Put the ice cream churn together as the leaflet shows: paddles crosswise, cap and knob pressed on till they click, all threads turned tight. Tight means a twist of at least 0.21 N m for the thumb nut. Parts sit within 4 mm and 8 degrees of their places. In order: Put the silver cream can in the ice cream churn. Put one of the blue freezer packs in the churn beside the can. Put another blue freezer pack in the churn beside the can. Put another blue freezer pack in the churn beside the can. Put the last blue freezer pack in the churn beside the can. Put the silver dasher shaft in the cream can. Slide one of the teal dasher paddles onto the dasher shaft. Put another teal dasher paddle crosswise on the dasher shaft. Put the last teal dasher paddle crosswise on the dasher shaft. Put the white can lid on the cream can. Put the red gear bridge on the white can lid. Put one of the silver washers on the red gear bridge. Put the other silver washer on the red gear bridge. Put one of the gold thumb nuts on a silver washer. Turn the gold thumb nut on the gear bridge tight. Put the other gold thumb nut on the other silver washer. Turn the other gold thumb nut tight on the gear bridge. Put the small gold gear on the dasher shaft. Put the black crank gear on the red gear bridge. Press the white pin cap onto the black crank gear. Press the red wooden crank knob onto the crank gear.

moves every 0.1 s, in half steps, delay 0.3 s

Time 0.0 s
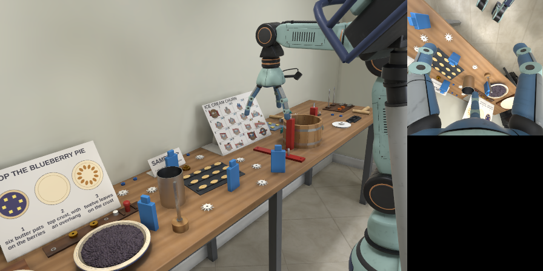C520 R556573506501600501445501416142t500418647i571541647m429541647e618525448

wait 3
R500502500e502488500
Re504480498
Re504476498
Re504474498
Re504470498
Re502466498
Re502464500
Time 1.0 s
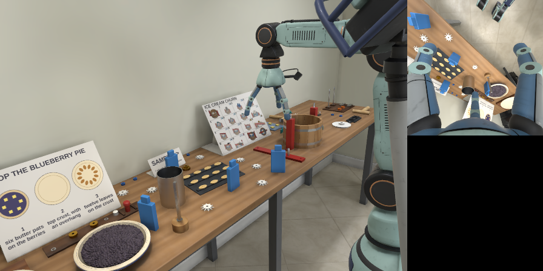C520 R556573506501600501445501416142t500418647i571541647m429541647e619521448

Re502462500
Re502460500
Re500458500
R500502500e500458502
Re498458502
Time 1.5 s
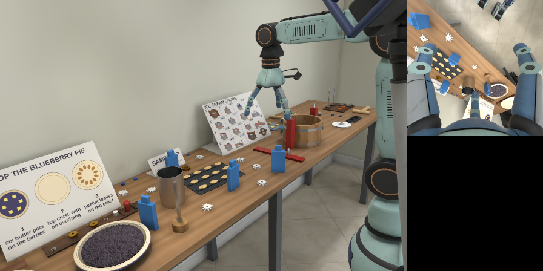C520 R556573506501600500445501416142t500418647i571541647m429541647e619512448

Re498458502
Re496456504
Re496454504
Re494458505
R500498500e496466504
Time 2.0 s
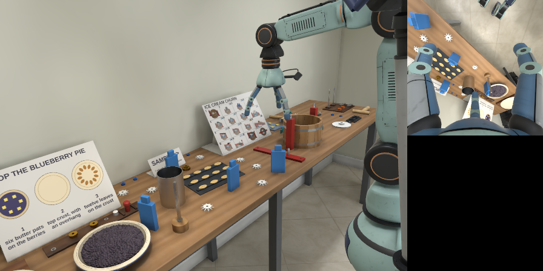C520 R556573506501600500445501416142t500418647i571541647m429541647e619500448

Re496472504
Re496478504
hold
R500498500e498492502
hold
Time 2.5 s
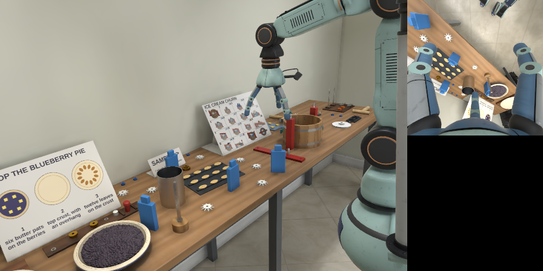C520 R556573506501600500445501416142t500418647i571541647m429541647e618490449

hold
R498502502
hold
hold
R500508500
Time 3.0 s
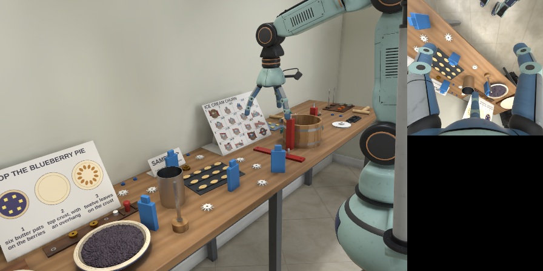C520 R556573506501600500445501416142t500418647i571541647m429541647e617488450

R500522500
R500540500
R498552500
R500562500
R500564500
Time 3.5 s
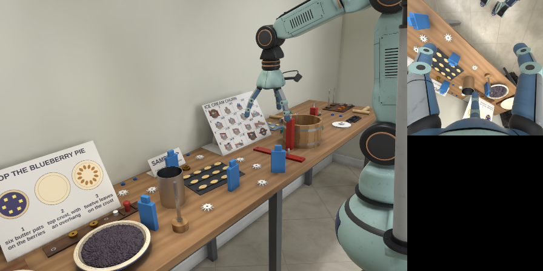C520 R556575506501600500445501416142t500418647i571541647m429541647e617488450

R500566500
R500566500
R500566500
R498564500t500505500i495497500m505497500
R486558497t500512500i490494500m510494500
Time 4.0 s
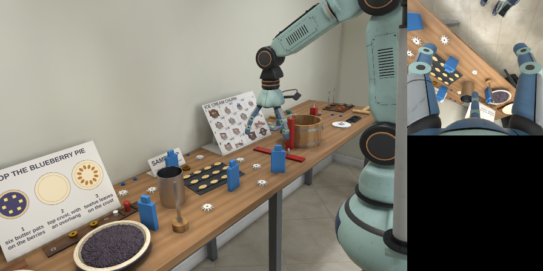C520 R556592506501600500445500416142t500418647i571541647m429541647e612488455

R467546495500502500500t500511500i490494500m510494500
R439530490t500506501i492496502m508496502
R412514489502502502500t500499500i498499500m502499500
R396506484500504502500t500499499i500500499m500500499
R390500483t500501499
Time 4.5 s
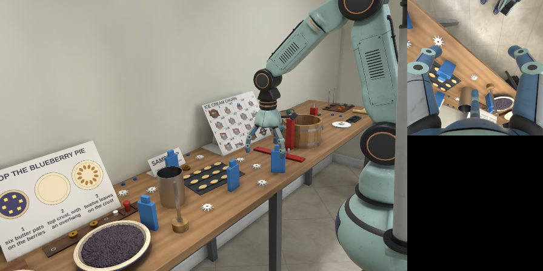C520 R554607506501600500445500416130t500427647i563536647m437536647e602491462

R388500483500504502500t500506501i493496501m507496501
R386500483500504502500t500518502i478487501m522487501
R388500483t500500499i501501500m498501500
R390500483498502502500t500495499
R388500483498504502500
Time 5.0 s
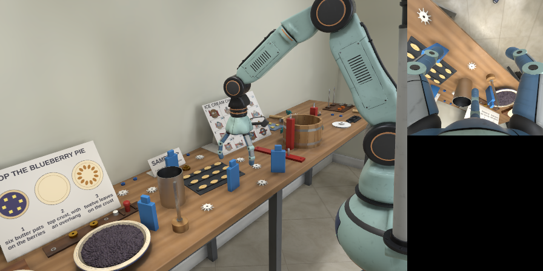C520 R525610502501600501443501418120t500431647i558534647m442534647e586498468

R390500485500504502500
R388500483i502501499
R390500483500502502500
R394500485498504502500
R402500486
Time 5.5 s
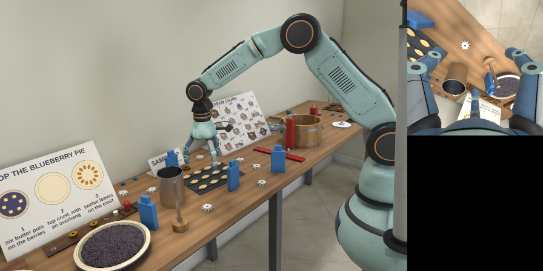C520 R494610498501600500440501420121t500431647i559534647m441534647e566511470

R427502489500502502500
R453502493
R478498498
R492498501
hold
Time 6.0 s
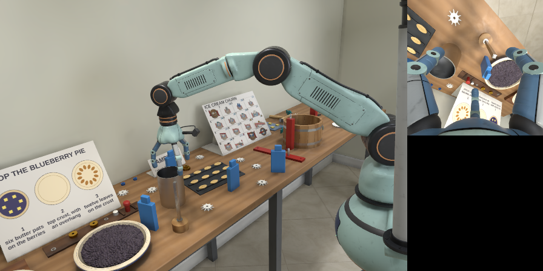C520 R467610494501600500438501422122t500431647i559534647m440535647e547530470

hold
hold
B502497501
B505492503
B508486506
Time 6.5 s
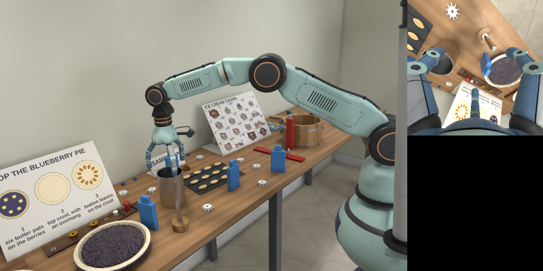C520 R464610494500600500438500422122t500431647i559534647m440535647e545533470

B512480508
B515475509
B517472511
B518469512
B520467513
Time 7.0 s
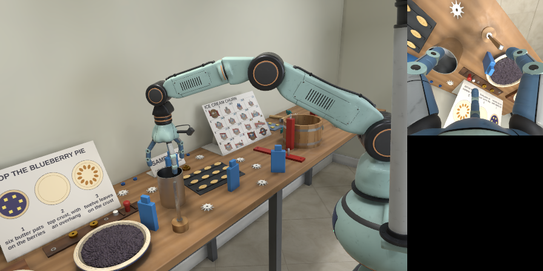C520 R463610498500600500439500421122t500431647i559534647m440535647e545533476

B521465513
B521465514
B520467513
B519469512
B517471511
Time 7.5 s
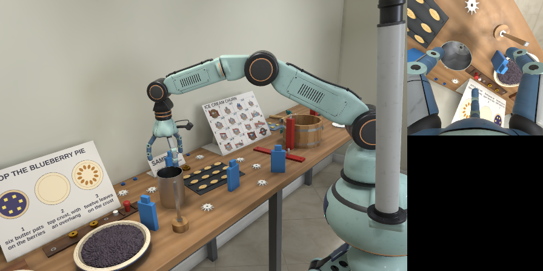C520 R461610513500600500443500418122t500431647i559534647m440535647e545533493

B514476510
B512480508
B509485506
B506491504
hold
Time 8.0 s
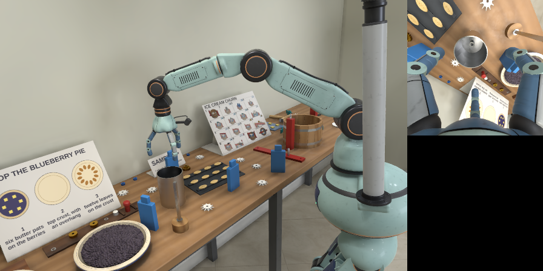C520 R459610525500600500447500415122t500431647i559534647m440535647e543533508

hold
R502500496
hold
hold
hold
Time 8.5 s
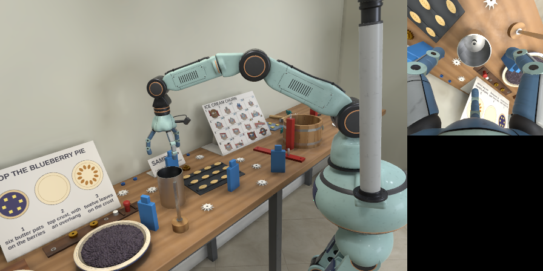C520 R458610526500600500448500415122t500431647i559534647m440535647e543533513

hold
hold
R500514500
R500530500
R500550500
R500562498
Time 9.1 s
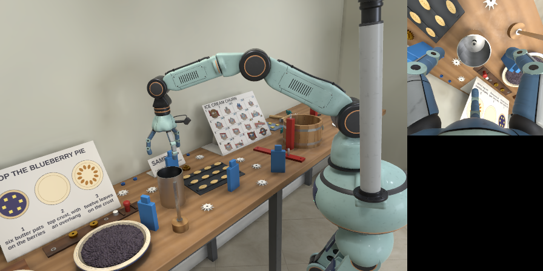C520 R459610526500600500448500415122t500431647i559534647m440535647e543533513

R500554498
R500538500
R500518500
hold
R500500500
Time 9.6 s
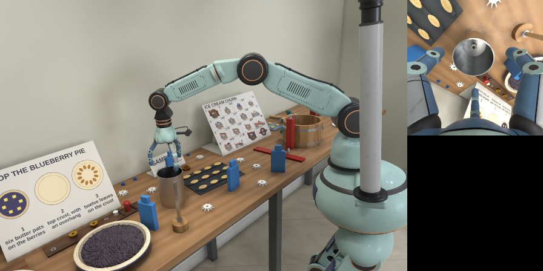C520 R459623526500600500448500415122t500431647i559534647m440535647e541537513

hold
hold
R498506502
R496516504
R496528504
R497534506
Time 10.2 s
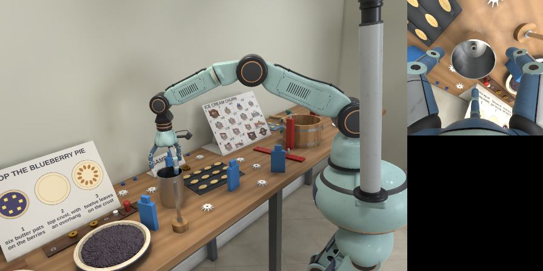C520 R459625526500600500448500415122t500431647i559534647m440535647e540538513

R498534504
R498532502t500507500i495497500m504498500
R500524500t500513500i489494500m509495500
R500516500i489494500m509495499
Ri489494500m509495499
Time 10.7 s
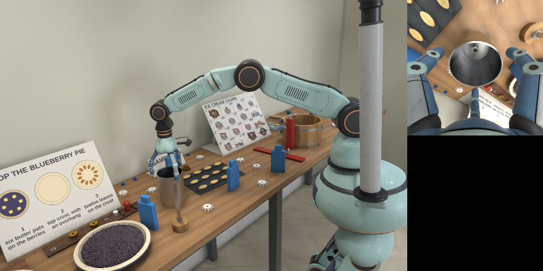C520 R458634527500600500448500415121t500432647i559534647m440535647e538542514

Rt500492500i501500500m510494500
Rt500496500i494496501m505497501
Rt500505500i485491500m513492500
Rt500516500i476486498m521489498
Rt500515500i475487497m522488498
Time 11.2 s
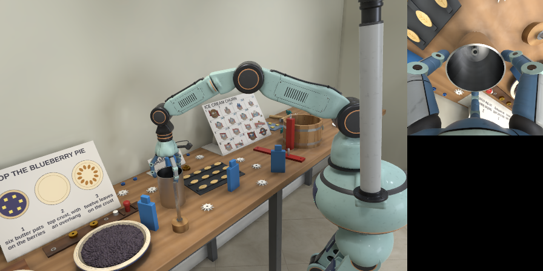C520 R458636527500600500448500415104t500438647i552530646m450529646e537544514

Rm522489498
hold
Rm522489498
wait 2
R500490500
R502476502
R509452509
R522434518
R539420530
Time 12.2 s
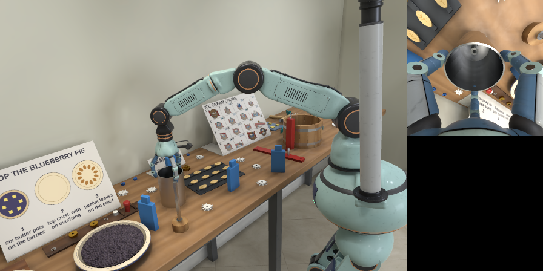C520 R458636527500600500448500415099t500440647i550528647m451527647e538543514

R552420541
R563430550
R572444557
R579458562m523490498
R585468568
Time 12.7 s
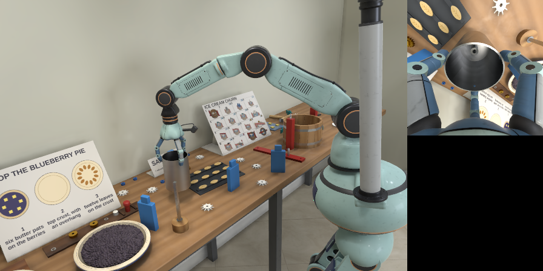C520 R466619534500600500448500415099t500440647i550528647m451527647e546529516

R587474568
R587476570
R587476570
R585476568
R585474568
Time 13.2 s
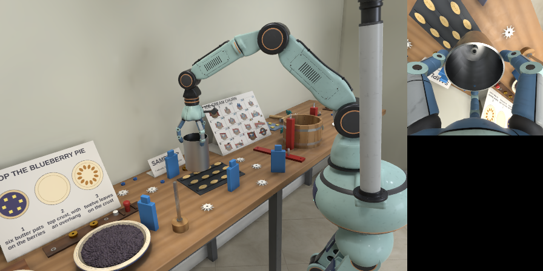C520 R486609549499600500448500415099t500440647i550528647m451527647e563513522

R585474568
R587476570
R587476570
R585474568
R585476568
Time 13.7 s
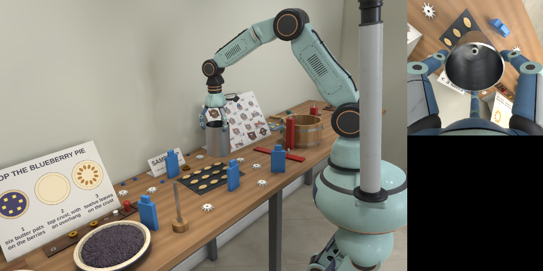C520 R512602569500600500448500415099t500440647i550528647m451527647e578503526

R585476570
R585476568
R587476568
R587476570
R585476570
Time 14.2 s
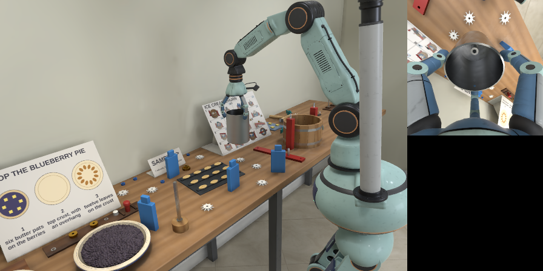C520 R537596588500600499448499415099t500440647i550528647m451527647e589499529

R585476568502502500500
R587476566
R587476568
R587476570
R587476570
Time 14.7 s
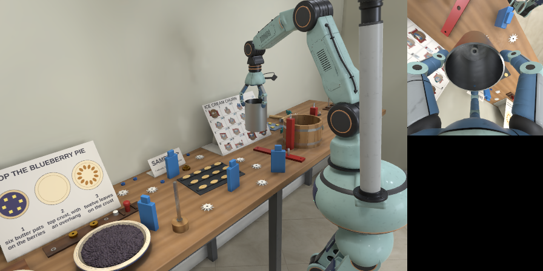C520 R561590607499600499447499415099t500440647i550528647m451527647e598498534

R587478568
R587478568i476489497m523491497
R587484570
R589490569
R589494569
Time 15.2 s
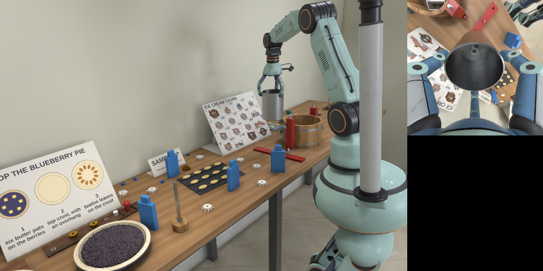C520 R585584625499600500447499415099t500440647i550528647m451527647e604501544

R587498568
R585506566
R583516564
R572538555
R559562546
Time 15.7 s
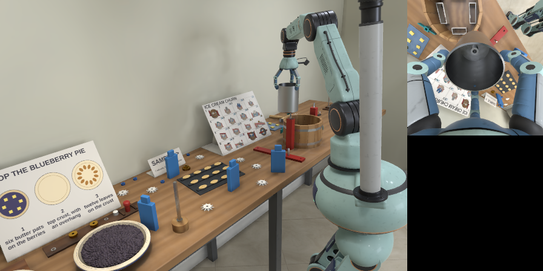C520 R610582644500600499447499415099t500440647i550528647m451527647e613510559

R546582536
R537596528
R528598521
R522590516
R515570511
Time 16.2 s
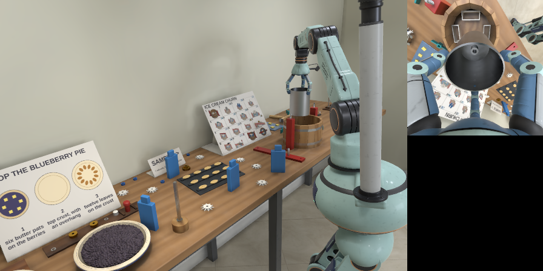C520 R627593657500600499447499415099t500440647i550528647m451527647e622524573

R509544507
R502518504
Ri475490498m522490498
hold
R500496498
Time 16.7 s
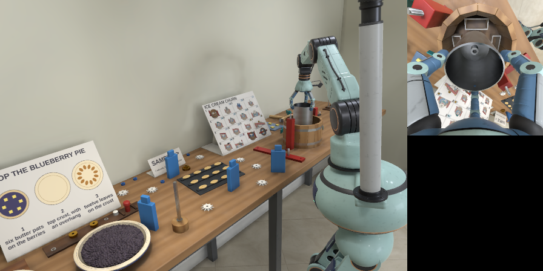C520 R634617662500600499447499415099t500440647i550528647m451527647e624533579

hold
hold
hold
R500500496
R497504494
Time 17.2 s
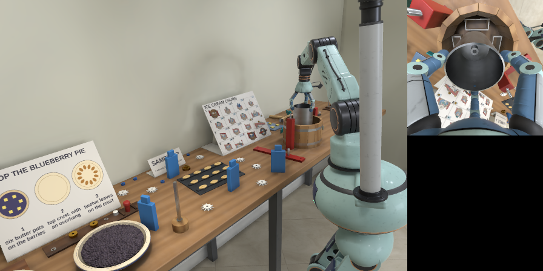C520 R634618662500600500447500415099t500440647i549529647m451527647e624533579

R497508492500498498500
R497510490
R497514492
R500516498
R500522500498500500500t499514500i476489497m524491497
R500526500
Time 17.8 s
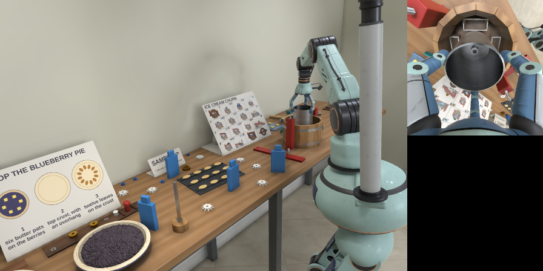C520 R634620661501600500448500415099t500440647i549529647m451527647e624532579

R500528498
R500528498
R500524498
R500520500
R500512500
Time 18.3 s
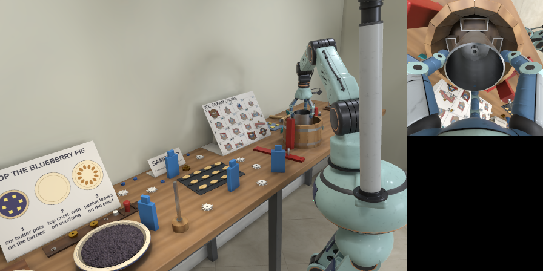C520 R634627661501600499448499415099t500440647i549529647m451528647e624535581

R500504500
hold
hold
hold
R500502500t500507501i488494500m512495500
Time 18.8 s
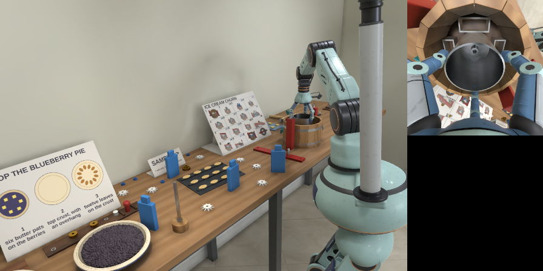C520 R634632660501600499448499415099t500440647i549529647m451528647e624537582

Rt500499500i500500501m500500501
Rt500498500i502501500m498501500
Rt500496500i503502500m497502500
Rt500492500i507504500m492505500
Rt500494500
Rt500497499m495503499
Rt500500499
Ri500500499
hold
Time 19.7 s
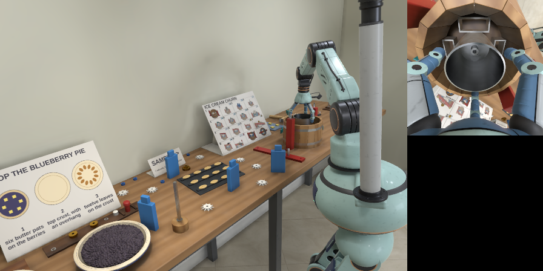C520 R634632660501600499448499415118t500432647i558533647m442533647e624537582

hold
R500490500
R500476498
R497458494500502500500
R492448485500504500500t500506500i494497500m506497500
R478444466500508500500t500513500i489494500m511494500
R464446443500512500500i489494500m511494500
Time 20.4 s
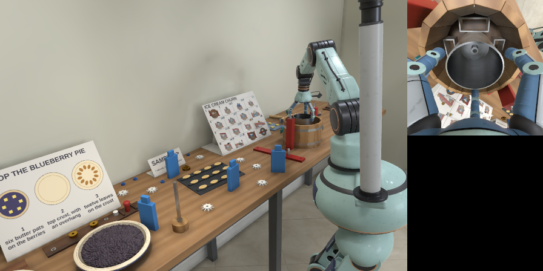C520 R634630660501600499448500415118t500433646i558533646m442533646e624536581

R452452424500516500500i489494500m511494500
R443460409498520500500t500504500i489494500m511494500
R440476404498522500500t500504500i489494500m511494500
R440490404498522500500t500506500i490494500m510494500
R440504402498524500500t500508500i490494500m510494500
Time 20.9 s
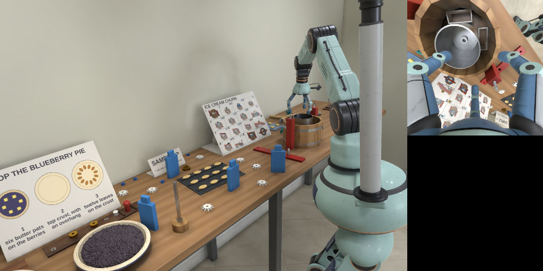C520 R626616649501600500440501420092t500445646i546527646m453527646e619520569

R438514402498524500500t500512500i495497500m509495500
R438518402498522502500t500512500i496497500m504498500
R440518400498522502500t500512500i497498500m503498500
R440518400498522500500t500503500i494496499m506497499
R438518400498524500500t500510497i482490494m517490494
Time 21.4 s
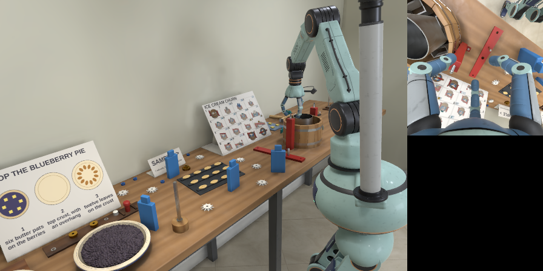C520 R611614624501600500425501433065t500453646i532519646m467519647e611504550

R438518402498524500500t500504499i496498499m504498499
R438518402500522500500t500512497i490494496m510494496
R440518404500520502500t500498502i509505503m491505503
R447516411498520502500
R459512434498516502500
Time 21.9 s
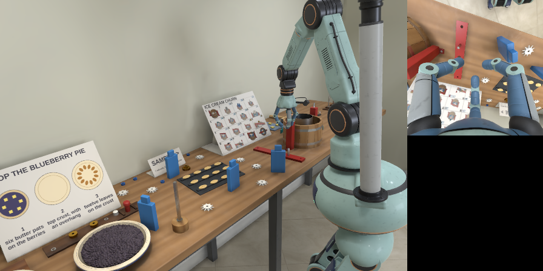C520 R592620594501600500412501453034t500470645i519511643m481511643e605496534

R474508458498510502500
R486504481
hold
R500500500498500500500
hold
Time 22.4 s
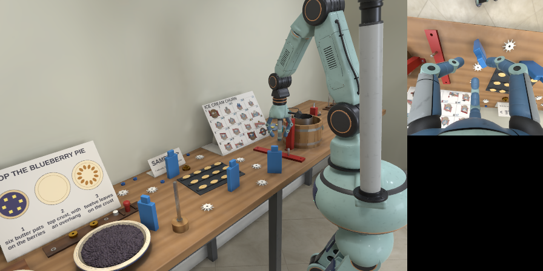C520 R579623574500600501405500468047t500468647i527516646m473516646e602493525

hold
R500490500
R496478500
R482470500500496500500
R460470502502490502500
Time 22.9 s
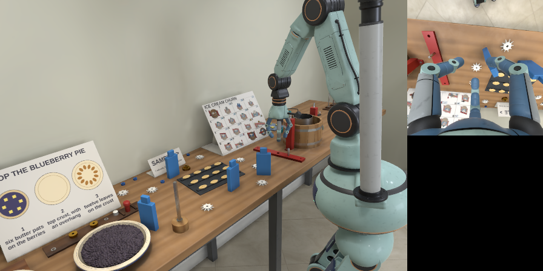C520 R579624573500600500405500468048t500468647i528516646m472516646e602493525

R430482503502484504500
R406494505503478506500
R392504505503474506500
R386508505503472508500
R382508504505472508500
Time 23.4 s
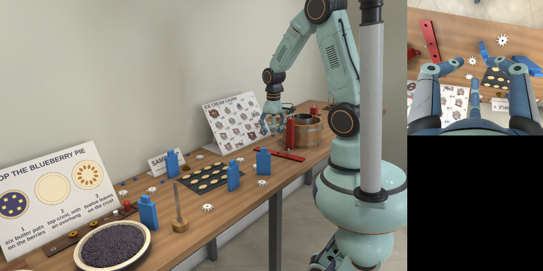C520 R570617574499600501408499462048t500468647i528516646m472516646e602493521

R382508504505472508500
R384508504505472508500
R384508506507472507500
R382508506507472507500
R384508506507472507500
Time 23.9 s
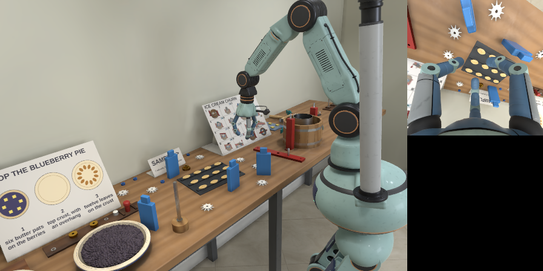C520 R539618576493600504421497439048t500468647i528516646m472516646e588499528

R384510506507472507500
R384510506507472507500
R382508506507472507500
R384508506509472507500
R384510506509472507500
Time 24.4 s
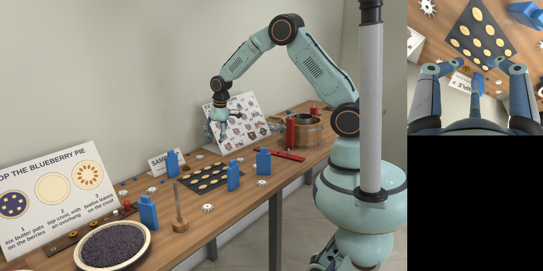C520 R507620578487599507439498420048t500468647i528516646m472516646e572509532

R384510506509472505500
R388508505509474505500
R398508504509476505500
R422506504509482505500
R450506505507488505500
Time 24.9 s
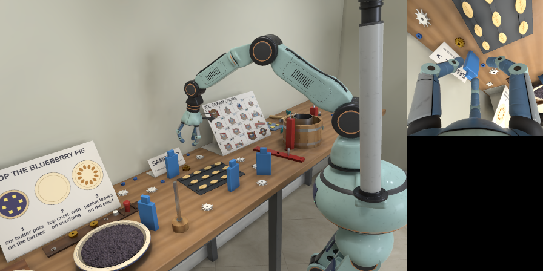C520 R475622580481598509463502407048t500468647i528516646m472516646e555526535

R476502502502494504500
R492500501
hold
hold
hold
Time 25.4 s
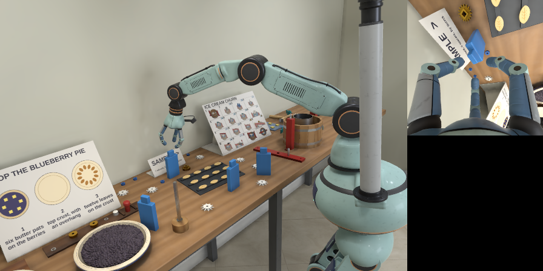C520 R456624581477597512476506403048t500468647i528516646m472516646e546542536

R502510502
R502518502
R500530502
R498536502
R496538502
R494534503t500507500i495497500m505497500
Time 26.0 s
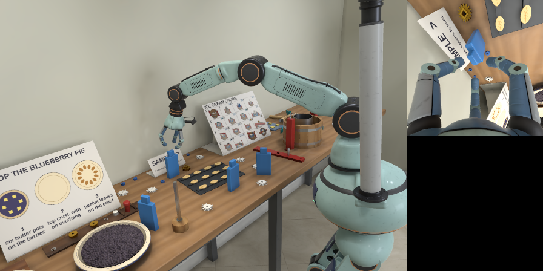C520 R457625581477597512476506403048t500468647i528516646m472516646e545542536

R494524503t500513500i490494500m510494500
R496516502t500513500i490494500m510494500
Rt500507500i490494500m507496500
R500506498t500499499i490494500m499500499
R500506498t500509496i495497497m509493495
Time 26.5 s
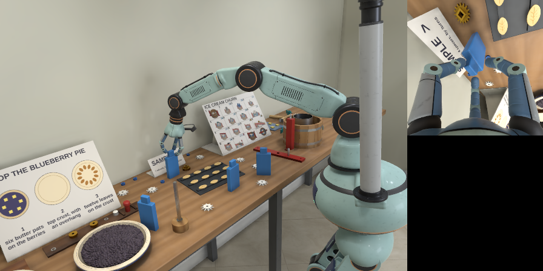C520 R456634582477597512476506403043t500471647i526515646m474515646e543548537

Rt500515493i490494492m517488491
Rt500520491i487493489m522485488
Rt500518492i490494493
Ri495497497m518481489
Ri496498499
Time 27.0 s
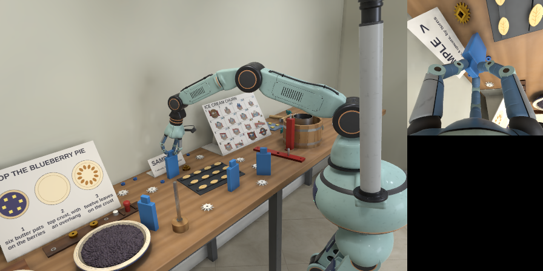C520 R455635582477597512476506403024t500478647i511506643m479515646e543548537

Rm516480490
hold
R500500500i495499497m515479489
R500490500
R502476502m515478489
R511454507498504500500
R523438512498510498500
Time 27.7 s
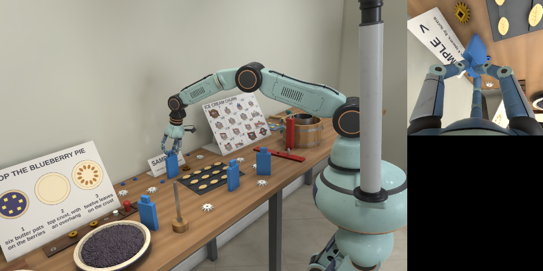C520 R455635582477597512476506403019t500479646i505503640m481517646e543548537

R540426520496518498500m515477489
R555424529494526499500
R570432539492532497500
R579446542491534495500
R585462546491538495500i497500498
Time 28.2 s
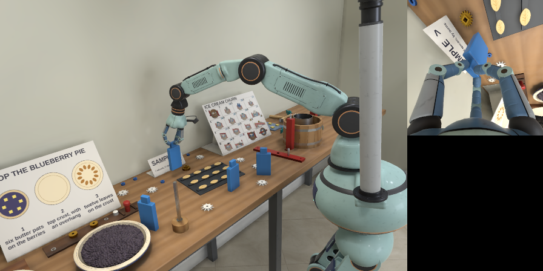C520 R460622584478597512469504405019t500479647i505503639m481516646e548539537

R591472549491542495500
R596478551491544495500m515477488
R598480552491544495500
R596480551493544495500
R596480551493544495500i498500499m515477488
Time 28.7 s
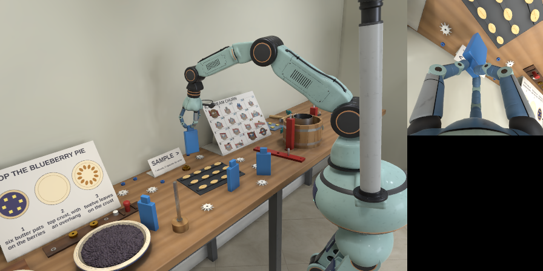C520 R483609596484598511439499421019t500478647i504503639m480515646e560525541

R598480550495544494500
R595480549495544494500
R596480551495544494500
R594480551497544492500i499500500m516477488
R594482551497544492500
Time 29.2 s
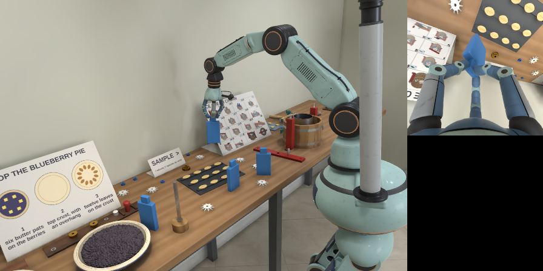C520 R510604609492599509411497454019t500478647i504504639m479514646e572516545

R596480551499544494500
R596480551499544494500
R596480551499544494500
R594482551501544494500
R596482551501544494500
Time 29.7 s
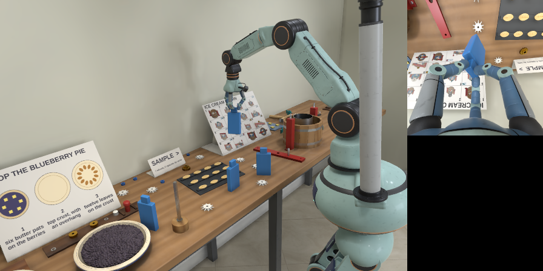C520 R537599623501600508400501495019t500478647i504504639m479514646e583513549

R595482549503544494500i500499500
R596480551503544494500
R598480550503544492500
R598482550503544492500
R596482551505544493500
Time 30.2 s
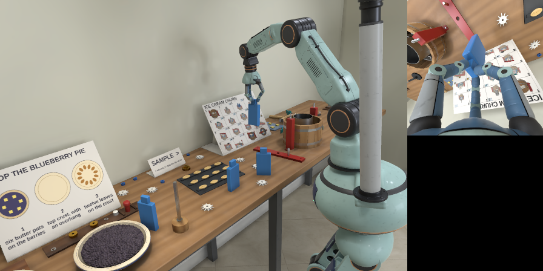C520 R563594636508599507407505536019t500478647i504504639m479514646e592513555

R593482549507542493500
R595488549507542493500
R593496549507542493500
R587508547507540493500
R574522539507534493500
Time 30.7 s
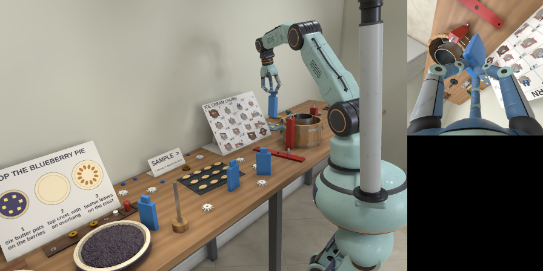C520 R591588650517598505431508572019t500478647i504503639m479514646e600517563

R553526527506524495500
R530520515504512498500t499518492i501500500
R513510507502506498500
hold
Ri496497498m517479489
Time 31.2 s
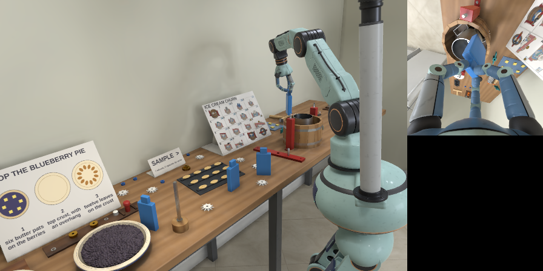C520 R612592661523597504459506591019t500478647i504503640m479514646e608525572

hold
Rt499518492i499500500m516478488
hold
hold
R500506498500496500500
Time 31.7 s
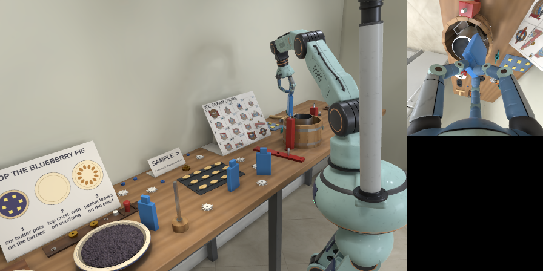C520 R614593662524597504461506592019t500478647i504502639m479514647e608526573

R500514498500490498500
R500530498498488498500
R500546496498490498500
R500560498500494498500
R500564500
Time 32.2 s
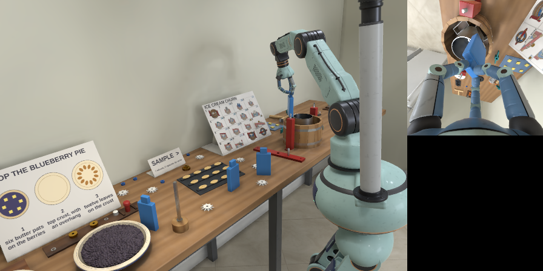C520 R614595662524597505458506591019t500478647i504503640m479514647e608526573

R500566500
R500564500
R500550500
R500538500
R498524500
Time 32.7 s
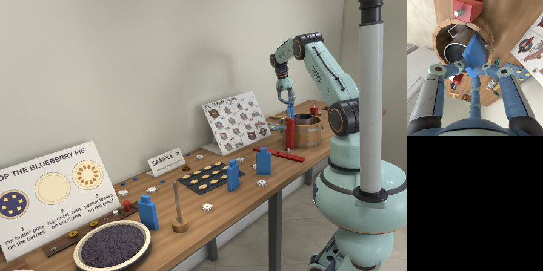C520 R614611661525597505454508588019t500478647i504503640m479514647e607529575

R500516498
R500508498
R500504500
R500502500
hold
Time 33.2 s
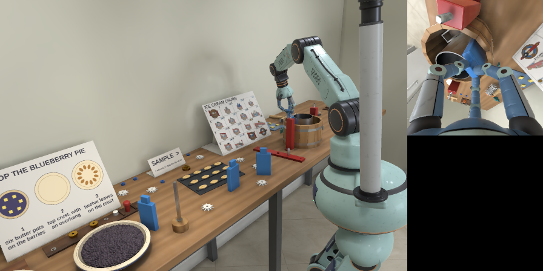C520 R614621661525597505454508588019t500478647i504503640m479514647e607532577

hold
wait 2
R500504500t499526486i491495493m527473479
R500510500t499530483i487493489m531472475
R500516500t499530483
R500522500t499529484i489494491m530471475
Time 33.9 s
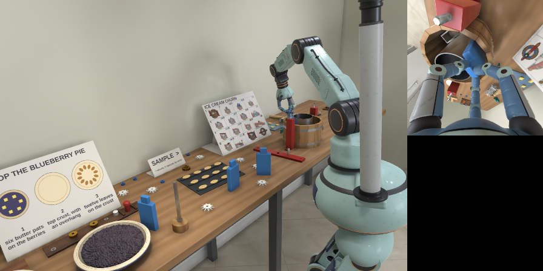C520 R614622661525597505454507588019t500478647i504503640m479514647e607532577

R500526500t499528484m529471476
R500526500
R500522500
R500516500
R500510500
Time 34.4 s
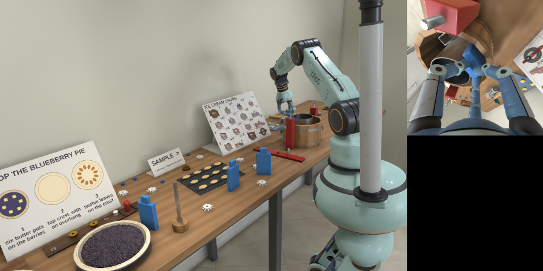C520 R614627661525597505454507588017t500479647i503502638m479514646e606534578

R500506500t499521489i492496494m526479483
Rt500508497i497498498m508491496
Rt500499500i501500500m499500500
Rt500497500i503502500m497501500
Rt500495500i504503501m496502500
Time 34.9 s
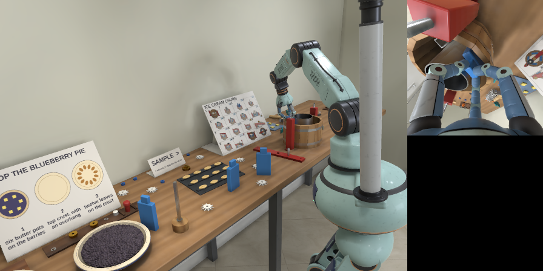C520 R614631661525597505454507588017t500479647i503502638m479514646e606536579

Rt500491499i517509505m491503499
Ri518510507m492502500
Rt500496500i516509506m498499500
Ri510505503
Rt500501500i507503502
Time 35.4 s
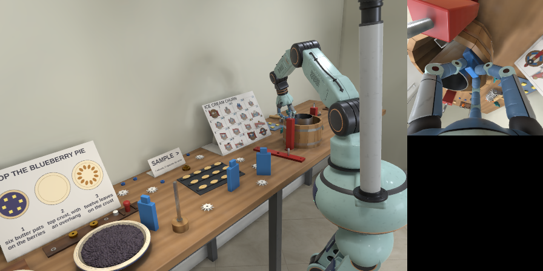C520 R614631661525597505454507588030t500472647i509506640m474517647e606536579

Ri507504502
Ri508504502
Ri508504502
Ri509504503
R500494500i509504503
R498480498t500499500i510505503m499500500
R493460493i508504501
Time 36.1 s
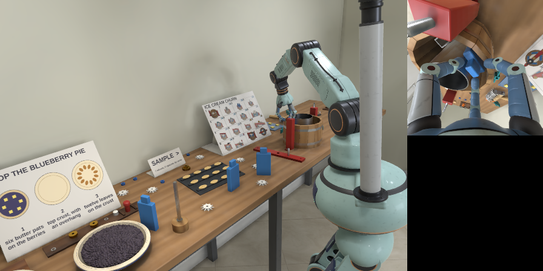C520 R614631661525597505454507588045t500469646i524514645m472516647e606536579

R484442485498500502500i499500499
R469430469i496498499
R455434454498498502500i495498499
R439452438496498504500
R430472429495500507500
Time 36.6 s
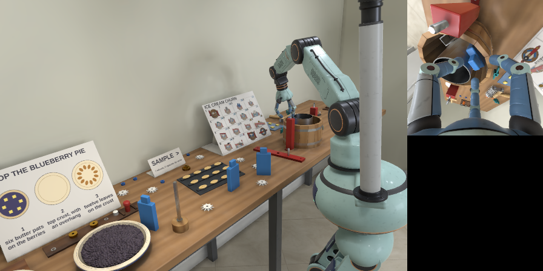C520 R613622660525597505453507588053t500468646i533519648m472516647e606531576

R424488421495500507500
R421500417495500507500
R419506418495498507500
R419508418495498507500
R419506416495500507500
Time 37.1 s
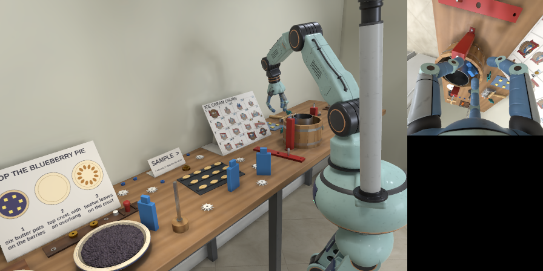C520 R595611642520598503452507588050t500468646i529517647m472516647e600516563

R419506416495500507500
R419506416495498507500
R421506417497498506500
R419506418495500507500
R419506418495500507500
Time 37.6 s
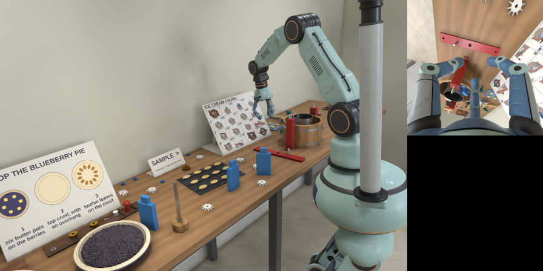C520 R573613619515599500451508587049t500468646i529517647m472516647e593509550

R419508416495500507500
R419506416495498509500
R419506416495498509500
R419506418497500506500
R419506416497500506500
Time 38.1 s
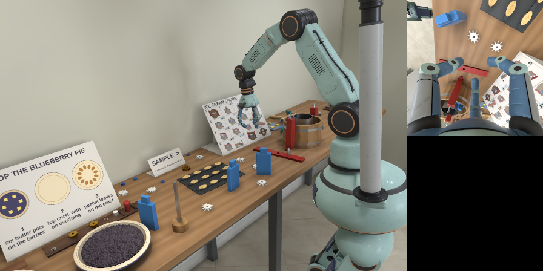C520 R550615596510599497450508586049t500468646i529517647m472516647e586505540

R419506416495498509500
R421506417495498509500
R419508418495498509500
R419508418495498507500
R419506418495500507500
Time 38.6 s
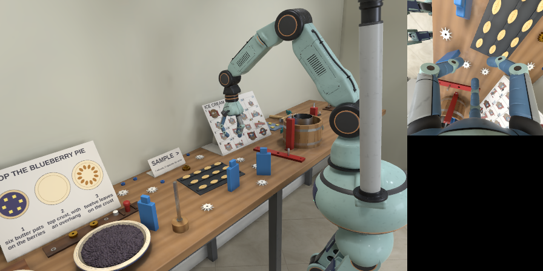C520 R528617573504600494448507585049t500468646i529517647m472516647e579504531

R419506418497500508500
R419508416497498508500
R421508417495498507500
R421506417495500507500
R421506417497500508500
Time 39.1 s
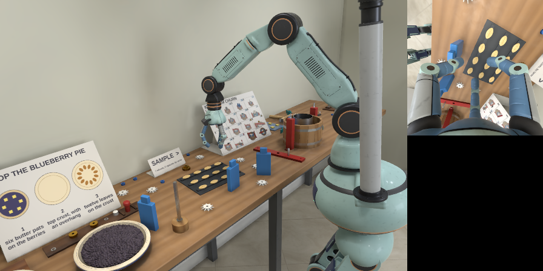C520 R507618553498600491447507584049t500468646i529517647m472516647e570507524

R419508416497498508500
R419508416495498509500
R421508417495498509500
R419506418497498508500
R419506418497500506500
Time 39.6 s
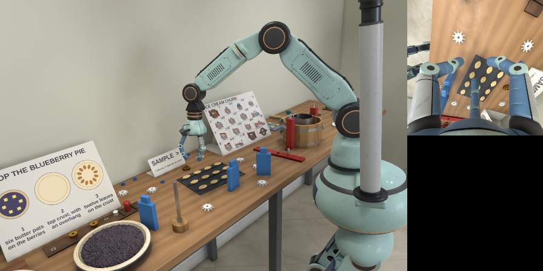C520 R483620527492599488445506583049t500468646i529517647m472516647e559514516

R421508417497500506500
R421508417497498508500
R424508421497498508500
R430508429497498508500
R446506447497500506500
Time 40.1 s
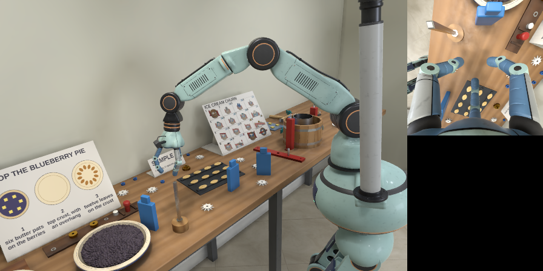C520 R460622504487598485444505583049t500468646i529517647m472516647e547526507

R464504465496500504500
R482502484
hold
hold
hold
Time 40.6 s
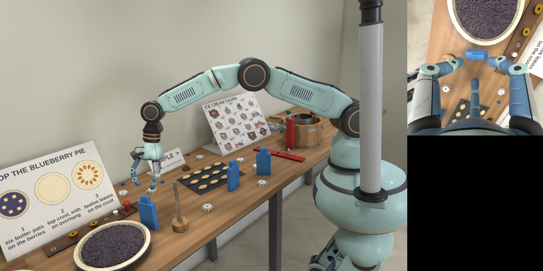C520 R444624487482597482443505582049t500468646i529517647m472516647e538540500

hold
R501508506
R499516510
R497528510500502500500
R497538508
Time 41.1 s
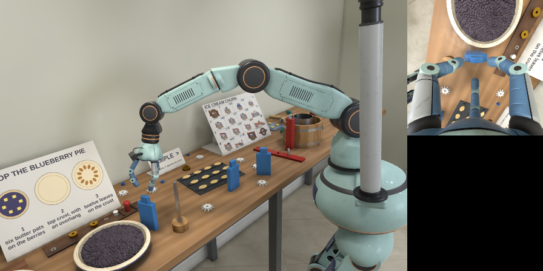C520 R443624487481597482443504582049t500468646i529517647m472516647e538540499

R496540504
R494536501t500505500i495497500m505497500
R494526499t500511500i490494500m510494500
R498516498t500511500i490494500m510494500
R500508498t500512500i489494500m511494500
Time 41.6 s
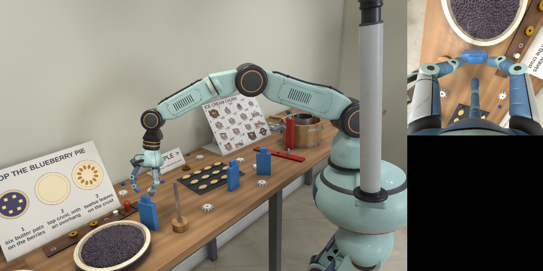C520 R442632489481597482444505582049t500468646i529517647m472516647e536544500

Rt500501500i498498499m508495500
Rt500506497i491493495m506497497
Rt500512494i483487490m511494492
Rt500517492i478485487m514492489
Ri480484488m511494492
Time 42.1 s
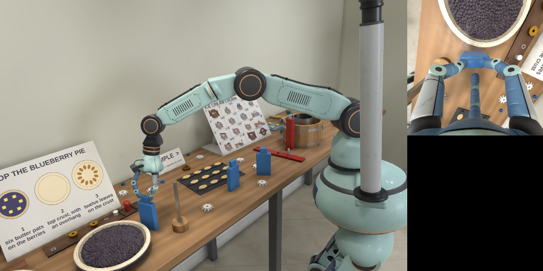C520 R442635488481596482443504582029t500476648i522515649m484509647e535546500

Rt500517493i482481489m506496497
Ri485479490m503499499
Ri486479490
R500500500
R500492500i486477489
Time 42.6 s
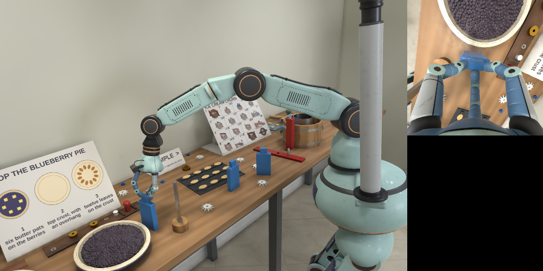C520 R442635489481597482444504582017t500478646i516517646m496502639e535546500

R500478500
R500456500t500517492i487476489
R502440502500502500500
R513434511500506498500
R528434523500512496500i487476489
R550440541499518494500
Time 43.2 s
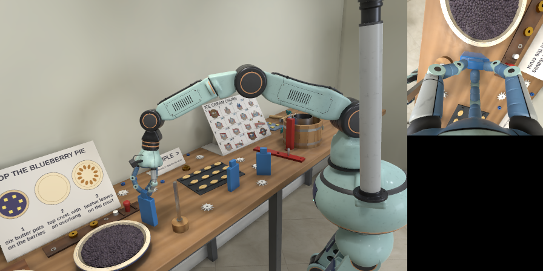C520 R442631489481597482444504582017t500477647i517516646m497502639e536544500

R566444554501524494500
R574454561501528492500i487475489m502500500
R581464564499532492500
R583472568499532490500
R583474570501532490500
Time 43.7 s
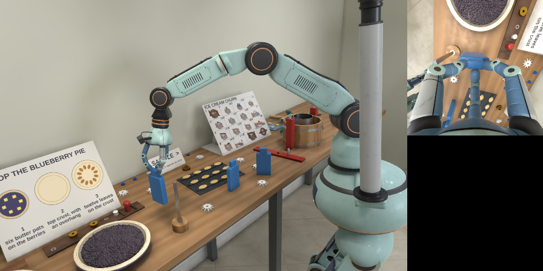C520 R454613498482597485458506591017t500477647i518514646m498501638e546527504

R583476570501532492500
R585476570501532492500
R585476568501532492500
R583476568501534492500t500518492i484476487m500500499
R583476570501534492500
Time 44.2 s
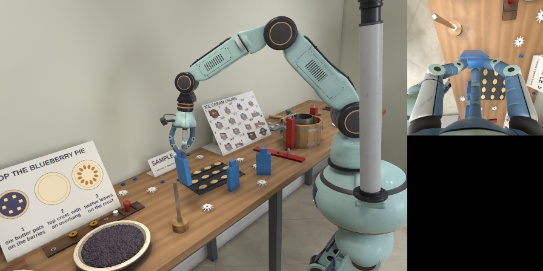C520 R477606517484598490488508599017t500477647i520513647m499502639e563510510

R583476570503532492500
R583476570503532494500i483478487m501499499
R583478568501532494500
R583480570501534494500
R583484570503534494500m500500501
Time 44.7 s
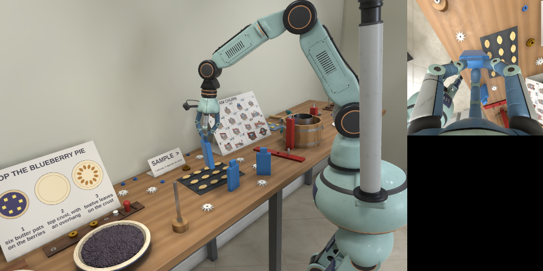C520 R501599535488599495519507598017t500477647i520513647m499502638e580499513

R583488570504534496500
R585490570504534496500
R586490572504532496500
R586490572504534496500
R585492570506534495500
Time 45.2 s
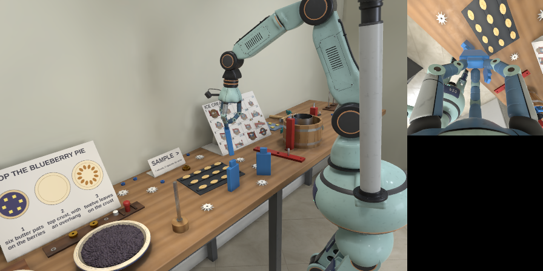C520 R524595554490600500549505587017t500477647i520513647m499501639e594493514

R585492570506532495500
R586490572504534496500i484477488m501500499
R586490574504534498500
R586492572506534497500
R585492570506534497500
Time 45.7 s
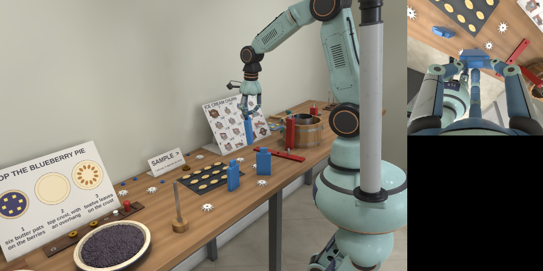C520 R549593573494600506574501567017t500477647i520513647m499502639e603491513

R588490572506534497500
R586492572506532499500
R586492572506534499500
R586490574508534499500
R588490574508534499500
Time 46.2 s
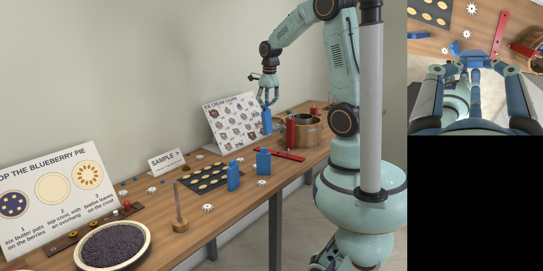C520 R572590592497599511592498540017t500477647i521513647m499502638e607490515

R588492572506534499500
R588492572506534501500
R588492574508534501500
R586492574508532501500
R586492572508532501500
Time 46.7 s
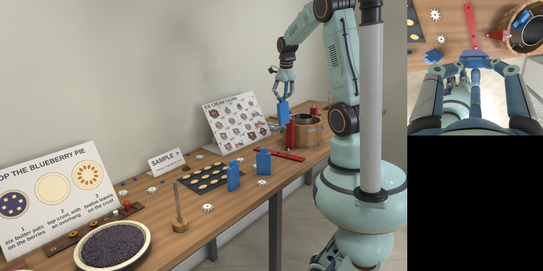C520 R596588611500599516600498509017t500477647i521513647m499502638e609491522

R586496572508532501500
R585504570508532503500
R579516564508530503500
R568526557506526501500
R548528541504518502500
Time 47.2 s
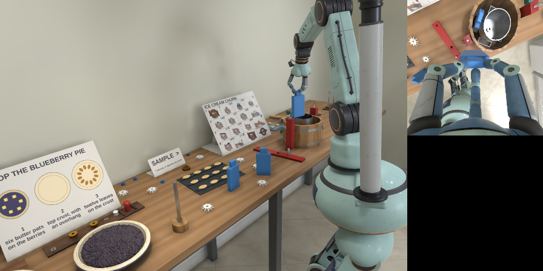C520 R620586630503598521598501478017t500477647i521513647m499502638e614495534

R528522523504512502500
R513512511504506500500
hold
hold
hold
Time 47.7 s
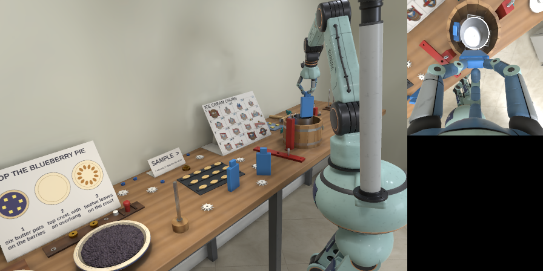C520 R634592641505597524592505461017t500477647i521513647m499502638e619500546

hold
R498504498500506500500
R496510496500510500500
R493522495500514500500
R495534494500516500500i484477487m500499499
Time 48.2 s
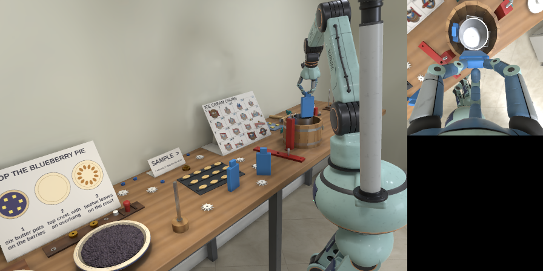C520 R634592641506597525592505460017t500477647i521513647m499502638e619500546

R496546496500512500500
R498554498500506500500
R500560500500504500500
R502562500
R502558500
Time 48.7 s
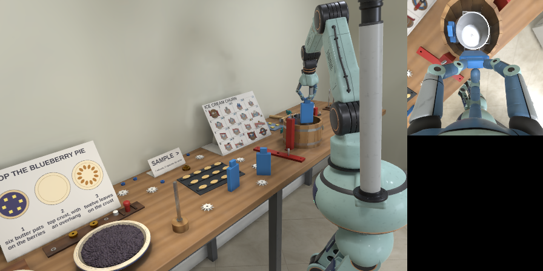C520 R633602640509597524586505450017t500477647i521513647m499501637e618502548

R500552500
R500540500
R500526500
R500518498
R500514498
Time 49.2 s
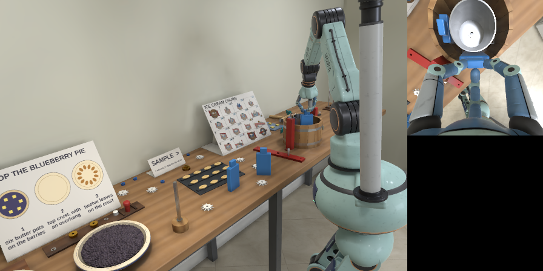C520 R633618640509597524586505449017t500477647i521513647m499501637e618506555

R500508500
R500504500
hold
hold
hold
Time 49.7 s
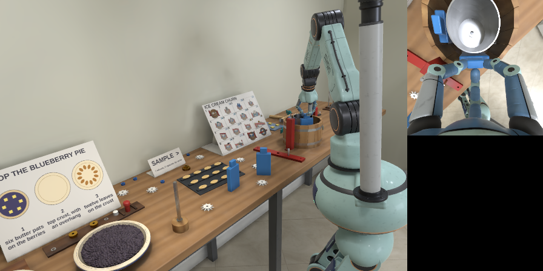C520 R633622640509597524586505449017t500477647i521513647m499501637e619508558

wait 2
R500504500t500527486i474474479m508495494
R500510500t500530483i471472475m511493491
R500516500i471471475m510495493
R502522500t500529484
R502526500t500528485i470471474m509495493
R500526500
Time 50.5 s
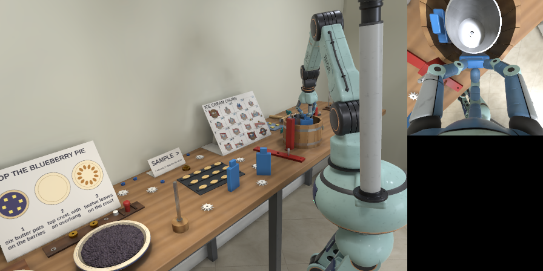C520 R633623640509597524586505449015t500477647i520513647m500500636e619509558

R500522500
R500518500
R500510500
R502506500t500522489i473478481m507497495
Rt500508497i491491496m502499498
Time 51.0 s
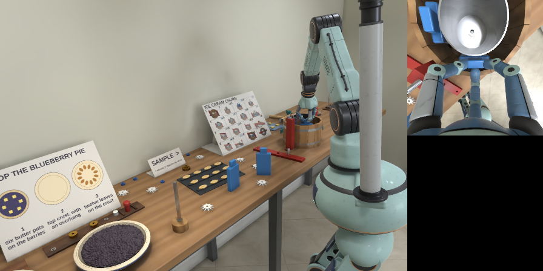C520 R633630640509597524586505449015t500477647i520513647m500500637e619512562

Rt500499500i501500500m499501500
Rt500497500i503501500m497502501
Rt500496500i504502500m495503502
Rt500491499i508504499m481510506
R500500500t500491499i505502499m479511507
Rt500494500m481510507
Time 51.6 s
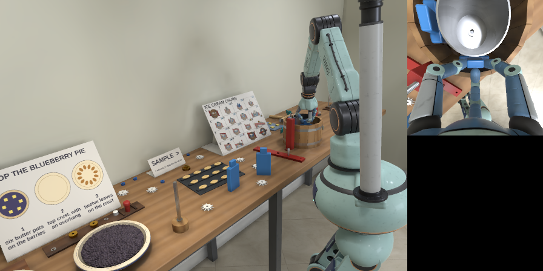C520 R633631640509597524586505449019t500474647i522514648m500501636e619512562

Rt500501501i500499500m488507505
Rt500503500
Rt500503500m493504502
Rm492505503
Rm491505503
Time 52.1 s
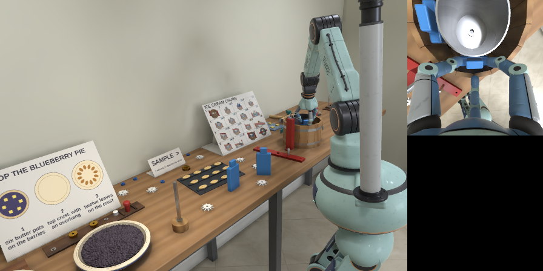C520 R633631640509597524586505449045t500465647i528517647m479512644e619512562

Rm491506503
R500494498m490506503
R498480498t500499500i501500500m489507503
R493460495500498500500m491505502
R485444487498496498500m501499500
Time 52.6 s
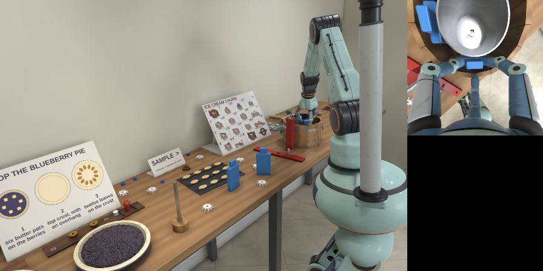C520 R633631640509597524586505449044t500468647i527516647m477513645e619512562

R469436471496492498500m504497499
R453438454494488499500m505497499
R440452440494484499500m503498499
R427470431492480499500
R422490425492478499500
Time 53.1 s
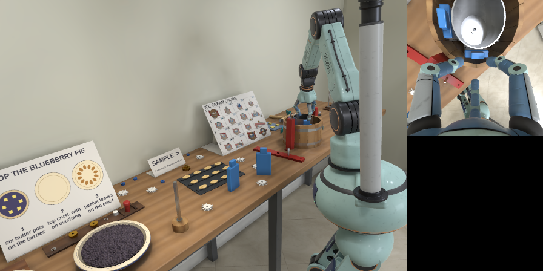C520 R631621638509597523587504451052t500468647i528516647m468519648e617506554

R420504424492478499500
R418512422490478499500
R418512422490478499500
R418512422492478499500
R418514422492478501500
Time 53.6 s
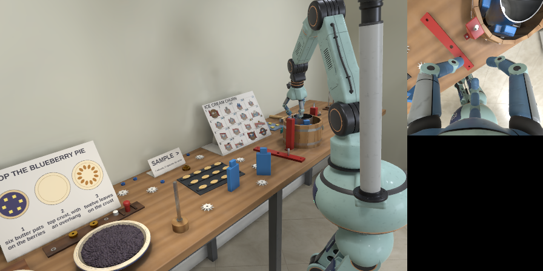C520 R610613618507598519595500468049t500467647i528516647m471516647e610498539

R418514422490478501500
R418512420490478501500
R418512422492478501500
R418514422492478501500
R418512422490478503500
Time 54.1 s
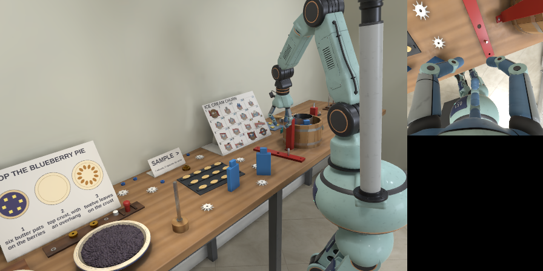C520 R588616596505599512599496489049t500467647i528516647m471516647e604495529

R418512422490478503500
R416512422492478503500
R418514422492478503500
R422512425492478503500
R429510431492480503500
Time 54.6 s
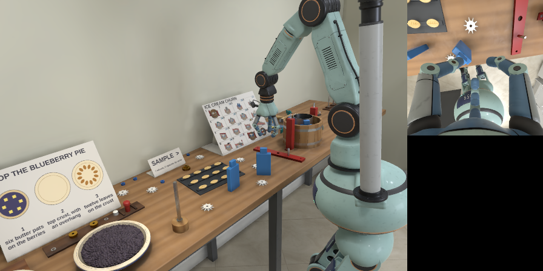C520 R565620575503600506599496510049t500467647i528516647m471516647e598494523

R444510447492486503500
R462508466494490503500
R480504484
hold
R500500500
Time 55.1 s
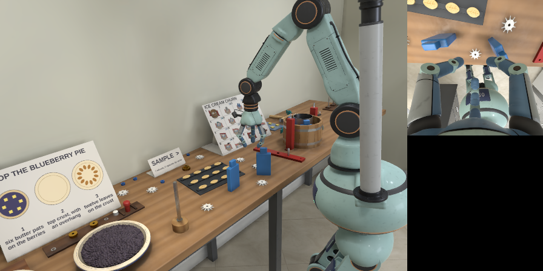C520 R546623556501600501596498529049t500467647i528516647m471516647e590496520

hold
hold
B498496500
B495489500
B492481500
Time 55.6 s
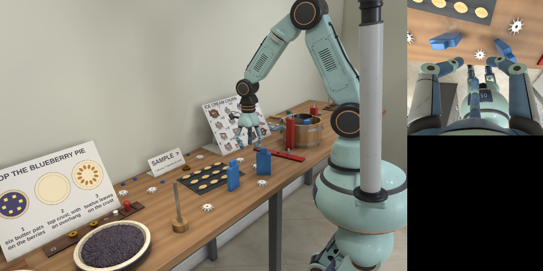C520 R543623554501600500595500531049t500467647i528516647m471516647e589496520

B489475499
B486471499
B485468499
B486468500
B488471500
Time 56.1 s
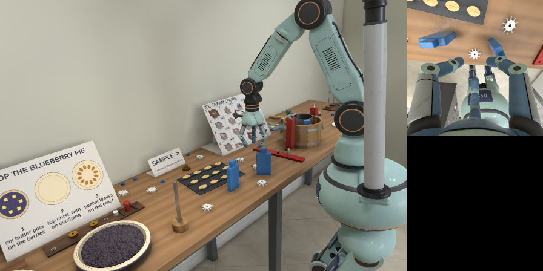C520 R549623559501600500595500531049t500467647i528516647m471516647e595496525

B489476499
B492482499
B495488500
hold
hold
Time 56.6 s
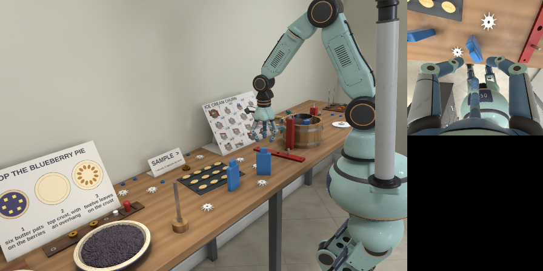C520 R563623571500600500595500530049t500467647i528516647m471516647e609496537

hold
hold
hold
hold
hold
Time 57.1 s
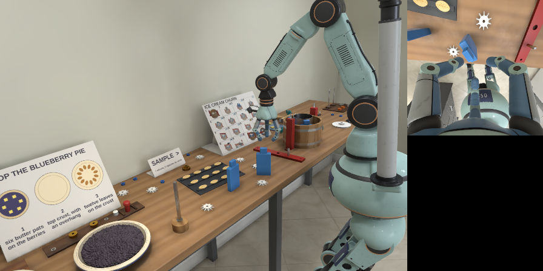C520 R565623573500600500595500530049t500467647i528516647m471516647e612496539

hold
R500500502
R502498504
hold
hold
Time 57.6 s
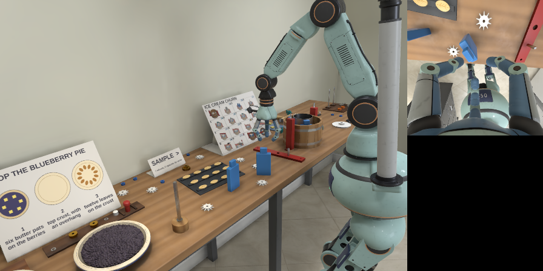C520 R566623573500600500595500530049t500467647i528516647m471516647e612496539

hold
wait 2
R494506501
R490512501
R486520499
R484526500500500502500
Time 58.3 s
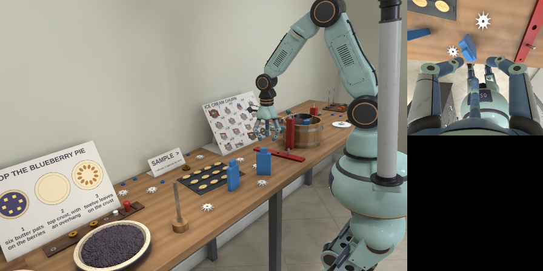C520 R566623573500600500595500530049t500467647i528516647m471516647e612496539

R486532499
R492534501
R498532500
R500530500t500506500i494497500m506497500
R500522500t500512500i489494500m511494500
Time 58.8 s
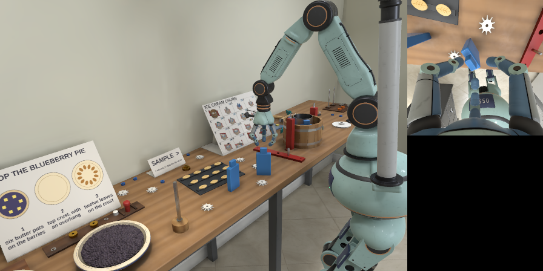C520 R562630573500600500595500530049t500467647i528516647m471516647e606499542

R500514500t500512500i489494500m511494500
Rt500512500i489493500m511493500
R502504500t500503498i497498498m505496497
Rt500509495i491495494m512490492
R502504500t500515492i486492490m519485488
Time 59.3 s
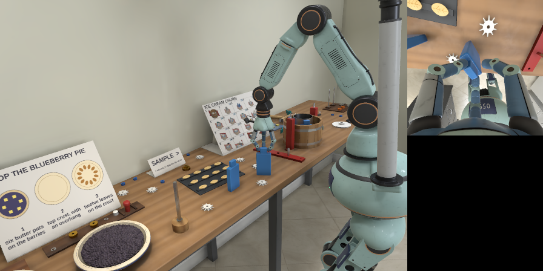C520 R562636574500600500595500530031t500476648i519511647m478514648e602502545

Rt500517492i486492491m520484488
Ri491495495m518483489
Ri496498498m516481489
Rm515480489
Rt500511496i501501501m509483493
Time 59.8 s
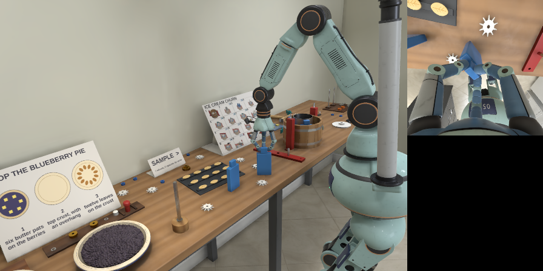C520 R562636574500600500595501530019t500478646i506503640m483516646e602502545

R500498500
R500488500m509482493
R502476502t500512495i499501499
R509456509502504500500t500513494i499499499
R518436518500510500500
R533424531500516500500t500515493i497498498m512481491
R545422544500522498500t500516493i495497497m514480490
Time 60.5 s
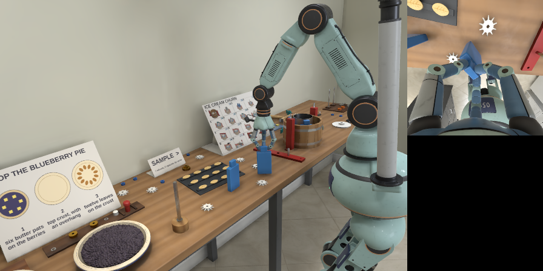C520 R562633574500600500595500530020t500476647i507504641m482514646e604501544

R556426555500526498500t500517492m515479489
R561430562500530500500
R567440566500532498500i497498498m514479489
R569448569500534498500
R572450573502534498500
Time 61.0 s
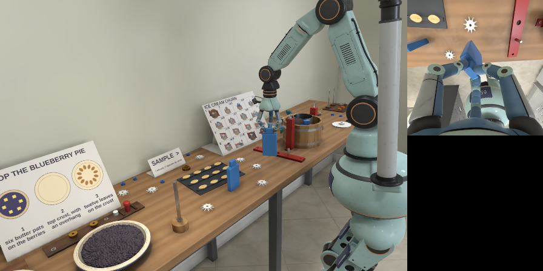C520 R572614583499600500599500514019t500477646i505503640m481514646e618494538

R574452571502534498500
R574452571500534498500
R574452571500536498500i497499499m514478489
R574450573502536498500
R574452573502534498500
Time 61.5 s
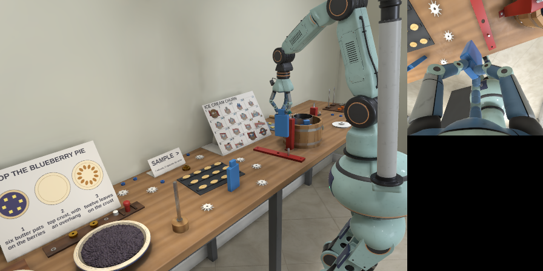C520 R592599602499600500598501482019t500477646i505503639m481514646e627491537

R574454573500534498500
R572460573500534498500
R574474573502536498500
R576492573502536498500i498499498m514478488
R578508575502536500500
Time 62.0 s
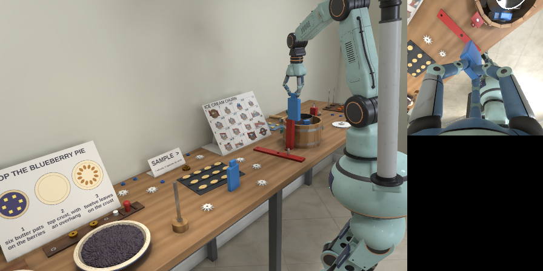C520 R612586621500600500587500451019t500476646i504503640m480513647e631492543

R578520577502538500500
R578526577502538498500
R578528575502536498500
R572528571502534500500
R565528564502530500500
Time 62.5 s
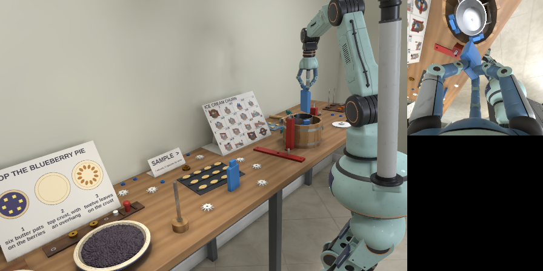C520 R631583639500600501568500426019t500476646i504503639m480513647e635497558

R547524546502522500500
R527516527502514500500
R511508511i499499499
hold
hold
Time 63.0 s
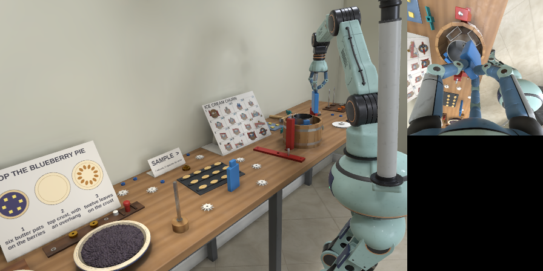C520 R652591658500600501540500408019t500476646i504503639m479513647e642507575

hold
hold
R500504500500496500500
R500510502500492500500
R502522502500488502500i500499499
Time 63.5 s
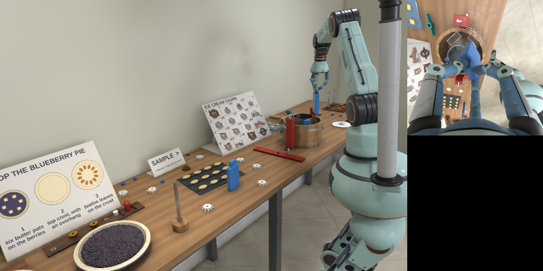C520 R653592660501600501537501407019t500476646i504503639m479513647e643508576

R502534500500486504500
R502548500500490502500
R502556500500494502500
R500560500
R502562500
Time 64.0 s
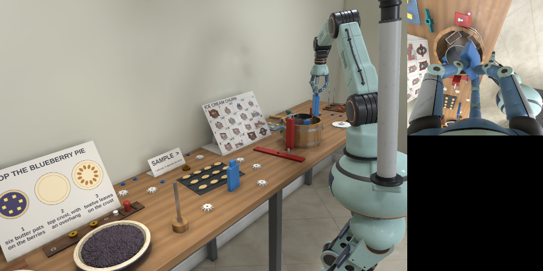C520 R654597660499600501545502411020t500476646i505503639m479513647e643509578

R502558500
R500554500
R500540500i500499500m516478488
R500528498
R500518498
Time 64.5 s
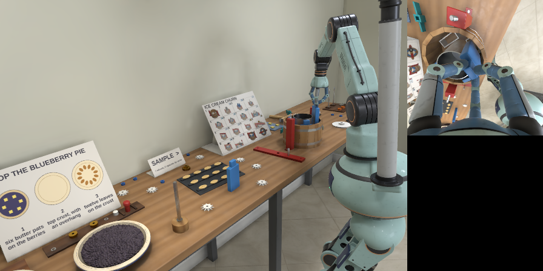C520 R654614660498600501547502412020t500476646i505503639m479513647e644514583

R500512500
R500508500
R500506500
hold
hold
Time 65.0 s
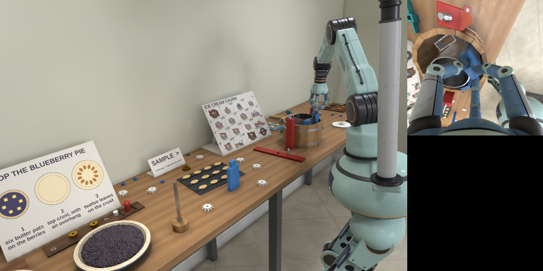C520 R654622660498600501548502412020t500476646i505502639m479513647e644516585

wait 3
R500502500t500526486i492496495m525474480
R500508500t500529483i488494492m528473476
R500518500t500529483m529472475
R502524500t500528484
R502526500t500527486i491494494
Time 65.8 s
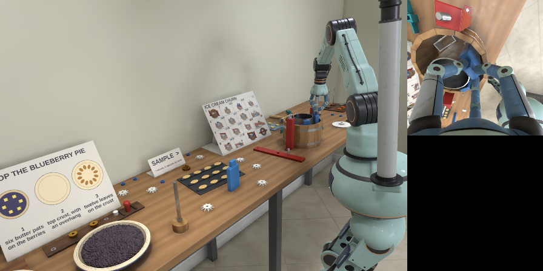C520 R654623660498600501548502412019t500477646i505502639m479513647e644517586

R500524500
R500522500
R500518500
R500510500
R500504500t500521490i493496495m526479482
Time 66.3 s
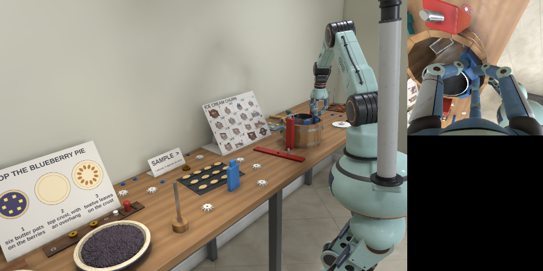C520 R654628660498600501548502412018t500478646i503502639m480513647e644519588

Rt500507497i498499498m508491496
Rt500499500i501501500m499500500
Rt500497500i503502500m497501500
Rt500496500i504502501m496502500
Rt500492500i517510505m493503500
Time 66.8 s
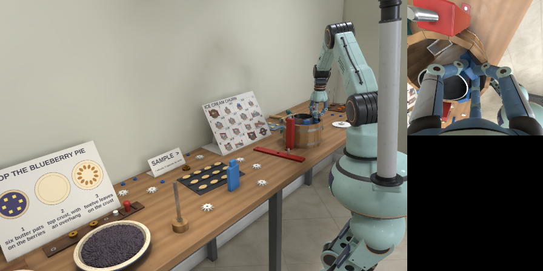C520 R654632660498600501548502412018t500477646i504502639m480513647e645521589

Rt500491500i518510506m495502500
Rt500496500i516509506m497500500
Rt500501500i509506503
Ri505503502m500499500
Ri503502501
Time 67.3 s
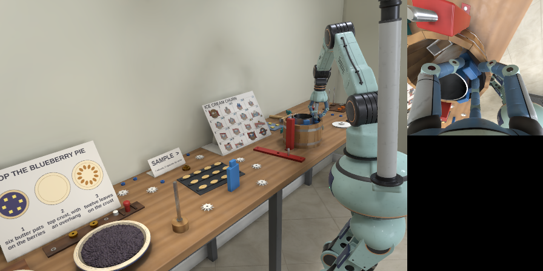C520 R654632660498600501548502412040t500468646i517509643m473517647e645521589

hold
hold
R500490500
R500476498
R493460493500496498500
R482452484500490498500t500499500i502501500m500501500
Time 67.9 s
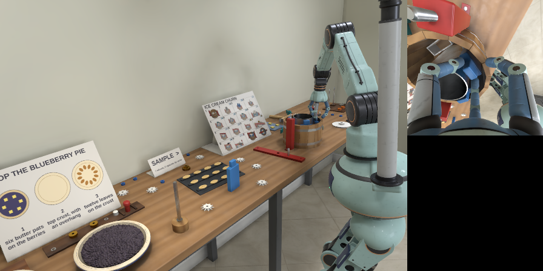C520 R654632660498600501548502412047t500468646i527515646m472516647e645521589

R460452466500480500500
R438458448500468500500
R423462433500460500500
R416466426500454500500
R412470422500452498500
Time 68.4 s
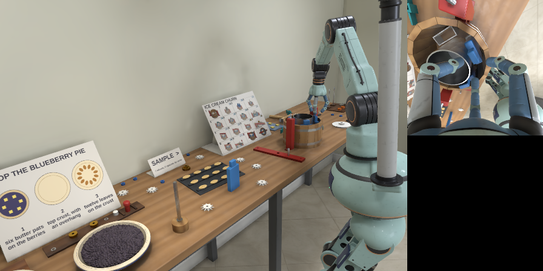C520 R651623658499600502552502415048t500468646i527516647m472516647e642514582

R410474423498452498500
R408482421498452500500
R410492421498452500500
R410502421498452500500
R408510421498452500500
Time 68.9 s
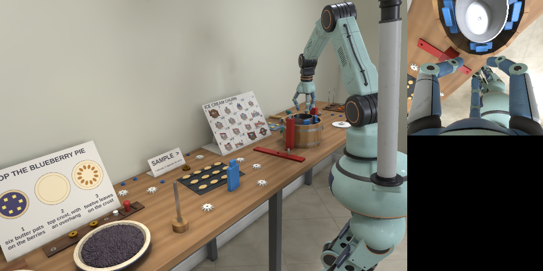C520 R626613637500600502584501446049t500468646i528516647m472516647e632501564

R407512419498450500500
R410512421498452500500
R410512421498452500500
R408514421498450502500
R408514421498452502500
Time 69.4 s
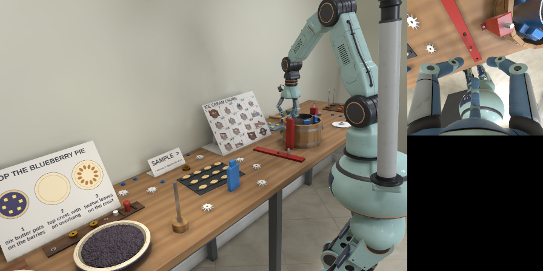C520 R601613615500600501600500490049t500468646i528516647m472516647e624496551

R408514421498452500500
R407512419498452500500
R408512421498452502500
R407514419498450502500
R407514419498452500500
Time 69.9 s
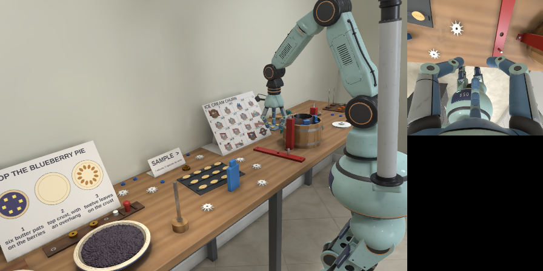C520 R579616595500600501595499532049t500468646i529516647m472516647e616496544

R408514421498452500500
R405514419498450502500
R407514419498452502500
R410514421498452500500
R412514422498454500500
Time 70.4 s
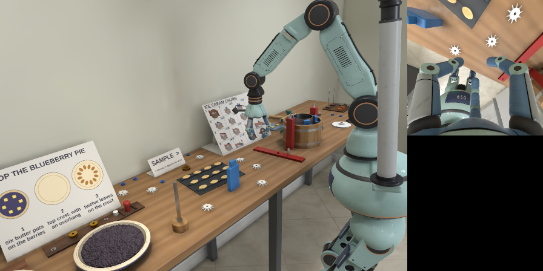C520 R553620574501600501570499571049t500468646i529516647m472516647e605499539

R419512430498458502500
R438510446498468502500
R460508464498478500500
R480504484498490502500
hold
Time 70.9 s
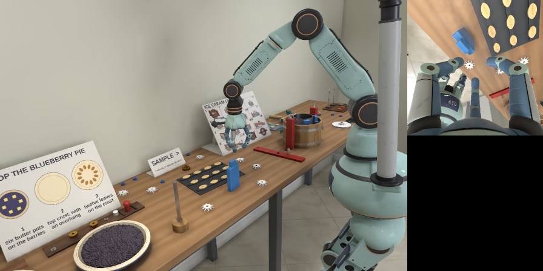C520 R527623551501600501529499596049t500468646i529516647m472516647e591506533

hold
R500500500500500500500
hold
hold
hold
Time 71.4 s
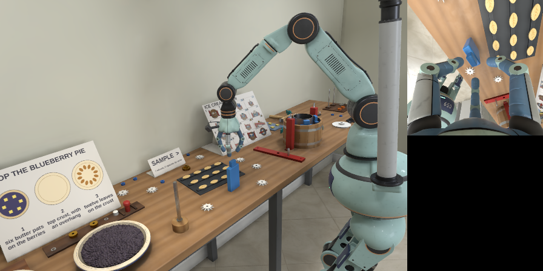C520 R521624546500600500519500598049t500468646i529516647m472516647e587508532

R500508500
R500518502
R500530502
R498536500500498500500
R498536500
R500534500t500505500i495497500m506496500
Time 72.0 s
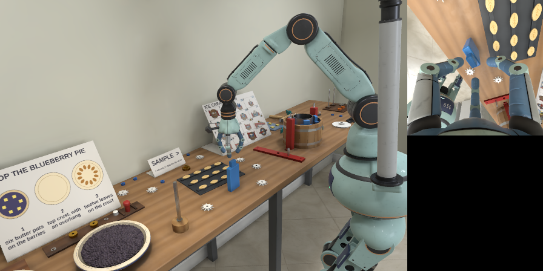C520 R521626546500600500519500598049t500468646i529516647m472516647e586509532

R500526500t500511500i490494500m511493500
R500516500t500511500i490494500m511493499
R500506500t500512500i489494500m512493499
Rt500498500i489494500m500499499
Rt500506497i494497497m509492495
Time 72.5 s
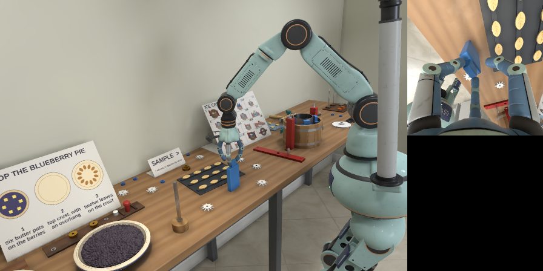C520 R521635546500600500518500598039t500472646i525514647m477514647e582513533

R500504502t500513493i490494492m517487490
Rt500519491i487492489m522485487
Rt500518492i490494492m520484488
R500500500i494497497m516481489
Rm515479489
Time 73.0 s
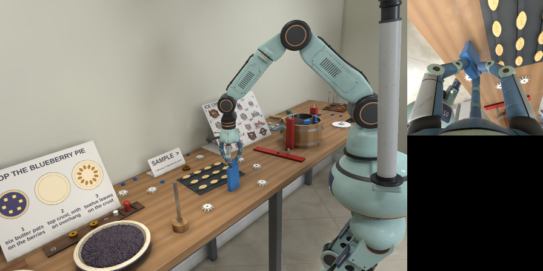C520 R521636546500600500518500598026t500475647i512507645m480514647e582513533

Rt500512496i500501501m508482494
Rm508481493
hold
R500496500t500513495m509481493
R500484500t500514494i498500499
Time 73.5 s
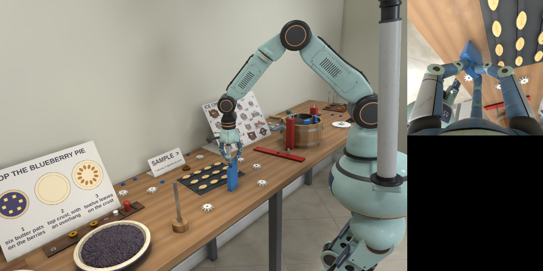C520 R521636546500600500518500598019t500477646i507504641m484516646e582513533

R505466506500502500500t500515494i498499498m510482492
R511446513500504500500i498498498m511481491
R523432528500506500500t500516493i498498498m513480490
R536422543500510500500t500518492i496498498m515479489
R546424556498512498500t500519492i495497497m516478488
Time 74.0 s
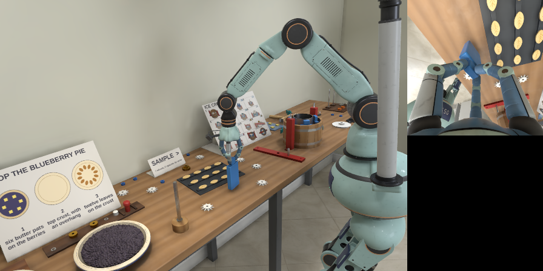C520 R521633547500600500518500598020t500476647i506504641m482514647e584512533

R551432565500514498500
R557446571500516498500i497498498
R564456578500516498500m515477488
R567464582500518498500
R567468582500518498500
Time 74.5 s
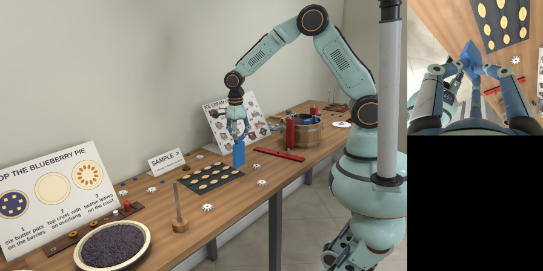C520 R530615557500600500527501596019t500476647i505503640m482514647e598502535

R569468584502518498500
R567468582502518500500
R567468582500518500500
R567468584500518498500i497499499m515476488
R567468582502518498500
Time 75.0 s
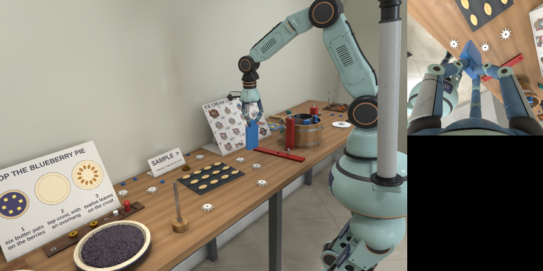C520 R549604579500600499542501591019t500476647i505503640m482513647e611496539

R567468582502518498500
R567468582502518498500
R567470582500518498500
R567468584500518498500
R567468584502518498500
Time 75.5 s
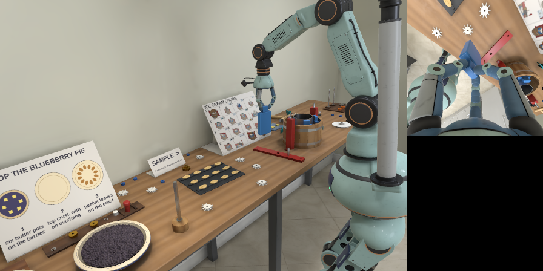C520 R569594603500600499559501581019t500476647i504503640m481513647e618495543

R569470582502518498500
R569470582500518498500i499499499m516477487
R569474584500518498500
R567484584502518498500
R569494582502520498500
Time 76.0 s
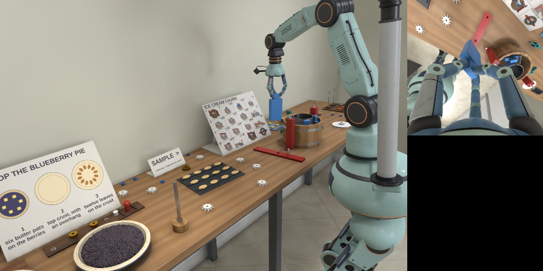C520 R588585625500600499572501569019t500476647i504503640m481513647e622497551

R569504582502520498500
R569514584502518500500
R569522584500518500500
R569528582500518498500
R567530582502518498500
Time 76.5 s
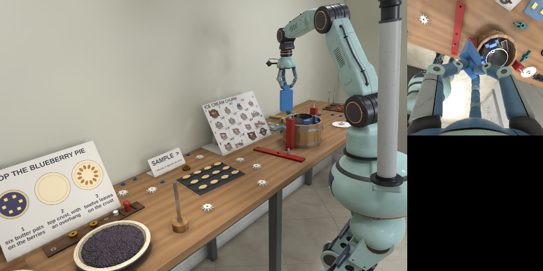C520 R607582648501600498584500555019t500476647i505503640m481513647e626504567

R564530576502518500500
R562530572502516500500
R548526557502512498500
R530522537502508498500
R516514518502504500500
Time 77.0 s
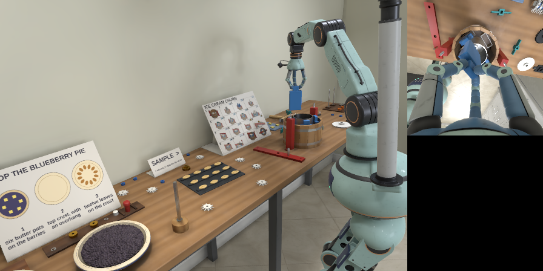C520 R626589670501600497592500539019t500476647i505503640m481513647e633519586

hold
R500498500
hold
Rt500519491i500499500
hold
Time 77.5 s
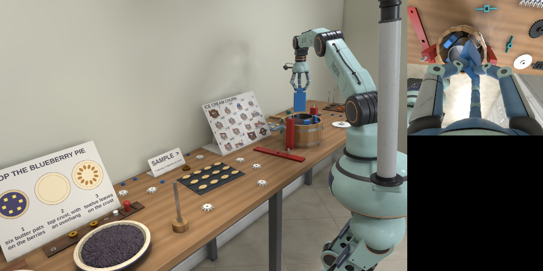C520 R634594680501600498594500533019t500476647i505503640m481513647e636528595

hold
R500506502500494500500
R500514504500486500500
R500530504502484500500
R500546504502484500500
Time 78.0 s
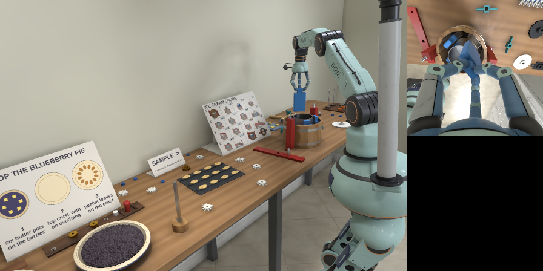C520 R634594680501600498594499533019t500476647i505503640m481513647e636528594

R500558502
R502566502
R502566500
R502560500
R500550500
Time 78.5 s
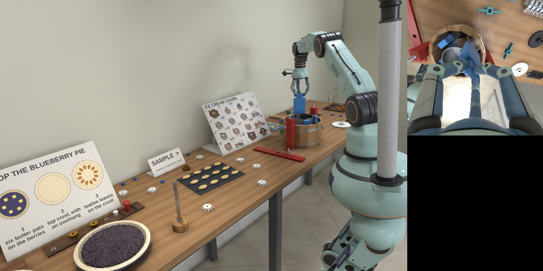C520 R634604681501600499590499544019t500476647i505503640m481513647e636530596

R500538500
R500524500
R500514500
R500508500
R500506500
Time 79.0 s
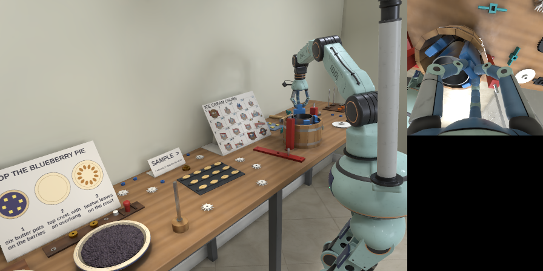C520 R635619681501600499590499544019t500476647i505503640m481513647e636534598

hold
hold
hold
hold
hold
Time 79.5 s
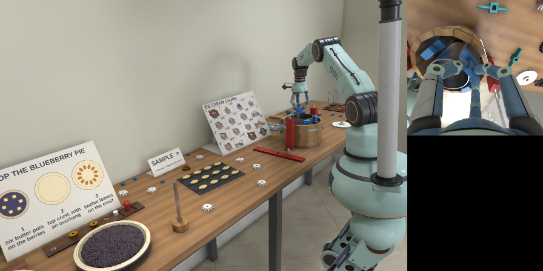C520 R635622681501600499590499544019t500476647i505503640m481513647e636535599

R500504500t500528485i491495494m525473479
R500508500t500531482i488493490m529471474
R500516500i488493491
R500522500t500529484
R500526500i490494492m529470474
R500526500
R500522500
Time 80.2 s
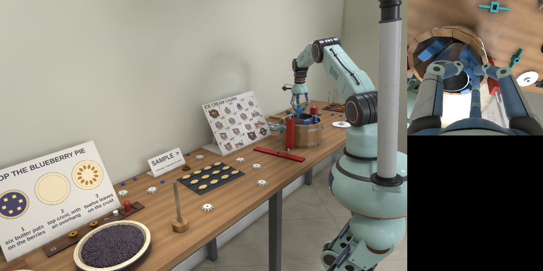C520 R635625681501600499590499544018t500477646i503503639m481513647e636536599

R500516500
R500510500
R500506500t500522489i493495495m526477481
Rt500508497i497498498m509491496
Rt500499500i501500500m499500500
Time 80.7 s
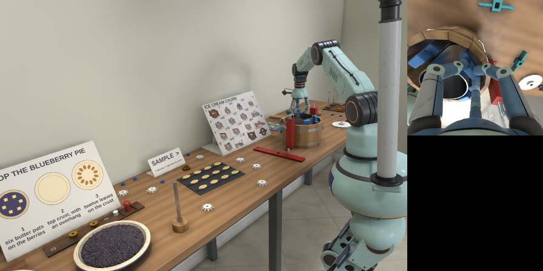C520 R635631681501600499590499544018t500477646i503503639m481513647e636538600

Rt500497500i502502500m497501500
Rt500496499i504503500m496502499
Rt500491500i517510504m491503499
Rt500491500i518510506m493502500
Rt500496500i516508505m496500500
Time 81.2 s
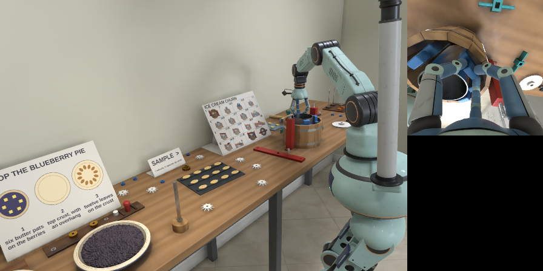C520 R635631681501600499590499544023t500473647i505504640m479515648e635539601

Rt500502500i509504503
Ri505502501
hold
Ri502501501
hold
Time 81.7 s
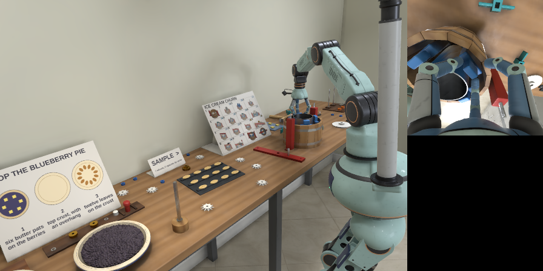C520 R635631681501600499590499544046t500467646i525514646m472516647e636539601

R500498500
R500490500
R500476498t500505500i495497500m506497500
R493462491t500510500m509494500
R484452480500498500500t500507501i495497500m505497500
R466452457t500505500i495497499m505497499
R447460435498498502500t500501499i498499499
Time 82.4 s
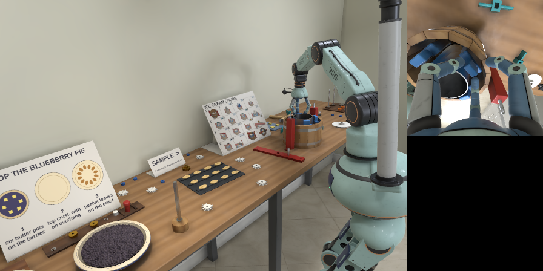C520 R635629681501600499590499544045t500470646i526515647m473516647e636537600

R433464418498498502500t500506498i493496497m509495497
R427468413498498502500t500501500i498499500m501499500
R424472409498498502500t500505499i494497498m505497498
R424474407498498502500t500498501i501500501m497502501
R424478407498498502500
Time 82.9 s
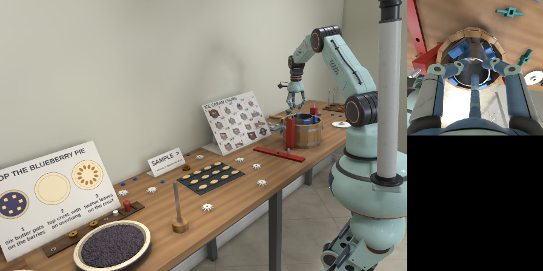C520 R623617667500600500589500546027t500479646i519511646m482510646e630521588

R424484407498496502500i502501502
R422490405
R422496405498498502500
R424500407496498502500
R424500407496496502500
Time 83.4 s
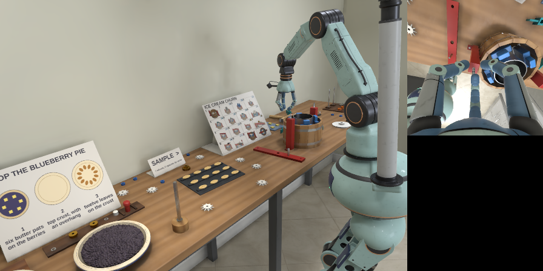C520 R602611642499600500587501549025t500479646i518510646m482510646e622506569

R424500405498496502500
R422500403498498504500
R422500405498498504500
R422500403498496502500
R422502403498496502500
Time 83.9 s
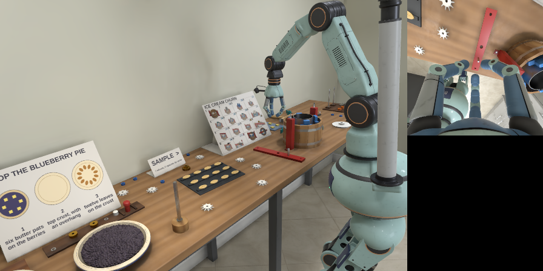C520 R581611616498600499586502551026t500479647i518510647m482511646e617499554

R422502407
R422500405498498504500
R422500403498496504500
R422500403
R422500405498498502500
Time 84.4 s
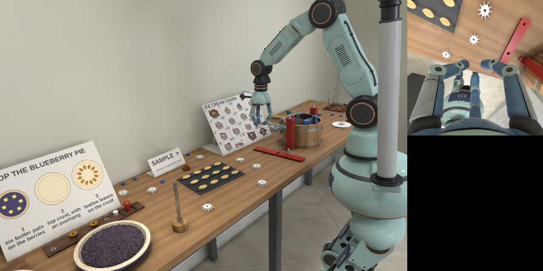C520 R559611590496600499585504553026t500479647i518510647m482511646e612497543

R422502405496498504500
R422502405496496504500
R422500405
R422502407498498502500
R422502405498498504500
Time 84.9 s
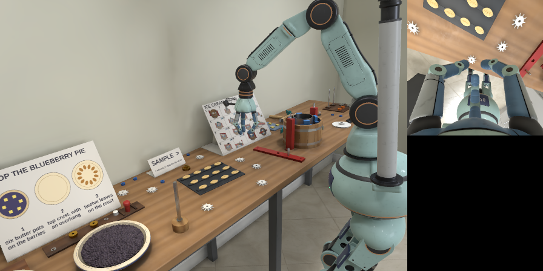C520 R538611564494600499583506555026t500479647i518510647m482511646e605498535

R424502405498496504500
R424502405
R422502405498498502500
R422502407498496504500
R422502405
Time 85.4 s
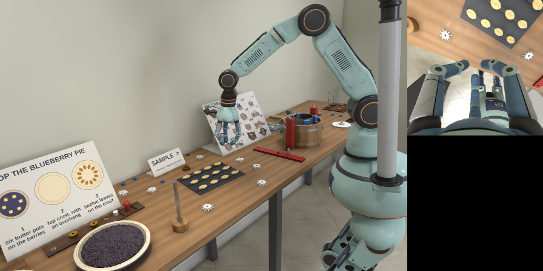C520 R518611540492600498582508557026t500479647i518510647m482511646e594503528

R424500405498498504500
R424502405498496504500
R424502403
R426502407500498502500
R429502411500496504500
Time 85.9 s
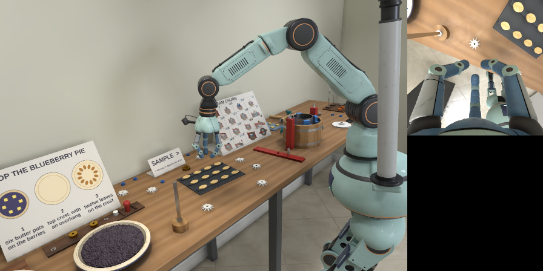C520 R495611512490599498580509560026t500479647i518510647m482511646e579514518

R433502416
R449502437498498502500
R466502459
R484500482
hold
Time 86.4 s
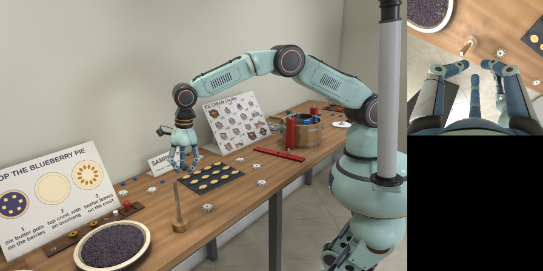C520 R474611487488599498578510562026t500479647i518510647m482511646e565533505

R500500500
hold
hold
hold
R498508504
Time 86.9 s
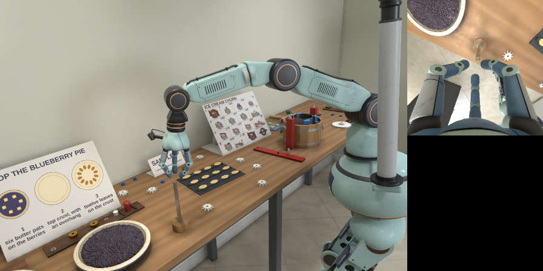C520 R469612481488599497577511562026t500479647i518510647m482511646e561541501

R497516506500502502500
R495528507
R493534507500502500500
R494540505
R494536503t500505500i495497500m504497500
R496526500m508495500
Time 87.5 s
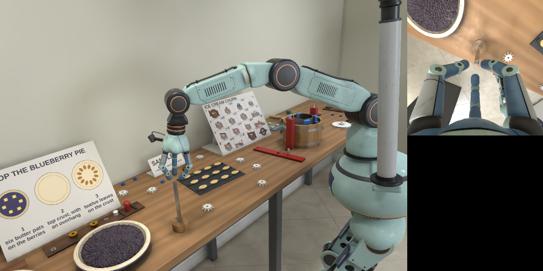C520 R469615482487599497578512562026t500479647i518510647m482511646e561542502

R498516500t500505500i495497500m504498500
R500506500t500505500i495497500m504498500
Rt500501500i498499499m501500500
Rt500505498i493496496m507496497
Rt500505500i495497500m504498500
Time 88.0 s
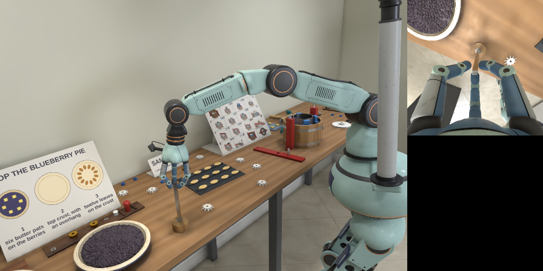C520 R467623483487599497578512561016t500483647i514508647m487507646e559546502

Rt500501500i501500500m499500500
Rt500505497i493496496m507496496
Rt500511493i485491489m515491490
Rt500515491i481489487m519489487
Rt500514492
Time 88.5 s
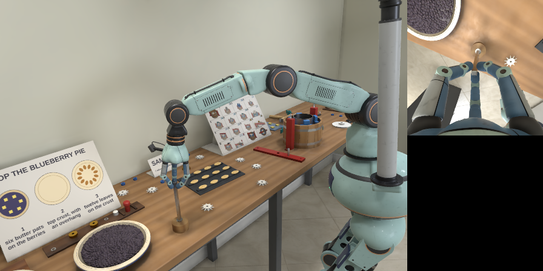C520 R468623483487599497578512561010t500487647i511506647m488507647e559546502

hold
Rm516489489
hold
R500498500
R500488500
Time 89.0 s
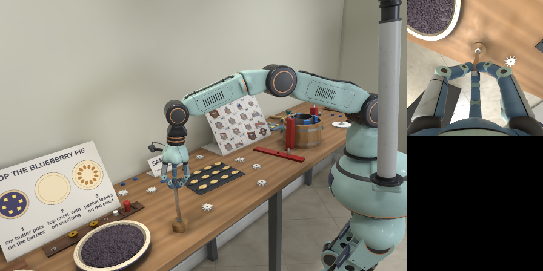C520 R468624483487599497578512561006t500488645i509505645m491507645e559546502

R500474500
R502456502
R505442506
R516436518500502500500
R531438533500504500500i482491488m515487489
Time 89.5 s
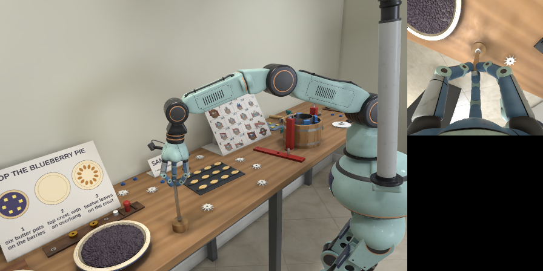C520 R467621483487599497578512561006t500488645i509505645m491507645e559545502

R550444553500504500500
R561452568500504500500
R570462577500506498500
R572472579500506498500
R575478581500506498500
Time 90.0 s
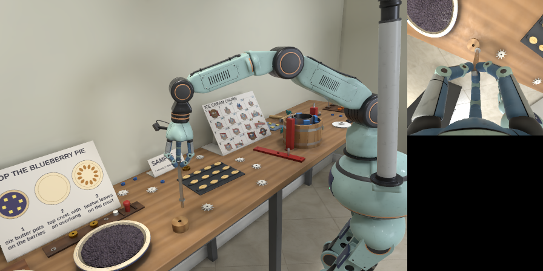C520 R474605490487599497579512560006t500488645i509505645m491507645e567530507

R575480583502508498500i482492488m514487489
R573480581502506498500
R575480583500506498500
R575480583500506498500
R575480583502506498500
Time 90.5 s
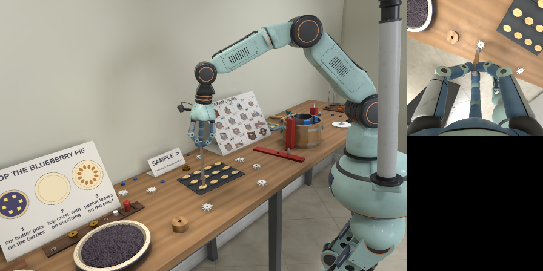C520 R495598512486599498583512555006t500488645i509505645m491507645e585509518

R575480583502506500500
R575480583500506498500
R573480581500506498500i483491489m514486490
R573480583502508498500
R573480583502508498500
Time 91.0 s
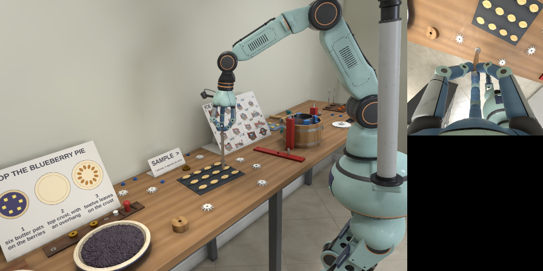C520 R516593534486599499586513550006t500488645i508505645m491506645e603497525

R575482583502506498500
R575482585502506498500
R575480585502506500500i486489490m516488489
R575480583502506500500
R573480583500506498500i489487491m517491489
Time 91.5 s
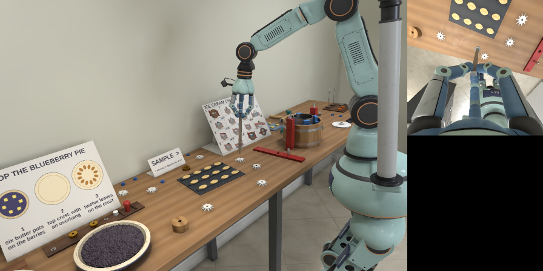C520 R535588554487599499589512545006t500488646i507506645m490505646e619492528

R573480585500506498500
R573482583502506498500
R575480587502506498500t500515492i490486490m517492489
R575480585502506498500
R575480583502506498500
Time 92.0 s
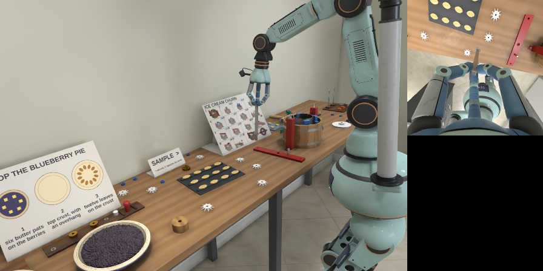C520 R558583579486599500591513539005t500487646i506507644m490503645e628490528

R575482585502506498500i490485491m516493490
R573482585502508500500
R573482585502508500500
R575480585502506498500i489484490m515494490
R575482585502506498500
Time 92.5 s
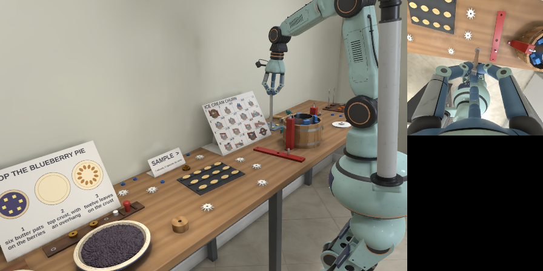C520 R579578601487599501593512533005t500487646i507506644m491503645e630490531

R575482585500506498500
R577484585500506498500
R575488585502506498500
R575496583502506500500
R572514579502506500500t500516491i488484489m513494492
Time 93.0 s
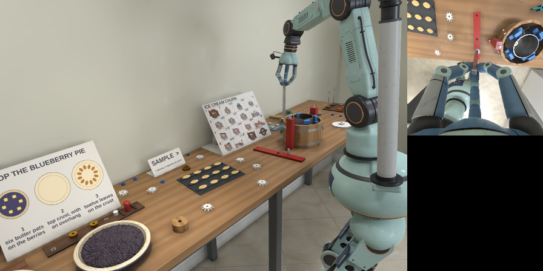C520 R600573624487599502595512527005t500487646i508505645m492504644e631492542

R568534576500506498500
R561554570502506498500
R555570563502506500500
R547582551i488483489
R538592540502502500500
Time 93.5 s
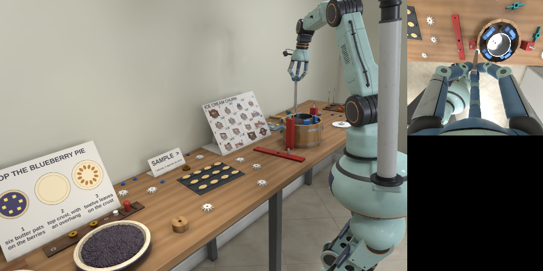C520 R620575645487599502597512522005t500487646i508505645m492504644e634498559

R527594529502502500500
R518592522502502498500
R512574515i488483488m511494493
R507548507502502500500
R502520502
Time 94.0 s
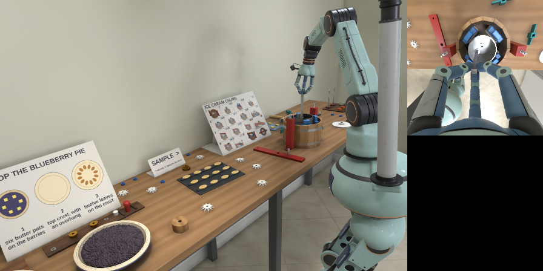C520 R633597659487599503597513519005t500487646i509505645m493504644e638508575

hold
R500500500
Rm510494494
hold
hold
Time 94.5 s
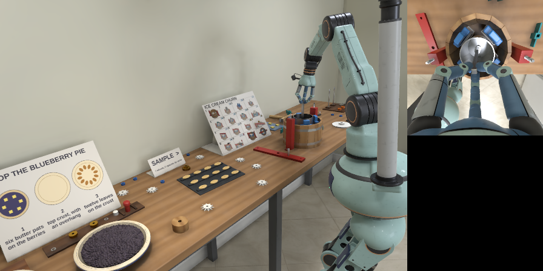C520 R634609661487599504598512518005t500487646i510504645m493504644e638512580

R500502498
R502506498502500500500t500517490m509495494
R502508498504502500500
R502510496504502498500
R502510498
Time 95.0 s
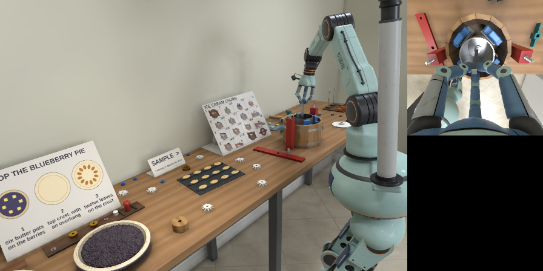C520 R634609661487599504598512518005t500487646i510504645m493504644e638512580

R500508498i487483488m508494495
R500508500
R500506500
R500504500
R500502500
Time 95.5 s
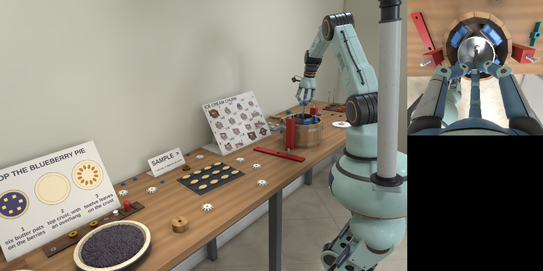C520 R635612660488599506598510517005t500487646i510504645m493504644e638511579

hold
R500500500t501517490m507495495
hold
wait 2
R500504500t501525483i477479479m515490489
R500510500t501528480i474477474m519488485
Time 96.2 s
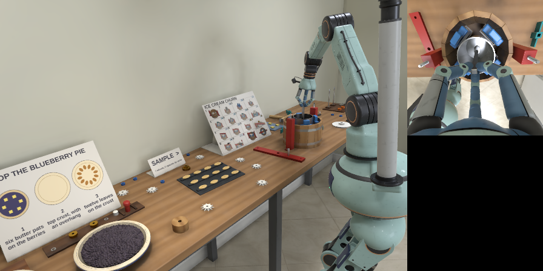C520 R635613660489599506598510517005t500487646i510504645m493504644e638512580

R500516500t501528480i473477474
R500520500500502500500t501528480i473477473m518488486
R500520498t501526482i474477474
R500518498
R500512500t501526482m517489487
R500506500t501520488i479482482m513491491
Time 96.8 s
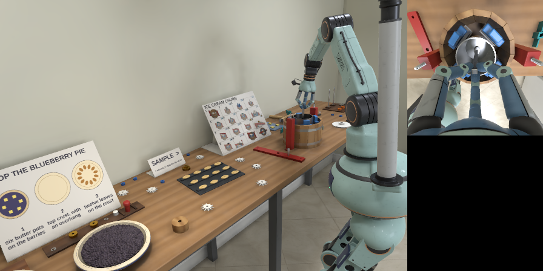C520 R635617660489599506598510516004t500488645i510505645m494504644e638513581

R500502500t500507496i492493495m505497497
Rt500499500i501500500m499500500
Rt500497500i503501500m497502500
Rt500496500i504502500m496503500
Rt500492500i507505500m489506501
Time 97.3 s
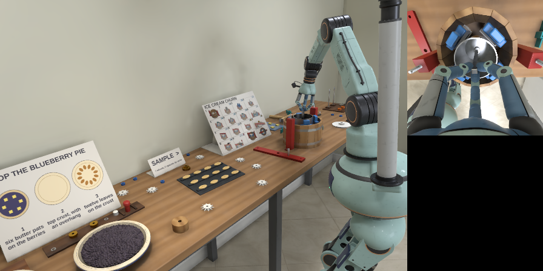C520 R635620660489599506598510516005t500487645i510505645m494504644e638514582

Rt500492501i507505501m490505502
Rt500496501
Ri502502501
Rm498501501
hold
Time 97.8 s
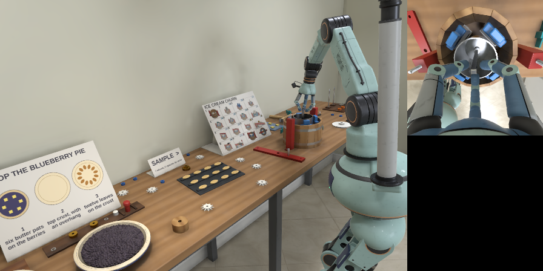C520 R635620660489599506598510516025t500478646i518510646m484509645e638514582

hold
hold
hold
R500490500
R500480500
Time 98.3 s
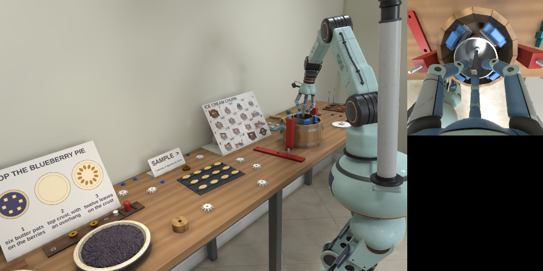C520 R635620660489599506598510516028t500478647i519511647m481511646e638514582

R498466498
R492456497500500498500t500494500i505503500m494503500
R473458491500502498500i506503500
R450468481498502496500m495503500
R427480471495504494500
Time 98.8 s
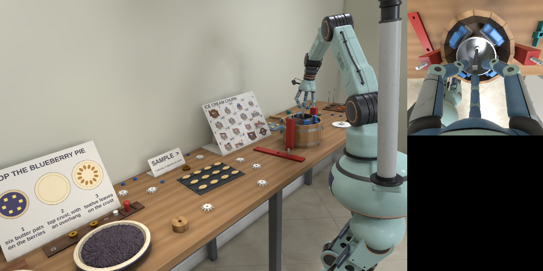C520 R634614660489599506598510516028t500478647i519511647m481511646e638512581

R412492467495504492500
R404496465495504492500
R402498464495504494500
R408498463495504494500
R414498466495504494500
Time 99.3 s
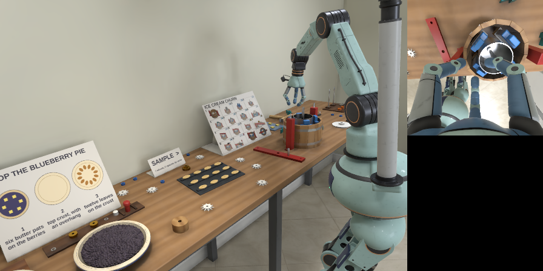C520 R617608653494600504599505513041t500472647i525514647m475514646e630508574

R435498476496504496500
R458500484498502496500
R481500492
hold
hold
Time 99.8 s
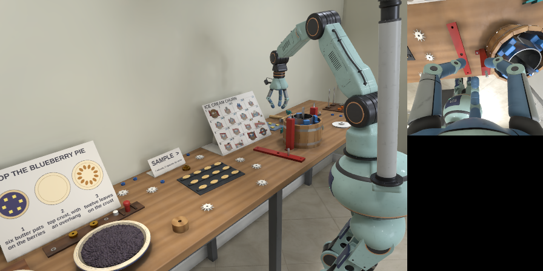C520 R595607645500600500600500509041t500472647i525514647m475514646e620508571

hold
hold
B496495502
B490487505
B484479508
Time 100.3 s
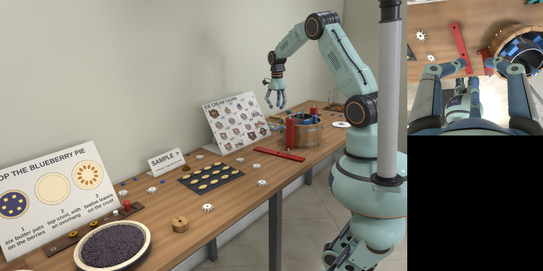C520 R594607645500600500600500509041t500472647i525514647m475514646e619508570

B480474510
B478472511
B479473511
B483477509
R498500500 B488484506
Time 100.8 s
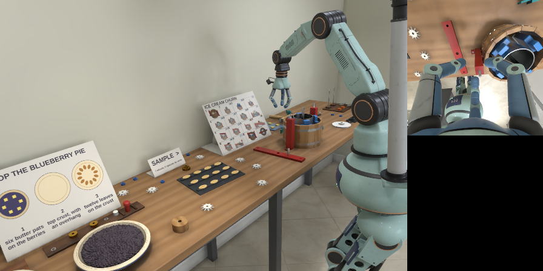C520 R601607649500600500599500512041t500472647i525514647m475514646e627508574

B495493503
B499497502
B500493503
B498485505
B497477507
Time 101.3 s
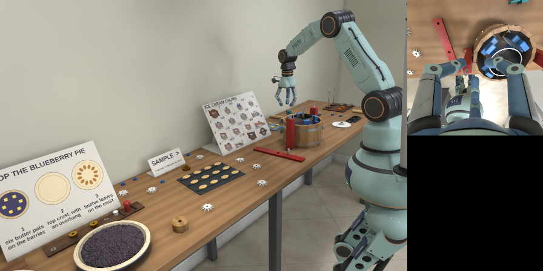C520 R608607653500600500599500514041t500472647i525514647m475514646e637508580

B496471509
B495469510
B495467511
B495467511
B495469510
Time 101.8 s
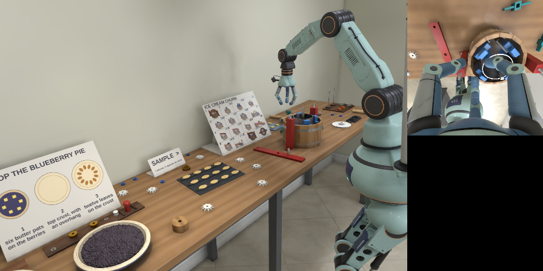C520 R610607661500600500599500517041t500472647i525514647m475514646e640508587

B496471509
B497476508
B497482506
B498488504
hold
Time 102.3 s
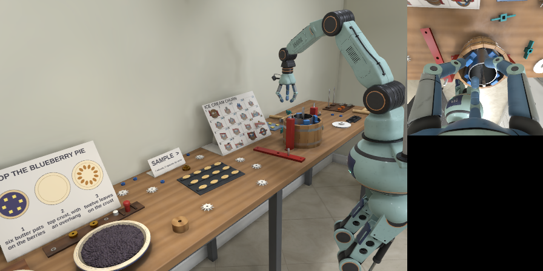C520 R615607674500600500598500521041t500472647i525514647m475514646e647508602

B499497501
B498492503
B496484505
B495476507
B494471509
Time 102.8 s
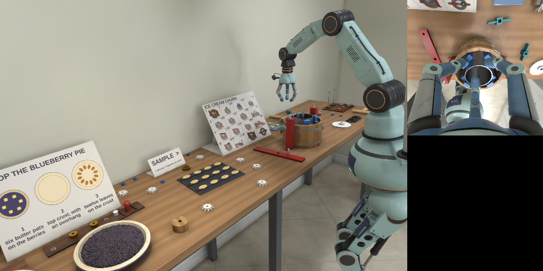C520 R615607677500600501598499522041t500472647i525514647m475514646e650508607

B493468510
B492467511
B492467511
B493469510
B494472509
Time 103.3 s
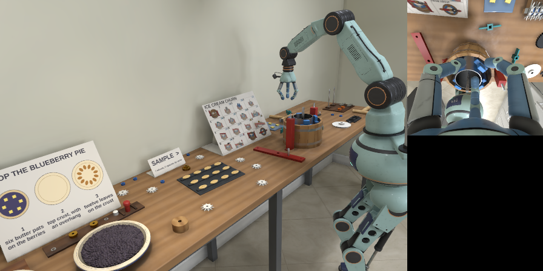C520 R619607688500600500597500525041t500472647i525514647m475514646e655508617

B495477508
B496482506
B498488503
hold
B499496502
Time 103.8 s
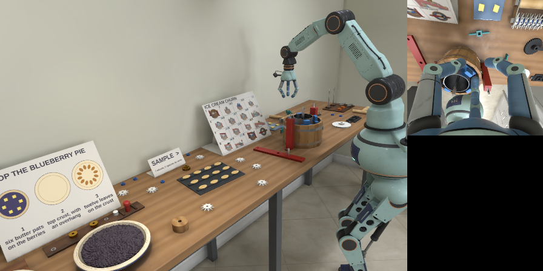C520 R623607699500600500596500528041t500472647i525514647m475514646e662508630

B497491504
B494483506
B492476507
B491471509
B491469510
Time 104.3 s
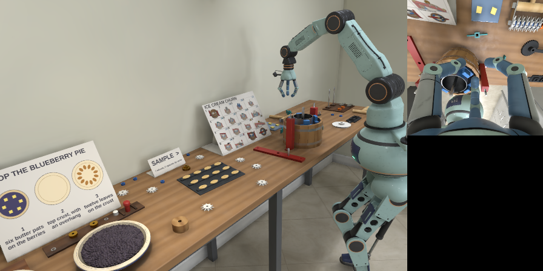C520 R624607702500600501596499529041t500472647i525514647m475514646e663508634

B491468511
B490468511
B490469510
B492473509
B494478508
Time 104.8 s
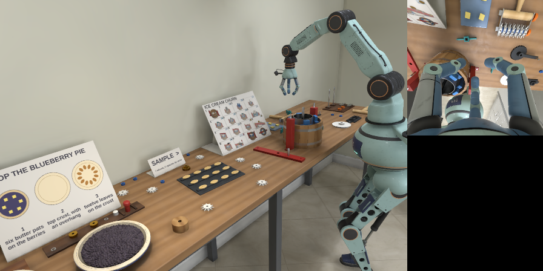C520 R629607714500600500594500533041t500472647i525514647m475514646e670508647

B495484506
B497491503
B499496501
B498495502
B495489504
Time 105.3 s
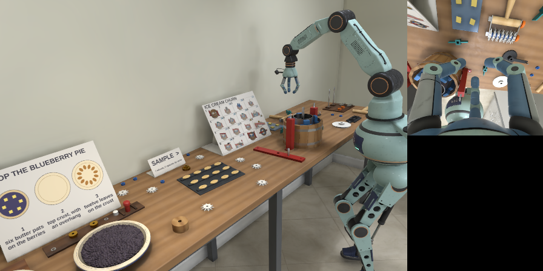C520 R632607724500600500593500536041t500472647i525514647m475514646e676508659

B492481507
B490474509
B488470510
B487468511
B487467511
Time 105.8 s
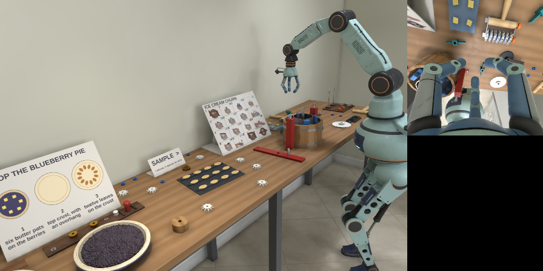C520 R634607728500600501593499537041t500472647i525514647m475514646e678508663

B488468511
B489471510
B491476508
B493482506
B496490504
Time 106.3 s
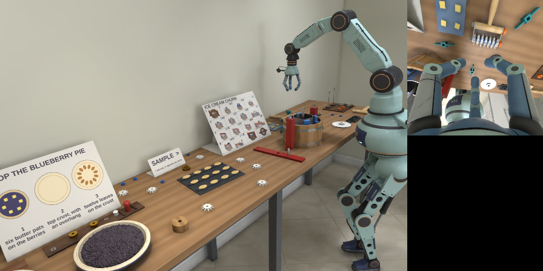C520 R639607741500600500591500541041t500472647i525514647m475514646e686508678

hold
hold
hold
hold
hold
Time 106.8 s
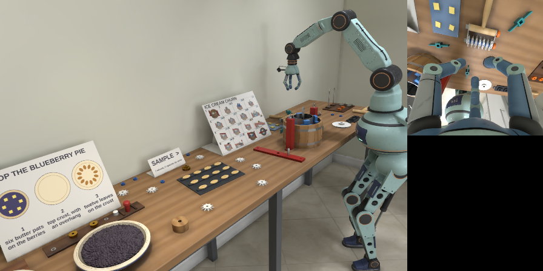C520 R641607746500600500591500542041t500472647i525514647m475514646e690508685

hold
hold
R493514489
R485530475500502500500
R476550458
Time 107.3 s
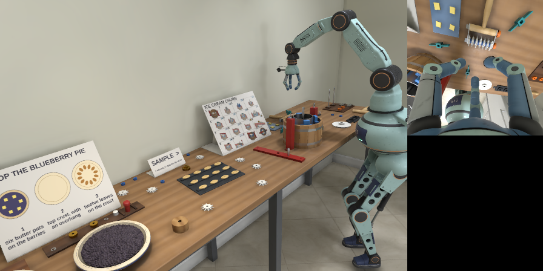C520 R641607746500600500591500542041t500472647i525514647m475514646e690508684

R466568441500502500500
R461582432500504500500
R459584430500504500500
R459586428500504502500
R459584428500504502500
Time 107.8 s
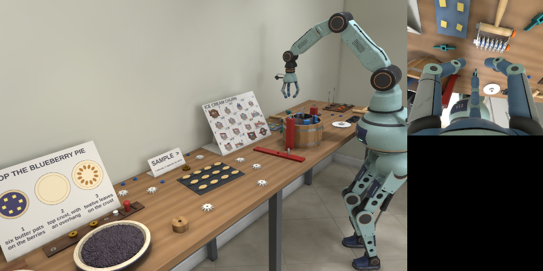C520 R634620735501600500591499541041t500472647i525514647m475514646e685510683

R461582430498504500500
R463576435
R471558453500502502500
R483536470500502502500
R492516485
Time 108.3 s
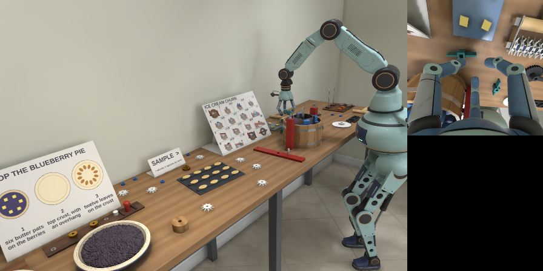C520 R624641718501600500593499538041t500472647i525514647m475514646e673519680

hold
hold
hold
hold
R500508498
R498516496
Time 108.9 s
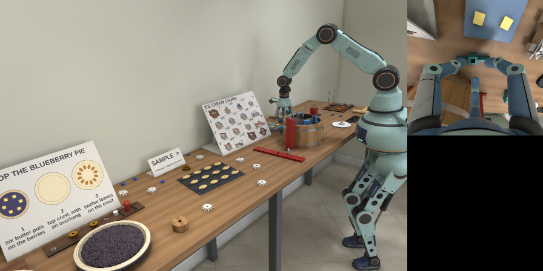C520 R620650710500600500593500537041t500472647i525514647m475514646e667523678

R495528494
R495536494
R498538496
R498534498t500506500i495497500m505497500
R500524500t500512500i489494500m510494500
R500516500t500512500i489494500m510494500
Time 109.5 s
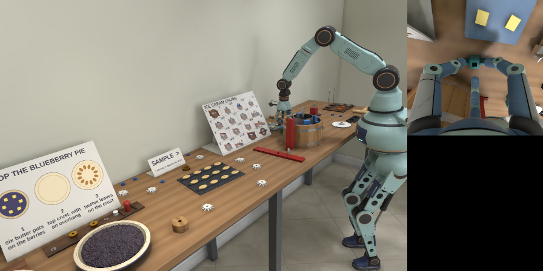C520 R619656709500600500593500537041t500472647i525514647m475514646e664527679

Rt500511500i489494500m510494500
Rt500503498i495497497m505497497
R502504500t500509494i487492491m513493492
Rt500515491i480488486m519489487
Rt500515492
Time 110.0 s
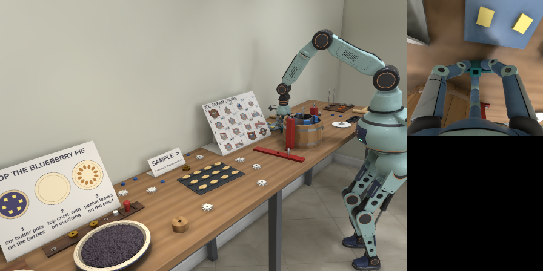C520 R618662709500600500593500537023t500482648i517511648m482510648e662531680

Rm518491490
Rt500510495i487491493m511495494
hold
hold
R500490500
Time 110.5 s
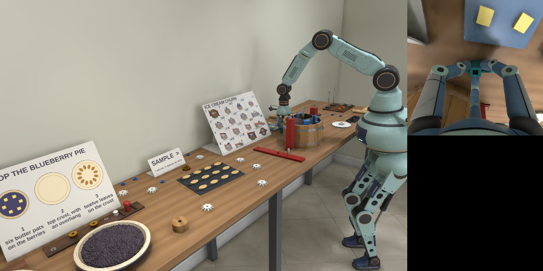C520 R619662709500600500593500537021t500482646i516510646m484509646e662531680

R500474500
R501452494
R505432485
R508418475500502500500
R511408467i486489492m513494494
R514402460500502500500t500512494i485488490m515493492
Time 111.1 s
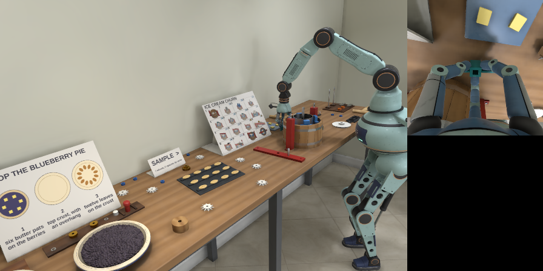C520 R619656708500600500593500537021t500482646i517510646m484509645e664527679

R517404454500504498500t500514493i483487489m517492491
R520412444500506498500t500515493i481487489
R521420434
R524426423498504500500i481487488
R528432417498506498500
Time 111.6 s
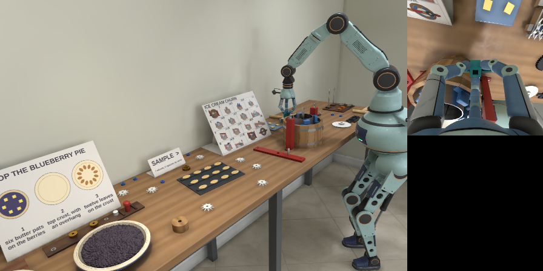C520 R622632699499600501594500534021t500482646i517510646m484509645e677509668

R530438415500508498500
R529442413500508500500
R530456415498506498500
R528470419498506498500
R522486436
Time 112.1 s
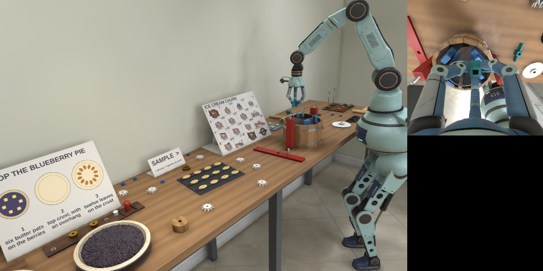C520 R629612678499600502596500529021t500482646i517510646m485509645e694496654

R514496456500502500500
R506500477t500512494i484488490m513493493
Rt500510495i487490492m510495495
R500500500498500498500
hold
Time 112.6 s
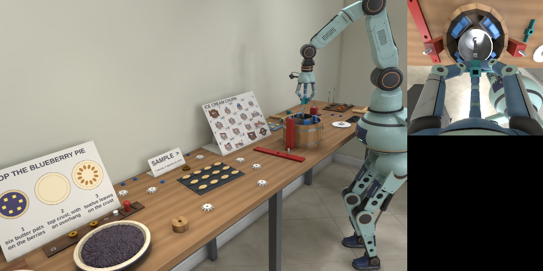C520 R636605659499600502597501525021t500482646i517510646m485509645e705492647

hold
R496506504
R493514511500502502500
R491520515
R491520515
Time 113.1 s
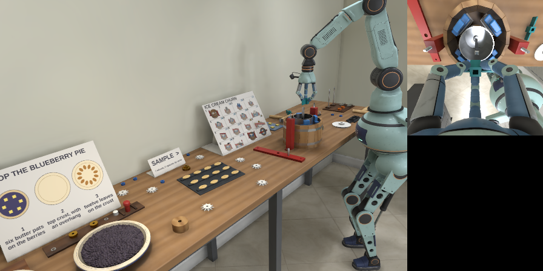C520 R636605658500600501597500525021t500482646i517509646m484509645e705492647

R493516511
R497512506502502502500
R498510502
R500510500
R500508500
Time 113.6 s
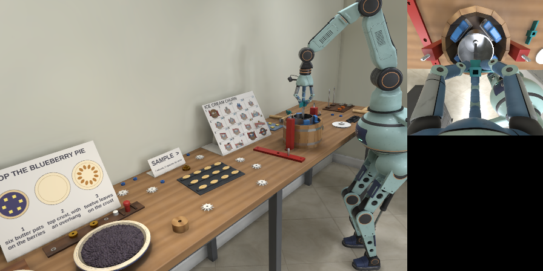C520 R634609661499600501597501524021t500482646i517509646m484509645e701493648

R500504500
hold
hold
R500500500
Ri487489492m509495496
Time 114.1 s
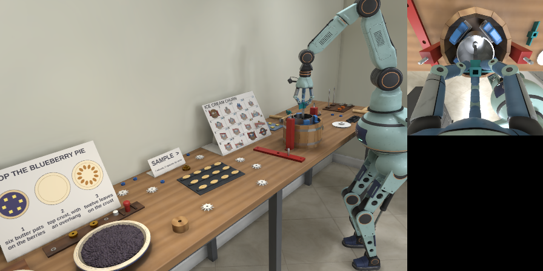C520 R634612662498600502597501523021t500482646i517509646m484509645e700493648

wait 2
R500508500t501516492i480486488m516491491
R500516500t501519490i477484484m520489488
R500528500t501520489i476484483m521488487
R500538500t501520489
R500544500t501518490i478485485m518489489
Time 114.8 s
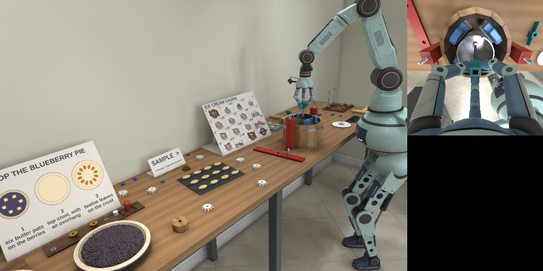C520 R634612662498600502597501523021t500482646i517509646m484509645e699494649

R502544500t501518490i478484485
R502546500t501518490
R502546502498500500500
R500542502
R500534500500500500500
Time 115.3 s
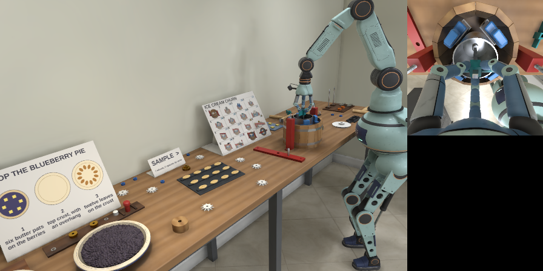C520 R634623662498600502597501523020t500482645i517509646m485509645e692497650

R500522498
R502512498t501514494i483488490m514492493
Rt500505498i494496497m505497498
Rt500499500i501500500m499500500
Rt500497500i503501500m498502500
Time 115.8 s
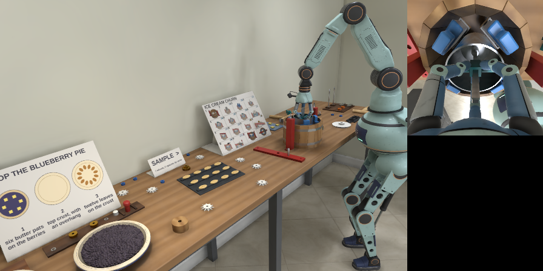C520 R634633662499600501597501523020t500482645i517509646m485509645e685501651

Ri502501500m498501500
hold
hold
Rt500499500m498501500
Rt500498500i501501500m497502500
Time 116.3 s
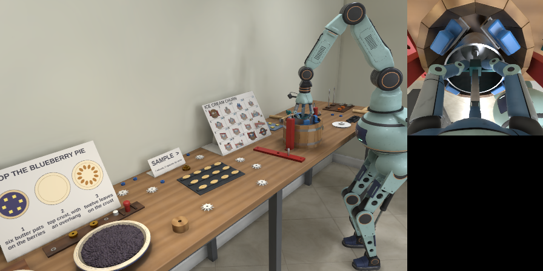C520 R634633662498600501597501523026t500479646i520511646m483510646e685501651

Rt500497500
Rm498501501
hold
Rm498501501
hold
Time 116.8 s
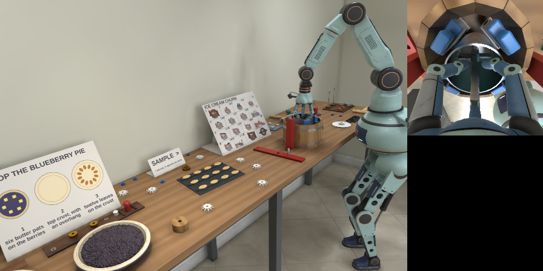C520 R634633662498600501597501523030t500476646i521511646m480511646e685501651

R500490500
R500478500m498501501
R500460500
R500446500t500500501m500501500
R500436500m501500500
R500434502
R501440510500498500500
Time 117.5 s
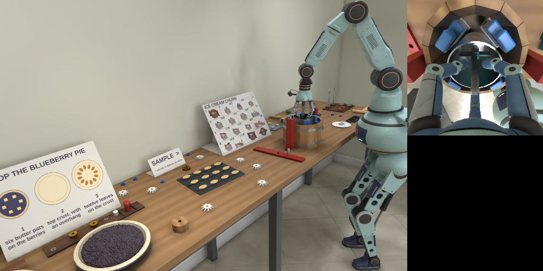C520 R634628662498600502597501523033t500476646i521512646m478512647e688499650

R502450524500494500500t500496500i504503501m496502500
R505472550500488498500
R508494578500484498500
R510514598500480498500i501501500
R511526609500478500500
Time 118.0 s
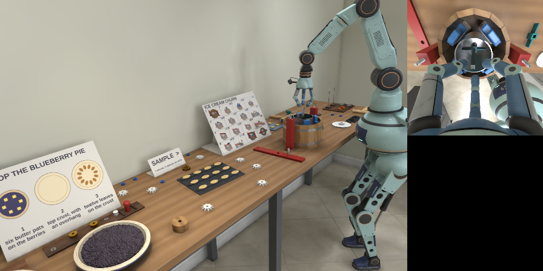C520 R634612664498600502597502525034t500475647i522512646m478513647e700493649

R513532611502476500500
R515534609502476500500
R513534607502476500500
R513534611502476500500
R513532609502476500500
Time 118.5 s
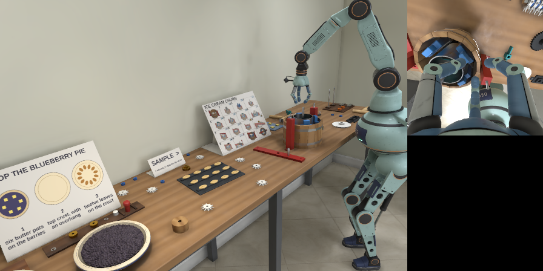C520 R638615690499600500590501543041t500472647i524514647m475515647e695496659

R513534609502476500500
R513534609502478500500
R513532609502478500500
R515532607502476500500
R515534611504476500500
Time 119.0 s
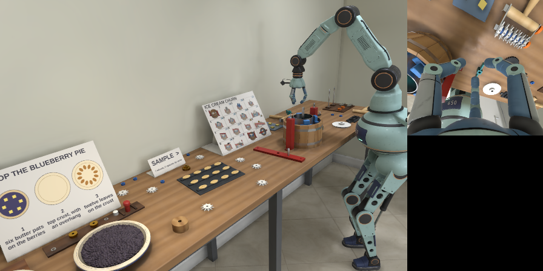C520 R642624720499600500578501563041t500472647i524514647m475515647e688505675

R513534611502476500500
R513534609502476500500
R513532607502476500500
R513532609502476500500
R513536607502478502500
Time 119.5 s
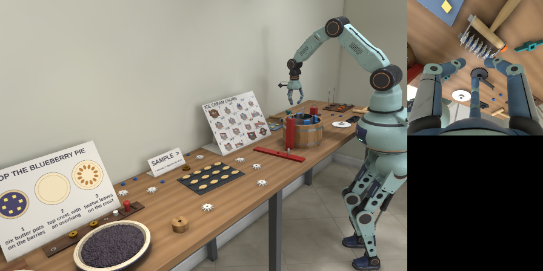C520 R646633751500600499562501579041t500472647i524514647m475515647e685518695

R513540605502478502500
R510542598502478500500
R511544589502480500500
R507536566502486500500
R504524542502490500500
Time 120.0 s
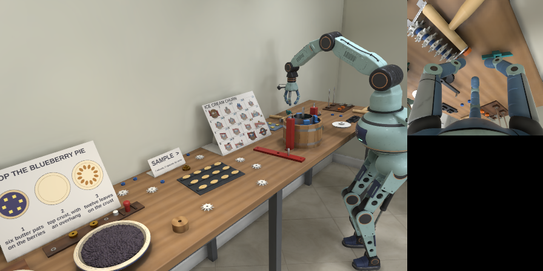C520 R650642780500600499543501590041t500472647i524514647m475515647e686539713

R502512520
hold
hold
hold
hold
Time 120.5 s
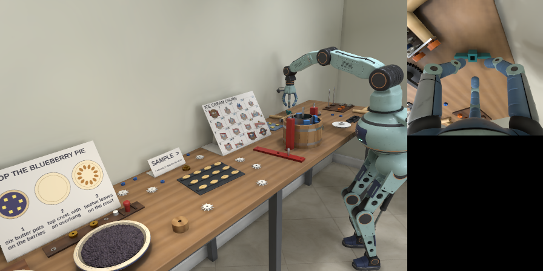C520 R652650796501600499531500595041t500472647i524514647m475515647e687559723

R498508496
R495516492
R493526491
R493536491500500502500
R495538494
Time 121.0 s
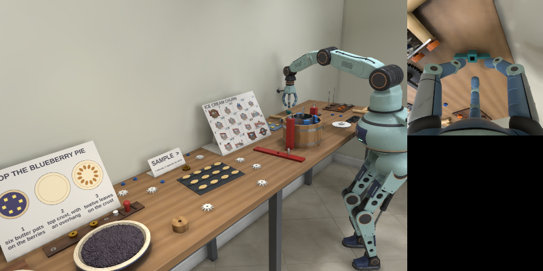C520 R652651796500600500532500595041t500472647i524514647m475515647e687559723

R500534496t500507500i495496500m506496500
R500526498t500513500i489493500m511493500
R500518500t500513500m511493500
Rt500506499i494497499m506497499
Rt500505497i493496496m508496496
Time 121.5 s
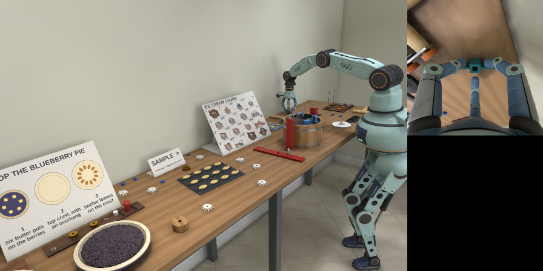C520 R650660794500600500532500595039t500473647i523514647m476514647e686562723

R500504500t500511494i485491491m515492491
Rt500516491i479488487m521488487
hold
Ri480488488m519490489
Ri481487488
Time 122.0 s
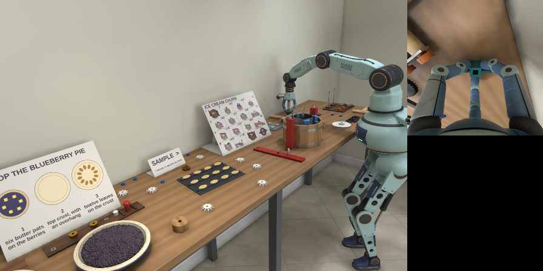C520 R650662794499600500532500595022t500482647i517510647m483509647e686564723

Rt500512494i484488490m516492491
Rt500510495i487490492m513493493
R500498500
R500488500m513494493
R500476498
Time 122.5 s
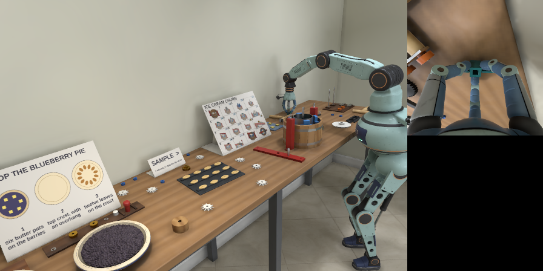C520 R650662794499600500532500595021t500482646i517510646m484509646e686564723

R499454492500498500500
R498434480
R494422460500494500500t500512495i485490492m514493493
R494424440500492498500i484489491m515493492
R492432422498490498500t500514494i482488490m517492491
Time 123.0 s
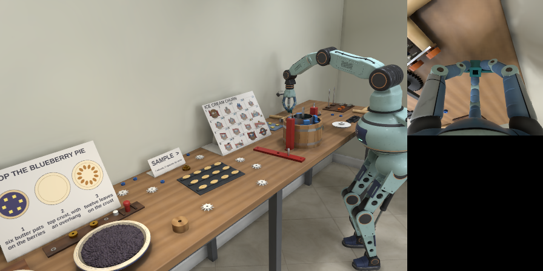C520 R650654793499600500531500595021t500482646i517510646m484509646e686559722

R491446408498488500500t500516492i480487488m518490489
R488456399498486500500
R489464395498486498500m518490490
R489466393498486498500
R489466391498486500500
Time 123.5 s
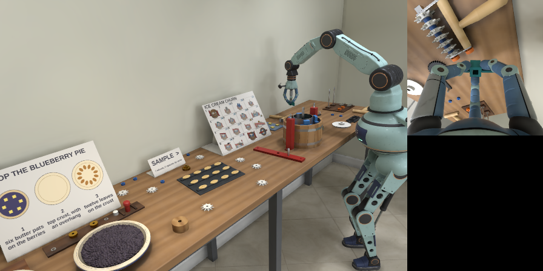C520 R648637773499600501522500598021t500482646i517510646m484509646e686533709

R489468393498486500500
R489468395498486498500
R487468393498486498500
R487468391498486500500
R489466391498486500500
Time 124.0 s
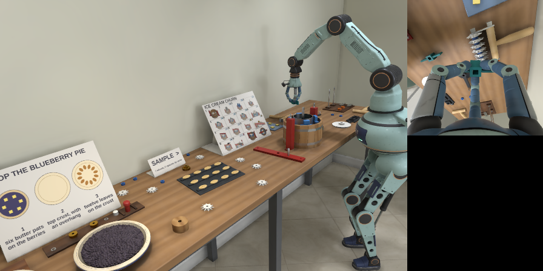C520 R645627743499600500509500600021t500482646i517510646m485509646e687514690

R489466391498486498500
R487468393498486498500
R487468393498484500500
R487466391498484500500
R487466391498486500500
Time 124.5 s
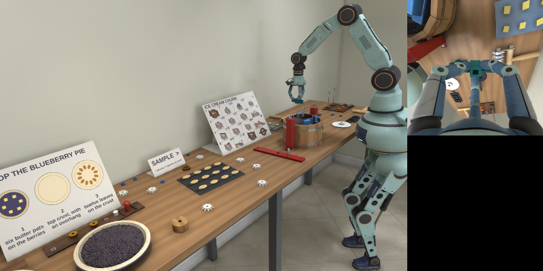C520 R642619713500600500495500600021t500482646i517510646m485509646e691502671

R487468391498486500500
R489468391498486500500
R490472397498486498500
R489478407498488498500
R491486429498492500500
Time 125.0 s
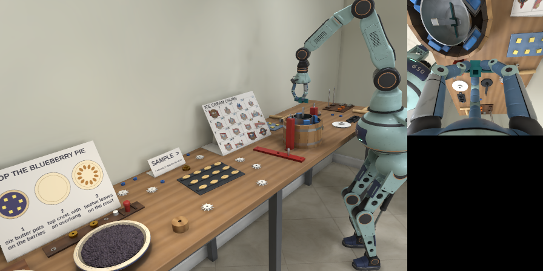C520 R638610683499600501481499598021t500482646i517510646m485509646e699494656

R493492452498494500500t501515492i480486487
R496496476
hold
R498500500498500500500m517491491
hold
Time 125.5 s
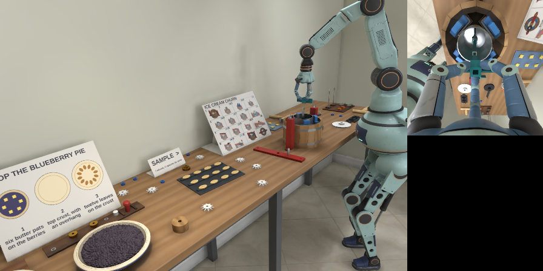C520 R636605664500600500473500596021t500482646i517509646m485509646e704492649

R500500500
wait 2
R498504498
R495508494498502502500
R493514493
R493518491498504504500
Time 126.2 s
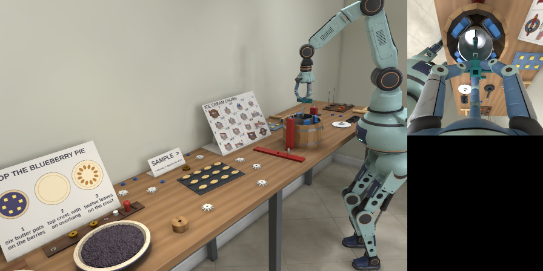C520 R636605664500600500473500596021t500482646i517509646m484509646e704492648

R493518493
R496516496
R498514498
R500510500
R500508500
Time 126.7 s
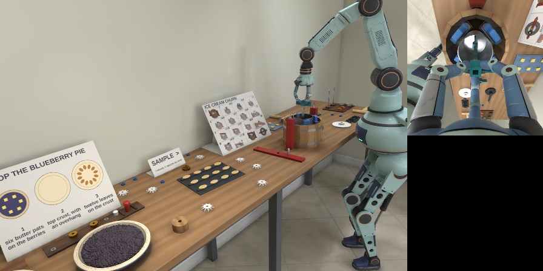C520 R634609662497600498475501597021t500482646i517509646m484509646e702493649

hold
R500502500
R500500500
hold
hold
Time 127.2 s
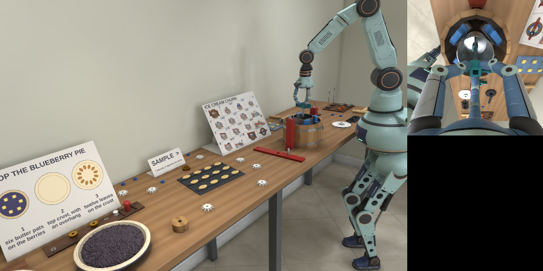C520 R634612661498600498475501597021t500482646i517509646m484509646e700493649

hold
R500506500t501522487i472481479m525486484
R500516500t501526485i469479475m528484481
R500528500t501526484i468479474m528484480
R500538500t501524486i471480477m525486483
R500544500t501518490i476483483m518489489
R500546500t501518490
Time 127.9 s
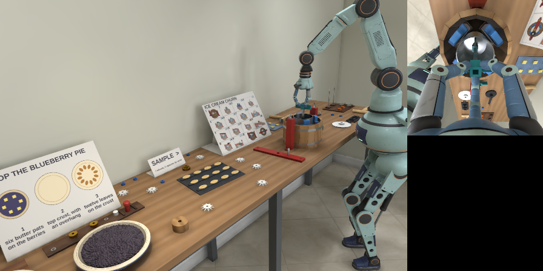C520 R634613661497600498475501597020t500483646i517509646m486509645e699494649

R500546500t501519490
R500546500t501519490
R500542500
R500534500
R502522500
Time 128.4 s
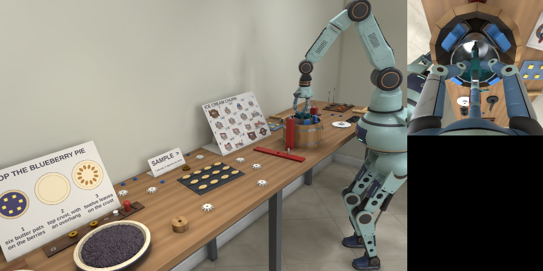C520 R634625661498600498475501597020t500482646i517509646m485509646e691497651

R502512500500502500500t501515493i481487488m514492493
Rt500505498i493495497m505497498
Rt500499500i501500500m499500500
Rt500497500i503501500m498501500
Rt500497500i503502500m497502500
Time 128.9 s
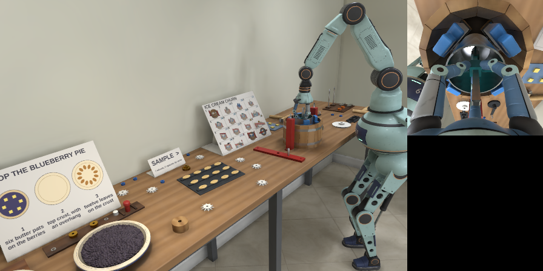C520 R634633661498600498476501597020t500482646i517509646m485509646e685501652

hold
hold
Rt500498500m498501500
Rm498501500
Rt500498500m498501500
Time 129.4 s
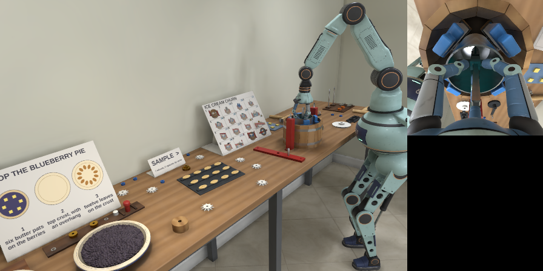C520 R634633661498600498476501597028t500478646i521511646m482511646e685501652

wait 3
R500490500
R500478500
R500462500
R500446500
R500438500
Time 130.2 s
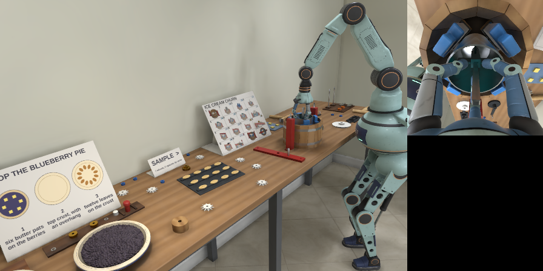C520 R634633661498600498476501597032t500476646i521512647m479512646e685500652

R500436502
R499438508500498500500
R498444520500494500500t500496500i504503500m496502500
R497460547502486500500
R493474573502478498500i503502500
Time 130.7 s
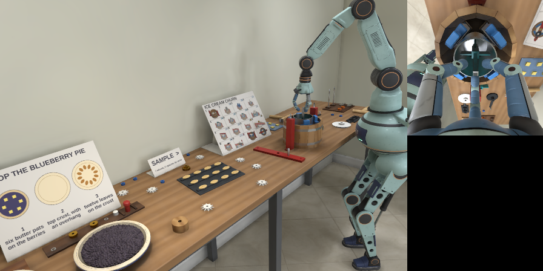C520 R634618662497600498476501597032t500476646i521512647m479512646e696495650

R493486593502472498500
R493492607502468498500
R495494611502468498500
R493494613504468500500
R493494607504470500500
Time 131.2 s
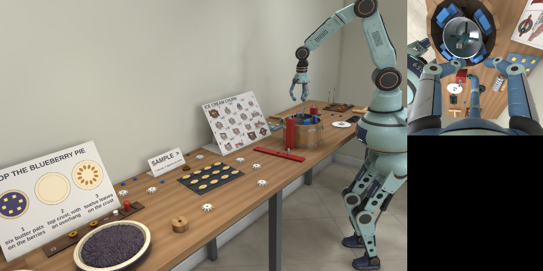C520 R633608674498600499463501593040t500472646i524514647m476514646e699494653

R494496597504472498500
R495498575502478500500
R497498549502486500500
R500498522502492500500
hold
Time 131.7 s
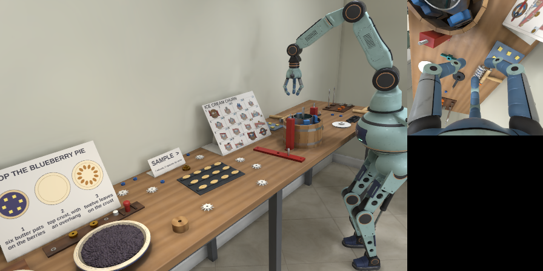C520 R632606706500600499436500576041t500472646i524514647m475514646e693499664

hold
hold
hold
B499503500
B497508500
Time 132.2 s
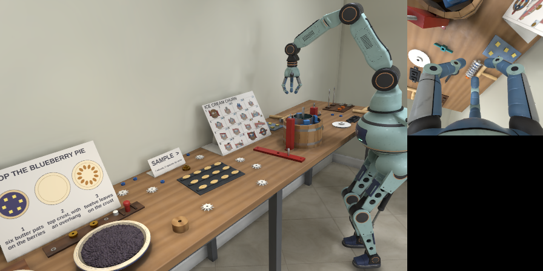C520 R631605713500600500430500572041t500472646i524514647m475514646e691500667

B496513500
B494517500
B492522500
R500500500 B490526499
B489529499
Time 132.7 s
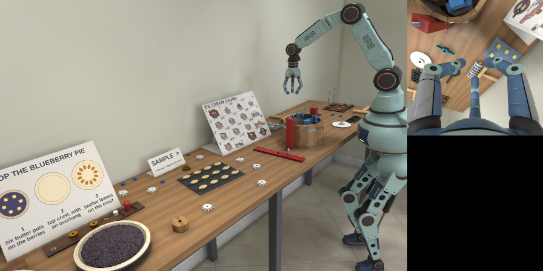C520 R632605709500600500430500572041t500472646i524514647m475514646e692500664

B488532500
B488534500
B487536499
B487536499
B487536500
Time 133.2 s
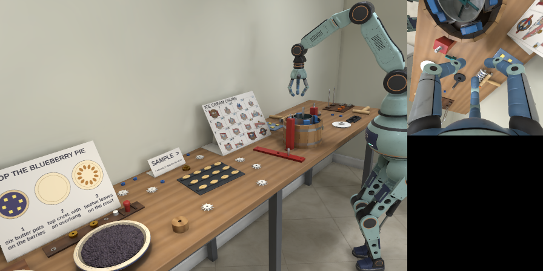C520 R636606693500600500430500572041t500472646i524514647m475514646e696500649

B487535500
B487533500
B489530499
B490528499
B491524500
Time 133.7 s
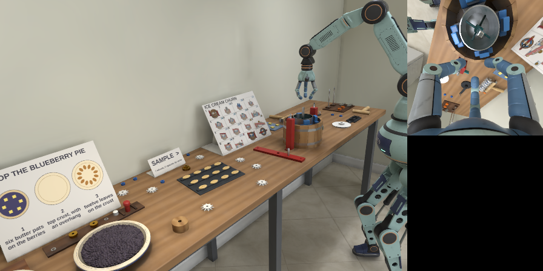C520 R641605672500600500430500572041t500472646i524514647m475514646e701500629

B492520500
B494516500
B496511500
B498506500
hold
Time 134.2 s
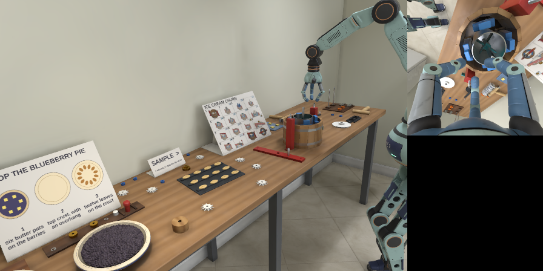C520 R645605658500600500431500572041t500472646i524514647m475514646e704500614

hold
hold
hold
hold
R508502517500496500500
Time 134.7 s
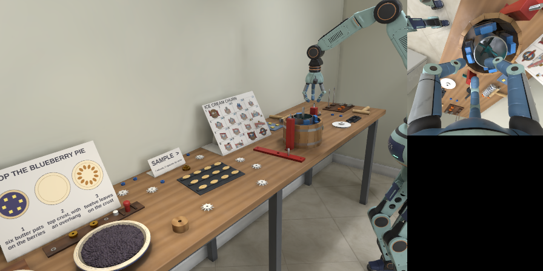C520 R645606656500600500431500572041t500472646i524514647m475514646e705500611

R518506538500490500500
R533508565500482500500
R543510586500476500500
R550514601500472500500
R551516605502472500500
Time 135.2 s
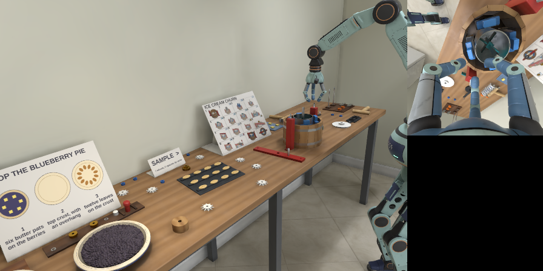C520 R648606662500600500427500568041t500472646i525514647m475514646e705501612

R551522605502472500500
R550534599502472500500
R545556588502476500500
R535578573502480500500
R526596556502484500500
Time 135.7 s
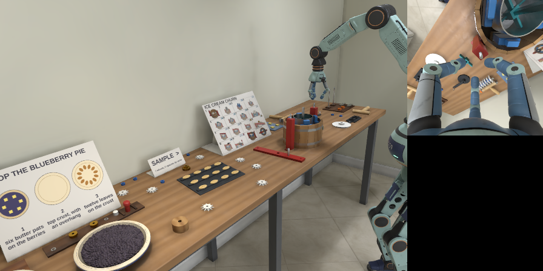C520 R662611689500600499412500547041t500472646i525514647m475514646e706506626

R520608540502488500500
R517608532502492500500
R515602529502492500500
R510576521502494500500
R505550514502496500500
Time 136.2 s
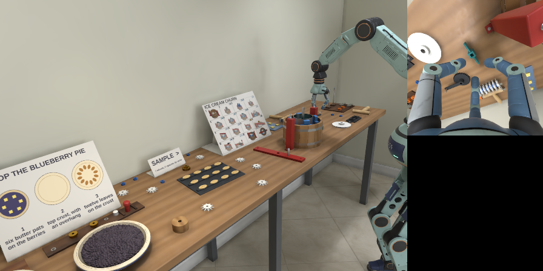C520 R671635706500600499405500532041t500472646i525514647m475514646e704520643

R503524506
hold
hold
hold
hold
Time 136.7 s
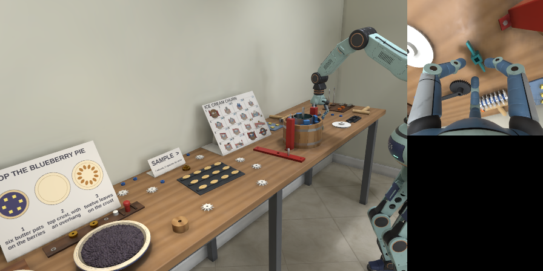C520 R673650710500600500404500528041t500472646i525514647m475514646e702531652

R500510500
R498518502
R498528502
R498536502
R500540500
R500536500t500505500i495497500m505497500
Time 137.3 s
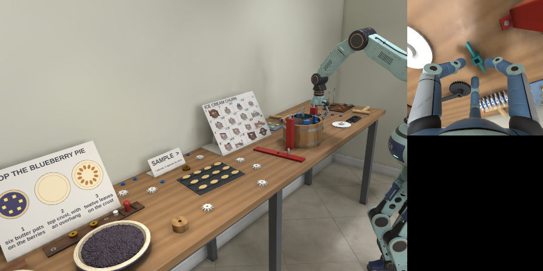C520 R673652710500600500404500528041t500472646i525514647m475514646e701532653

R500526500t500511500i490494500m510494500
R500514500t500511500i490494500m510494500
R500506500t500511500i490494500m510494500
R500502500t500502498i495497497m505498497
Rt500508495i488493492m512493492
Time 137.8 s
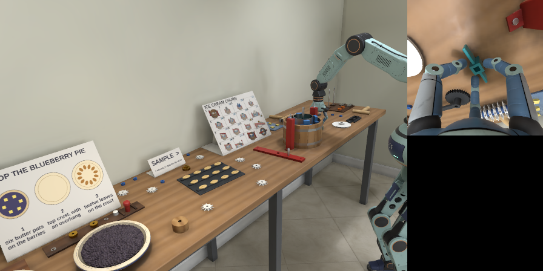C520 R672661711500600500404500528031t500477646i521512647m479512647e699538656

Rt500514491i481489487m519489487
hold
Rt500509495i489494494m512493493
Rt500509496
hold
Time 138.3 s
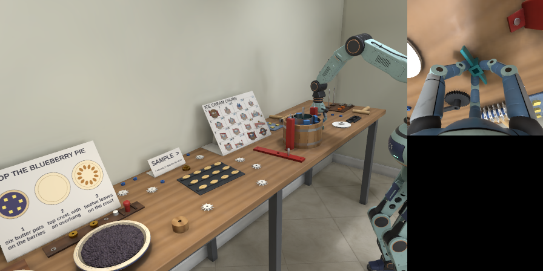C520 R672662710500600500404500528021t500481646i516508646m483509646e699539656

Ri489495494m511492494
R500498500
R500490500
R500478498
R497456494500504500500
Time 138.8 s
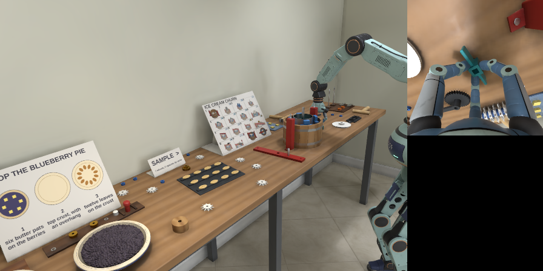C520 R672662710500600500404500528021t500481646i516508645m484510645e699539656

R493434489500510500500
R486416481500518500500
R481408474500524500500
R477402470500528500500t500510495i489494494m512490493
R476402466498530500500t500512495i487493494m514489492
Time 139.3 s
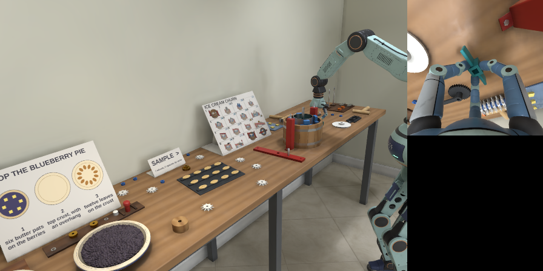C520 R672653709500600500405500531021t500481646i515509645m483509645e701532652

R474404464498534498500t500514494i485492492m516488491
R472404463498536498500t500515493i484491491m517488490
R470410459498538500500
R467418455500542500500
R463440449500548498500
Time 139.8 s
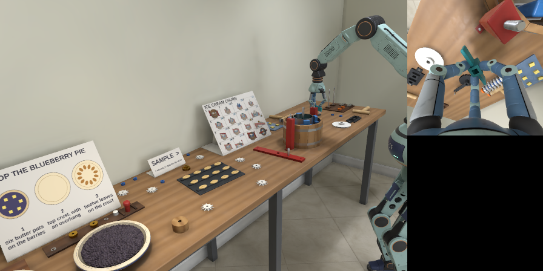C520 R666626701500600500417500556021t500481646i515509645m483509646e703516639

R460462444498554498500
R456480438498558500500
R453490434498562500500
R451494431498564500500i486491492
R453496432500564500500
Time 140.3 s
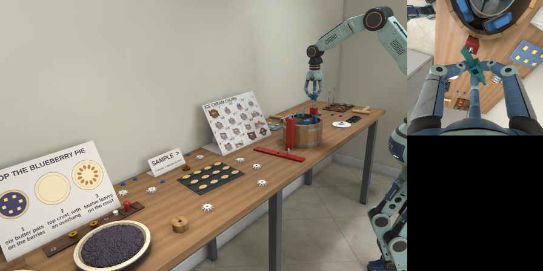C520 R657608689501600501444500583020t500481646i514509645m483509646e704508627

R455498434500562498500
R458498440500556500500
R468498457500542500500
R481498472498528500500
R491500487498514500500t500512494i489493494m514489491
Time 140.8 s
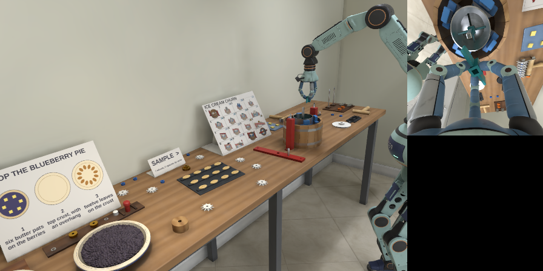C520 R643606669502600500506500600020t500481646i515509645m483509646e700506618

R498500496t500510495i492494496m511490493
hold
hold
hold
R494506499
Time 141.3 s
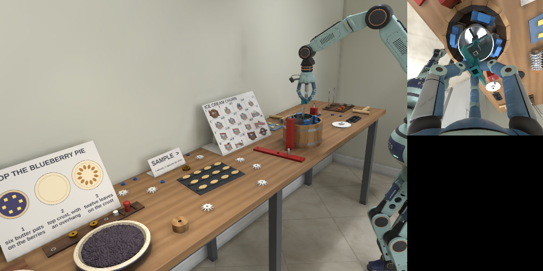C520 R638605662502600500529500596021t500481646i515508645m483509646e699506615

R490512497498500500500
R486516497
R484518498498498500500
R488516497
R494512499
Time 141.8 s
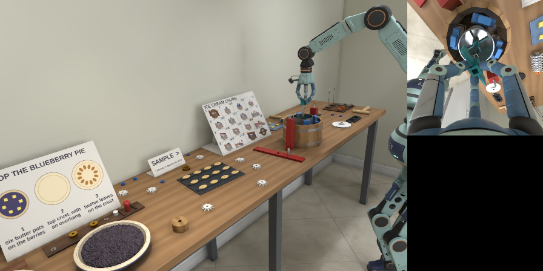C520 R636607662501600499529501596021t500481646i515508645m483508646e698506616

R498510498
R500510500
R500506500
R500504500
Rt499511495i493495496
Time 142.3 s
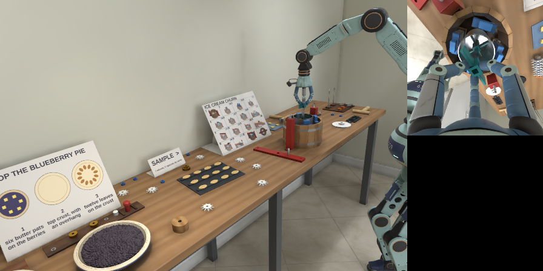C520 R634611661501600498528501596021t500481646i515508645m483508645e695509617

hold
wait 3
R500506500t499516492i485491492m518487489
R500516500t499519491i483489490m520485487
R500528500t499519490i483489490m521485486
R500538500t499519490
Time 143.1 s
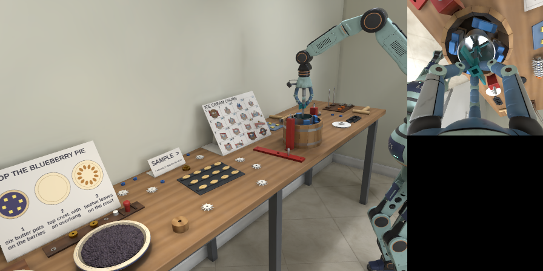C520 R634612661501600498528501596021t500481646i515508645m483508645e695509617

R500544500t499519490
R500544502
R502546500
R502546500
R500540500500500502500
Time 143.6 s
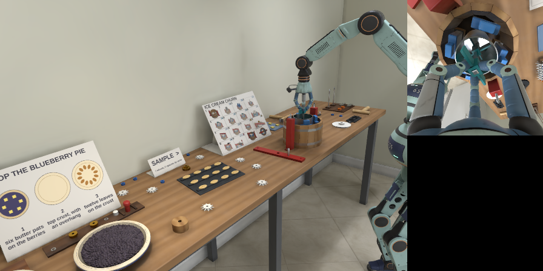C520 R634620661501600498528502596020t500481645i515508645m483508645e692512619

R500534500
R500522500
R500514500t499514493i488492493m516488490
Rt500505498i496497498m506496497
Rt500499500i501500500m499500500
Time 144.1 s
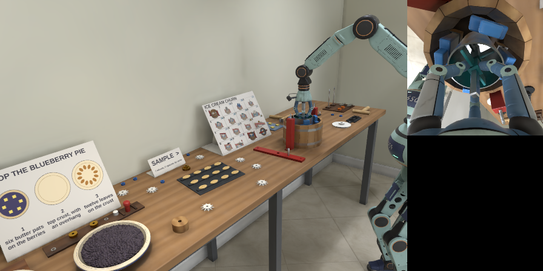C520 R634631661501600498528502596020t500481645i515508645m483508645e688516622

Rt500497500i502501500m497501500
Ri502501500m498501500
hold
hold
Ri501501500
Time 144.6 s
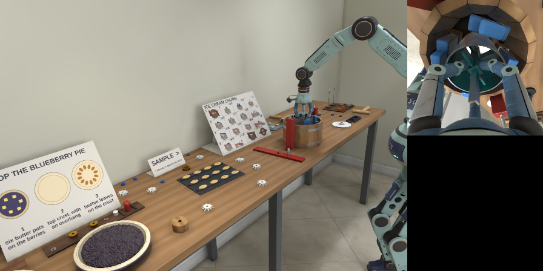C520 R634633661501600498528502596025t500478646i516509645m481510646e688517622

Rt500499500i503502500m499501500
Rt500499501i503502501m499502501
Rt500498501i503502501
R500498500
R500490500
R500478500
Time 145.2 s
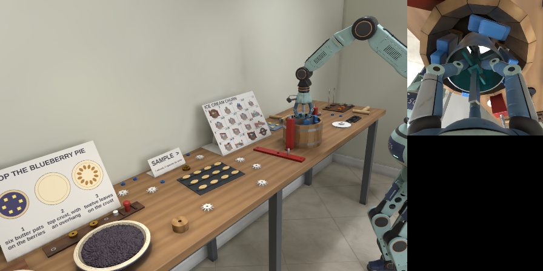C520 R634633661501600498528502596030t500477646i520511646m480511646e688517622

R500460500
R500444500
R500434500
R502432502t500494500i505503500m495503500
R513440511t500492500i507504500m493504500
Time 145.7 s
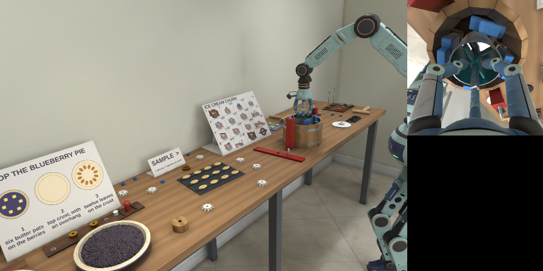C520 R634626661501600498528502596032t500476647i521512646m479512647e690515621

R530450521
R554468537
R576484553
R591496563502502500500
R595506565
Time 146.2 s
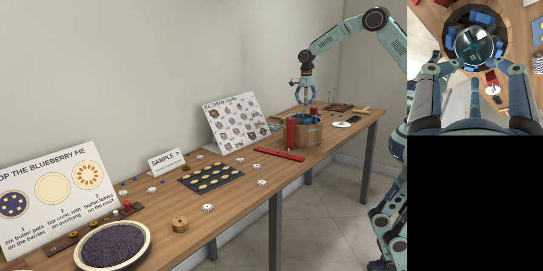C520 R639610665500600498528502596046t500468647i527515646m473515647e697508618

R595518563
R589532561
R584546558
R582558556502500500500
R582564556
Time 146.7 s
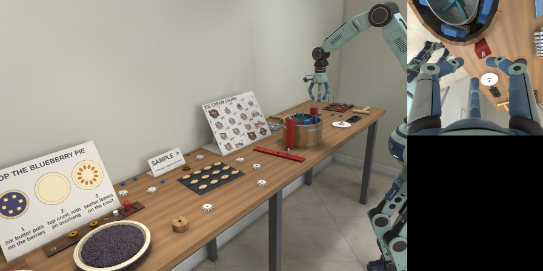C520 R664612681500600498529502596048t500468647i528516646m472516647e707504623

R582564554
R582564554
R580566554
R580566554504500500500
R582566554
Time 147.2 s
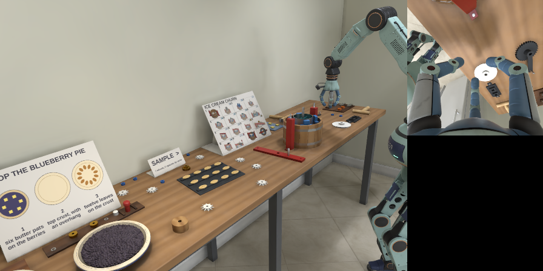C520 R687628696500600498528502596048t500468647i528516646m472516647e712509635

R578562552
R571558549
R554544537
R534528523
R517512510
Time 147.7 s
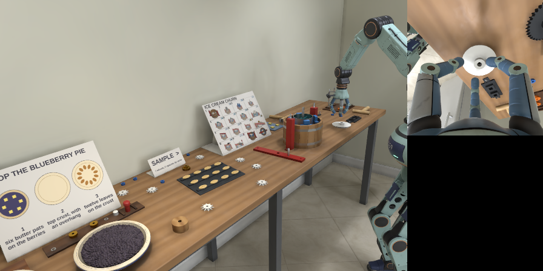C520 R709646711500600499528501596048t500468647i528516646m472516647e719519651

hold
hold
hold
hold
R498508500
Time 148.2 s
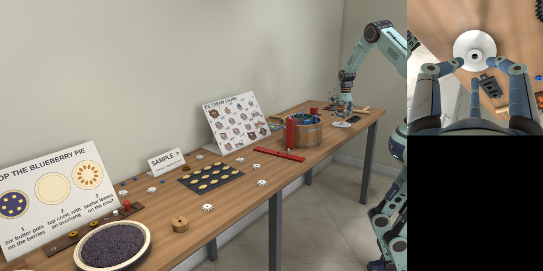C520 R716651715500600500528500596048t500468647i528516646m472516647e723525658

R496518498
R494528497
R493536495
R496538496
R498534498t500506500i495498500m506497500
R500524500t500512500i490495500m511494500
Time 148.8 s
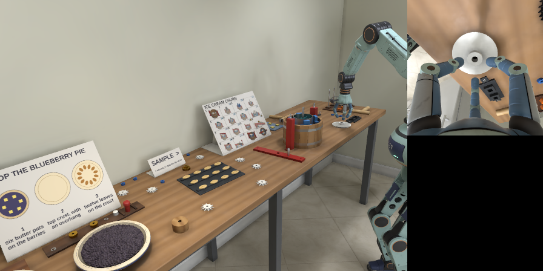C520 R715654715500600500528500596048t500468647i528516646m472516647e722527659

R500516500t500512500i490494500m511494500
R500508500t500512500i490494500m511493500
Rt500503499i496498499m504497498
Rt500509495i488493494m512493493
Rt500515492i481489489m520489488
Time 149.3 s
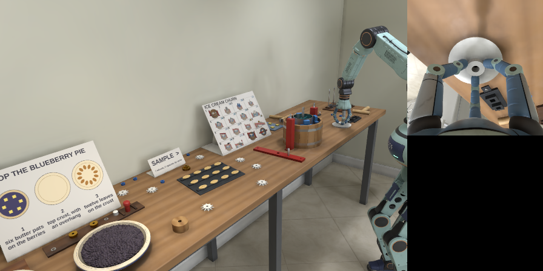C520 R714662714500600500528500596032t500477647i522513647m479512647e721532662

Rt500516492i479488488m521488488
hold
hold
R500490500
R498476500i480489489
R489456493
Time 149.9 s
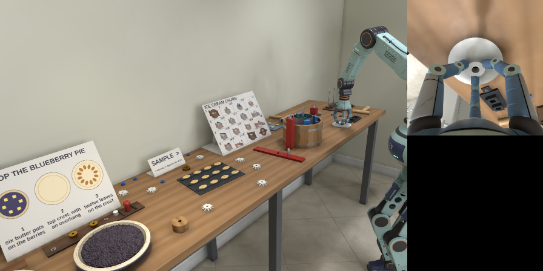C520 R714663714500600500528500596029t500478646i521512647m480511647e721532662

R477440486
R459428476
R446424467
R438422462
R432420461
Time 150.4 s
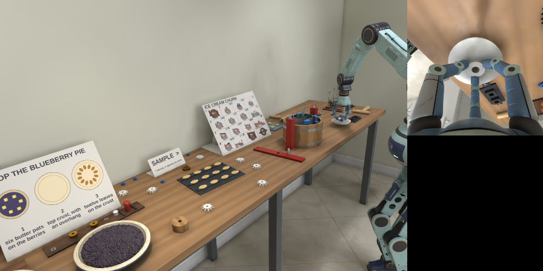C520 R712654713500600500528500596029t500478646i521512647m480511647e720526657

R434422460
R434420460
R434420460
R434424462
R434428460
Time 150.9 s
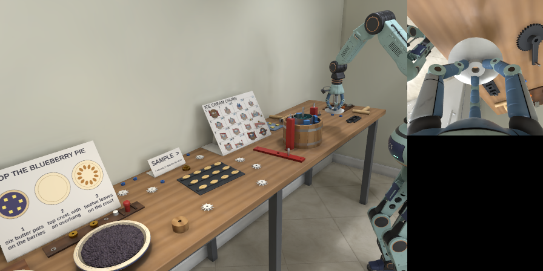C520 R695632703500600501528499596029t500478646i521512647m480511647e715512642

R429434457
R421452454
R415470450
R408484445
R408494443
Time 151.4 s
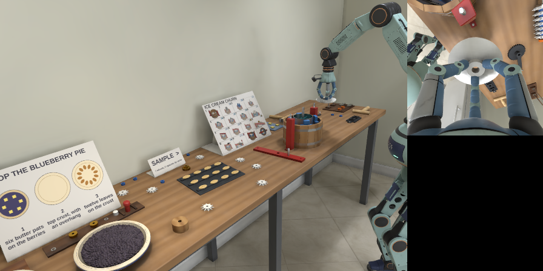C520 R676612692500600501529499596029t500478646i521512647m480511647e712504628

R414502448
R425506455
R449508469
R472510483m521489488
R489506493
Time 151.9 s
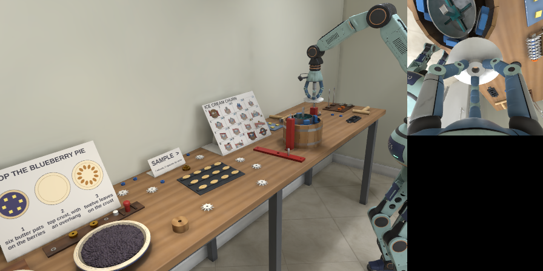C520 R652608678501600501529499596029t500478646i521512647m480511647e704505621

hold
hold
hold
hold
R495500494
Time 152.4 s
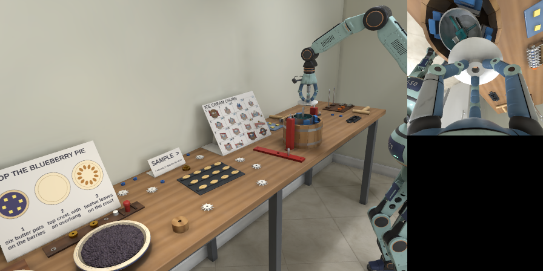C520 R644609673500600500529500596029t500478646i521512647m481511647e700507621

R488502485
R477502472
R470502463
R470504461
R472506465
R479506472
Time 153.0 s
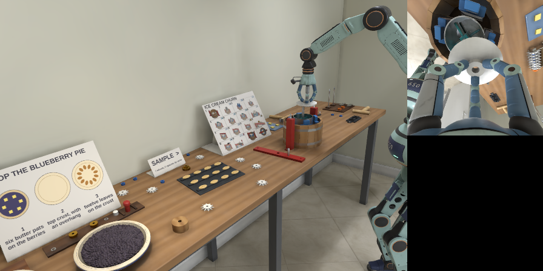C520 R640610669500600500528500596029t500478646i521512647m481511647e699507619

R486506481i479489489m521490489
R493506493
R498508498
R500508500
R500508500
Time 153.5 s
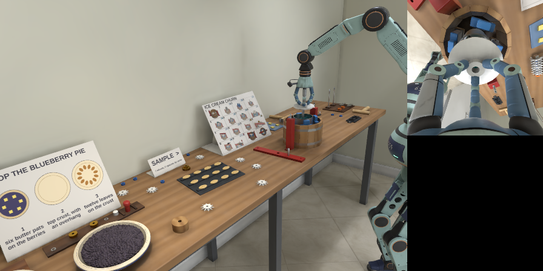C520 R634611661500600501529499596029t500478646i521512647m481511647e696508616

R500506500
R500504500
R500502500
hold
hold
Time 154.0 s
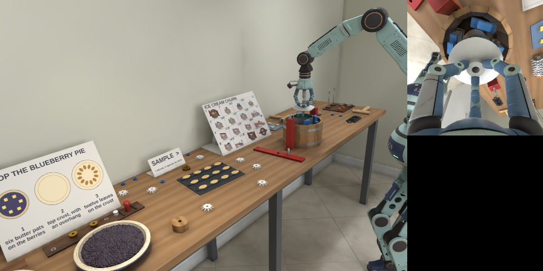C520 R634613661500600500529500596029t500478646i521512647m481512647e695509617

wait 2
R500504500t500522488i470485480m529484481
R500510500t500525486i467483477m533482477
R500516500t500525486i466482476
R500522500m534482476
R500526500
R500528500
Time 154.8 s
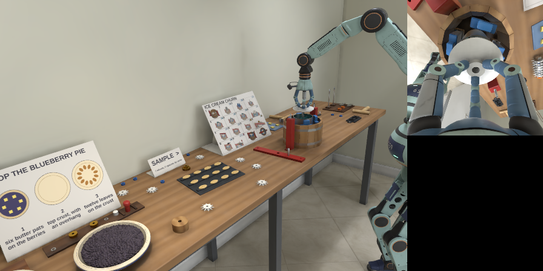C520 R634615661500600500529500596029t500479646i520512646m481511647e695509617

R500528500
R500526500
R500522498
R500516500
R500510500
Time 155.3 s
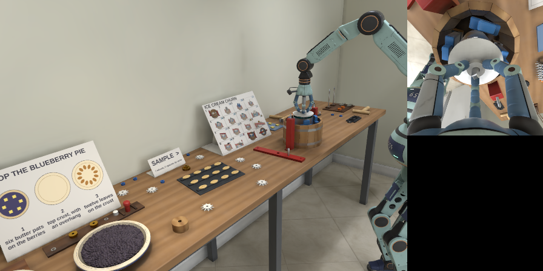C520 R634622661500600500529500596029t500479646i520512646m481511647e692512619

R500506500t500519491i474486484m527486484
Rt500507497i490495496m510495496
Rt500499500i501500500m499500500
Rt500497500i502501500m497501500
Rt500495500i504502500m496502500
Rt500490500i508504500m491505500
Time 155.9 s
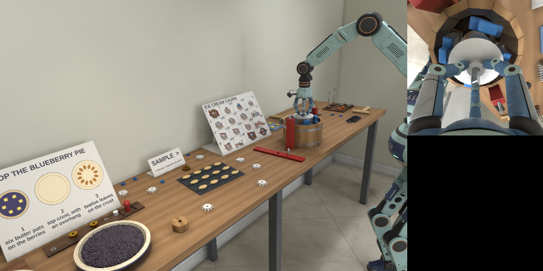C520 R634625661500600501529500596030t500478646i521513646m480512647e691513619

Ri509505500m490506500
Ri509504500m490506500
Ri506503500m492504500
Rm495503501
hold
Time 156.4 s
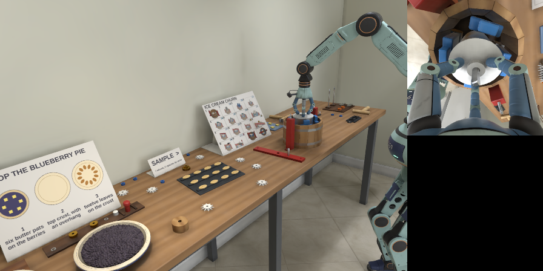C520 R634626661500600501528500596049t500468646i528517646m472516646e691513619

Rt500502500i498499500m501499500
Rt500511497i486492496m513493496
Rt500518494i476486491m523487491
Rt500518493i475486489m524486490
Rt500490503i508505504m492504504
Rt500487504i511507505m490506505
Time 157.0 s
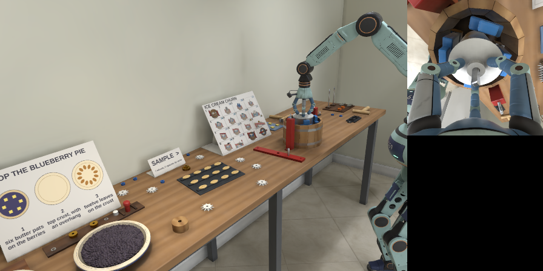C520 R634626661500600500528500596040t500474645i525514644m475515644e691513620

Rt500486504i512508505m489507505
Rt500494501i507504502m494505502
Rt500499500m496503501
Rt500502499
Rt500503500
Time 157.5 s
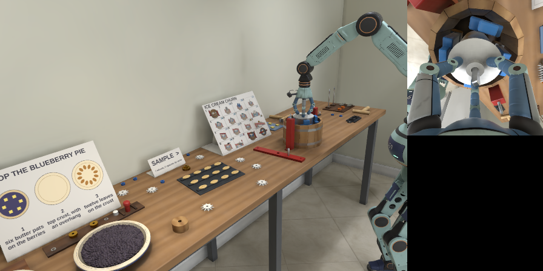C520 R634625661500600501528500596051t500464647i529517647m472516647e691513620

Rt500502500
Ri502501500
hold
R500502500i501500500
R500492500
R498478498t500494500i505503500m492505501
R489458489500504500500t500482500i514508500m485509500
R475444476500508500500t500479500i516510500m484509499
R454444458500516500500
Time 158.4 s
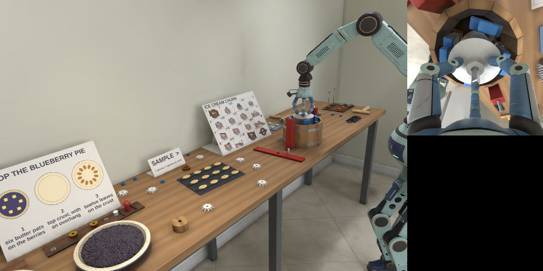C520 R634624661500600500529500596054t500467647i531518647m469518647e691513619

R436458442500522500500
R423484429500526500500
R418510426498528500500
R418530424498528500500
R422546427498526500500
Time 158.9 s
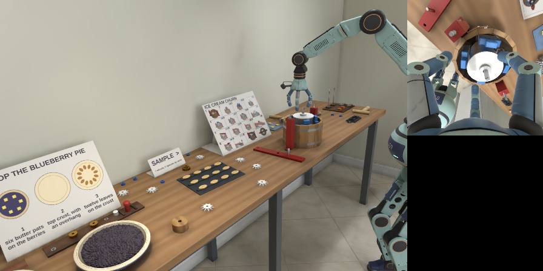C520 R622611651500600501542499591093t500445647i547527647m453527647e691510613

R436568440498522500500
R449586455500516500500
R460602466500512502500
R469608473500510502500
R480604480500508502500
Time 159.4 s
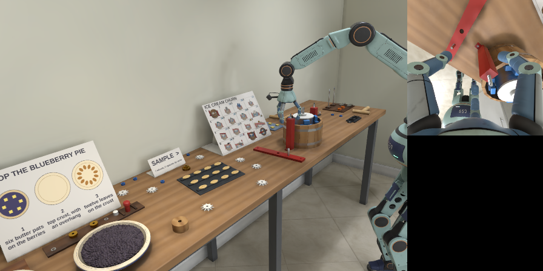C520 R602624633501600500562499578094t500445647i547528647m452528647e676522608

R487592487
R495566494500502502500
R500542500
R500518502
R500506500
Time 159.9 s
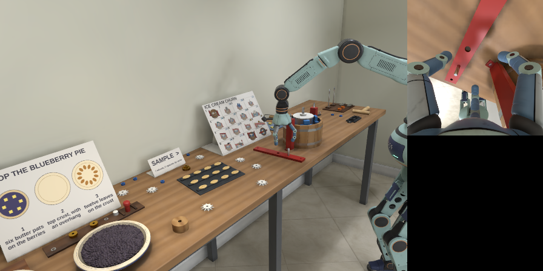C520 R595649627501600500567499574094t500445647i547528647m452528647e664539607

hold
hold
hold
R498508500
R496518498
R496528498
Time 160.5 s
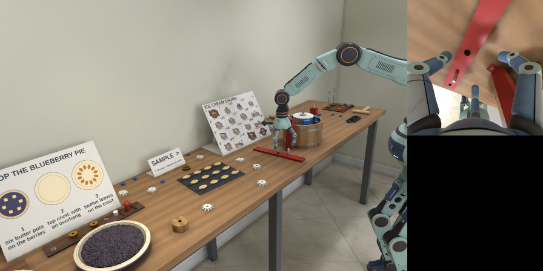C520 R595654626500600500568500574094t500445647i547528647m452528647e663542607

R496534498
R498536498
R500534498t500506500i496497500m505497500
R500526500t500512500i490494500m511494500
R500516500
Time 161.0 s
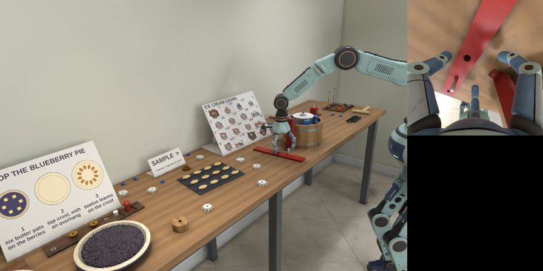C520 R594660626500600500568500574094t500445647i547528647m452528647e661547607

R500508500t500511500i490494500m510494500
Rt500498500i489494500m510494500
Ri489494500m510494500
Ri495497499m504497500
R500502500498500500500i495497500m504497500
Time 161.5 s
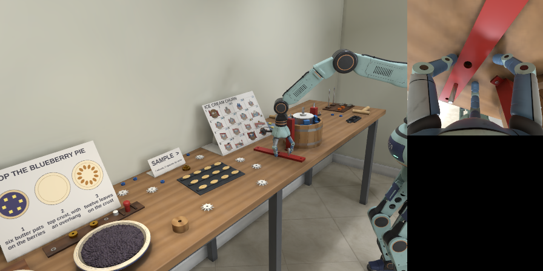C520 R594665626500600500568500574073t500455647i539523647m463522647e660550607

Ri495497500m504498500
R500502500
Ri495497500m504498500
Ri495497500m504498500
Ri495497500m504498500
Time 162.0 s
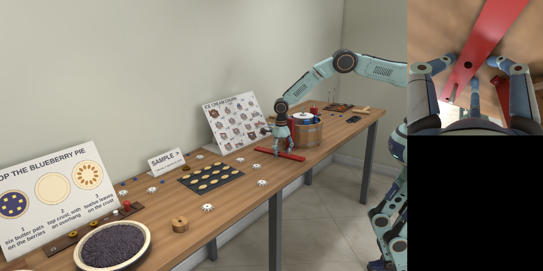C520 R594665626500600500568500574060t500451647i529517647m473516647e660550608

Ri495497500m504497500
Ri495497500m504497500
Ri495497500m504497500
Ri495497500m505498500
Ri495497500m501500500
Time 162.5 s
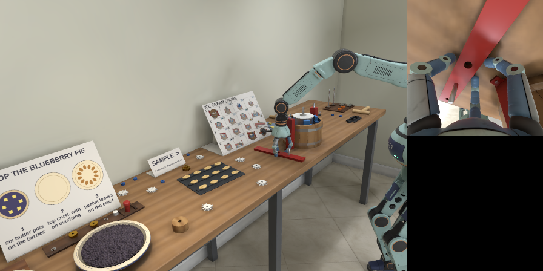C520 R594666626500600500568500574053t500451647i525514647m478513647e660550608

Ri495497500
Ri495497500m499500500
Ri495497500
Ri494496500
Ri494496499
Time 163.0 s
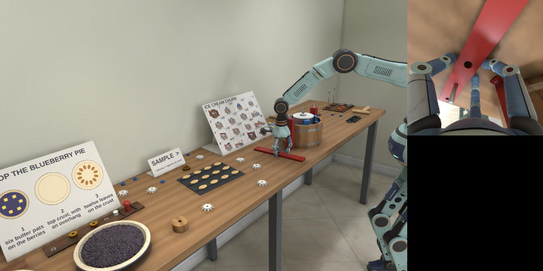C520 R594665626500600500568500574046t500451647i518511647m481512647e660550608

Ri494496499
Rt500504499i494496496m506497497
Rt500514498i485490491m516491492
Rt500524494i475485481m526485483
Rt500530491i472481476m527484480
Rt500530491i480482481m518485486
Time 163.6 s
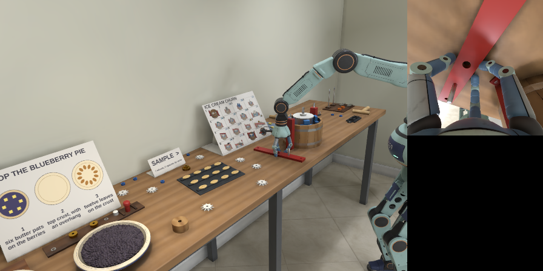C520 R594665626500600500568500574042t500451647i513509647m480511647e660550608

Rt500530491i477482479m522484483
hold
hold
hold
R500488500
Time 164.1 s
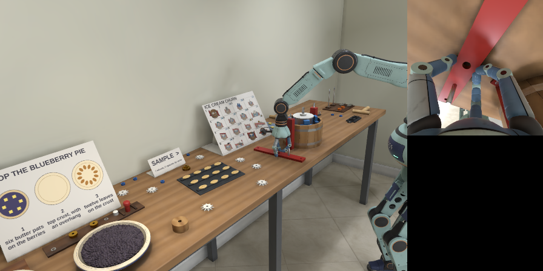C520 R594666626500600500568500574026t500455646i504507643m493507642e660551608

R500474500
R500454500
R500438500
R500426500500498500500
R502420502
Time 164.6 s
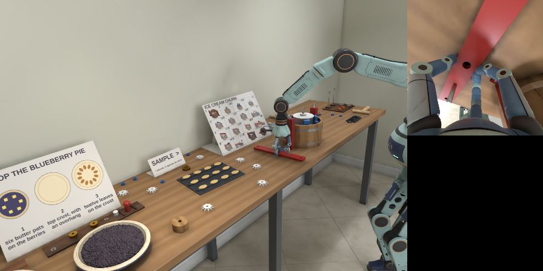C520 R594663626500600500568500574026t500455646i504507643m493507642e660549608

R505412508500494500500
R507402511500490500500
R510396515500486498500
R512392519498482498500
R517394526498476500500
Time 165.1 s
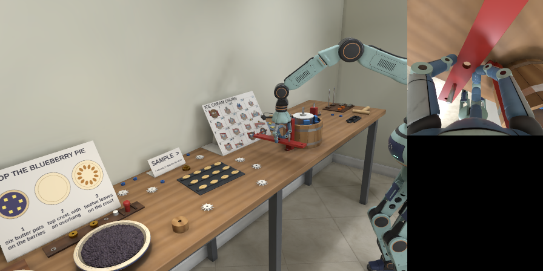C520 R594644627500600500566500575026t500455646i504507643m494507642e666537606

R524404534500468500500
R531428545500458498500
R538452556500448498500
R543472566498438500500
R547488570498436500500
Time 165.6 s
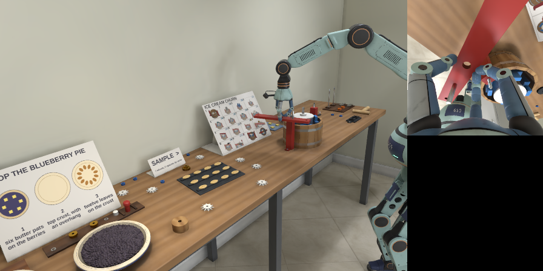C520 R599616633500600500549500587026t500455646i504507643m494507642e675523607

R547494570500434500500
R549494571500432498500
R549494569500434498500
R547496570498434500500
R543502564498438500500
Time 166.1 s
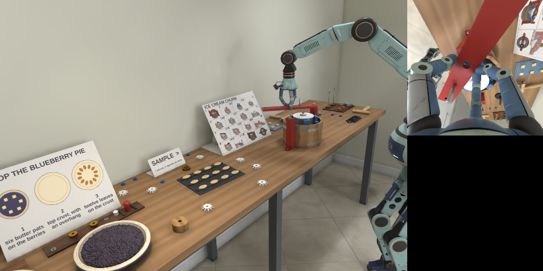C520 R610609649501600499500501600026t500455646i504507643m494507642e683517614

R540506556500446498500
R528508537500462498500
R514508523500478500500
R505504510500490500500
R502500502
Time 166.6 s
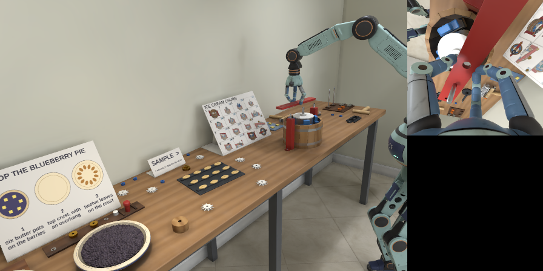C520 R623609668502600499439502579026t500455646i504507643m494507642e688517622

hold
hold
hold
R505498493
R513500487
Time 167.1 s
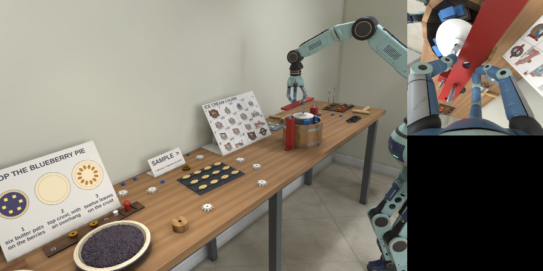C520 R626611671502600499431502572026t500455646i504507643m494507642e688517623

R520502480500500498500
R524504477
R520504482500502498500
R513504489
R506502495500500498500
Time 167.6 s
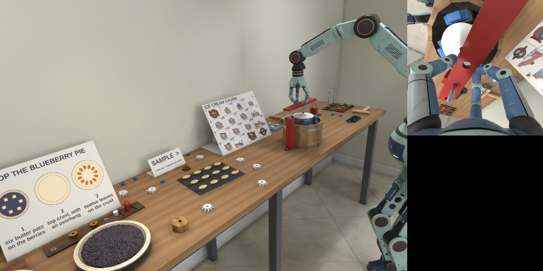C520 R629612668503600499431502572026t500455646i504507643m494507642e690515622

R502500498
hold
hold
hold
hold
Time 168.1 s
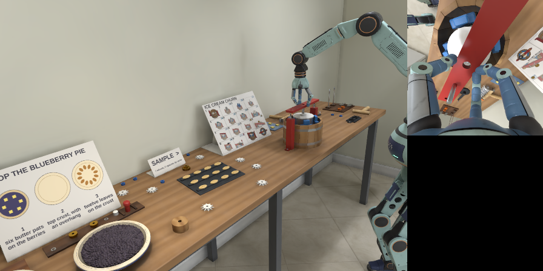C520 R631613666504600499431503573026t500455646i504507643m494507642e691513620

hold
R502500500
hold
R500502502
R500502502
R500504500
R502506500
R502508500
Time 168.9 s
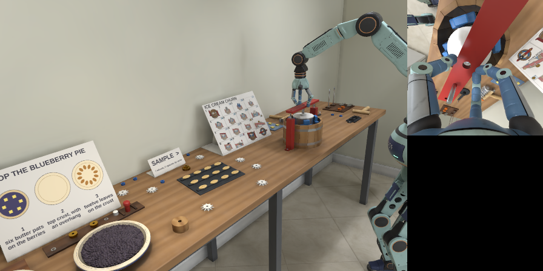C520 R631614666504600499431503572026t500455646i504507643m494507642e691513620

R500508500
R498506500
hold
hold
R502498500
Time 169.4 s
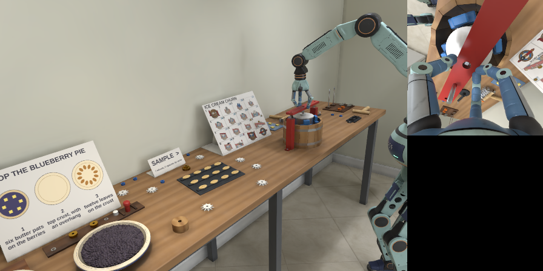C520 R631616666504600499431503573026t500455646i504507643m494507642e690514621

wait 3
R500502500
R500508500
R500514500
R500518500
R500516500
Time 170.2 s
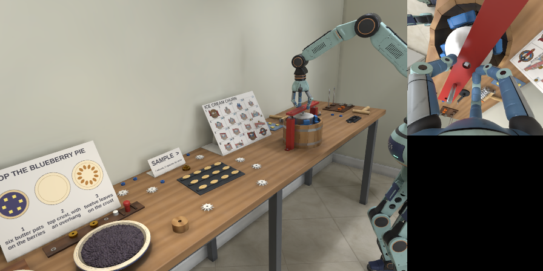C520 R631617666504600499431503572026t500455646i504507643m494507642e690514621

R500514500
R500508500
R502504500
hold
R502500500500500500500
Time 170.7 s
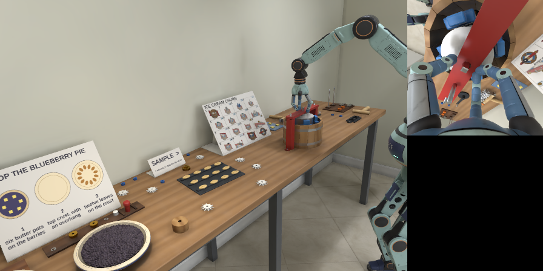C520 R631622666504600499431503572026t500455646i504507643m494507642e689516622

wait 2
R500502500t500521494i483486486m514488488
Rt500510501i498495499m500496501
Rt500489505i527512509m475511510
Rt500472503i551526508m452524509
Rt500466498i555529504m449527504
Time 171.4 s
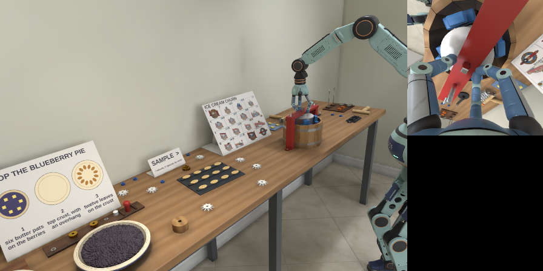C520 R631622666503600500431503572026t500455646i504507643m493507642e689516622

Ri543523496m458523496
Rt500488497i525513493m475514494
Rt500498500
Rt500498500
hold
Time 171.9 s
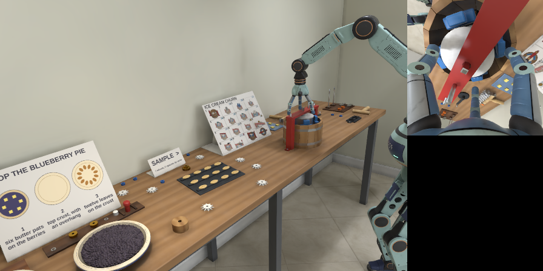C520 R631622666504600499431503572133t500421647i562537650m437536650e689516622

Ri501500500
R500496500
R500486500
R495474494t500511500i490494500m509495500
R484466483500498502500t500512500m510494500
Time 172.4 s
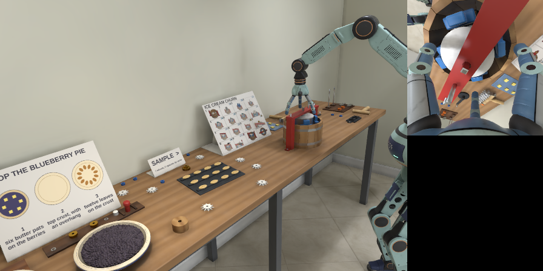C520 R631622666504600499431503572142t500418647i571541646m429541647e689516622

R467466467500496502500t500510499i491495499m509495499
R446472447500496502500t500507499i491495499m508495499
R433482434500494502500t500506500i490494500m509495500
R424488425500494502500t500506500i489494500m510494500
R422490425500494502500t500506500i489494500m510494500
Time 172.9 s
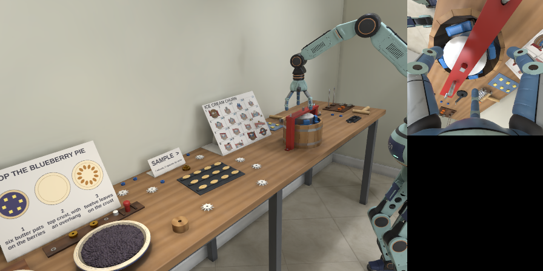C520 R627615662503600500430502571125t500429647i561535647m439535647e689514619

R426490427500494504500t500507500i489494500m510494500
R437492436498494504500t500508500i489494500m510494500
R455492454498496502500t500508500i489494496m510494498
R474496477t500509500i490494492m510494494
R489498491t500509500i488493487m510494489
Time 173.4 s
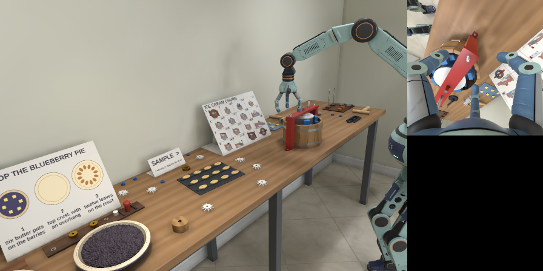C520 R605611641501600501426500567092t500441647i544526646m455526647e681518611

Rt500509499i490494490m511494488
Rt500512493i491494494m510495492
Rt500512490i492495498m510495496
Rt500512488i495497500m508495499
Rt500511492i495497500m505497500
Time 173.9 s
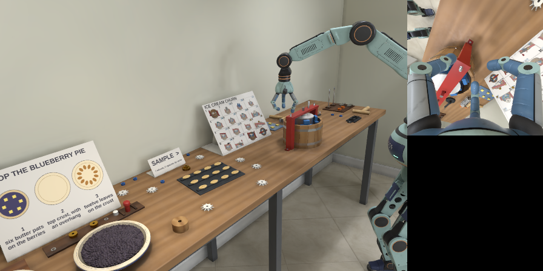C520 R600610637500600500425500566056t500455646i526515634m472516635e677521608

Rt500508496i495497500m505497500
Rt500506499 B502501500
Rt500505500 B504504500
Rt500505500 B507507500
Rt500502499m501499499 B509510500
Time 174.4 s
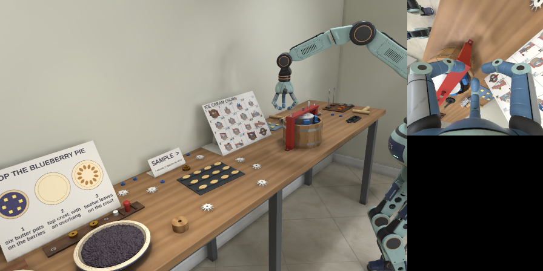C520 R600610637500600500425500566032t500472633i518511633m481511633e677521609

Rt500504498i495497497m505497497 B512512500
Rt500504500i500500499m501500500 B515515500
Rt500503499i496498498m504498498 B518518500
Rt500502501i502501501m498501501 B520521500
Rm498501501 B522522500
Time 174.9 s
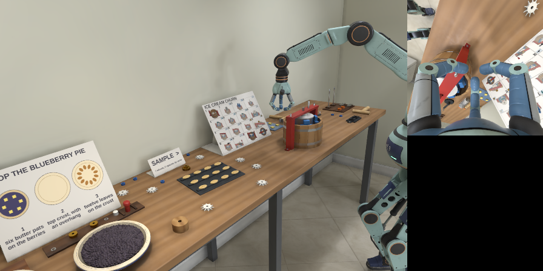C520 R595610632500600500425500566020t500479632i514508632m486508631e673521605

B524525499
B526527499
B528529500
B531531500
B533533500
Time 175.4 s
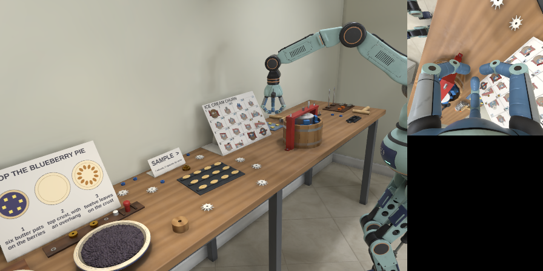C520 R582610622500600500425500567020t500482633i515509632m484509632e660521595

B534534500
B534535500
B536536500
B536537499
B537538499
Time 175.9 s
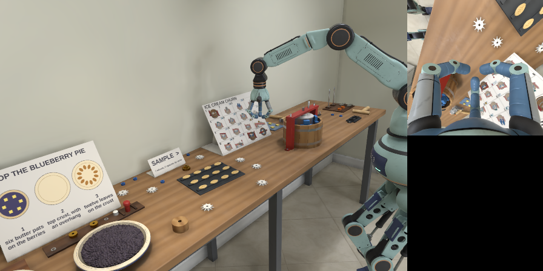C520 R562610606500600500425500566020t500482633i515509632m484509632e641521580

B538539500
B538539500
B539539500
B538539500
B538539500
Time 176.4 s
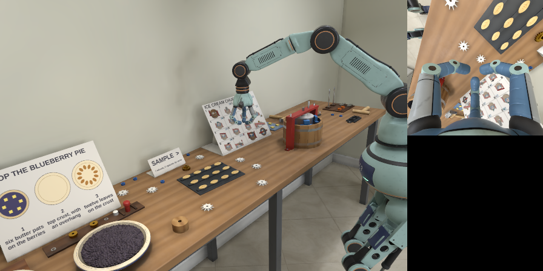C520 R539610588500600500425500567020t500482633i515509632m484509632e618521562

B538538499
B536537499
B536537500
B535536500
B533534500
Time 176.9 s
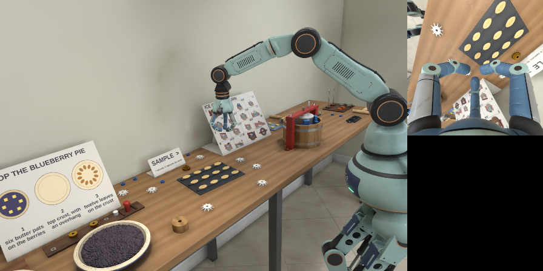C520 R515610569500600500426500567020t500482633i515509632m484509632e595521543

B532533500
B531531500
B529530499
B527527499
B525525500
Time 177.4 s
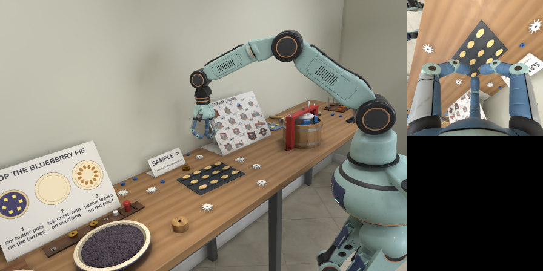C520 R495610553500600500426500567020t500482633i515509632m484509632e574521526

B523523500
B520521500
B517518500
B515516500
B513513500
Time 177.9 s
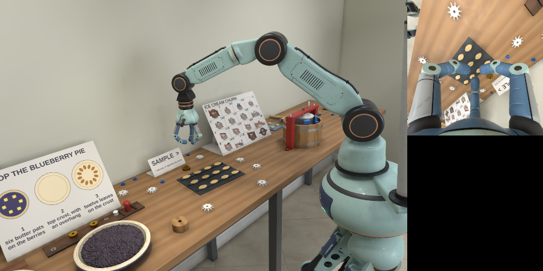C520 R479611541500600500426500567020t500482633i515509632m484509632e557521513

B511510500
B508507500
B504505500
hold
B505502500
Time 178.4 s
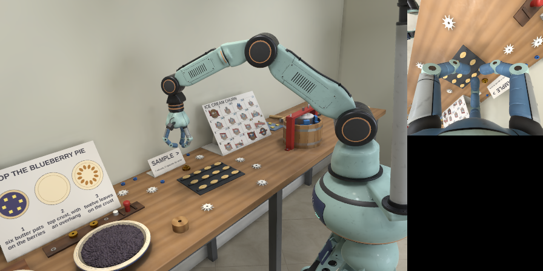C520 R471611534500600500426500567020t500482633i515509632m484509632e548521506

B513506500
B522510500
B532515500
B540519500
B547522500
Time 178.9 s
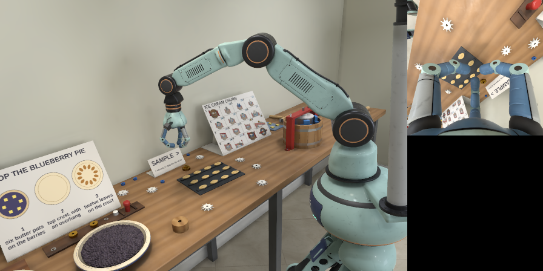C520 R467610533500600500426500567020t500482633i515509632m484509632e545521504

B552524500
B556526500
B558527500
B560528500
B559527500
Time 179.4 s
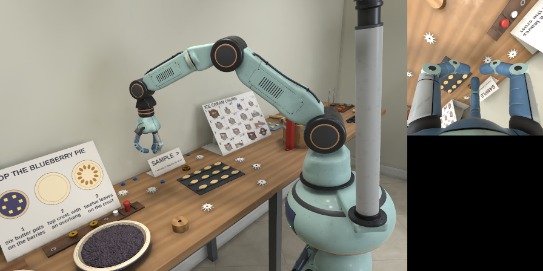C520 R440610524500600500426500567020t500482633i515509632m484509632e521521496

B558527500
B554525500
R502500500 B549523500
B543520500
B536517500
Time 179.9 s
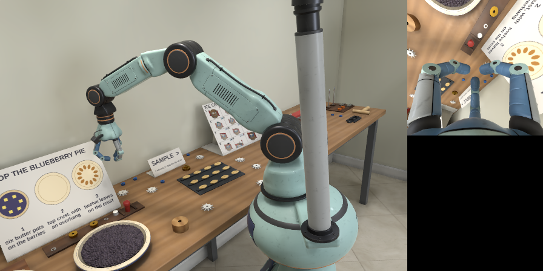C520 R406611513500600500426500567020t500482633i515509632m484509632e486521485

B527512500
B518508500
B508504500
hold
hold
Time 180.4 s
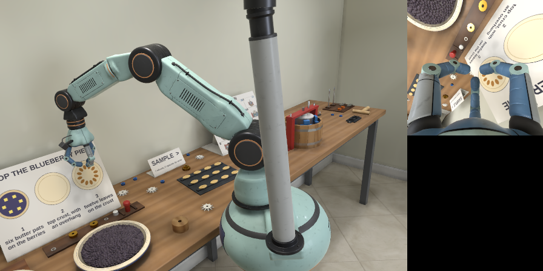C520 R384611506500600500426500567020t500482633i515509632m484509632e463521478

hold
hold
hold
hold
hold
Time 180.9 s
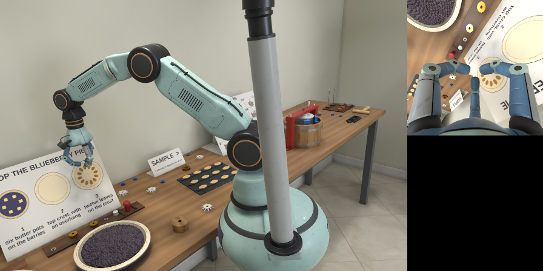C520 R384610506500600500426500567020t500482633i515509632m484509632e461521477

R495510488
R487526475500498500500
R480544458
R474558442500496500500
R469568433
R467574429500496500500
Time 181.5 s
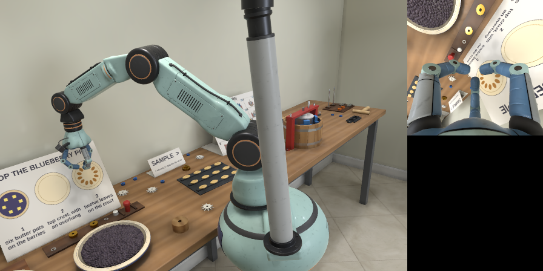C520 R383613503500600500425500566020t500482633i515509632m484509632e459522476

R467574429500494500500
R465574429500494502500
R467572429500496502500
R467570429498496502500
R467572431498496500500
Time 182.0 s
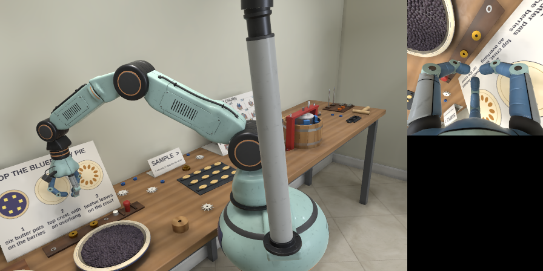C520 R374632485501600500423500563020t500482633i515509632m484509632e450533469

R469566437500496500500
R479550452500496502500
R487530469
R495514486
hold
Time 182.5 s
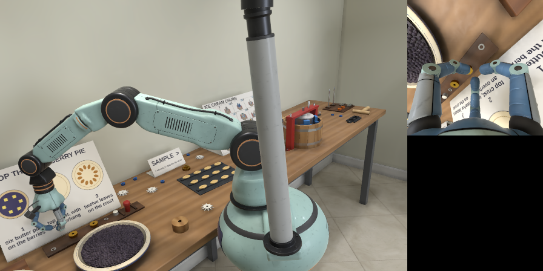C520 R364651466501600500420501560020t500482633i515509632m484509632e441550460

hold
hold
hold
R496506500
R494514501
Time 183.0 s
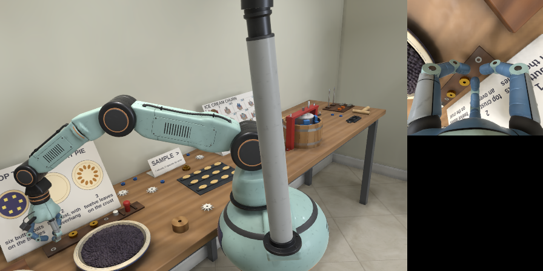C520 R363656462500600500420500559020t500482633i515509632m484509632e439553458

R492526501
R492532503
R494534503
R498530500
R500526500
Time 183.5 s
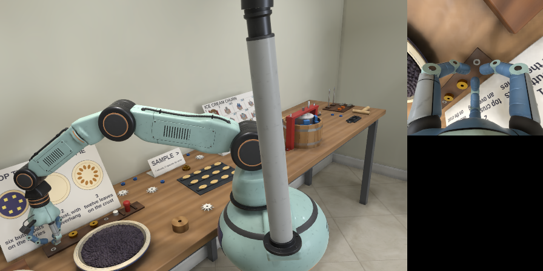C520 R361659463500600500420500559020t500482633i515509632m484509632e438557458

R500520500
R500514500
R500510500
R500508500
hold
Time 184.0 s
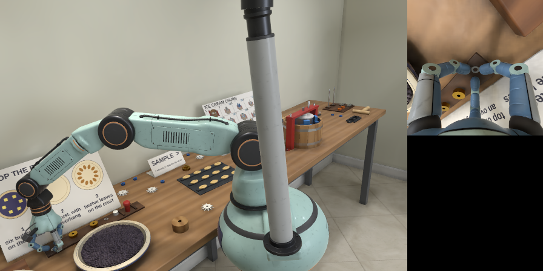C520 R361666463500600500420500559020t500482633i515509632m484509632e437563459

hold
Rt500505500i496498500m504498500
hold
hold
Rt500504500i496498500m504498500
Ri496498501m504498501
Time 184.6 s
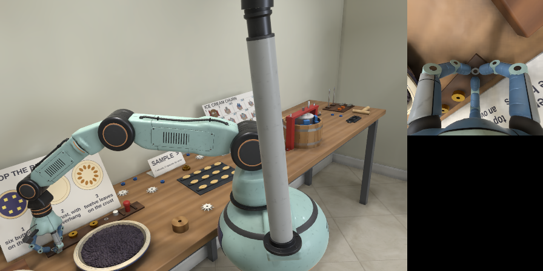C520 R361668463500600500420500559016t500484632i514508632m486508632e437564459

Rt500501501i499499501m501499501
R500504500t500501499i498499498m502499498
Rt500503497i496498496m504498496
hold
Rt500502498
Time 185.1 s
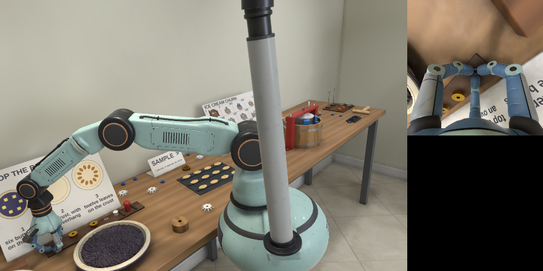C520 R361667463500600500420500559010t500488633i511506633m489507633e437564459

hold
hold
R500500500
R500496500
R500490500
R500480500
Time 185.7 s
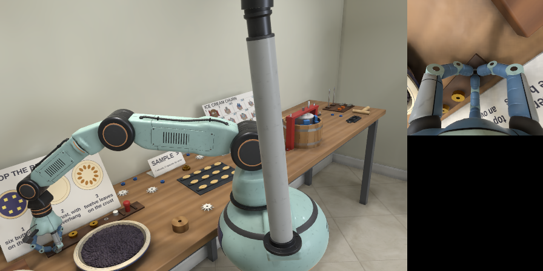C520 R361668463500600500420500559010t500487632i511506632m488507632e437564459

R503466506500498500500
R507454513
R513442527500496500500
R518436538500492500500
R521432546500492498500
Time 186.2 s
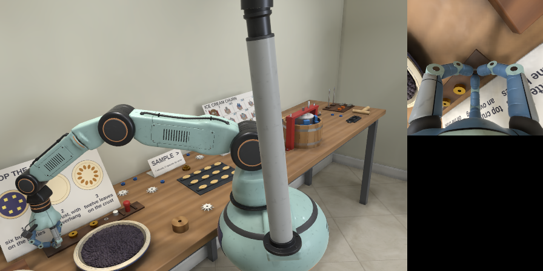C520 R361662464500600500419500559010t500487632i511506632m488507632e438560459

R523436550500492498500
R526442556500490500500
R531448563500488500500
R533458569500486498500
R534464573500486498500
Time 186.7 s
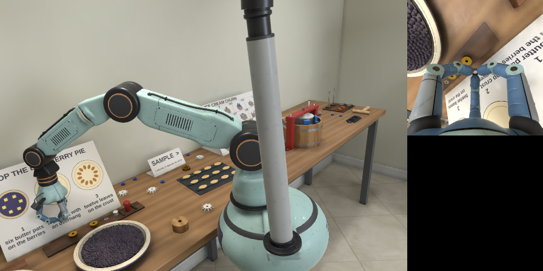C520 R367645475499600500415500553010t500487632i511506632m488507632e443545464

R534466573500488500500
R535466573502488500500
R535466571502486498500
R534466573500486498500
R534466573500488500500
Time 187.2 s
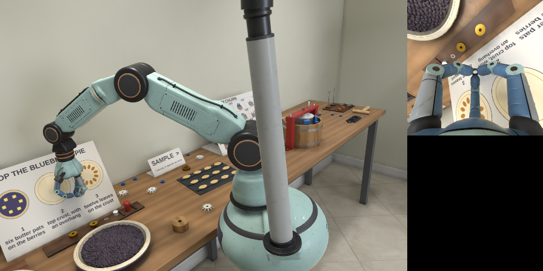C520 R376633494499600499409499542010t500487632i511506632m488507632e451533473

R534466573500488500500
R535466571502486500500
R535466573502486500500
R535470573500488498500
R536476575500488498500
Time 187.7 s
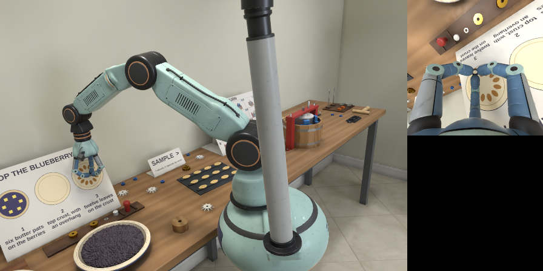C520 R386624514499600499405500530010t500487632i511506632m488507632e458527482

R534488573502486500500
R534502573502486500500
R535520573500488500500
R535534571500488500500
R534540573500486500500
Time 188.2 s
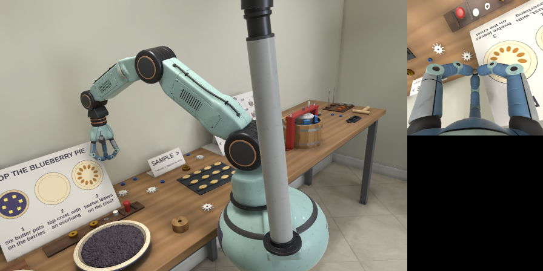C520 R396618535500600500401500517010t500487632i511506632m488507632e464524490

R533538571502486500500
R533538569502488500500
R533538567500488500500
R533538567500488500500
R531536563502490500500
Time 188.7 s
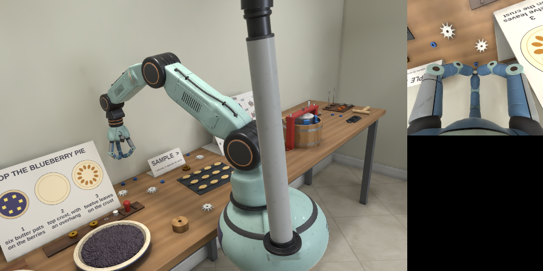C520 R406627554500600500400500504010t500487632i511506632m488507632e466530501

R523526548502492500500
R515516531502494500500
R507508513
hold
R500500500
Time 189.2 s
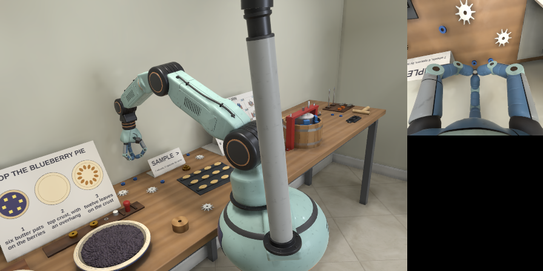C520 R413636569500600499400500495010t500487632i511506632m488507632e468539511

hold
B499500500
B495497500
B487493500
B477489501
B467485501
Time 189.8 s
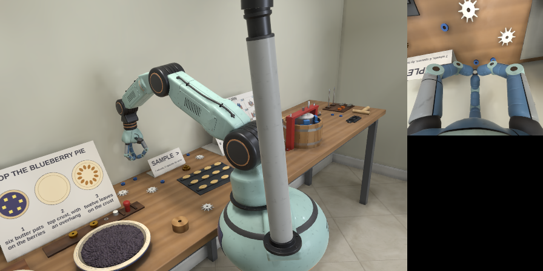C520 R415637571500600500400500494010t500487632i511506632m488507632e468540512

B458481501
B452477501
B447474501
B444473501
B442473501
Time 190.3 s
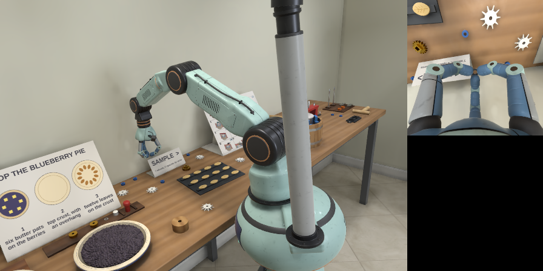C520 R432637576501600500400501494010t500487632i511506632m488507632e483540517

B441472501
B441472501
B443473501
B449476501
B454478501
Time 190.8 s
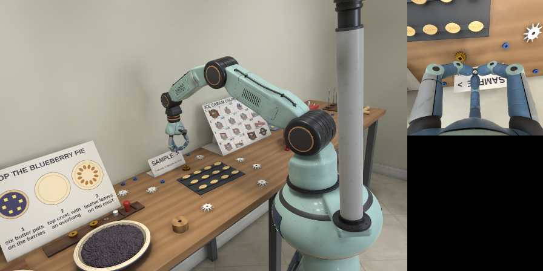C520 R465637587500600500400500494010t500487632i511506632m488507632e515540528

B460481501
B469485501
B477489501
B487494500
B494497500
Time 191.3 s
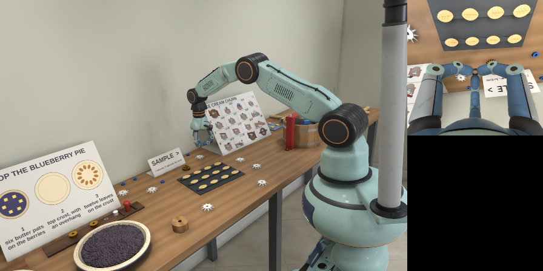C520 R490636596500600500400500493010t500487632i511506632m488507632e544540538

B495495500
B489490500
B481483501
B474477501
B468473501
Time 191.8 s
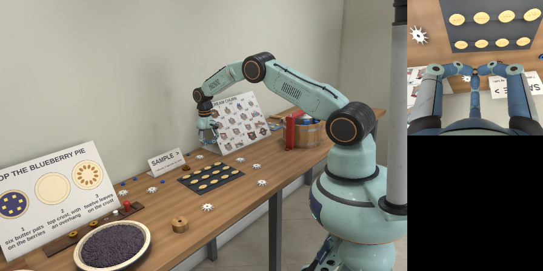C520 R497637599500600500400500493010t500487632i511506632m488507632e552540541

B464469501
B462467502
B461466502
B461466501
B463468501
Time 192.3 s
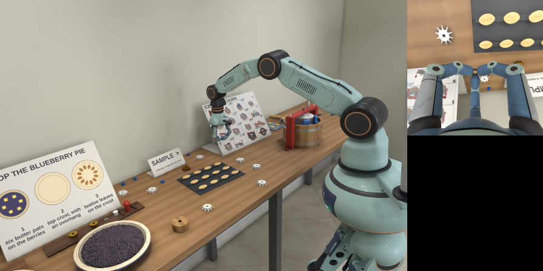C520 R515637611500600500400500493010t500487632i511506632m488507632e568540551

B467471501
B471474501
B476479501
B482485501
B490491500
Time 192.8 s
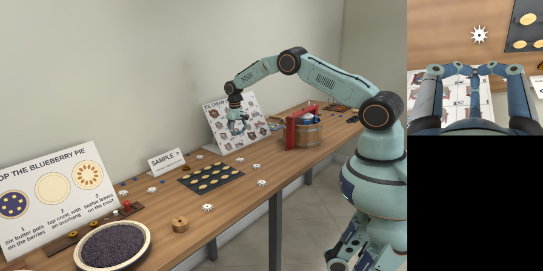C520 R537636626500600500400500492010t500487632i511506632m488507632e590540567

hold
hold
hold
hold
hold
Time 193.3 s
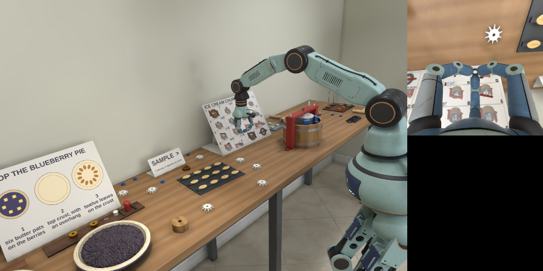C520 R544636631500600500400500492010t500487632i511506632m488507632e599540573

hold
hold
R511496505500498500500
R525492514500496500500
R544484522500492500500
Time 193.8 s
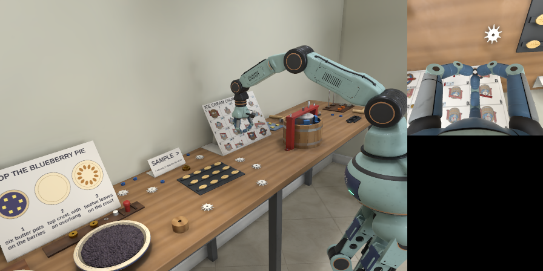C520 R544637630500600500400500492010t500487632i511506632m488507632e598540573

R559478530500490500500
R568474533500488500500
R572476535500488498500
R572476537500488498500
R572474537500488500500
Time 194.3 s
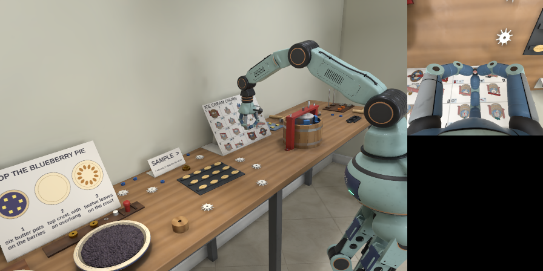C520 R553633635500600500401500487010t500487632i511506632m488507632e603535575

R572474535500488500500
R572474535500486498500
R572476535500486498500
R574474537500488498500
R574474537500488498500
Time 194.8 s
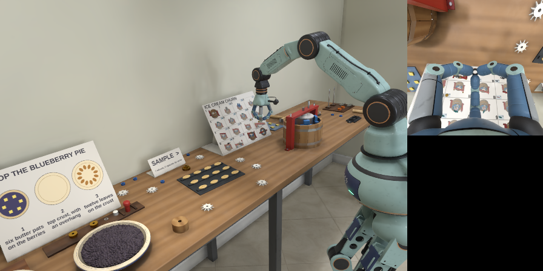C520 R575626645500600500404500474010t500487632i511506632m488507632e614528578

R572474537500488500500
R570474535500488500500
R572474535500488498500
R574474537500486498500
R572476537500486500500
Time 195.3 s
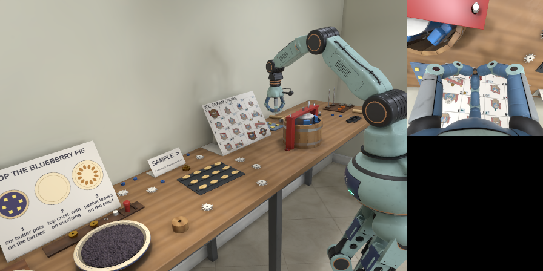C520 R595619655500600500407500462010t500487632i511506632m488507632e624524581

R572474537502488500500
R574474535500488498500
R574474537500488498500
R572476537500488500500
R572478535500486500500
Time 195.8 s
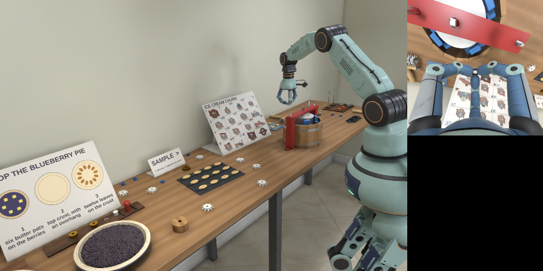C520 R616611665501600500413501451010t500487632i511506632m488507632e634523584

R574478535500486498500
R574484535500488498500
R576492537500488500500
R572506537502488500500
R568520535502488498500
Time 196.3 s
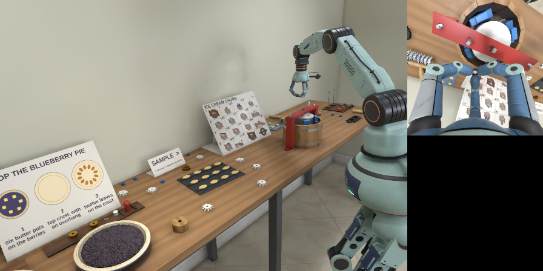C520 R636605674501600499420501440010t500487632i511506632m488507632e644525590

R557536528500490498500
R544544522500492500500
R525540514
R513528505
R502516500t500502499i495498496
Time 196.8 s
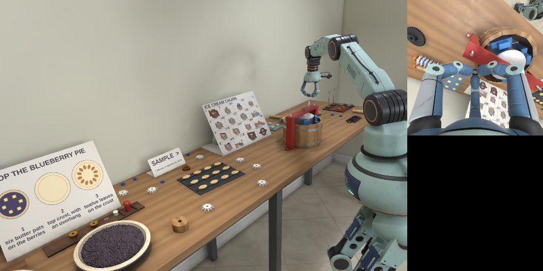C520 R654610683502600499427501432010t500487632i511506632m488507632e653534597

hold
R500500500
hold
R500500500
hold
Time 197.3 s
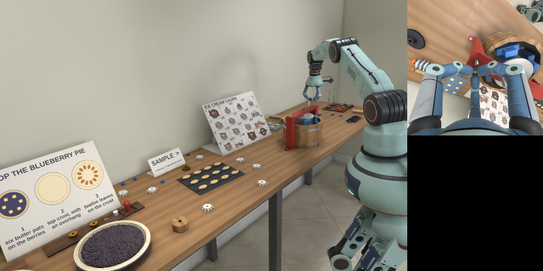C520 R656615684502600500427501431010t500487632i511506632m488506632e655537599

R500500500500498500500
R500500500
hold
hold
R502502498502500500500
R504506496
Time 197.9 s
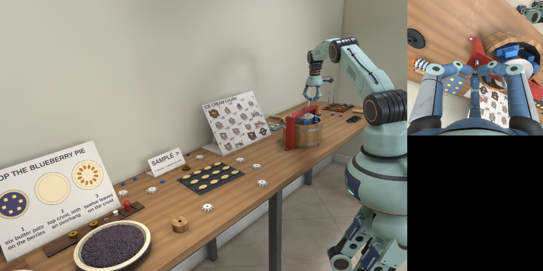C520 R656615684502600500428501431010t500487632i511506632m488506632e655537599

R503508494504500500500
R503510494504500498500
R504508496504498498500
hold
R500502500
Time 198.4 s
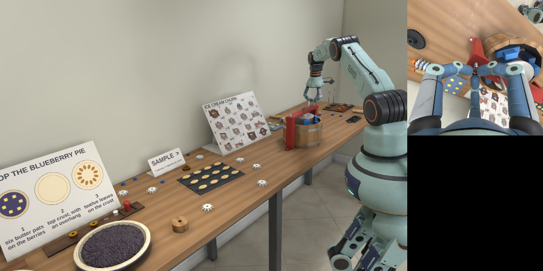C520 R657617683502600502428503431010t500487632i511506632m488506632e655535598

hold
Ri496498498
hold
hold
hold
R502502500502500502500
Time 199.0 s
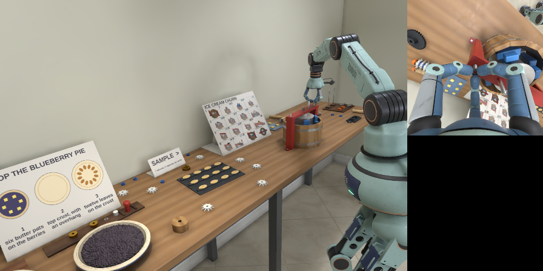C520 R657618683503600503428504430010t500487632i511506632m488506632e654534597

R502506500
R500506498502502500500
R500506500502502500500
hold
R500504500
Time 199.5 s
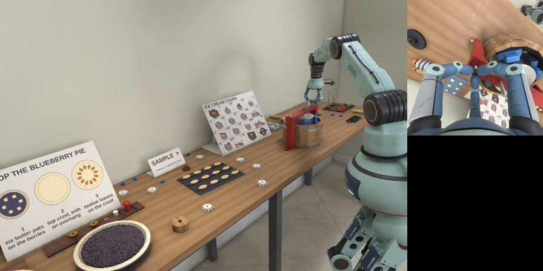C520 R658618683502600504428505430010t500487632i511506632m488507632e655533597

hold
Rt500503498m503499499
hold
hold
R500506500500500498500t500507496i490495493m508496496
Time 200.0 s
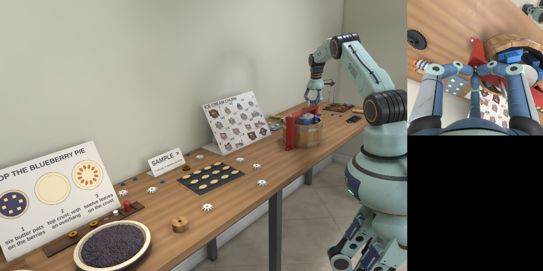C520 R658619683502600505428505431010t500487632i511506632m489506631e655533596

R498510500498500496500t500512491i484491486m514492490
R498514500498500496500t500516488i479488480m519489485
R500518500498500496500t500516487m518490488
R502516500m515492492
R502518500t500513490i483491485m511494495
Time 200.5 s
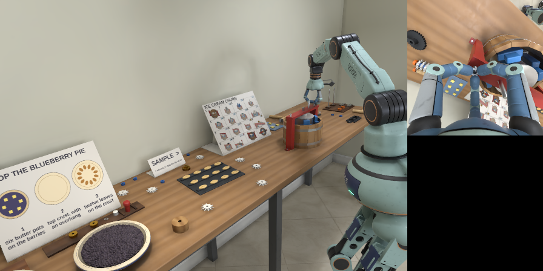C520 R657620683504600504428506431008t500487633i511506632m490505628e654533597

Rt500505497i494497496m504498499
Rt500499500i501501500m500500501
Rt500497500i503502500m498501501
Rt500495500i505503500m496502501
Ri504503501
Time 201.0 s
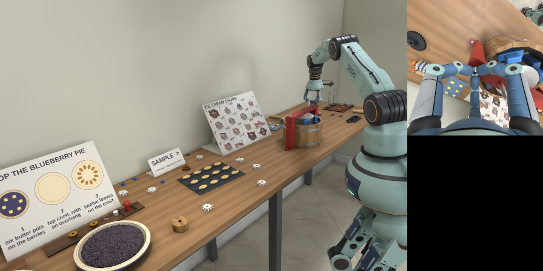C520 R657620683505600504428507431007t500487632i511505632m491504626e654534597

hold
Rt500498500m499501502
Ri501501501m498502504
Rm497502504
Rm497502503
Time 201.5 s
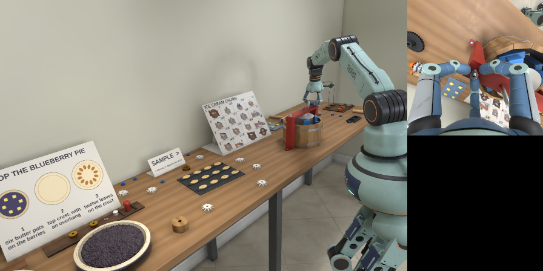C520 R657622683505600503428506431017t500482632i516508632m487506627e654535598

Ri500501500
Rm499501501
hold
R500498500
R500494500
R500488500
R500484500
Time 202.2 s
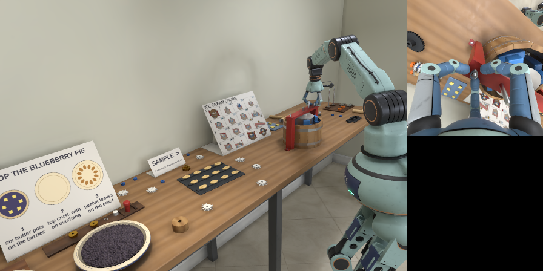C520 R657622683505600504428506431021t500481632i516509633m484509632e654535598

R500476500
R500468500
R500458500
R500450500
R500458500
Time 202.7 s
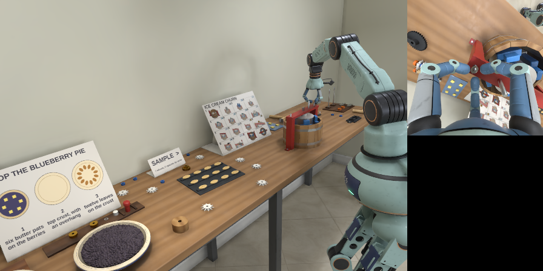C520 R657617683505600504428506431021t500481632i516509633m484509632e654534597

R500474500
R500488502
hold
R500500500
hold
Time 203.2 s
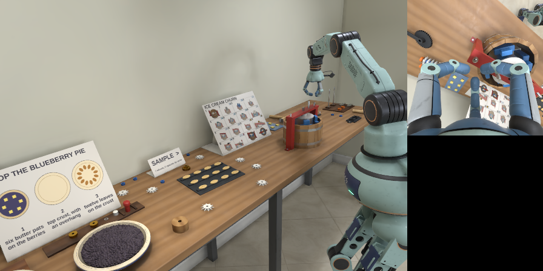C520 R657608683505600504428506431021t500481632i516509633m484509632e654531595

Rt500500501m499501501
Rt500493507i507504506m493504507
Rt500474515i523513515m476514515
Rt500454515i539523516m461522516
Rt500452507i545526507m455526507
Rt500464499i531518500m470518500
Rt500480497i518510497m482511497
Ri508504498
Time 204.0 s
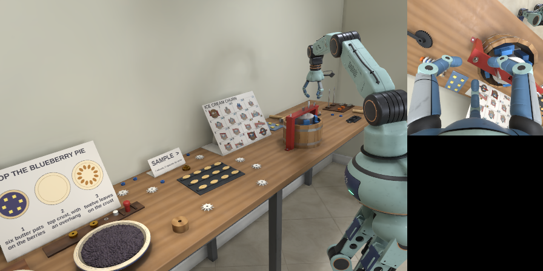C520 R657607683505600504428506431071t500455648i537522647m462522647e654531595

Rm496502499
hold
Rt500506500i495497499m505497499
R498500498t500513500i490494500m510494500
R495500494t500512500i490495500m509494500
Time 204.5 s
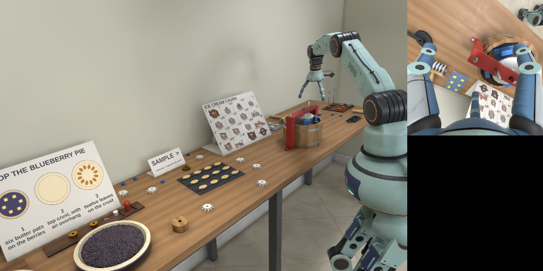C520 R657607683505600504428506431142t500418647i571541647m429541647e654531595

R493498491498500502500t500509500i490495500m509495500
R493498489t500506500i491495500m509495500
R493498487498500502500t500505500i491495500m509495500
R490498485496500502500t500505500i491494500m509495500
R490498485496500504500t500506500i491494500m509495500
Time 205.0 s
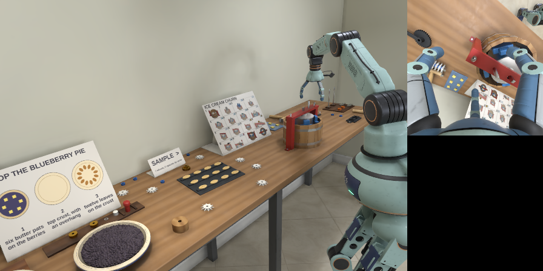C520 R656607682505600503428505431122t500431647i559534647m440535647e654530595

R491500487t500507500i491494500m509495500
R491500487498500502500t500508500i496498500m503498500
R491500487498498502500t500508500i496498500m504498500
R493502491498500502500t500508500m503498500
R495504494498500502500t500499499i495497499m505497499
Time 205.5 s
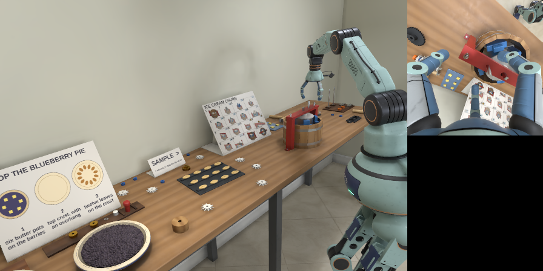C520 R654607678502600501428502431094t500441647i546526647m454527647e653527592

R498506496t500509499i482490497m518490497
R500508500t500504499i495498499m505497499
R500506500t500503500i505503500m496502500
R500504500m491505501
hold
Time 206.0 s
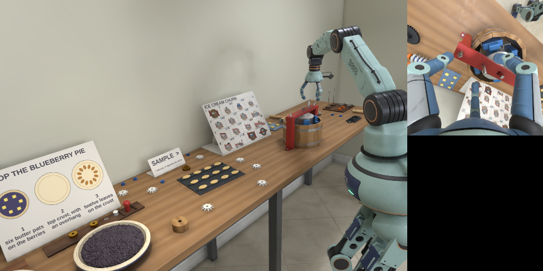C520 R652608675500600500428500430076t500449647i537521646m462522646e653526591

hold
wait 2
R500502500
R500506500
R500512500
R500516500
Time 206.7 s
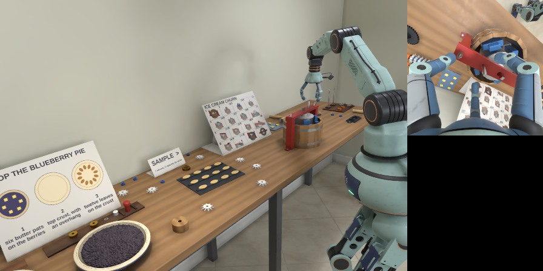C520 R652609675500600500428500430080t500452646i542524646m459524646e653526592

R500518500
R500518500
R500514500
R500510500
hold
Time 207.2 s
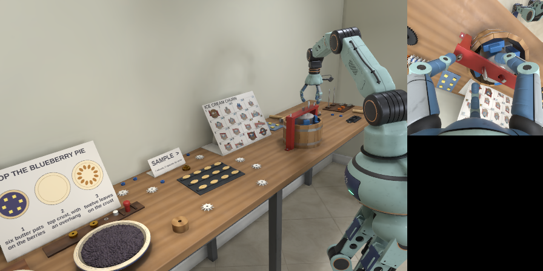C520 R652611675500600500428500430080t500452646i542524646m459524646e652527592

hold
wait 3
R498502500
hold
R496502498
R492502499
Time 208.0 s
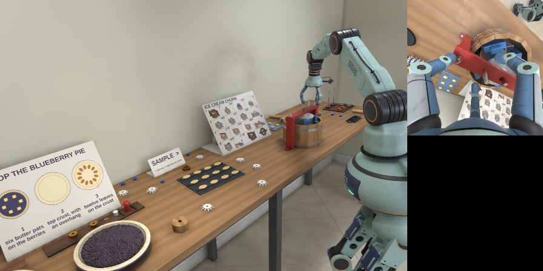C520 R652614675500600500428500430080t500452646i542524646m459524646e652527593

R492502499
R492502499
R494500499
R494500499
R494500499
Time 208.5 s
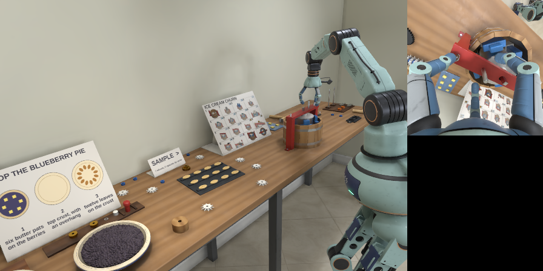C520 R650615675500600500428500430080t500452646i542524646m459524646e652528593

R492500499
R494500499
R494500499
R496500498
hold
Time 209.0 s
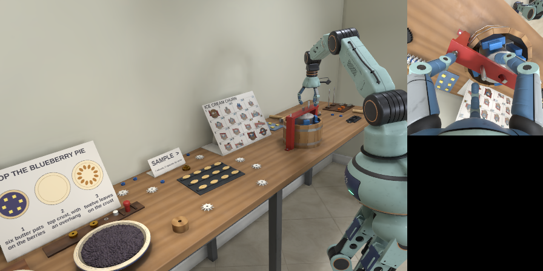C520 R648615675500600500428500430080t500452646i542524646m459524646e651527592

hold
hold
hold
hold
hold
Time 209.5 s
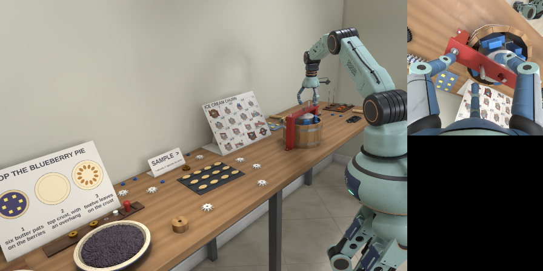C520 R648615675500600500428500430080t500452646i542524646m459524646e650527592

R498492500
R498480500
R500466500
R502458500
R500464500
R500476500
R500488500
hold
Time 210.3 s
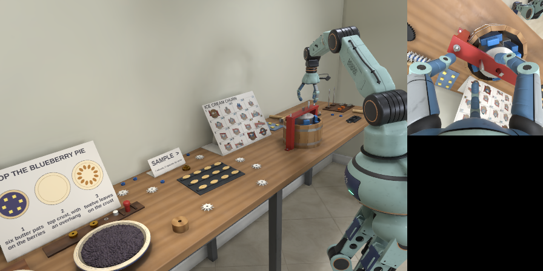C520 R648609675500600500428500430080t500452646i542524646m459524646e650525591

R500500500
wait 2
Rt500495502i504502502m495503502
Rt500487503i514508503m486508503
Rt500476502i522513502m477513501
Rt500475499i523514499m476514498
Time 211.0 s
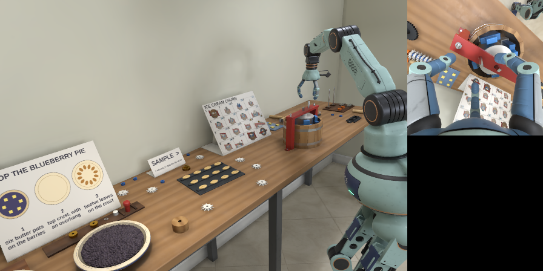C520 R648605675500600500428500430080t500452647i542524646m459524646e651525590

Rt500480497i516509497
hold
Rt500495499
hold
hold
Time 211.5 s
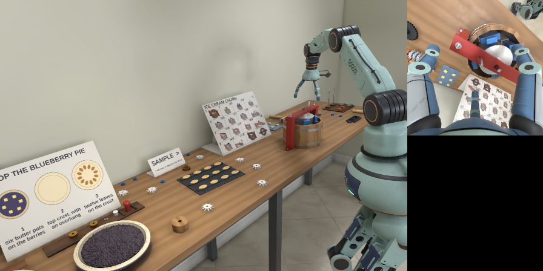C520 R648605675500600500428500430142t500421647i569540647m430540647e651525590

R500482500t500506500i494497500m505497500
R500468500t500513500i489494500m510494500
R500476500i490494500m510494500
Rt500509500i490494500m509495500
Rt500506500i490494500m509495500
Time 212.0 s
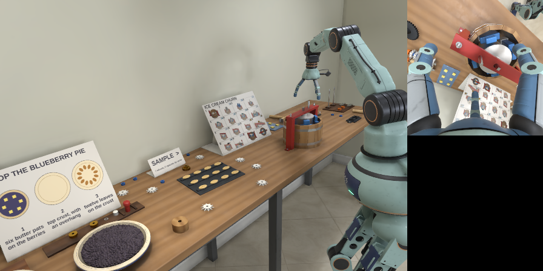C520 R648602675500600500428500430140t500421647i567539647m432539647e651524590

Rt500505500i490494500m510494500
Rt500505500i490494500m509495500
Rt500507500i490494500m510494500
Rt500508500i490494500m510494500 B504504498
Rt500509500i490494497m510494500 B510511494
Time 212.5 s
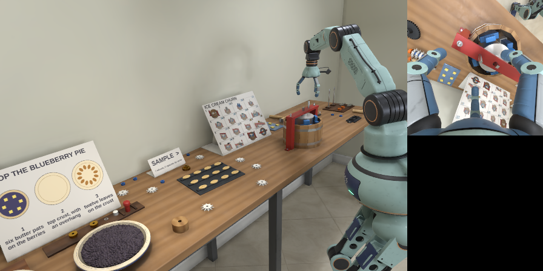C520 R648600675500600500428500430109t500435647i552530647m447531647e651524590

R496498496502500500500t500509499i490494492m510494495 B518518489
Rt500509500i489494488m510494491 B525524485
Rt500508500i489494489m511494487 B529529482
Rt500512494i490494493m510494490 B529530482
Rt500512490i490495497m509495494 B527527483
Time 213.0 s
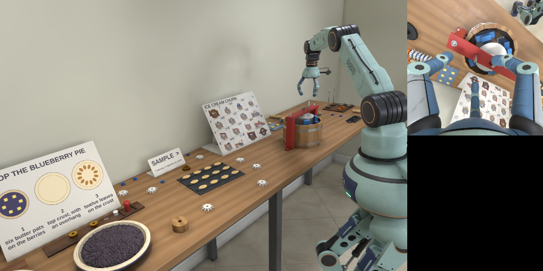C520 R646600670500600500427500432073t500448647i534520641m464521644e647523586

Rt500512488i490494499m509495498 B523522486
Rt500511491i495497500m509495500 B516515490
Rt500509495i496497500m504498500 B507508495
Rt500507498m504498500 B503504497
R506500501t500505500i498499500 B506508495
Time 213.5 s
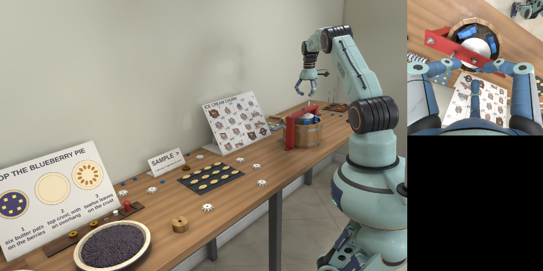C520 R638600657500600501423501437038t500466636i519511633m479512633e635523573

Rt500505500 B513516491
Rt500504500 B520524487
Rt500505498i495497497m505497497 B524529483
Rt500502500i499500500m501499500 B525531482
Rt500504498i495497497m505497497 B524530483
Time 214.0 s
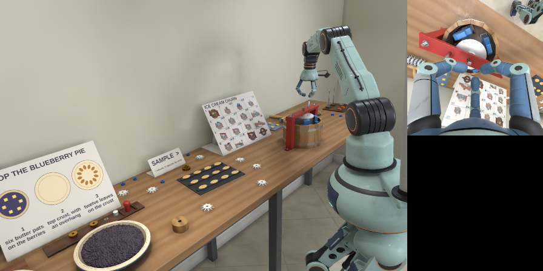C520 R637600653500600500421500439024t500477633i516509633m483510633e631523569

Rt500502501i502501501m498501501 B521525485
Rt500501501 B516520488
R502502504 B510512492
Ri502501501 B505505496
B510504495
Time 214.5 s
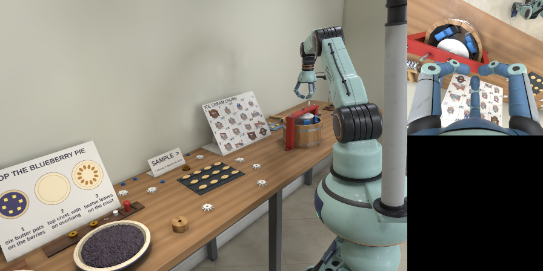C520 R630600639500600501417501444017t500482632i513508631m486508631e620523556

B523508489
B537513482
B546516478
B547517478
B539514481
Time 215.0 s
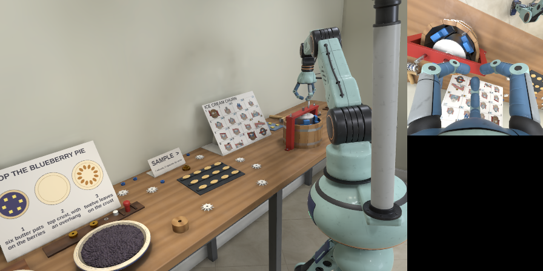C520 R628600637500600500416500446020t500481633i516509632m484509632e614523553

B527510487
B511504494
B509504495
B519509490
B534516484
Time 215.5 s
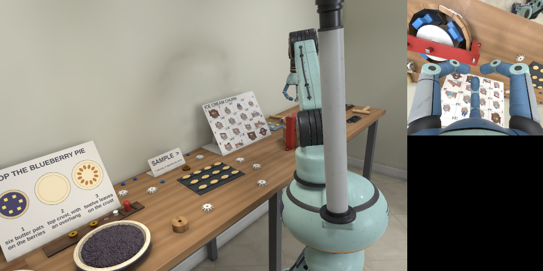C520 R615600635501600500412501452021t500481633i516509632m484509632e596523552

B544520481
B546521480
B540518482
B529512486
B513505493
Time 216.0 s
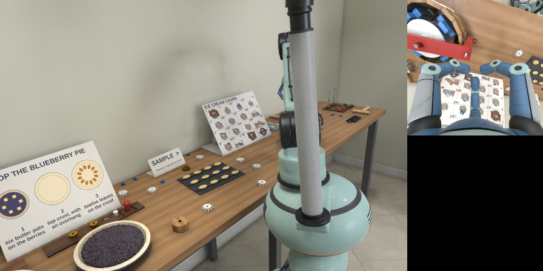C520 R606600632500600500410500457021t500481633i516509632m484509632e584523551

hold
hold
hold
hold
hold
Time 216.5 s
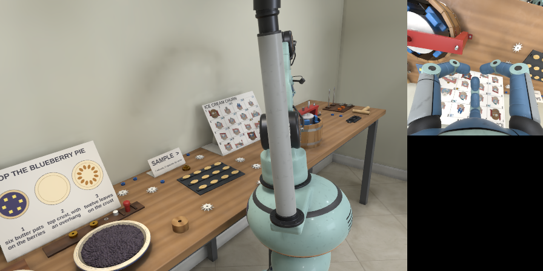C520 R600600631500600500408500460021t500481633i516509632m484509632e573523550

hold
hold
R485502489500502500500
R466506479500506500500
R442512464500510500500
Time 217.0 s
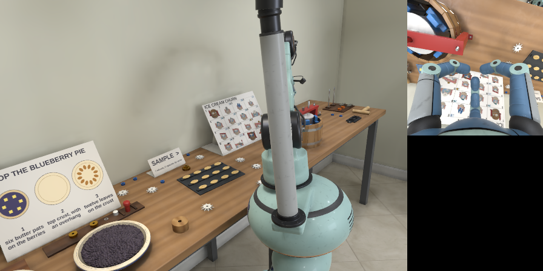C520 R601600631500600500408500460021t500481633i516509632m484509632e573523550

R423516450498514500500
R410518441498516498500
R405520439498516498500
R403520437498516500500
R405520439498516500500
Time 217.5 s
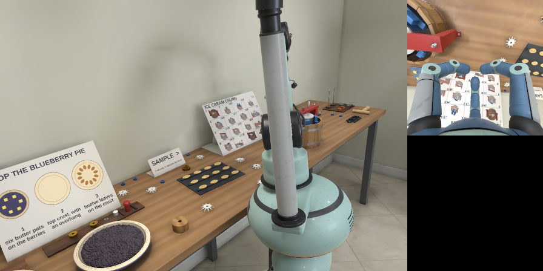C520 R586603622501600500405500468021t500481633i516509632m484509632e566515544

R405520439498516500500
R403520439498516500500
R403520437498516500500
R403520437498518500500
R405520437498518500500
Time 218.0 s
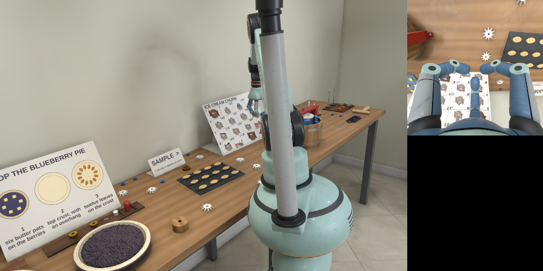C520 R559609605502600499401502483021t500481633i516509632m484509632e553505532

R405520439498516500500
R403520439498516500500
R403520437498516500500
R403520437500516500500
R405520437500516500500
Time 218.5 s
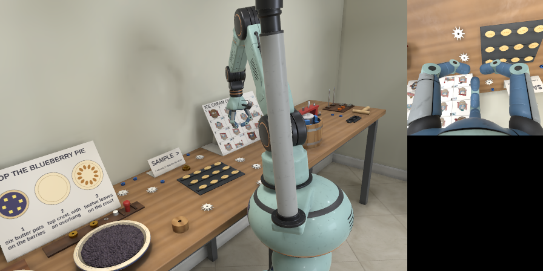C520 R533615588503600498400503499021t500481633i516509632m484509632e542500522

R405522437498516500500
R403522437498516500500
R403522437498516500500
R403520437498516500500
R403520437498518502500
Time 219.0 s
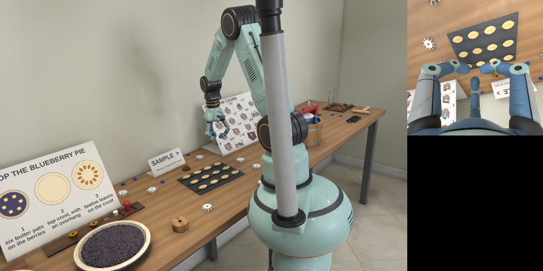C520 R509620573504600498401504514021t500481633i516509632m484509632e532499516

R401522438498518502500
R401522438498516500500
R403522439498516500500
R403522437498516500500
R403522437500516500500
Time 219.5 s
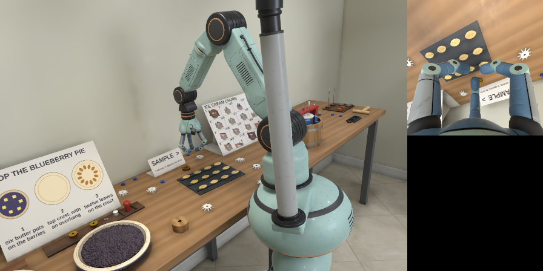C520 R479627554504600497405505531021t500481633i516509632m484509632e520502512

R403522439500516500500
R403522439498516500500
R403522437498516500500
R405520439498516500500
R403522439500518500500
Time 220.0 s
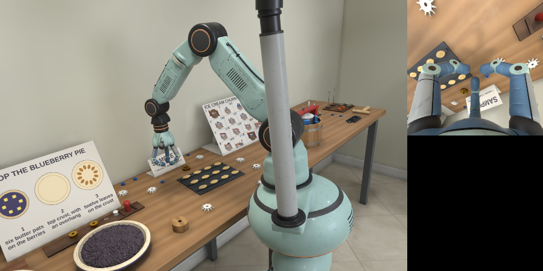C520 R455632539505600496410506544021t500481633i516509632m484509632e505510508

R403522437500518500500
R403522437498516500500
R405524439498516500500
R408532441500516500500
R412542443500514500500
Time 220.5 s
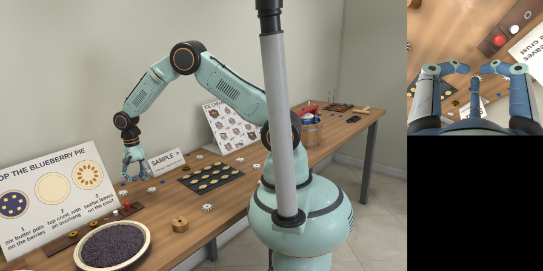C520 R426638520506600495420508559021t500481633i516509632m484509632e489522502

R423554450500512502500
R433562458500512502500
R453550471
R470534481498504502500
R485516493
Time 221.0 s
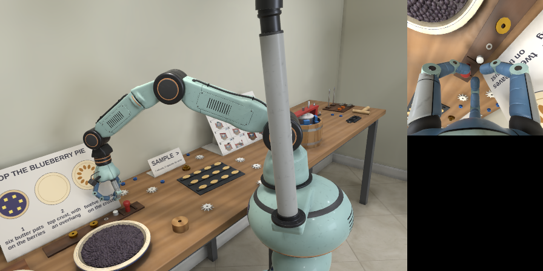C520 R402649505507600494429509570021t500481633i516509632m484509632e473543495

hold
R500500502500500500500
hold
R500502500
hold
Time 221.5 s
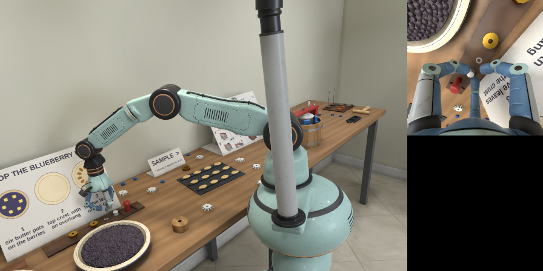C520 R396656501506600494431509572021t500481633i516509632m484509632e469554493

R500500500
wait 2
R498506500502500500500
R494514501506500497500
R492524499508500497500
R492532499508500497500
R494534501506500497500
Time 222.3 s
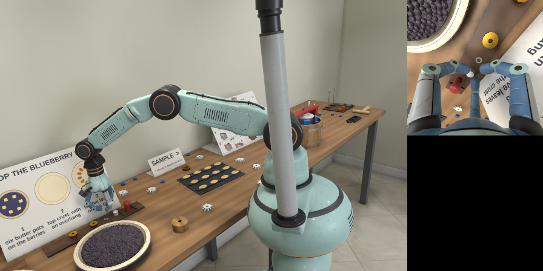C520 R396656501506600494431509572021t500481633i516509632m484509632e468555493

R498532500
R500526500
R502520500
R502512500
R502510500
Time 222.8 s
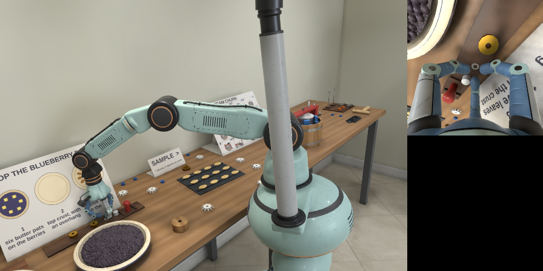C520 R394663501509600499432507573021t500481633i516509632m484509632e466564491

R500508500
hold
R502506502
Rt500505500i497499502m504498501
hold
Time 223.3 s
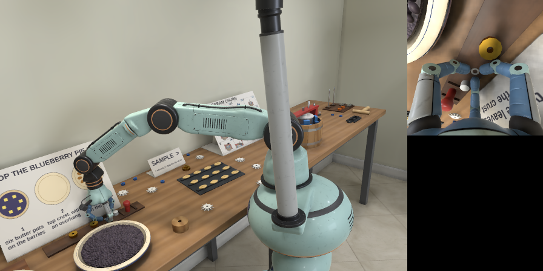C520 R395667501509600499431506573020t500481633i515509631m484509632e466566491

Rt500505499i497499501m504498500
R502506500t500505500i496498501m504497500
Rt500504500m504497500
Rt500499500i501501501m500500501
Rt500501497i498499498m503498497
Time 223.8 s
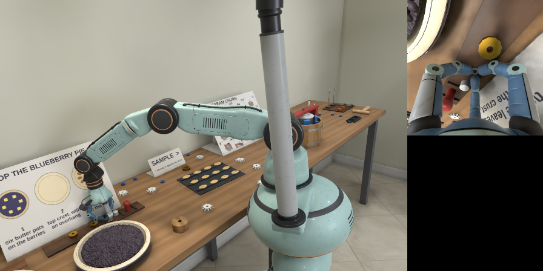C520 R395667501508600500431506573013t500486633i513507632m487507633e466566491

Rt500503497i496498497m505497496
Ri496498498m504498497
hold
hold
R502502500
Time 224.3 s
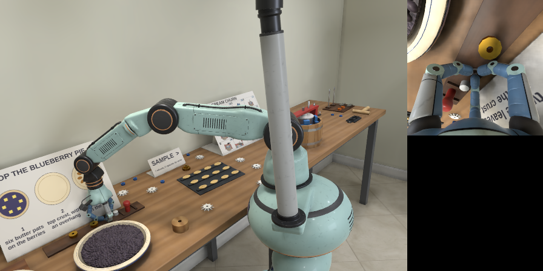C520 R395668501508600500431506573010t500487632i512506631m489506632e466566491

R502498500
R502490500
R500480500
R500466500
R502454502
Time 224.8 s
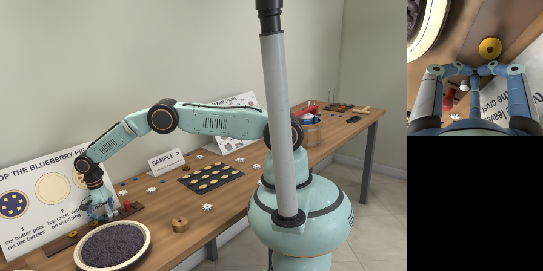C520 R395667501509600499431506573010t500487632i512507632m489506632e466566491

R511444507
R524438516
R537438524
R547442531
R556448539
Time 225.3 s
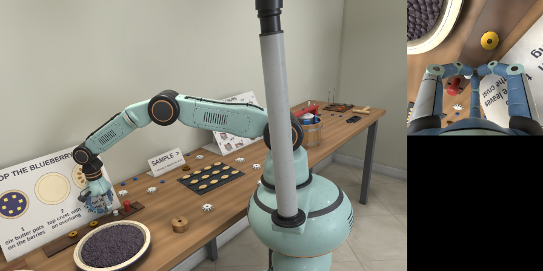C520 R396657502508600500431506573010t500487632i512507632m489507632e468557492

R561458542
R565472544
R569482545
R571486549
R571486549
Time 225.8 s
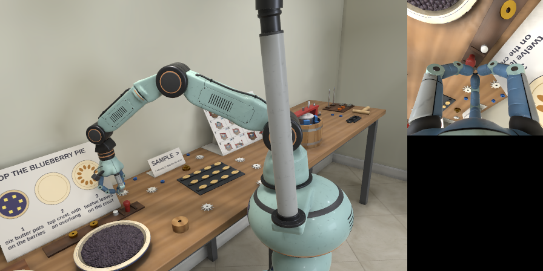C520 R410642511508600499431506573010t500487632i512507632m489507632e477536496

R573488549
R573488547
R573488549
R573488549
R573488549
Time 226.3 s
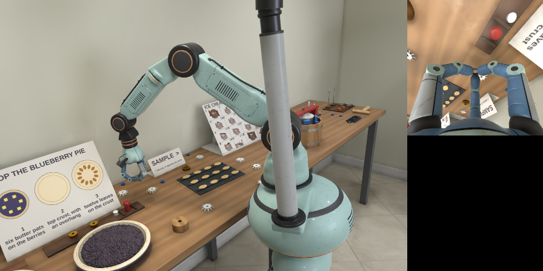C520 R429638524508600499431506572010t500487632i512507632m489507632e488523502

R573488549
R571488549
R571488549
R571488549
R573488547502500500500
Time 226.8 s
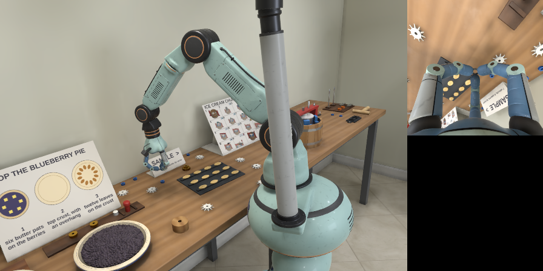C520 R450635537508600499431506572010t500487632i512507632m489507632e500513508

R575488549
R573488549t500503498i496497497
R571488549
R571488547
R573488549
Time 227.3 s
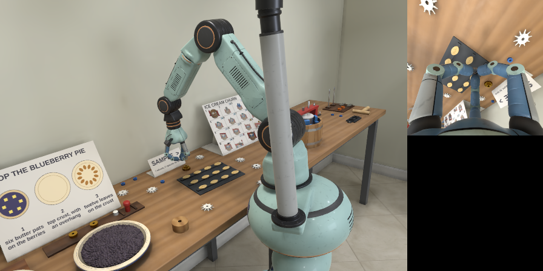C520 R470632550508600500431506572010t500487632i512507632m489507632e511507512

R573488549
R573488549
R573488549
R571488547
R573488547
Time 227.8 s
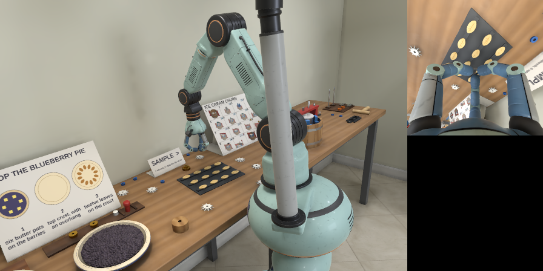C520 R491628563508600499431506572010t500487632i512506632m489506632e521503516

R573488549
R571488549
R573488549m503497498
R573488549
R571490547
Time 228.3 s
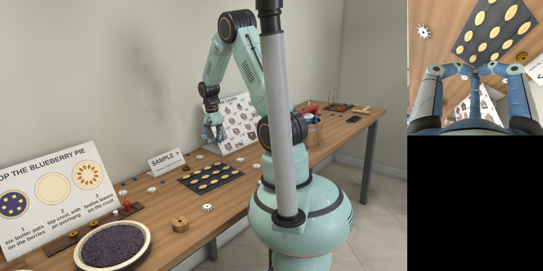C520 R511625576508600499431506572010t500487632i512506632m489506632e530502520

R571490547
R573490549
R573488549
R573488547
R573488547
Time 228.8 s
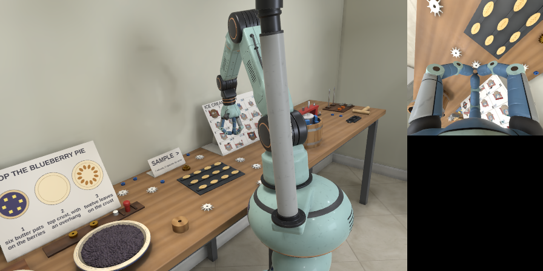C520 R531622589508600499431506572010t500487632i512506632m489506632e538503526

R573488549
R573490549
R573490547
R573488549
R573488549
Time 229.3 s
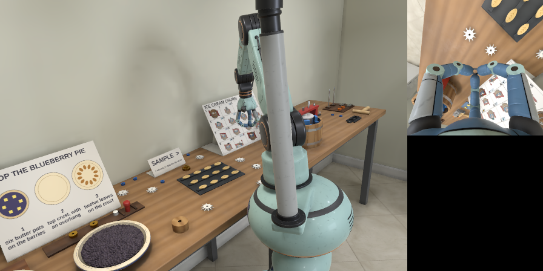C520 R552619602508600499431506573010t500487632i512506632m489506632e547506533

R573490547
R573490547
R573488549
R573488549i496496496m503498498
R571490547
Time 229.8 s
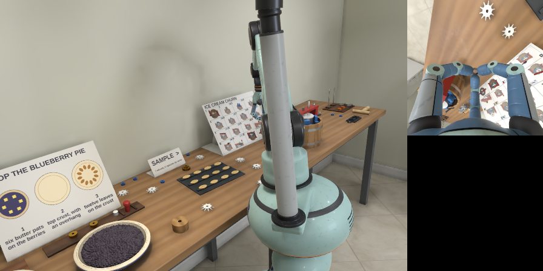C520 R572615615508600499431506573010t500487632i512506632m489506632e556512541

R571490547
R573490547
R573490547
R571494547
R560504540
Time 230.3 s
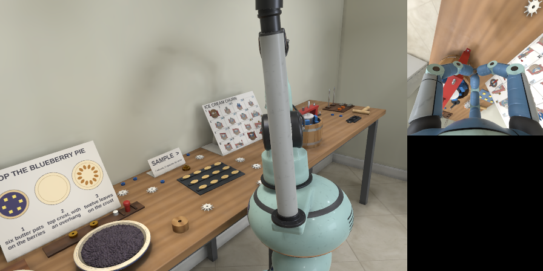C520 R592612628508600499432506573010t500487633i512506631m489506632e567522550

R547516531
R528522519
R513522509i497498498m502499499
R502512502t500502498
R500504500
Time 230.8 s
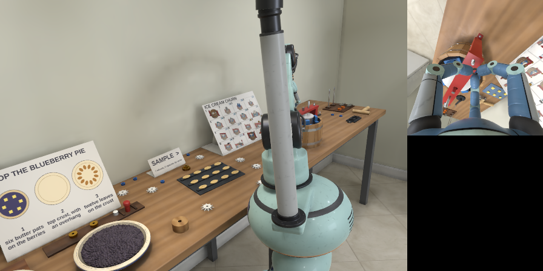C520 R610612639508600499432507573010t500487633i512506631m489506632e578538559

Rt500502499
hold
hold
R498504498502500500500
R498506496
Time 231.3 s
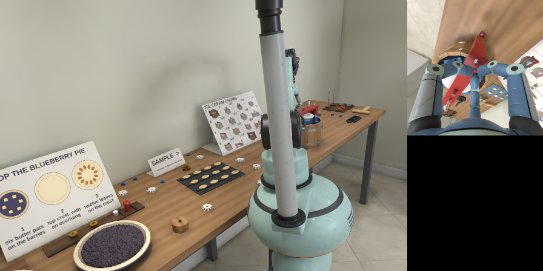C520 R611615640509600499432506573010t500487632i512506631m489506633e579540560

R497510492504500498500
R497512492
R498510496
R500508500502500500500
hold
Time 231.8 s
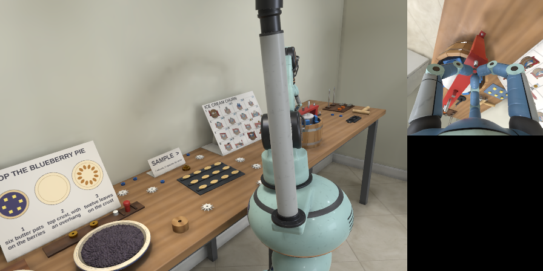C520 R611616640509600501432506573010t500487633i512506631m489506633e578538559

hold
hold
hold
hold
hold
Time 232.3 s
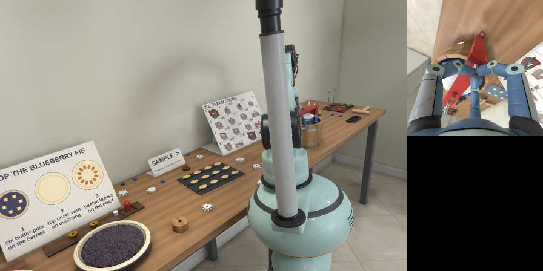C520 R611618639510599502432505573010t500487633i512506631m489506633e577536558

R500500500500500498500
R500502500500500496500t500503498i498499499m503498498
R498504500
R498506500502500498500
R500506500
R500506500i497498498
Rm504498497
hold
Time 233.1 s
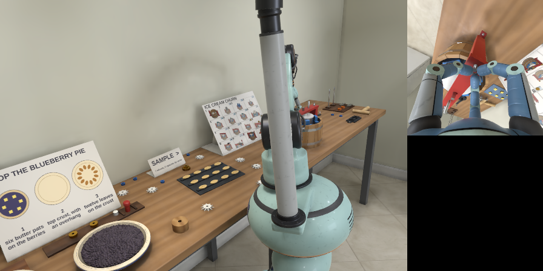C520 R611619639512599503432506573010t500487632i512506631m489506633e576536558

R500500500
hold
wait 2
R500504500t500507495i492495494m509494493
R500508500502500500500t500513491i485491488m516490487
R500510500t500516487i480489482m520488481
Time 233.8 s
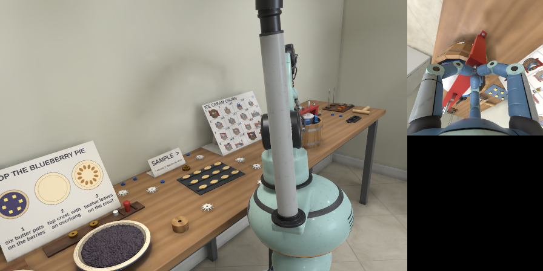C520 R611619639512599503432506573010t500487633i512506631m489506633e576536558

R500510500504500502500t500517487m521488481
R500510500
Rt500513490i485491488m516491486
Rt500504497i494497497m506496496
R500502500t500499500i501500500m499500500
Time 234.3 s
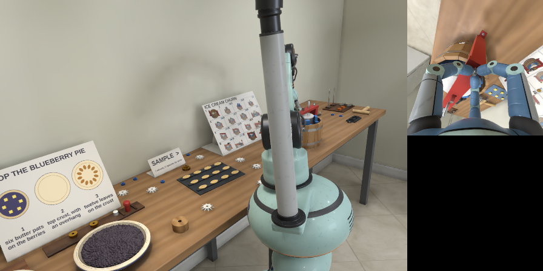C520 R611622639512599505432505573010t500487633i512506631m489506633e576535558

Rt500496500i503502500m497502500
Rt500494500i505503500m495503500
Rt500493500m495503500
Rt500495500i504503501
Rt500498500i503503502
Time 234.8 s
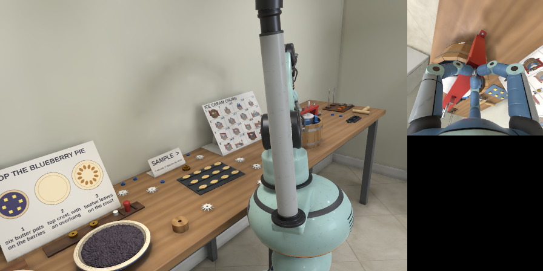C520 R611622639512599505432504573011t500486633i512506631m488506633e576535558

R500498500t500501500i503503502
R500490500
R500478502i502502502
R502460502i499500501
R502446500i498499500
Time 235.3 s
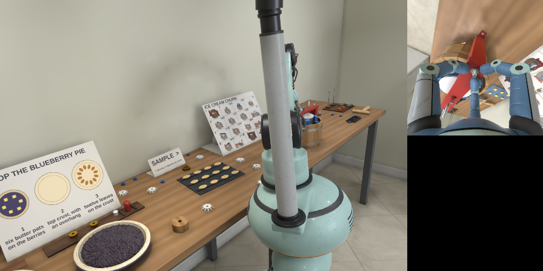C520 R611622639512599505432504573023t500480633i517509632m483509633e576535557

R500440498
R498442500
R500456500
R500470500
R500486500
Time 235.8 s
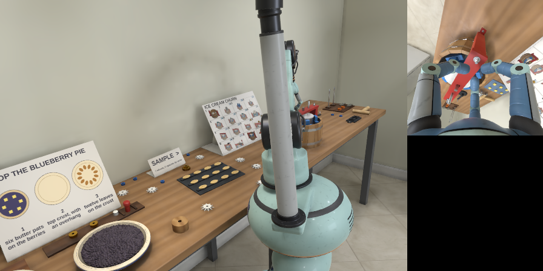C520 R611610639512599506432504573023t500481633i517510633m483509633e576532555

hold
hold
hold
hold
Rt500498502i502501502m498502502
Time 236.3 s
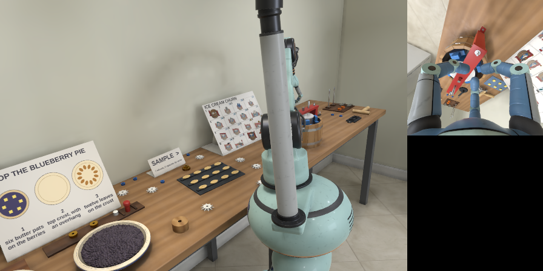C520 R611603639512599505432504573022t500481633i516510633m483509633e576530555

Rt500485511i514507511m487508511
Rt500465516i534519516m467520517
Rt500450512i547527511m454527512
Rt500458503i541524502m459524502
Rt500471497i524514497
hold
Rm497502499
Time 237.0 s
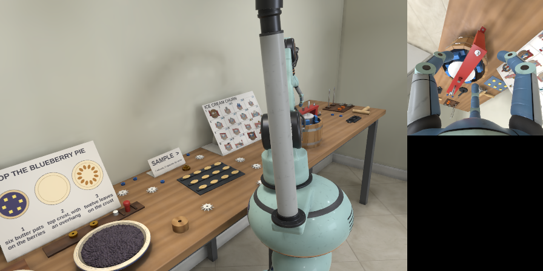C520 R611604639512599505432504573091t500447649i547527650m453527650e576530555

hold
R491502495t500513500i490494500m511494500
R478504484t500514500m511494500
R455508470498500500500t500511500i491495500m509494500
R429512453t500506499i491495499m509495499
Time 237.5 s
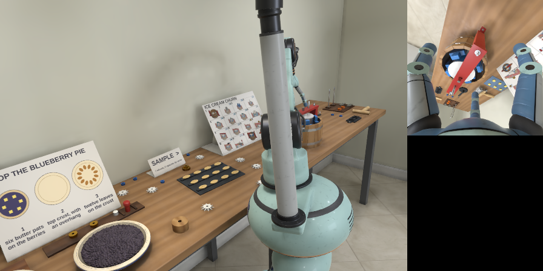C520 R611604639512599505432504573142t500418646i571541647m429541646e576530555

R412514441t500505500i491495500m510494500
R403514433498502502500t500505500i491495500m510494500
R403516433t500506500i490494500m510494500
R401518434t500507500i490494500m510494500
R401518434496502502500t500508500i490494500m510494500
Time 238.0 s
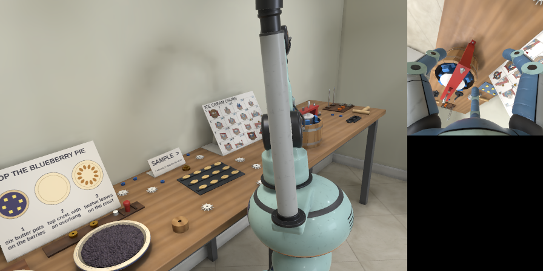C520 R593607628512599505432504573109t500436647i553531647m447531647e567518547

R401516434496502504500t500508500i490494500m510494500
R401516434t500508500i490494500m510494500
R401518432t500508500i490494500m511494500
R401518434496500502500t500510500i489494500m511494500
R401516434t500512500i491495500m505497500
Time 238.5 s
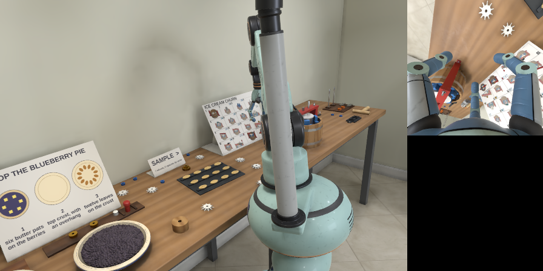C520 R566612609510599504433504574079t500447647i539522647m462522647e554506534

R401518434496502504500t500512500i495497500m505497500
R403518433t500512500i497498500
R401516434t500503499i495497498m505497498
R401516434498500502500t500510497i484491494m516491494
R401518434496500504500t500504500i495497499m504498499
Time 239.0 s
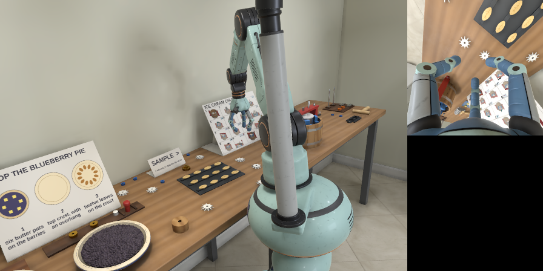C520 R538617591508600502433504574050t500463647i527515647m473516647e543501524

R399518434t500511497i490494496m510494496
R399518434498502502500t500499501i506503502m495503502
R401518434496502502500i508505503m492505503
R401518434t500496502
R401518436498500504500
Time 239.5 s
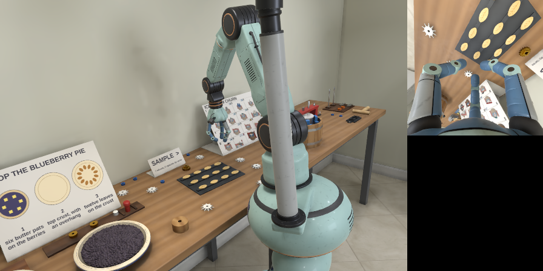C520 R511622573507600501434504575025t500475644i515509643m484509643e533499516

R399518434498502504500i502501500
R401518434m499500500
R399520432496500504500
R397520432496500504500
R399518434
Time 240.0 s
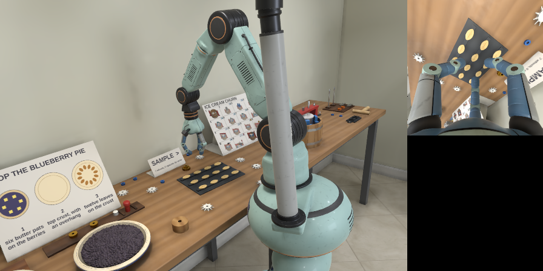C520 R483627554506600500435504576041t500471646i524514647m475515647e522501511

R399518434
R399518432496502504500
R399520432
R397520434
R399518434498500502500
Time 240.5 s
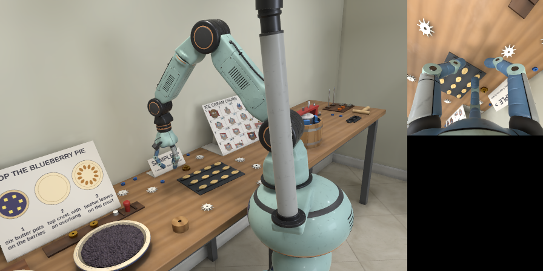C520 R456632536505600499435504576042t500471646i525514646m475514647e507507507

R399518434496502504500
R401520434
R399520434
R399518434498500504500
R401522434
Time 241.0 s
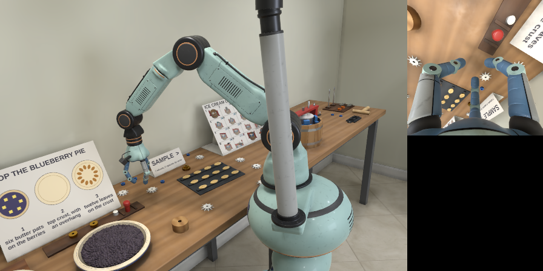C520 R428637518503600497436504577042t500471646i525514646m475514647e492518501

R403526435
R408534441496502502500
R414542444496502504500
R431542455
R455532470
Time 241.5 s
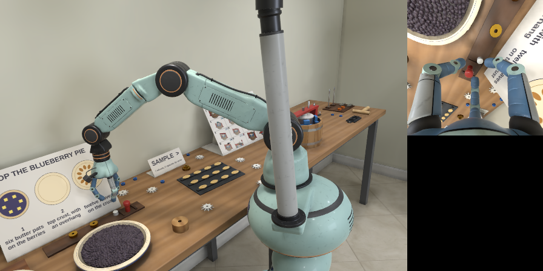C520 R401642500502600496436504577042t500471646i525514646m475514647e476536492

R477520486
R489510495
hold
hold
hold
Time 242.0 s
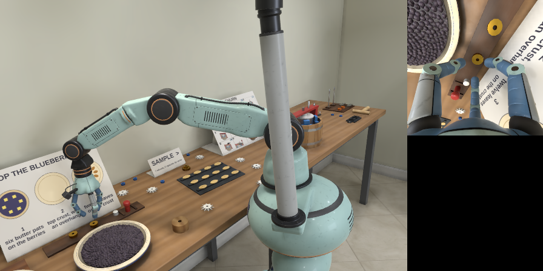C520 R387651491500600495437504577042t500471646i525514646m475514647e467557487

hold
R500508502502500500500
R498518502504500500500
R498530500506500499500
R498538500506500501500
R498540502504500502500
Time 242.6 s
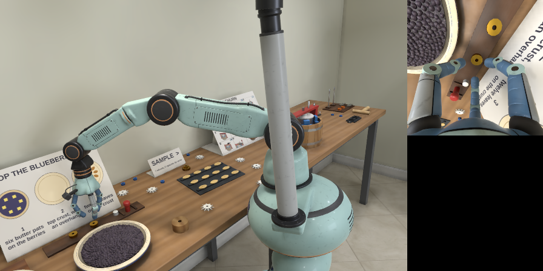C520 R387652491500600496437503577042t500471646i525514646m475514647e467557487

R498536502t500505500i495497500m505497500
R498526500502500500500t500511500i490494500m510494500
R500516500t500511500i490494500m510494500
R500508500t500511500i490494500m511494500
Rt500504497i494496496m507496496
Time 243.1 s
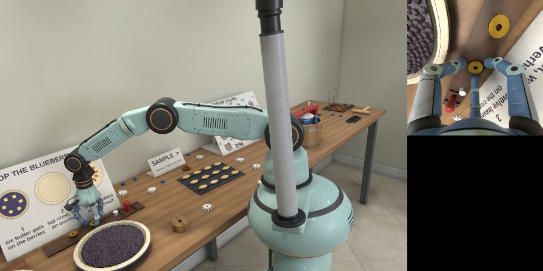C520 R386662491500600499437501577036t500474646i523513647m477513647e465564486

Rt500514491i481489487m519489487
Rt500523485i470483476m530483476
Rt500525485i468482476m531482476
Ri470483477
Rt500524486i470483478m530483478
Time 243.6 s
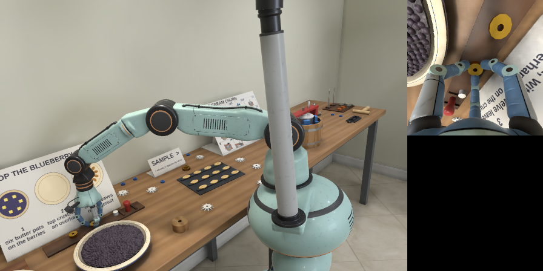C520 R386663491500600500437500577024t500480646i517510646m483510646e465565486

Ri470482478
hold
R500498500
R500490500
R502476502
R511456507500498500500
R522440516500494500500
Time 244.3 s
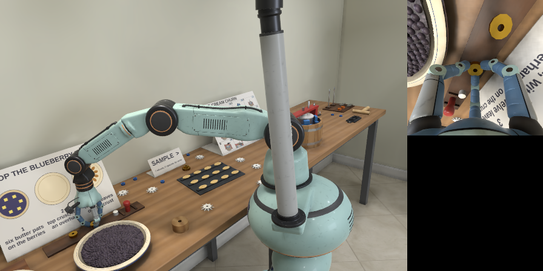C520 R386663491500600500437500577023t500481645i517510646m483510646e465565486

R539432528500490500500
R556430539500488500500
R569442547500484498500i469484478m529481478
R578454554500482498500
R584470558500482498500
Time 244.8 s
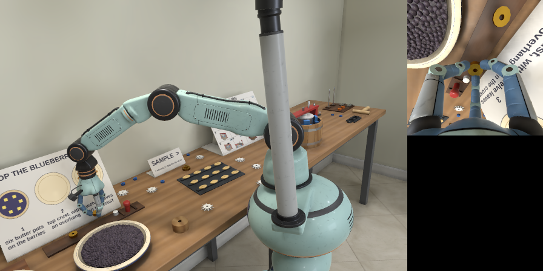C520 R391651495500600500433500575023t500481645i517509645m484511646e469550488

R589478561500480498500
R591484563500478498500
R591484563500478498500
R591486563502478498500
R589486563502480500500
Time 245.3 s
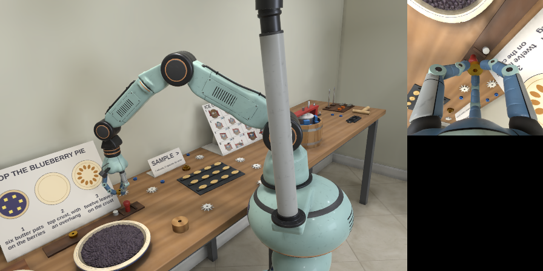C520 R413640509500600500422500562023t500481645i517509645m483510646e483527495

R589486561500480500500
R591484563500478498500m529480478
R591484561502478498500
R589486561502480498500
R589486561500480498500
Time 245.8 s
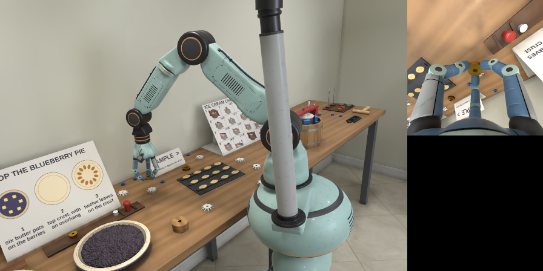C520 R439636526499600500411499545023t500481645i517509645m483510646e497514503

R591484563500478498500
R589484563502480498500
R591486563502480498500t500524487i472481478m531484478
R591486563502478498500
R589486563500478498500
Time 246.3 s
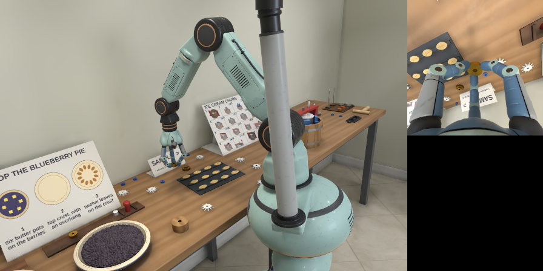C520 R464632543499600499403500526023t500481645i516511645m482508646e511505509

R589486561500480498500
R591486563502480498500
R591484563502480498500i472480478m532485477
R589484563502480498500
R591486563502478500500
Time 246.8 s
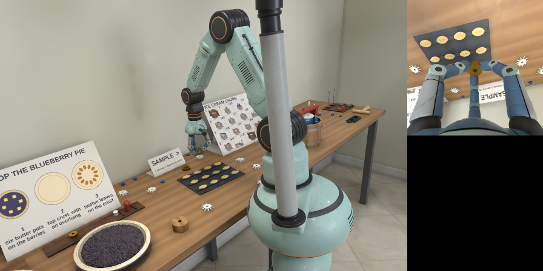C520 R489628559500600499400500506023t500481645i516511645m482508646e524501513

R591486563500478498500
R589486563500480498500
R591486565502480498500
R591486565502478498500
R591486561502478498500
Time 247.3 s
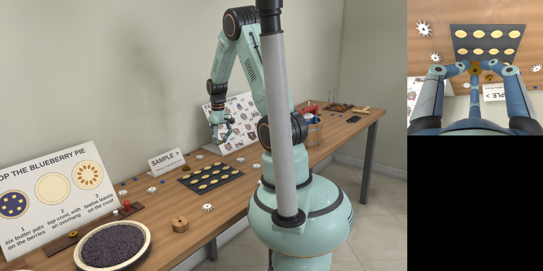C520 R515624576500600500401500485023t500481645i516510645m483509646e534500519

R591486563502480498500
R593486563500480498500
R591486563500478500500
R591486563502478500500i472480478m531484478
R591486563502480498500
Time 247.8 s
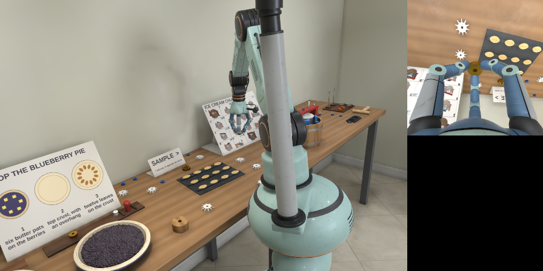C520 R540620593500600500406500466023t500481645i516510645m483509646e544502527

R589486561502480498500
R588486559502480498500
R590486559502480498500
R591488561500478500500
R589488561500478500500t500522488i472485481m525483481
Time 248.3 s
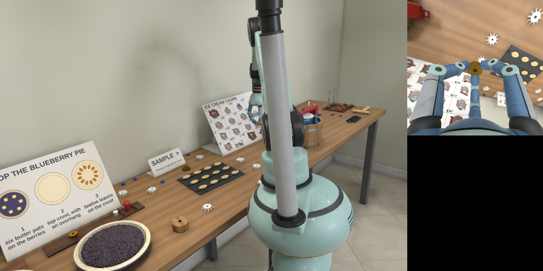C520 R565616610500600500415500447023t500480645i517509645m483510646e555508537

R591486561502480498500t500524486i469484478m527481479
R590488559502480498500i468485478m527480479
R586492558502480500500
R578496552502482500500t500522488i471486481m524482482
R556498539502486498500t500524486i469484478m527480479
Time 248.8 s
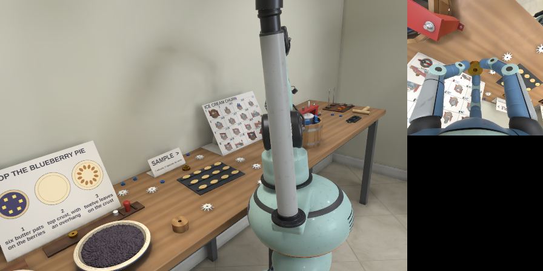C520 R588612625500600500426500433023t500480645i519507645m485511645e568520548

R535502525502492498500
R515500513502496500500i469485478
Rt500525486
R500500500
hold
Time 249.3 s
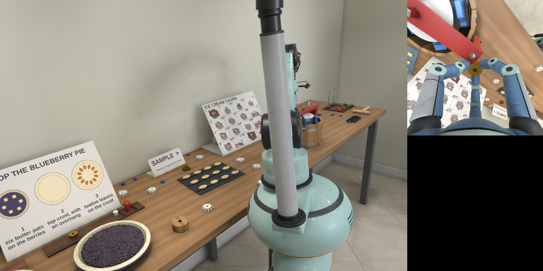C520 R609611639501600500438501421023t500480645i518508645m484510645e579537558

hold
hold
R502504500500504500500
R504508500500508498500
R506512499500510498500i468485478m527479479
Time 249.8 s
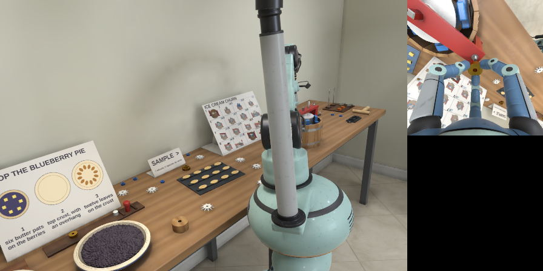C520 R609611639501600501439501421023t500480645i518508645m484510645e580537558

R506512499502510498500
R504512500
R502510498500504500500
R500510500
R500508500t500522487i476482482m530486480
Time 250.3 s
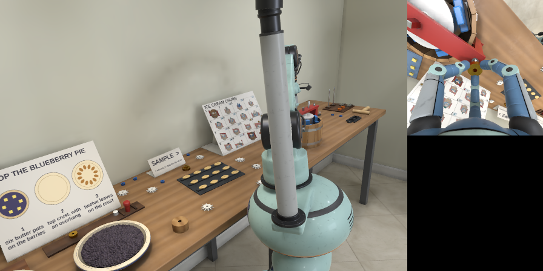C520 R610613639502600501433502426023t500480645i517510645m483509646e580537558

R500506500t500517491i485484489m525491486
R500508502t500520490i482482487m529490483
R498506502t500523488i479481484m531488480
Ri477481482
Ri475481481
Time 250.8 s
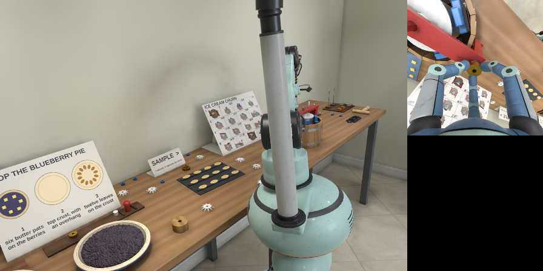C520 R611615639502600501432502427023t500480645i514511645m480507646e580538558

Rt500523487i474482480m528485480
Rt500524487i473482480m529484480
Ri472481479
Rt500525486m530484479
Ri471481478
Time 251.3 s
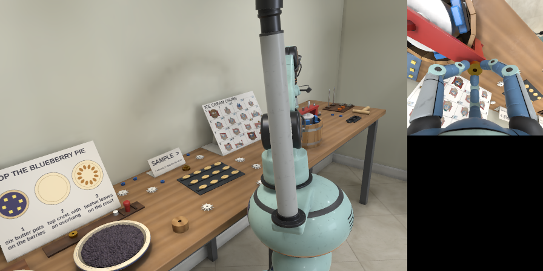C520 R610616639502600501432502427023t500480645i517510646m483508645e580538558

hold
R500502500500494500500
R500504500500486498500
R500506500500484498500
R500506500498488500500
R500504500498508502500
R500502500500534502500i472480478m530485479
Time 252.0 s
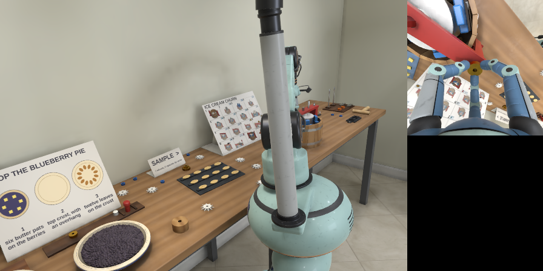C520 R611616639503600501437503422023t500480645i517510646m483508645e580538558

R500502500500566504500
R500502500500594504500
R502502500498608502500
R502502498498614502500i469485478m527480479
R500502498500616500500
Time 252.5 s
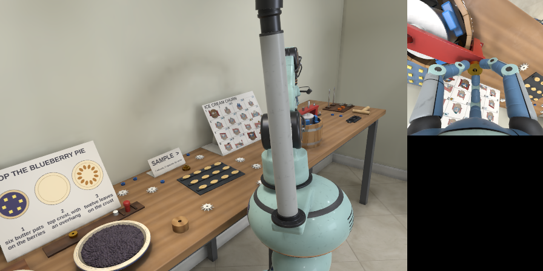C520 R611617639501600500415501447023t500480645i519507645m485511645e580539559

R500502498500616500500
R500502498498616502500
R500502498498614502500
R500502498500616500500i469485479m527479479
R500502498500614500500
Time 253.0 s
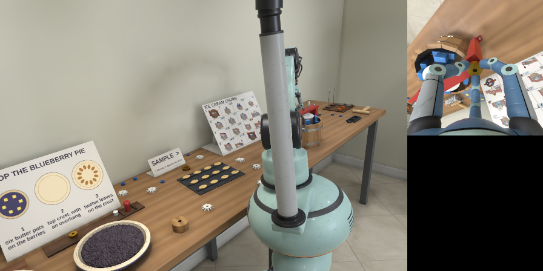C520 R611617639500600500413500550023t500480645i518507645m484511645e581540559

R500502498498616500500
R500502498498616500500
R500502498500614500500
R500502498500614500500
R500502498500616500500
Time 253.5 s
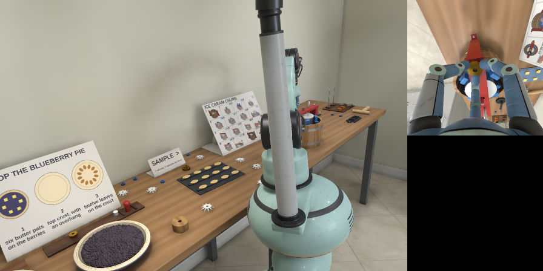C520 R611617639500600500506500600023t500480645i518508645m484510645e581540559

R500502498500614500500i469485478m527478479
R498502498500610502500
R498502498498604502500
R500502498498576500500
R498502498500550500500t500519490i475488485m522484485
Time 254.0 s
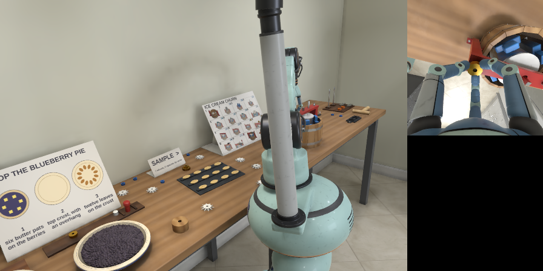C520 R611617639500600500591500541023t500480645i518508645m484510646e581540559

R498502498500526500500t500507497i491496496m508494496
Rt500499500i501500500m499500500
Rt500497500i502501500m497501500
Rt500495500i503502500m496502500
Rt500493500i505504500m493503500
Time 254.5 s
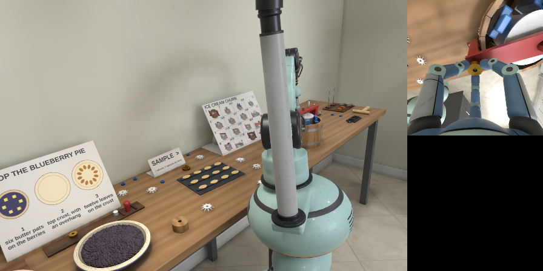C520 R611617639500600500599500490024t500480645i518508646m483510646e581540559

Rt500495501i505505500
Ri503504501
hold
R500498502500494500500
R500496502500486500500m500500501
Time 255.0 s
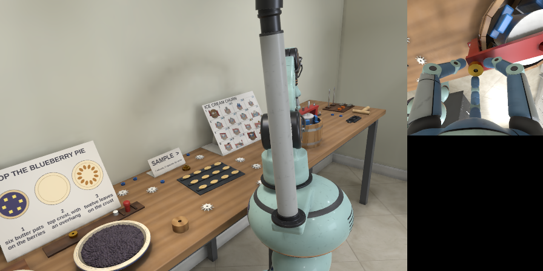C520 R611617639500600500599500490040t500472646i524513646m476514646e581540559

R500494500500462500500
R502494500500436500500
R502496500502410500500
R500500500502392500500
R500500500500388500500
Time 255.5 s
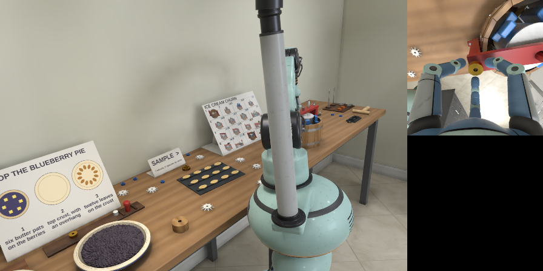C520 R611616639500600500600500505042t500472646i525515647m475515647e581540559

R500500500500386500500
R500500500500384500500
R500500500500384500500
R500502500500386500500
R500500500502384500500
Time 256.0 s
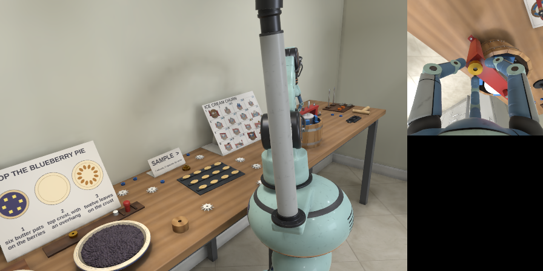C520 R611616639500600500541500591041t500472646i525515647m475514647e581540559

R500500500502384500500
R500500500500382500500
R500502500500384500500
R500500500500386500500
R500500500502386500500
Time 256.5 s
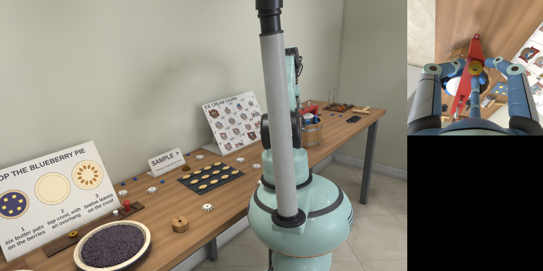C520 R611616639500600500437500578041t500472646i525515647m475514647e581539559

R498500500502386500500
R500500500500386498500
R500500500500388498500
R500502500500402500500
R500504500502420502500
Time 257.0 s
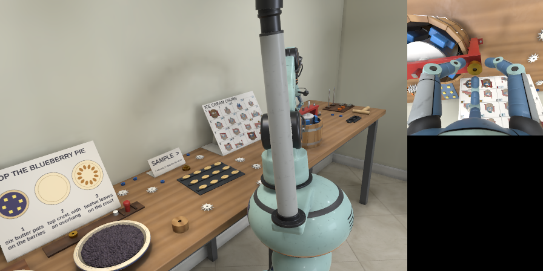C520 R611616639500600500402500480041t500472646i525515647m475514647e581540559

R500506500502450500500
R500506500500476500500t500504501i495497500m505497500
hold
Rt500505500i495497500m505497500
Rt500506500i495497500m505497500
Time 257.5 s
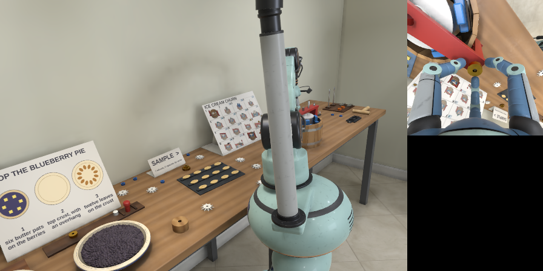C520 R611617639500600500440500420041t500472646i525515647m475514647e581540559

Rt500506500i495497500m505497500
Rt500503500i495497500m505497500
Rt500506497i493496496m508495496
Rt500517492i480488488m520488488
Rt500526485i470482477m531482477
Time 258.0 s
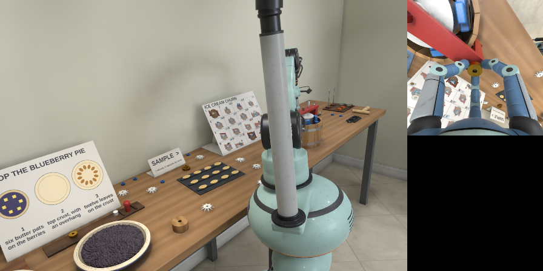C520 R611617639500600500441500419027t500478648i518511648m482511648e581540559

Rt500528483i467481475m533481474
Rt500527484m532482475
Ri468481476
Ri469480476
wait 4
R502496498
hold
hold
R500496498500516500500
R500496500500536500500
R502496500500564500500
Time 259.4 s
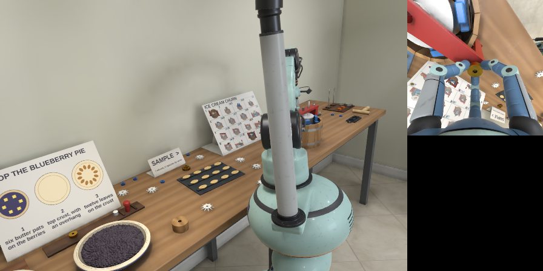C520 R611618639500600500441500419023t500480646i517511646m484510646e581540559

R502496500500590500500
R502496500500604500500
R502496500498610500500
R500496498498610500500
R500496498500612500500
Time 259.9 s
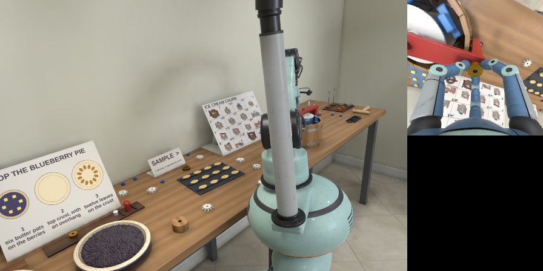C520 R611618639500600500411500454023t500481646i517510646m484510646e581540559

R500496498500612500500
R500496498498612500500
R500496498498610500500
R500496498500610500500
R500496498500610500500
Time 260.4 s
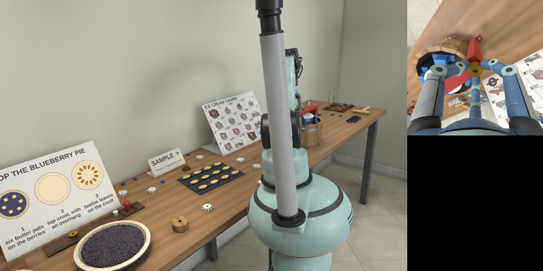C520 R611618639500600500417500556023t500481646i517510646m484510646e581540559

R500496500498612500500
R500496500498612500500t500526485i468480475m530480476
R500496500500610500500
R498496500500612500500
R498496500500610500500
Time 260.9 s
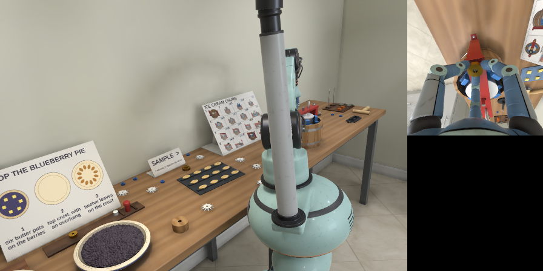C520 R611618639500600499508501600023t500480646i517510646m485510646e581541559

R500496500500610500500
R500496500500612500500
R498496500500612500500
R498496500500610500500
R500496500500612500500
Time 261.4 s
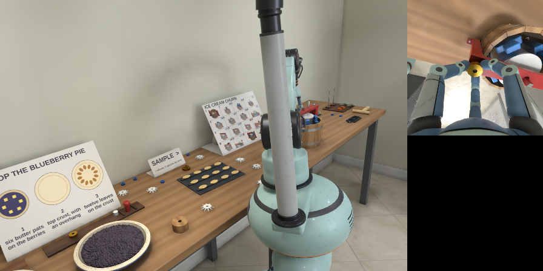C520 R611618639500600500586500551023t500480646i517510646m484510646e581540559

R500496502500612500500
R500496502498612500500
R500496502498610500500
R500496502500606500500
R500496500500600498500
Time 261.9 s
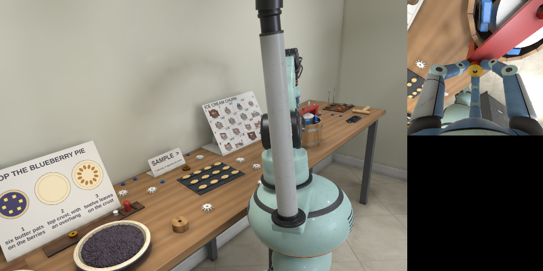C520 R611618639500600500586500449023t500480646i517510646m484510646e581540559

R502496500500574500500
R502496502500548500500t500520489i475484483m524484483
R502496500500524500500t500507497i491494496m509494496
Rt500499500i501500500m499500500
Rt500497500i502502500m498501500
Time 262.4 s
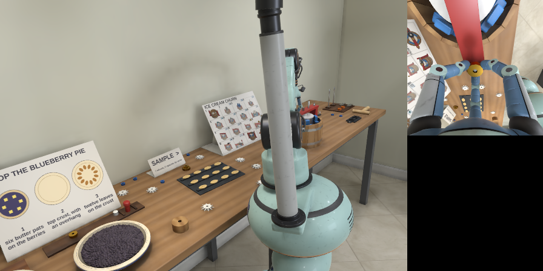C520 R611618639500600500500500400023t500480646i517510646m484510646e581540559

Rt500495500i504502500m496502500
R500498500500500500500t500492500i506504500m493503499
Rt500495500i505503500m493503499
Rm496502500
hold
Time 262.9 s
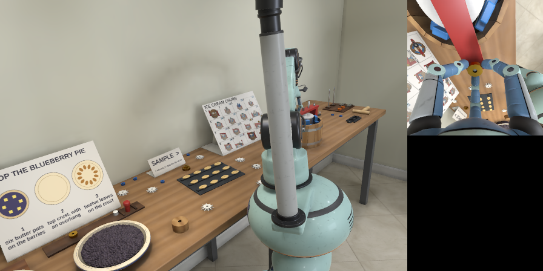C520 R611617639500600500490500401030t500477646i520512647m481512647e581540559

R500500500500496500500
R500496500500486500500
R500494500500462500500
R500494500500438500500
R500498500500416500500
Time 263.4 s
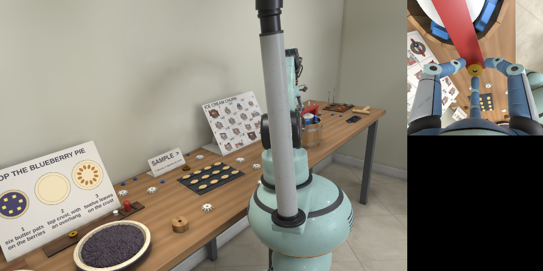C520 R611617639500600500491500400041t500472646i525515647m475515647e581540559

R500500500502398500500
R500500500502390500500
R500498500500388500500
R500500500500390500500
R500502500500388500500
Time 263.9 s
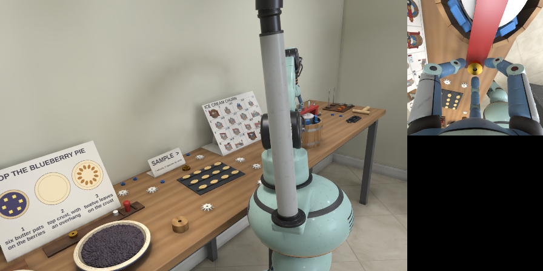C520 R611616639500600500544500410041t500472646i525515647m475515647e581540559

R500500500500388500500
R500500500502390500500
R500500500502388500500
R500500500500388500500
R500500500498388500500
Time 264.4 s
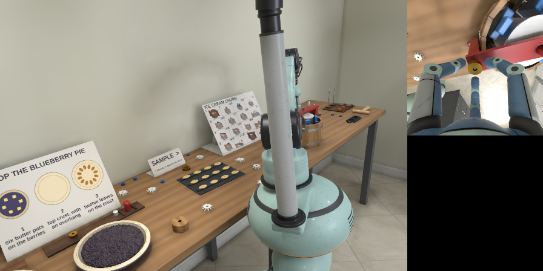C520 R611616639500600499600500496041t500472646i525515647m475515647e581540559

R500500500500388500500
R500500500500388500500
R500500500500388500500
R500500500500390500500
R500500500500386500500
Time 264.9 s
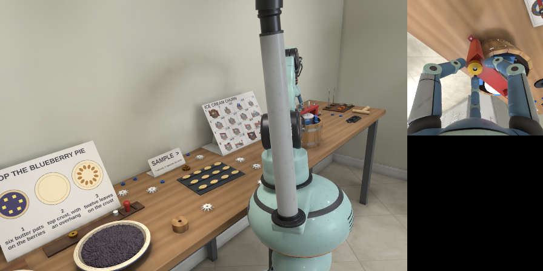C520 R611616639500600500543500590041t500472646i525515647m475515647e581540559

R500500500500386500500
R500500500500390500500
R500500500502388500500
R500500500502390500500
R500500500500388500500
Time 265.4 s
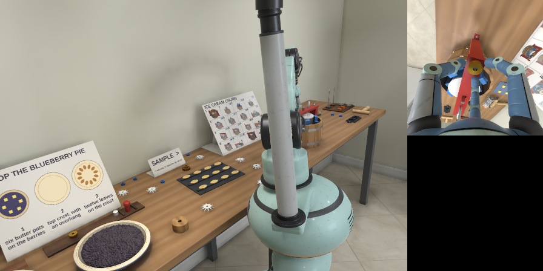C520 R611616639500600500442500581041t500472646i525515647m475515647e581540559

R500500500500386500500
R500500500500388500500
R500500500500390500500
R500502500500406500500
R500504500502426500500
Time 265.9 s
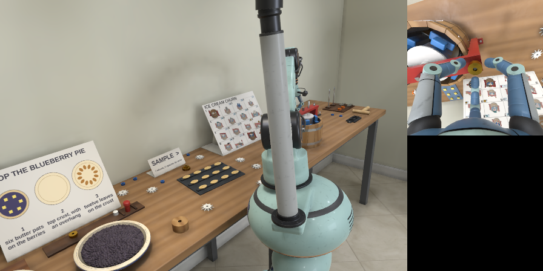C520 R611616639500600500401500488041t500472646i525515647m475515647e581540559

R500506500502452500500
R500504500500478500500t500504500i496497500m504497500
R500504500
R500502500500498500500t500504500i496497500m504497500
Rt500504500i495497500m505498500
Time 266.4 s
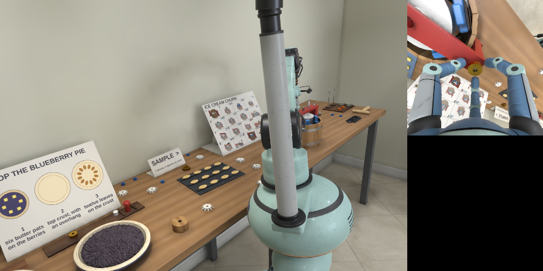C520 R611617639500600500439500421041t500472646i525515647m475515647e581540559

Rt500504500i495497500m505498500
Rt500504500i495497500m505498500
Rt500501500i498499499m501499499
Rt500510496i486492493m514492493
Rt500520490i474485483m525485484
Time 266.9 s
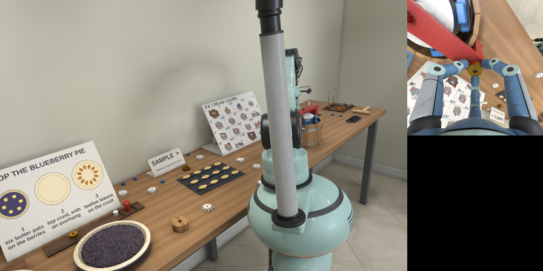C520 R611617639500600500441500419028t500478646i519511647m481511647e581540559

Rt500527485i467481475m533481476
hold
Rt500525485i469482476
hold
Rm531481476
hold
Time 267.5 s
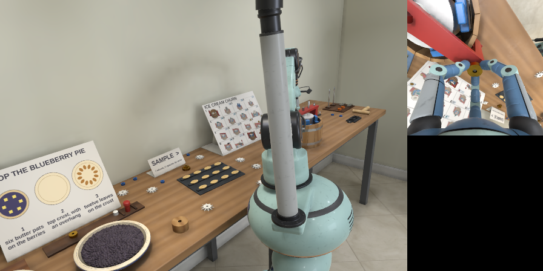C520 R611618639500600500441500419023t500480646i516509646m483510646e581540559

R500498500500504500500
R500498500500518500500
R500498500500536500500
R500498500500564500500
R500498500500588500500
R500498500500602500500
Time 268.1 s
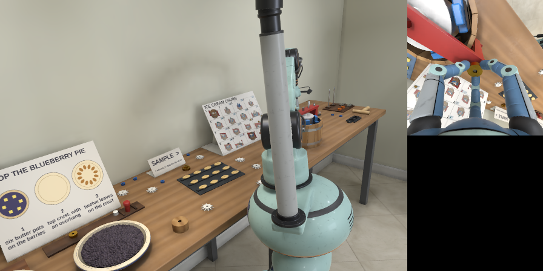C520 R611618639500600500434500425023t500481645i517509646m484511646e581540559

R500498502500608500500
R500498502498612500500
R500498500498612500500t500524486i468483476m529479477
R500498500500612500500
R500498500500610500500
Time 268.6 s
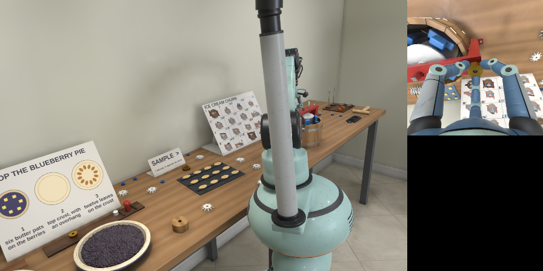C520 R611618639500600500400500505023t500481645i517509646m484511646e581540559

R500498500498612500500
R502498500498614500500
R502498500500614500500i467484476
R502498500500612500500
R502498500500612500500
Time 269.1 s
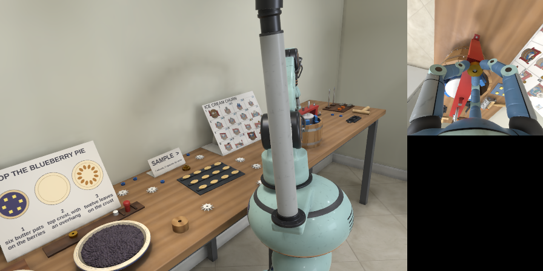C520 R611618639500600500446500584023t500480645i517509646m484511646e581540559

R502498500498612500500
R500498500498610500500
R500498500500612500500
R502498500500612500500
R502498500500612500500
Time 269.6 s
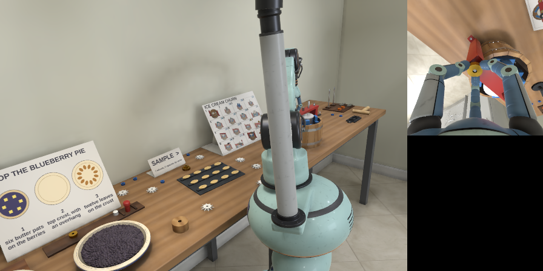C520 R611618639500600499557500582023t500480646i517509646m483510646e581540559

R500498500500614500500
R500498498500612500500
R500498498500612500500
R500498500498612500500
R500498500498610500500
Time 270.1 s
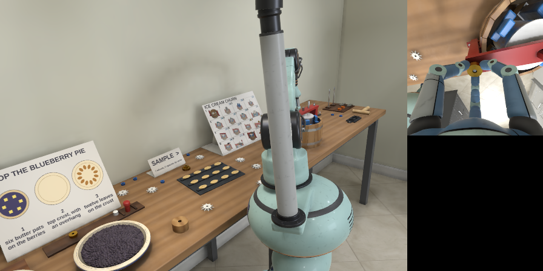C520 R611618639500600500599500489023t500480646i516509646m483510646e581540559

R500498500500610500500
R500498500500606500500
R500498500500598500500
R500498500500576500500m530479477
R500498500500550500500t500519490i475487484m524483484
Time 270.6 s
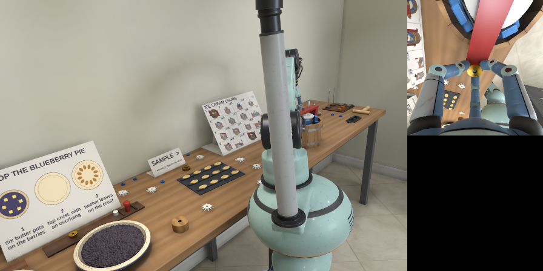C520 R611618639500600500540500408023t500480645i516509646m483510646e581541559

R500498500500524500500t500507497i491495496m509494496
Rt500499500i501500500m499501500
Rt500497500i502501500m498501500
R500500500500500500500t500495500i504502500m496502500
Rt500493500i507504499m494503499
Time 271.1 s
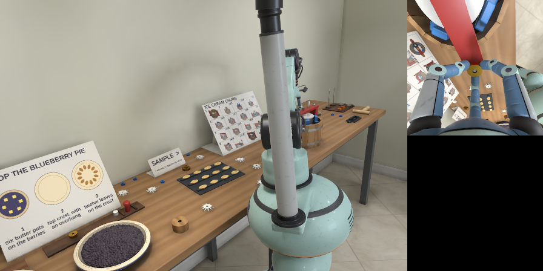C520 R611618639500600500490500401024t500479646i517510646m482511646e581540559

Rt500495501i506504500m495503500
Rm497502500
hold
R500498500500496500500
R500494500500486500500
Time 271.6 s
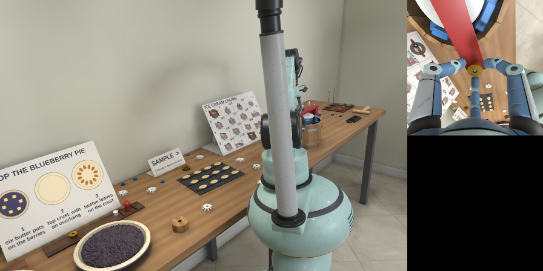C520 R611618639500600500489500401040t500472646i524514646m476514646e581540559

R500494500500464500500
R500494500500438500500
R500498500502414500500
R500500500502396500500
R500500500500390500500
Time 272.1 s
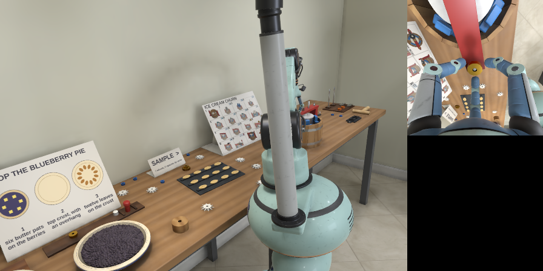C520 R611617639500600500510500400041t500472647i525515646m476515646e581540559

R500500500500388500500
R500500502500388500500
R500500500502388500500
R500500500502388500500
R500498500500388500500
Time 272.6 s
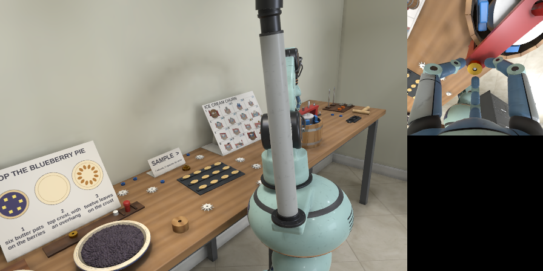C520 R611616639500600500589500454041t500472647i525515646m476515646e581540559

R500500500500388500500
R500502500500388500500
R500500500500386500500
R500500500500386500500
R500500500500390500500
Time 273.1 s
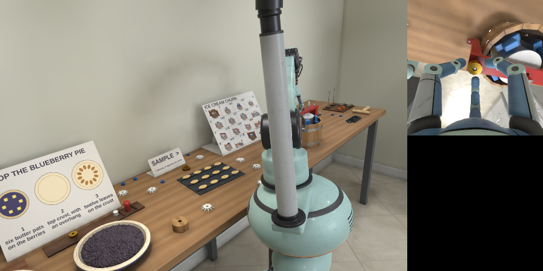C520 R611616639500600500589500546041t500472647i525515646m476515646e581540559

R500500500500390500500
R500500500500388500500
R500500500500388500500
R500500500502388500500
R500500500502390500500
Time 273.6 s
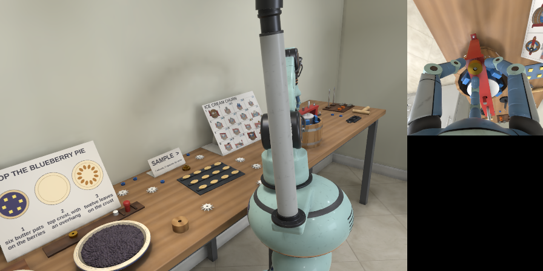C520 R611616639500600500491500600041t500472647i525515646m476515646e581540559

R500500500500388500500
R500500500500388500500
R500500500500388500500
R500500500500390500500
R498500500500390500500
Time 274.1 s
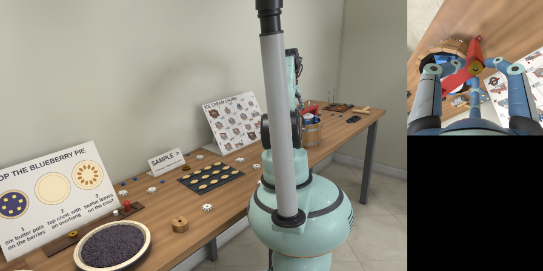C520 R611616639500600500408500539041t500472647i525515646m476515646e581540559

R500500500502390500500
R500502500502404500500
R500504500500426500500
R500506500500452500500
R500506500500476500500t500505500i496498500m503497500
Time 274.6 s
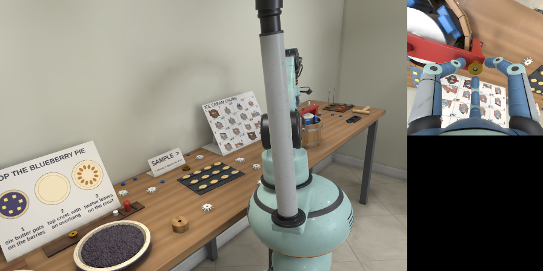C520 R611617639500600500419500441041t500472647i525515646m476515646e581540559

hold
Rt500505500i496497500m504498500
Rt500505500i496497500m504498500
Rt500505500i496497500m504498500
Rt500505500i496498500m504498500
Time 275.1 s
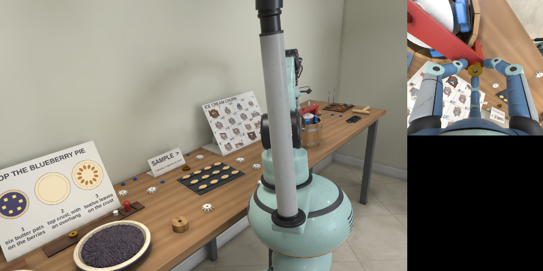C520 R611618639500600499441499419034t500476647i522513646m478512646e581541559

Rt500500499i496498500m501499500
Rt500511495i488493494m512493494
Rt500521489i476486485m524486485
Rt500529483i468482475m532481476
Rt500527484i469482476
hold
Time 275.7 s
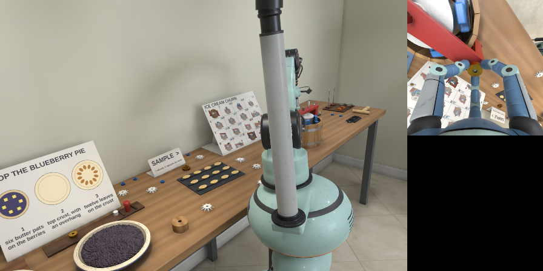C520 R611618639500600499441499419026t500479647i518510647m481511646e581541559

Rt500526485i469482477m531483477
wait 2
R500498500500516500500
R500498500500538500500
R500498500500564500500
R500498500500588500500
R498498500500602500500
R498498500500610500500
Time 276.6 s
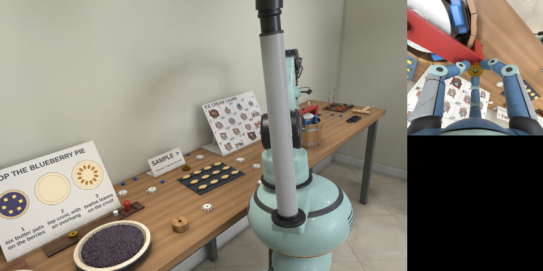C520 R611618639500600499434499425023t500481646i517509646m483510645e581541559

R500498500500610500500
R500498500498614500500i468484477m530481478
R500498500498614500500
R498498500500614500500
R498498500500612500500
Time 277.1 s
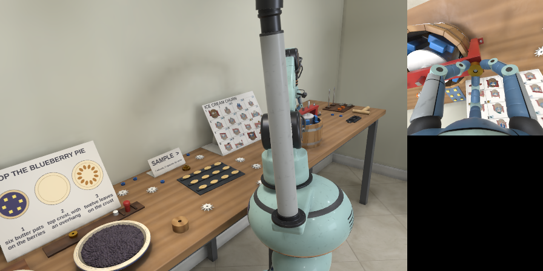C520 R611618639500600500400500504023t500481646i518509646m483511645e581540559

R500498502500612500500
R500498502500612500500
R500498502500612500500
R500498502500610500500
R500498502500610500500
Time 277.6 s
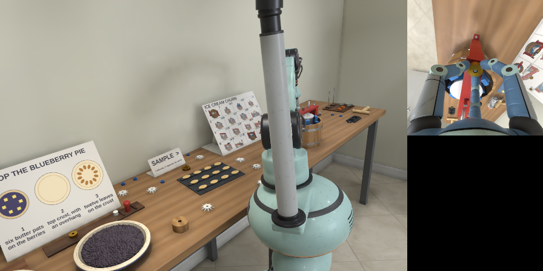C520 R611618639500600500466500594023t500481646i517509646m483510645e581540559

R500498502500612500500
R500498502500612500500
R502498500500612500500
R502498500500612500500
R502498500500614500500
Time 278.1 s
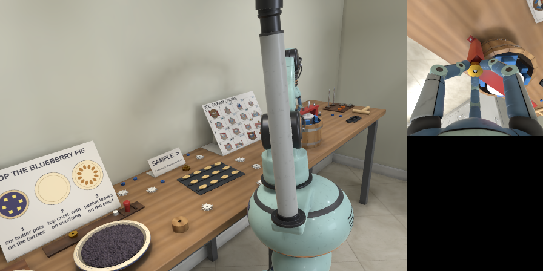C520 R611618639500600499558500582023t500481646i517509646m483510645e581541559

R502498500500612500500
R500498500500612500500
R500498500500610500500
R500498500500610500500
R502498500500610500500
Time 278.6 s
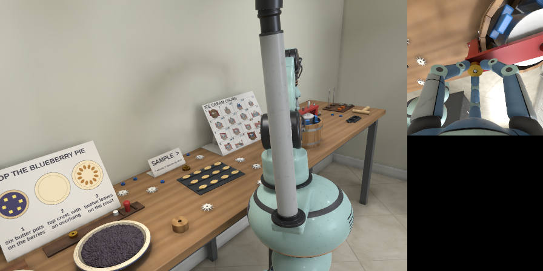C520 R611618639500600500598500478023t500481646i517509646m483510645e581541559

R500498500498606500500i468484476
R500498500498600500500
R500498500500574500500
R500498498500548500500t500520490i474487484m524485485
R500498498500524500500t500507497i491495496m509495496
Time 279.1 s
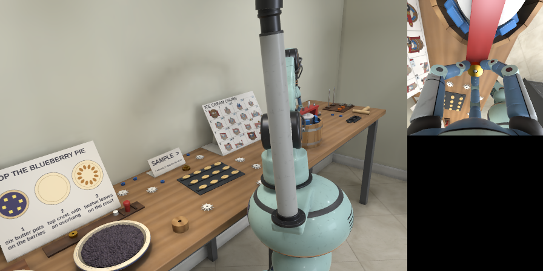C520 R611618639500600500530500405023t500481646i517509646m483510645e581541559

R500498500500508500500t500499500i501500500m499501500
Rt500497500i503501500m498502500
Rt500495500i504502500m496502500
Rt500493500i506504500m494503500
Rt500494500
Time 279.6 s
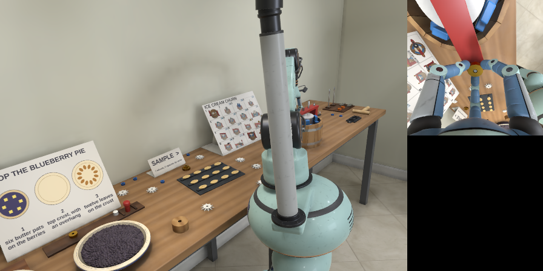C520 R611618639500600500489500401025t500480646i518510646m482511646e581540559

Ri503502500m497501500
hold
R500498500500496500500
R500496500500486500500
R500494500500462500500
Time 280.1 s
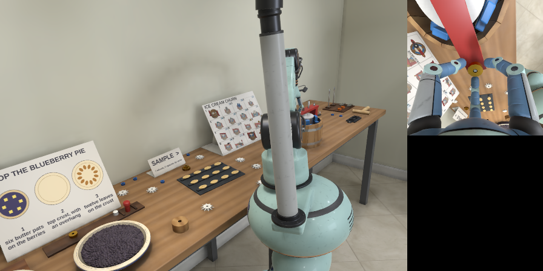C520 R611618639500600500489500401040t500472646i525514646m475514646e581540559

R500494500500438500500
R500498500500414500500
R500500500500398500500
R500500500502388500500
R500500500502388500500
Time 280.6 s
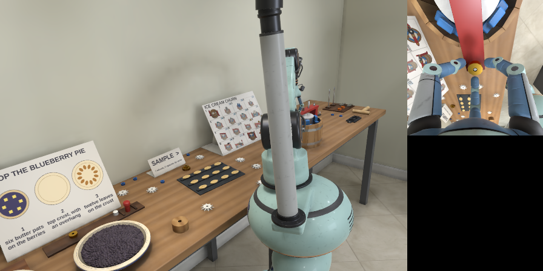C520 R611617639500600500517500401041t500472646i525514646m475514646e581540559

R500500500500388500500
R500500500500390500500
R500500500500388500500
R500500500500390500500
R500500500500388500500
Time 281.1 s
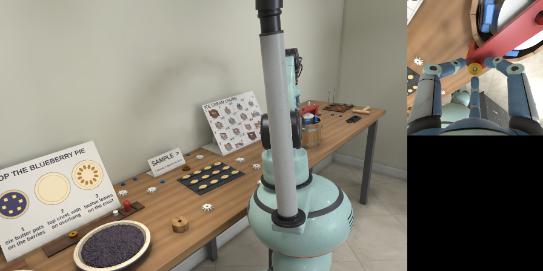C520 R611617639500600500593500464041t500472646i525514646m475514646e581540559

R500500500502388500500
R500500500500390502500
R500500500500388500500
R500502500500388500500
R500500500500386500500
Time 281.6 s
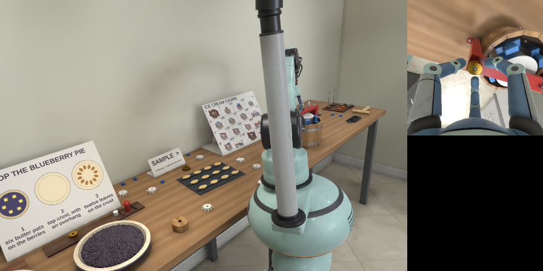C520 R611617639500600500577500564041t500472646i525514646m475514646e581540559

R500500500500388500500
R500498500502390500500
R500500500502390500500
R500500500500388500500
R500500500500388500500
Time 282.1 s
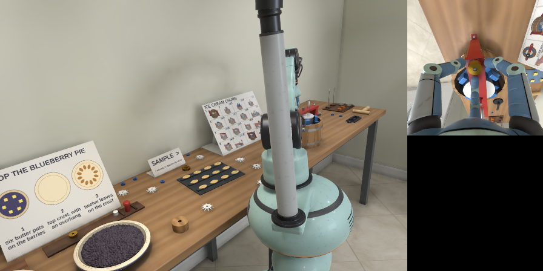C520 R611617639500600500480500598041t500472646i525514646m475514646e581540559

R500500500500388500500
R500500500500390500500
R500500500502390500500
R500500500502386500500
R500500500502392498500
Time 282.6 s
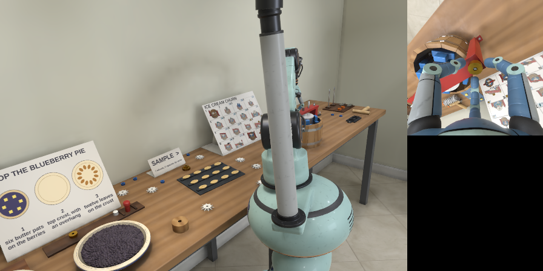C520 R611617639500600500404500529041t500472646i525514646m475514646e581540559

R500502500500406498500
R500504500500426500500
R500506500500452500500
R500506500500478500500t500504500i496498500m504498500
hold
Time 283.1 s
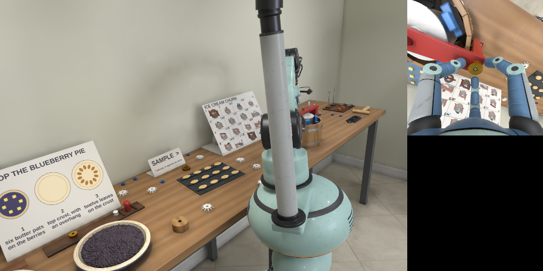C520 R611617639500600500424500435041t500472646i525514646m475514646e581540559

Rt500504500i496498500
Rt500504500i496498500m504498500
Rt500504500i496498500
Rt500504500i496498500m504498500
Rt500504500i499500500m504498500
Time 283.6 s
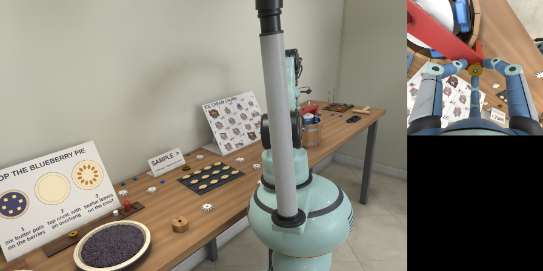C520 R611618639500600500441500419034t500475646i522512646m478512646e581541559

Rt500504499i494497498m505497498
Rt500514493i481489489m518490490
Rt500519490i475485484m524486485
Rm523487486
hold
Ri477486486
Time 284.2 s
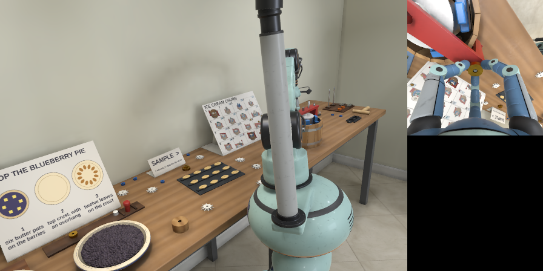C520 R611618639500600500441500419024t500480646i518510646m483510646e581541559

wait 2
R500498500500516500500
R500498500500538500500
R500498500500566500500
R500498500500590500500
R500498500500604500500t500519490i475485484m523486485
R500498500500610500500t500521488i472484481m526484482
R500498500500612500500t500524486i469482478m528483479
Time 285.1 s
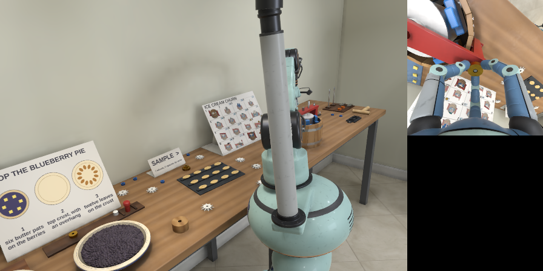C520 R611618639500600500421500439023t500481646i518510646m483510646e581541559

R500498500498614500500t500525485i468481476m529482477
R500498500498612500500m529482478
R500498500500612500500
R500498500500614500500
R500498500500614500500
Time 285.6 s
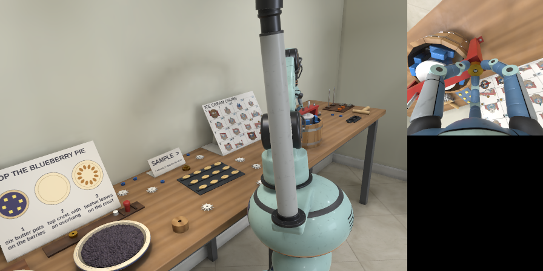C520 R611618639500600500407500537023t500481646i518510646m484510645e581541559

R498498500500612500500
R498498500500614500500
R500498500500614500500
R500498500500612500500
R500498500500612500500
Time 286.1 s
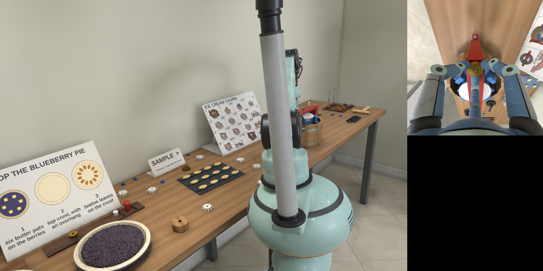C520 R611618639500600500489500599023t500481646i518510646m484510645e581541559

R500498502500612500500
R500498502500612500500
R500498500500612500500
R500498500500608500500
R500498502500600500500
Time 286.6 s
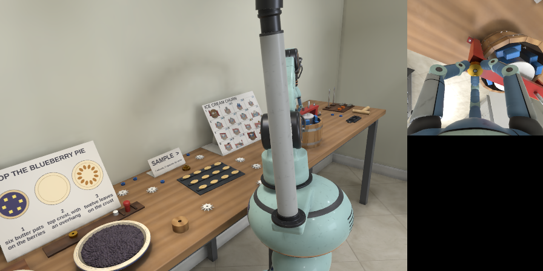C520 R611618639500600500582500557023t500480646i517510646m483509645e581541559

R500498502500578500500
R500498502500550500500t500520490i476485484m523487485
R500498502500524500500t500507497i491495496m509495496
R500498500500508500500t500499500i501500500m499500500
Rt500497500i502501500m498501500
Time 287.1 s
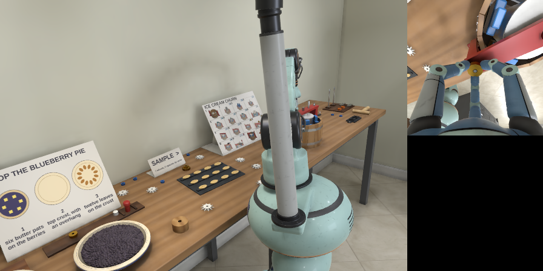C520 R611618639500600500595500468023t500481646i517510646m483509645e581540559

Rt500496500i503502500m497501500
hold
R500500500t500499500
Rt500499500i501501500m499501500
Rt500499500i501501500m498501500
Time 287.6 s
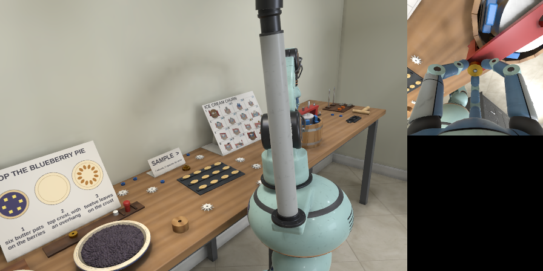C520 R611618639500600500590500457029t500478646i519511646m481511646e581540559

Rt500498500i501501500
Ri501501500m498501500
hold
Ri501500500
hold
hold
R500502500
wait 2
R500500502
hold
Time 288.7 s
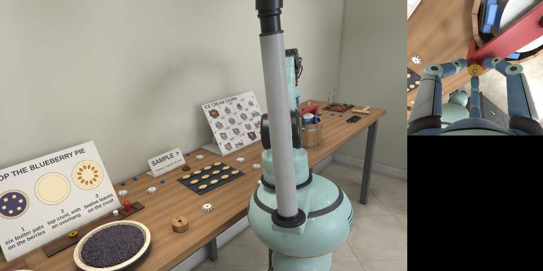C520 R611618639500600500590500457037t500474646i523513646m477513646e581540559

R500500500
R500500500500494500500
R500500500500482500500
R500498500500472500500
R500498500500470500500
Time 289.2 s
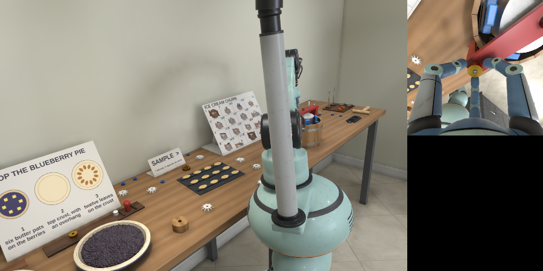C520 R611618639500600500590500457037t500474646i523513646m477513646e581541559

R500500500500478500500t500504500i496498500m503498500
R500500500500490500500
Rt500504500i496498500m503498500
Rt500504500i496498500m503498500
Rt500504500i496498500m504498500
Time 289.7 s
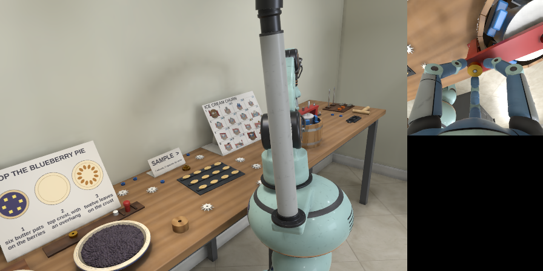C520 R611618639500600500597500478035t500475646i522513646m477513646e581541559

Rt500499500i496498500m500501500
Rt500509496i488493494m512494494
Rt500519490i476486484m524486485
Rt500521490i475486483m525485484
Rt500518492i478487486m523487487
R500498498500504500500t500518491
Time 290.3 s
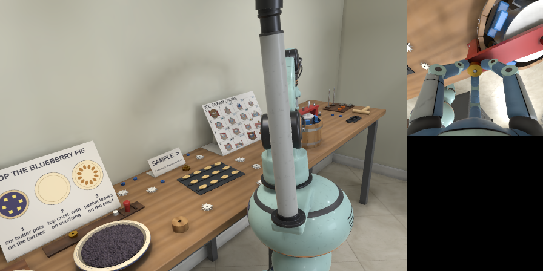C520 R611618639500600500598500478026t500479646i517510647m481511646e581541559

R500498500500512500500i477487485m523486486
R500500500500526500500i476487484m523486485
R500498500500542500500t500519490i475487484m524485485
R500498500500550500500i474487483
R500498500500550500500t500520489m524484484
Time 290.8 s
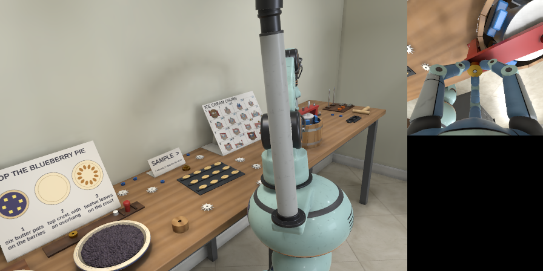C520 R611618639500600500597500474023t500481646i517509646m482511646e581541559

R500498500500546500500t500521488i472486481m526483482
R500498500500540500500t500524486i469485477m529481479
R500498500500534500500i468485476m529481478
R500498500500532500500
R500498500500530500500m528480478
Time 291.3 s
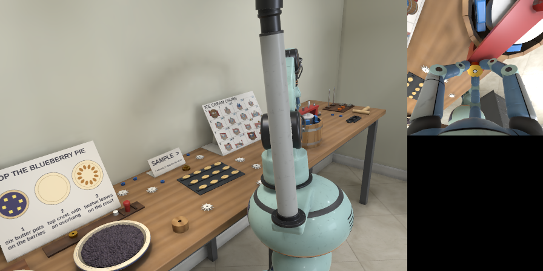C520 R611618639500600500580500440023t500481645i517508646m483511645e581541559

R500498500500530500500i467486477m528479479
R500498500500530500500
R500498500500530500500i466487476m527478479
R500498500498530500500
R500498500498532500500i465489476m526477479
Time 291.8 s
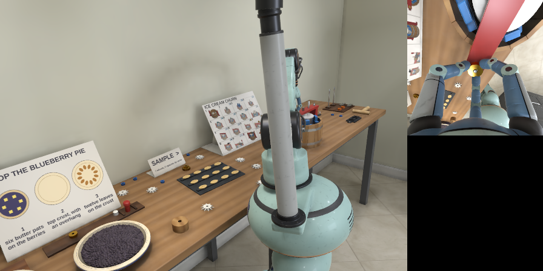C520 R611618639500600500557500418023t500481645i518507646m484512645e581540559

R500498500500530500500
R500498500500530500500
R500498500500526500500
R500498500500518500500i464490476m525476479
R500498500500512500500
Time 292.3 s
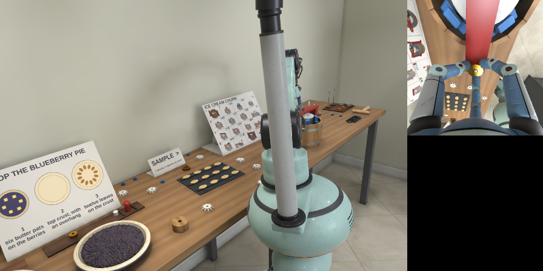C520 R611618639500600500530500405023t500481645i519507646m484512645e581541559

Ri463491476m524474479
hold
Ri463493476m524473478
hold
Rm524472478
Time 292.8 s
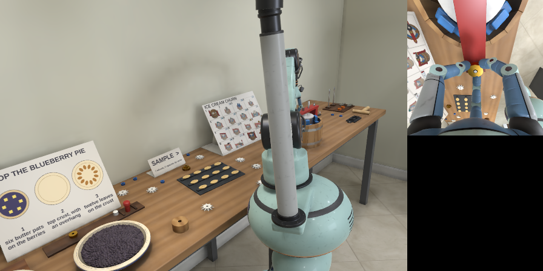C520 R611618639500600500516500401023t500481645i518506646m484513645e581541559

hold
Rt500512494i479495489m515485490
Rt500501500i499500500m501500500
Rt500498500i502501500m498501500
Rt500496500i503502500m496501500
Rt500494500i505505500m494501500
Rt500493501i504507500m493501501
Ri503506500m495500501
hold
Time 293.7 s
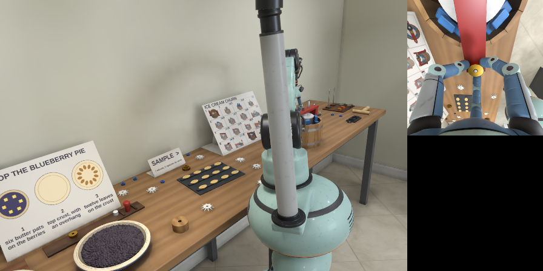C520 R611618639500600500516500401029t500479646i522507646m482515646e581541559

Ri500501500m499499500
hold
hold
R500490500
R498478498t500499500i500501500m499500500
R488468497500494500500
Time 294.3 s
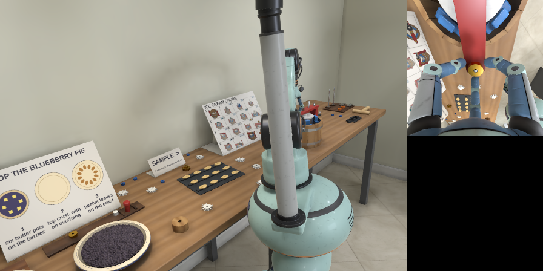C520 R611618639500600500515500401041t500472646i525514646m476514646e581541559

R469464495500486500500
R438474488500474500500
R412490483500464500500
R396506480500458500500
R389518477500454500500
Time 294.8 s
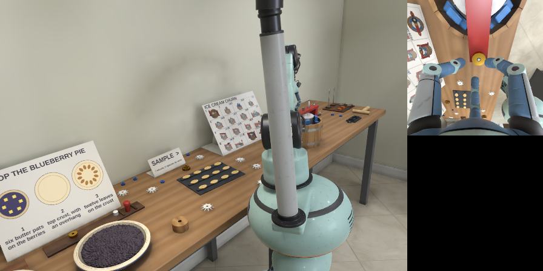C520 R607612638500600500520500402042t500471646i525514646m475514646e579537558

R387524477500454500500
R389526479500456500500
R389530479498454500500
R389530477498454502500
R387530477500454502500
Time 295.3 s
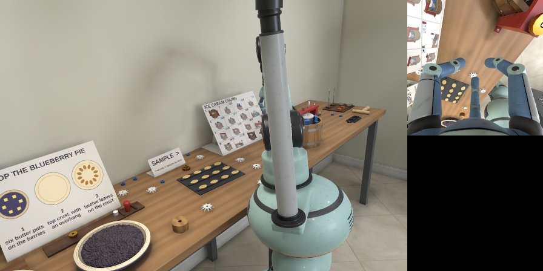C520 R577615633500600500560500420042t500471646i525515646m475514646e564525553

R391528477500456500500
R391528477500456500500
R391528479500456502500
R389530479500454502500
R389530477500454502500
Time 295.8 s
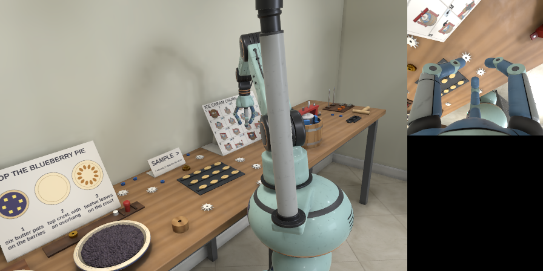C520 R546623627501600500588499453042t500471646i525515646m475514646e548522550

R391528477500456502500
R391530477500456500500
R393530479500456500500
R402526482500460502500
R428518485500470502500
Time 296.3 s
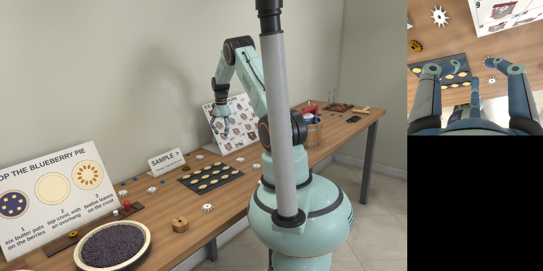C520 R515631621501600500600499495042t500471646i525515646m475514646e534524549

R453512491500480502500
R478506496
hold
R500500500500500500500
R502500500
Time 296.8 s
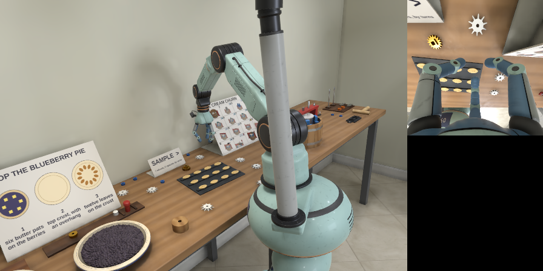C520 R495637617500600500597500524042t500471646i525515646m475514646e522530548

B500500501
B501503509
B504509525
B507515542
B509519555
B510522562
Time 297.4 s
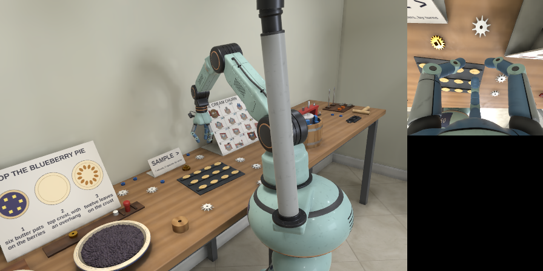C520 R492637616500600500597500526042t500471646i525515646m475514646e521530548

B510523565
B509522561
B508519552
B506514539
B503508523
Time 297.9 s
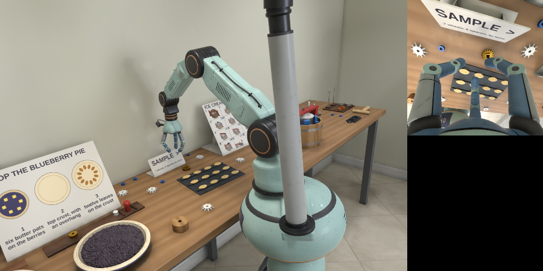C520 R454637590500600500588500547042t500471646i525515646m475514646e499530532

hold
hold
hold
hold
hold
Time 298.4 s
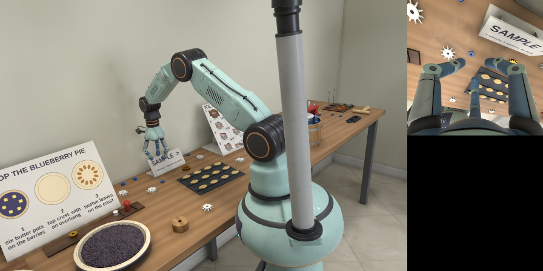C520 R439637575500600500583499555042t500471646i525515646m475514646e488530519

hold
hold
R490498485500492500500
R478496466500484500500
R462494442500474500500
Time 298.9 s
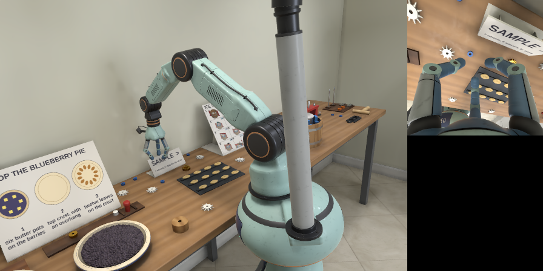C520 R439637576500600500583500555042t500471646i525515646m475514646e488530520

R448492421500462500500
R441490410500456500500
R438488406500454500500
R438490402498454500500
R438488402498454500500
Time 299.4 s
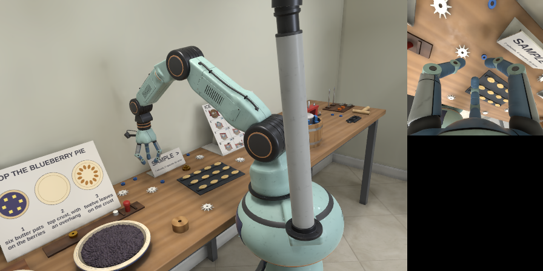C520 R430635561500600501567499574042t500471646i525515646m475514646e485527513

R438490402500452500500
R436492402500452500500
R438498404498454500500
R438504406498454500500
R438514406498454500500
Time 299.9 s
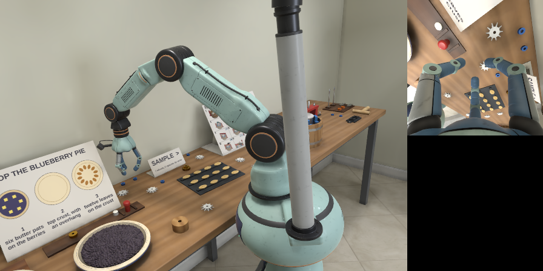C520 R412632534500600501528499596042t500471646i525515646m475514646e478526499

R438524404498454502500
R438530404498454502500
R440532406500454500500
R440536408500456500500
R443540409498456502500
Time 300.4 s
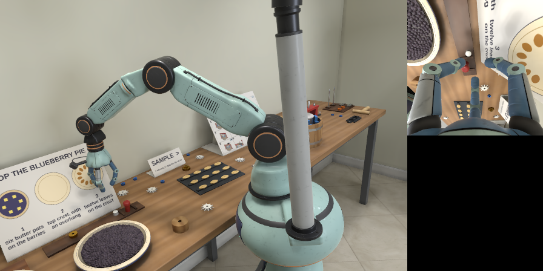C520 R394636508500600500484500599042t500471646i525515646m475514646e468532487

R447546417498460502500
R452550424500464502500
R464542445500474502500
R478526464498482502500
R488512483
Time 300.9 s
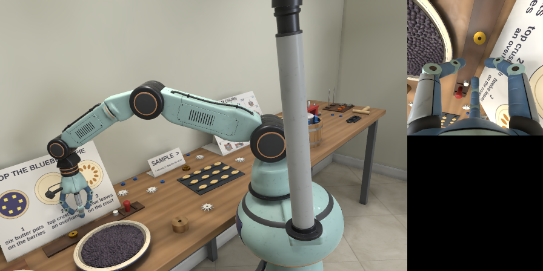C520 R380645486501600500449500586042t500471646i525515646m475514646e458548476

hold
R500502500500500500500
hold
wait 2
R498506502
R494516503
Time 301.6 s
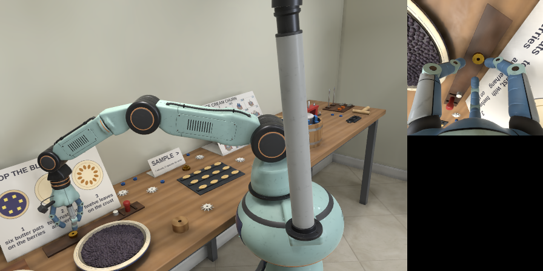C520 R374652477500600500437500577042t500471646i525515646m475514646e454558471

R492528503
R492536503500502500500
R496536500
R498534500t500506500i496497500m505497500
R500524500t500512500i490494500m510494500
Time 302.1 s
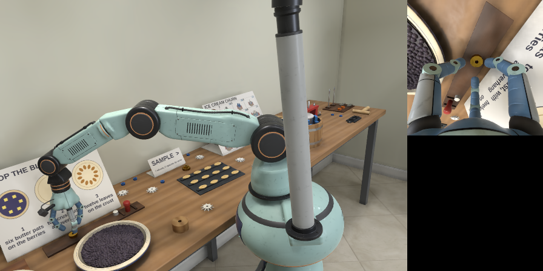C520 R373655478500600500437500577042t500471646i525515646m475514646e453562471

R500516500t500512500m510494500
R500506500t500512500i490494500m511494500
R500504500t500505498i494497497m506497497
Rt500514491i481489488m519489487
Rt500524484i470482477m530483476
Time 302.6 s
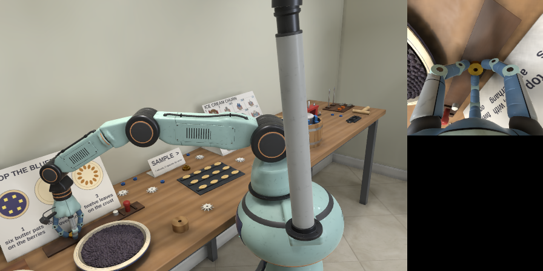C520 R372663478500600500437500578026t500480647i519511647m481510647e452568472

Rt500526484i468481476m531482476
Ri469482477m530483478
Rt500525485
hold
Ri470481477
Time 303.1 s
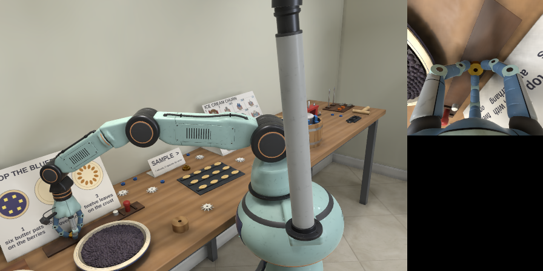C520 R372663478500600500437500578023t500481646i518511646m483509645e452568472

hold
R500498500
R500490500
R500478502
R505458512500496500500
R513442525500492500500
R523430544500488500500
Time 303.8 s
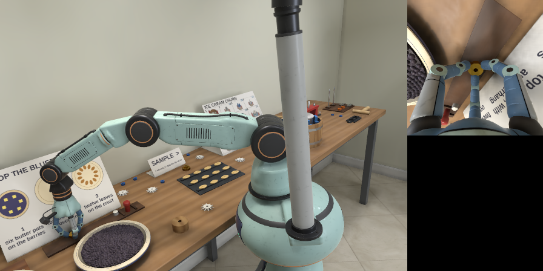C520 R372662478500600500437500578023t500481646i517511646m483509646e452567472

R532428561500482500500
R539434572500478500500
R542444580500478498500
R543454586500476498500i470480477m530484478
R545460592500474500500
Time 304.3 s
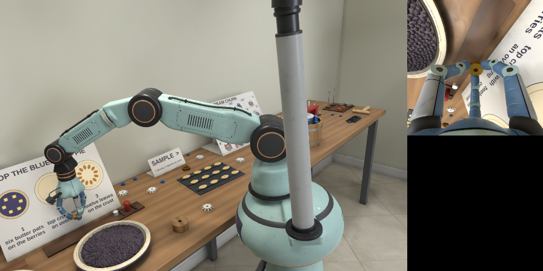C520 R377647487499600500430500571023t500481646i517511646m483509646e457551476

R547464592502474500500
R549466590502474498500
R549470591500474498500
R550478593500472500500
R550494593502472500500
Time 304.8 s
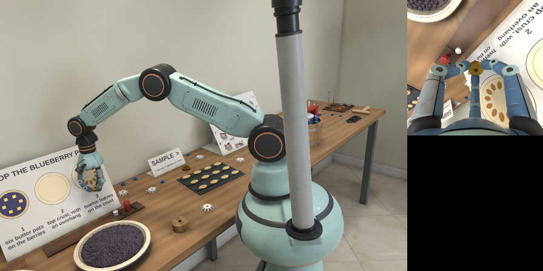C520 R390634511499600500415499553023t500481646i518510646m484510645e466536487

R550504597502472498500
R550510595500472498500
R550512595500472500500
R552512597502472500500
R550512595502472500500
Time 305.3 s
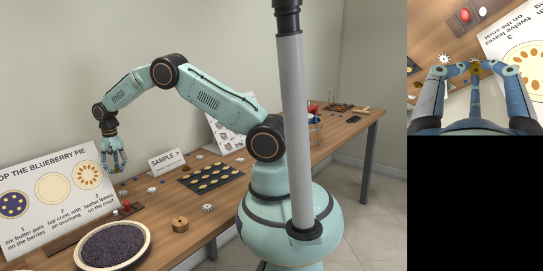C520 R404630536500600500404500529023t500481646i518510646m484510645e473531499

R550514595500472500500
R550514595500474500500
R549514591502474500500t500524486i470479476
R544512582502476500500
R535510565502480500500
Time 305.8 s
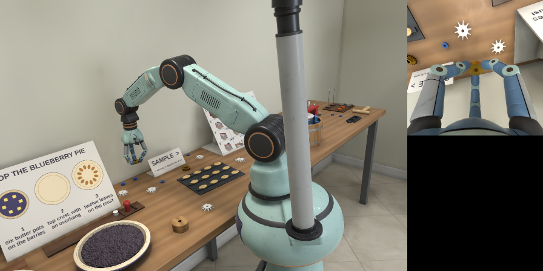C520 R419634563500600499400500502023t500481646i518510646m484510645e479535513

R522506540502488500500
R512502519
R503498506500498500500i469481476m529483479
hold
hold
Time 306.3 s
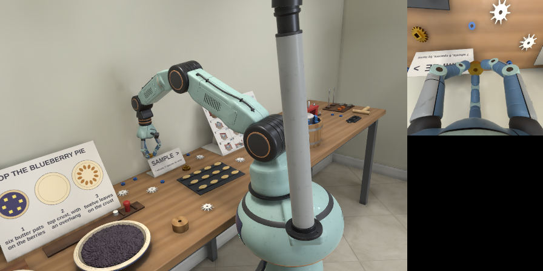C520 R429637582500600500402500482023t500481646i518510646m484510645e483541524

B499500500
B494498500
B485494500
B473490500
B463486500
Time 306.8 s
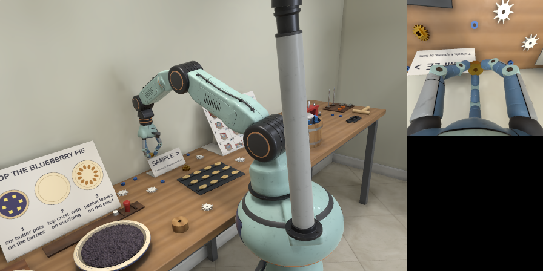C520 R430636583500600500402500481023t500481646i518510646m484509645e484541524

R506498501500500502500 B454483501
R502498500 B447480501
B443479501
B441478500
B441478500
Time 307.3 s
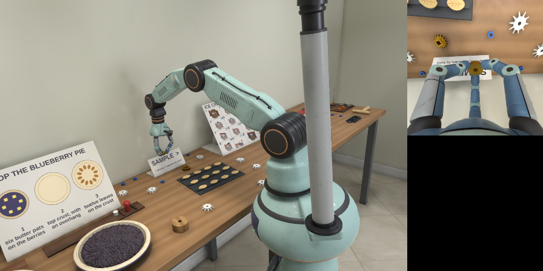C520 R446637587500600500402500481023t500481646i518510646m484509645e501541528

B444479501
B447480501
Ri469480476m528483480 B453483501
B462486500
B471489500
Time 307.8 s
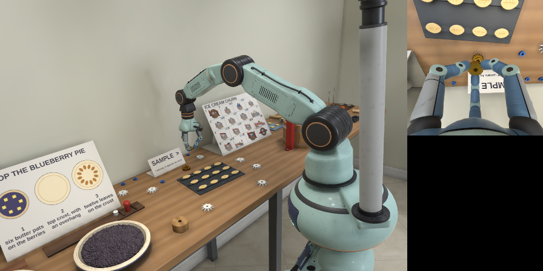C520 R477636594500600500402500481023t500481646i518510646m484509645e534541536

B481493500
B491497500
B496497500
B492492501
B484485501
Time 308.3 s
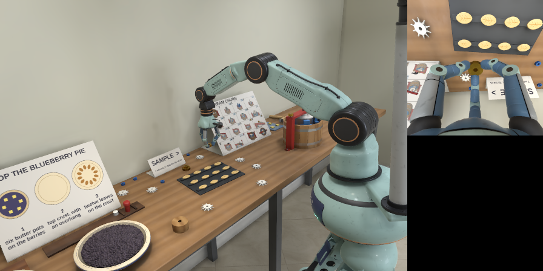C520 R500636600499600500402499481023t500481646i518510646m484509645e554541541

B476479500
B470474500
B465470501
B462468501
B461466501
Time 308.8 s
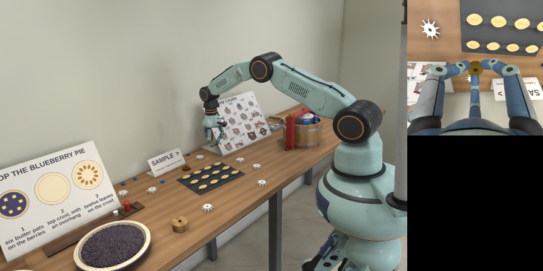C520 R507637604500600500402500481023t500481646i518510646m484509645e561541546

B461466501
B463467501
B465469500
B469473500
B474477501
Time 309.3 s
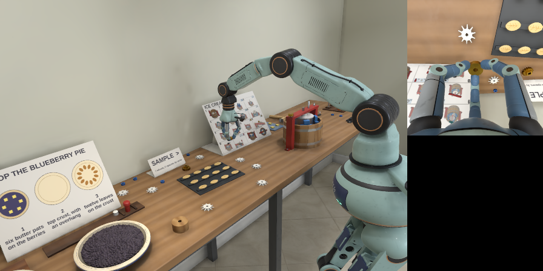C520 R529636620500600500402500481023t500481646i518510646m484509645e583541561

B480483501
B486488500
B493494500
Rt501525486i469479475m528484481
hold
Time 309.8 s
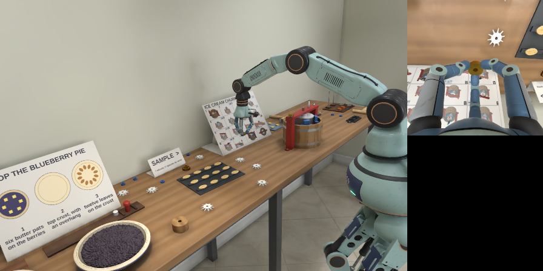C520 R546636631500600500402499480023t500481646i518510646m484509645e601541573

hold
hold
hold
hold
hold
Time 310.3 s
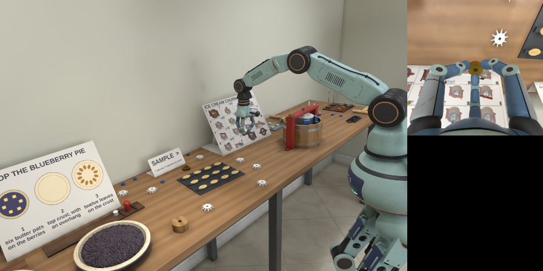C520 R548636633500600500402500480023t500481646i518510646m484509645e603541575

R515494507500496500500
R532486515500490500500
R555476527500484500500
R576470537500478500500
R587464542500476500500
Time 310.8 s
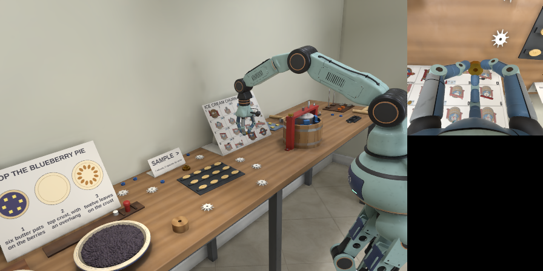C520 R548636633500600500402500480023t500481646i518510646m484509645e603540575

R591462543500474498500
R595462545500472498500
R593462545500474498500
R593460547500474498500
R593462545500472498500
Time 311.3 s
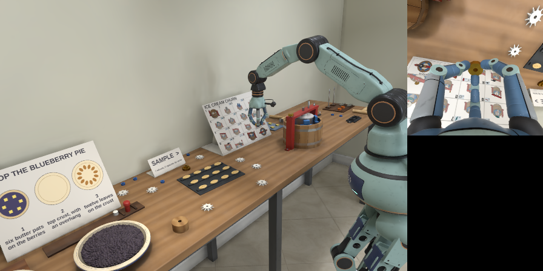C520 R567629642500600500407500462023t500481646i518510646m484509645e615530578

R593462545502472500500
R593464545502474500500t501525485i469479474m527484481
R593464545500474498500
R593466545500472498500
R595468545500472498500
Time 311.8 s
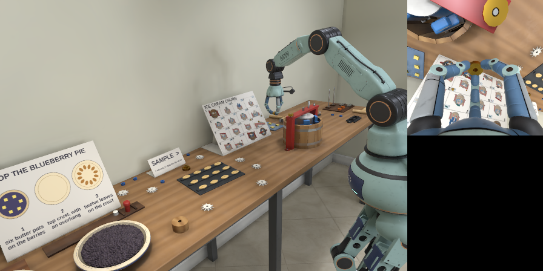C520 R596617655500600500422500437023t500481646i518510646m484509645e628524581

R597468546500472498500
R595472545500472498500
R593476545500472500500
R597484544500472500500
R595494545502474498500
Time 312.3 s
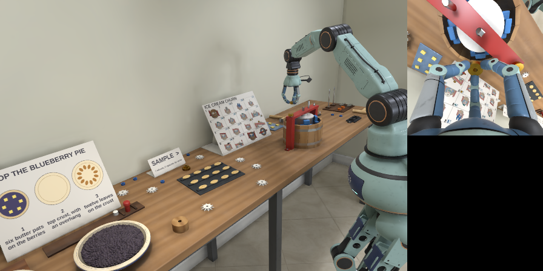C520 R620609666501600500439500421023t500481646i518510645m483509645e640523586

R584512540502476498500
R572526533500480498500
R544528522500486500500
R523524512502492500500
R509514505
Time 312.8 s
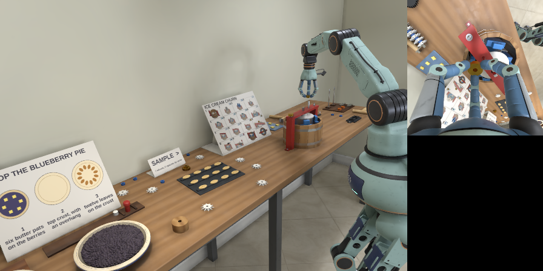C520 R648605679501600500464500407023t500481646i518509645m483509645e653529594

hold
R500500500t501526485i470479475m527485482
hold
hold
R502502502
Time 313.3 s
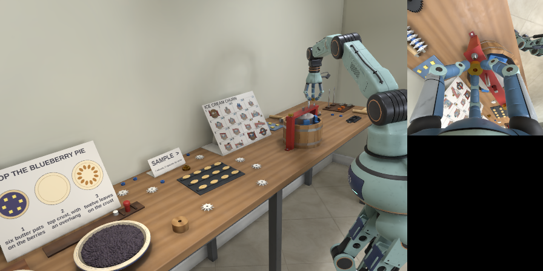C520 R655610682502600500471501404023t500481646i518509645m483509645e656533597

R504506502
R508512503
R509514505502500500500
R506512503
R504512500
R502512500
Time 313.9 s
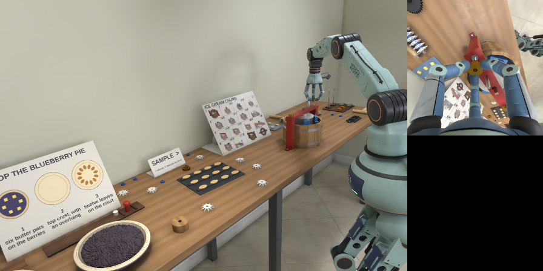C520 R656612682502600500470501404023t500481646i518509645m483509645e656533597

R500508500
R500506500
R500504500
hold
hold
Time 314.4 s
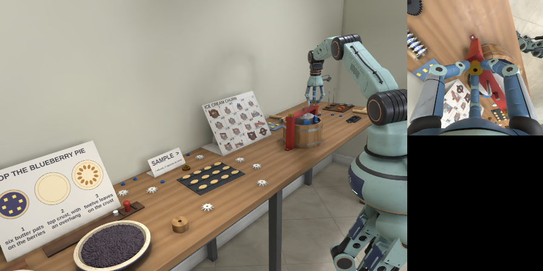C520 R657615683502600501471502404023t500481646i518509645m483509645e657534598

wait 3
R500502500
R500506500500502500500
R500506500
R500506500500504500500
R500502500500518500500
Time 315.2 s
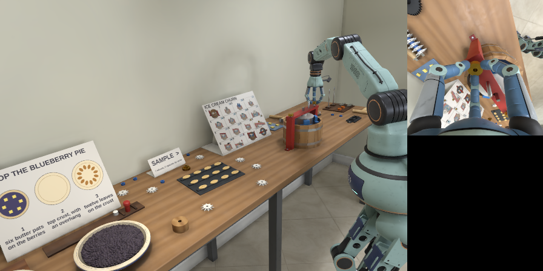C520 R657616683502600501471502404023t500481646i518509645m483509645e657534598

R500502500500536502500
R500502500498566504500
R500502500498592504500
R500502500498606502500t501526485m527485483
R500502500498612500500
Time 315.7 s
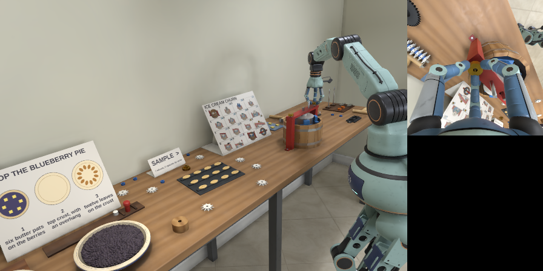C520 R657617683501600501451502413023t500481646i518509645m483509645e657535598

R500502500498614500500
R500502500498612500500
R498502500500616500500
R498502500500616500500
R498502498500616500500t501526485i468483475m525482482
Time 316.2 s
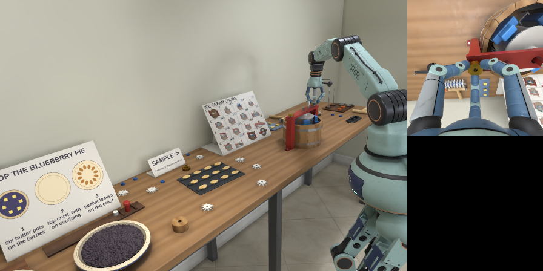C520 R657617683500600500400500496023t500481646i518508645m484510646e657536599

R498502500500614502500
R498502500500616502500t501526485m525480482
R498502500498614500500
R498502500498614500500t501526485i468483476
R498502500500614500500t501526485
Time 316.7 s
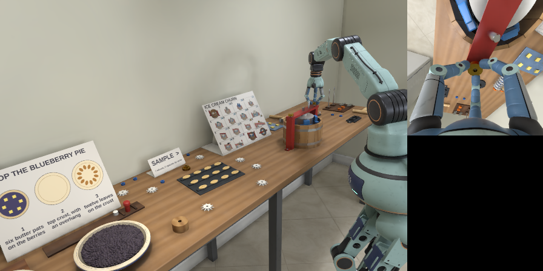C520 R657617683500600500443500582023t500481646i518507645m484511646e657536598

R498502500500614500500t501526485i469483476m526480481
R498502500500614502500t501526485
R498502500500610502500t501526485
R498502500500602500500t501526485i469483477
R498502500500578500500t501526485
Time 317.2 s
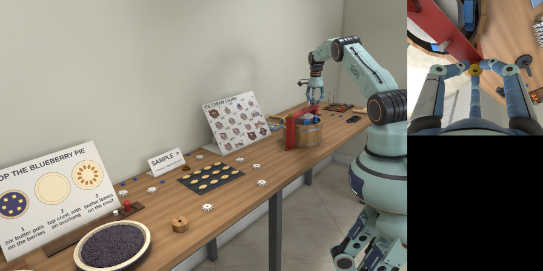C520 R657617683501600500546500589023t500481646i518508645m483510646e657536599

R498502500500550500500t501520489i475487484m521485487
R500502500500524500500t500507497i491495496m508494497
R500502500500508500500t500499500i501500500m499500500
Rt500497500i502501500m498501500
Rt500495500i503502500m496502500
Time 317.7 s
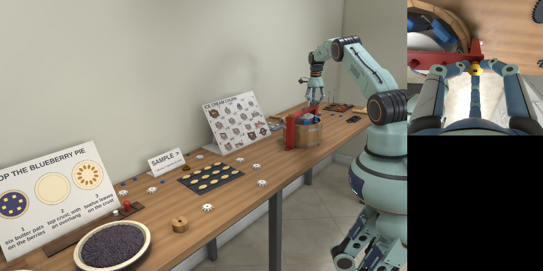C520 R657617683500600500597500526023t500481646i518508645m483511646e657536599

Rt500493500i505504500m493503500
Ri506505501m493503500
R500500500i503503501m496502500
Rm499500500
R500498500500494500500
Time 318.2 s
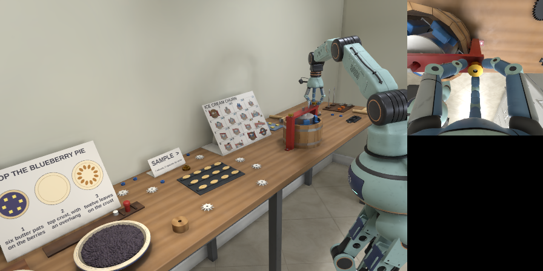C520 R657617683500600500597500524036t500474646i523512646m478514647e657536599

R500494500500486500500t500500501
R500494500502462500500
R500494500502434500500
R500496500500412500500
R500500502500394500500
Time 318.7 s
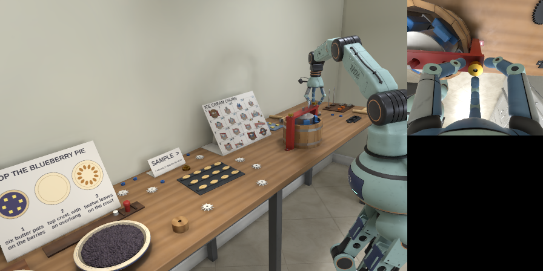C520 R657617683500600500596500529041t500472646i525514646m475514647e657536599

R500502500500384500500
R500500500500384500500
R500500500500386500500
R500500500500386500500
R500500500500384500500
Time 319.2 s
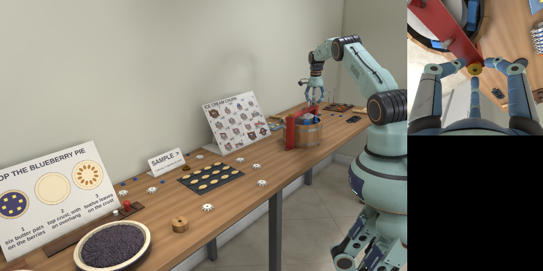C520 R657616683500600500539500592041t500472647i525514646m475514647e657535598

R500500500500386500500
R500500500500384500500
R500500500500382500500
R500500500502382500500
R500500500502384500500
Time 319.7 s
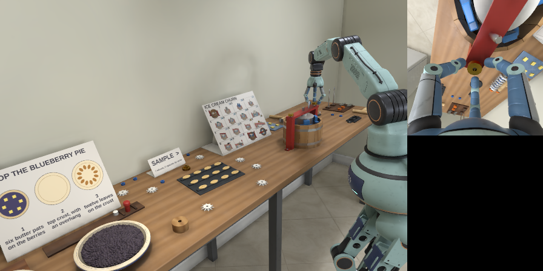C520 R657616683500600500429500570041t500472647i525514646m475514647e657536598

R500500500500384500500
R500500500500386500500
R500500500500386500500
R500500500502390500500
R500504500502400500500
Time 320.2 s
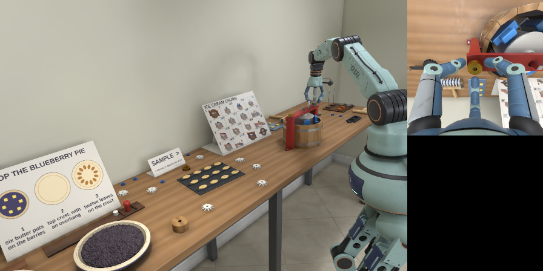C520 R657616683500600500406500466041t500472647i525514646m475514647e657536598

R500504500500420500500
R500506500500450500500
R500506500500476500500t500506500i496498500m504498500
hold
Rt500506500i496498500m504498500
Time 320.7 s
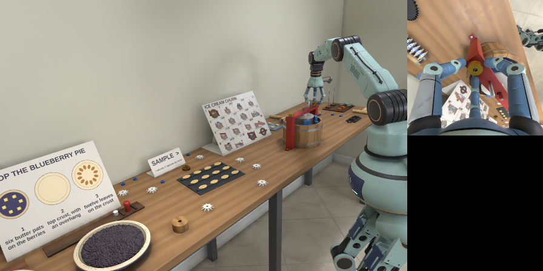C520 R657617683500600500467500406041t500472647i525514646m475514647e657536599

Rt500506500i496498500m504498500
Rt500506500i496498500m504498500
Rt500501499i496498500m504497500
Ri500500499m504497500
Rt500508497i493496497m506496497
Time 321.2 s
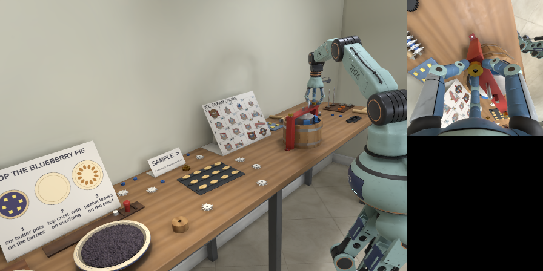C520 R657617683500600500473500404030t500479647i521512647m480512647e657536599

Rt500520492i480489489m518490489
Rt500524489i475486485m524487485
Rt500523488i474485484m524486484
Rt500525486i472483481m527484481
Rt500527484i469482478m530483478
Rt500528483i468481476m531482476
Rm531482477
R500498498500502500500
R500498498500516500500
R500498498500536500500
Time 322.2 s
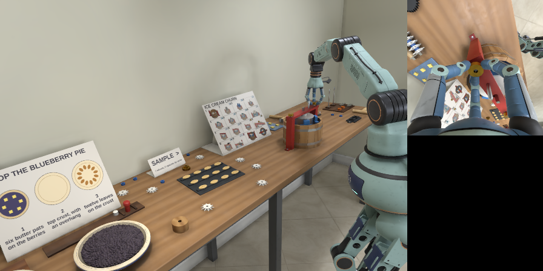C520 R657617683500600500473500404023t500482647i518510646m483510646e657536599

R500498498500564500500
R500498498500588500500
R500498498498604500500
R500498498498612500500
R498498498500612500500
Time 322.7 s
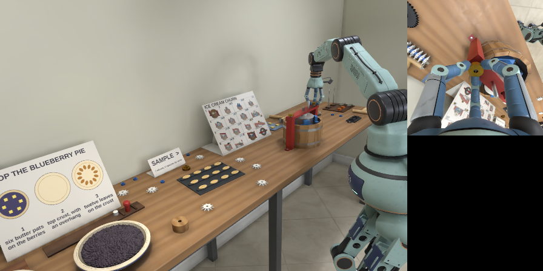C520 R657618683500600500447500415023t500482646i518510646m484510646e657536599

R498498498500612500500
R498498498500614500500
R498498500500614500500
R496498500500612502500
R496498500500612502500
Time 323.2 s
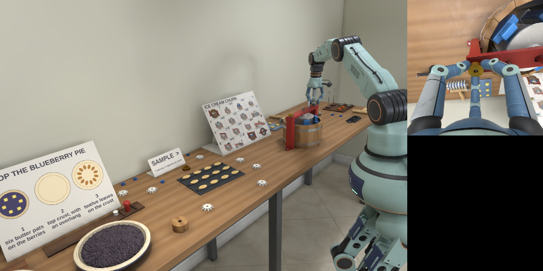C520 R657618683500600500400500501023t500482646i518510646m483510646e657536599

R496498500500612500500
R496498502500614500500
R496498502500614500500
R498498502500612502500t500528484i467483477
R498498502500612502500
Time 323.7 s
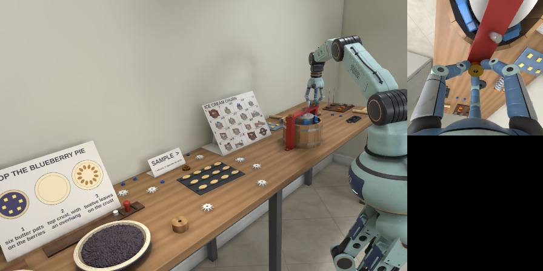C520 R657618683501600500452500588023t500482646i518510646m484510646e657536599

R498498502500614500500
R498498504500614500500
R498498504500614500500
R500498504500612500500
R500498502500612500500
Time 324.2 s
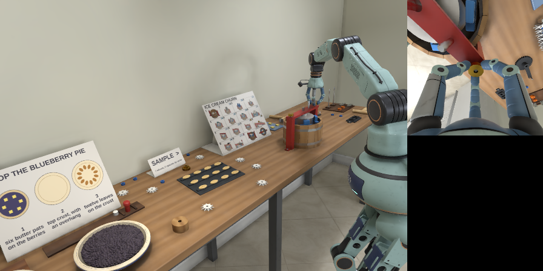C520 R657618682500600499554500584023t500482646i518511646m483510646e657536599

R500498502500612500500
R502498502500612498500t500527484i469481477m532483476
R502498502500612498500
R502498502500612500500
R502498500500606500500
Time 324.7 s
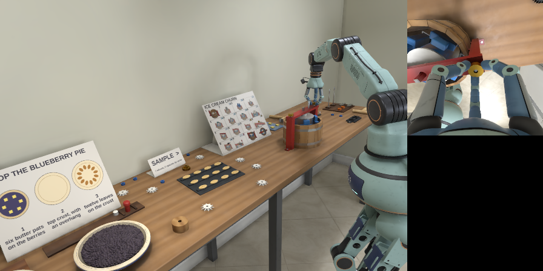C520 R657618683500600500600500493023t500482646i517511646m483509646e657536599

R502498500500600500500
R502498500500574500500
R502498500500548500500t500521489i474486484m525486484
R502498500500524500500t500507497i491495496m509495496
Rt500499500i501500500m499500500
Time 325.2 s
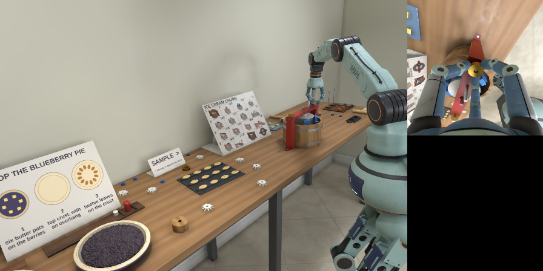C520 R657618683500600500546500411023t500482646i518510646m484510646e657536599

Rt500497500i503501500m498501500
Rt500496500i504502500m496502500
R500500500t500491500i507504500m493504500
Rt500492500i504503501
Rt500496499i502502500m497502500
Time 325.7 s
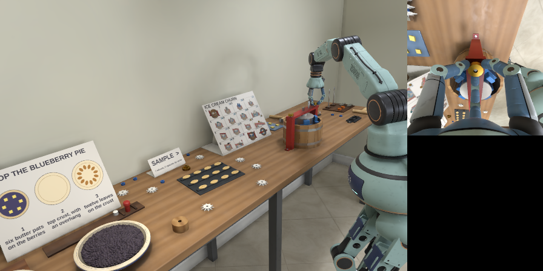C520 R657618683500600500525500403028t500479647i520511646m481511647e657536599

Rt500499500
R500498500500496500500
R500496500500488500500
R500494500500464500500
R500494500500438500500
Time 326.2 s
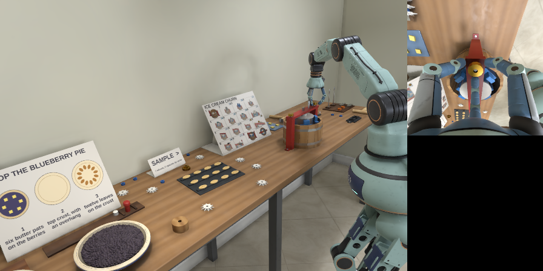C520 R657618683500600500525500403041t500471646i525514646m475514647e657536599

R500496500500414500500
R500500500500396500500
R500500500502388500500
R500500500502386500500
R500500500500390500500
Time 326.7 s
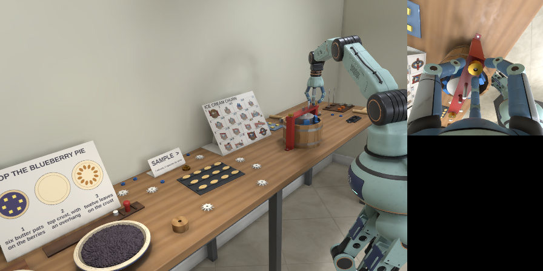C520 R657616683500600500565500424041t500471647i525514646m475514647e657536599

R500500500500390500500
R500500500500388500500
R500500500500386500500
R500500500500388500500
R500500500500388500500
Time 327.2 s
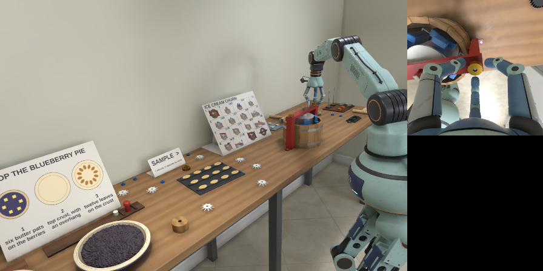C520 R657616683500600500598500519041t500471647i525514646m475514647e657536599

R500500500500388500500
R500500500500390500500
R500500500500388502500
R500500500500390502500
R500500500502386500500
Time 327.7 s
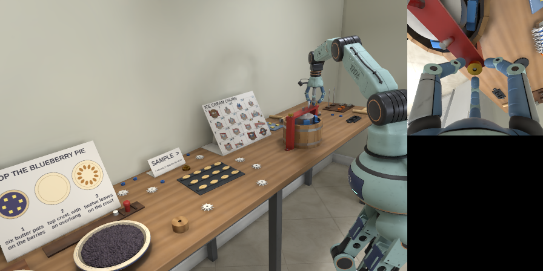C520 R657616683500600500530500595041t500471647i525514646m475514647e657536599

R500500500502386500500
R500500500500388500500
R500500500500388500500
R500500500500388500500
R500500500502388500500
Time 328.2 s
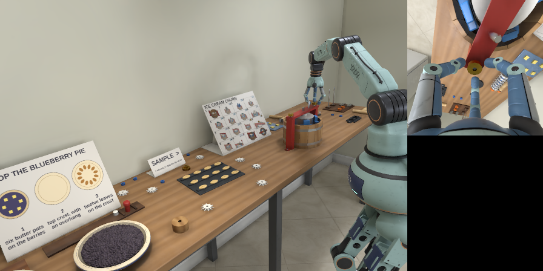C520 R657616683500600500439500579041t500471647i525514646m475514647e657535598

R500500500502388500500
R500500500500388500500
R500500500500388500500
R500500500502390500500
R500502500502406500500
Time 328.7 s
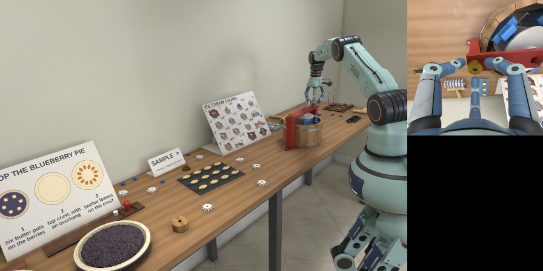C520 R657616683500600500403500474041t500471647i525514646m475514647e657536598

R500504500500424500500
R500506500500452500500
R500506500500478500500t500506500i496498500m504497500
hold
Rt500506499i496498500m504498500
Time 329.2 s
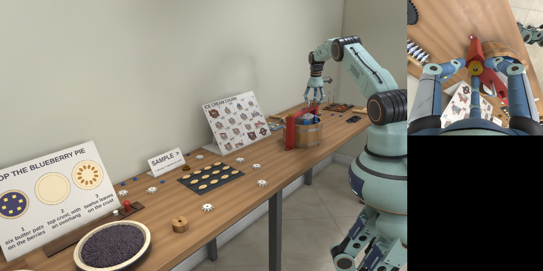C520 R657617683500600500463500407041t500471647i525514646m475514647e657536599

Rt500506500i496498500m504498500
Rt500505500i496498500m504498500
Rt500502500i496498500m504498500
Rt500499499i501500500m504497500
Rt500507497i493495497m507496497
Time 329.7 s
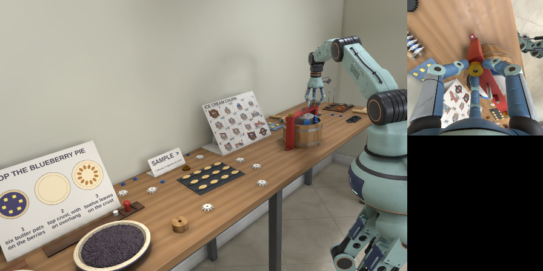C520 R657618683500600500473500404030t500478647i520512646m480512647e657536599

Rt500519492i480488489m519489489
Rt500522490i475486485m523487485
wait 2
R500500498500516500500
R500500500500538500500
R500500500500566500500t500521489i476484484m523486484
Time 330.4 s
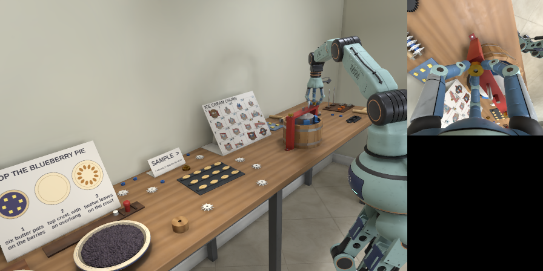C520 R657618683500600500472500404023t500481646i518511646m483510646e657536599

R500500500500588500500t500522488i474483482m525485482
R500500500500602500500t500524487i472482481m527484481
R500500498500608500500t500526484i469481477m529482478
R500500498498612500500t500527484i468481476
R500500500498614500500
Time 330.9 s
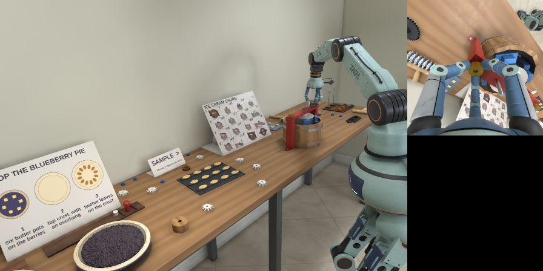C520 R657618683500600500432500427023t500481646i518511646m484510646e657536599

R498500500500612500500i469481477m530482478
R498500500500612500500
R498500500500610502500
R498500500500612502500
R498500500500612500500
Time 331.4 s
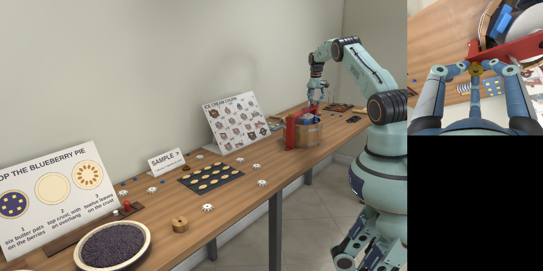C520 R657618683501600500403501524023t500481646i518511646m484510646e657536599

R498500502498612500500
R496500502500610500500
R498500502500612500500
R498500502500612500500
R498500502500612500500
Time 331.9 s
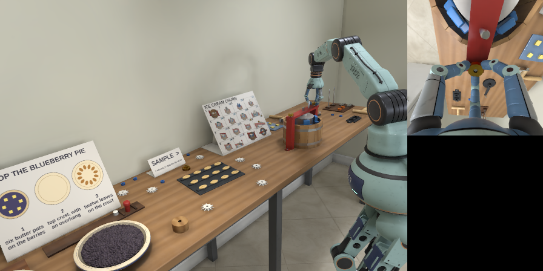C520 R657618683500600500473501596023t500481646i518511646m484509646e657536599

R498500504500612500500
R498500504500612500500
R498500504502610500500
R500500504502610500500i470479477
R500500504500612500500
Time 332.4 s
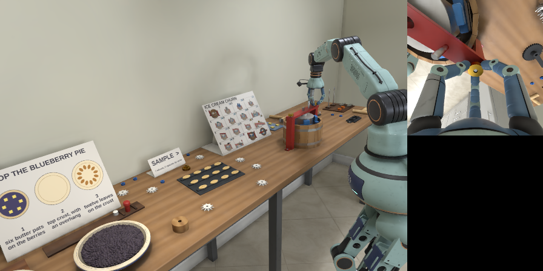C520 R657618683500600499572500570023t500481646i517511646m483509646e657537599

R500500504500612500500
R500500502500612500500
R500500502500610500500
R502500502500606500500
R502500502500598500500
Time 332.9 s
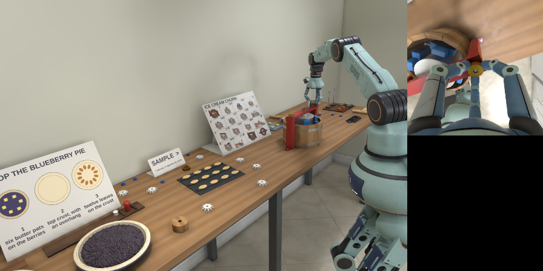C520 R657618683500600500596500471023t500481646i517511646m483509646e657536599

R502500502500574498500
R502500502500550498500t500521489i476484484m524486484
R502500502500524500500t500507497i491494496m509495496
Rt500499500i501500500m499500500
R502500500t500497500i503501500m498501500
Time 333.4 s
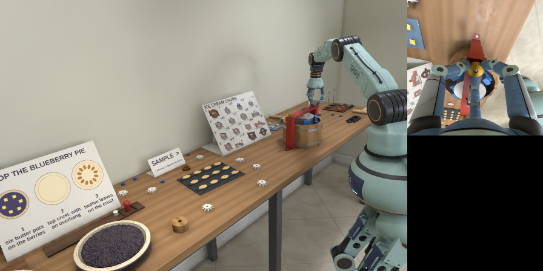C520 R657618683500600500535500406023t500481646i517511646m483510646e657536599

R500500500500500500500t500495500i504502500m497502500
Rt500492500i507503500m494504500
Ri505502500m493504500
Rt500496500i503501500m496502500
Rt500499500
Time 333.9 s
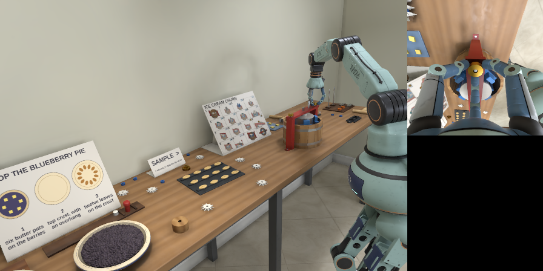C520 R657618683500600500524500403030t500478646i520512646m480511646e657536599

R500498500500494500500
R500496500500486500500
R500494500500464500500
R500494500500438500500
R500496500500412500500
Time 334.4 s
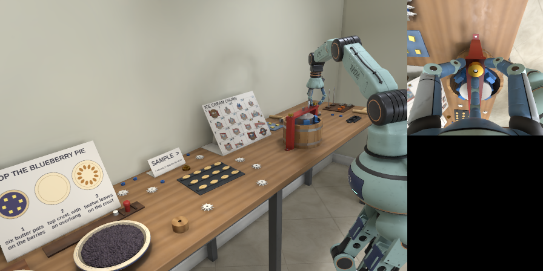C520 R657618683500600500526500403041t500471647i525514646m475515646e657536599

R500498500500398500500
R500500500500390500500
R500500500500388500500
R500500500500386500500
R500500500500388500500
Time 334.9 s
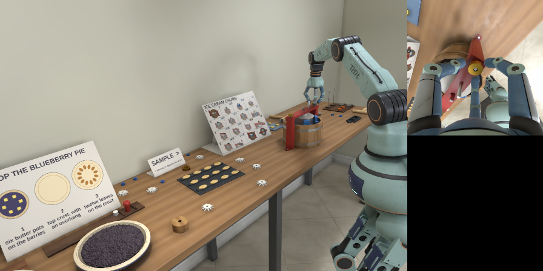C520 R657617683500600500579500439041t500471647i525514646m475514646e657536599

R500500500500390500500
R500500500500388502500
R500500500500386502500
R502500500502388500500
R502500500502390500500
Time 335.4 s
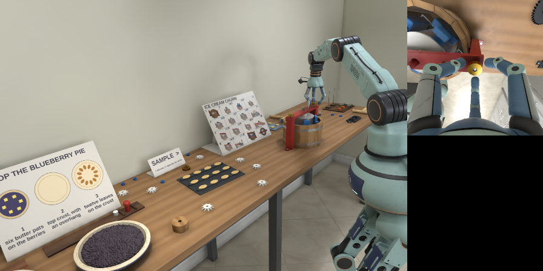C520 R657617683501600500592500539041t500471647i525514646m475514646e657536599

R500500500500388500500
R500502500500386500500
R500500500500390500500
R500500500500390500500
R500500500500388500500
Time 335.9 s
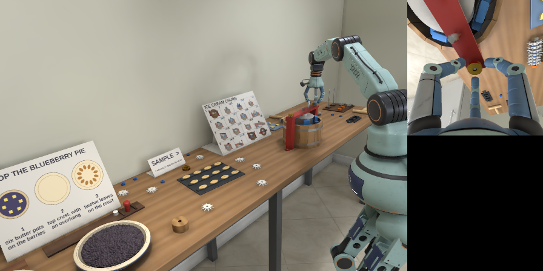C520 R657617683500600500509500600041t500471647i525514646m475514646e657536598

R500500500500386500500
R500500500502388500500
R500500500502388500500
R500500500500388500500
R500500500500388500500
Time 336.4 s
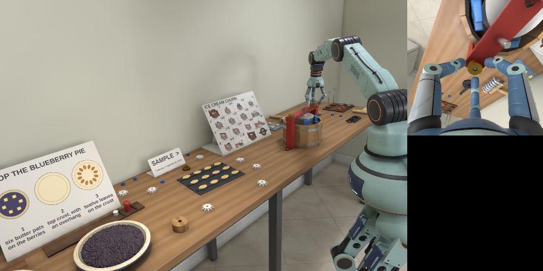C520 R657617683500600500417500556041t500471647i525514646m475514646e657536599

R500500500502388500500
R500500500502386500500
R500500500500392500500
R500502500500406500500
R500504500500426500500
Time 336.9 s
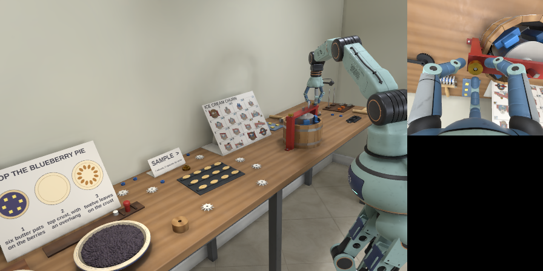C520 R657617683500600500411500454041t500471647i525514646m475514646e657536599

R500506500502454500500
R500506500502478500500t500505500i497498500m504498500
R500502500500492500500
Rt500505500i497498500m504498500
Rt500505500i496498500m504498500
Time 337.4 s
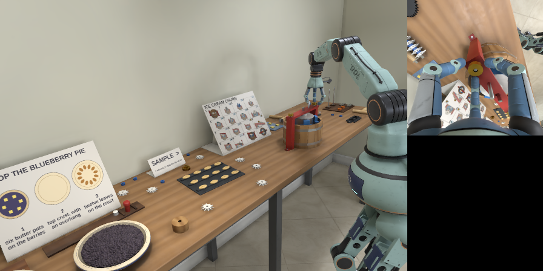C520 R657618683500600500469500405041t500471647i525514646m475514646e657536599

Rt500505500m504498500
Rt500505500i496498500m504498500
Rt500500499i496498500m504497500
Rt500502499i499500500m501499499
Rt500512495i488493494m513492493
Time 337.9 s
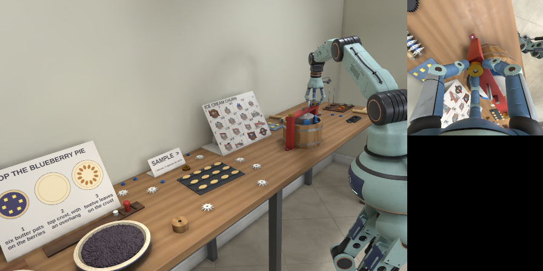C520 R657618683500600500473500404029t500479647i520512646m480512646e657536599

Rt500522489i476486485m525486484
Rt500528484i468482477m532481476
Ri469482477
Rt500526485
Ri470482478m532483477
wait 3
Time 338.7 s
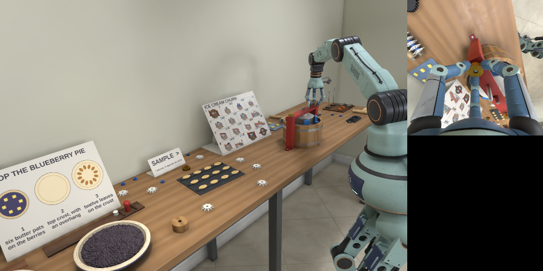C520 R657618683500600500473500404023t500482646i517510646m482510646e657536599

hold
R498498498
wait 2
R500498498500516500500
R500498498500538500500
R500498498500566500500
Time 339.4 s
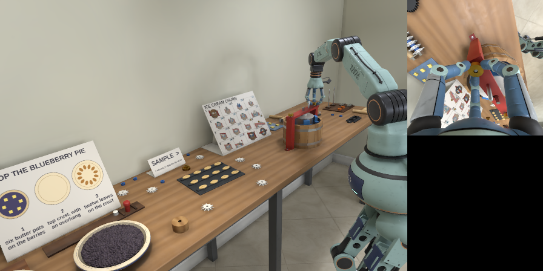C520 R657618683500600500473500404023t500482646i518510646m483510646e657536599

R500498496498590500500i468485477m530481478
R498498496498604500500
R498498498498612500500
R498498498500614500500
R498498498500612500500
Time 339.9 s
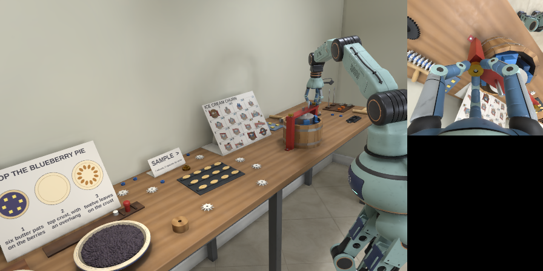C520 R657618683500600500433500426023t500482646i519508646m484511646e657536599

R498498498500612500500
R496498498498612500500
R496498498498612502500
R496498498500614502500
R496498500500614500500
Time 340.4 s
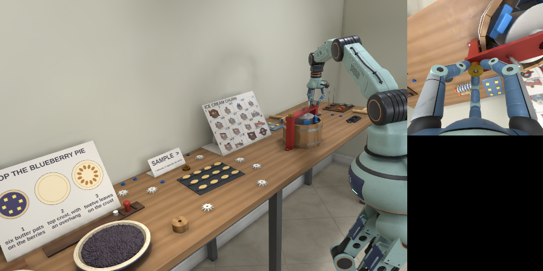C520 R657618683501600500403500523023t500482646i518509646m484510646e657536599

R496498500500612500500
R496498500500612500500i468485477
R496498500500612500500
R498498502500612500500
R498498502500612502500
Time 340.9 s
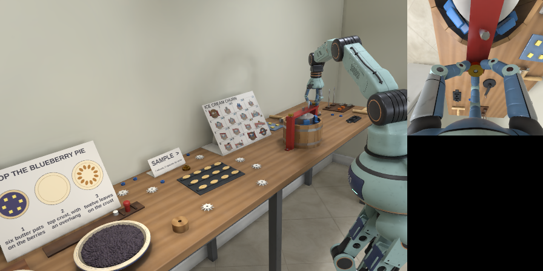C520 R657618683500600500463500593023t500482646i518509645m483510646e657536599

R498498502500614502500
R498498502500614500500
R498498502500612500500
R500498502500610500500
R500498500500610500500
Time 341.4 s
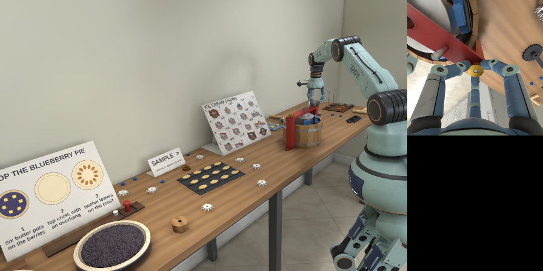C520 R657618683500600500571500570023t500482646i518510646m483510646e657536599

R500498500500610500500
R500498500500614500500
R500498500500610500500
R500498500500606500500
R502498498500598500500
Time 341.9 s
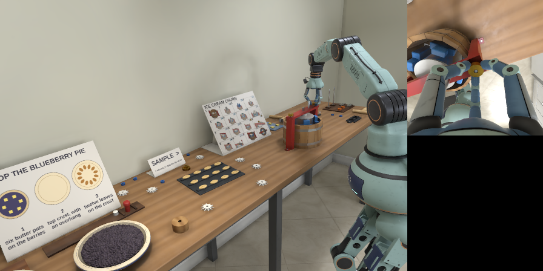C520 R657618683500600500596500471023t500482646i518510646m483510646e657536599

R500498498498576500500
R500498498498548500500t500520489i474488484m524485484
R500498498500524500500t500507497i490496496m509494496
Rt500499500i501501500m499500500
Rt500497500i502502500m497502500
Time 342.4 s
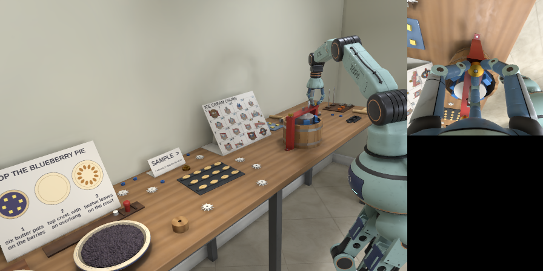C520 R657618683500600500535500406023t500482646i518510646m483510646e657536599

Rt500496500i503503500m496502500
Rt500492500i506504500m494504500
Rm495503500
Rt500496500i502502500
hold
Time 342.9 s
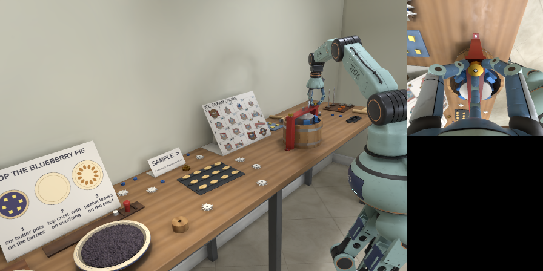C520 R657618683500600500524500403029t500478646i521511646m481511646e657536599

R500498500500496500500
R500494500500488500500
R500494500500464500500
R500494500500438500500
R500498500500414500500
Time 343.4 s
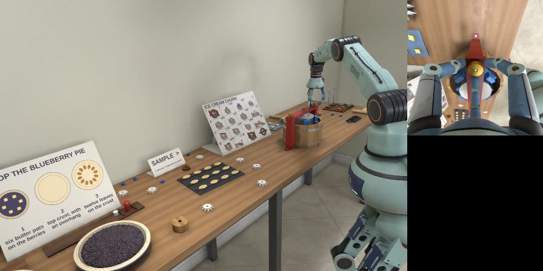C520 R657618683500600500526500403041t500472646i525515646m476515646e657536599

R500500500502396500500
R500500500502388500500
R500498500500386500500
R500500500500390500500
R500502500500390500500
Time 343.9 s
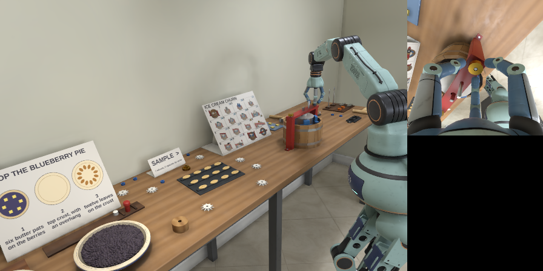C520 R657617683500600500579500438041t500472646i525515646m476515646e657536598

R500500500500388500500
R500500500500386500500
R500500500502388500500
R500500500500388500500
R500500500500388500500
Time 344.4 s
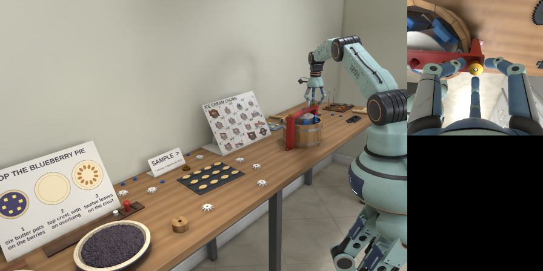C520 R657617683500600500592500540041t500472646i525515646m476515646e657536599

R500500500500390500500
R500500500500388500500
R500500500500388500500
R500500500500388500500
R500500500500386500500
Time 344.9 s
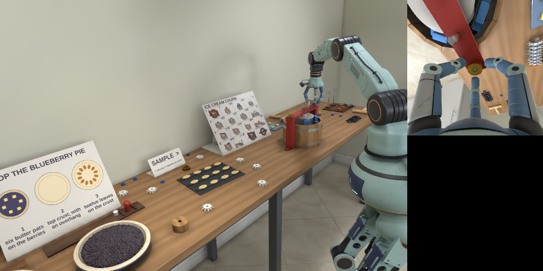C520 R657617683500600500509500600041t500472646i525515646m476515646e657535598

R500500500500388500500
R500500500500388500500
R500500500500388500500
R500500500500388500500
R500500500500388500500
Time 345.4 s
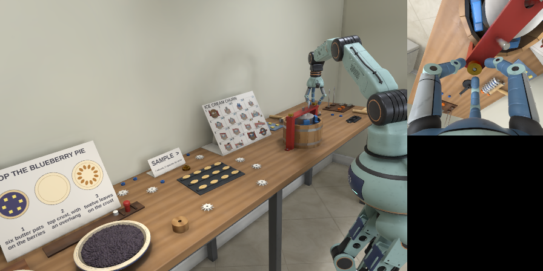C520 R657617683500600500417500556041t500472646i525515646m476515646e657536598

R500500500500390500500
R500500500502388500500
R500500500502392500500
R500502500500408500500
R500504500500424500500
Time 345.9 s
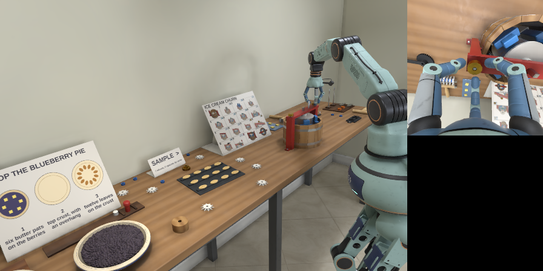C520 R657617683500600500411500454041t500472646i525515646m476515646e657536599

R500506500500452500500
R500506500500478500500t500505500i497498500m503498500
hold
Rt500505500i497498500m503498500
R500500500500500500500t500505500i497498500m503498500
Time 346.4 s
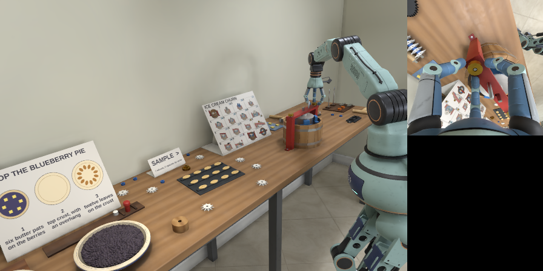C520 R657618683500600500470500405041t500472646i525515646m476515646e657536599

Rt500505500i497498500m503498500
Rt500502500i497498500m503498500
Rt500499500i497498501m503498501
Ri501500500m503498500
Rm504497500
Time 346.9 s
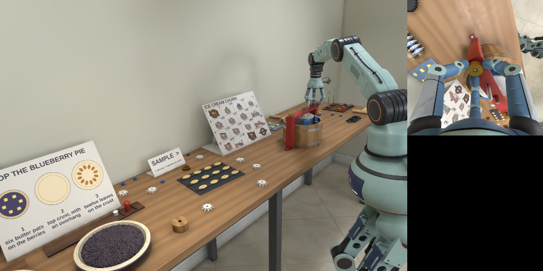C520 R657618683500600500473500404030t500479647i520512646m480512646e657536599

Rt500502499i498499499m502499499
Rt500512495i485492493m513493493
Rt500517492i478488489m520489488
Rt500519491i477487487m522487486
Rt500519491i476486486m523486485
hold
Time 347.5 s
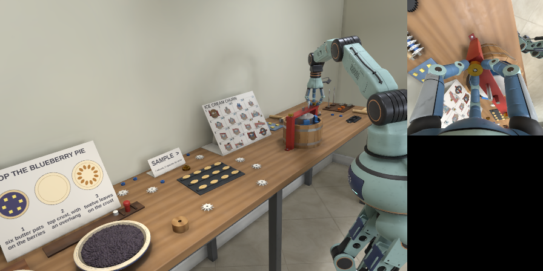C520 R657618683500600500472500404025t500479646i518511646m484510646e657536599

hold
R500498500500516500500
R500498500500538500500
R500498500500566500500
R500498498500588500500
R500498498500602500500t500520490i475485484m524486484
R500498498500608500500t500523488i473483481m527485481
R500498498500610500500t500525486i470482479m530483478
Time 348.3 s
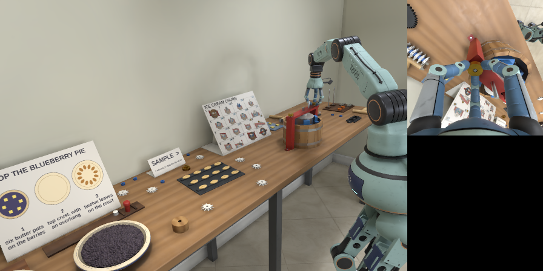C520 R657618683500600500446500416023t500480646i517511646m484509646e657536599

R500498498498612500500t500526485i469481477m531483476
R500498498498612500500
R500498498500612500500
R500498498500612500500
R500498498500612502500
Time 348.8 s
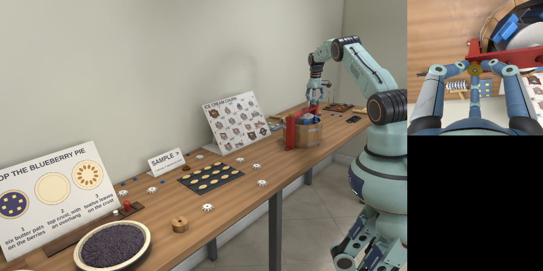C520 R657618683500600500400500501023t500480646i517510646m484509646e657536599

R498498498500612502500
R498498496498610500500
R498498498498612500500
R498498498500612500500
R498498498500612500500
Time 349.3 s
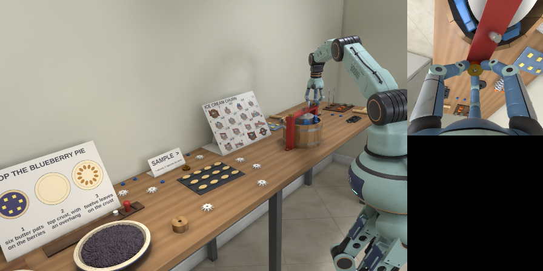C520 R657618683500600500453500588023t500480646i517511646m484509646e657536599

R496498498500612500500
R496498498500612500500
R496498500500610500500
R498498500500608500500
R498498500500598500500
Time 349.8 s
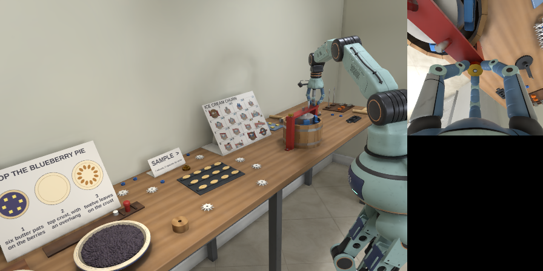C520 R657618683500600500555500584023t500480646i517511646m484509646e657536599

R498498500500576502500
R498498500500548502500t500520490i476484484m524486484
R498498500500524500500t500507497i491494496m509495496
R498498500500508500500t500499500i500501500m499500500
Rt500497500i502502500m497501500
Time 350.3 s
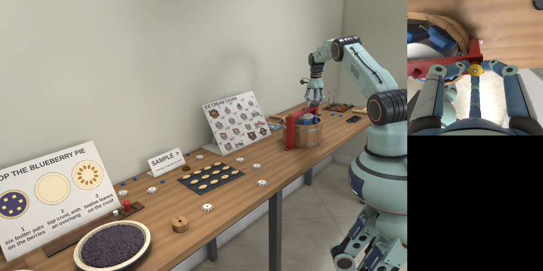C520 R657618683500600500600500507023t500480646i517511646m484509646e657536599

Rt500496500i502502500m496501500
hold
Rt500499500
R500500500t500499500i501500500m498501500
Rt500499500i502500500m498501500
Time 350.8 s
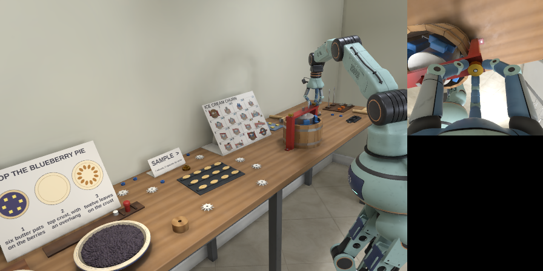C520 R657618683500600500600500496029t500478646i520512646m482511646e657536598

Rt500498500m498501500
hold
hold
Ri501500500
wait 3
R500502502
hold
R500500500
hold
hold
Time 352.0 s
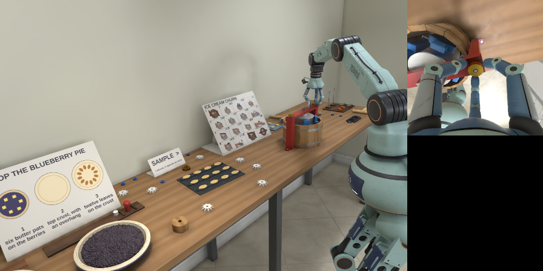C520 R657618683500600500600500496036t500474646i523513646m478513646e657536599

R500500500500490500500
R500500500500478500500
R500500500500474500500
R500500500500476500500t500503500i496498500m504498500
R500500500500484500500
Rt500503500i496498500
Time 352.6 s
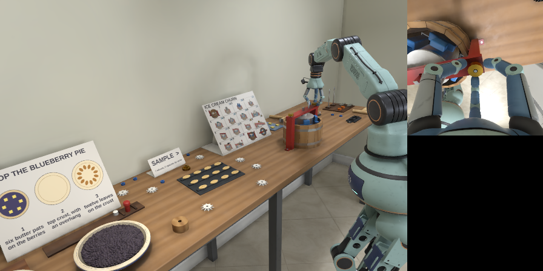C520 R657618683500600500600500504036t500474646i523513646m478513646e657536599

Rt500503501i496498500m504498500
Rt500503501i496498500m499500500
Rt500504500i500500499m499500500
Rt500503500
Rt500510495i486492493m514492494
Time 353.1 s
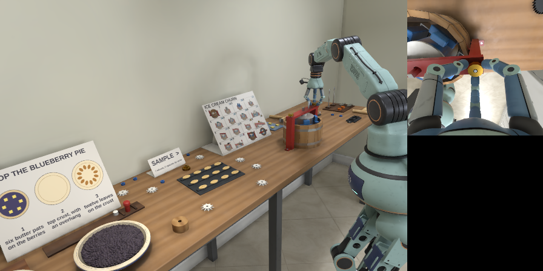C520 R657618683500600500599500516029t500477646i519511647m481511647e657536599

Rt500519490i474485485m526485485
Rt500522487i470483480m529483480
R500498500500502500500t500518491i475486486m524487486
R500498500500510500500m524488486
R500498500500520500500
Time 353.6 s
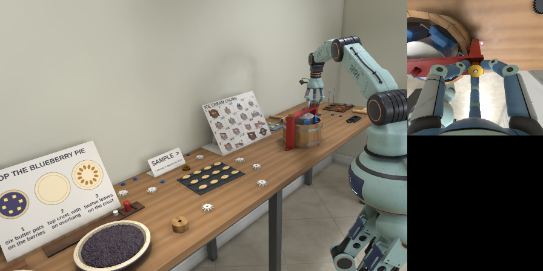C520 R657618683500600500599500516023t500481646i517510646m482509646e657536599

R500498500500534500500i475487485
R500500500500546500500
R500500500500552500500
R500498500500550500500
R500498500500542500500t500519490i472488483m524485484
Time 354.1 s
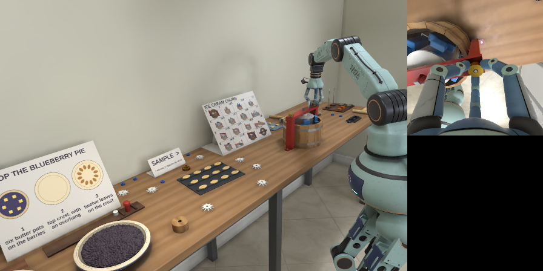C520 R657618683500600500600500496023t500481646i518509646m483511646e657536599

R500500500500538500500t500521488i469487480m526483482
R500498500500534500500t500524486i466486477m528481479
R500498500498532500500t500525485i464485475m530480477
R500498500498530500500i464486475
R500498500500530500500i464487476m529479477
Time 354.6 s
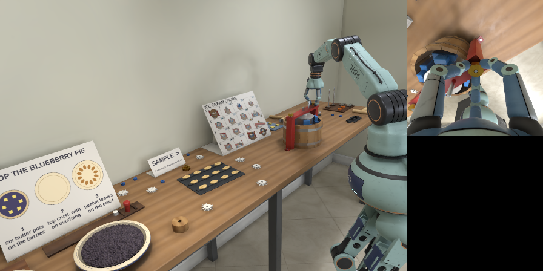C520 R657618683500600500589500455023t500482646i519508646m484511646e657536599

R502498500500530500500
R502498500500532500500
R502498500500532500500
R502498498500530500500t501524486i463489476m528478478
R502498500500530500500
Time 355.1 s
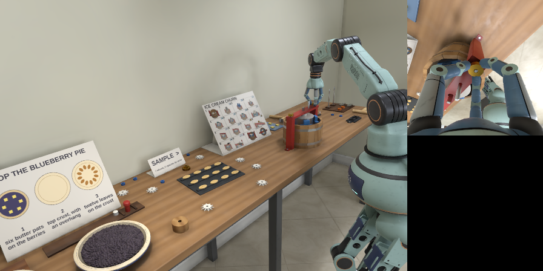C520 R657618683500600500573500432023t500482645i519507646m485512646e657536599

R502498500500528500500t501524486i462491476m526476478
R502498498500522500500
R502498498500514500500
R502498500498508500500t501524486i461492476m525475478
hold
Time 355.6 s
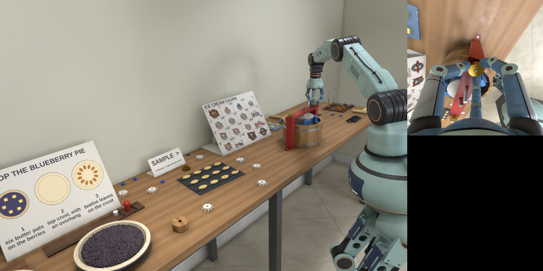C520 R657618683500600500553500415023t500482645i520506646m486513645e657536599

R502498498
Rt501524486i460493475m525474477
hold
Rt501524486i460494475m525473477
Rt501519490i467492481m522482483
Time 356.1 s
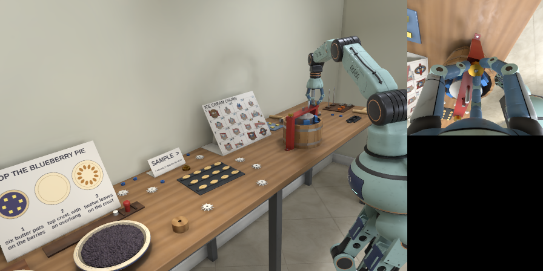C520 R657618683501600500549499413023t500482645i520506646m485512645e657536599

Rt500507497i489497496m507492496
Rt500499500i501500500m499501500
Rt500497500i502502500m497501500
Rt500496500i503503500m496502500
Rt500493500i504507500m493502500
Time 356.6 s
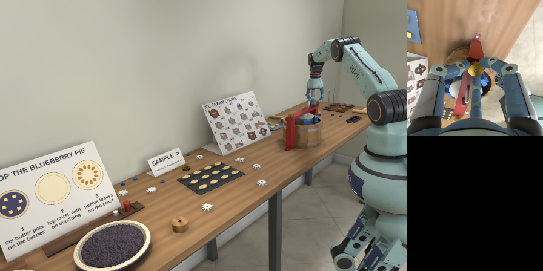C520 R657618683501600500549499413024t500481646i520506646m485512646e657536599

Rt500493500i503506500
Rt500496500
Ri500502500m497500500
hold
hold
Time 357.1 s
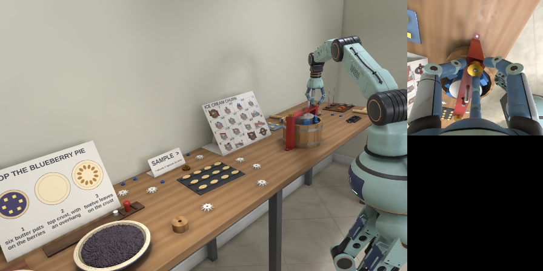C520 R657618683500600500549499413039t500472646i525513646m478515646e657536599

R500490500
R500476500
R498458500
R492446499500498500500t500493500i506504500m494503500
R471448493500492500500
R446460487500484500500
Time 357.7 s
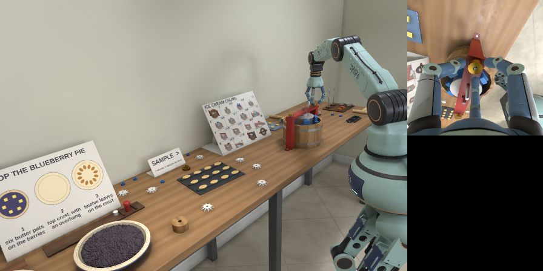C520 R657617683500600500549499413041t500471646i525514646m475515646e657535598

R418480480500478500500
R397502476500472500500
R387520473500470502500
R389530473500470502500
R389536473500468500500
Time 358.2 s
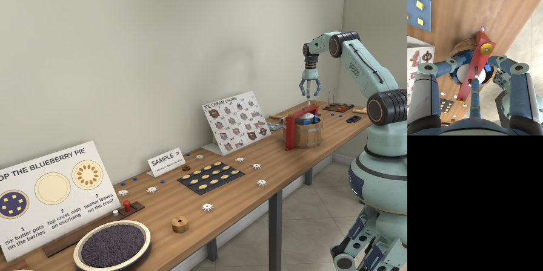C520 R646605680500600500558500418054t500465646i531518647m470518646e652531595

R393540475500470500500
R395540474500472502500
R405536477500474502500
R428526483500480502500
R453518489500486500500
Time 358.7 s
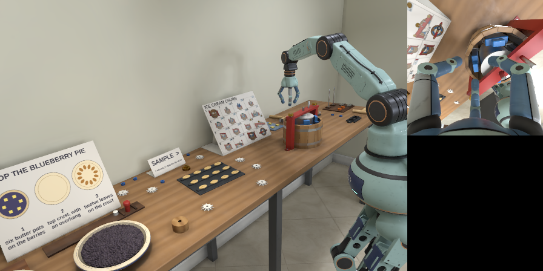C520 R615613673501600500579500439055t500464646i531518647m470518646e637532592

R477506494
hold
R500500500500500502500
hold
B501501500
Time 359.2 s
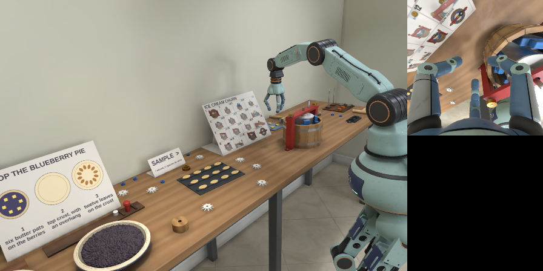C520 R598619669501600500588500453055t500464646i531518647m470518646e628537591

B504503500
B510509500
B517515500
B524521500
B530526499
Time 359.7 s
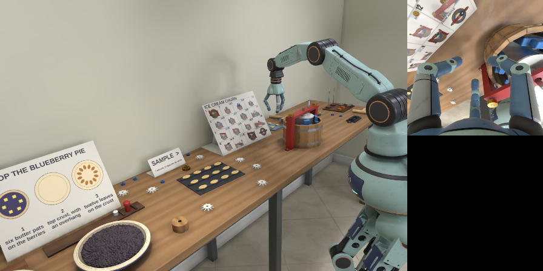C520 R597619669500600500588500453055t500464646i531518647m470518646e628537591

B535530499
B537532499
B539534500
B539535500
B539534499
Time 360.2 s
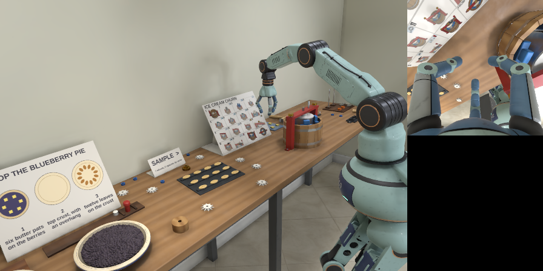C520 R582619659500600500588500453055t500464646i531518647m470518646e613537580

B536531499
B532528500
B527523500
B521518500
B515513500
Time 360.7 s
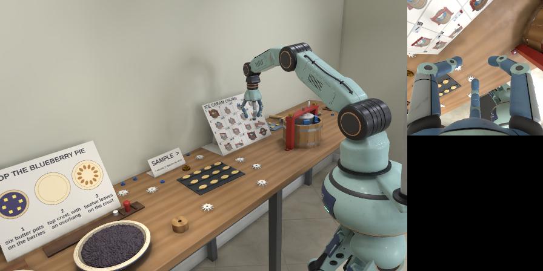C520 R559619642500600500588500452055t500464646i531518647m470518646e590537564

B508507500
B506503500
B515502500
B531505500
B544507500
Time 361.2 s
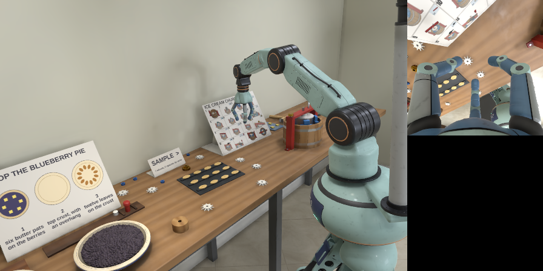C520 R547619634500600500588500452055t500464646i531518647m470518646e578537556

B550508500
B547508500
B538507500
B523504500
hold
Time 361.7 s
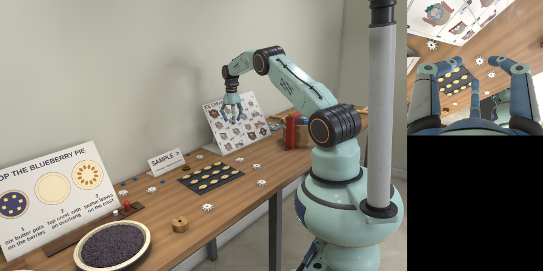C520 R530619634500600500588500452055t500464646i531518647m470518646e561536555

hold
hold
hold
hold
hold
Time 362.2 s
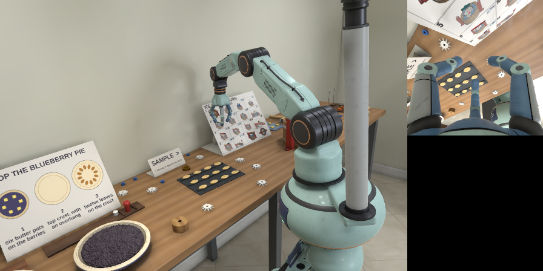C520 R519619633500600500588500452055t500464646i531518647m470518646e550537555

hold
R489506491500496500500
R470516479500490500500
R446530465500484500500
R429540455500478500500
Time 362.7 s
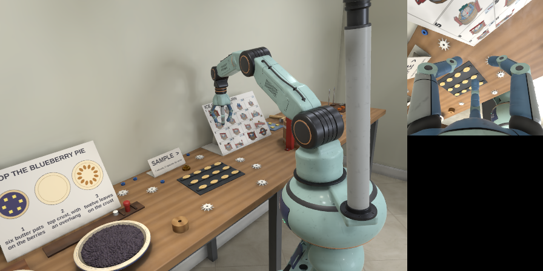C520 R519619633500600500588500452055t500464646i531518647m470518646e550537555

R420548446500474500500
R418550442500472500500
R416552442500472500500
R416554442500472500500
R416556444500472502500
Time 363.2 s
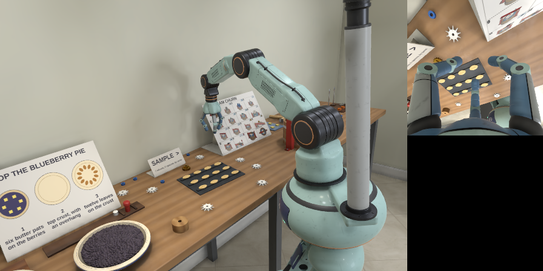C520 R504628623500600500595500468055t500464646i531518647m470518646e542537551

R418560444500474502500
R424560447500476500500
R435558454500478500500
R450546467500484502500
R468532477500490502500
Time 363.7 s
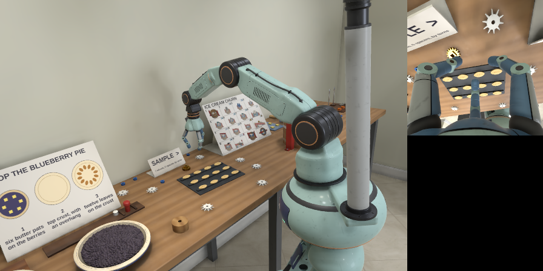C520 R481643608500600500600500494055t500464646i531518647m470518646e528545545

R485514489500494502500
hold
R502500500
hold
hold
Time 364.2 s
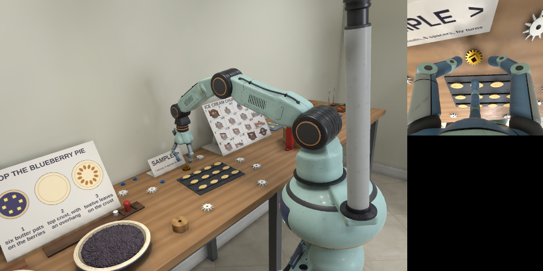C520 R469654600500600500600500507055t500464646i531518647m470518646e521553542

hold
R498508500
R498518500
R498530498
R496536498
R498538498
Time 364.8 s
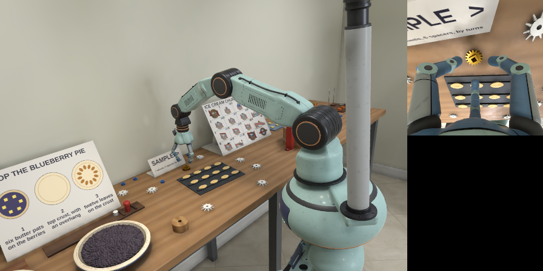C520 R469654600500600500600500508055t500464646i531518647m470518646e521553543

R500534500t500505500i495497500m504497500
R500526500t500511500i490494500m509494500
R500516500t500511500i490494500m509495500
R500506500500500500500t500511500i490494500m510495500
Rt500501500i498499499m501500500
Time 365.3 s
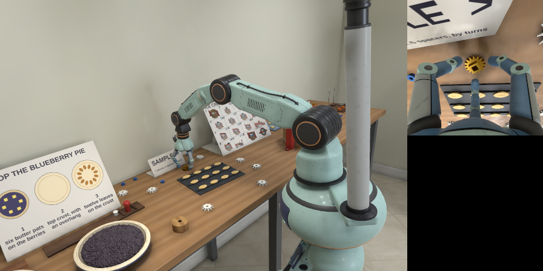C520 R468664600500600500600500508053t500466646i530517647m470517646e520560544

R500504500t500506497i490494495m508496496
Rt500512494i482489491m516491492
Rt500516493i478487489m520489490
hold
Ri479487489m519492491
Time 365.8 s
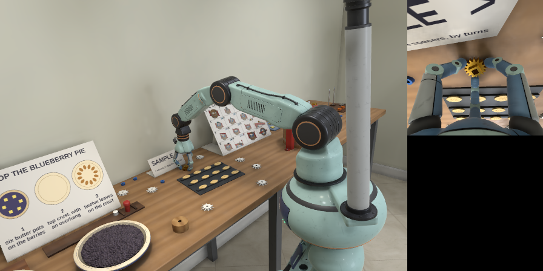C520 R468665600500600500600500508039t500473647i524514647m476513647e520561544

Ri479487490
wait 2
R500492500
R502480498
R508458497500496500500i479486489m519493492
R518438494500492500500
R531426489500484500500
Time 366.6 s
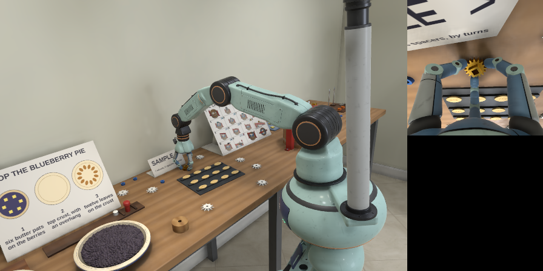C520 R468665600500600500600500508036t500474646i524514646m478511646e520561544

R545420485500478500500
R555416482500474498500
R556418480498472498500
R556416480498470500500
R556416480500472500500
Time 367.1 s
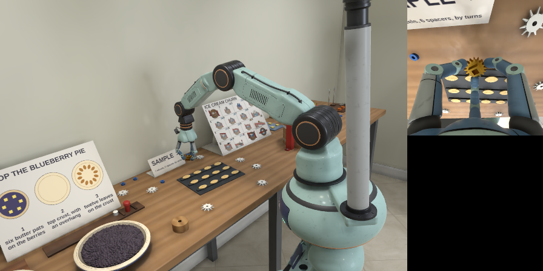C520 R475649597499600501598500519036t500474646i524513646m478512645e525543540

R556414478500472498500
R558414478498472498500m519494492
R554420480498472498500
R551428483500474498500
R537444488500482498500
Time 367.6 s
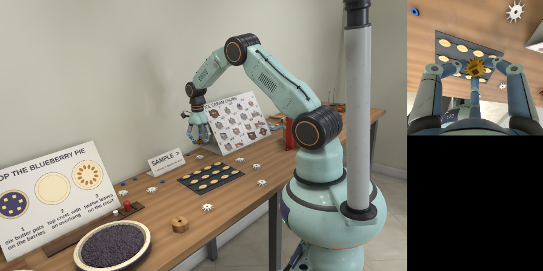C520 R491626591499600501589500545036t500474646i524513646m478512645e537520531

R523464492498488498500
R512484497
R502494500
hold
hold
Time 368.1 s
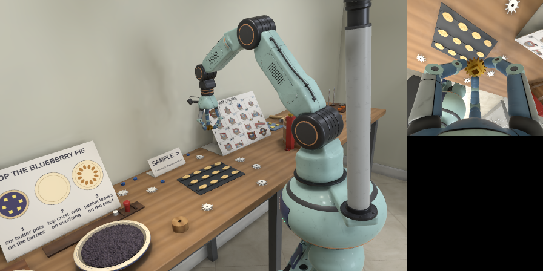C520 R502609587500600500579500562036t500474646i524513646m478512645e546508523

B499500500
B491498500
R502500500 B476496500
B461493500
B451492500
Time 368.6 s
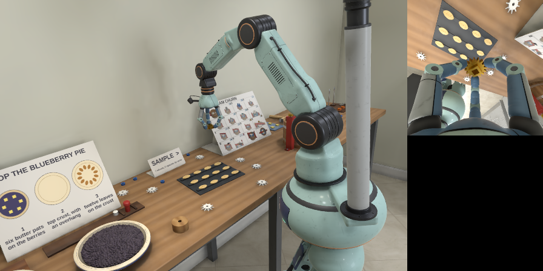C520 R503608587500600500578500562036t500474646i525513646m478512645e547508523

B450492500
B455492500
B467494500
B483497500
B495498500
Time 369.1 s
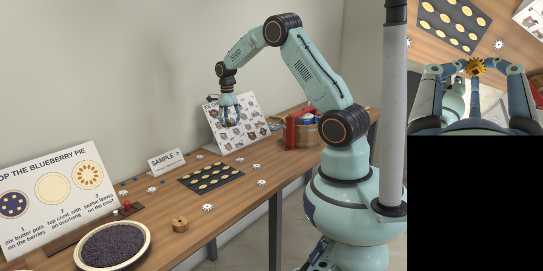C520 R527608588500600500578500562036t500474646i525513646m479512645e567508524

B498495500
B493490500
B487484499
B482479499
B478475499
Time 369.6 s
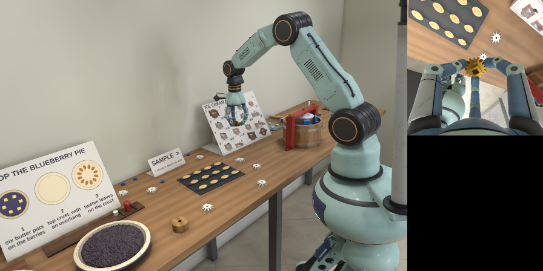C520 R533608589500600500578500562036t500474646i525513646m479512645e578507526

B475472500
B473469499
B471466499
B470464499
B470464499
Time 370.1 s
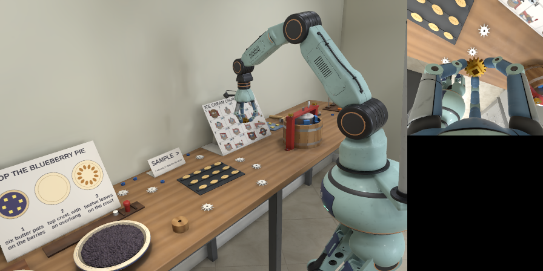C520 R547608602500600500579500562036t500474646i525513646m479512645e589508537

Rt501515494i478488489m518494492 B470464499
B470465499
B471467499
B473469499
B477473499
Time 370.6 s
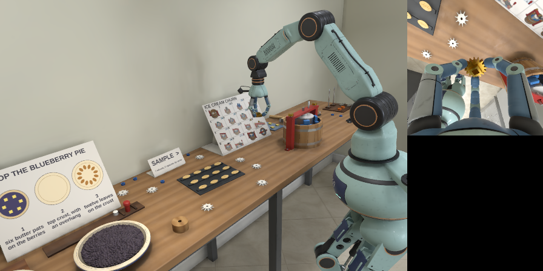C520 R564608618500600500579500562036t500474646i525513646m479512645e608508554

B480477499
B484480500
B488485500
B492490500
B496495500
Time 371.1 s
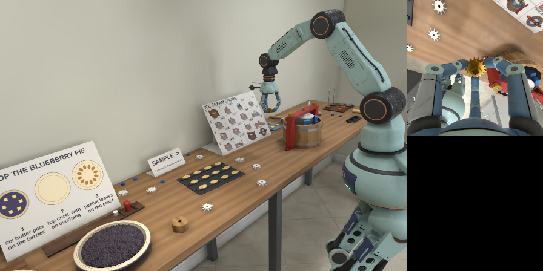C520 R582608634500600500579500561036t500475646i524514647m479513645e624508569

Rt501514494i478487489m517494493 B498497500
B497494500
B495488500
B493482499
B490477499
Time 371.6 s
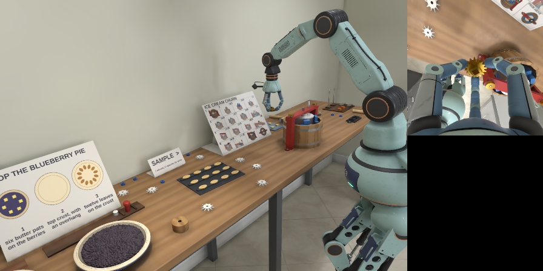C520 R585608637500600500579500561036t500475646i524514647m479513646e628508573

B488473500
B487470500
B487467499
B486465499
B485465500
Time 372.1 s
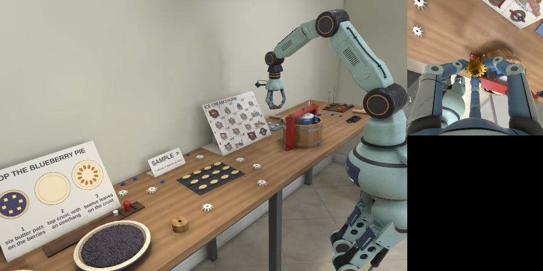C520 R592608648500600500579500561036t500475646i524514647m478513646e634508583

B485465500
B486467499
B488469499
Rt501513494m517495493 B489473500
Rt501513494 B490477500
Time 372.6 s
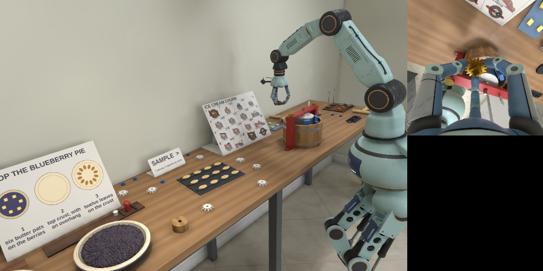C520 R602608667500600500579500561036t500475646i524514647m478513646e644508601

Rt501513494 B492482500
Rt501513495 B494486499
B497492499
hold
hold
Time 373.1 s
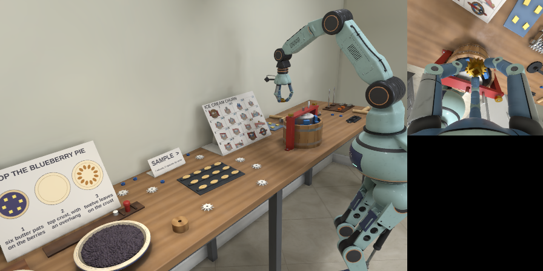C520 R610608680500600500579500561036t500475645i525514647m479513646e652508615

hold
hold
hold
hold
hold
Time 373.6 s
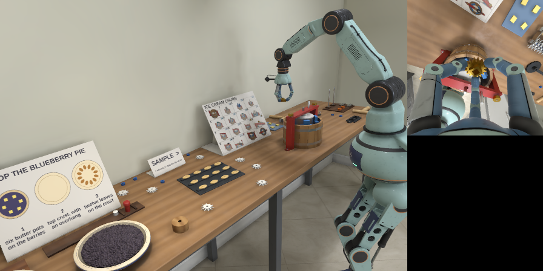C520 R610608680500600500579500561036t500475646i525514647m479513646e653508616

R511498491500492500500
R526494483500484500500
R547490471500472500500
R562488460500462500500
R572486453500456500500
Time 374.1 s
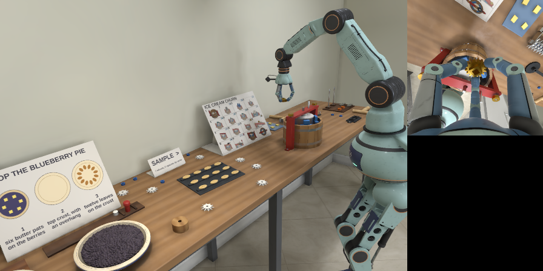C520 R612608679500600500577500564036t500475646i525514647m479513646e654507616

R573488450498454498500
R570496453498456498500
R560506462500462500500
R543512471500472498500
R526514483498484498500
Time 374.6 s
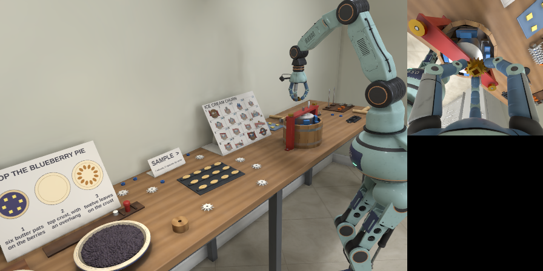C520 R628606669500600500551500586036t500475646i525514647m479513646e664498605

R509508493
hold
R500500500
hold
hold
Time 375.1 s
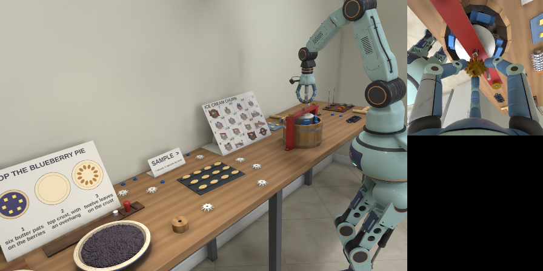C520 R638608662500600499531501595036t500475646i525514647m479513646e668494600

hold
R496506498502500500500t501513495i477488488
R492514497
R485518493502498502500
R483518494502498502500
R489516495502500500500
R494512499
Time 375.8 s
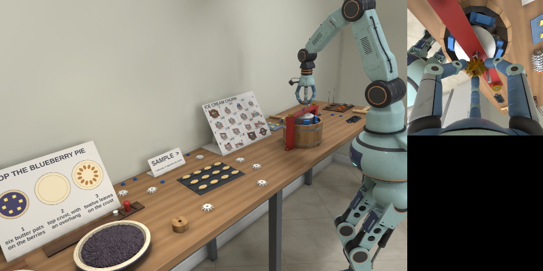C520 R637610661500600500531500595036t500475646i524514646m478513646e668495600

R498510498502500502500
R500508500
R500506500
R500504500
R500502500
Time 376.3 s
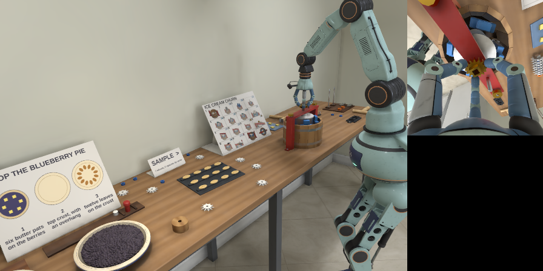C520 R634614660500600502530498595036t500475646i524514646m478513646e666496602

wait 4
R500502500t501520491i466480477m525490487
R500506500t501523489i462478473m529488484
R500512500t501523488i462478472m530488483
R500514500t501523488i465479476
R500514502t501523489i466479477
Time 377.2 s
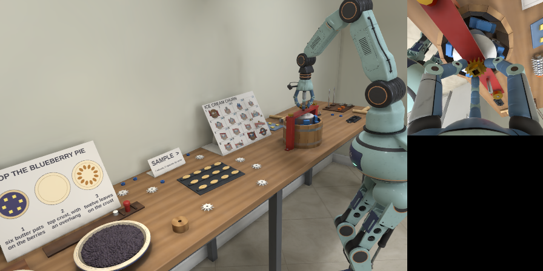C520 R634615661499600502530498595036t500475646i524514646m479513646e665496602

R500510502t501522489
R500506500500500498500
R500504500t501517492i473483484m523490488
Rt500506498i490494496m508497497
Rt500499500i501500500m499500500
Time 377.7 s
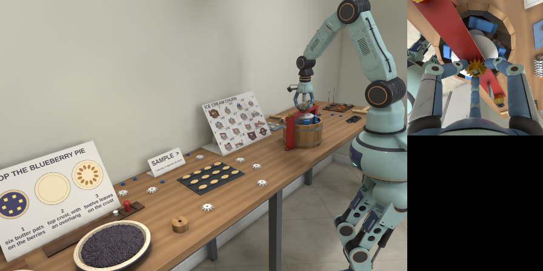C520 R634619661500600502530499595035t500476645i524515646m479513645e664497604

Rt500497500i502501500m497501500
Rt500496500i504502500m496502500
Rt500493500i504502500m494503500
Rt500494501
Ri501500500m497502501
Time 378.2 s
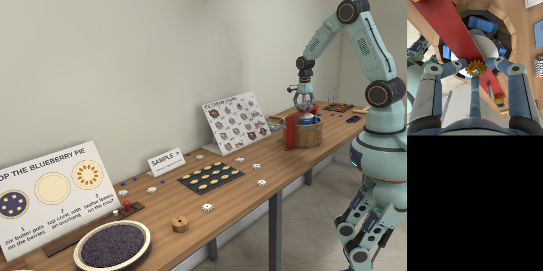C520 R634619661500600502530498595040t500474646i526516647m477514646e664497604

hold
hold
R500490500t500499500
R500478500
R502460504
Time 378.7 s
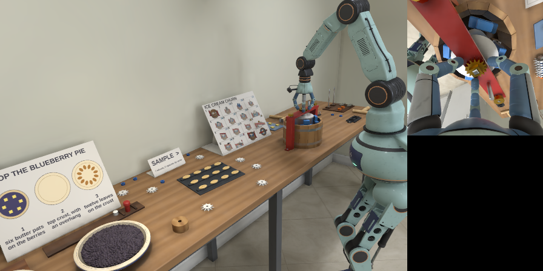C520 R634619661500600502530498595051t500467646i530517647m471517647e664497604

R505446510t500504500i496498500m505497500
R515446529500506500500
R525456552498510500500t500504500i496498500m505497500
R538474579498514500500t500504500i496498500
R546494594500518500500t500503499i495497498m505497498
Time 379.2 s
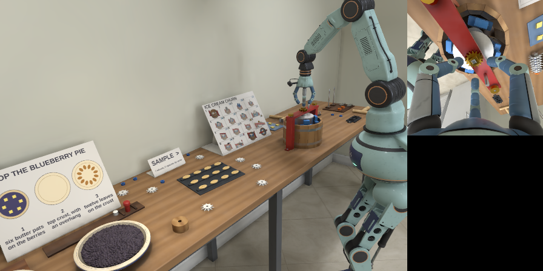C520 R635609663500600502531498595048t500468646i528516647m473516647e667495601

R548512598500518500500t500510497i486492495m514492494
R548530596500518500500t500502500i496498499m504497499
R545546592502518500500t500507498i492495497m508495497
R543556588502518500500t500496502i506504503m492504503
R543562588502516500500
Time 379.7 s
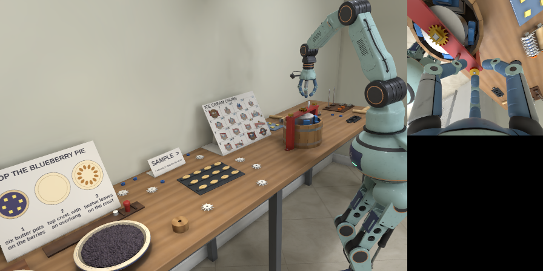C520 R647606685500600500545500589025t500477645i517510644m484509644e669499612

R543566588502516500500i507504503
R543566586502516500500
R543564586502516500500
R543564586502516500500
R541564584502516500500
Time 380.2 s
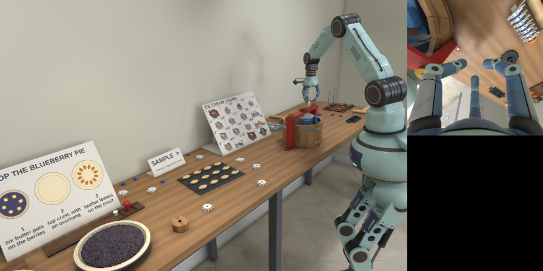C520 R659622709500600500559500581035t500474646i522513646m478512646e671513634

R543566586502518500500
R543564586502518500500
R540562582502516500500
R536558577502514500500
R526544558502510500500
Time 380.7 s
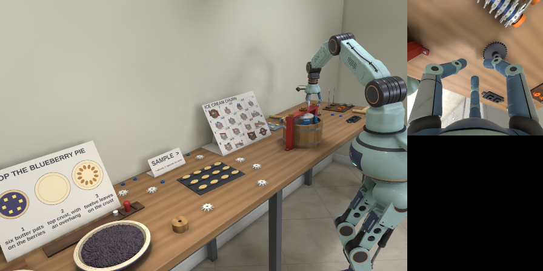C520 R671639733500600499571501571037t500474647i523513647m477513646e676536654

R516528537502506500500
R508514517
R503506506
hold
hold
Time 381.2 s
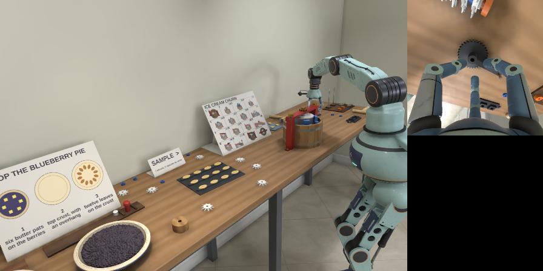C520 R679650748500600499578501563037t500474647i523513647m477513646e682564665

hold
R498508496
R497516492
R495528490
R495536490
R497538492
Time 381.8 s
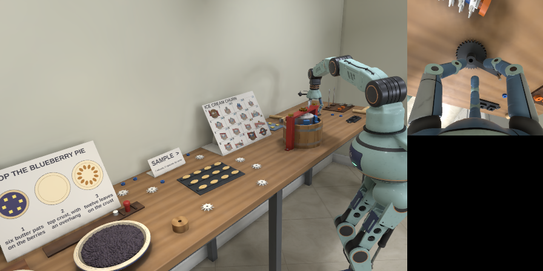C520 R679651749500600500578500563037t500474647i523513647m477513646e683565665

R500534496t500506500i495497500m505498500
R500526500t500512500i490494500m510495500
R500516500t500512500i489494500m510495500
R500508500t500503499i497498499m503498499
Rt500505496i491495494m508495495
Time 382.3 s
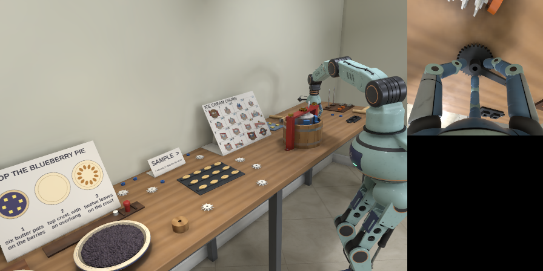C520 R679660746500600500577500563035t500475647i522513647m478512646e682567666

Rt500516490i479487485m521488486
Rt500525485i470482476m530483477
Rt500523486i471483478
hold
Ri472484479m528483479
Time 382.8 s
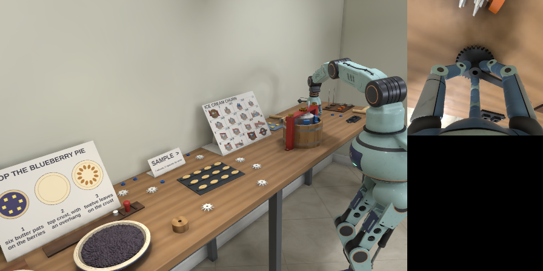C520 R679662747500600500577500563018t500483645i515509646m485509645e682569666

hold
hold
R500488500
R498476498
R497456488m528482479
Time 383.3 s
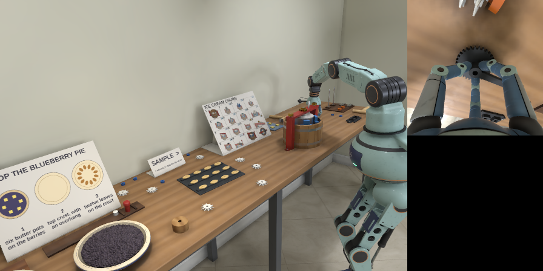C520 R679662747500600500577500563017t500484645i514508645m485509645e682569666

R493438475
R488426457
R480422442
R477420432
R478422426
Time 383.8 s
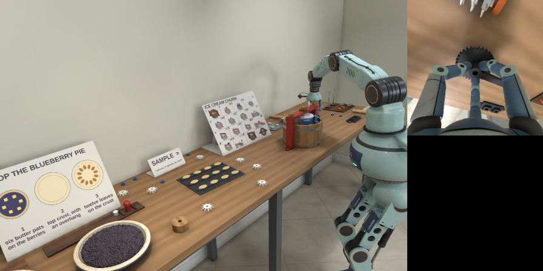C520 R677651743500600500577500563017t500484645i514508645m485509645e681558664

R478422424498498498500i472485479m527481478
R476424422
R476426422
R476426422
R476426422498498500500
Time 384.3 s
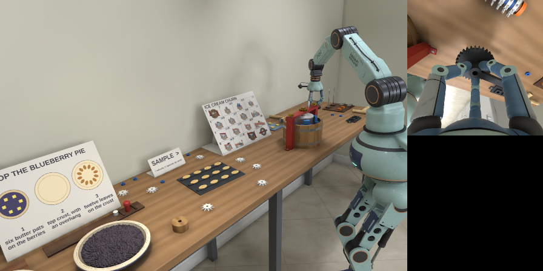C520 R671630723500600501577499564017t500484645i514508645m485509645e677528649

R476426418
R473436416
R471446412498498498500
R470456406
R470466403
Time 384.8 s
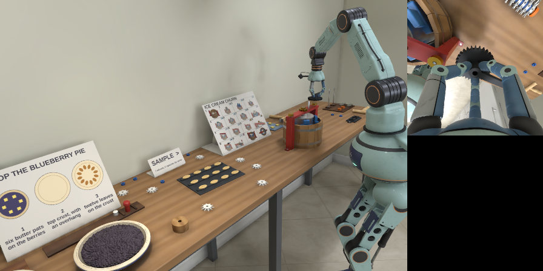C520 R664610701500600501576499565017t500484645i514508645m485509645e674507628

R472480406498498500500
R475490416
R482500442
R488504463
R494504484
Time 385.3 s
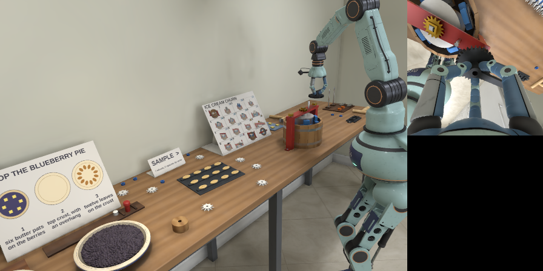C520 R656602675501600501575498566017t500484645i514508645m485509645e674495605

hold
R498500500498500500500
hold
hold
hold
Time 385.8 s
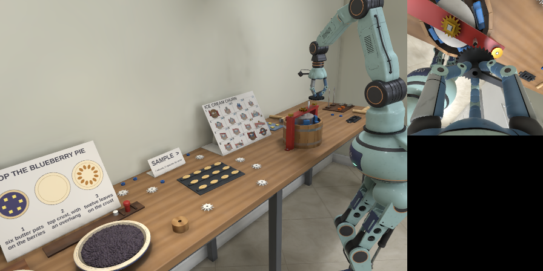C520 R654602668501600500575499566017t500484645i514508645m485509645e674493598

R492502503500498500500
R482504506
R469506511500496498500
R461506512
R465508510498496500500
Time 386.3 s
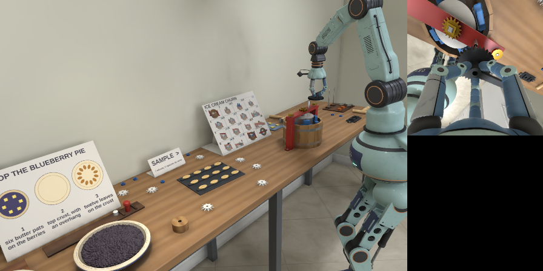C520 R653603669501600500574499567017t500484645i514508645m485509645e674493599

R477508506
R488508505
R496508502
R498508500
R500508500
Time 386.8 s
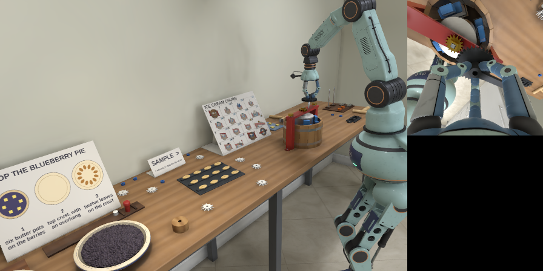C520 R645604671502600499572499569017t500484645i514508645m485509645e670495604

R500506500
R500504500
Ri473484480m528481477
hold
hold
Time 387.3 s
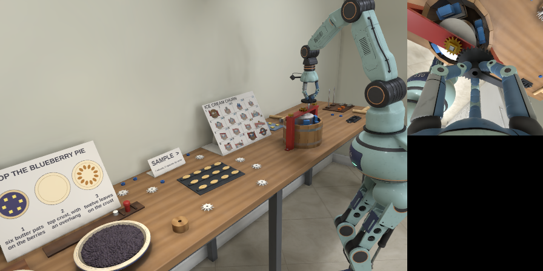C520 R645607672502600499572500569017t500484645i514509645m485509645e669496605

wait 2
R500506500
R500510500
R500518500
R500522498
R500524500500498502500
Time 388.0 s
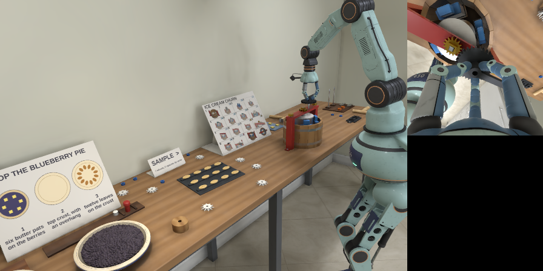C520 R645608672502600499572500569017t500484645i514508645m485509645e669496606

R500522500
R500518500
R498512500
R500510498
R500510498
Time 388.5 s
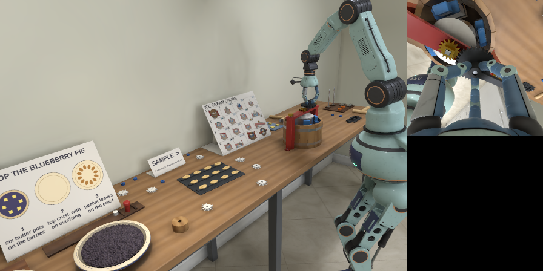C520 R645613672501600499572500570017t500484645i514508645m485509645e668498608

R498508500
R500504500
R500502500
hold
hold
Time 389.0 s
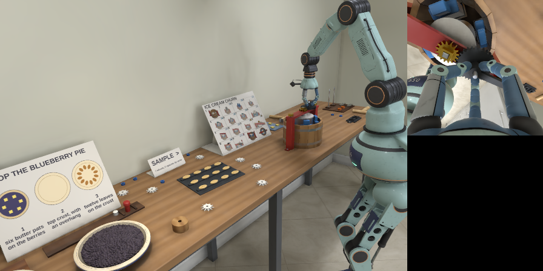C520 R645616672501600499572500570017t500484645i514508645m485509645e667498610

Rt500512494i486491492m516489490
Rt500501500i499500500m501500500
Rt500498500i502501500m498501500
Rt500496500i503502500m497502500
Rt500492500i507504500m494503500
Rt500491501i509505501m492504501
Ri506503501m495503501
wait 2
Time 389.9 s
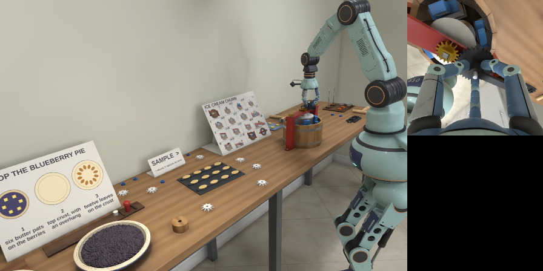C520 R645616672501600499572500570030t500477645i519512645m480512645e667499610

hold
R500490500
R498476500i501500500
R496460498500498500500
R490450497500492500500t500504500i497498500m503498500
R473456495500478500500t500506498i492495497m508495497
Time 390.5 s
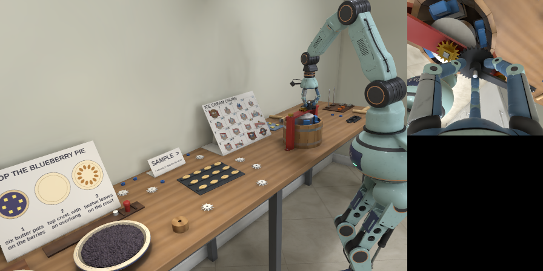C520 R644615672501600499572500570039t500472646i523514646m476514646e667498609

R453472491500462500500t500503500i497499500m503498500
R434494487500448500500t500507497i491495496m510495496
R422514482498438500500t500498501i502501501m498501501
R416530482498432502500t500505498i493496497m507496497
R418540482500432502500t500497502i504503503m495503503
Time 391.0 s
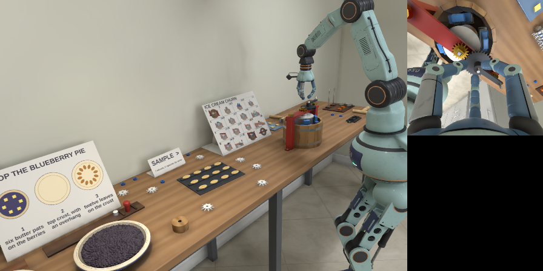C520 R637605670501600500555500583028t500477645i519511645m481511645e668496604

R418544480500432502500i504502502
R418546480500432502500
R418548482500434502500
R418550482500434502500
R418554482500432502500
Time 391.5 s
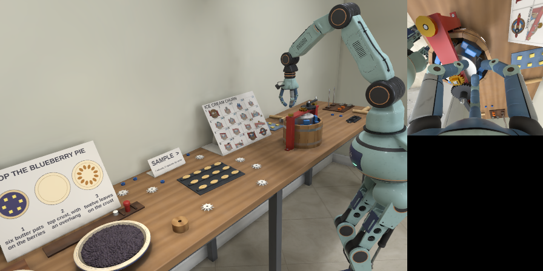C520 R614614665501600499493501600029t500477646i519511646m481511646e657502608

R418556482500434504500
R422556482500438504500
R430554483500442502500
R446540487500456502500
R465526493500472502500
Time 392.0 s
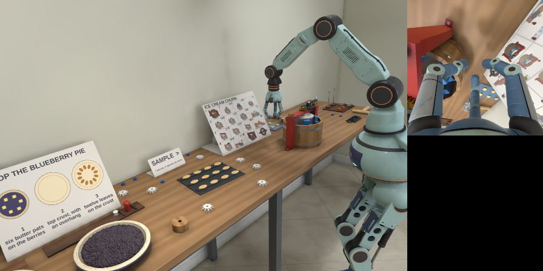C520 R591629661501600500435501576031t500477646i521512646m480512647e641513613

R483512496500486502500
hold
hold
R500500502500500500500
R500500502
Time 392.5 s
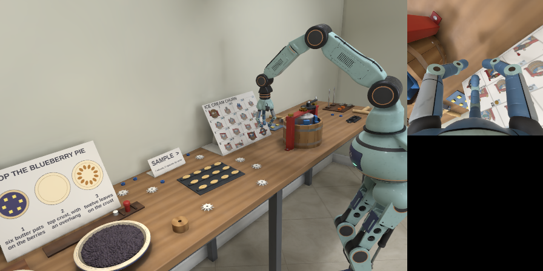C520 R580637658501600500415501553031t500477646i521512646m480512647e632522614

hold
B501503500
B504508500
B507514500
B509520501
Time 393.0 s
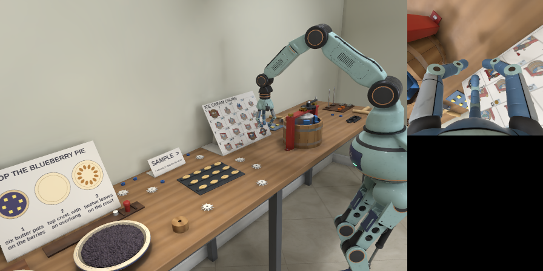C520 R580637658500600500415500553031t500477646i521512646m480512647e632521614

B511525501
B512528501
B514531500
B515533500
B516535501
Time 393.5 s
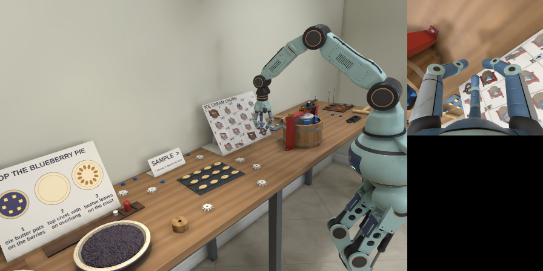C520 R574637649500600500415500553031t500477646i521512646m480512647e627521606

B516536501
B516534501
B515533501
B514530501
B512527500
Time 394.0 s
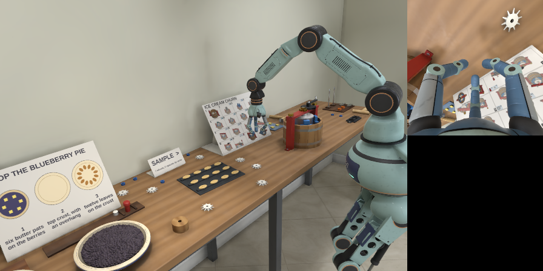C520 R563637631500600500415500553031t500477646i521512646m480512647e617521589

B510523500
B508518500
B506513501
B503507501
B502503500
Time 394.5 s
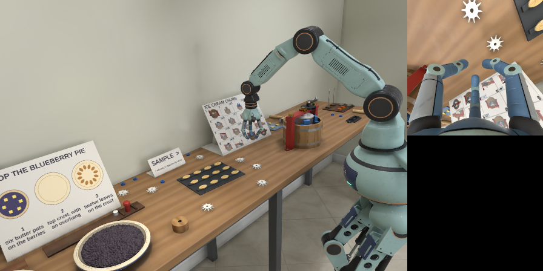C520 R554637616500600500415500552031t500477646i521512646m480512647e607521574

B503504500
B507509500
B512515500
B517520500
B520524501
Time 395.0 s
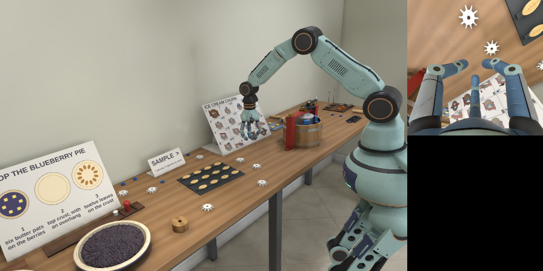C520 R552637613500600500415500552031t500477646i521512646m480512647e605521570

B523528501
B525531501
B527533500
B529535501
B529536501
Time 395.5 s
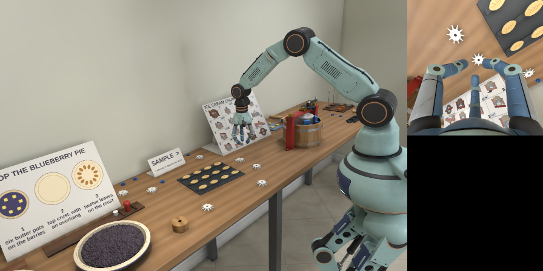C520 R540637602500600500415500552031t500477646i521512646m480512647e594521560

B529535501
B529535501
B528534501
B526532500
B524529500
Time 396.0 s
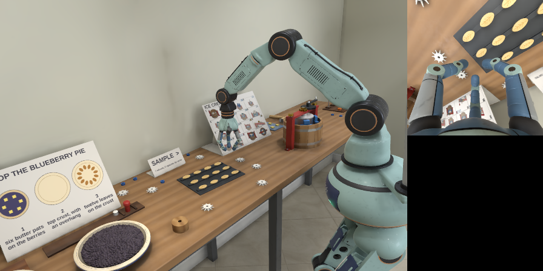C520 R521637583500600500415500552031t500477646i521512646m480512647e576521542

B521526501
B518521501
B514517500
B510512500
B506507500
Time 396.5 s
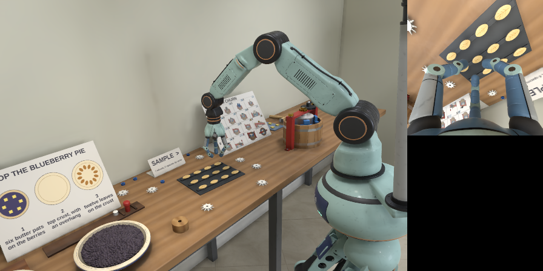C520 R506637568500600500414500552031t500477646i521512646m480512647e560521527

B504503500
B510502500
B524503501
B539505501
B550507501
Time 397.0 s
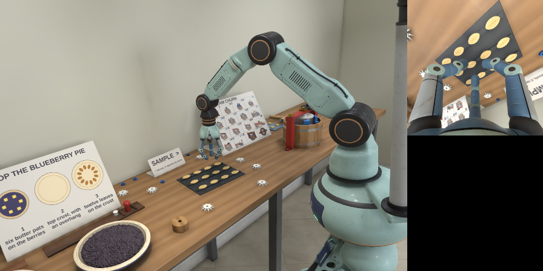C520 R501637564500600500414500552031t500477646i521512646m480512647e554521521

B555508501
B556508501
B552507501
B542506501
B530504501
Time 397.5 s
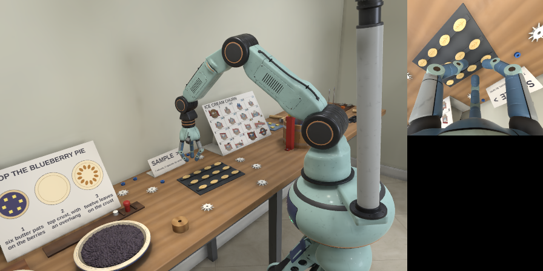C520 R476637563500600500414500551031t500477646i521512646m480512647e533521521

B515502500
hold
hold
hold
hold
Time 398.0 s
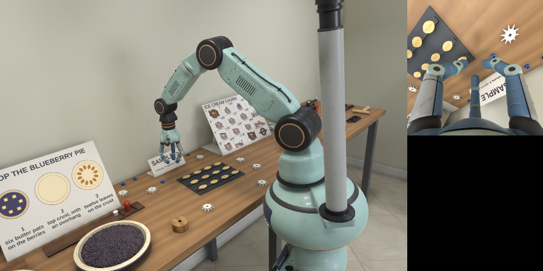C520 R458637563501600500414501551031t500477646i521512646m480512647e512521520

hold
hold
hold
R489500489498490500500
R475502476498478500500
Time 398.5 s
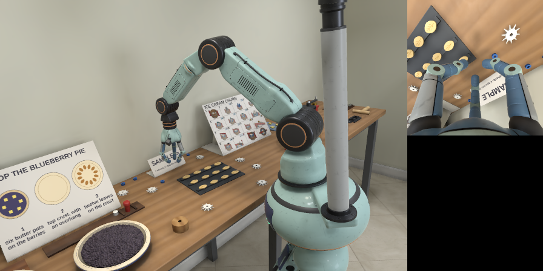C520 R459637563500600500414500551031t500477646i521512646m480512647e512521520

R458506460496462502500
R444508445492448505500
R435508436492440505500
R431508433493436507500
R431508433493434509500
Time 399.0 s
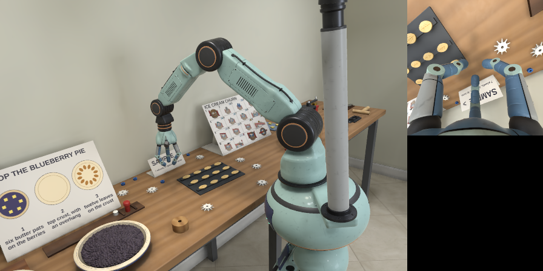C520 R452637556500600497405500531031t500477646i521512646m480512647e510523518

R431508433493434509500
R431508433493436511500
R431508433493436511500
R431508433493436513500
R431510433493436515500
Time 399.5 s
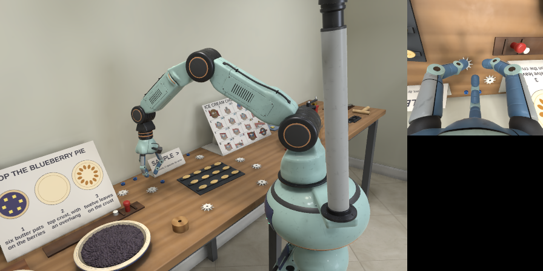C520 R433640538497599490405494470031t500477646i521512646m480512647e501530512

R431514433493436515500
R431520433495436515500
R437528438496444517500
R446532447495452515500
R464528465497466510500
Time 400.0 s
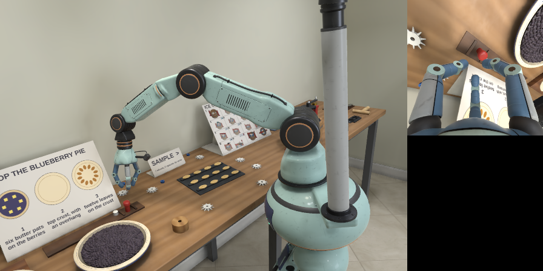C520 R413643519495598481441482421031t500477646i521512646m480512647e491542506

R480522482499482506500
R493512493
hold
hold
hold
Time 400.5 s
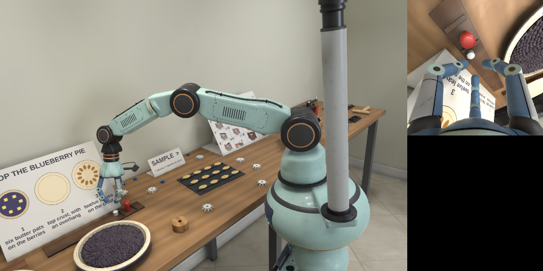C520 R402650509494597477472476407031t500477646i521512646m480512647e484557502

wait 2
R500506502
R498514502
R498524502
R500530502
R500532502
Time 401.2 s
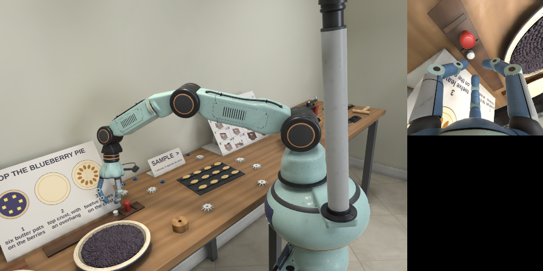C520 R403650509493597477472476407031t500477646i521512646m480512647e484557502

R500530500500500502500
R500528500
R500522500
R500518500
R500512500
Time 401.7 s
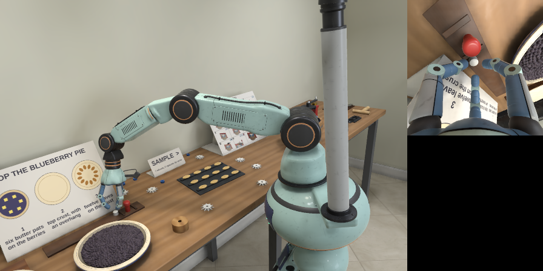C520 R402658509493597477472476407031t500477646i521512646m480512647e483562502

R500508496t500498501
R497508492
R497508486t500497502
R496508482t500497502
R494508481502500498500t500496502
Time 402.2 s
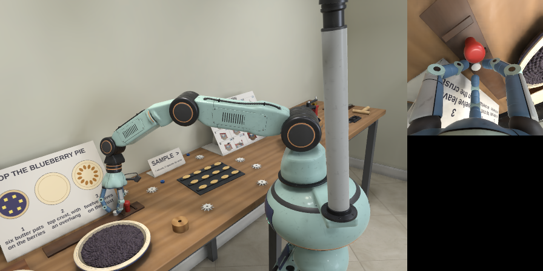C520 R402661510492597477472476407030t500478645i521512646m480512647e483564503

R494510479506500497500
R496512478514498495500
R496510484519500494500
R497506486521500494500
R497504488519500494500t500499500
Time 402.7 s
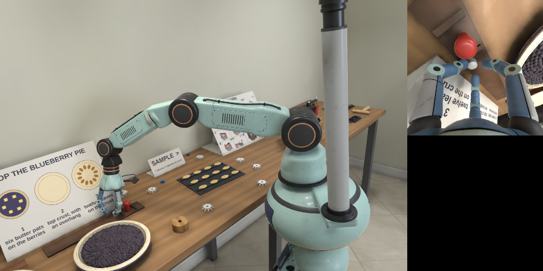C520 R401661506493598480471479406031t500477646i521512646m480512647e482565500

R497502490516500496500t500501500
R500502496512500497500t500502499
hold
R500500504
R501500508
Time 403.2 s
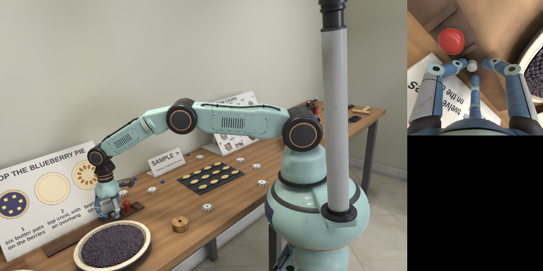C520 R400663503499600498471497404033t500474647i521512646m480512647e480568492

R503500508
hold
hold
hold
hold
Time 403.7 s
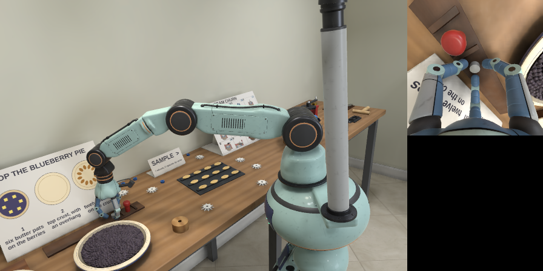C520 R401663504500600500471500404031t500476646i521512646m480512647e480568492

hold
R502502502t500512500i490495500m510494500
Rt500505500i496498500m505497500
R502502502t500505500i496498500m505497499
Rt500505500i496497500m506497499
R500500500t500505500m505497500
Rt500501499i499499499m501499499
Rt500505496i492496495m507495495
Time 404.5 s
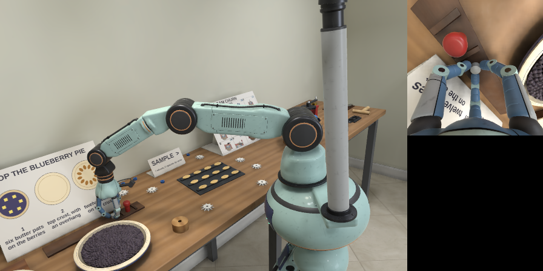C520 R401664504500600500471500404019t500483647i516509647m485509647e480567492

Rt500510494i486492491m513492491
Rt500513493i484491490m516491490
Rt500512494i485491491m515492491
hold
hold
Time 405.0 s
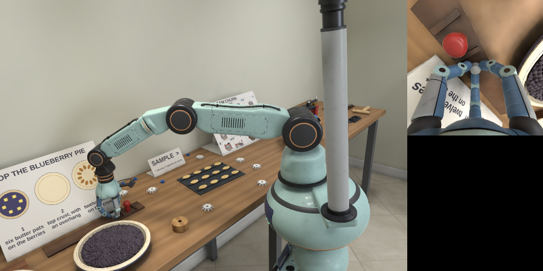C520 R401664504500600500471500404015t500485646i514508646m487507646e480567492

R500490500
R500476500
R504458504
R511444509
R524436522
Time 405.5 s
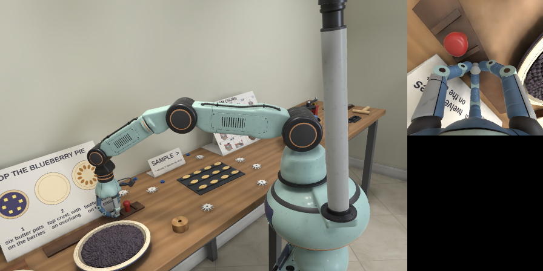C520 R401662504500600500471500404014t500485646i514508646m488507646e480567492

R540436536
R553442551
R567450564
R573462567
R575470571
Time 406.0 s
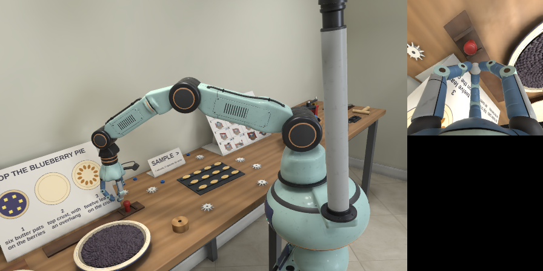C520 R406648509499600500471500404014t500485646i514508646m488507646e485551494

R575476571
R578476573
R580476572
R580476572
R580478572
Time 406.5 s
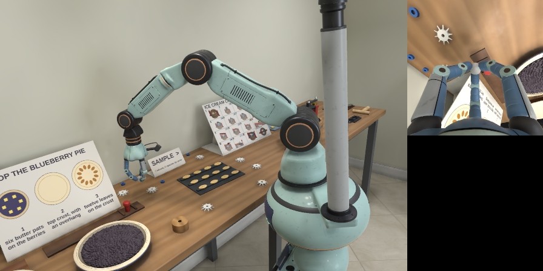C520 R429637529499600500471499404014t500485646i514508646m488507646e497530503

R578478573
R575478571
R578476573i486490492
R580476572
R577478571
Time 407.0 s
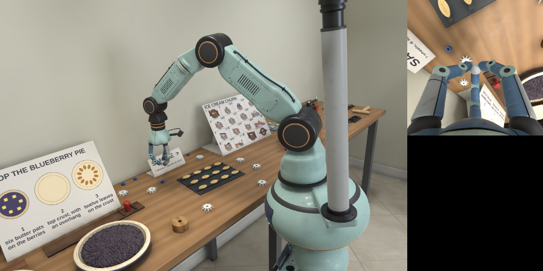C520 R451631548499600500471499404014t500485646i514508646m488507646e510519511

R578478573
R578478573
R578478573
R577478571
R577478571502498500500
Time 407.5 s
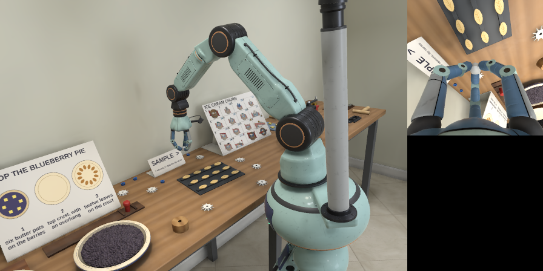C520 R473624568499600499471499404014t500485646i514508646m488507645e522512518

R580476572
R578478573
R580478572
R577478571
R580478572
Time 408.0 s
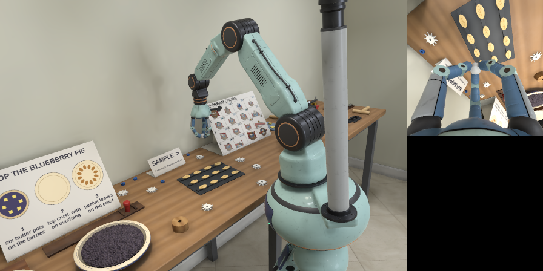C520 R495618588499600500472500404014t500485646i514508646m488507645e533509525

R580478572
R578478573
R578478573
R580478572
R579478570
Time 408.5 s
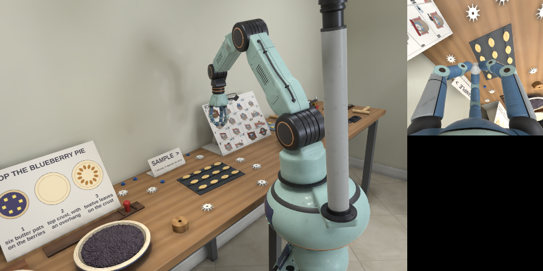C520 R517612607499600500472499404014t500485646i514508646m488507645e542511534

R579480570
R577480571
R577478571
R575480569
R569482563
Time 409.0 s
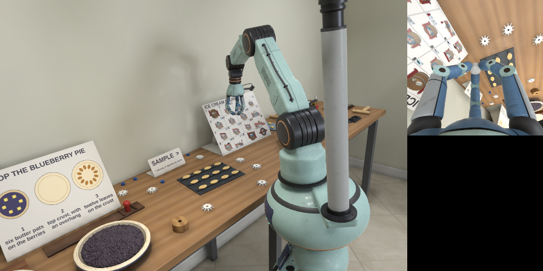C520 R539606627499600500472499404014t500485646i514508646m488507645e552516544

R551486547
R533492531
R516496515
hold
hold
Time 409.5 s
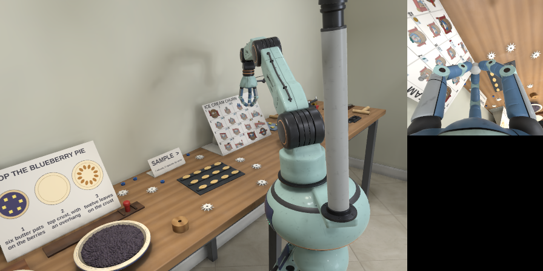C520 R556601642500600499472499404014t500485646i514508646m488507645e561528556

hold
B496499500
Ri484491491m513492492 B485498500
B471495500
B457493500
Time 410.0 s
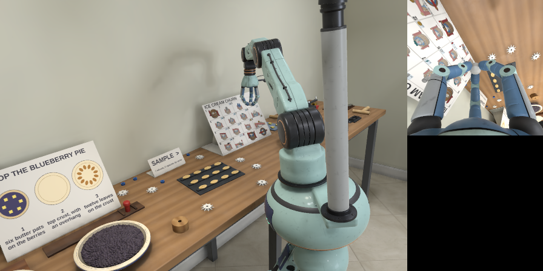C520 R558600644500600500472500404014t500485646i514508646m488507645e562530558

B448492500
B445491500
B446491500
B453492500
B464494500
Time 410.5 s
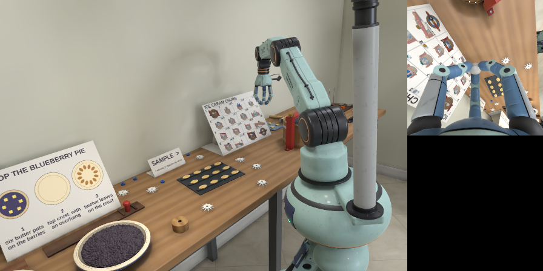C520 R579601645500600500472500404014t500485646i514508646m488507645e580530559

B477497500
B491498500
B494495500
B487489500
B475482500
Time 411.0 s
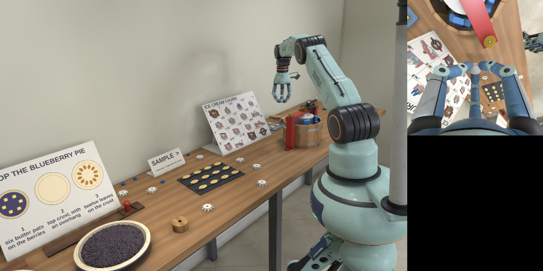C520 R601600646499600500472500404014t500485646i514508646m488507645e603530560

B465475499
B458470499
B455468499
B454468500
B457470500
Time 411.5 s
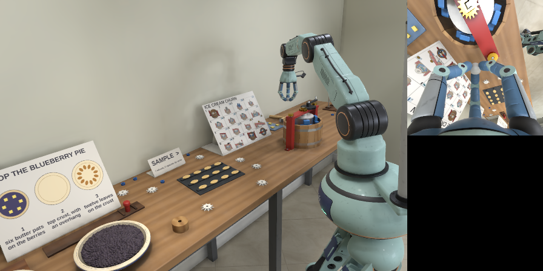C520 R613600653500600500472500404014t500485646i514508646m488507645e614530566

B462473500
B469477499
B478483499
B488491500
Ri485490491m514493493
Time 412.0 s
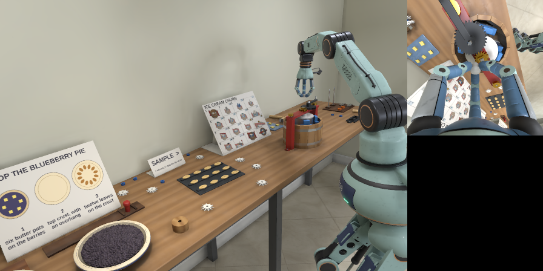C520 R638601668500600500472500404014t500485646i514508646m488507645e640530581

hold
hold
hold
hold
hold
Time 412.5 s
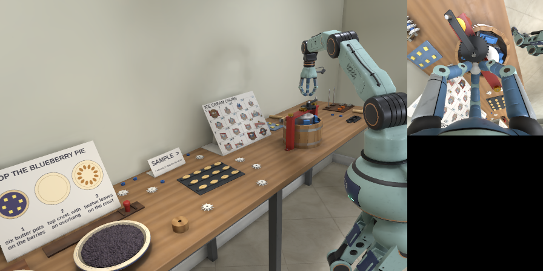C520 R642600670500600500472500404014t500485646i514508646m488507646e647530585

hold
hold
hold
R502512502
R502522502500500498500
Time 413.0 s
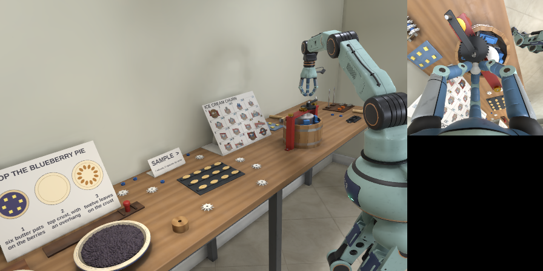C520 R643600670500600500471500404014t500485646i514508646m488507646e646530584

R502516502
hold
hold
hold
hold
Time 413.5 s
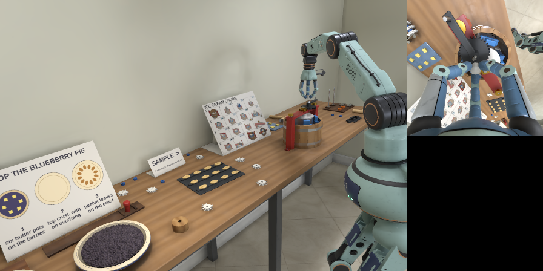C520 R643604671501600500472500404014t500485646i514508646m488507646e646531585

R502504502
R504508502
R506514503
R506518503
R504518504
R502516502
R502512500
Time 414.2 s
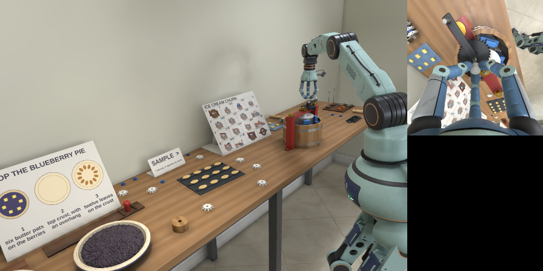C520 R644605671501600500472500404014t500485646i514508646m488507646e647532586

R502510500
R500506500
R500504500
R500502500
hold
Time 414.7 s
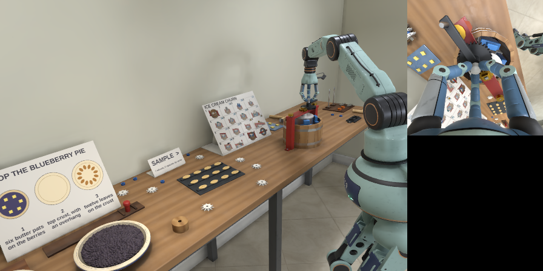C520 R645609671501600500472500404014t500485646i514508646m488507646e647533586

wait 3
R500502500t501519490i477486484m521487485
R500506500t501525485i470482476m528483477
R500510500t501525484i469482475m529483477
R500514500t501525484
R500516500t501525485
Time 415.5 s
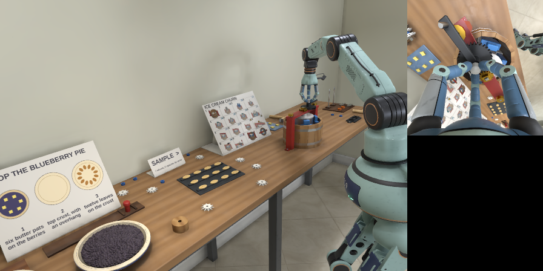C520 R645610672501600500472500404014t500485646i514508646m488507646e647533587

R500520500t501524485
R500522500
R500524498i470482476m530482476
R500524498
hold
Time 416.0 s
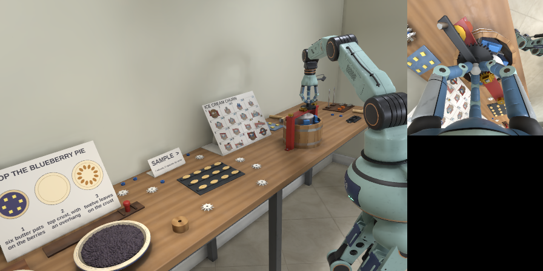C520 R645611672501600501472501404013t500487645i513508645m488507645e647533587

hold
R500522498
R500518498
R500514498
R500506498
R500500498
R500496500
R500492500500500500500
R500490498
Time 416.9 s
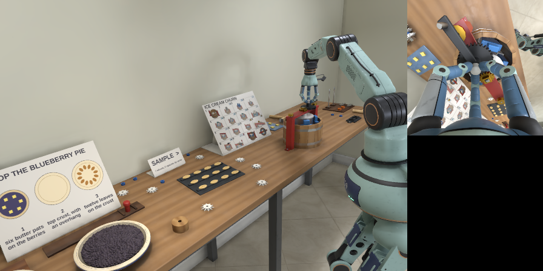C520 R645611672501600500472501404013t500486645i513508645m488507645e647533587

hold
hold
hold
hold
hold
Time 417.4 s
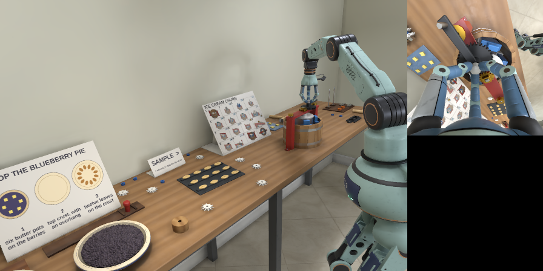C520 R645611672501600500472500404013t500486645i513508645m488507645e647533586

R500494500
R500496500t500519489i476486484m523487483
R500498500t500507497i491495496m509495496
Rt500499500i501500500m499500500
R500500498t500497500i502501500m497501500
Rt500495499i504502499m496502499
Rt500492500i507504500m492505500
Rt500493501
Ri503502501m495503501
hold
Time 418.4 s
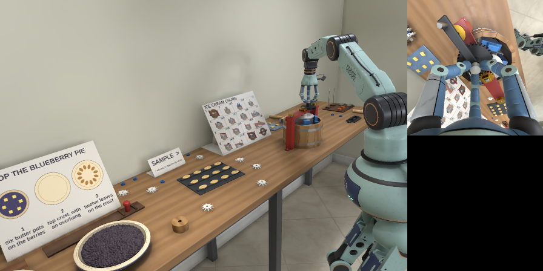C520 R645611672501600500472500404020t500482645i516510646m485508646e647533586

R500500500
R500490500
R500478498t500497500i503501500m497502500
R491466491
R478464480
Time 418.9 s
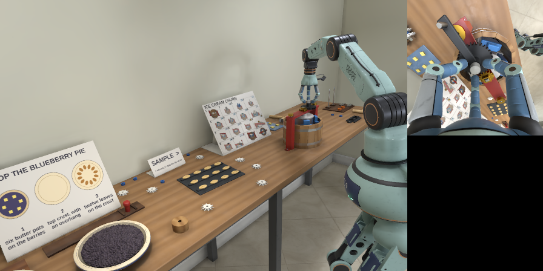C520 R645610672501600500472500404033t500475646i521513646m479512646e647533586

R456474460i501501500
R434490440
R422504427
R416512420
R416516420
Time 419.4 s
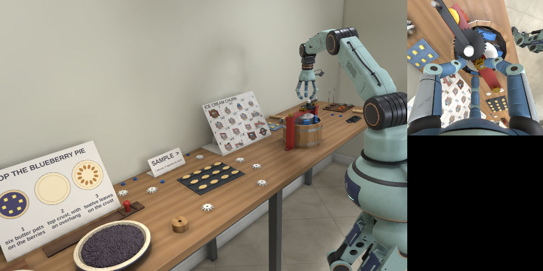C520 R638603665501600500472501404039t500472646i524514647m476514646e644526582

R414516420
R414516420
R416518420
R416518420
R416518422
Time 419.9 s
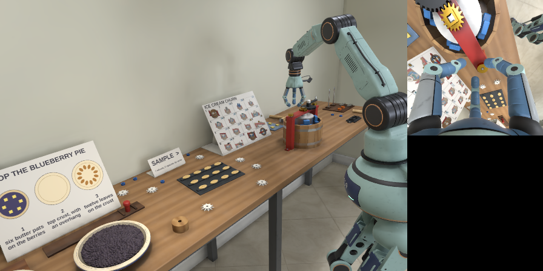C520 R614607644501600501472501404040t500472646i524514647m476514646e634513567

R416520422
R416522420
R416522420
R416522420
R418522422
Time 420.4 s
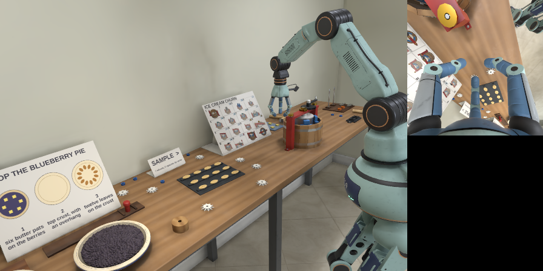C520 R591612622501600501472501404040t500472646i524514647m476514646e624508555

R416522422
R416524422
R418524420
R418522420
R414522420
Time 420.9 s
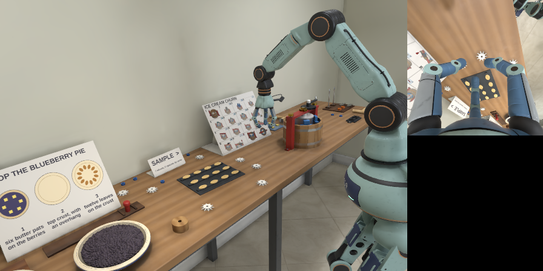C520 R569618603501600501472501404040t500472646i524514647m476514646e614508546

R414524420
R416522422498498502500
R418522420
R418522420
R418522422
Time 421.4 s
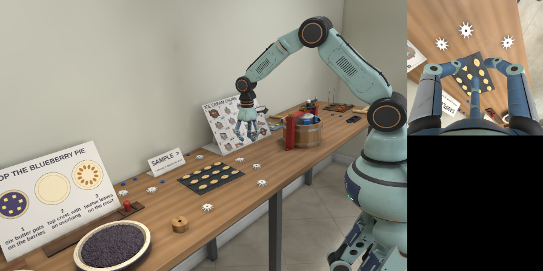C520 R543625579501600501472501404040t500472646i524514647m476514646e602512539

R416524420
R418524422
R416524422
R422522425
R429520431
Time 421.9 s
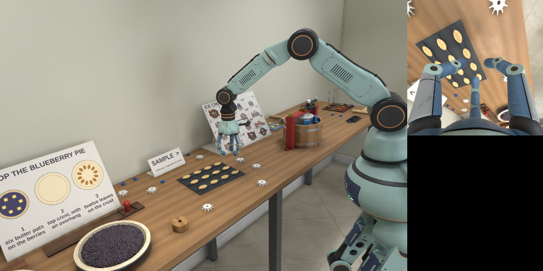C520 R520631557501600501473501404040t500472646i524514647m476514646e589521531

R446514447
R464510465
R482504484
hold
hold
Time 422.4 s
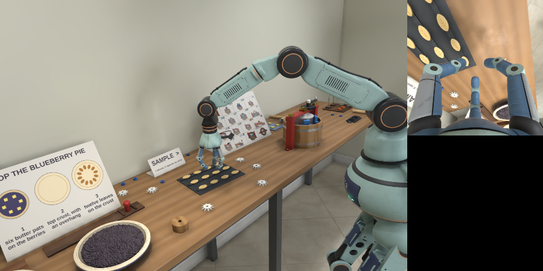C520 R501636539501600501472501404040t500472646i524514647m476514646e577535523

hold
hold
B501501500
B505504500
B514510500
B524517500
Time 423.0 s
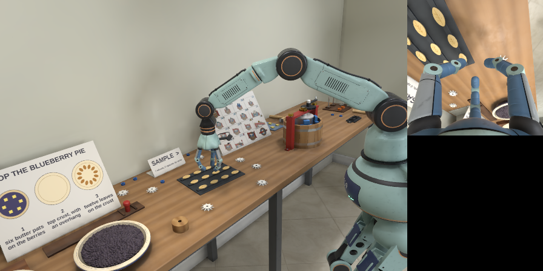C520 R499637538500600500473500404040t500472646i524514647m476514646e575536522

B532524499
B538529499
B541531499
B543532500
B542531500
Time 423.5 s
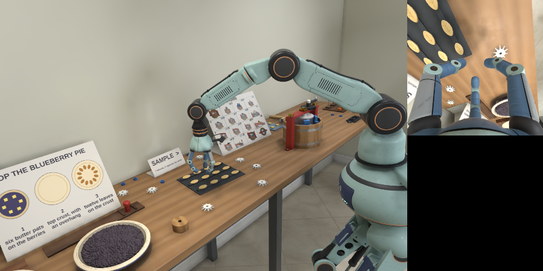C520 R489636533500600500472500404040t500472646i524514647m476514646e565536516

B538529499
B533525499
B526519500
B516512500
B507505500
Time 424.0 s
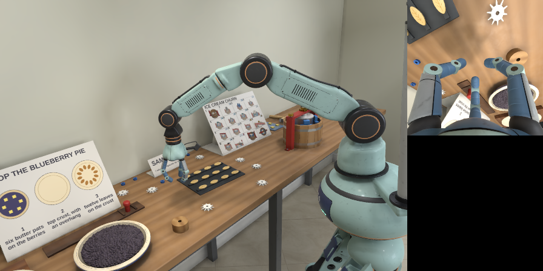C520 R467637519500600500472500404040t500472646i524514647m476514646e541536502

B508501500
B519502499
B534504499
B547506499
B555507499
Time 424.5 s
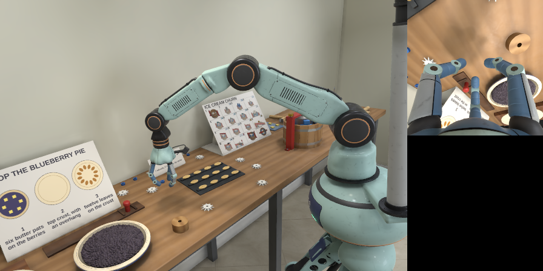C520 R456636513500600500472500404040t500472646i524514647m476514646e531537497

B558508498
B554507498
B548506499
B536505499
B523503499
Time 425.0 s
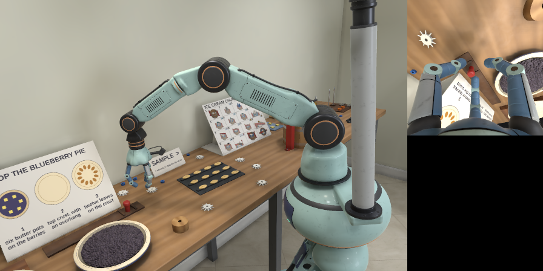C520 R433637514500600500472500404040t500472646i524514647m476514646e506536497

hold
hold
hold
hold
hold
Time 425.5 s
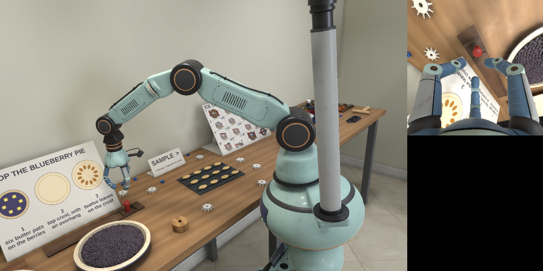C520 R412637514501600500471500404040t500472646i524514647m476514646e488536497

hold
hold
R502502500
R500514498
R498530496
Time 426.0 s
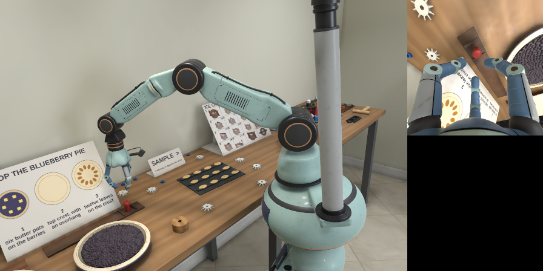C520 R413637514500600500471500404040t500472646i524514647m476514646e489536497

R500536496
R500534496
R500520498
R500506498
hold
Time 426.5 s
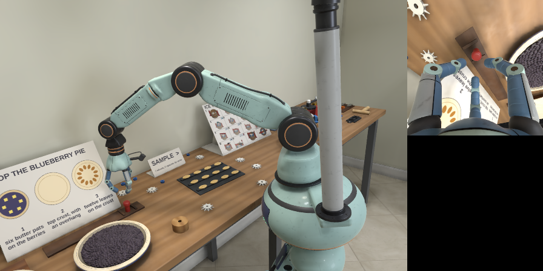C520 R413642514500600500471500404040t500472646i524514647m476514646e488539497

hold
hold
R500508500
R500518500
R500530498
R500540498
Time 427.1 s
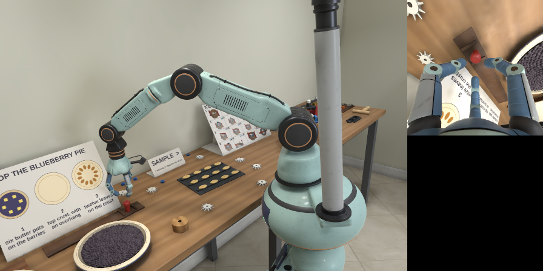C520 R413645513500600500471500404040t500472646i524514647m476514646e487540497

R500540500
R500536500t500505500i495497500m505497500
R502526500t500511500i490494500m510494500
R502516500t500511500i490494500m510494500
R500508500t500511500i490494500m510494500
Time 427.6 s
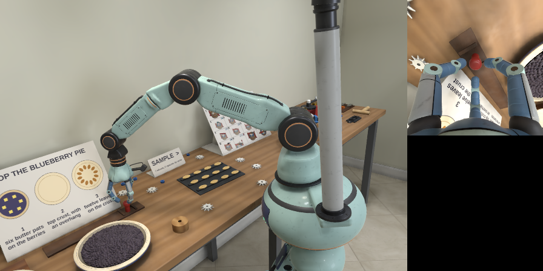C520 R413653513500600500471500404040t500472646i524514647m476514646e485545497

Rt500503498i495497497m505497497
R500504500498498500500t500508494i487492491m512493492
Rt500514491i480488486m519489487
R500502500500500500500
hold
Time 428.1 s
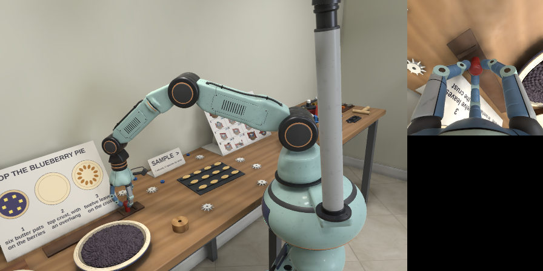C520 R413656513500600500471500404023t500481648i517510648m483510648e484547498

Ri481490489
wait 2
R500490500
R502476502
R509458509
R518442518
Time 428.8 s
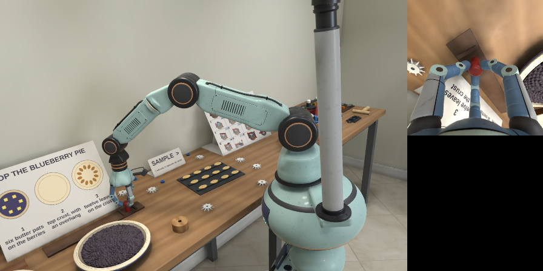C520 R413657513500600500472500404022t500482646i517509646m483509646e484547498

R531432533
R545430546
R556438555
R562448560
R567458568
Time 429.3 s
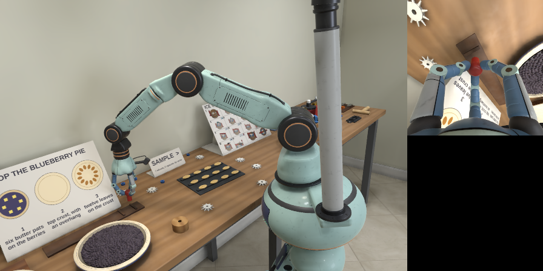C520 R417644517499600500472500404022t500482646i517509646m483509646e489537499

R572466573
R574472573
R576472575
R574472575
R574474573
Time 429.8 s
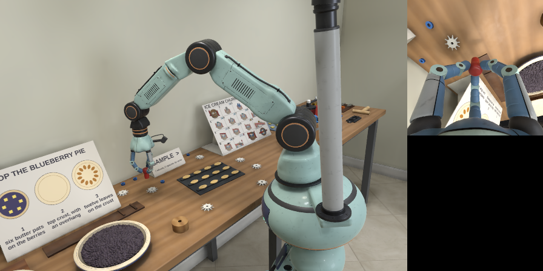C520 R435631534499600499472499404022t500482646i517509646m483509646e502521506

R574474573
R576472573
R576472575i481489489m519491490
R574474573
R574474573
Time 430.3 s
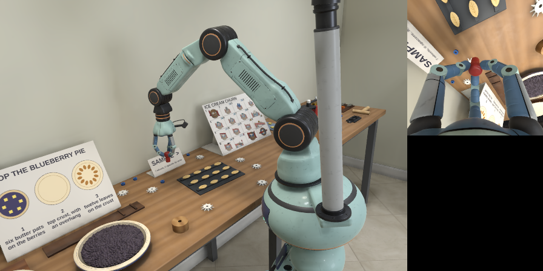C520 R456624554499600499472499404022t500482646i517509646m483509646e515513513

R574474573
R574472573502502500500
R574474573
R574474573
R574474573
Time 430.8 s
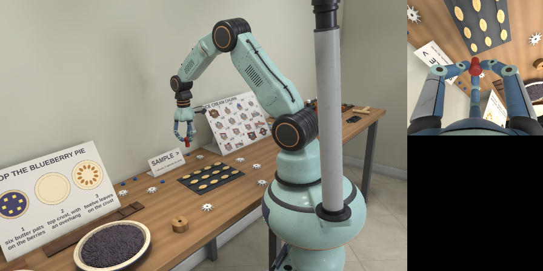C520 R477616574500600499472499404022t500482646i517509646m484509646e526508520

R576474573
R576474575
R574474573
R574472573
R574474573
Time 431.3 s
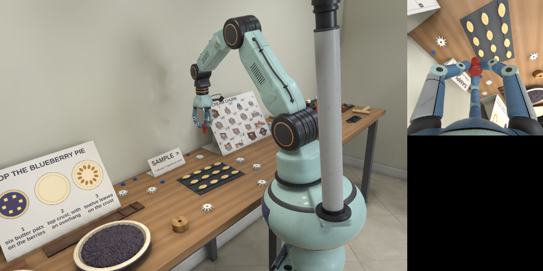C520 R498608594499600500471499404022t500482646i517509646m484509646e535507527

R576474573
R576474573
R574474573
R574474573
R574474571
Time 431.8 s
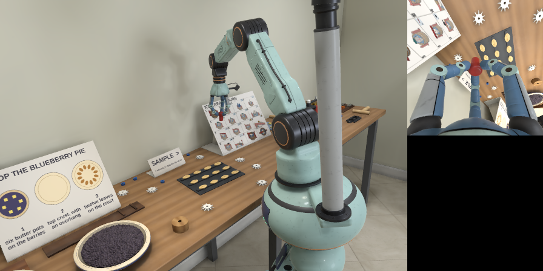C520 R519601614499600499471499404022t500482646i517509646m484509646e544511536

R571476569
R567478564
R549484547
R531490531
R514496515
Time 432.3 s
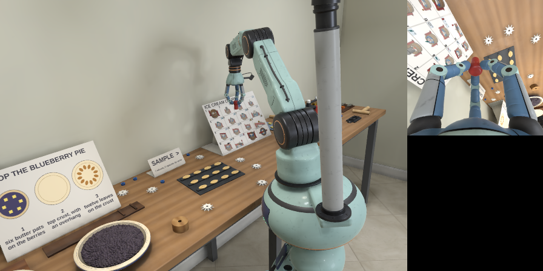C520 R540593634500600499471499404022t500482646i517509646m484509646e552520550

hold
hold
hold
B496499500
B486498500
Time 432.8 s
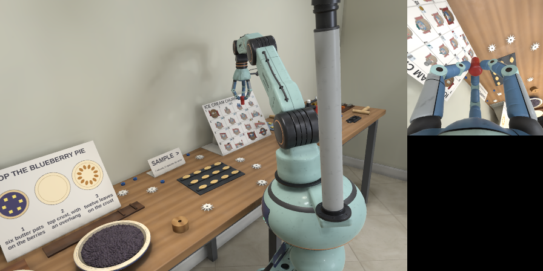C520 R548591641500600500471500404022t500482646i517509646m484509646e556526556

B472496500
B458494500
B449493501
B444493501
B443492501
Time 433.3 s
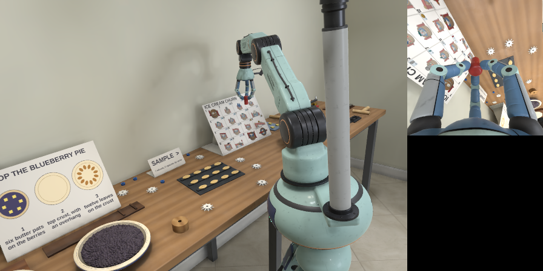C520 R555591642500600500471500404022t500482646i517509646m484509646e562526556

B447492500
B456494500
B467496500
B481497500
B493498500
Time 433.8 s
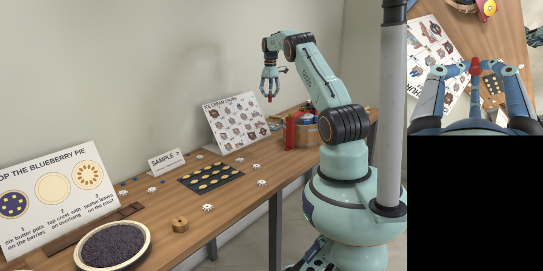C520 R587591642500600500471500404022t500482646i517509646m484509646e592526556

B496496501
B491491501
B483485500
B476480500
B470476501
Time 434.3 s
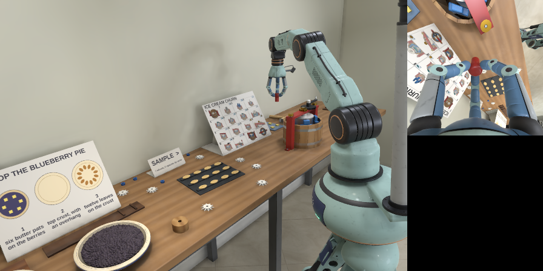C520 R593591643500600500471500404022t500482646i517509646m484509646e602526557

B465472501
B462469501
B460466501
B458464501
B457464501
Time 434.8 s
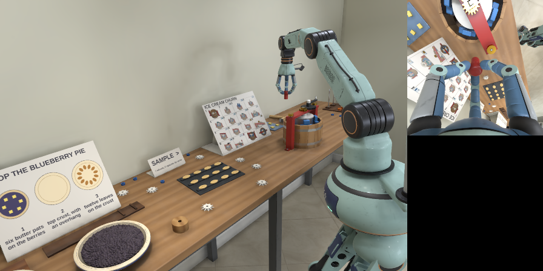C520 R608591652500600500471500404022t500482646i517509646m484509646e617526567

B458465501
B459466501
B462468501
B464470501
B468473500
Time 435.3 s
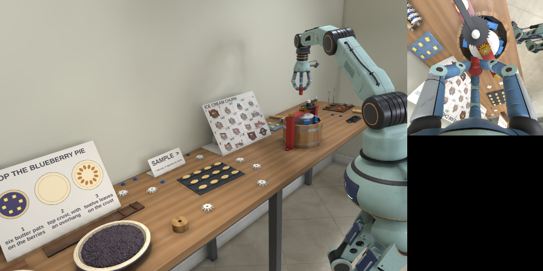C520 R633591669500600500472500404022t500482646i517509646m484509646e642526583

B474478500
B479483500
B485487501
B491492501
hold
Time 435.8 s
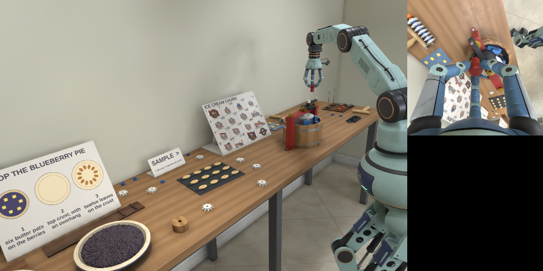C520 R654591684500600500472499404022t500482646i517509646m484509646e662526597

hold
hold
hold
hold
hold
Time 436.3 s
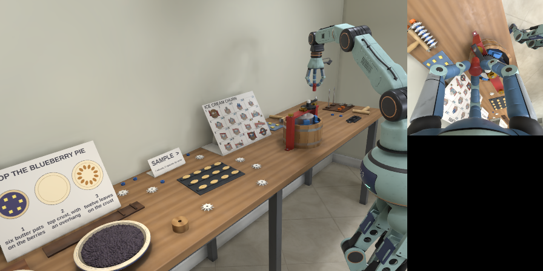C520 R657591686500600500472500404022t500482646i517509646m484509646e667526600

hold
R502516500
R504532502500502502500
R504524502
hold
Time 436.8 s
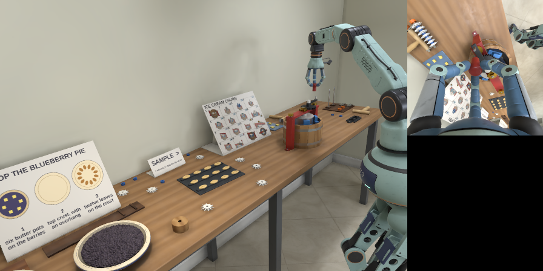C520 R657591686500600500472500404022t500482646i517509646m484509646e667526600

R500500500
hold
hold
R504502502
R508504503
R511508505
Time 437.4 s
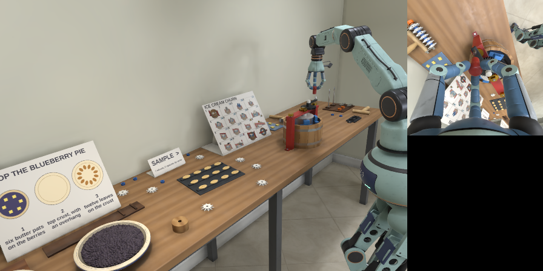C520 R658595686499600500471500404022t500482646i517509646m484509646e667527600

R511510505
R508512503498500500500i480490489
R504510502
R502510502
R502508500
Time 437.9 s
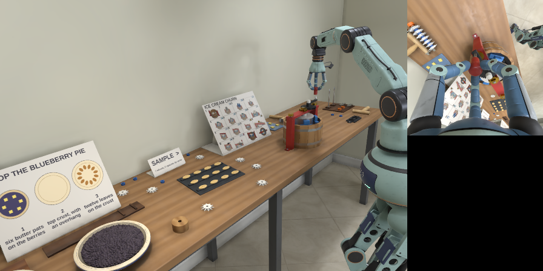C520 R660597687499600500471500404022t500482646i517509646m484509646e668527601

R500506500
R500504500
hold
R500500500
hold
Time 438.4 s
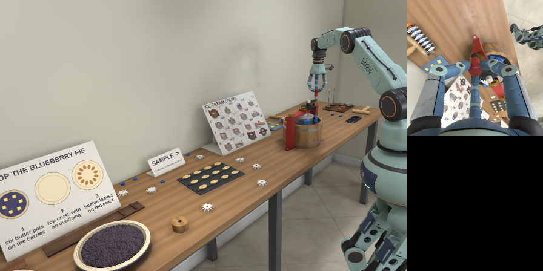C520 R661599687499600499471499404022t500482645i517509646m484509646e668529602

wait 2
R500502500t501520489i472485481m526486482
R500506500t501523487i469483477m530483478
R500512500502500500500i469483476m530483477
R500514500t501523487
R500514498t501523487
R500516500
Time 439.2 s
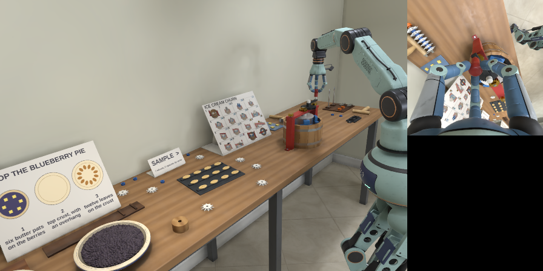C520 R661600687499600499471499404021t500482645i516509646m484509646e668529602

R500514500
R500514500
R500514500
R500518500
R500520500
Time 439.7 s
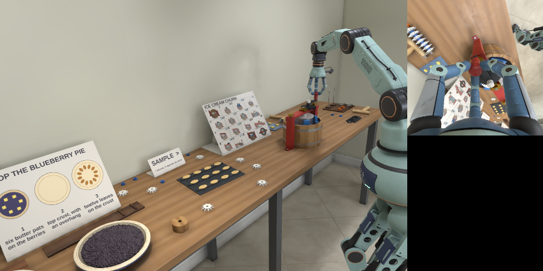C520 R661604687499600500471500404021t500482645i516509645m484509645e668529602

R500520500
R500520500
hold
hold
R500516500
R500514500
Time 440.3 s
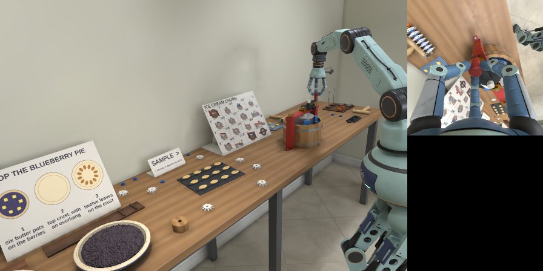C520 R660605687499600501471500404020t500482645i516509645m484509645e668528602

R500510500
R500504500
R500498500
R500494500
R500492500
R500492500
hold
R502494502
hold
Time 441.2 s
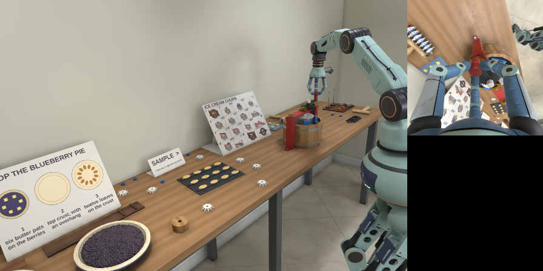C520 R660604687499600500471500404021t500482645i516510645m484509645e668528602

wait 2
R502496500
R504498500t500518490i476485484m524486484
R504500500t500506497i491495496m509495496
R504502500t500499500i501500500m499501500
Rt500497500i502501500m498502500
Rt500495500i504502500m496502500
Rt500490501i508504500m493504500
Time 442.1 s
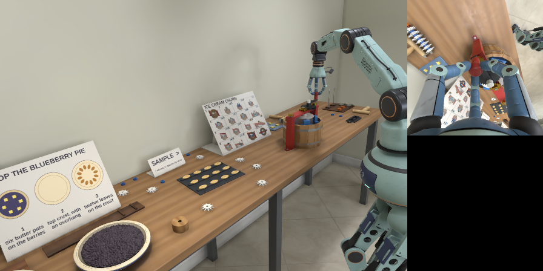C520 R660604687499600500471500404021t500482645i516510645m483509646e668528601

Rm492505500
Rm495503501
hold
hold
R500490500i500500501
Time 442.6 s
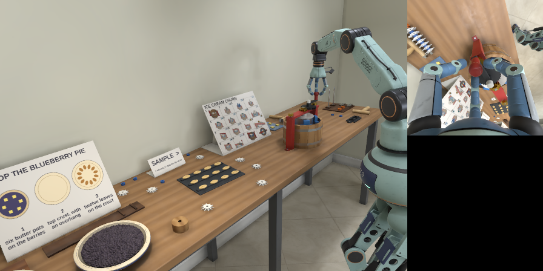C520 R661604687499600500471500404039t500472646i524514646m476514646e668528602

R500478498
R500462496
R501450492t500494500i505503500m495503500
R504444476t500482501i516509500m485509500
R506442457t500478501i519511500m481511500
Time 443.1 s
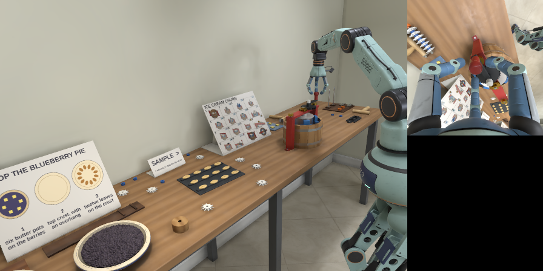C520 R661602686499600500471500404044t500470646i526515647m474515647e668527601

R508442439t500484500
R509446427500500498500t500492499
R508454419
R509462415
R510472417
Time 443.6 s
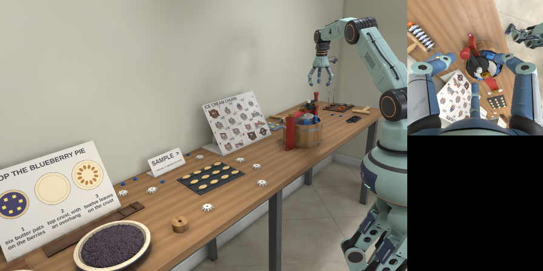C520 R662587677499600500471500404084t500450647i542525647m457525647e669516591

R510480421
R508486439
R504492461
R502496482498500498500
hold
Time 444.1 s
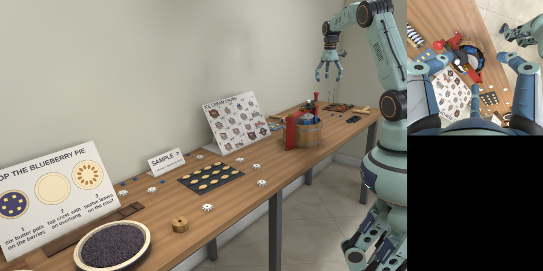C520 R664578657500600501471501404090t500447646i545526647m454526647e670499569

hold
hold
hold
hold
hold
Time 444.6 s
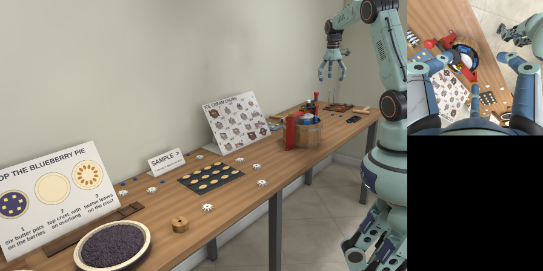C520 R665577649500600500471500404090t500447646i545526647m454526647e670497565

hold
hold
hold
hold
hold
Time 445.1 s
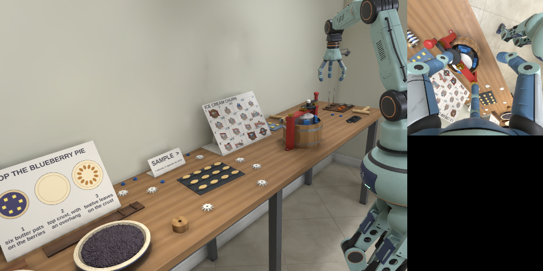C520 R665577649500600500471500404090t500447646i545526647m454526647e670497565

hold
hold
hold
hold
hold
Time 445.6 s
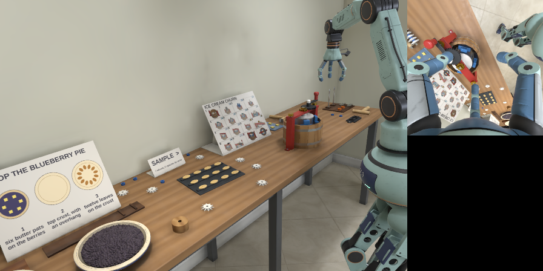C520 R665577649500600500471500404090t500447646i545526647m454526647e670497565

done
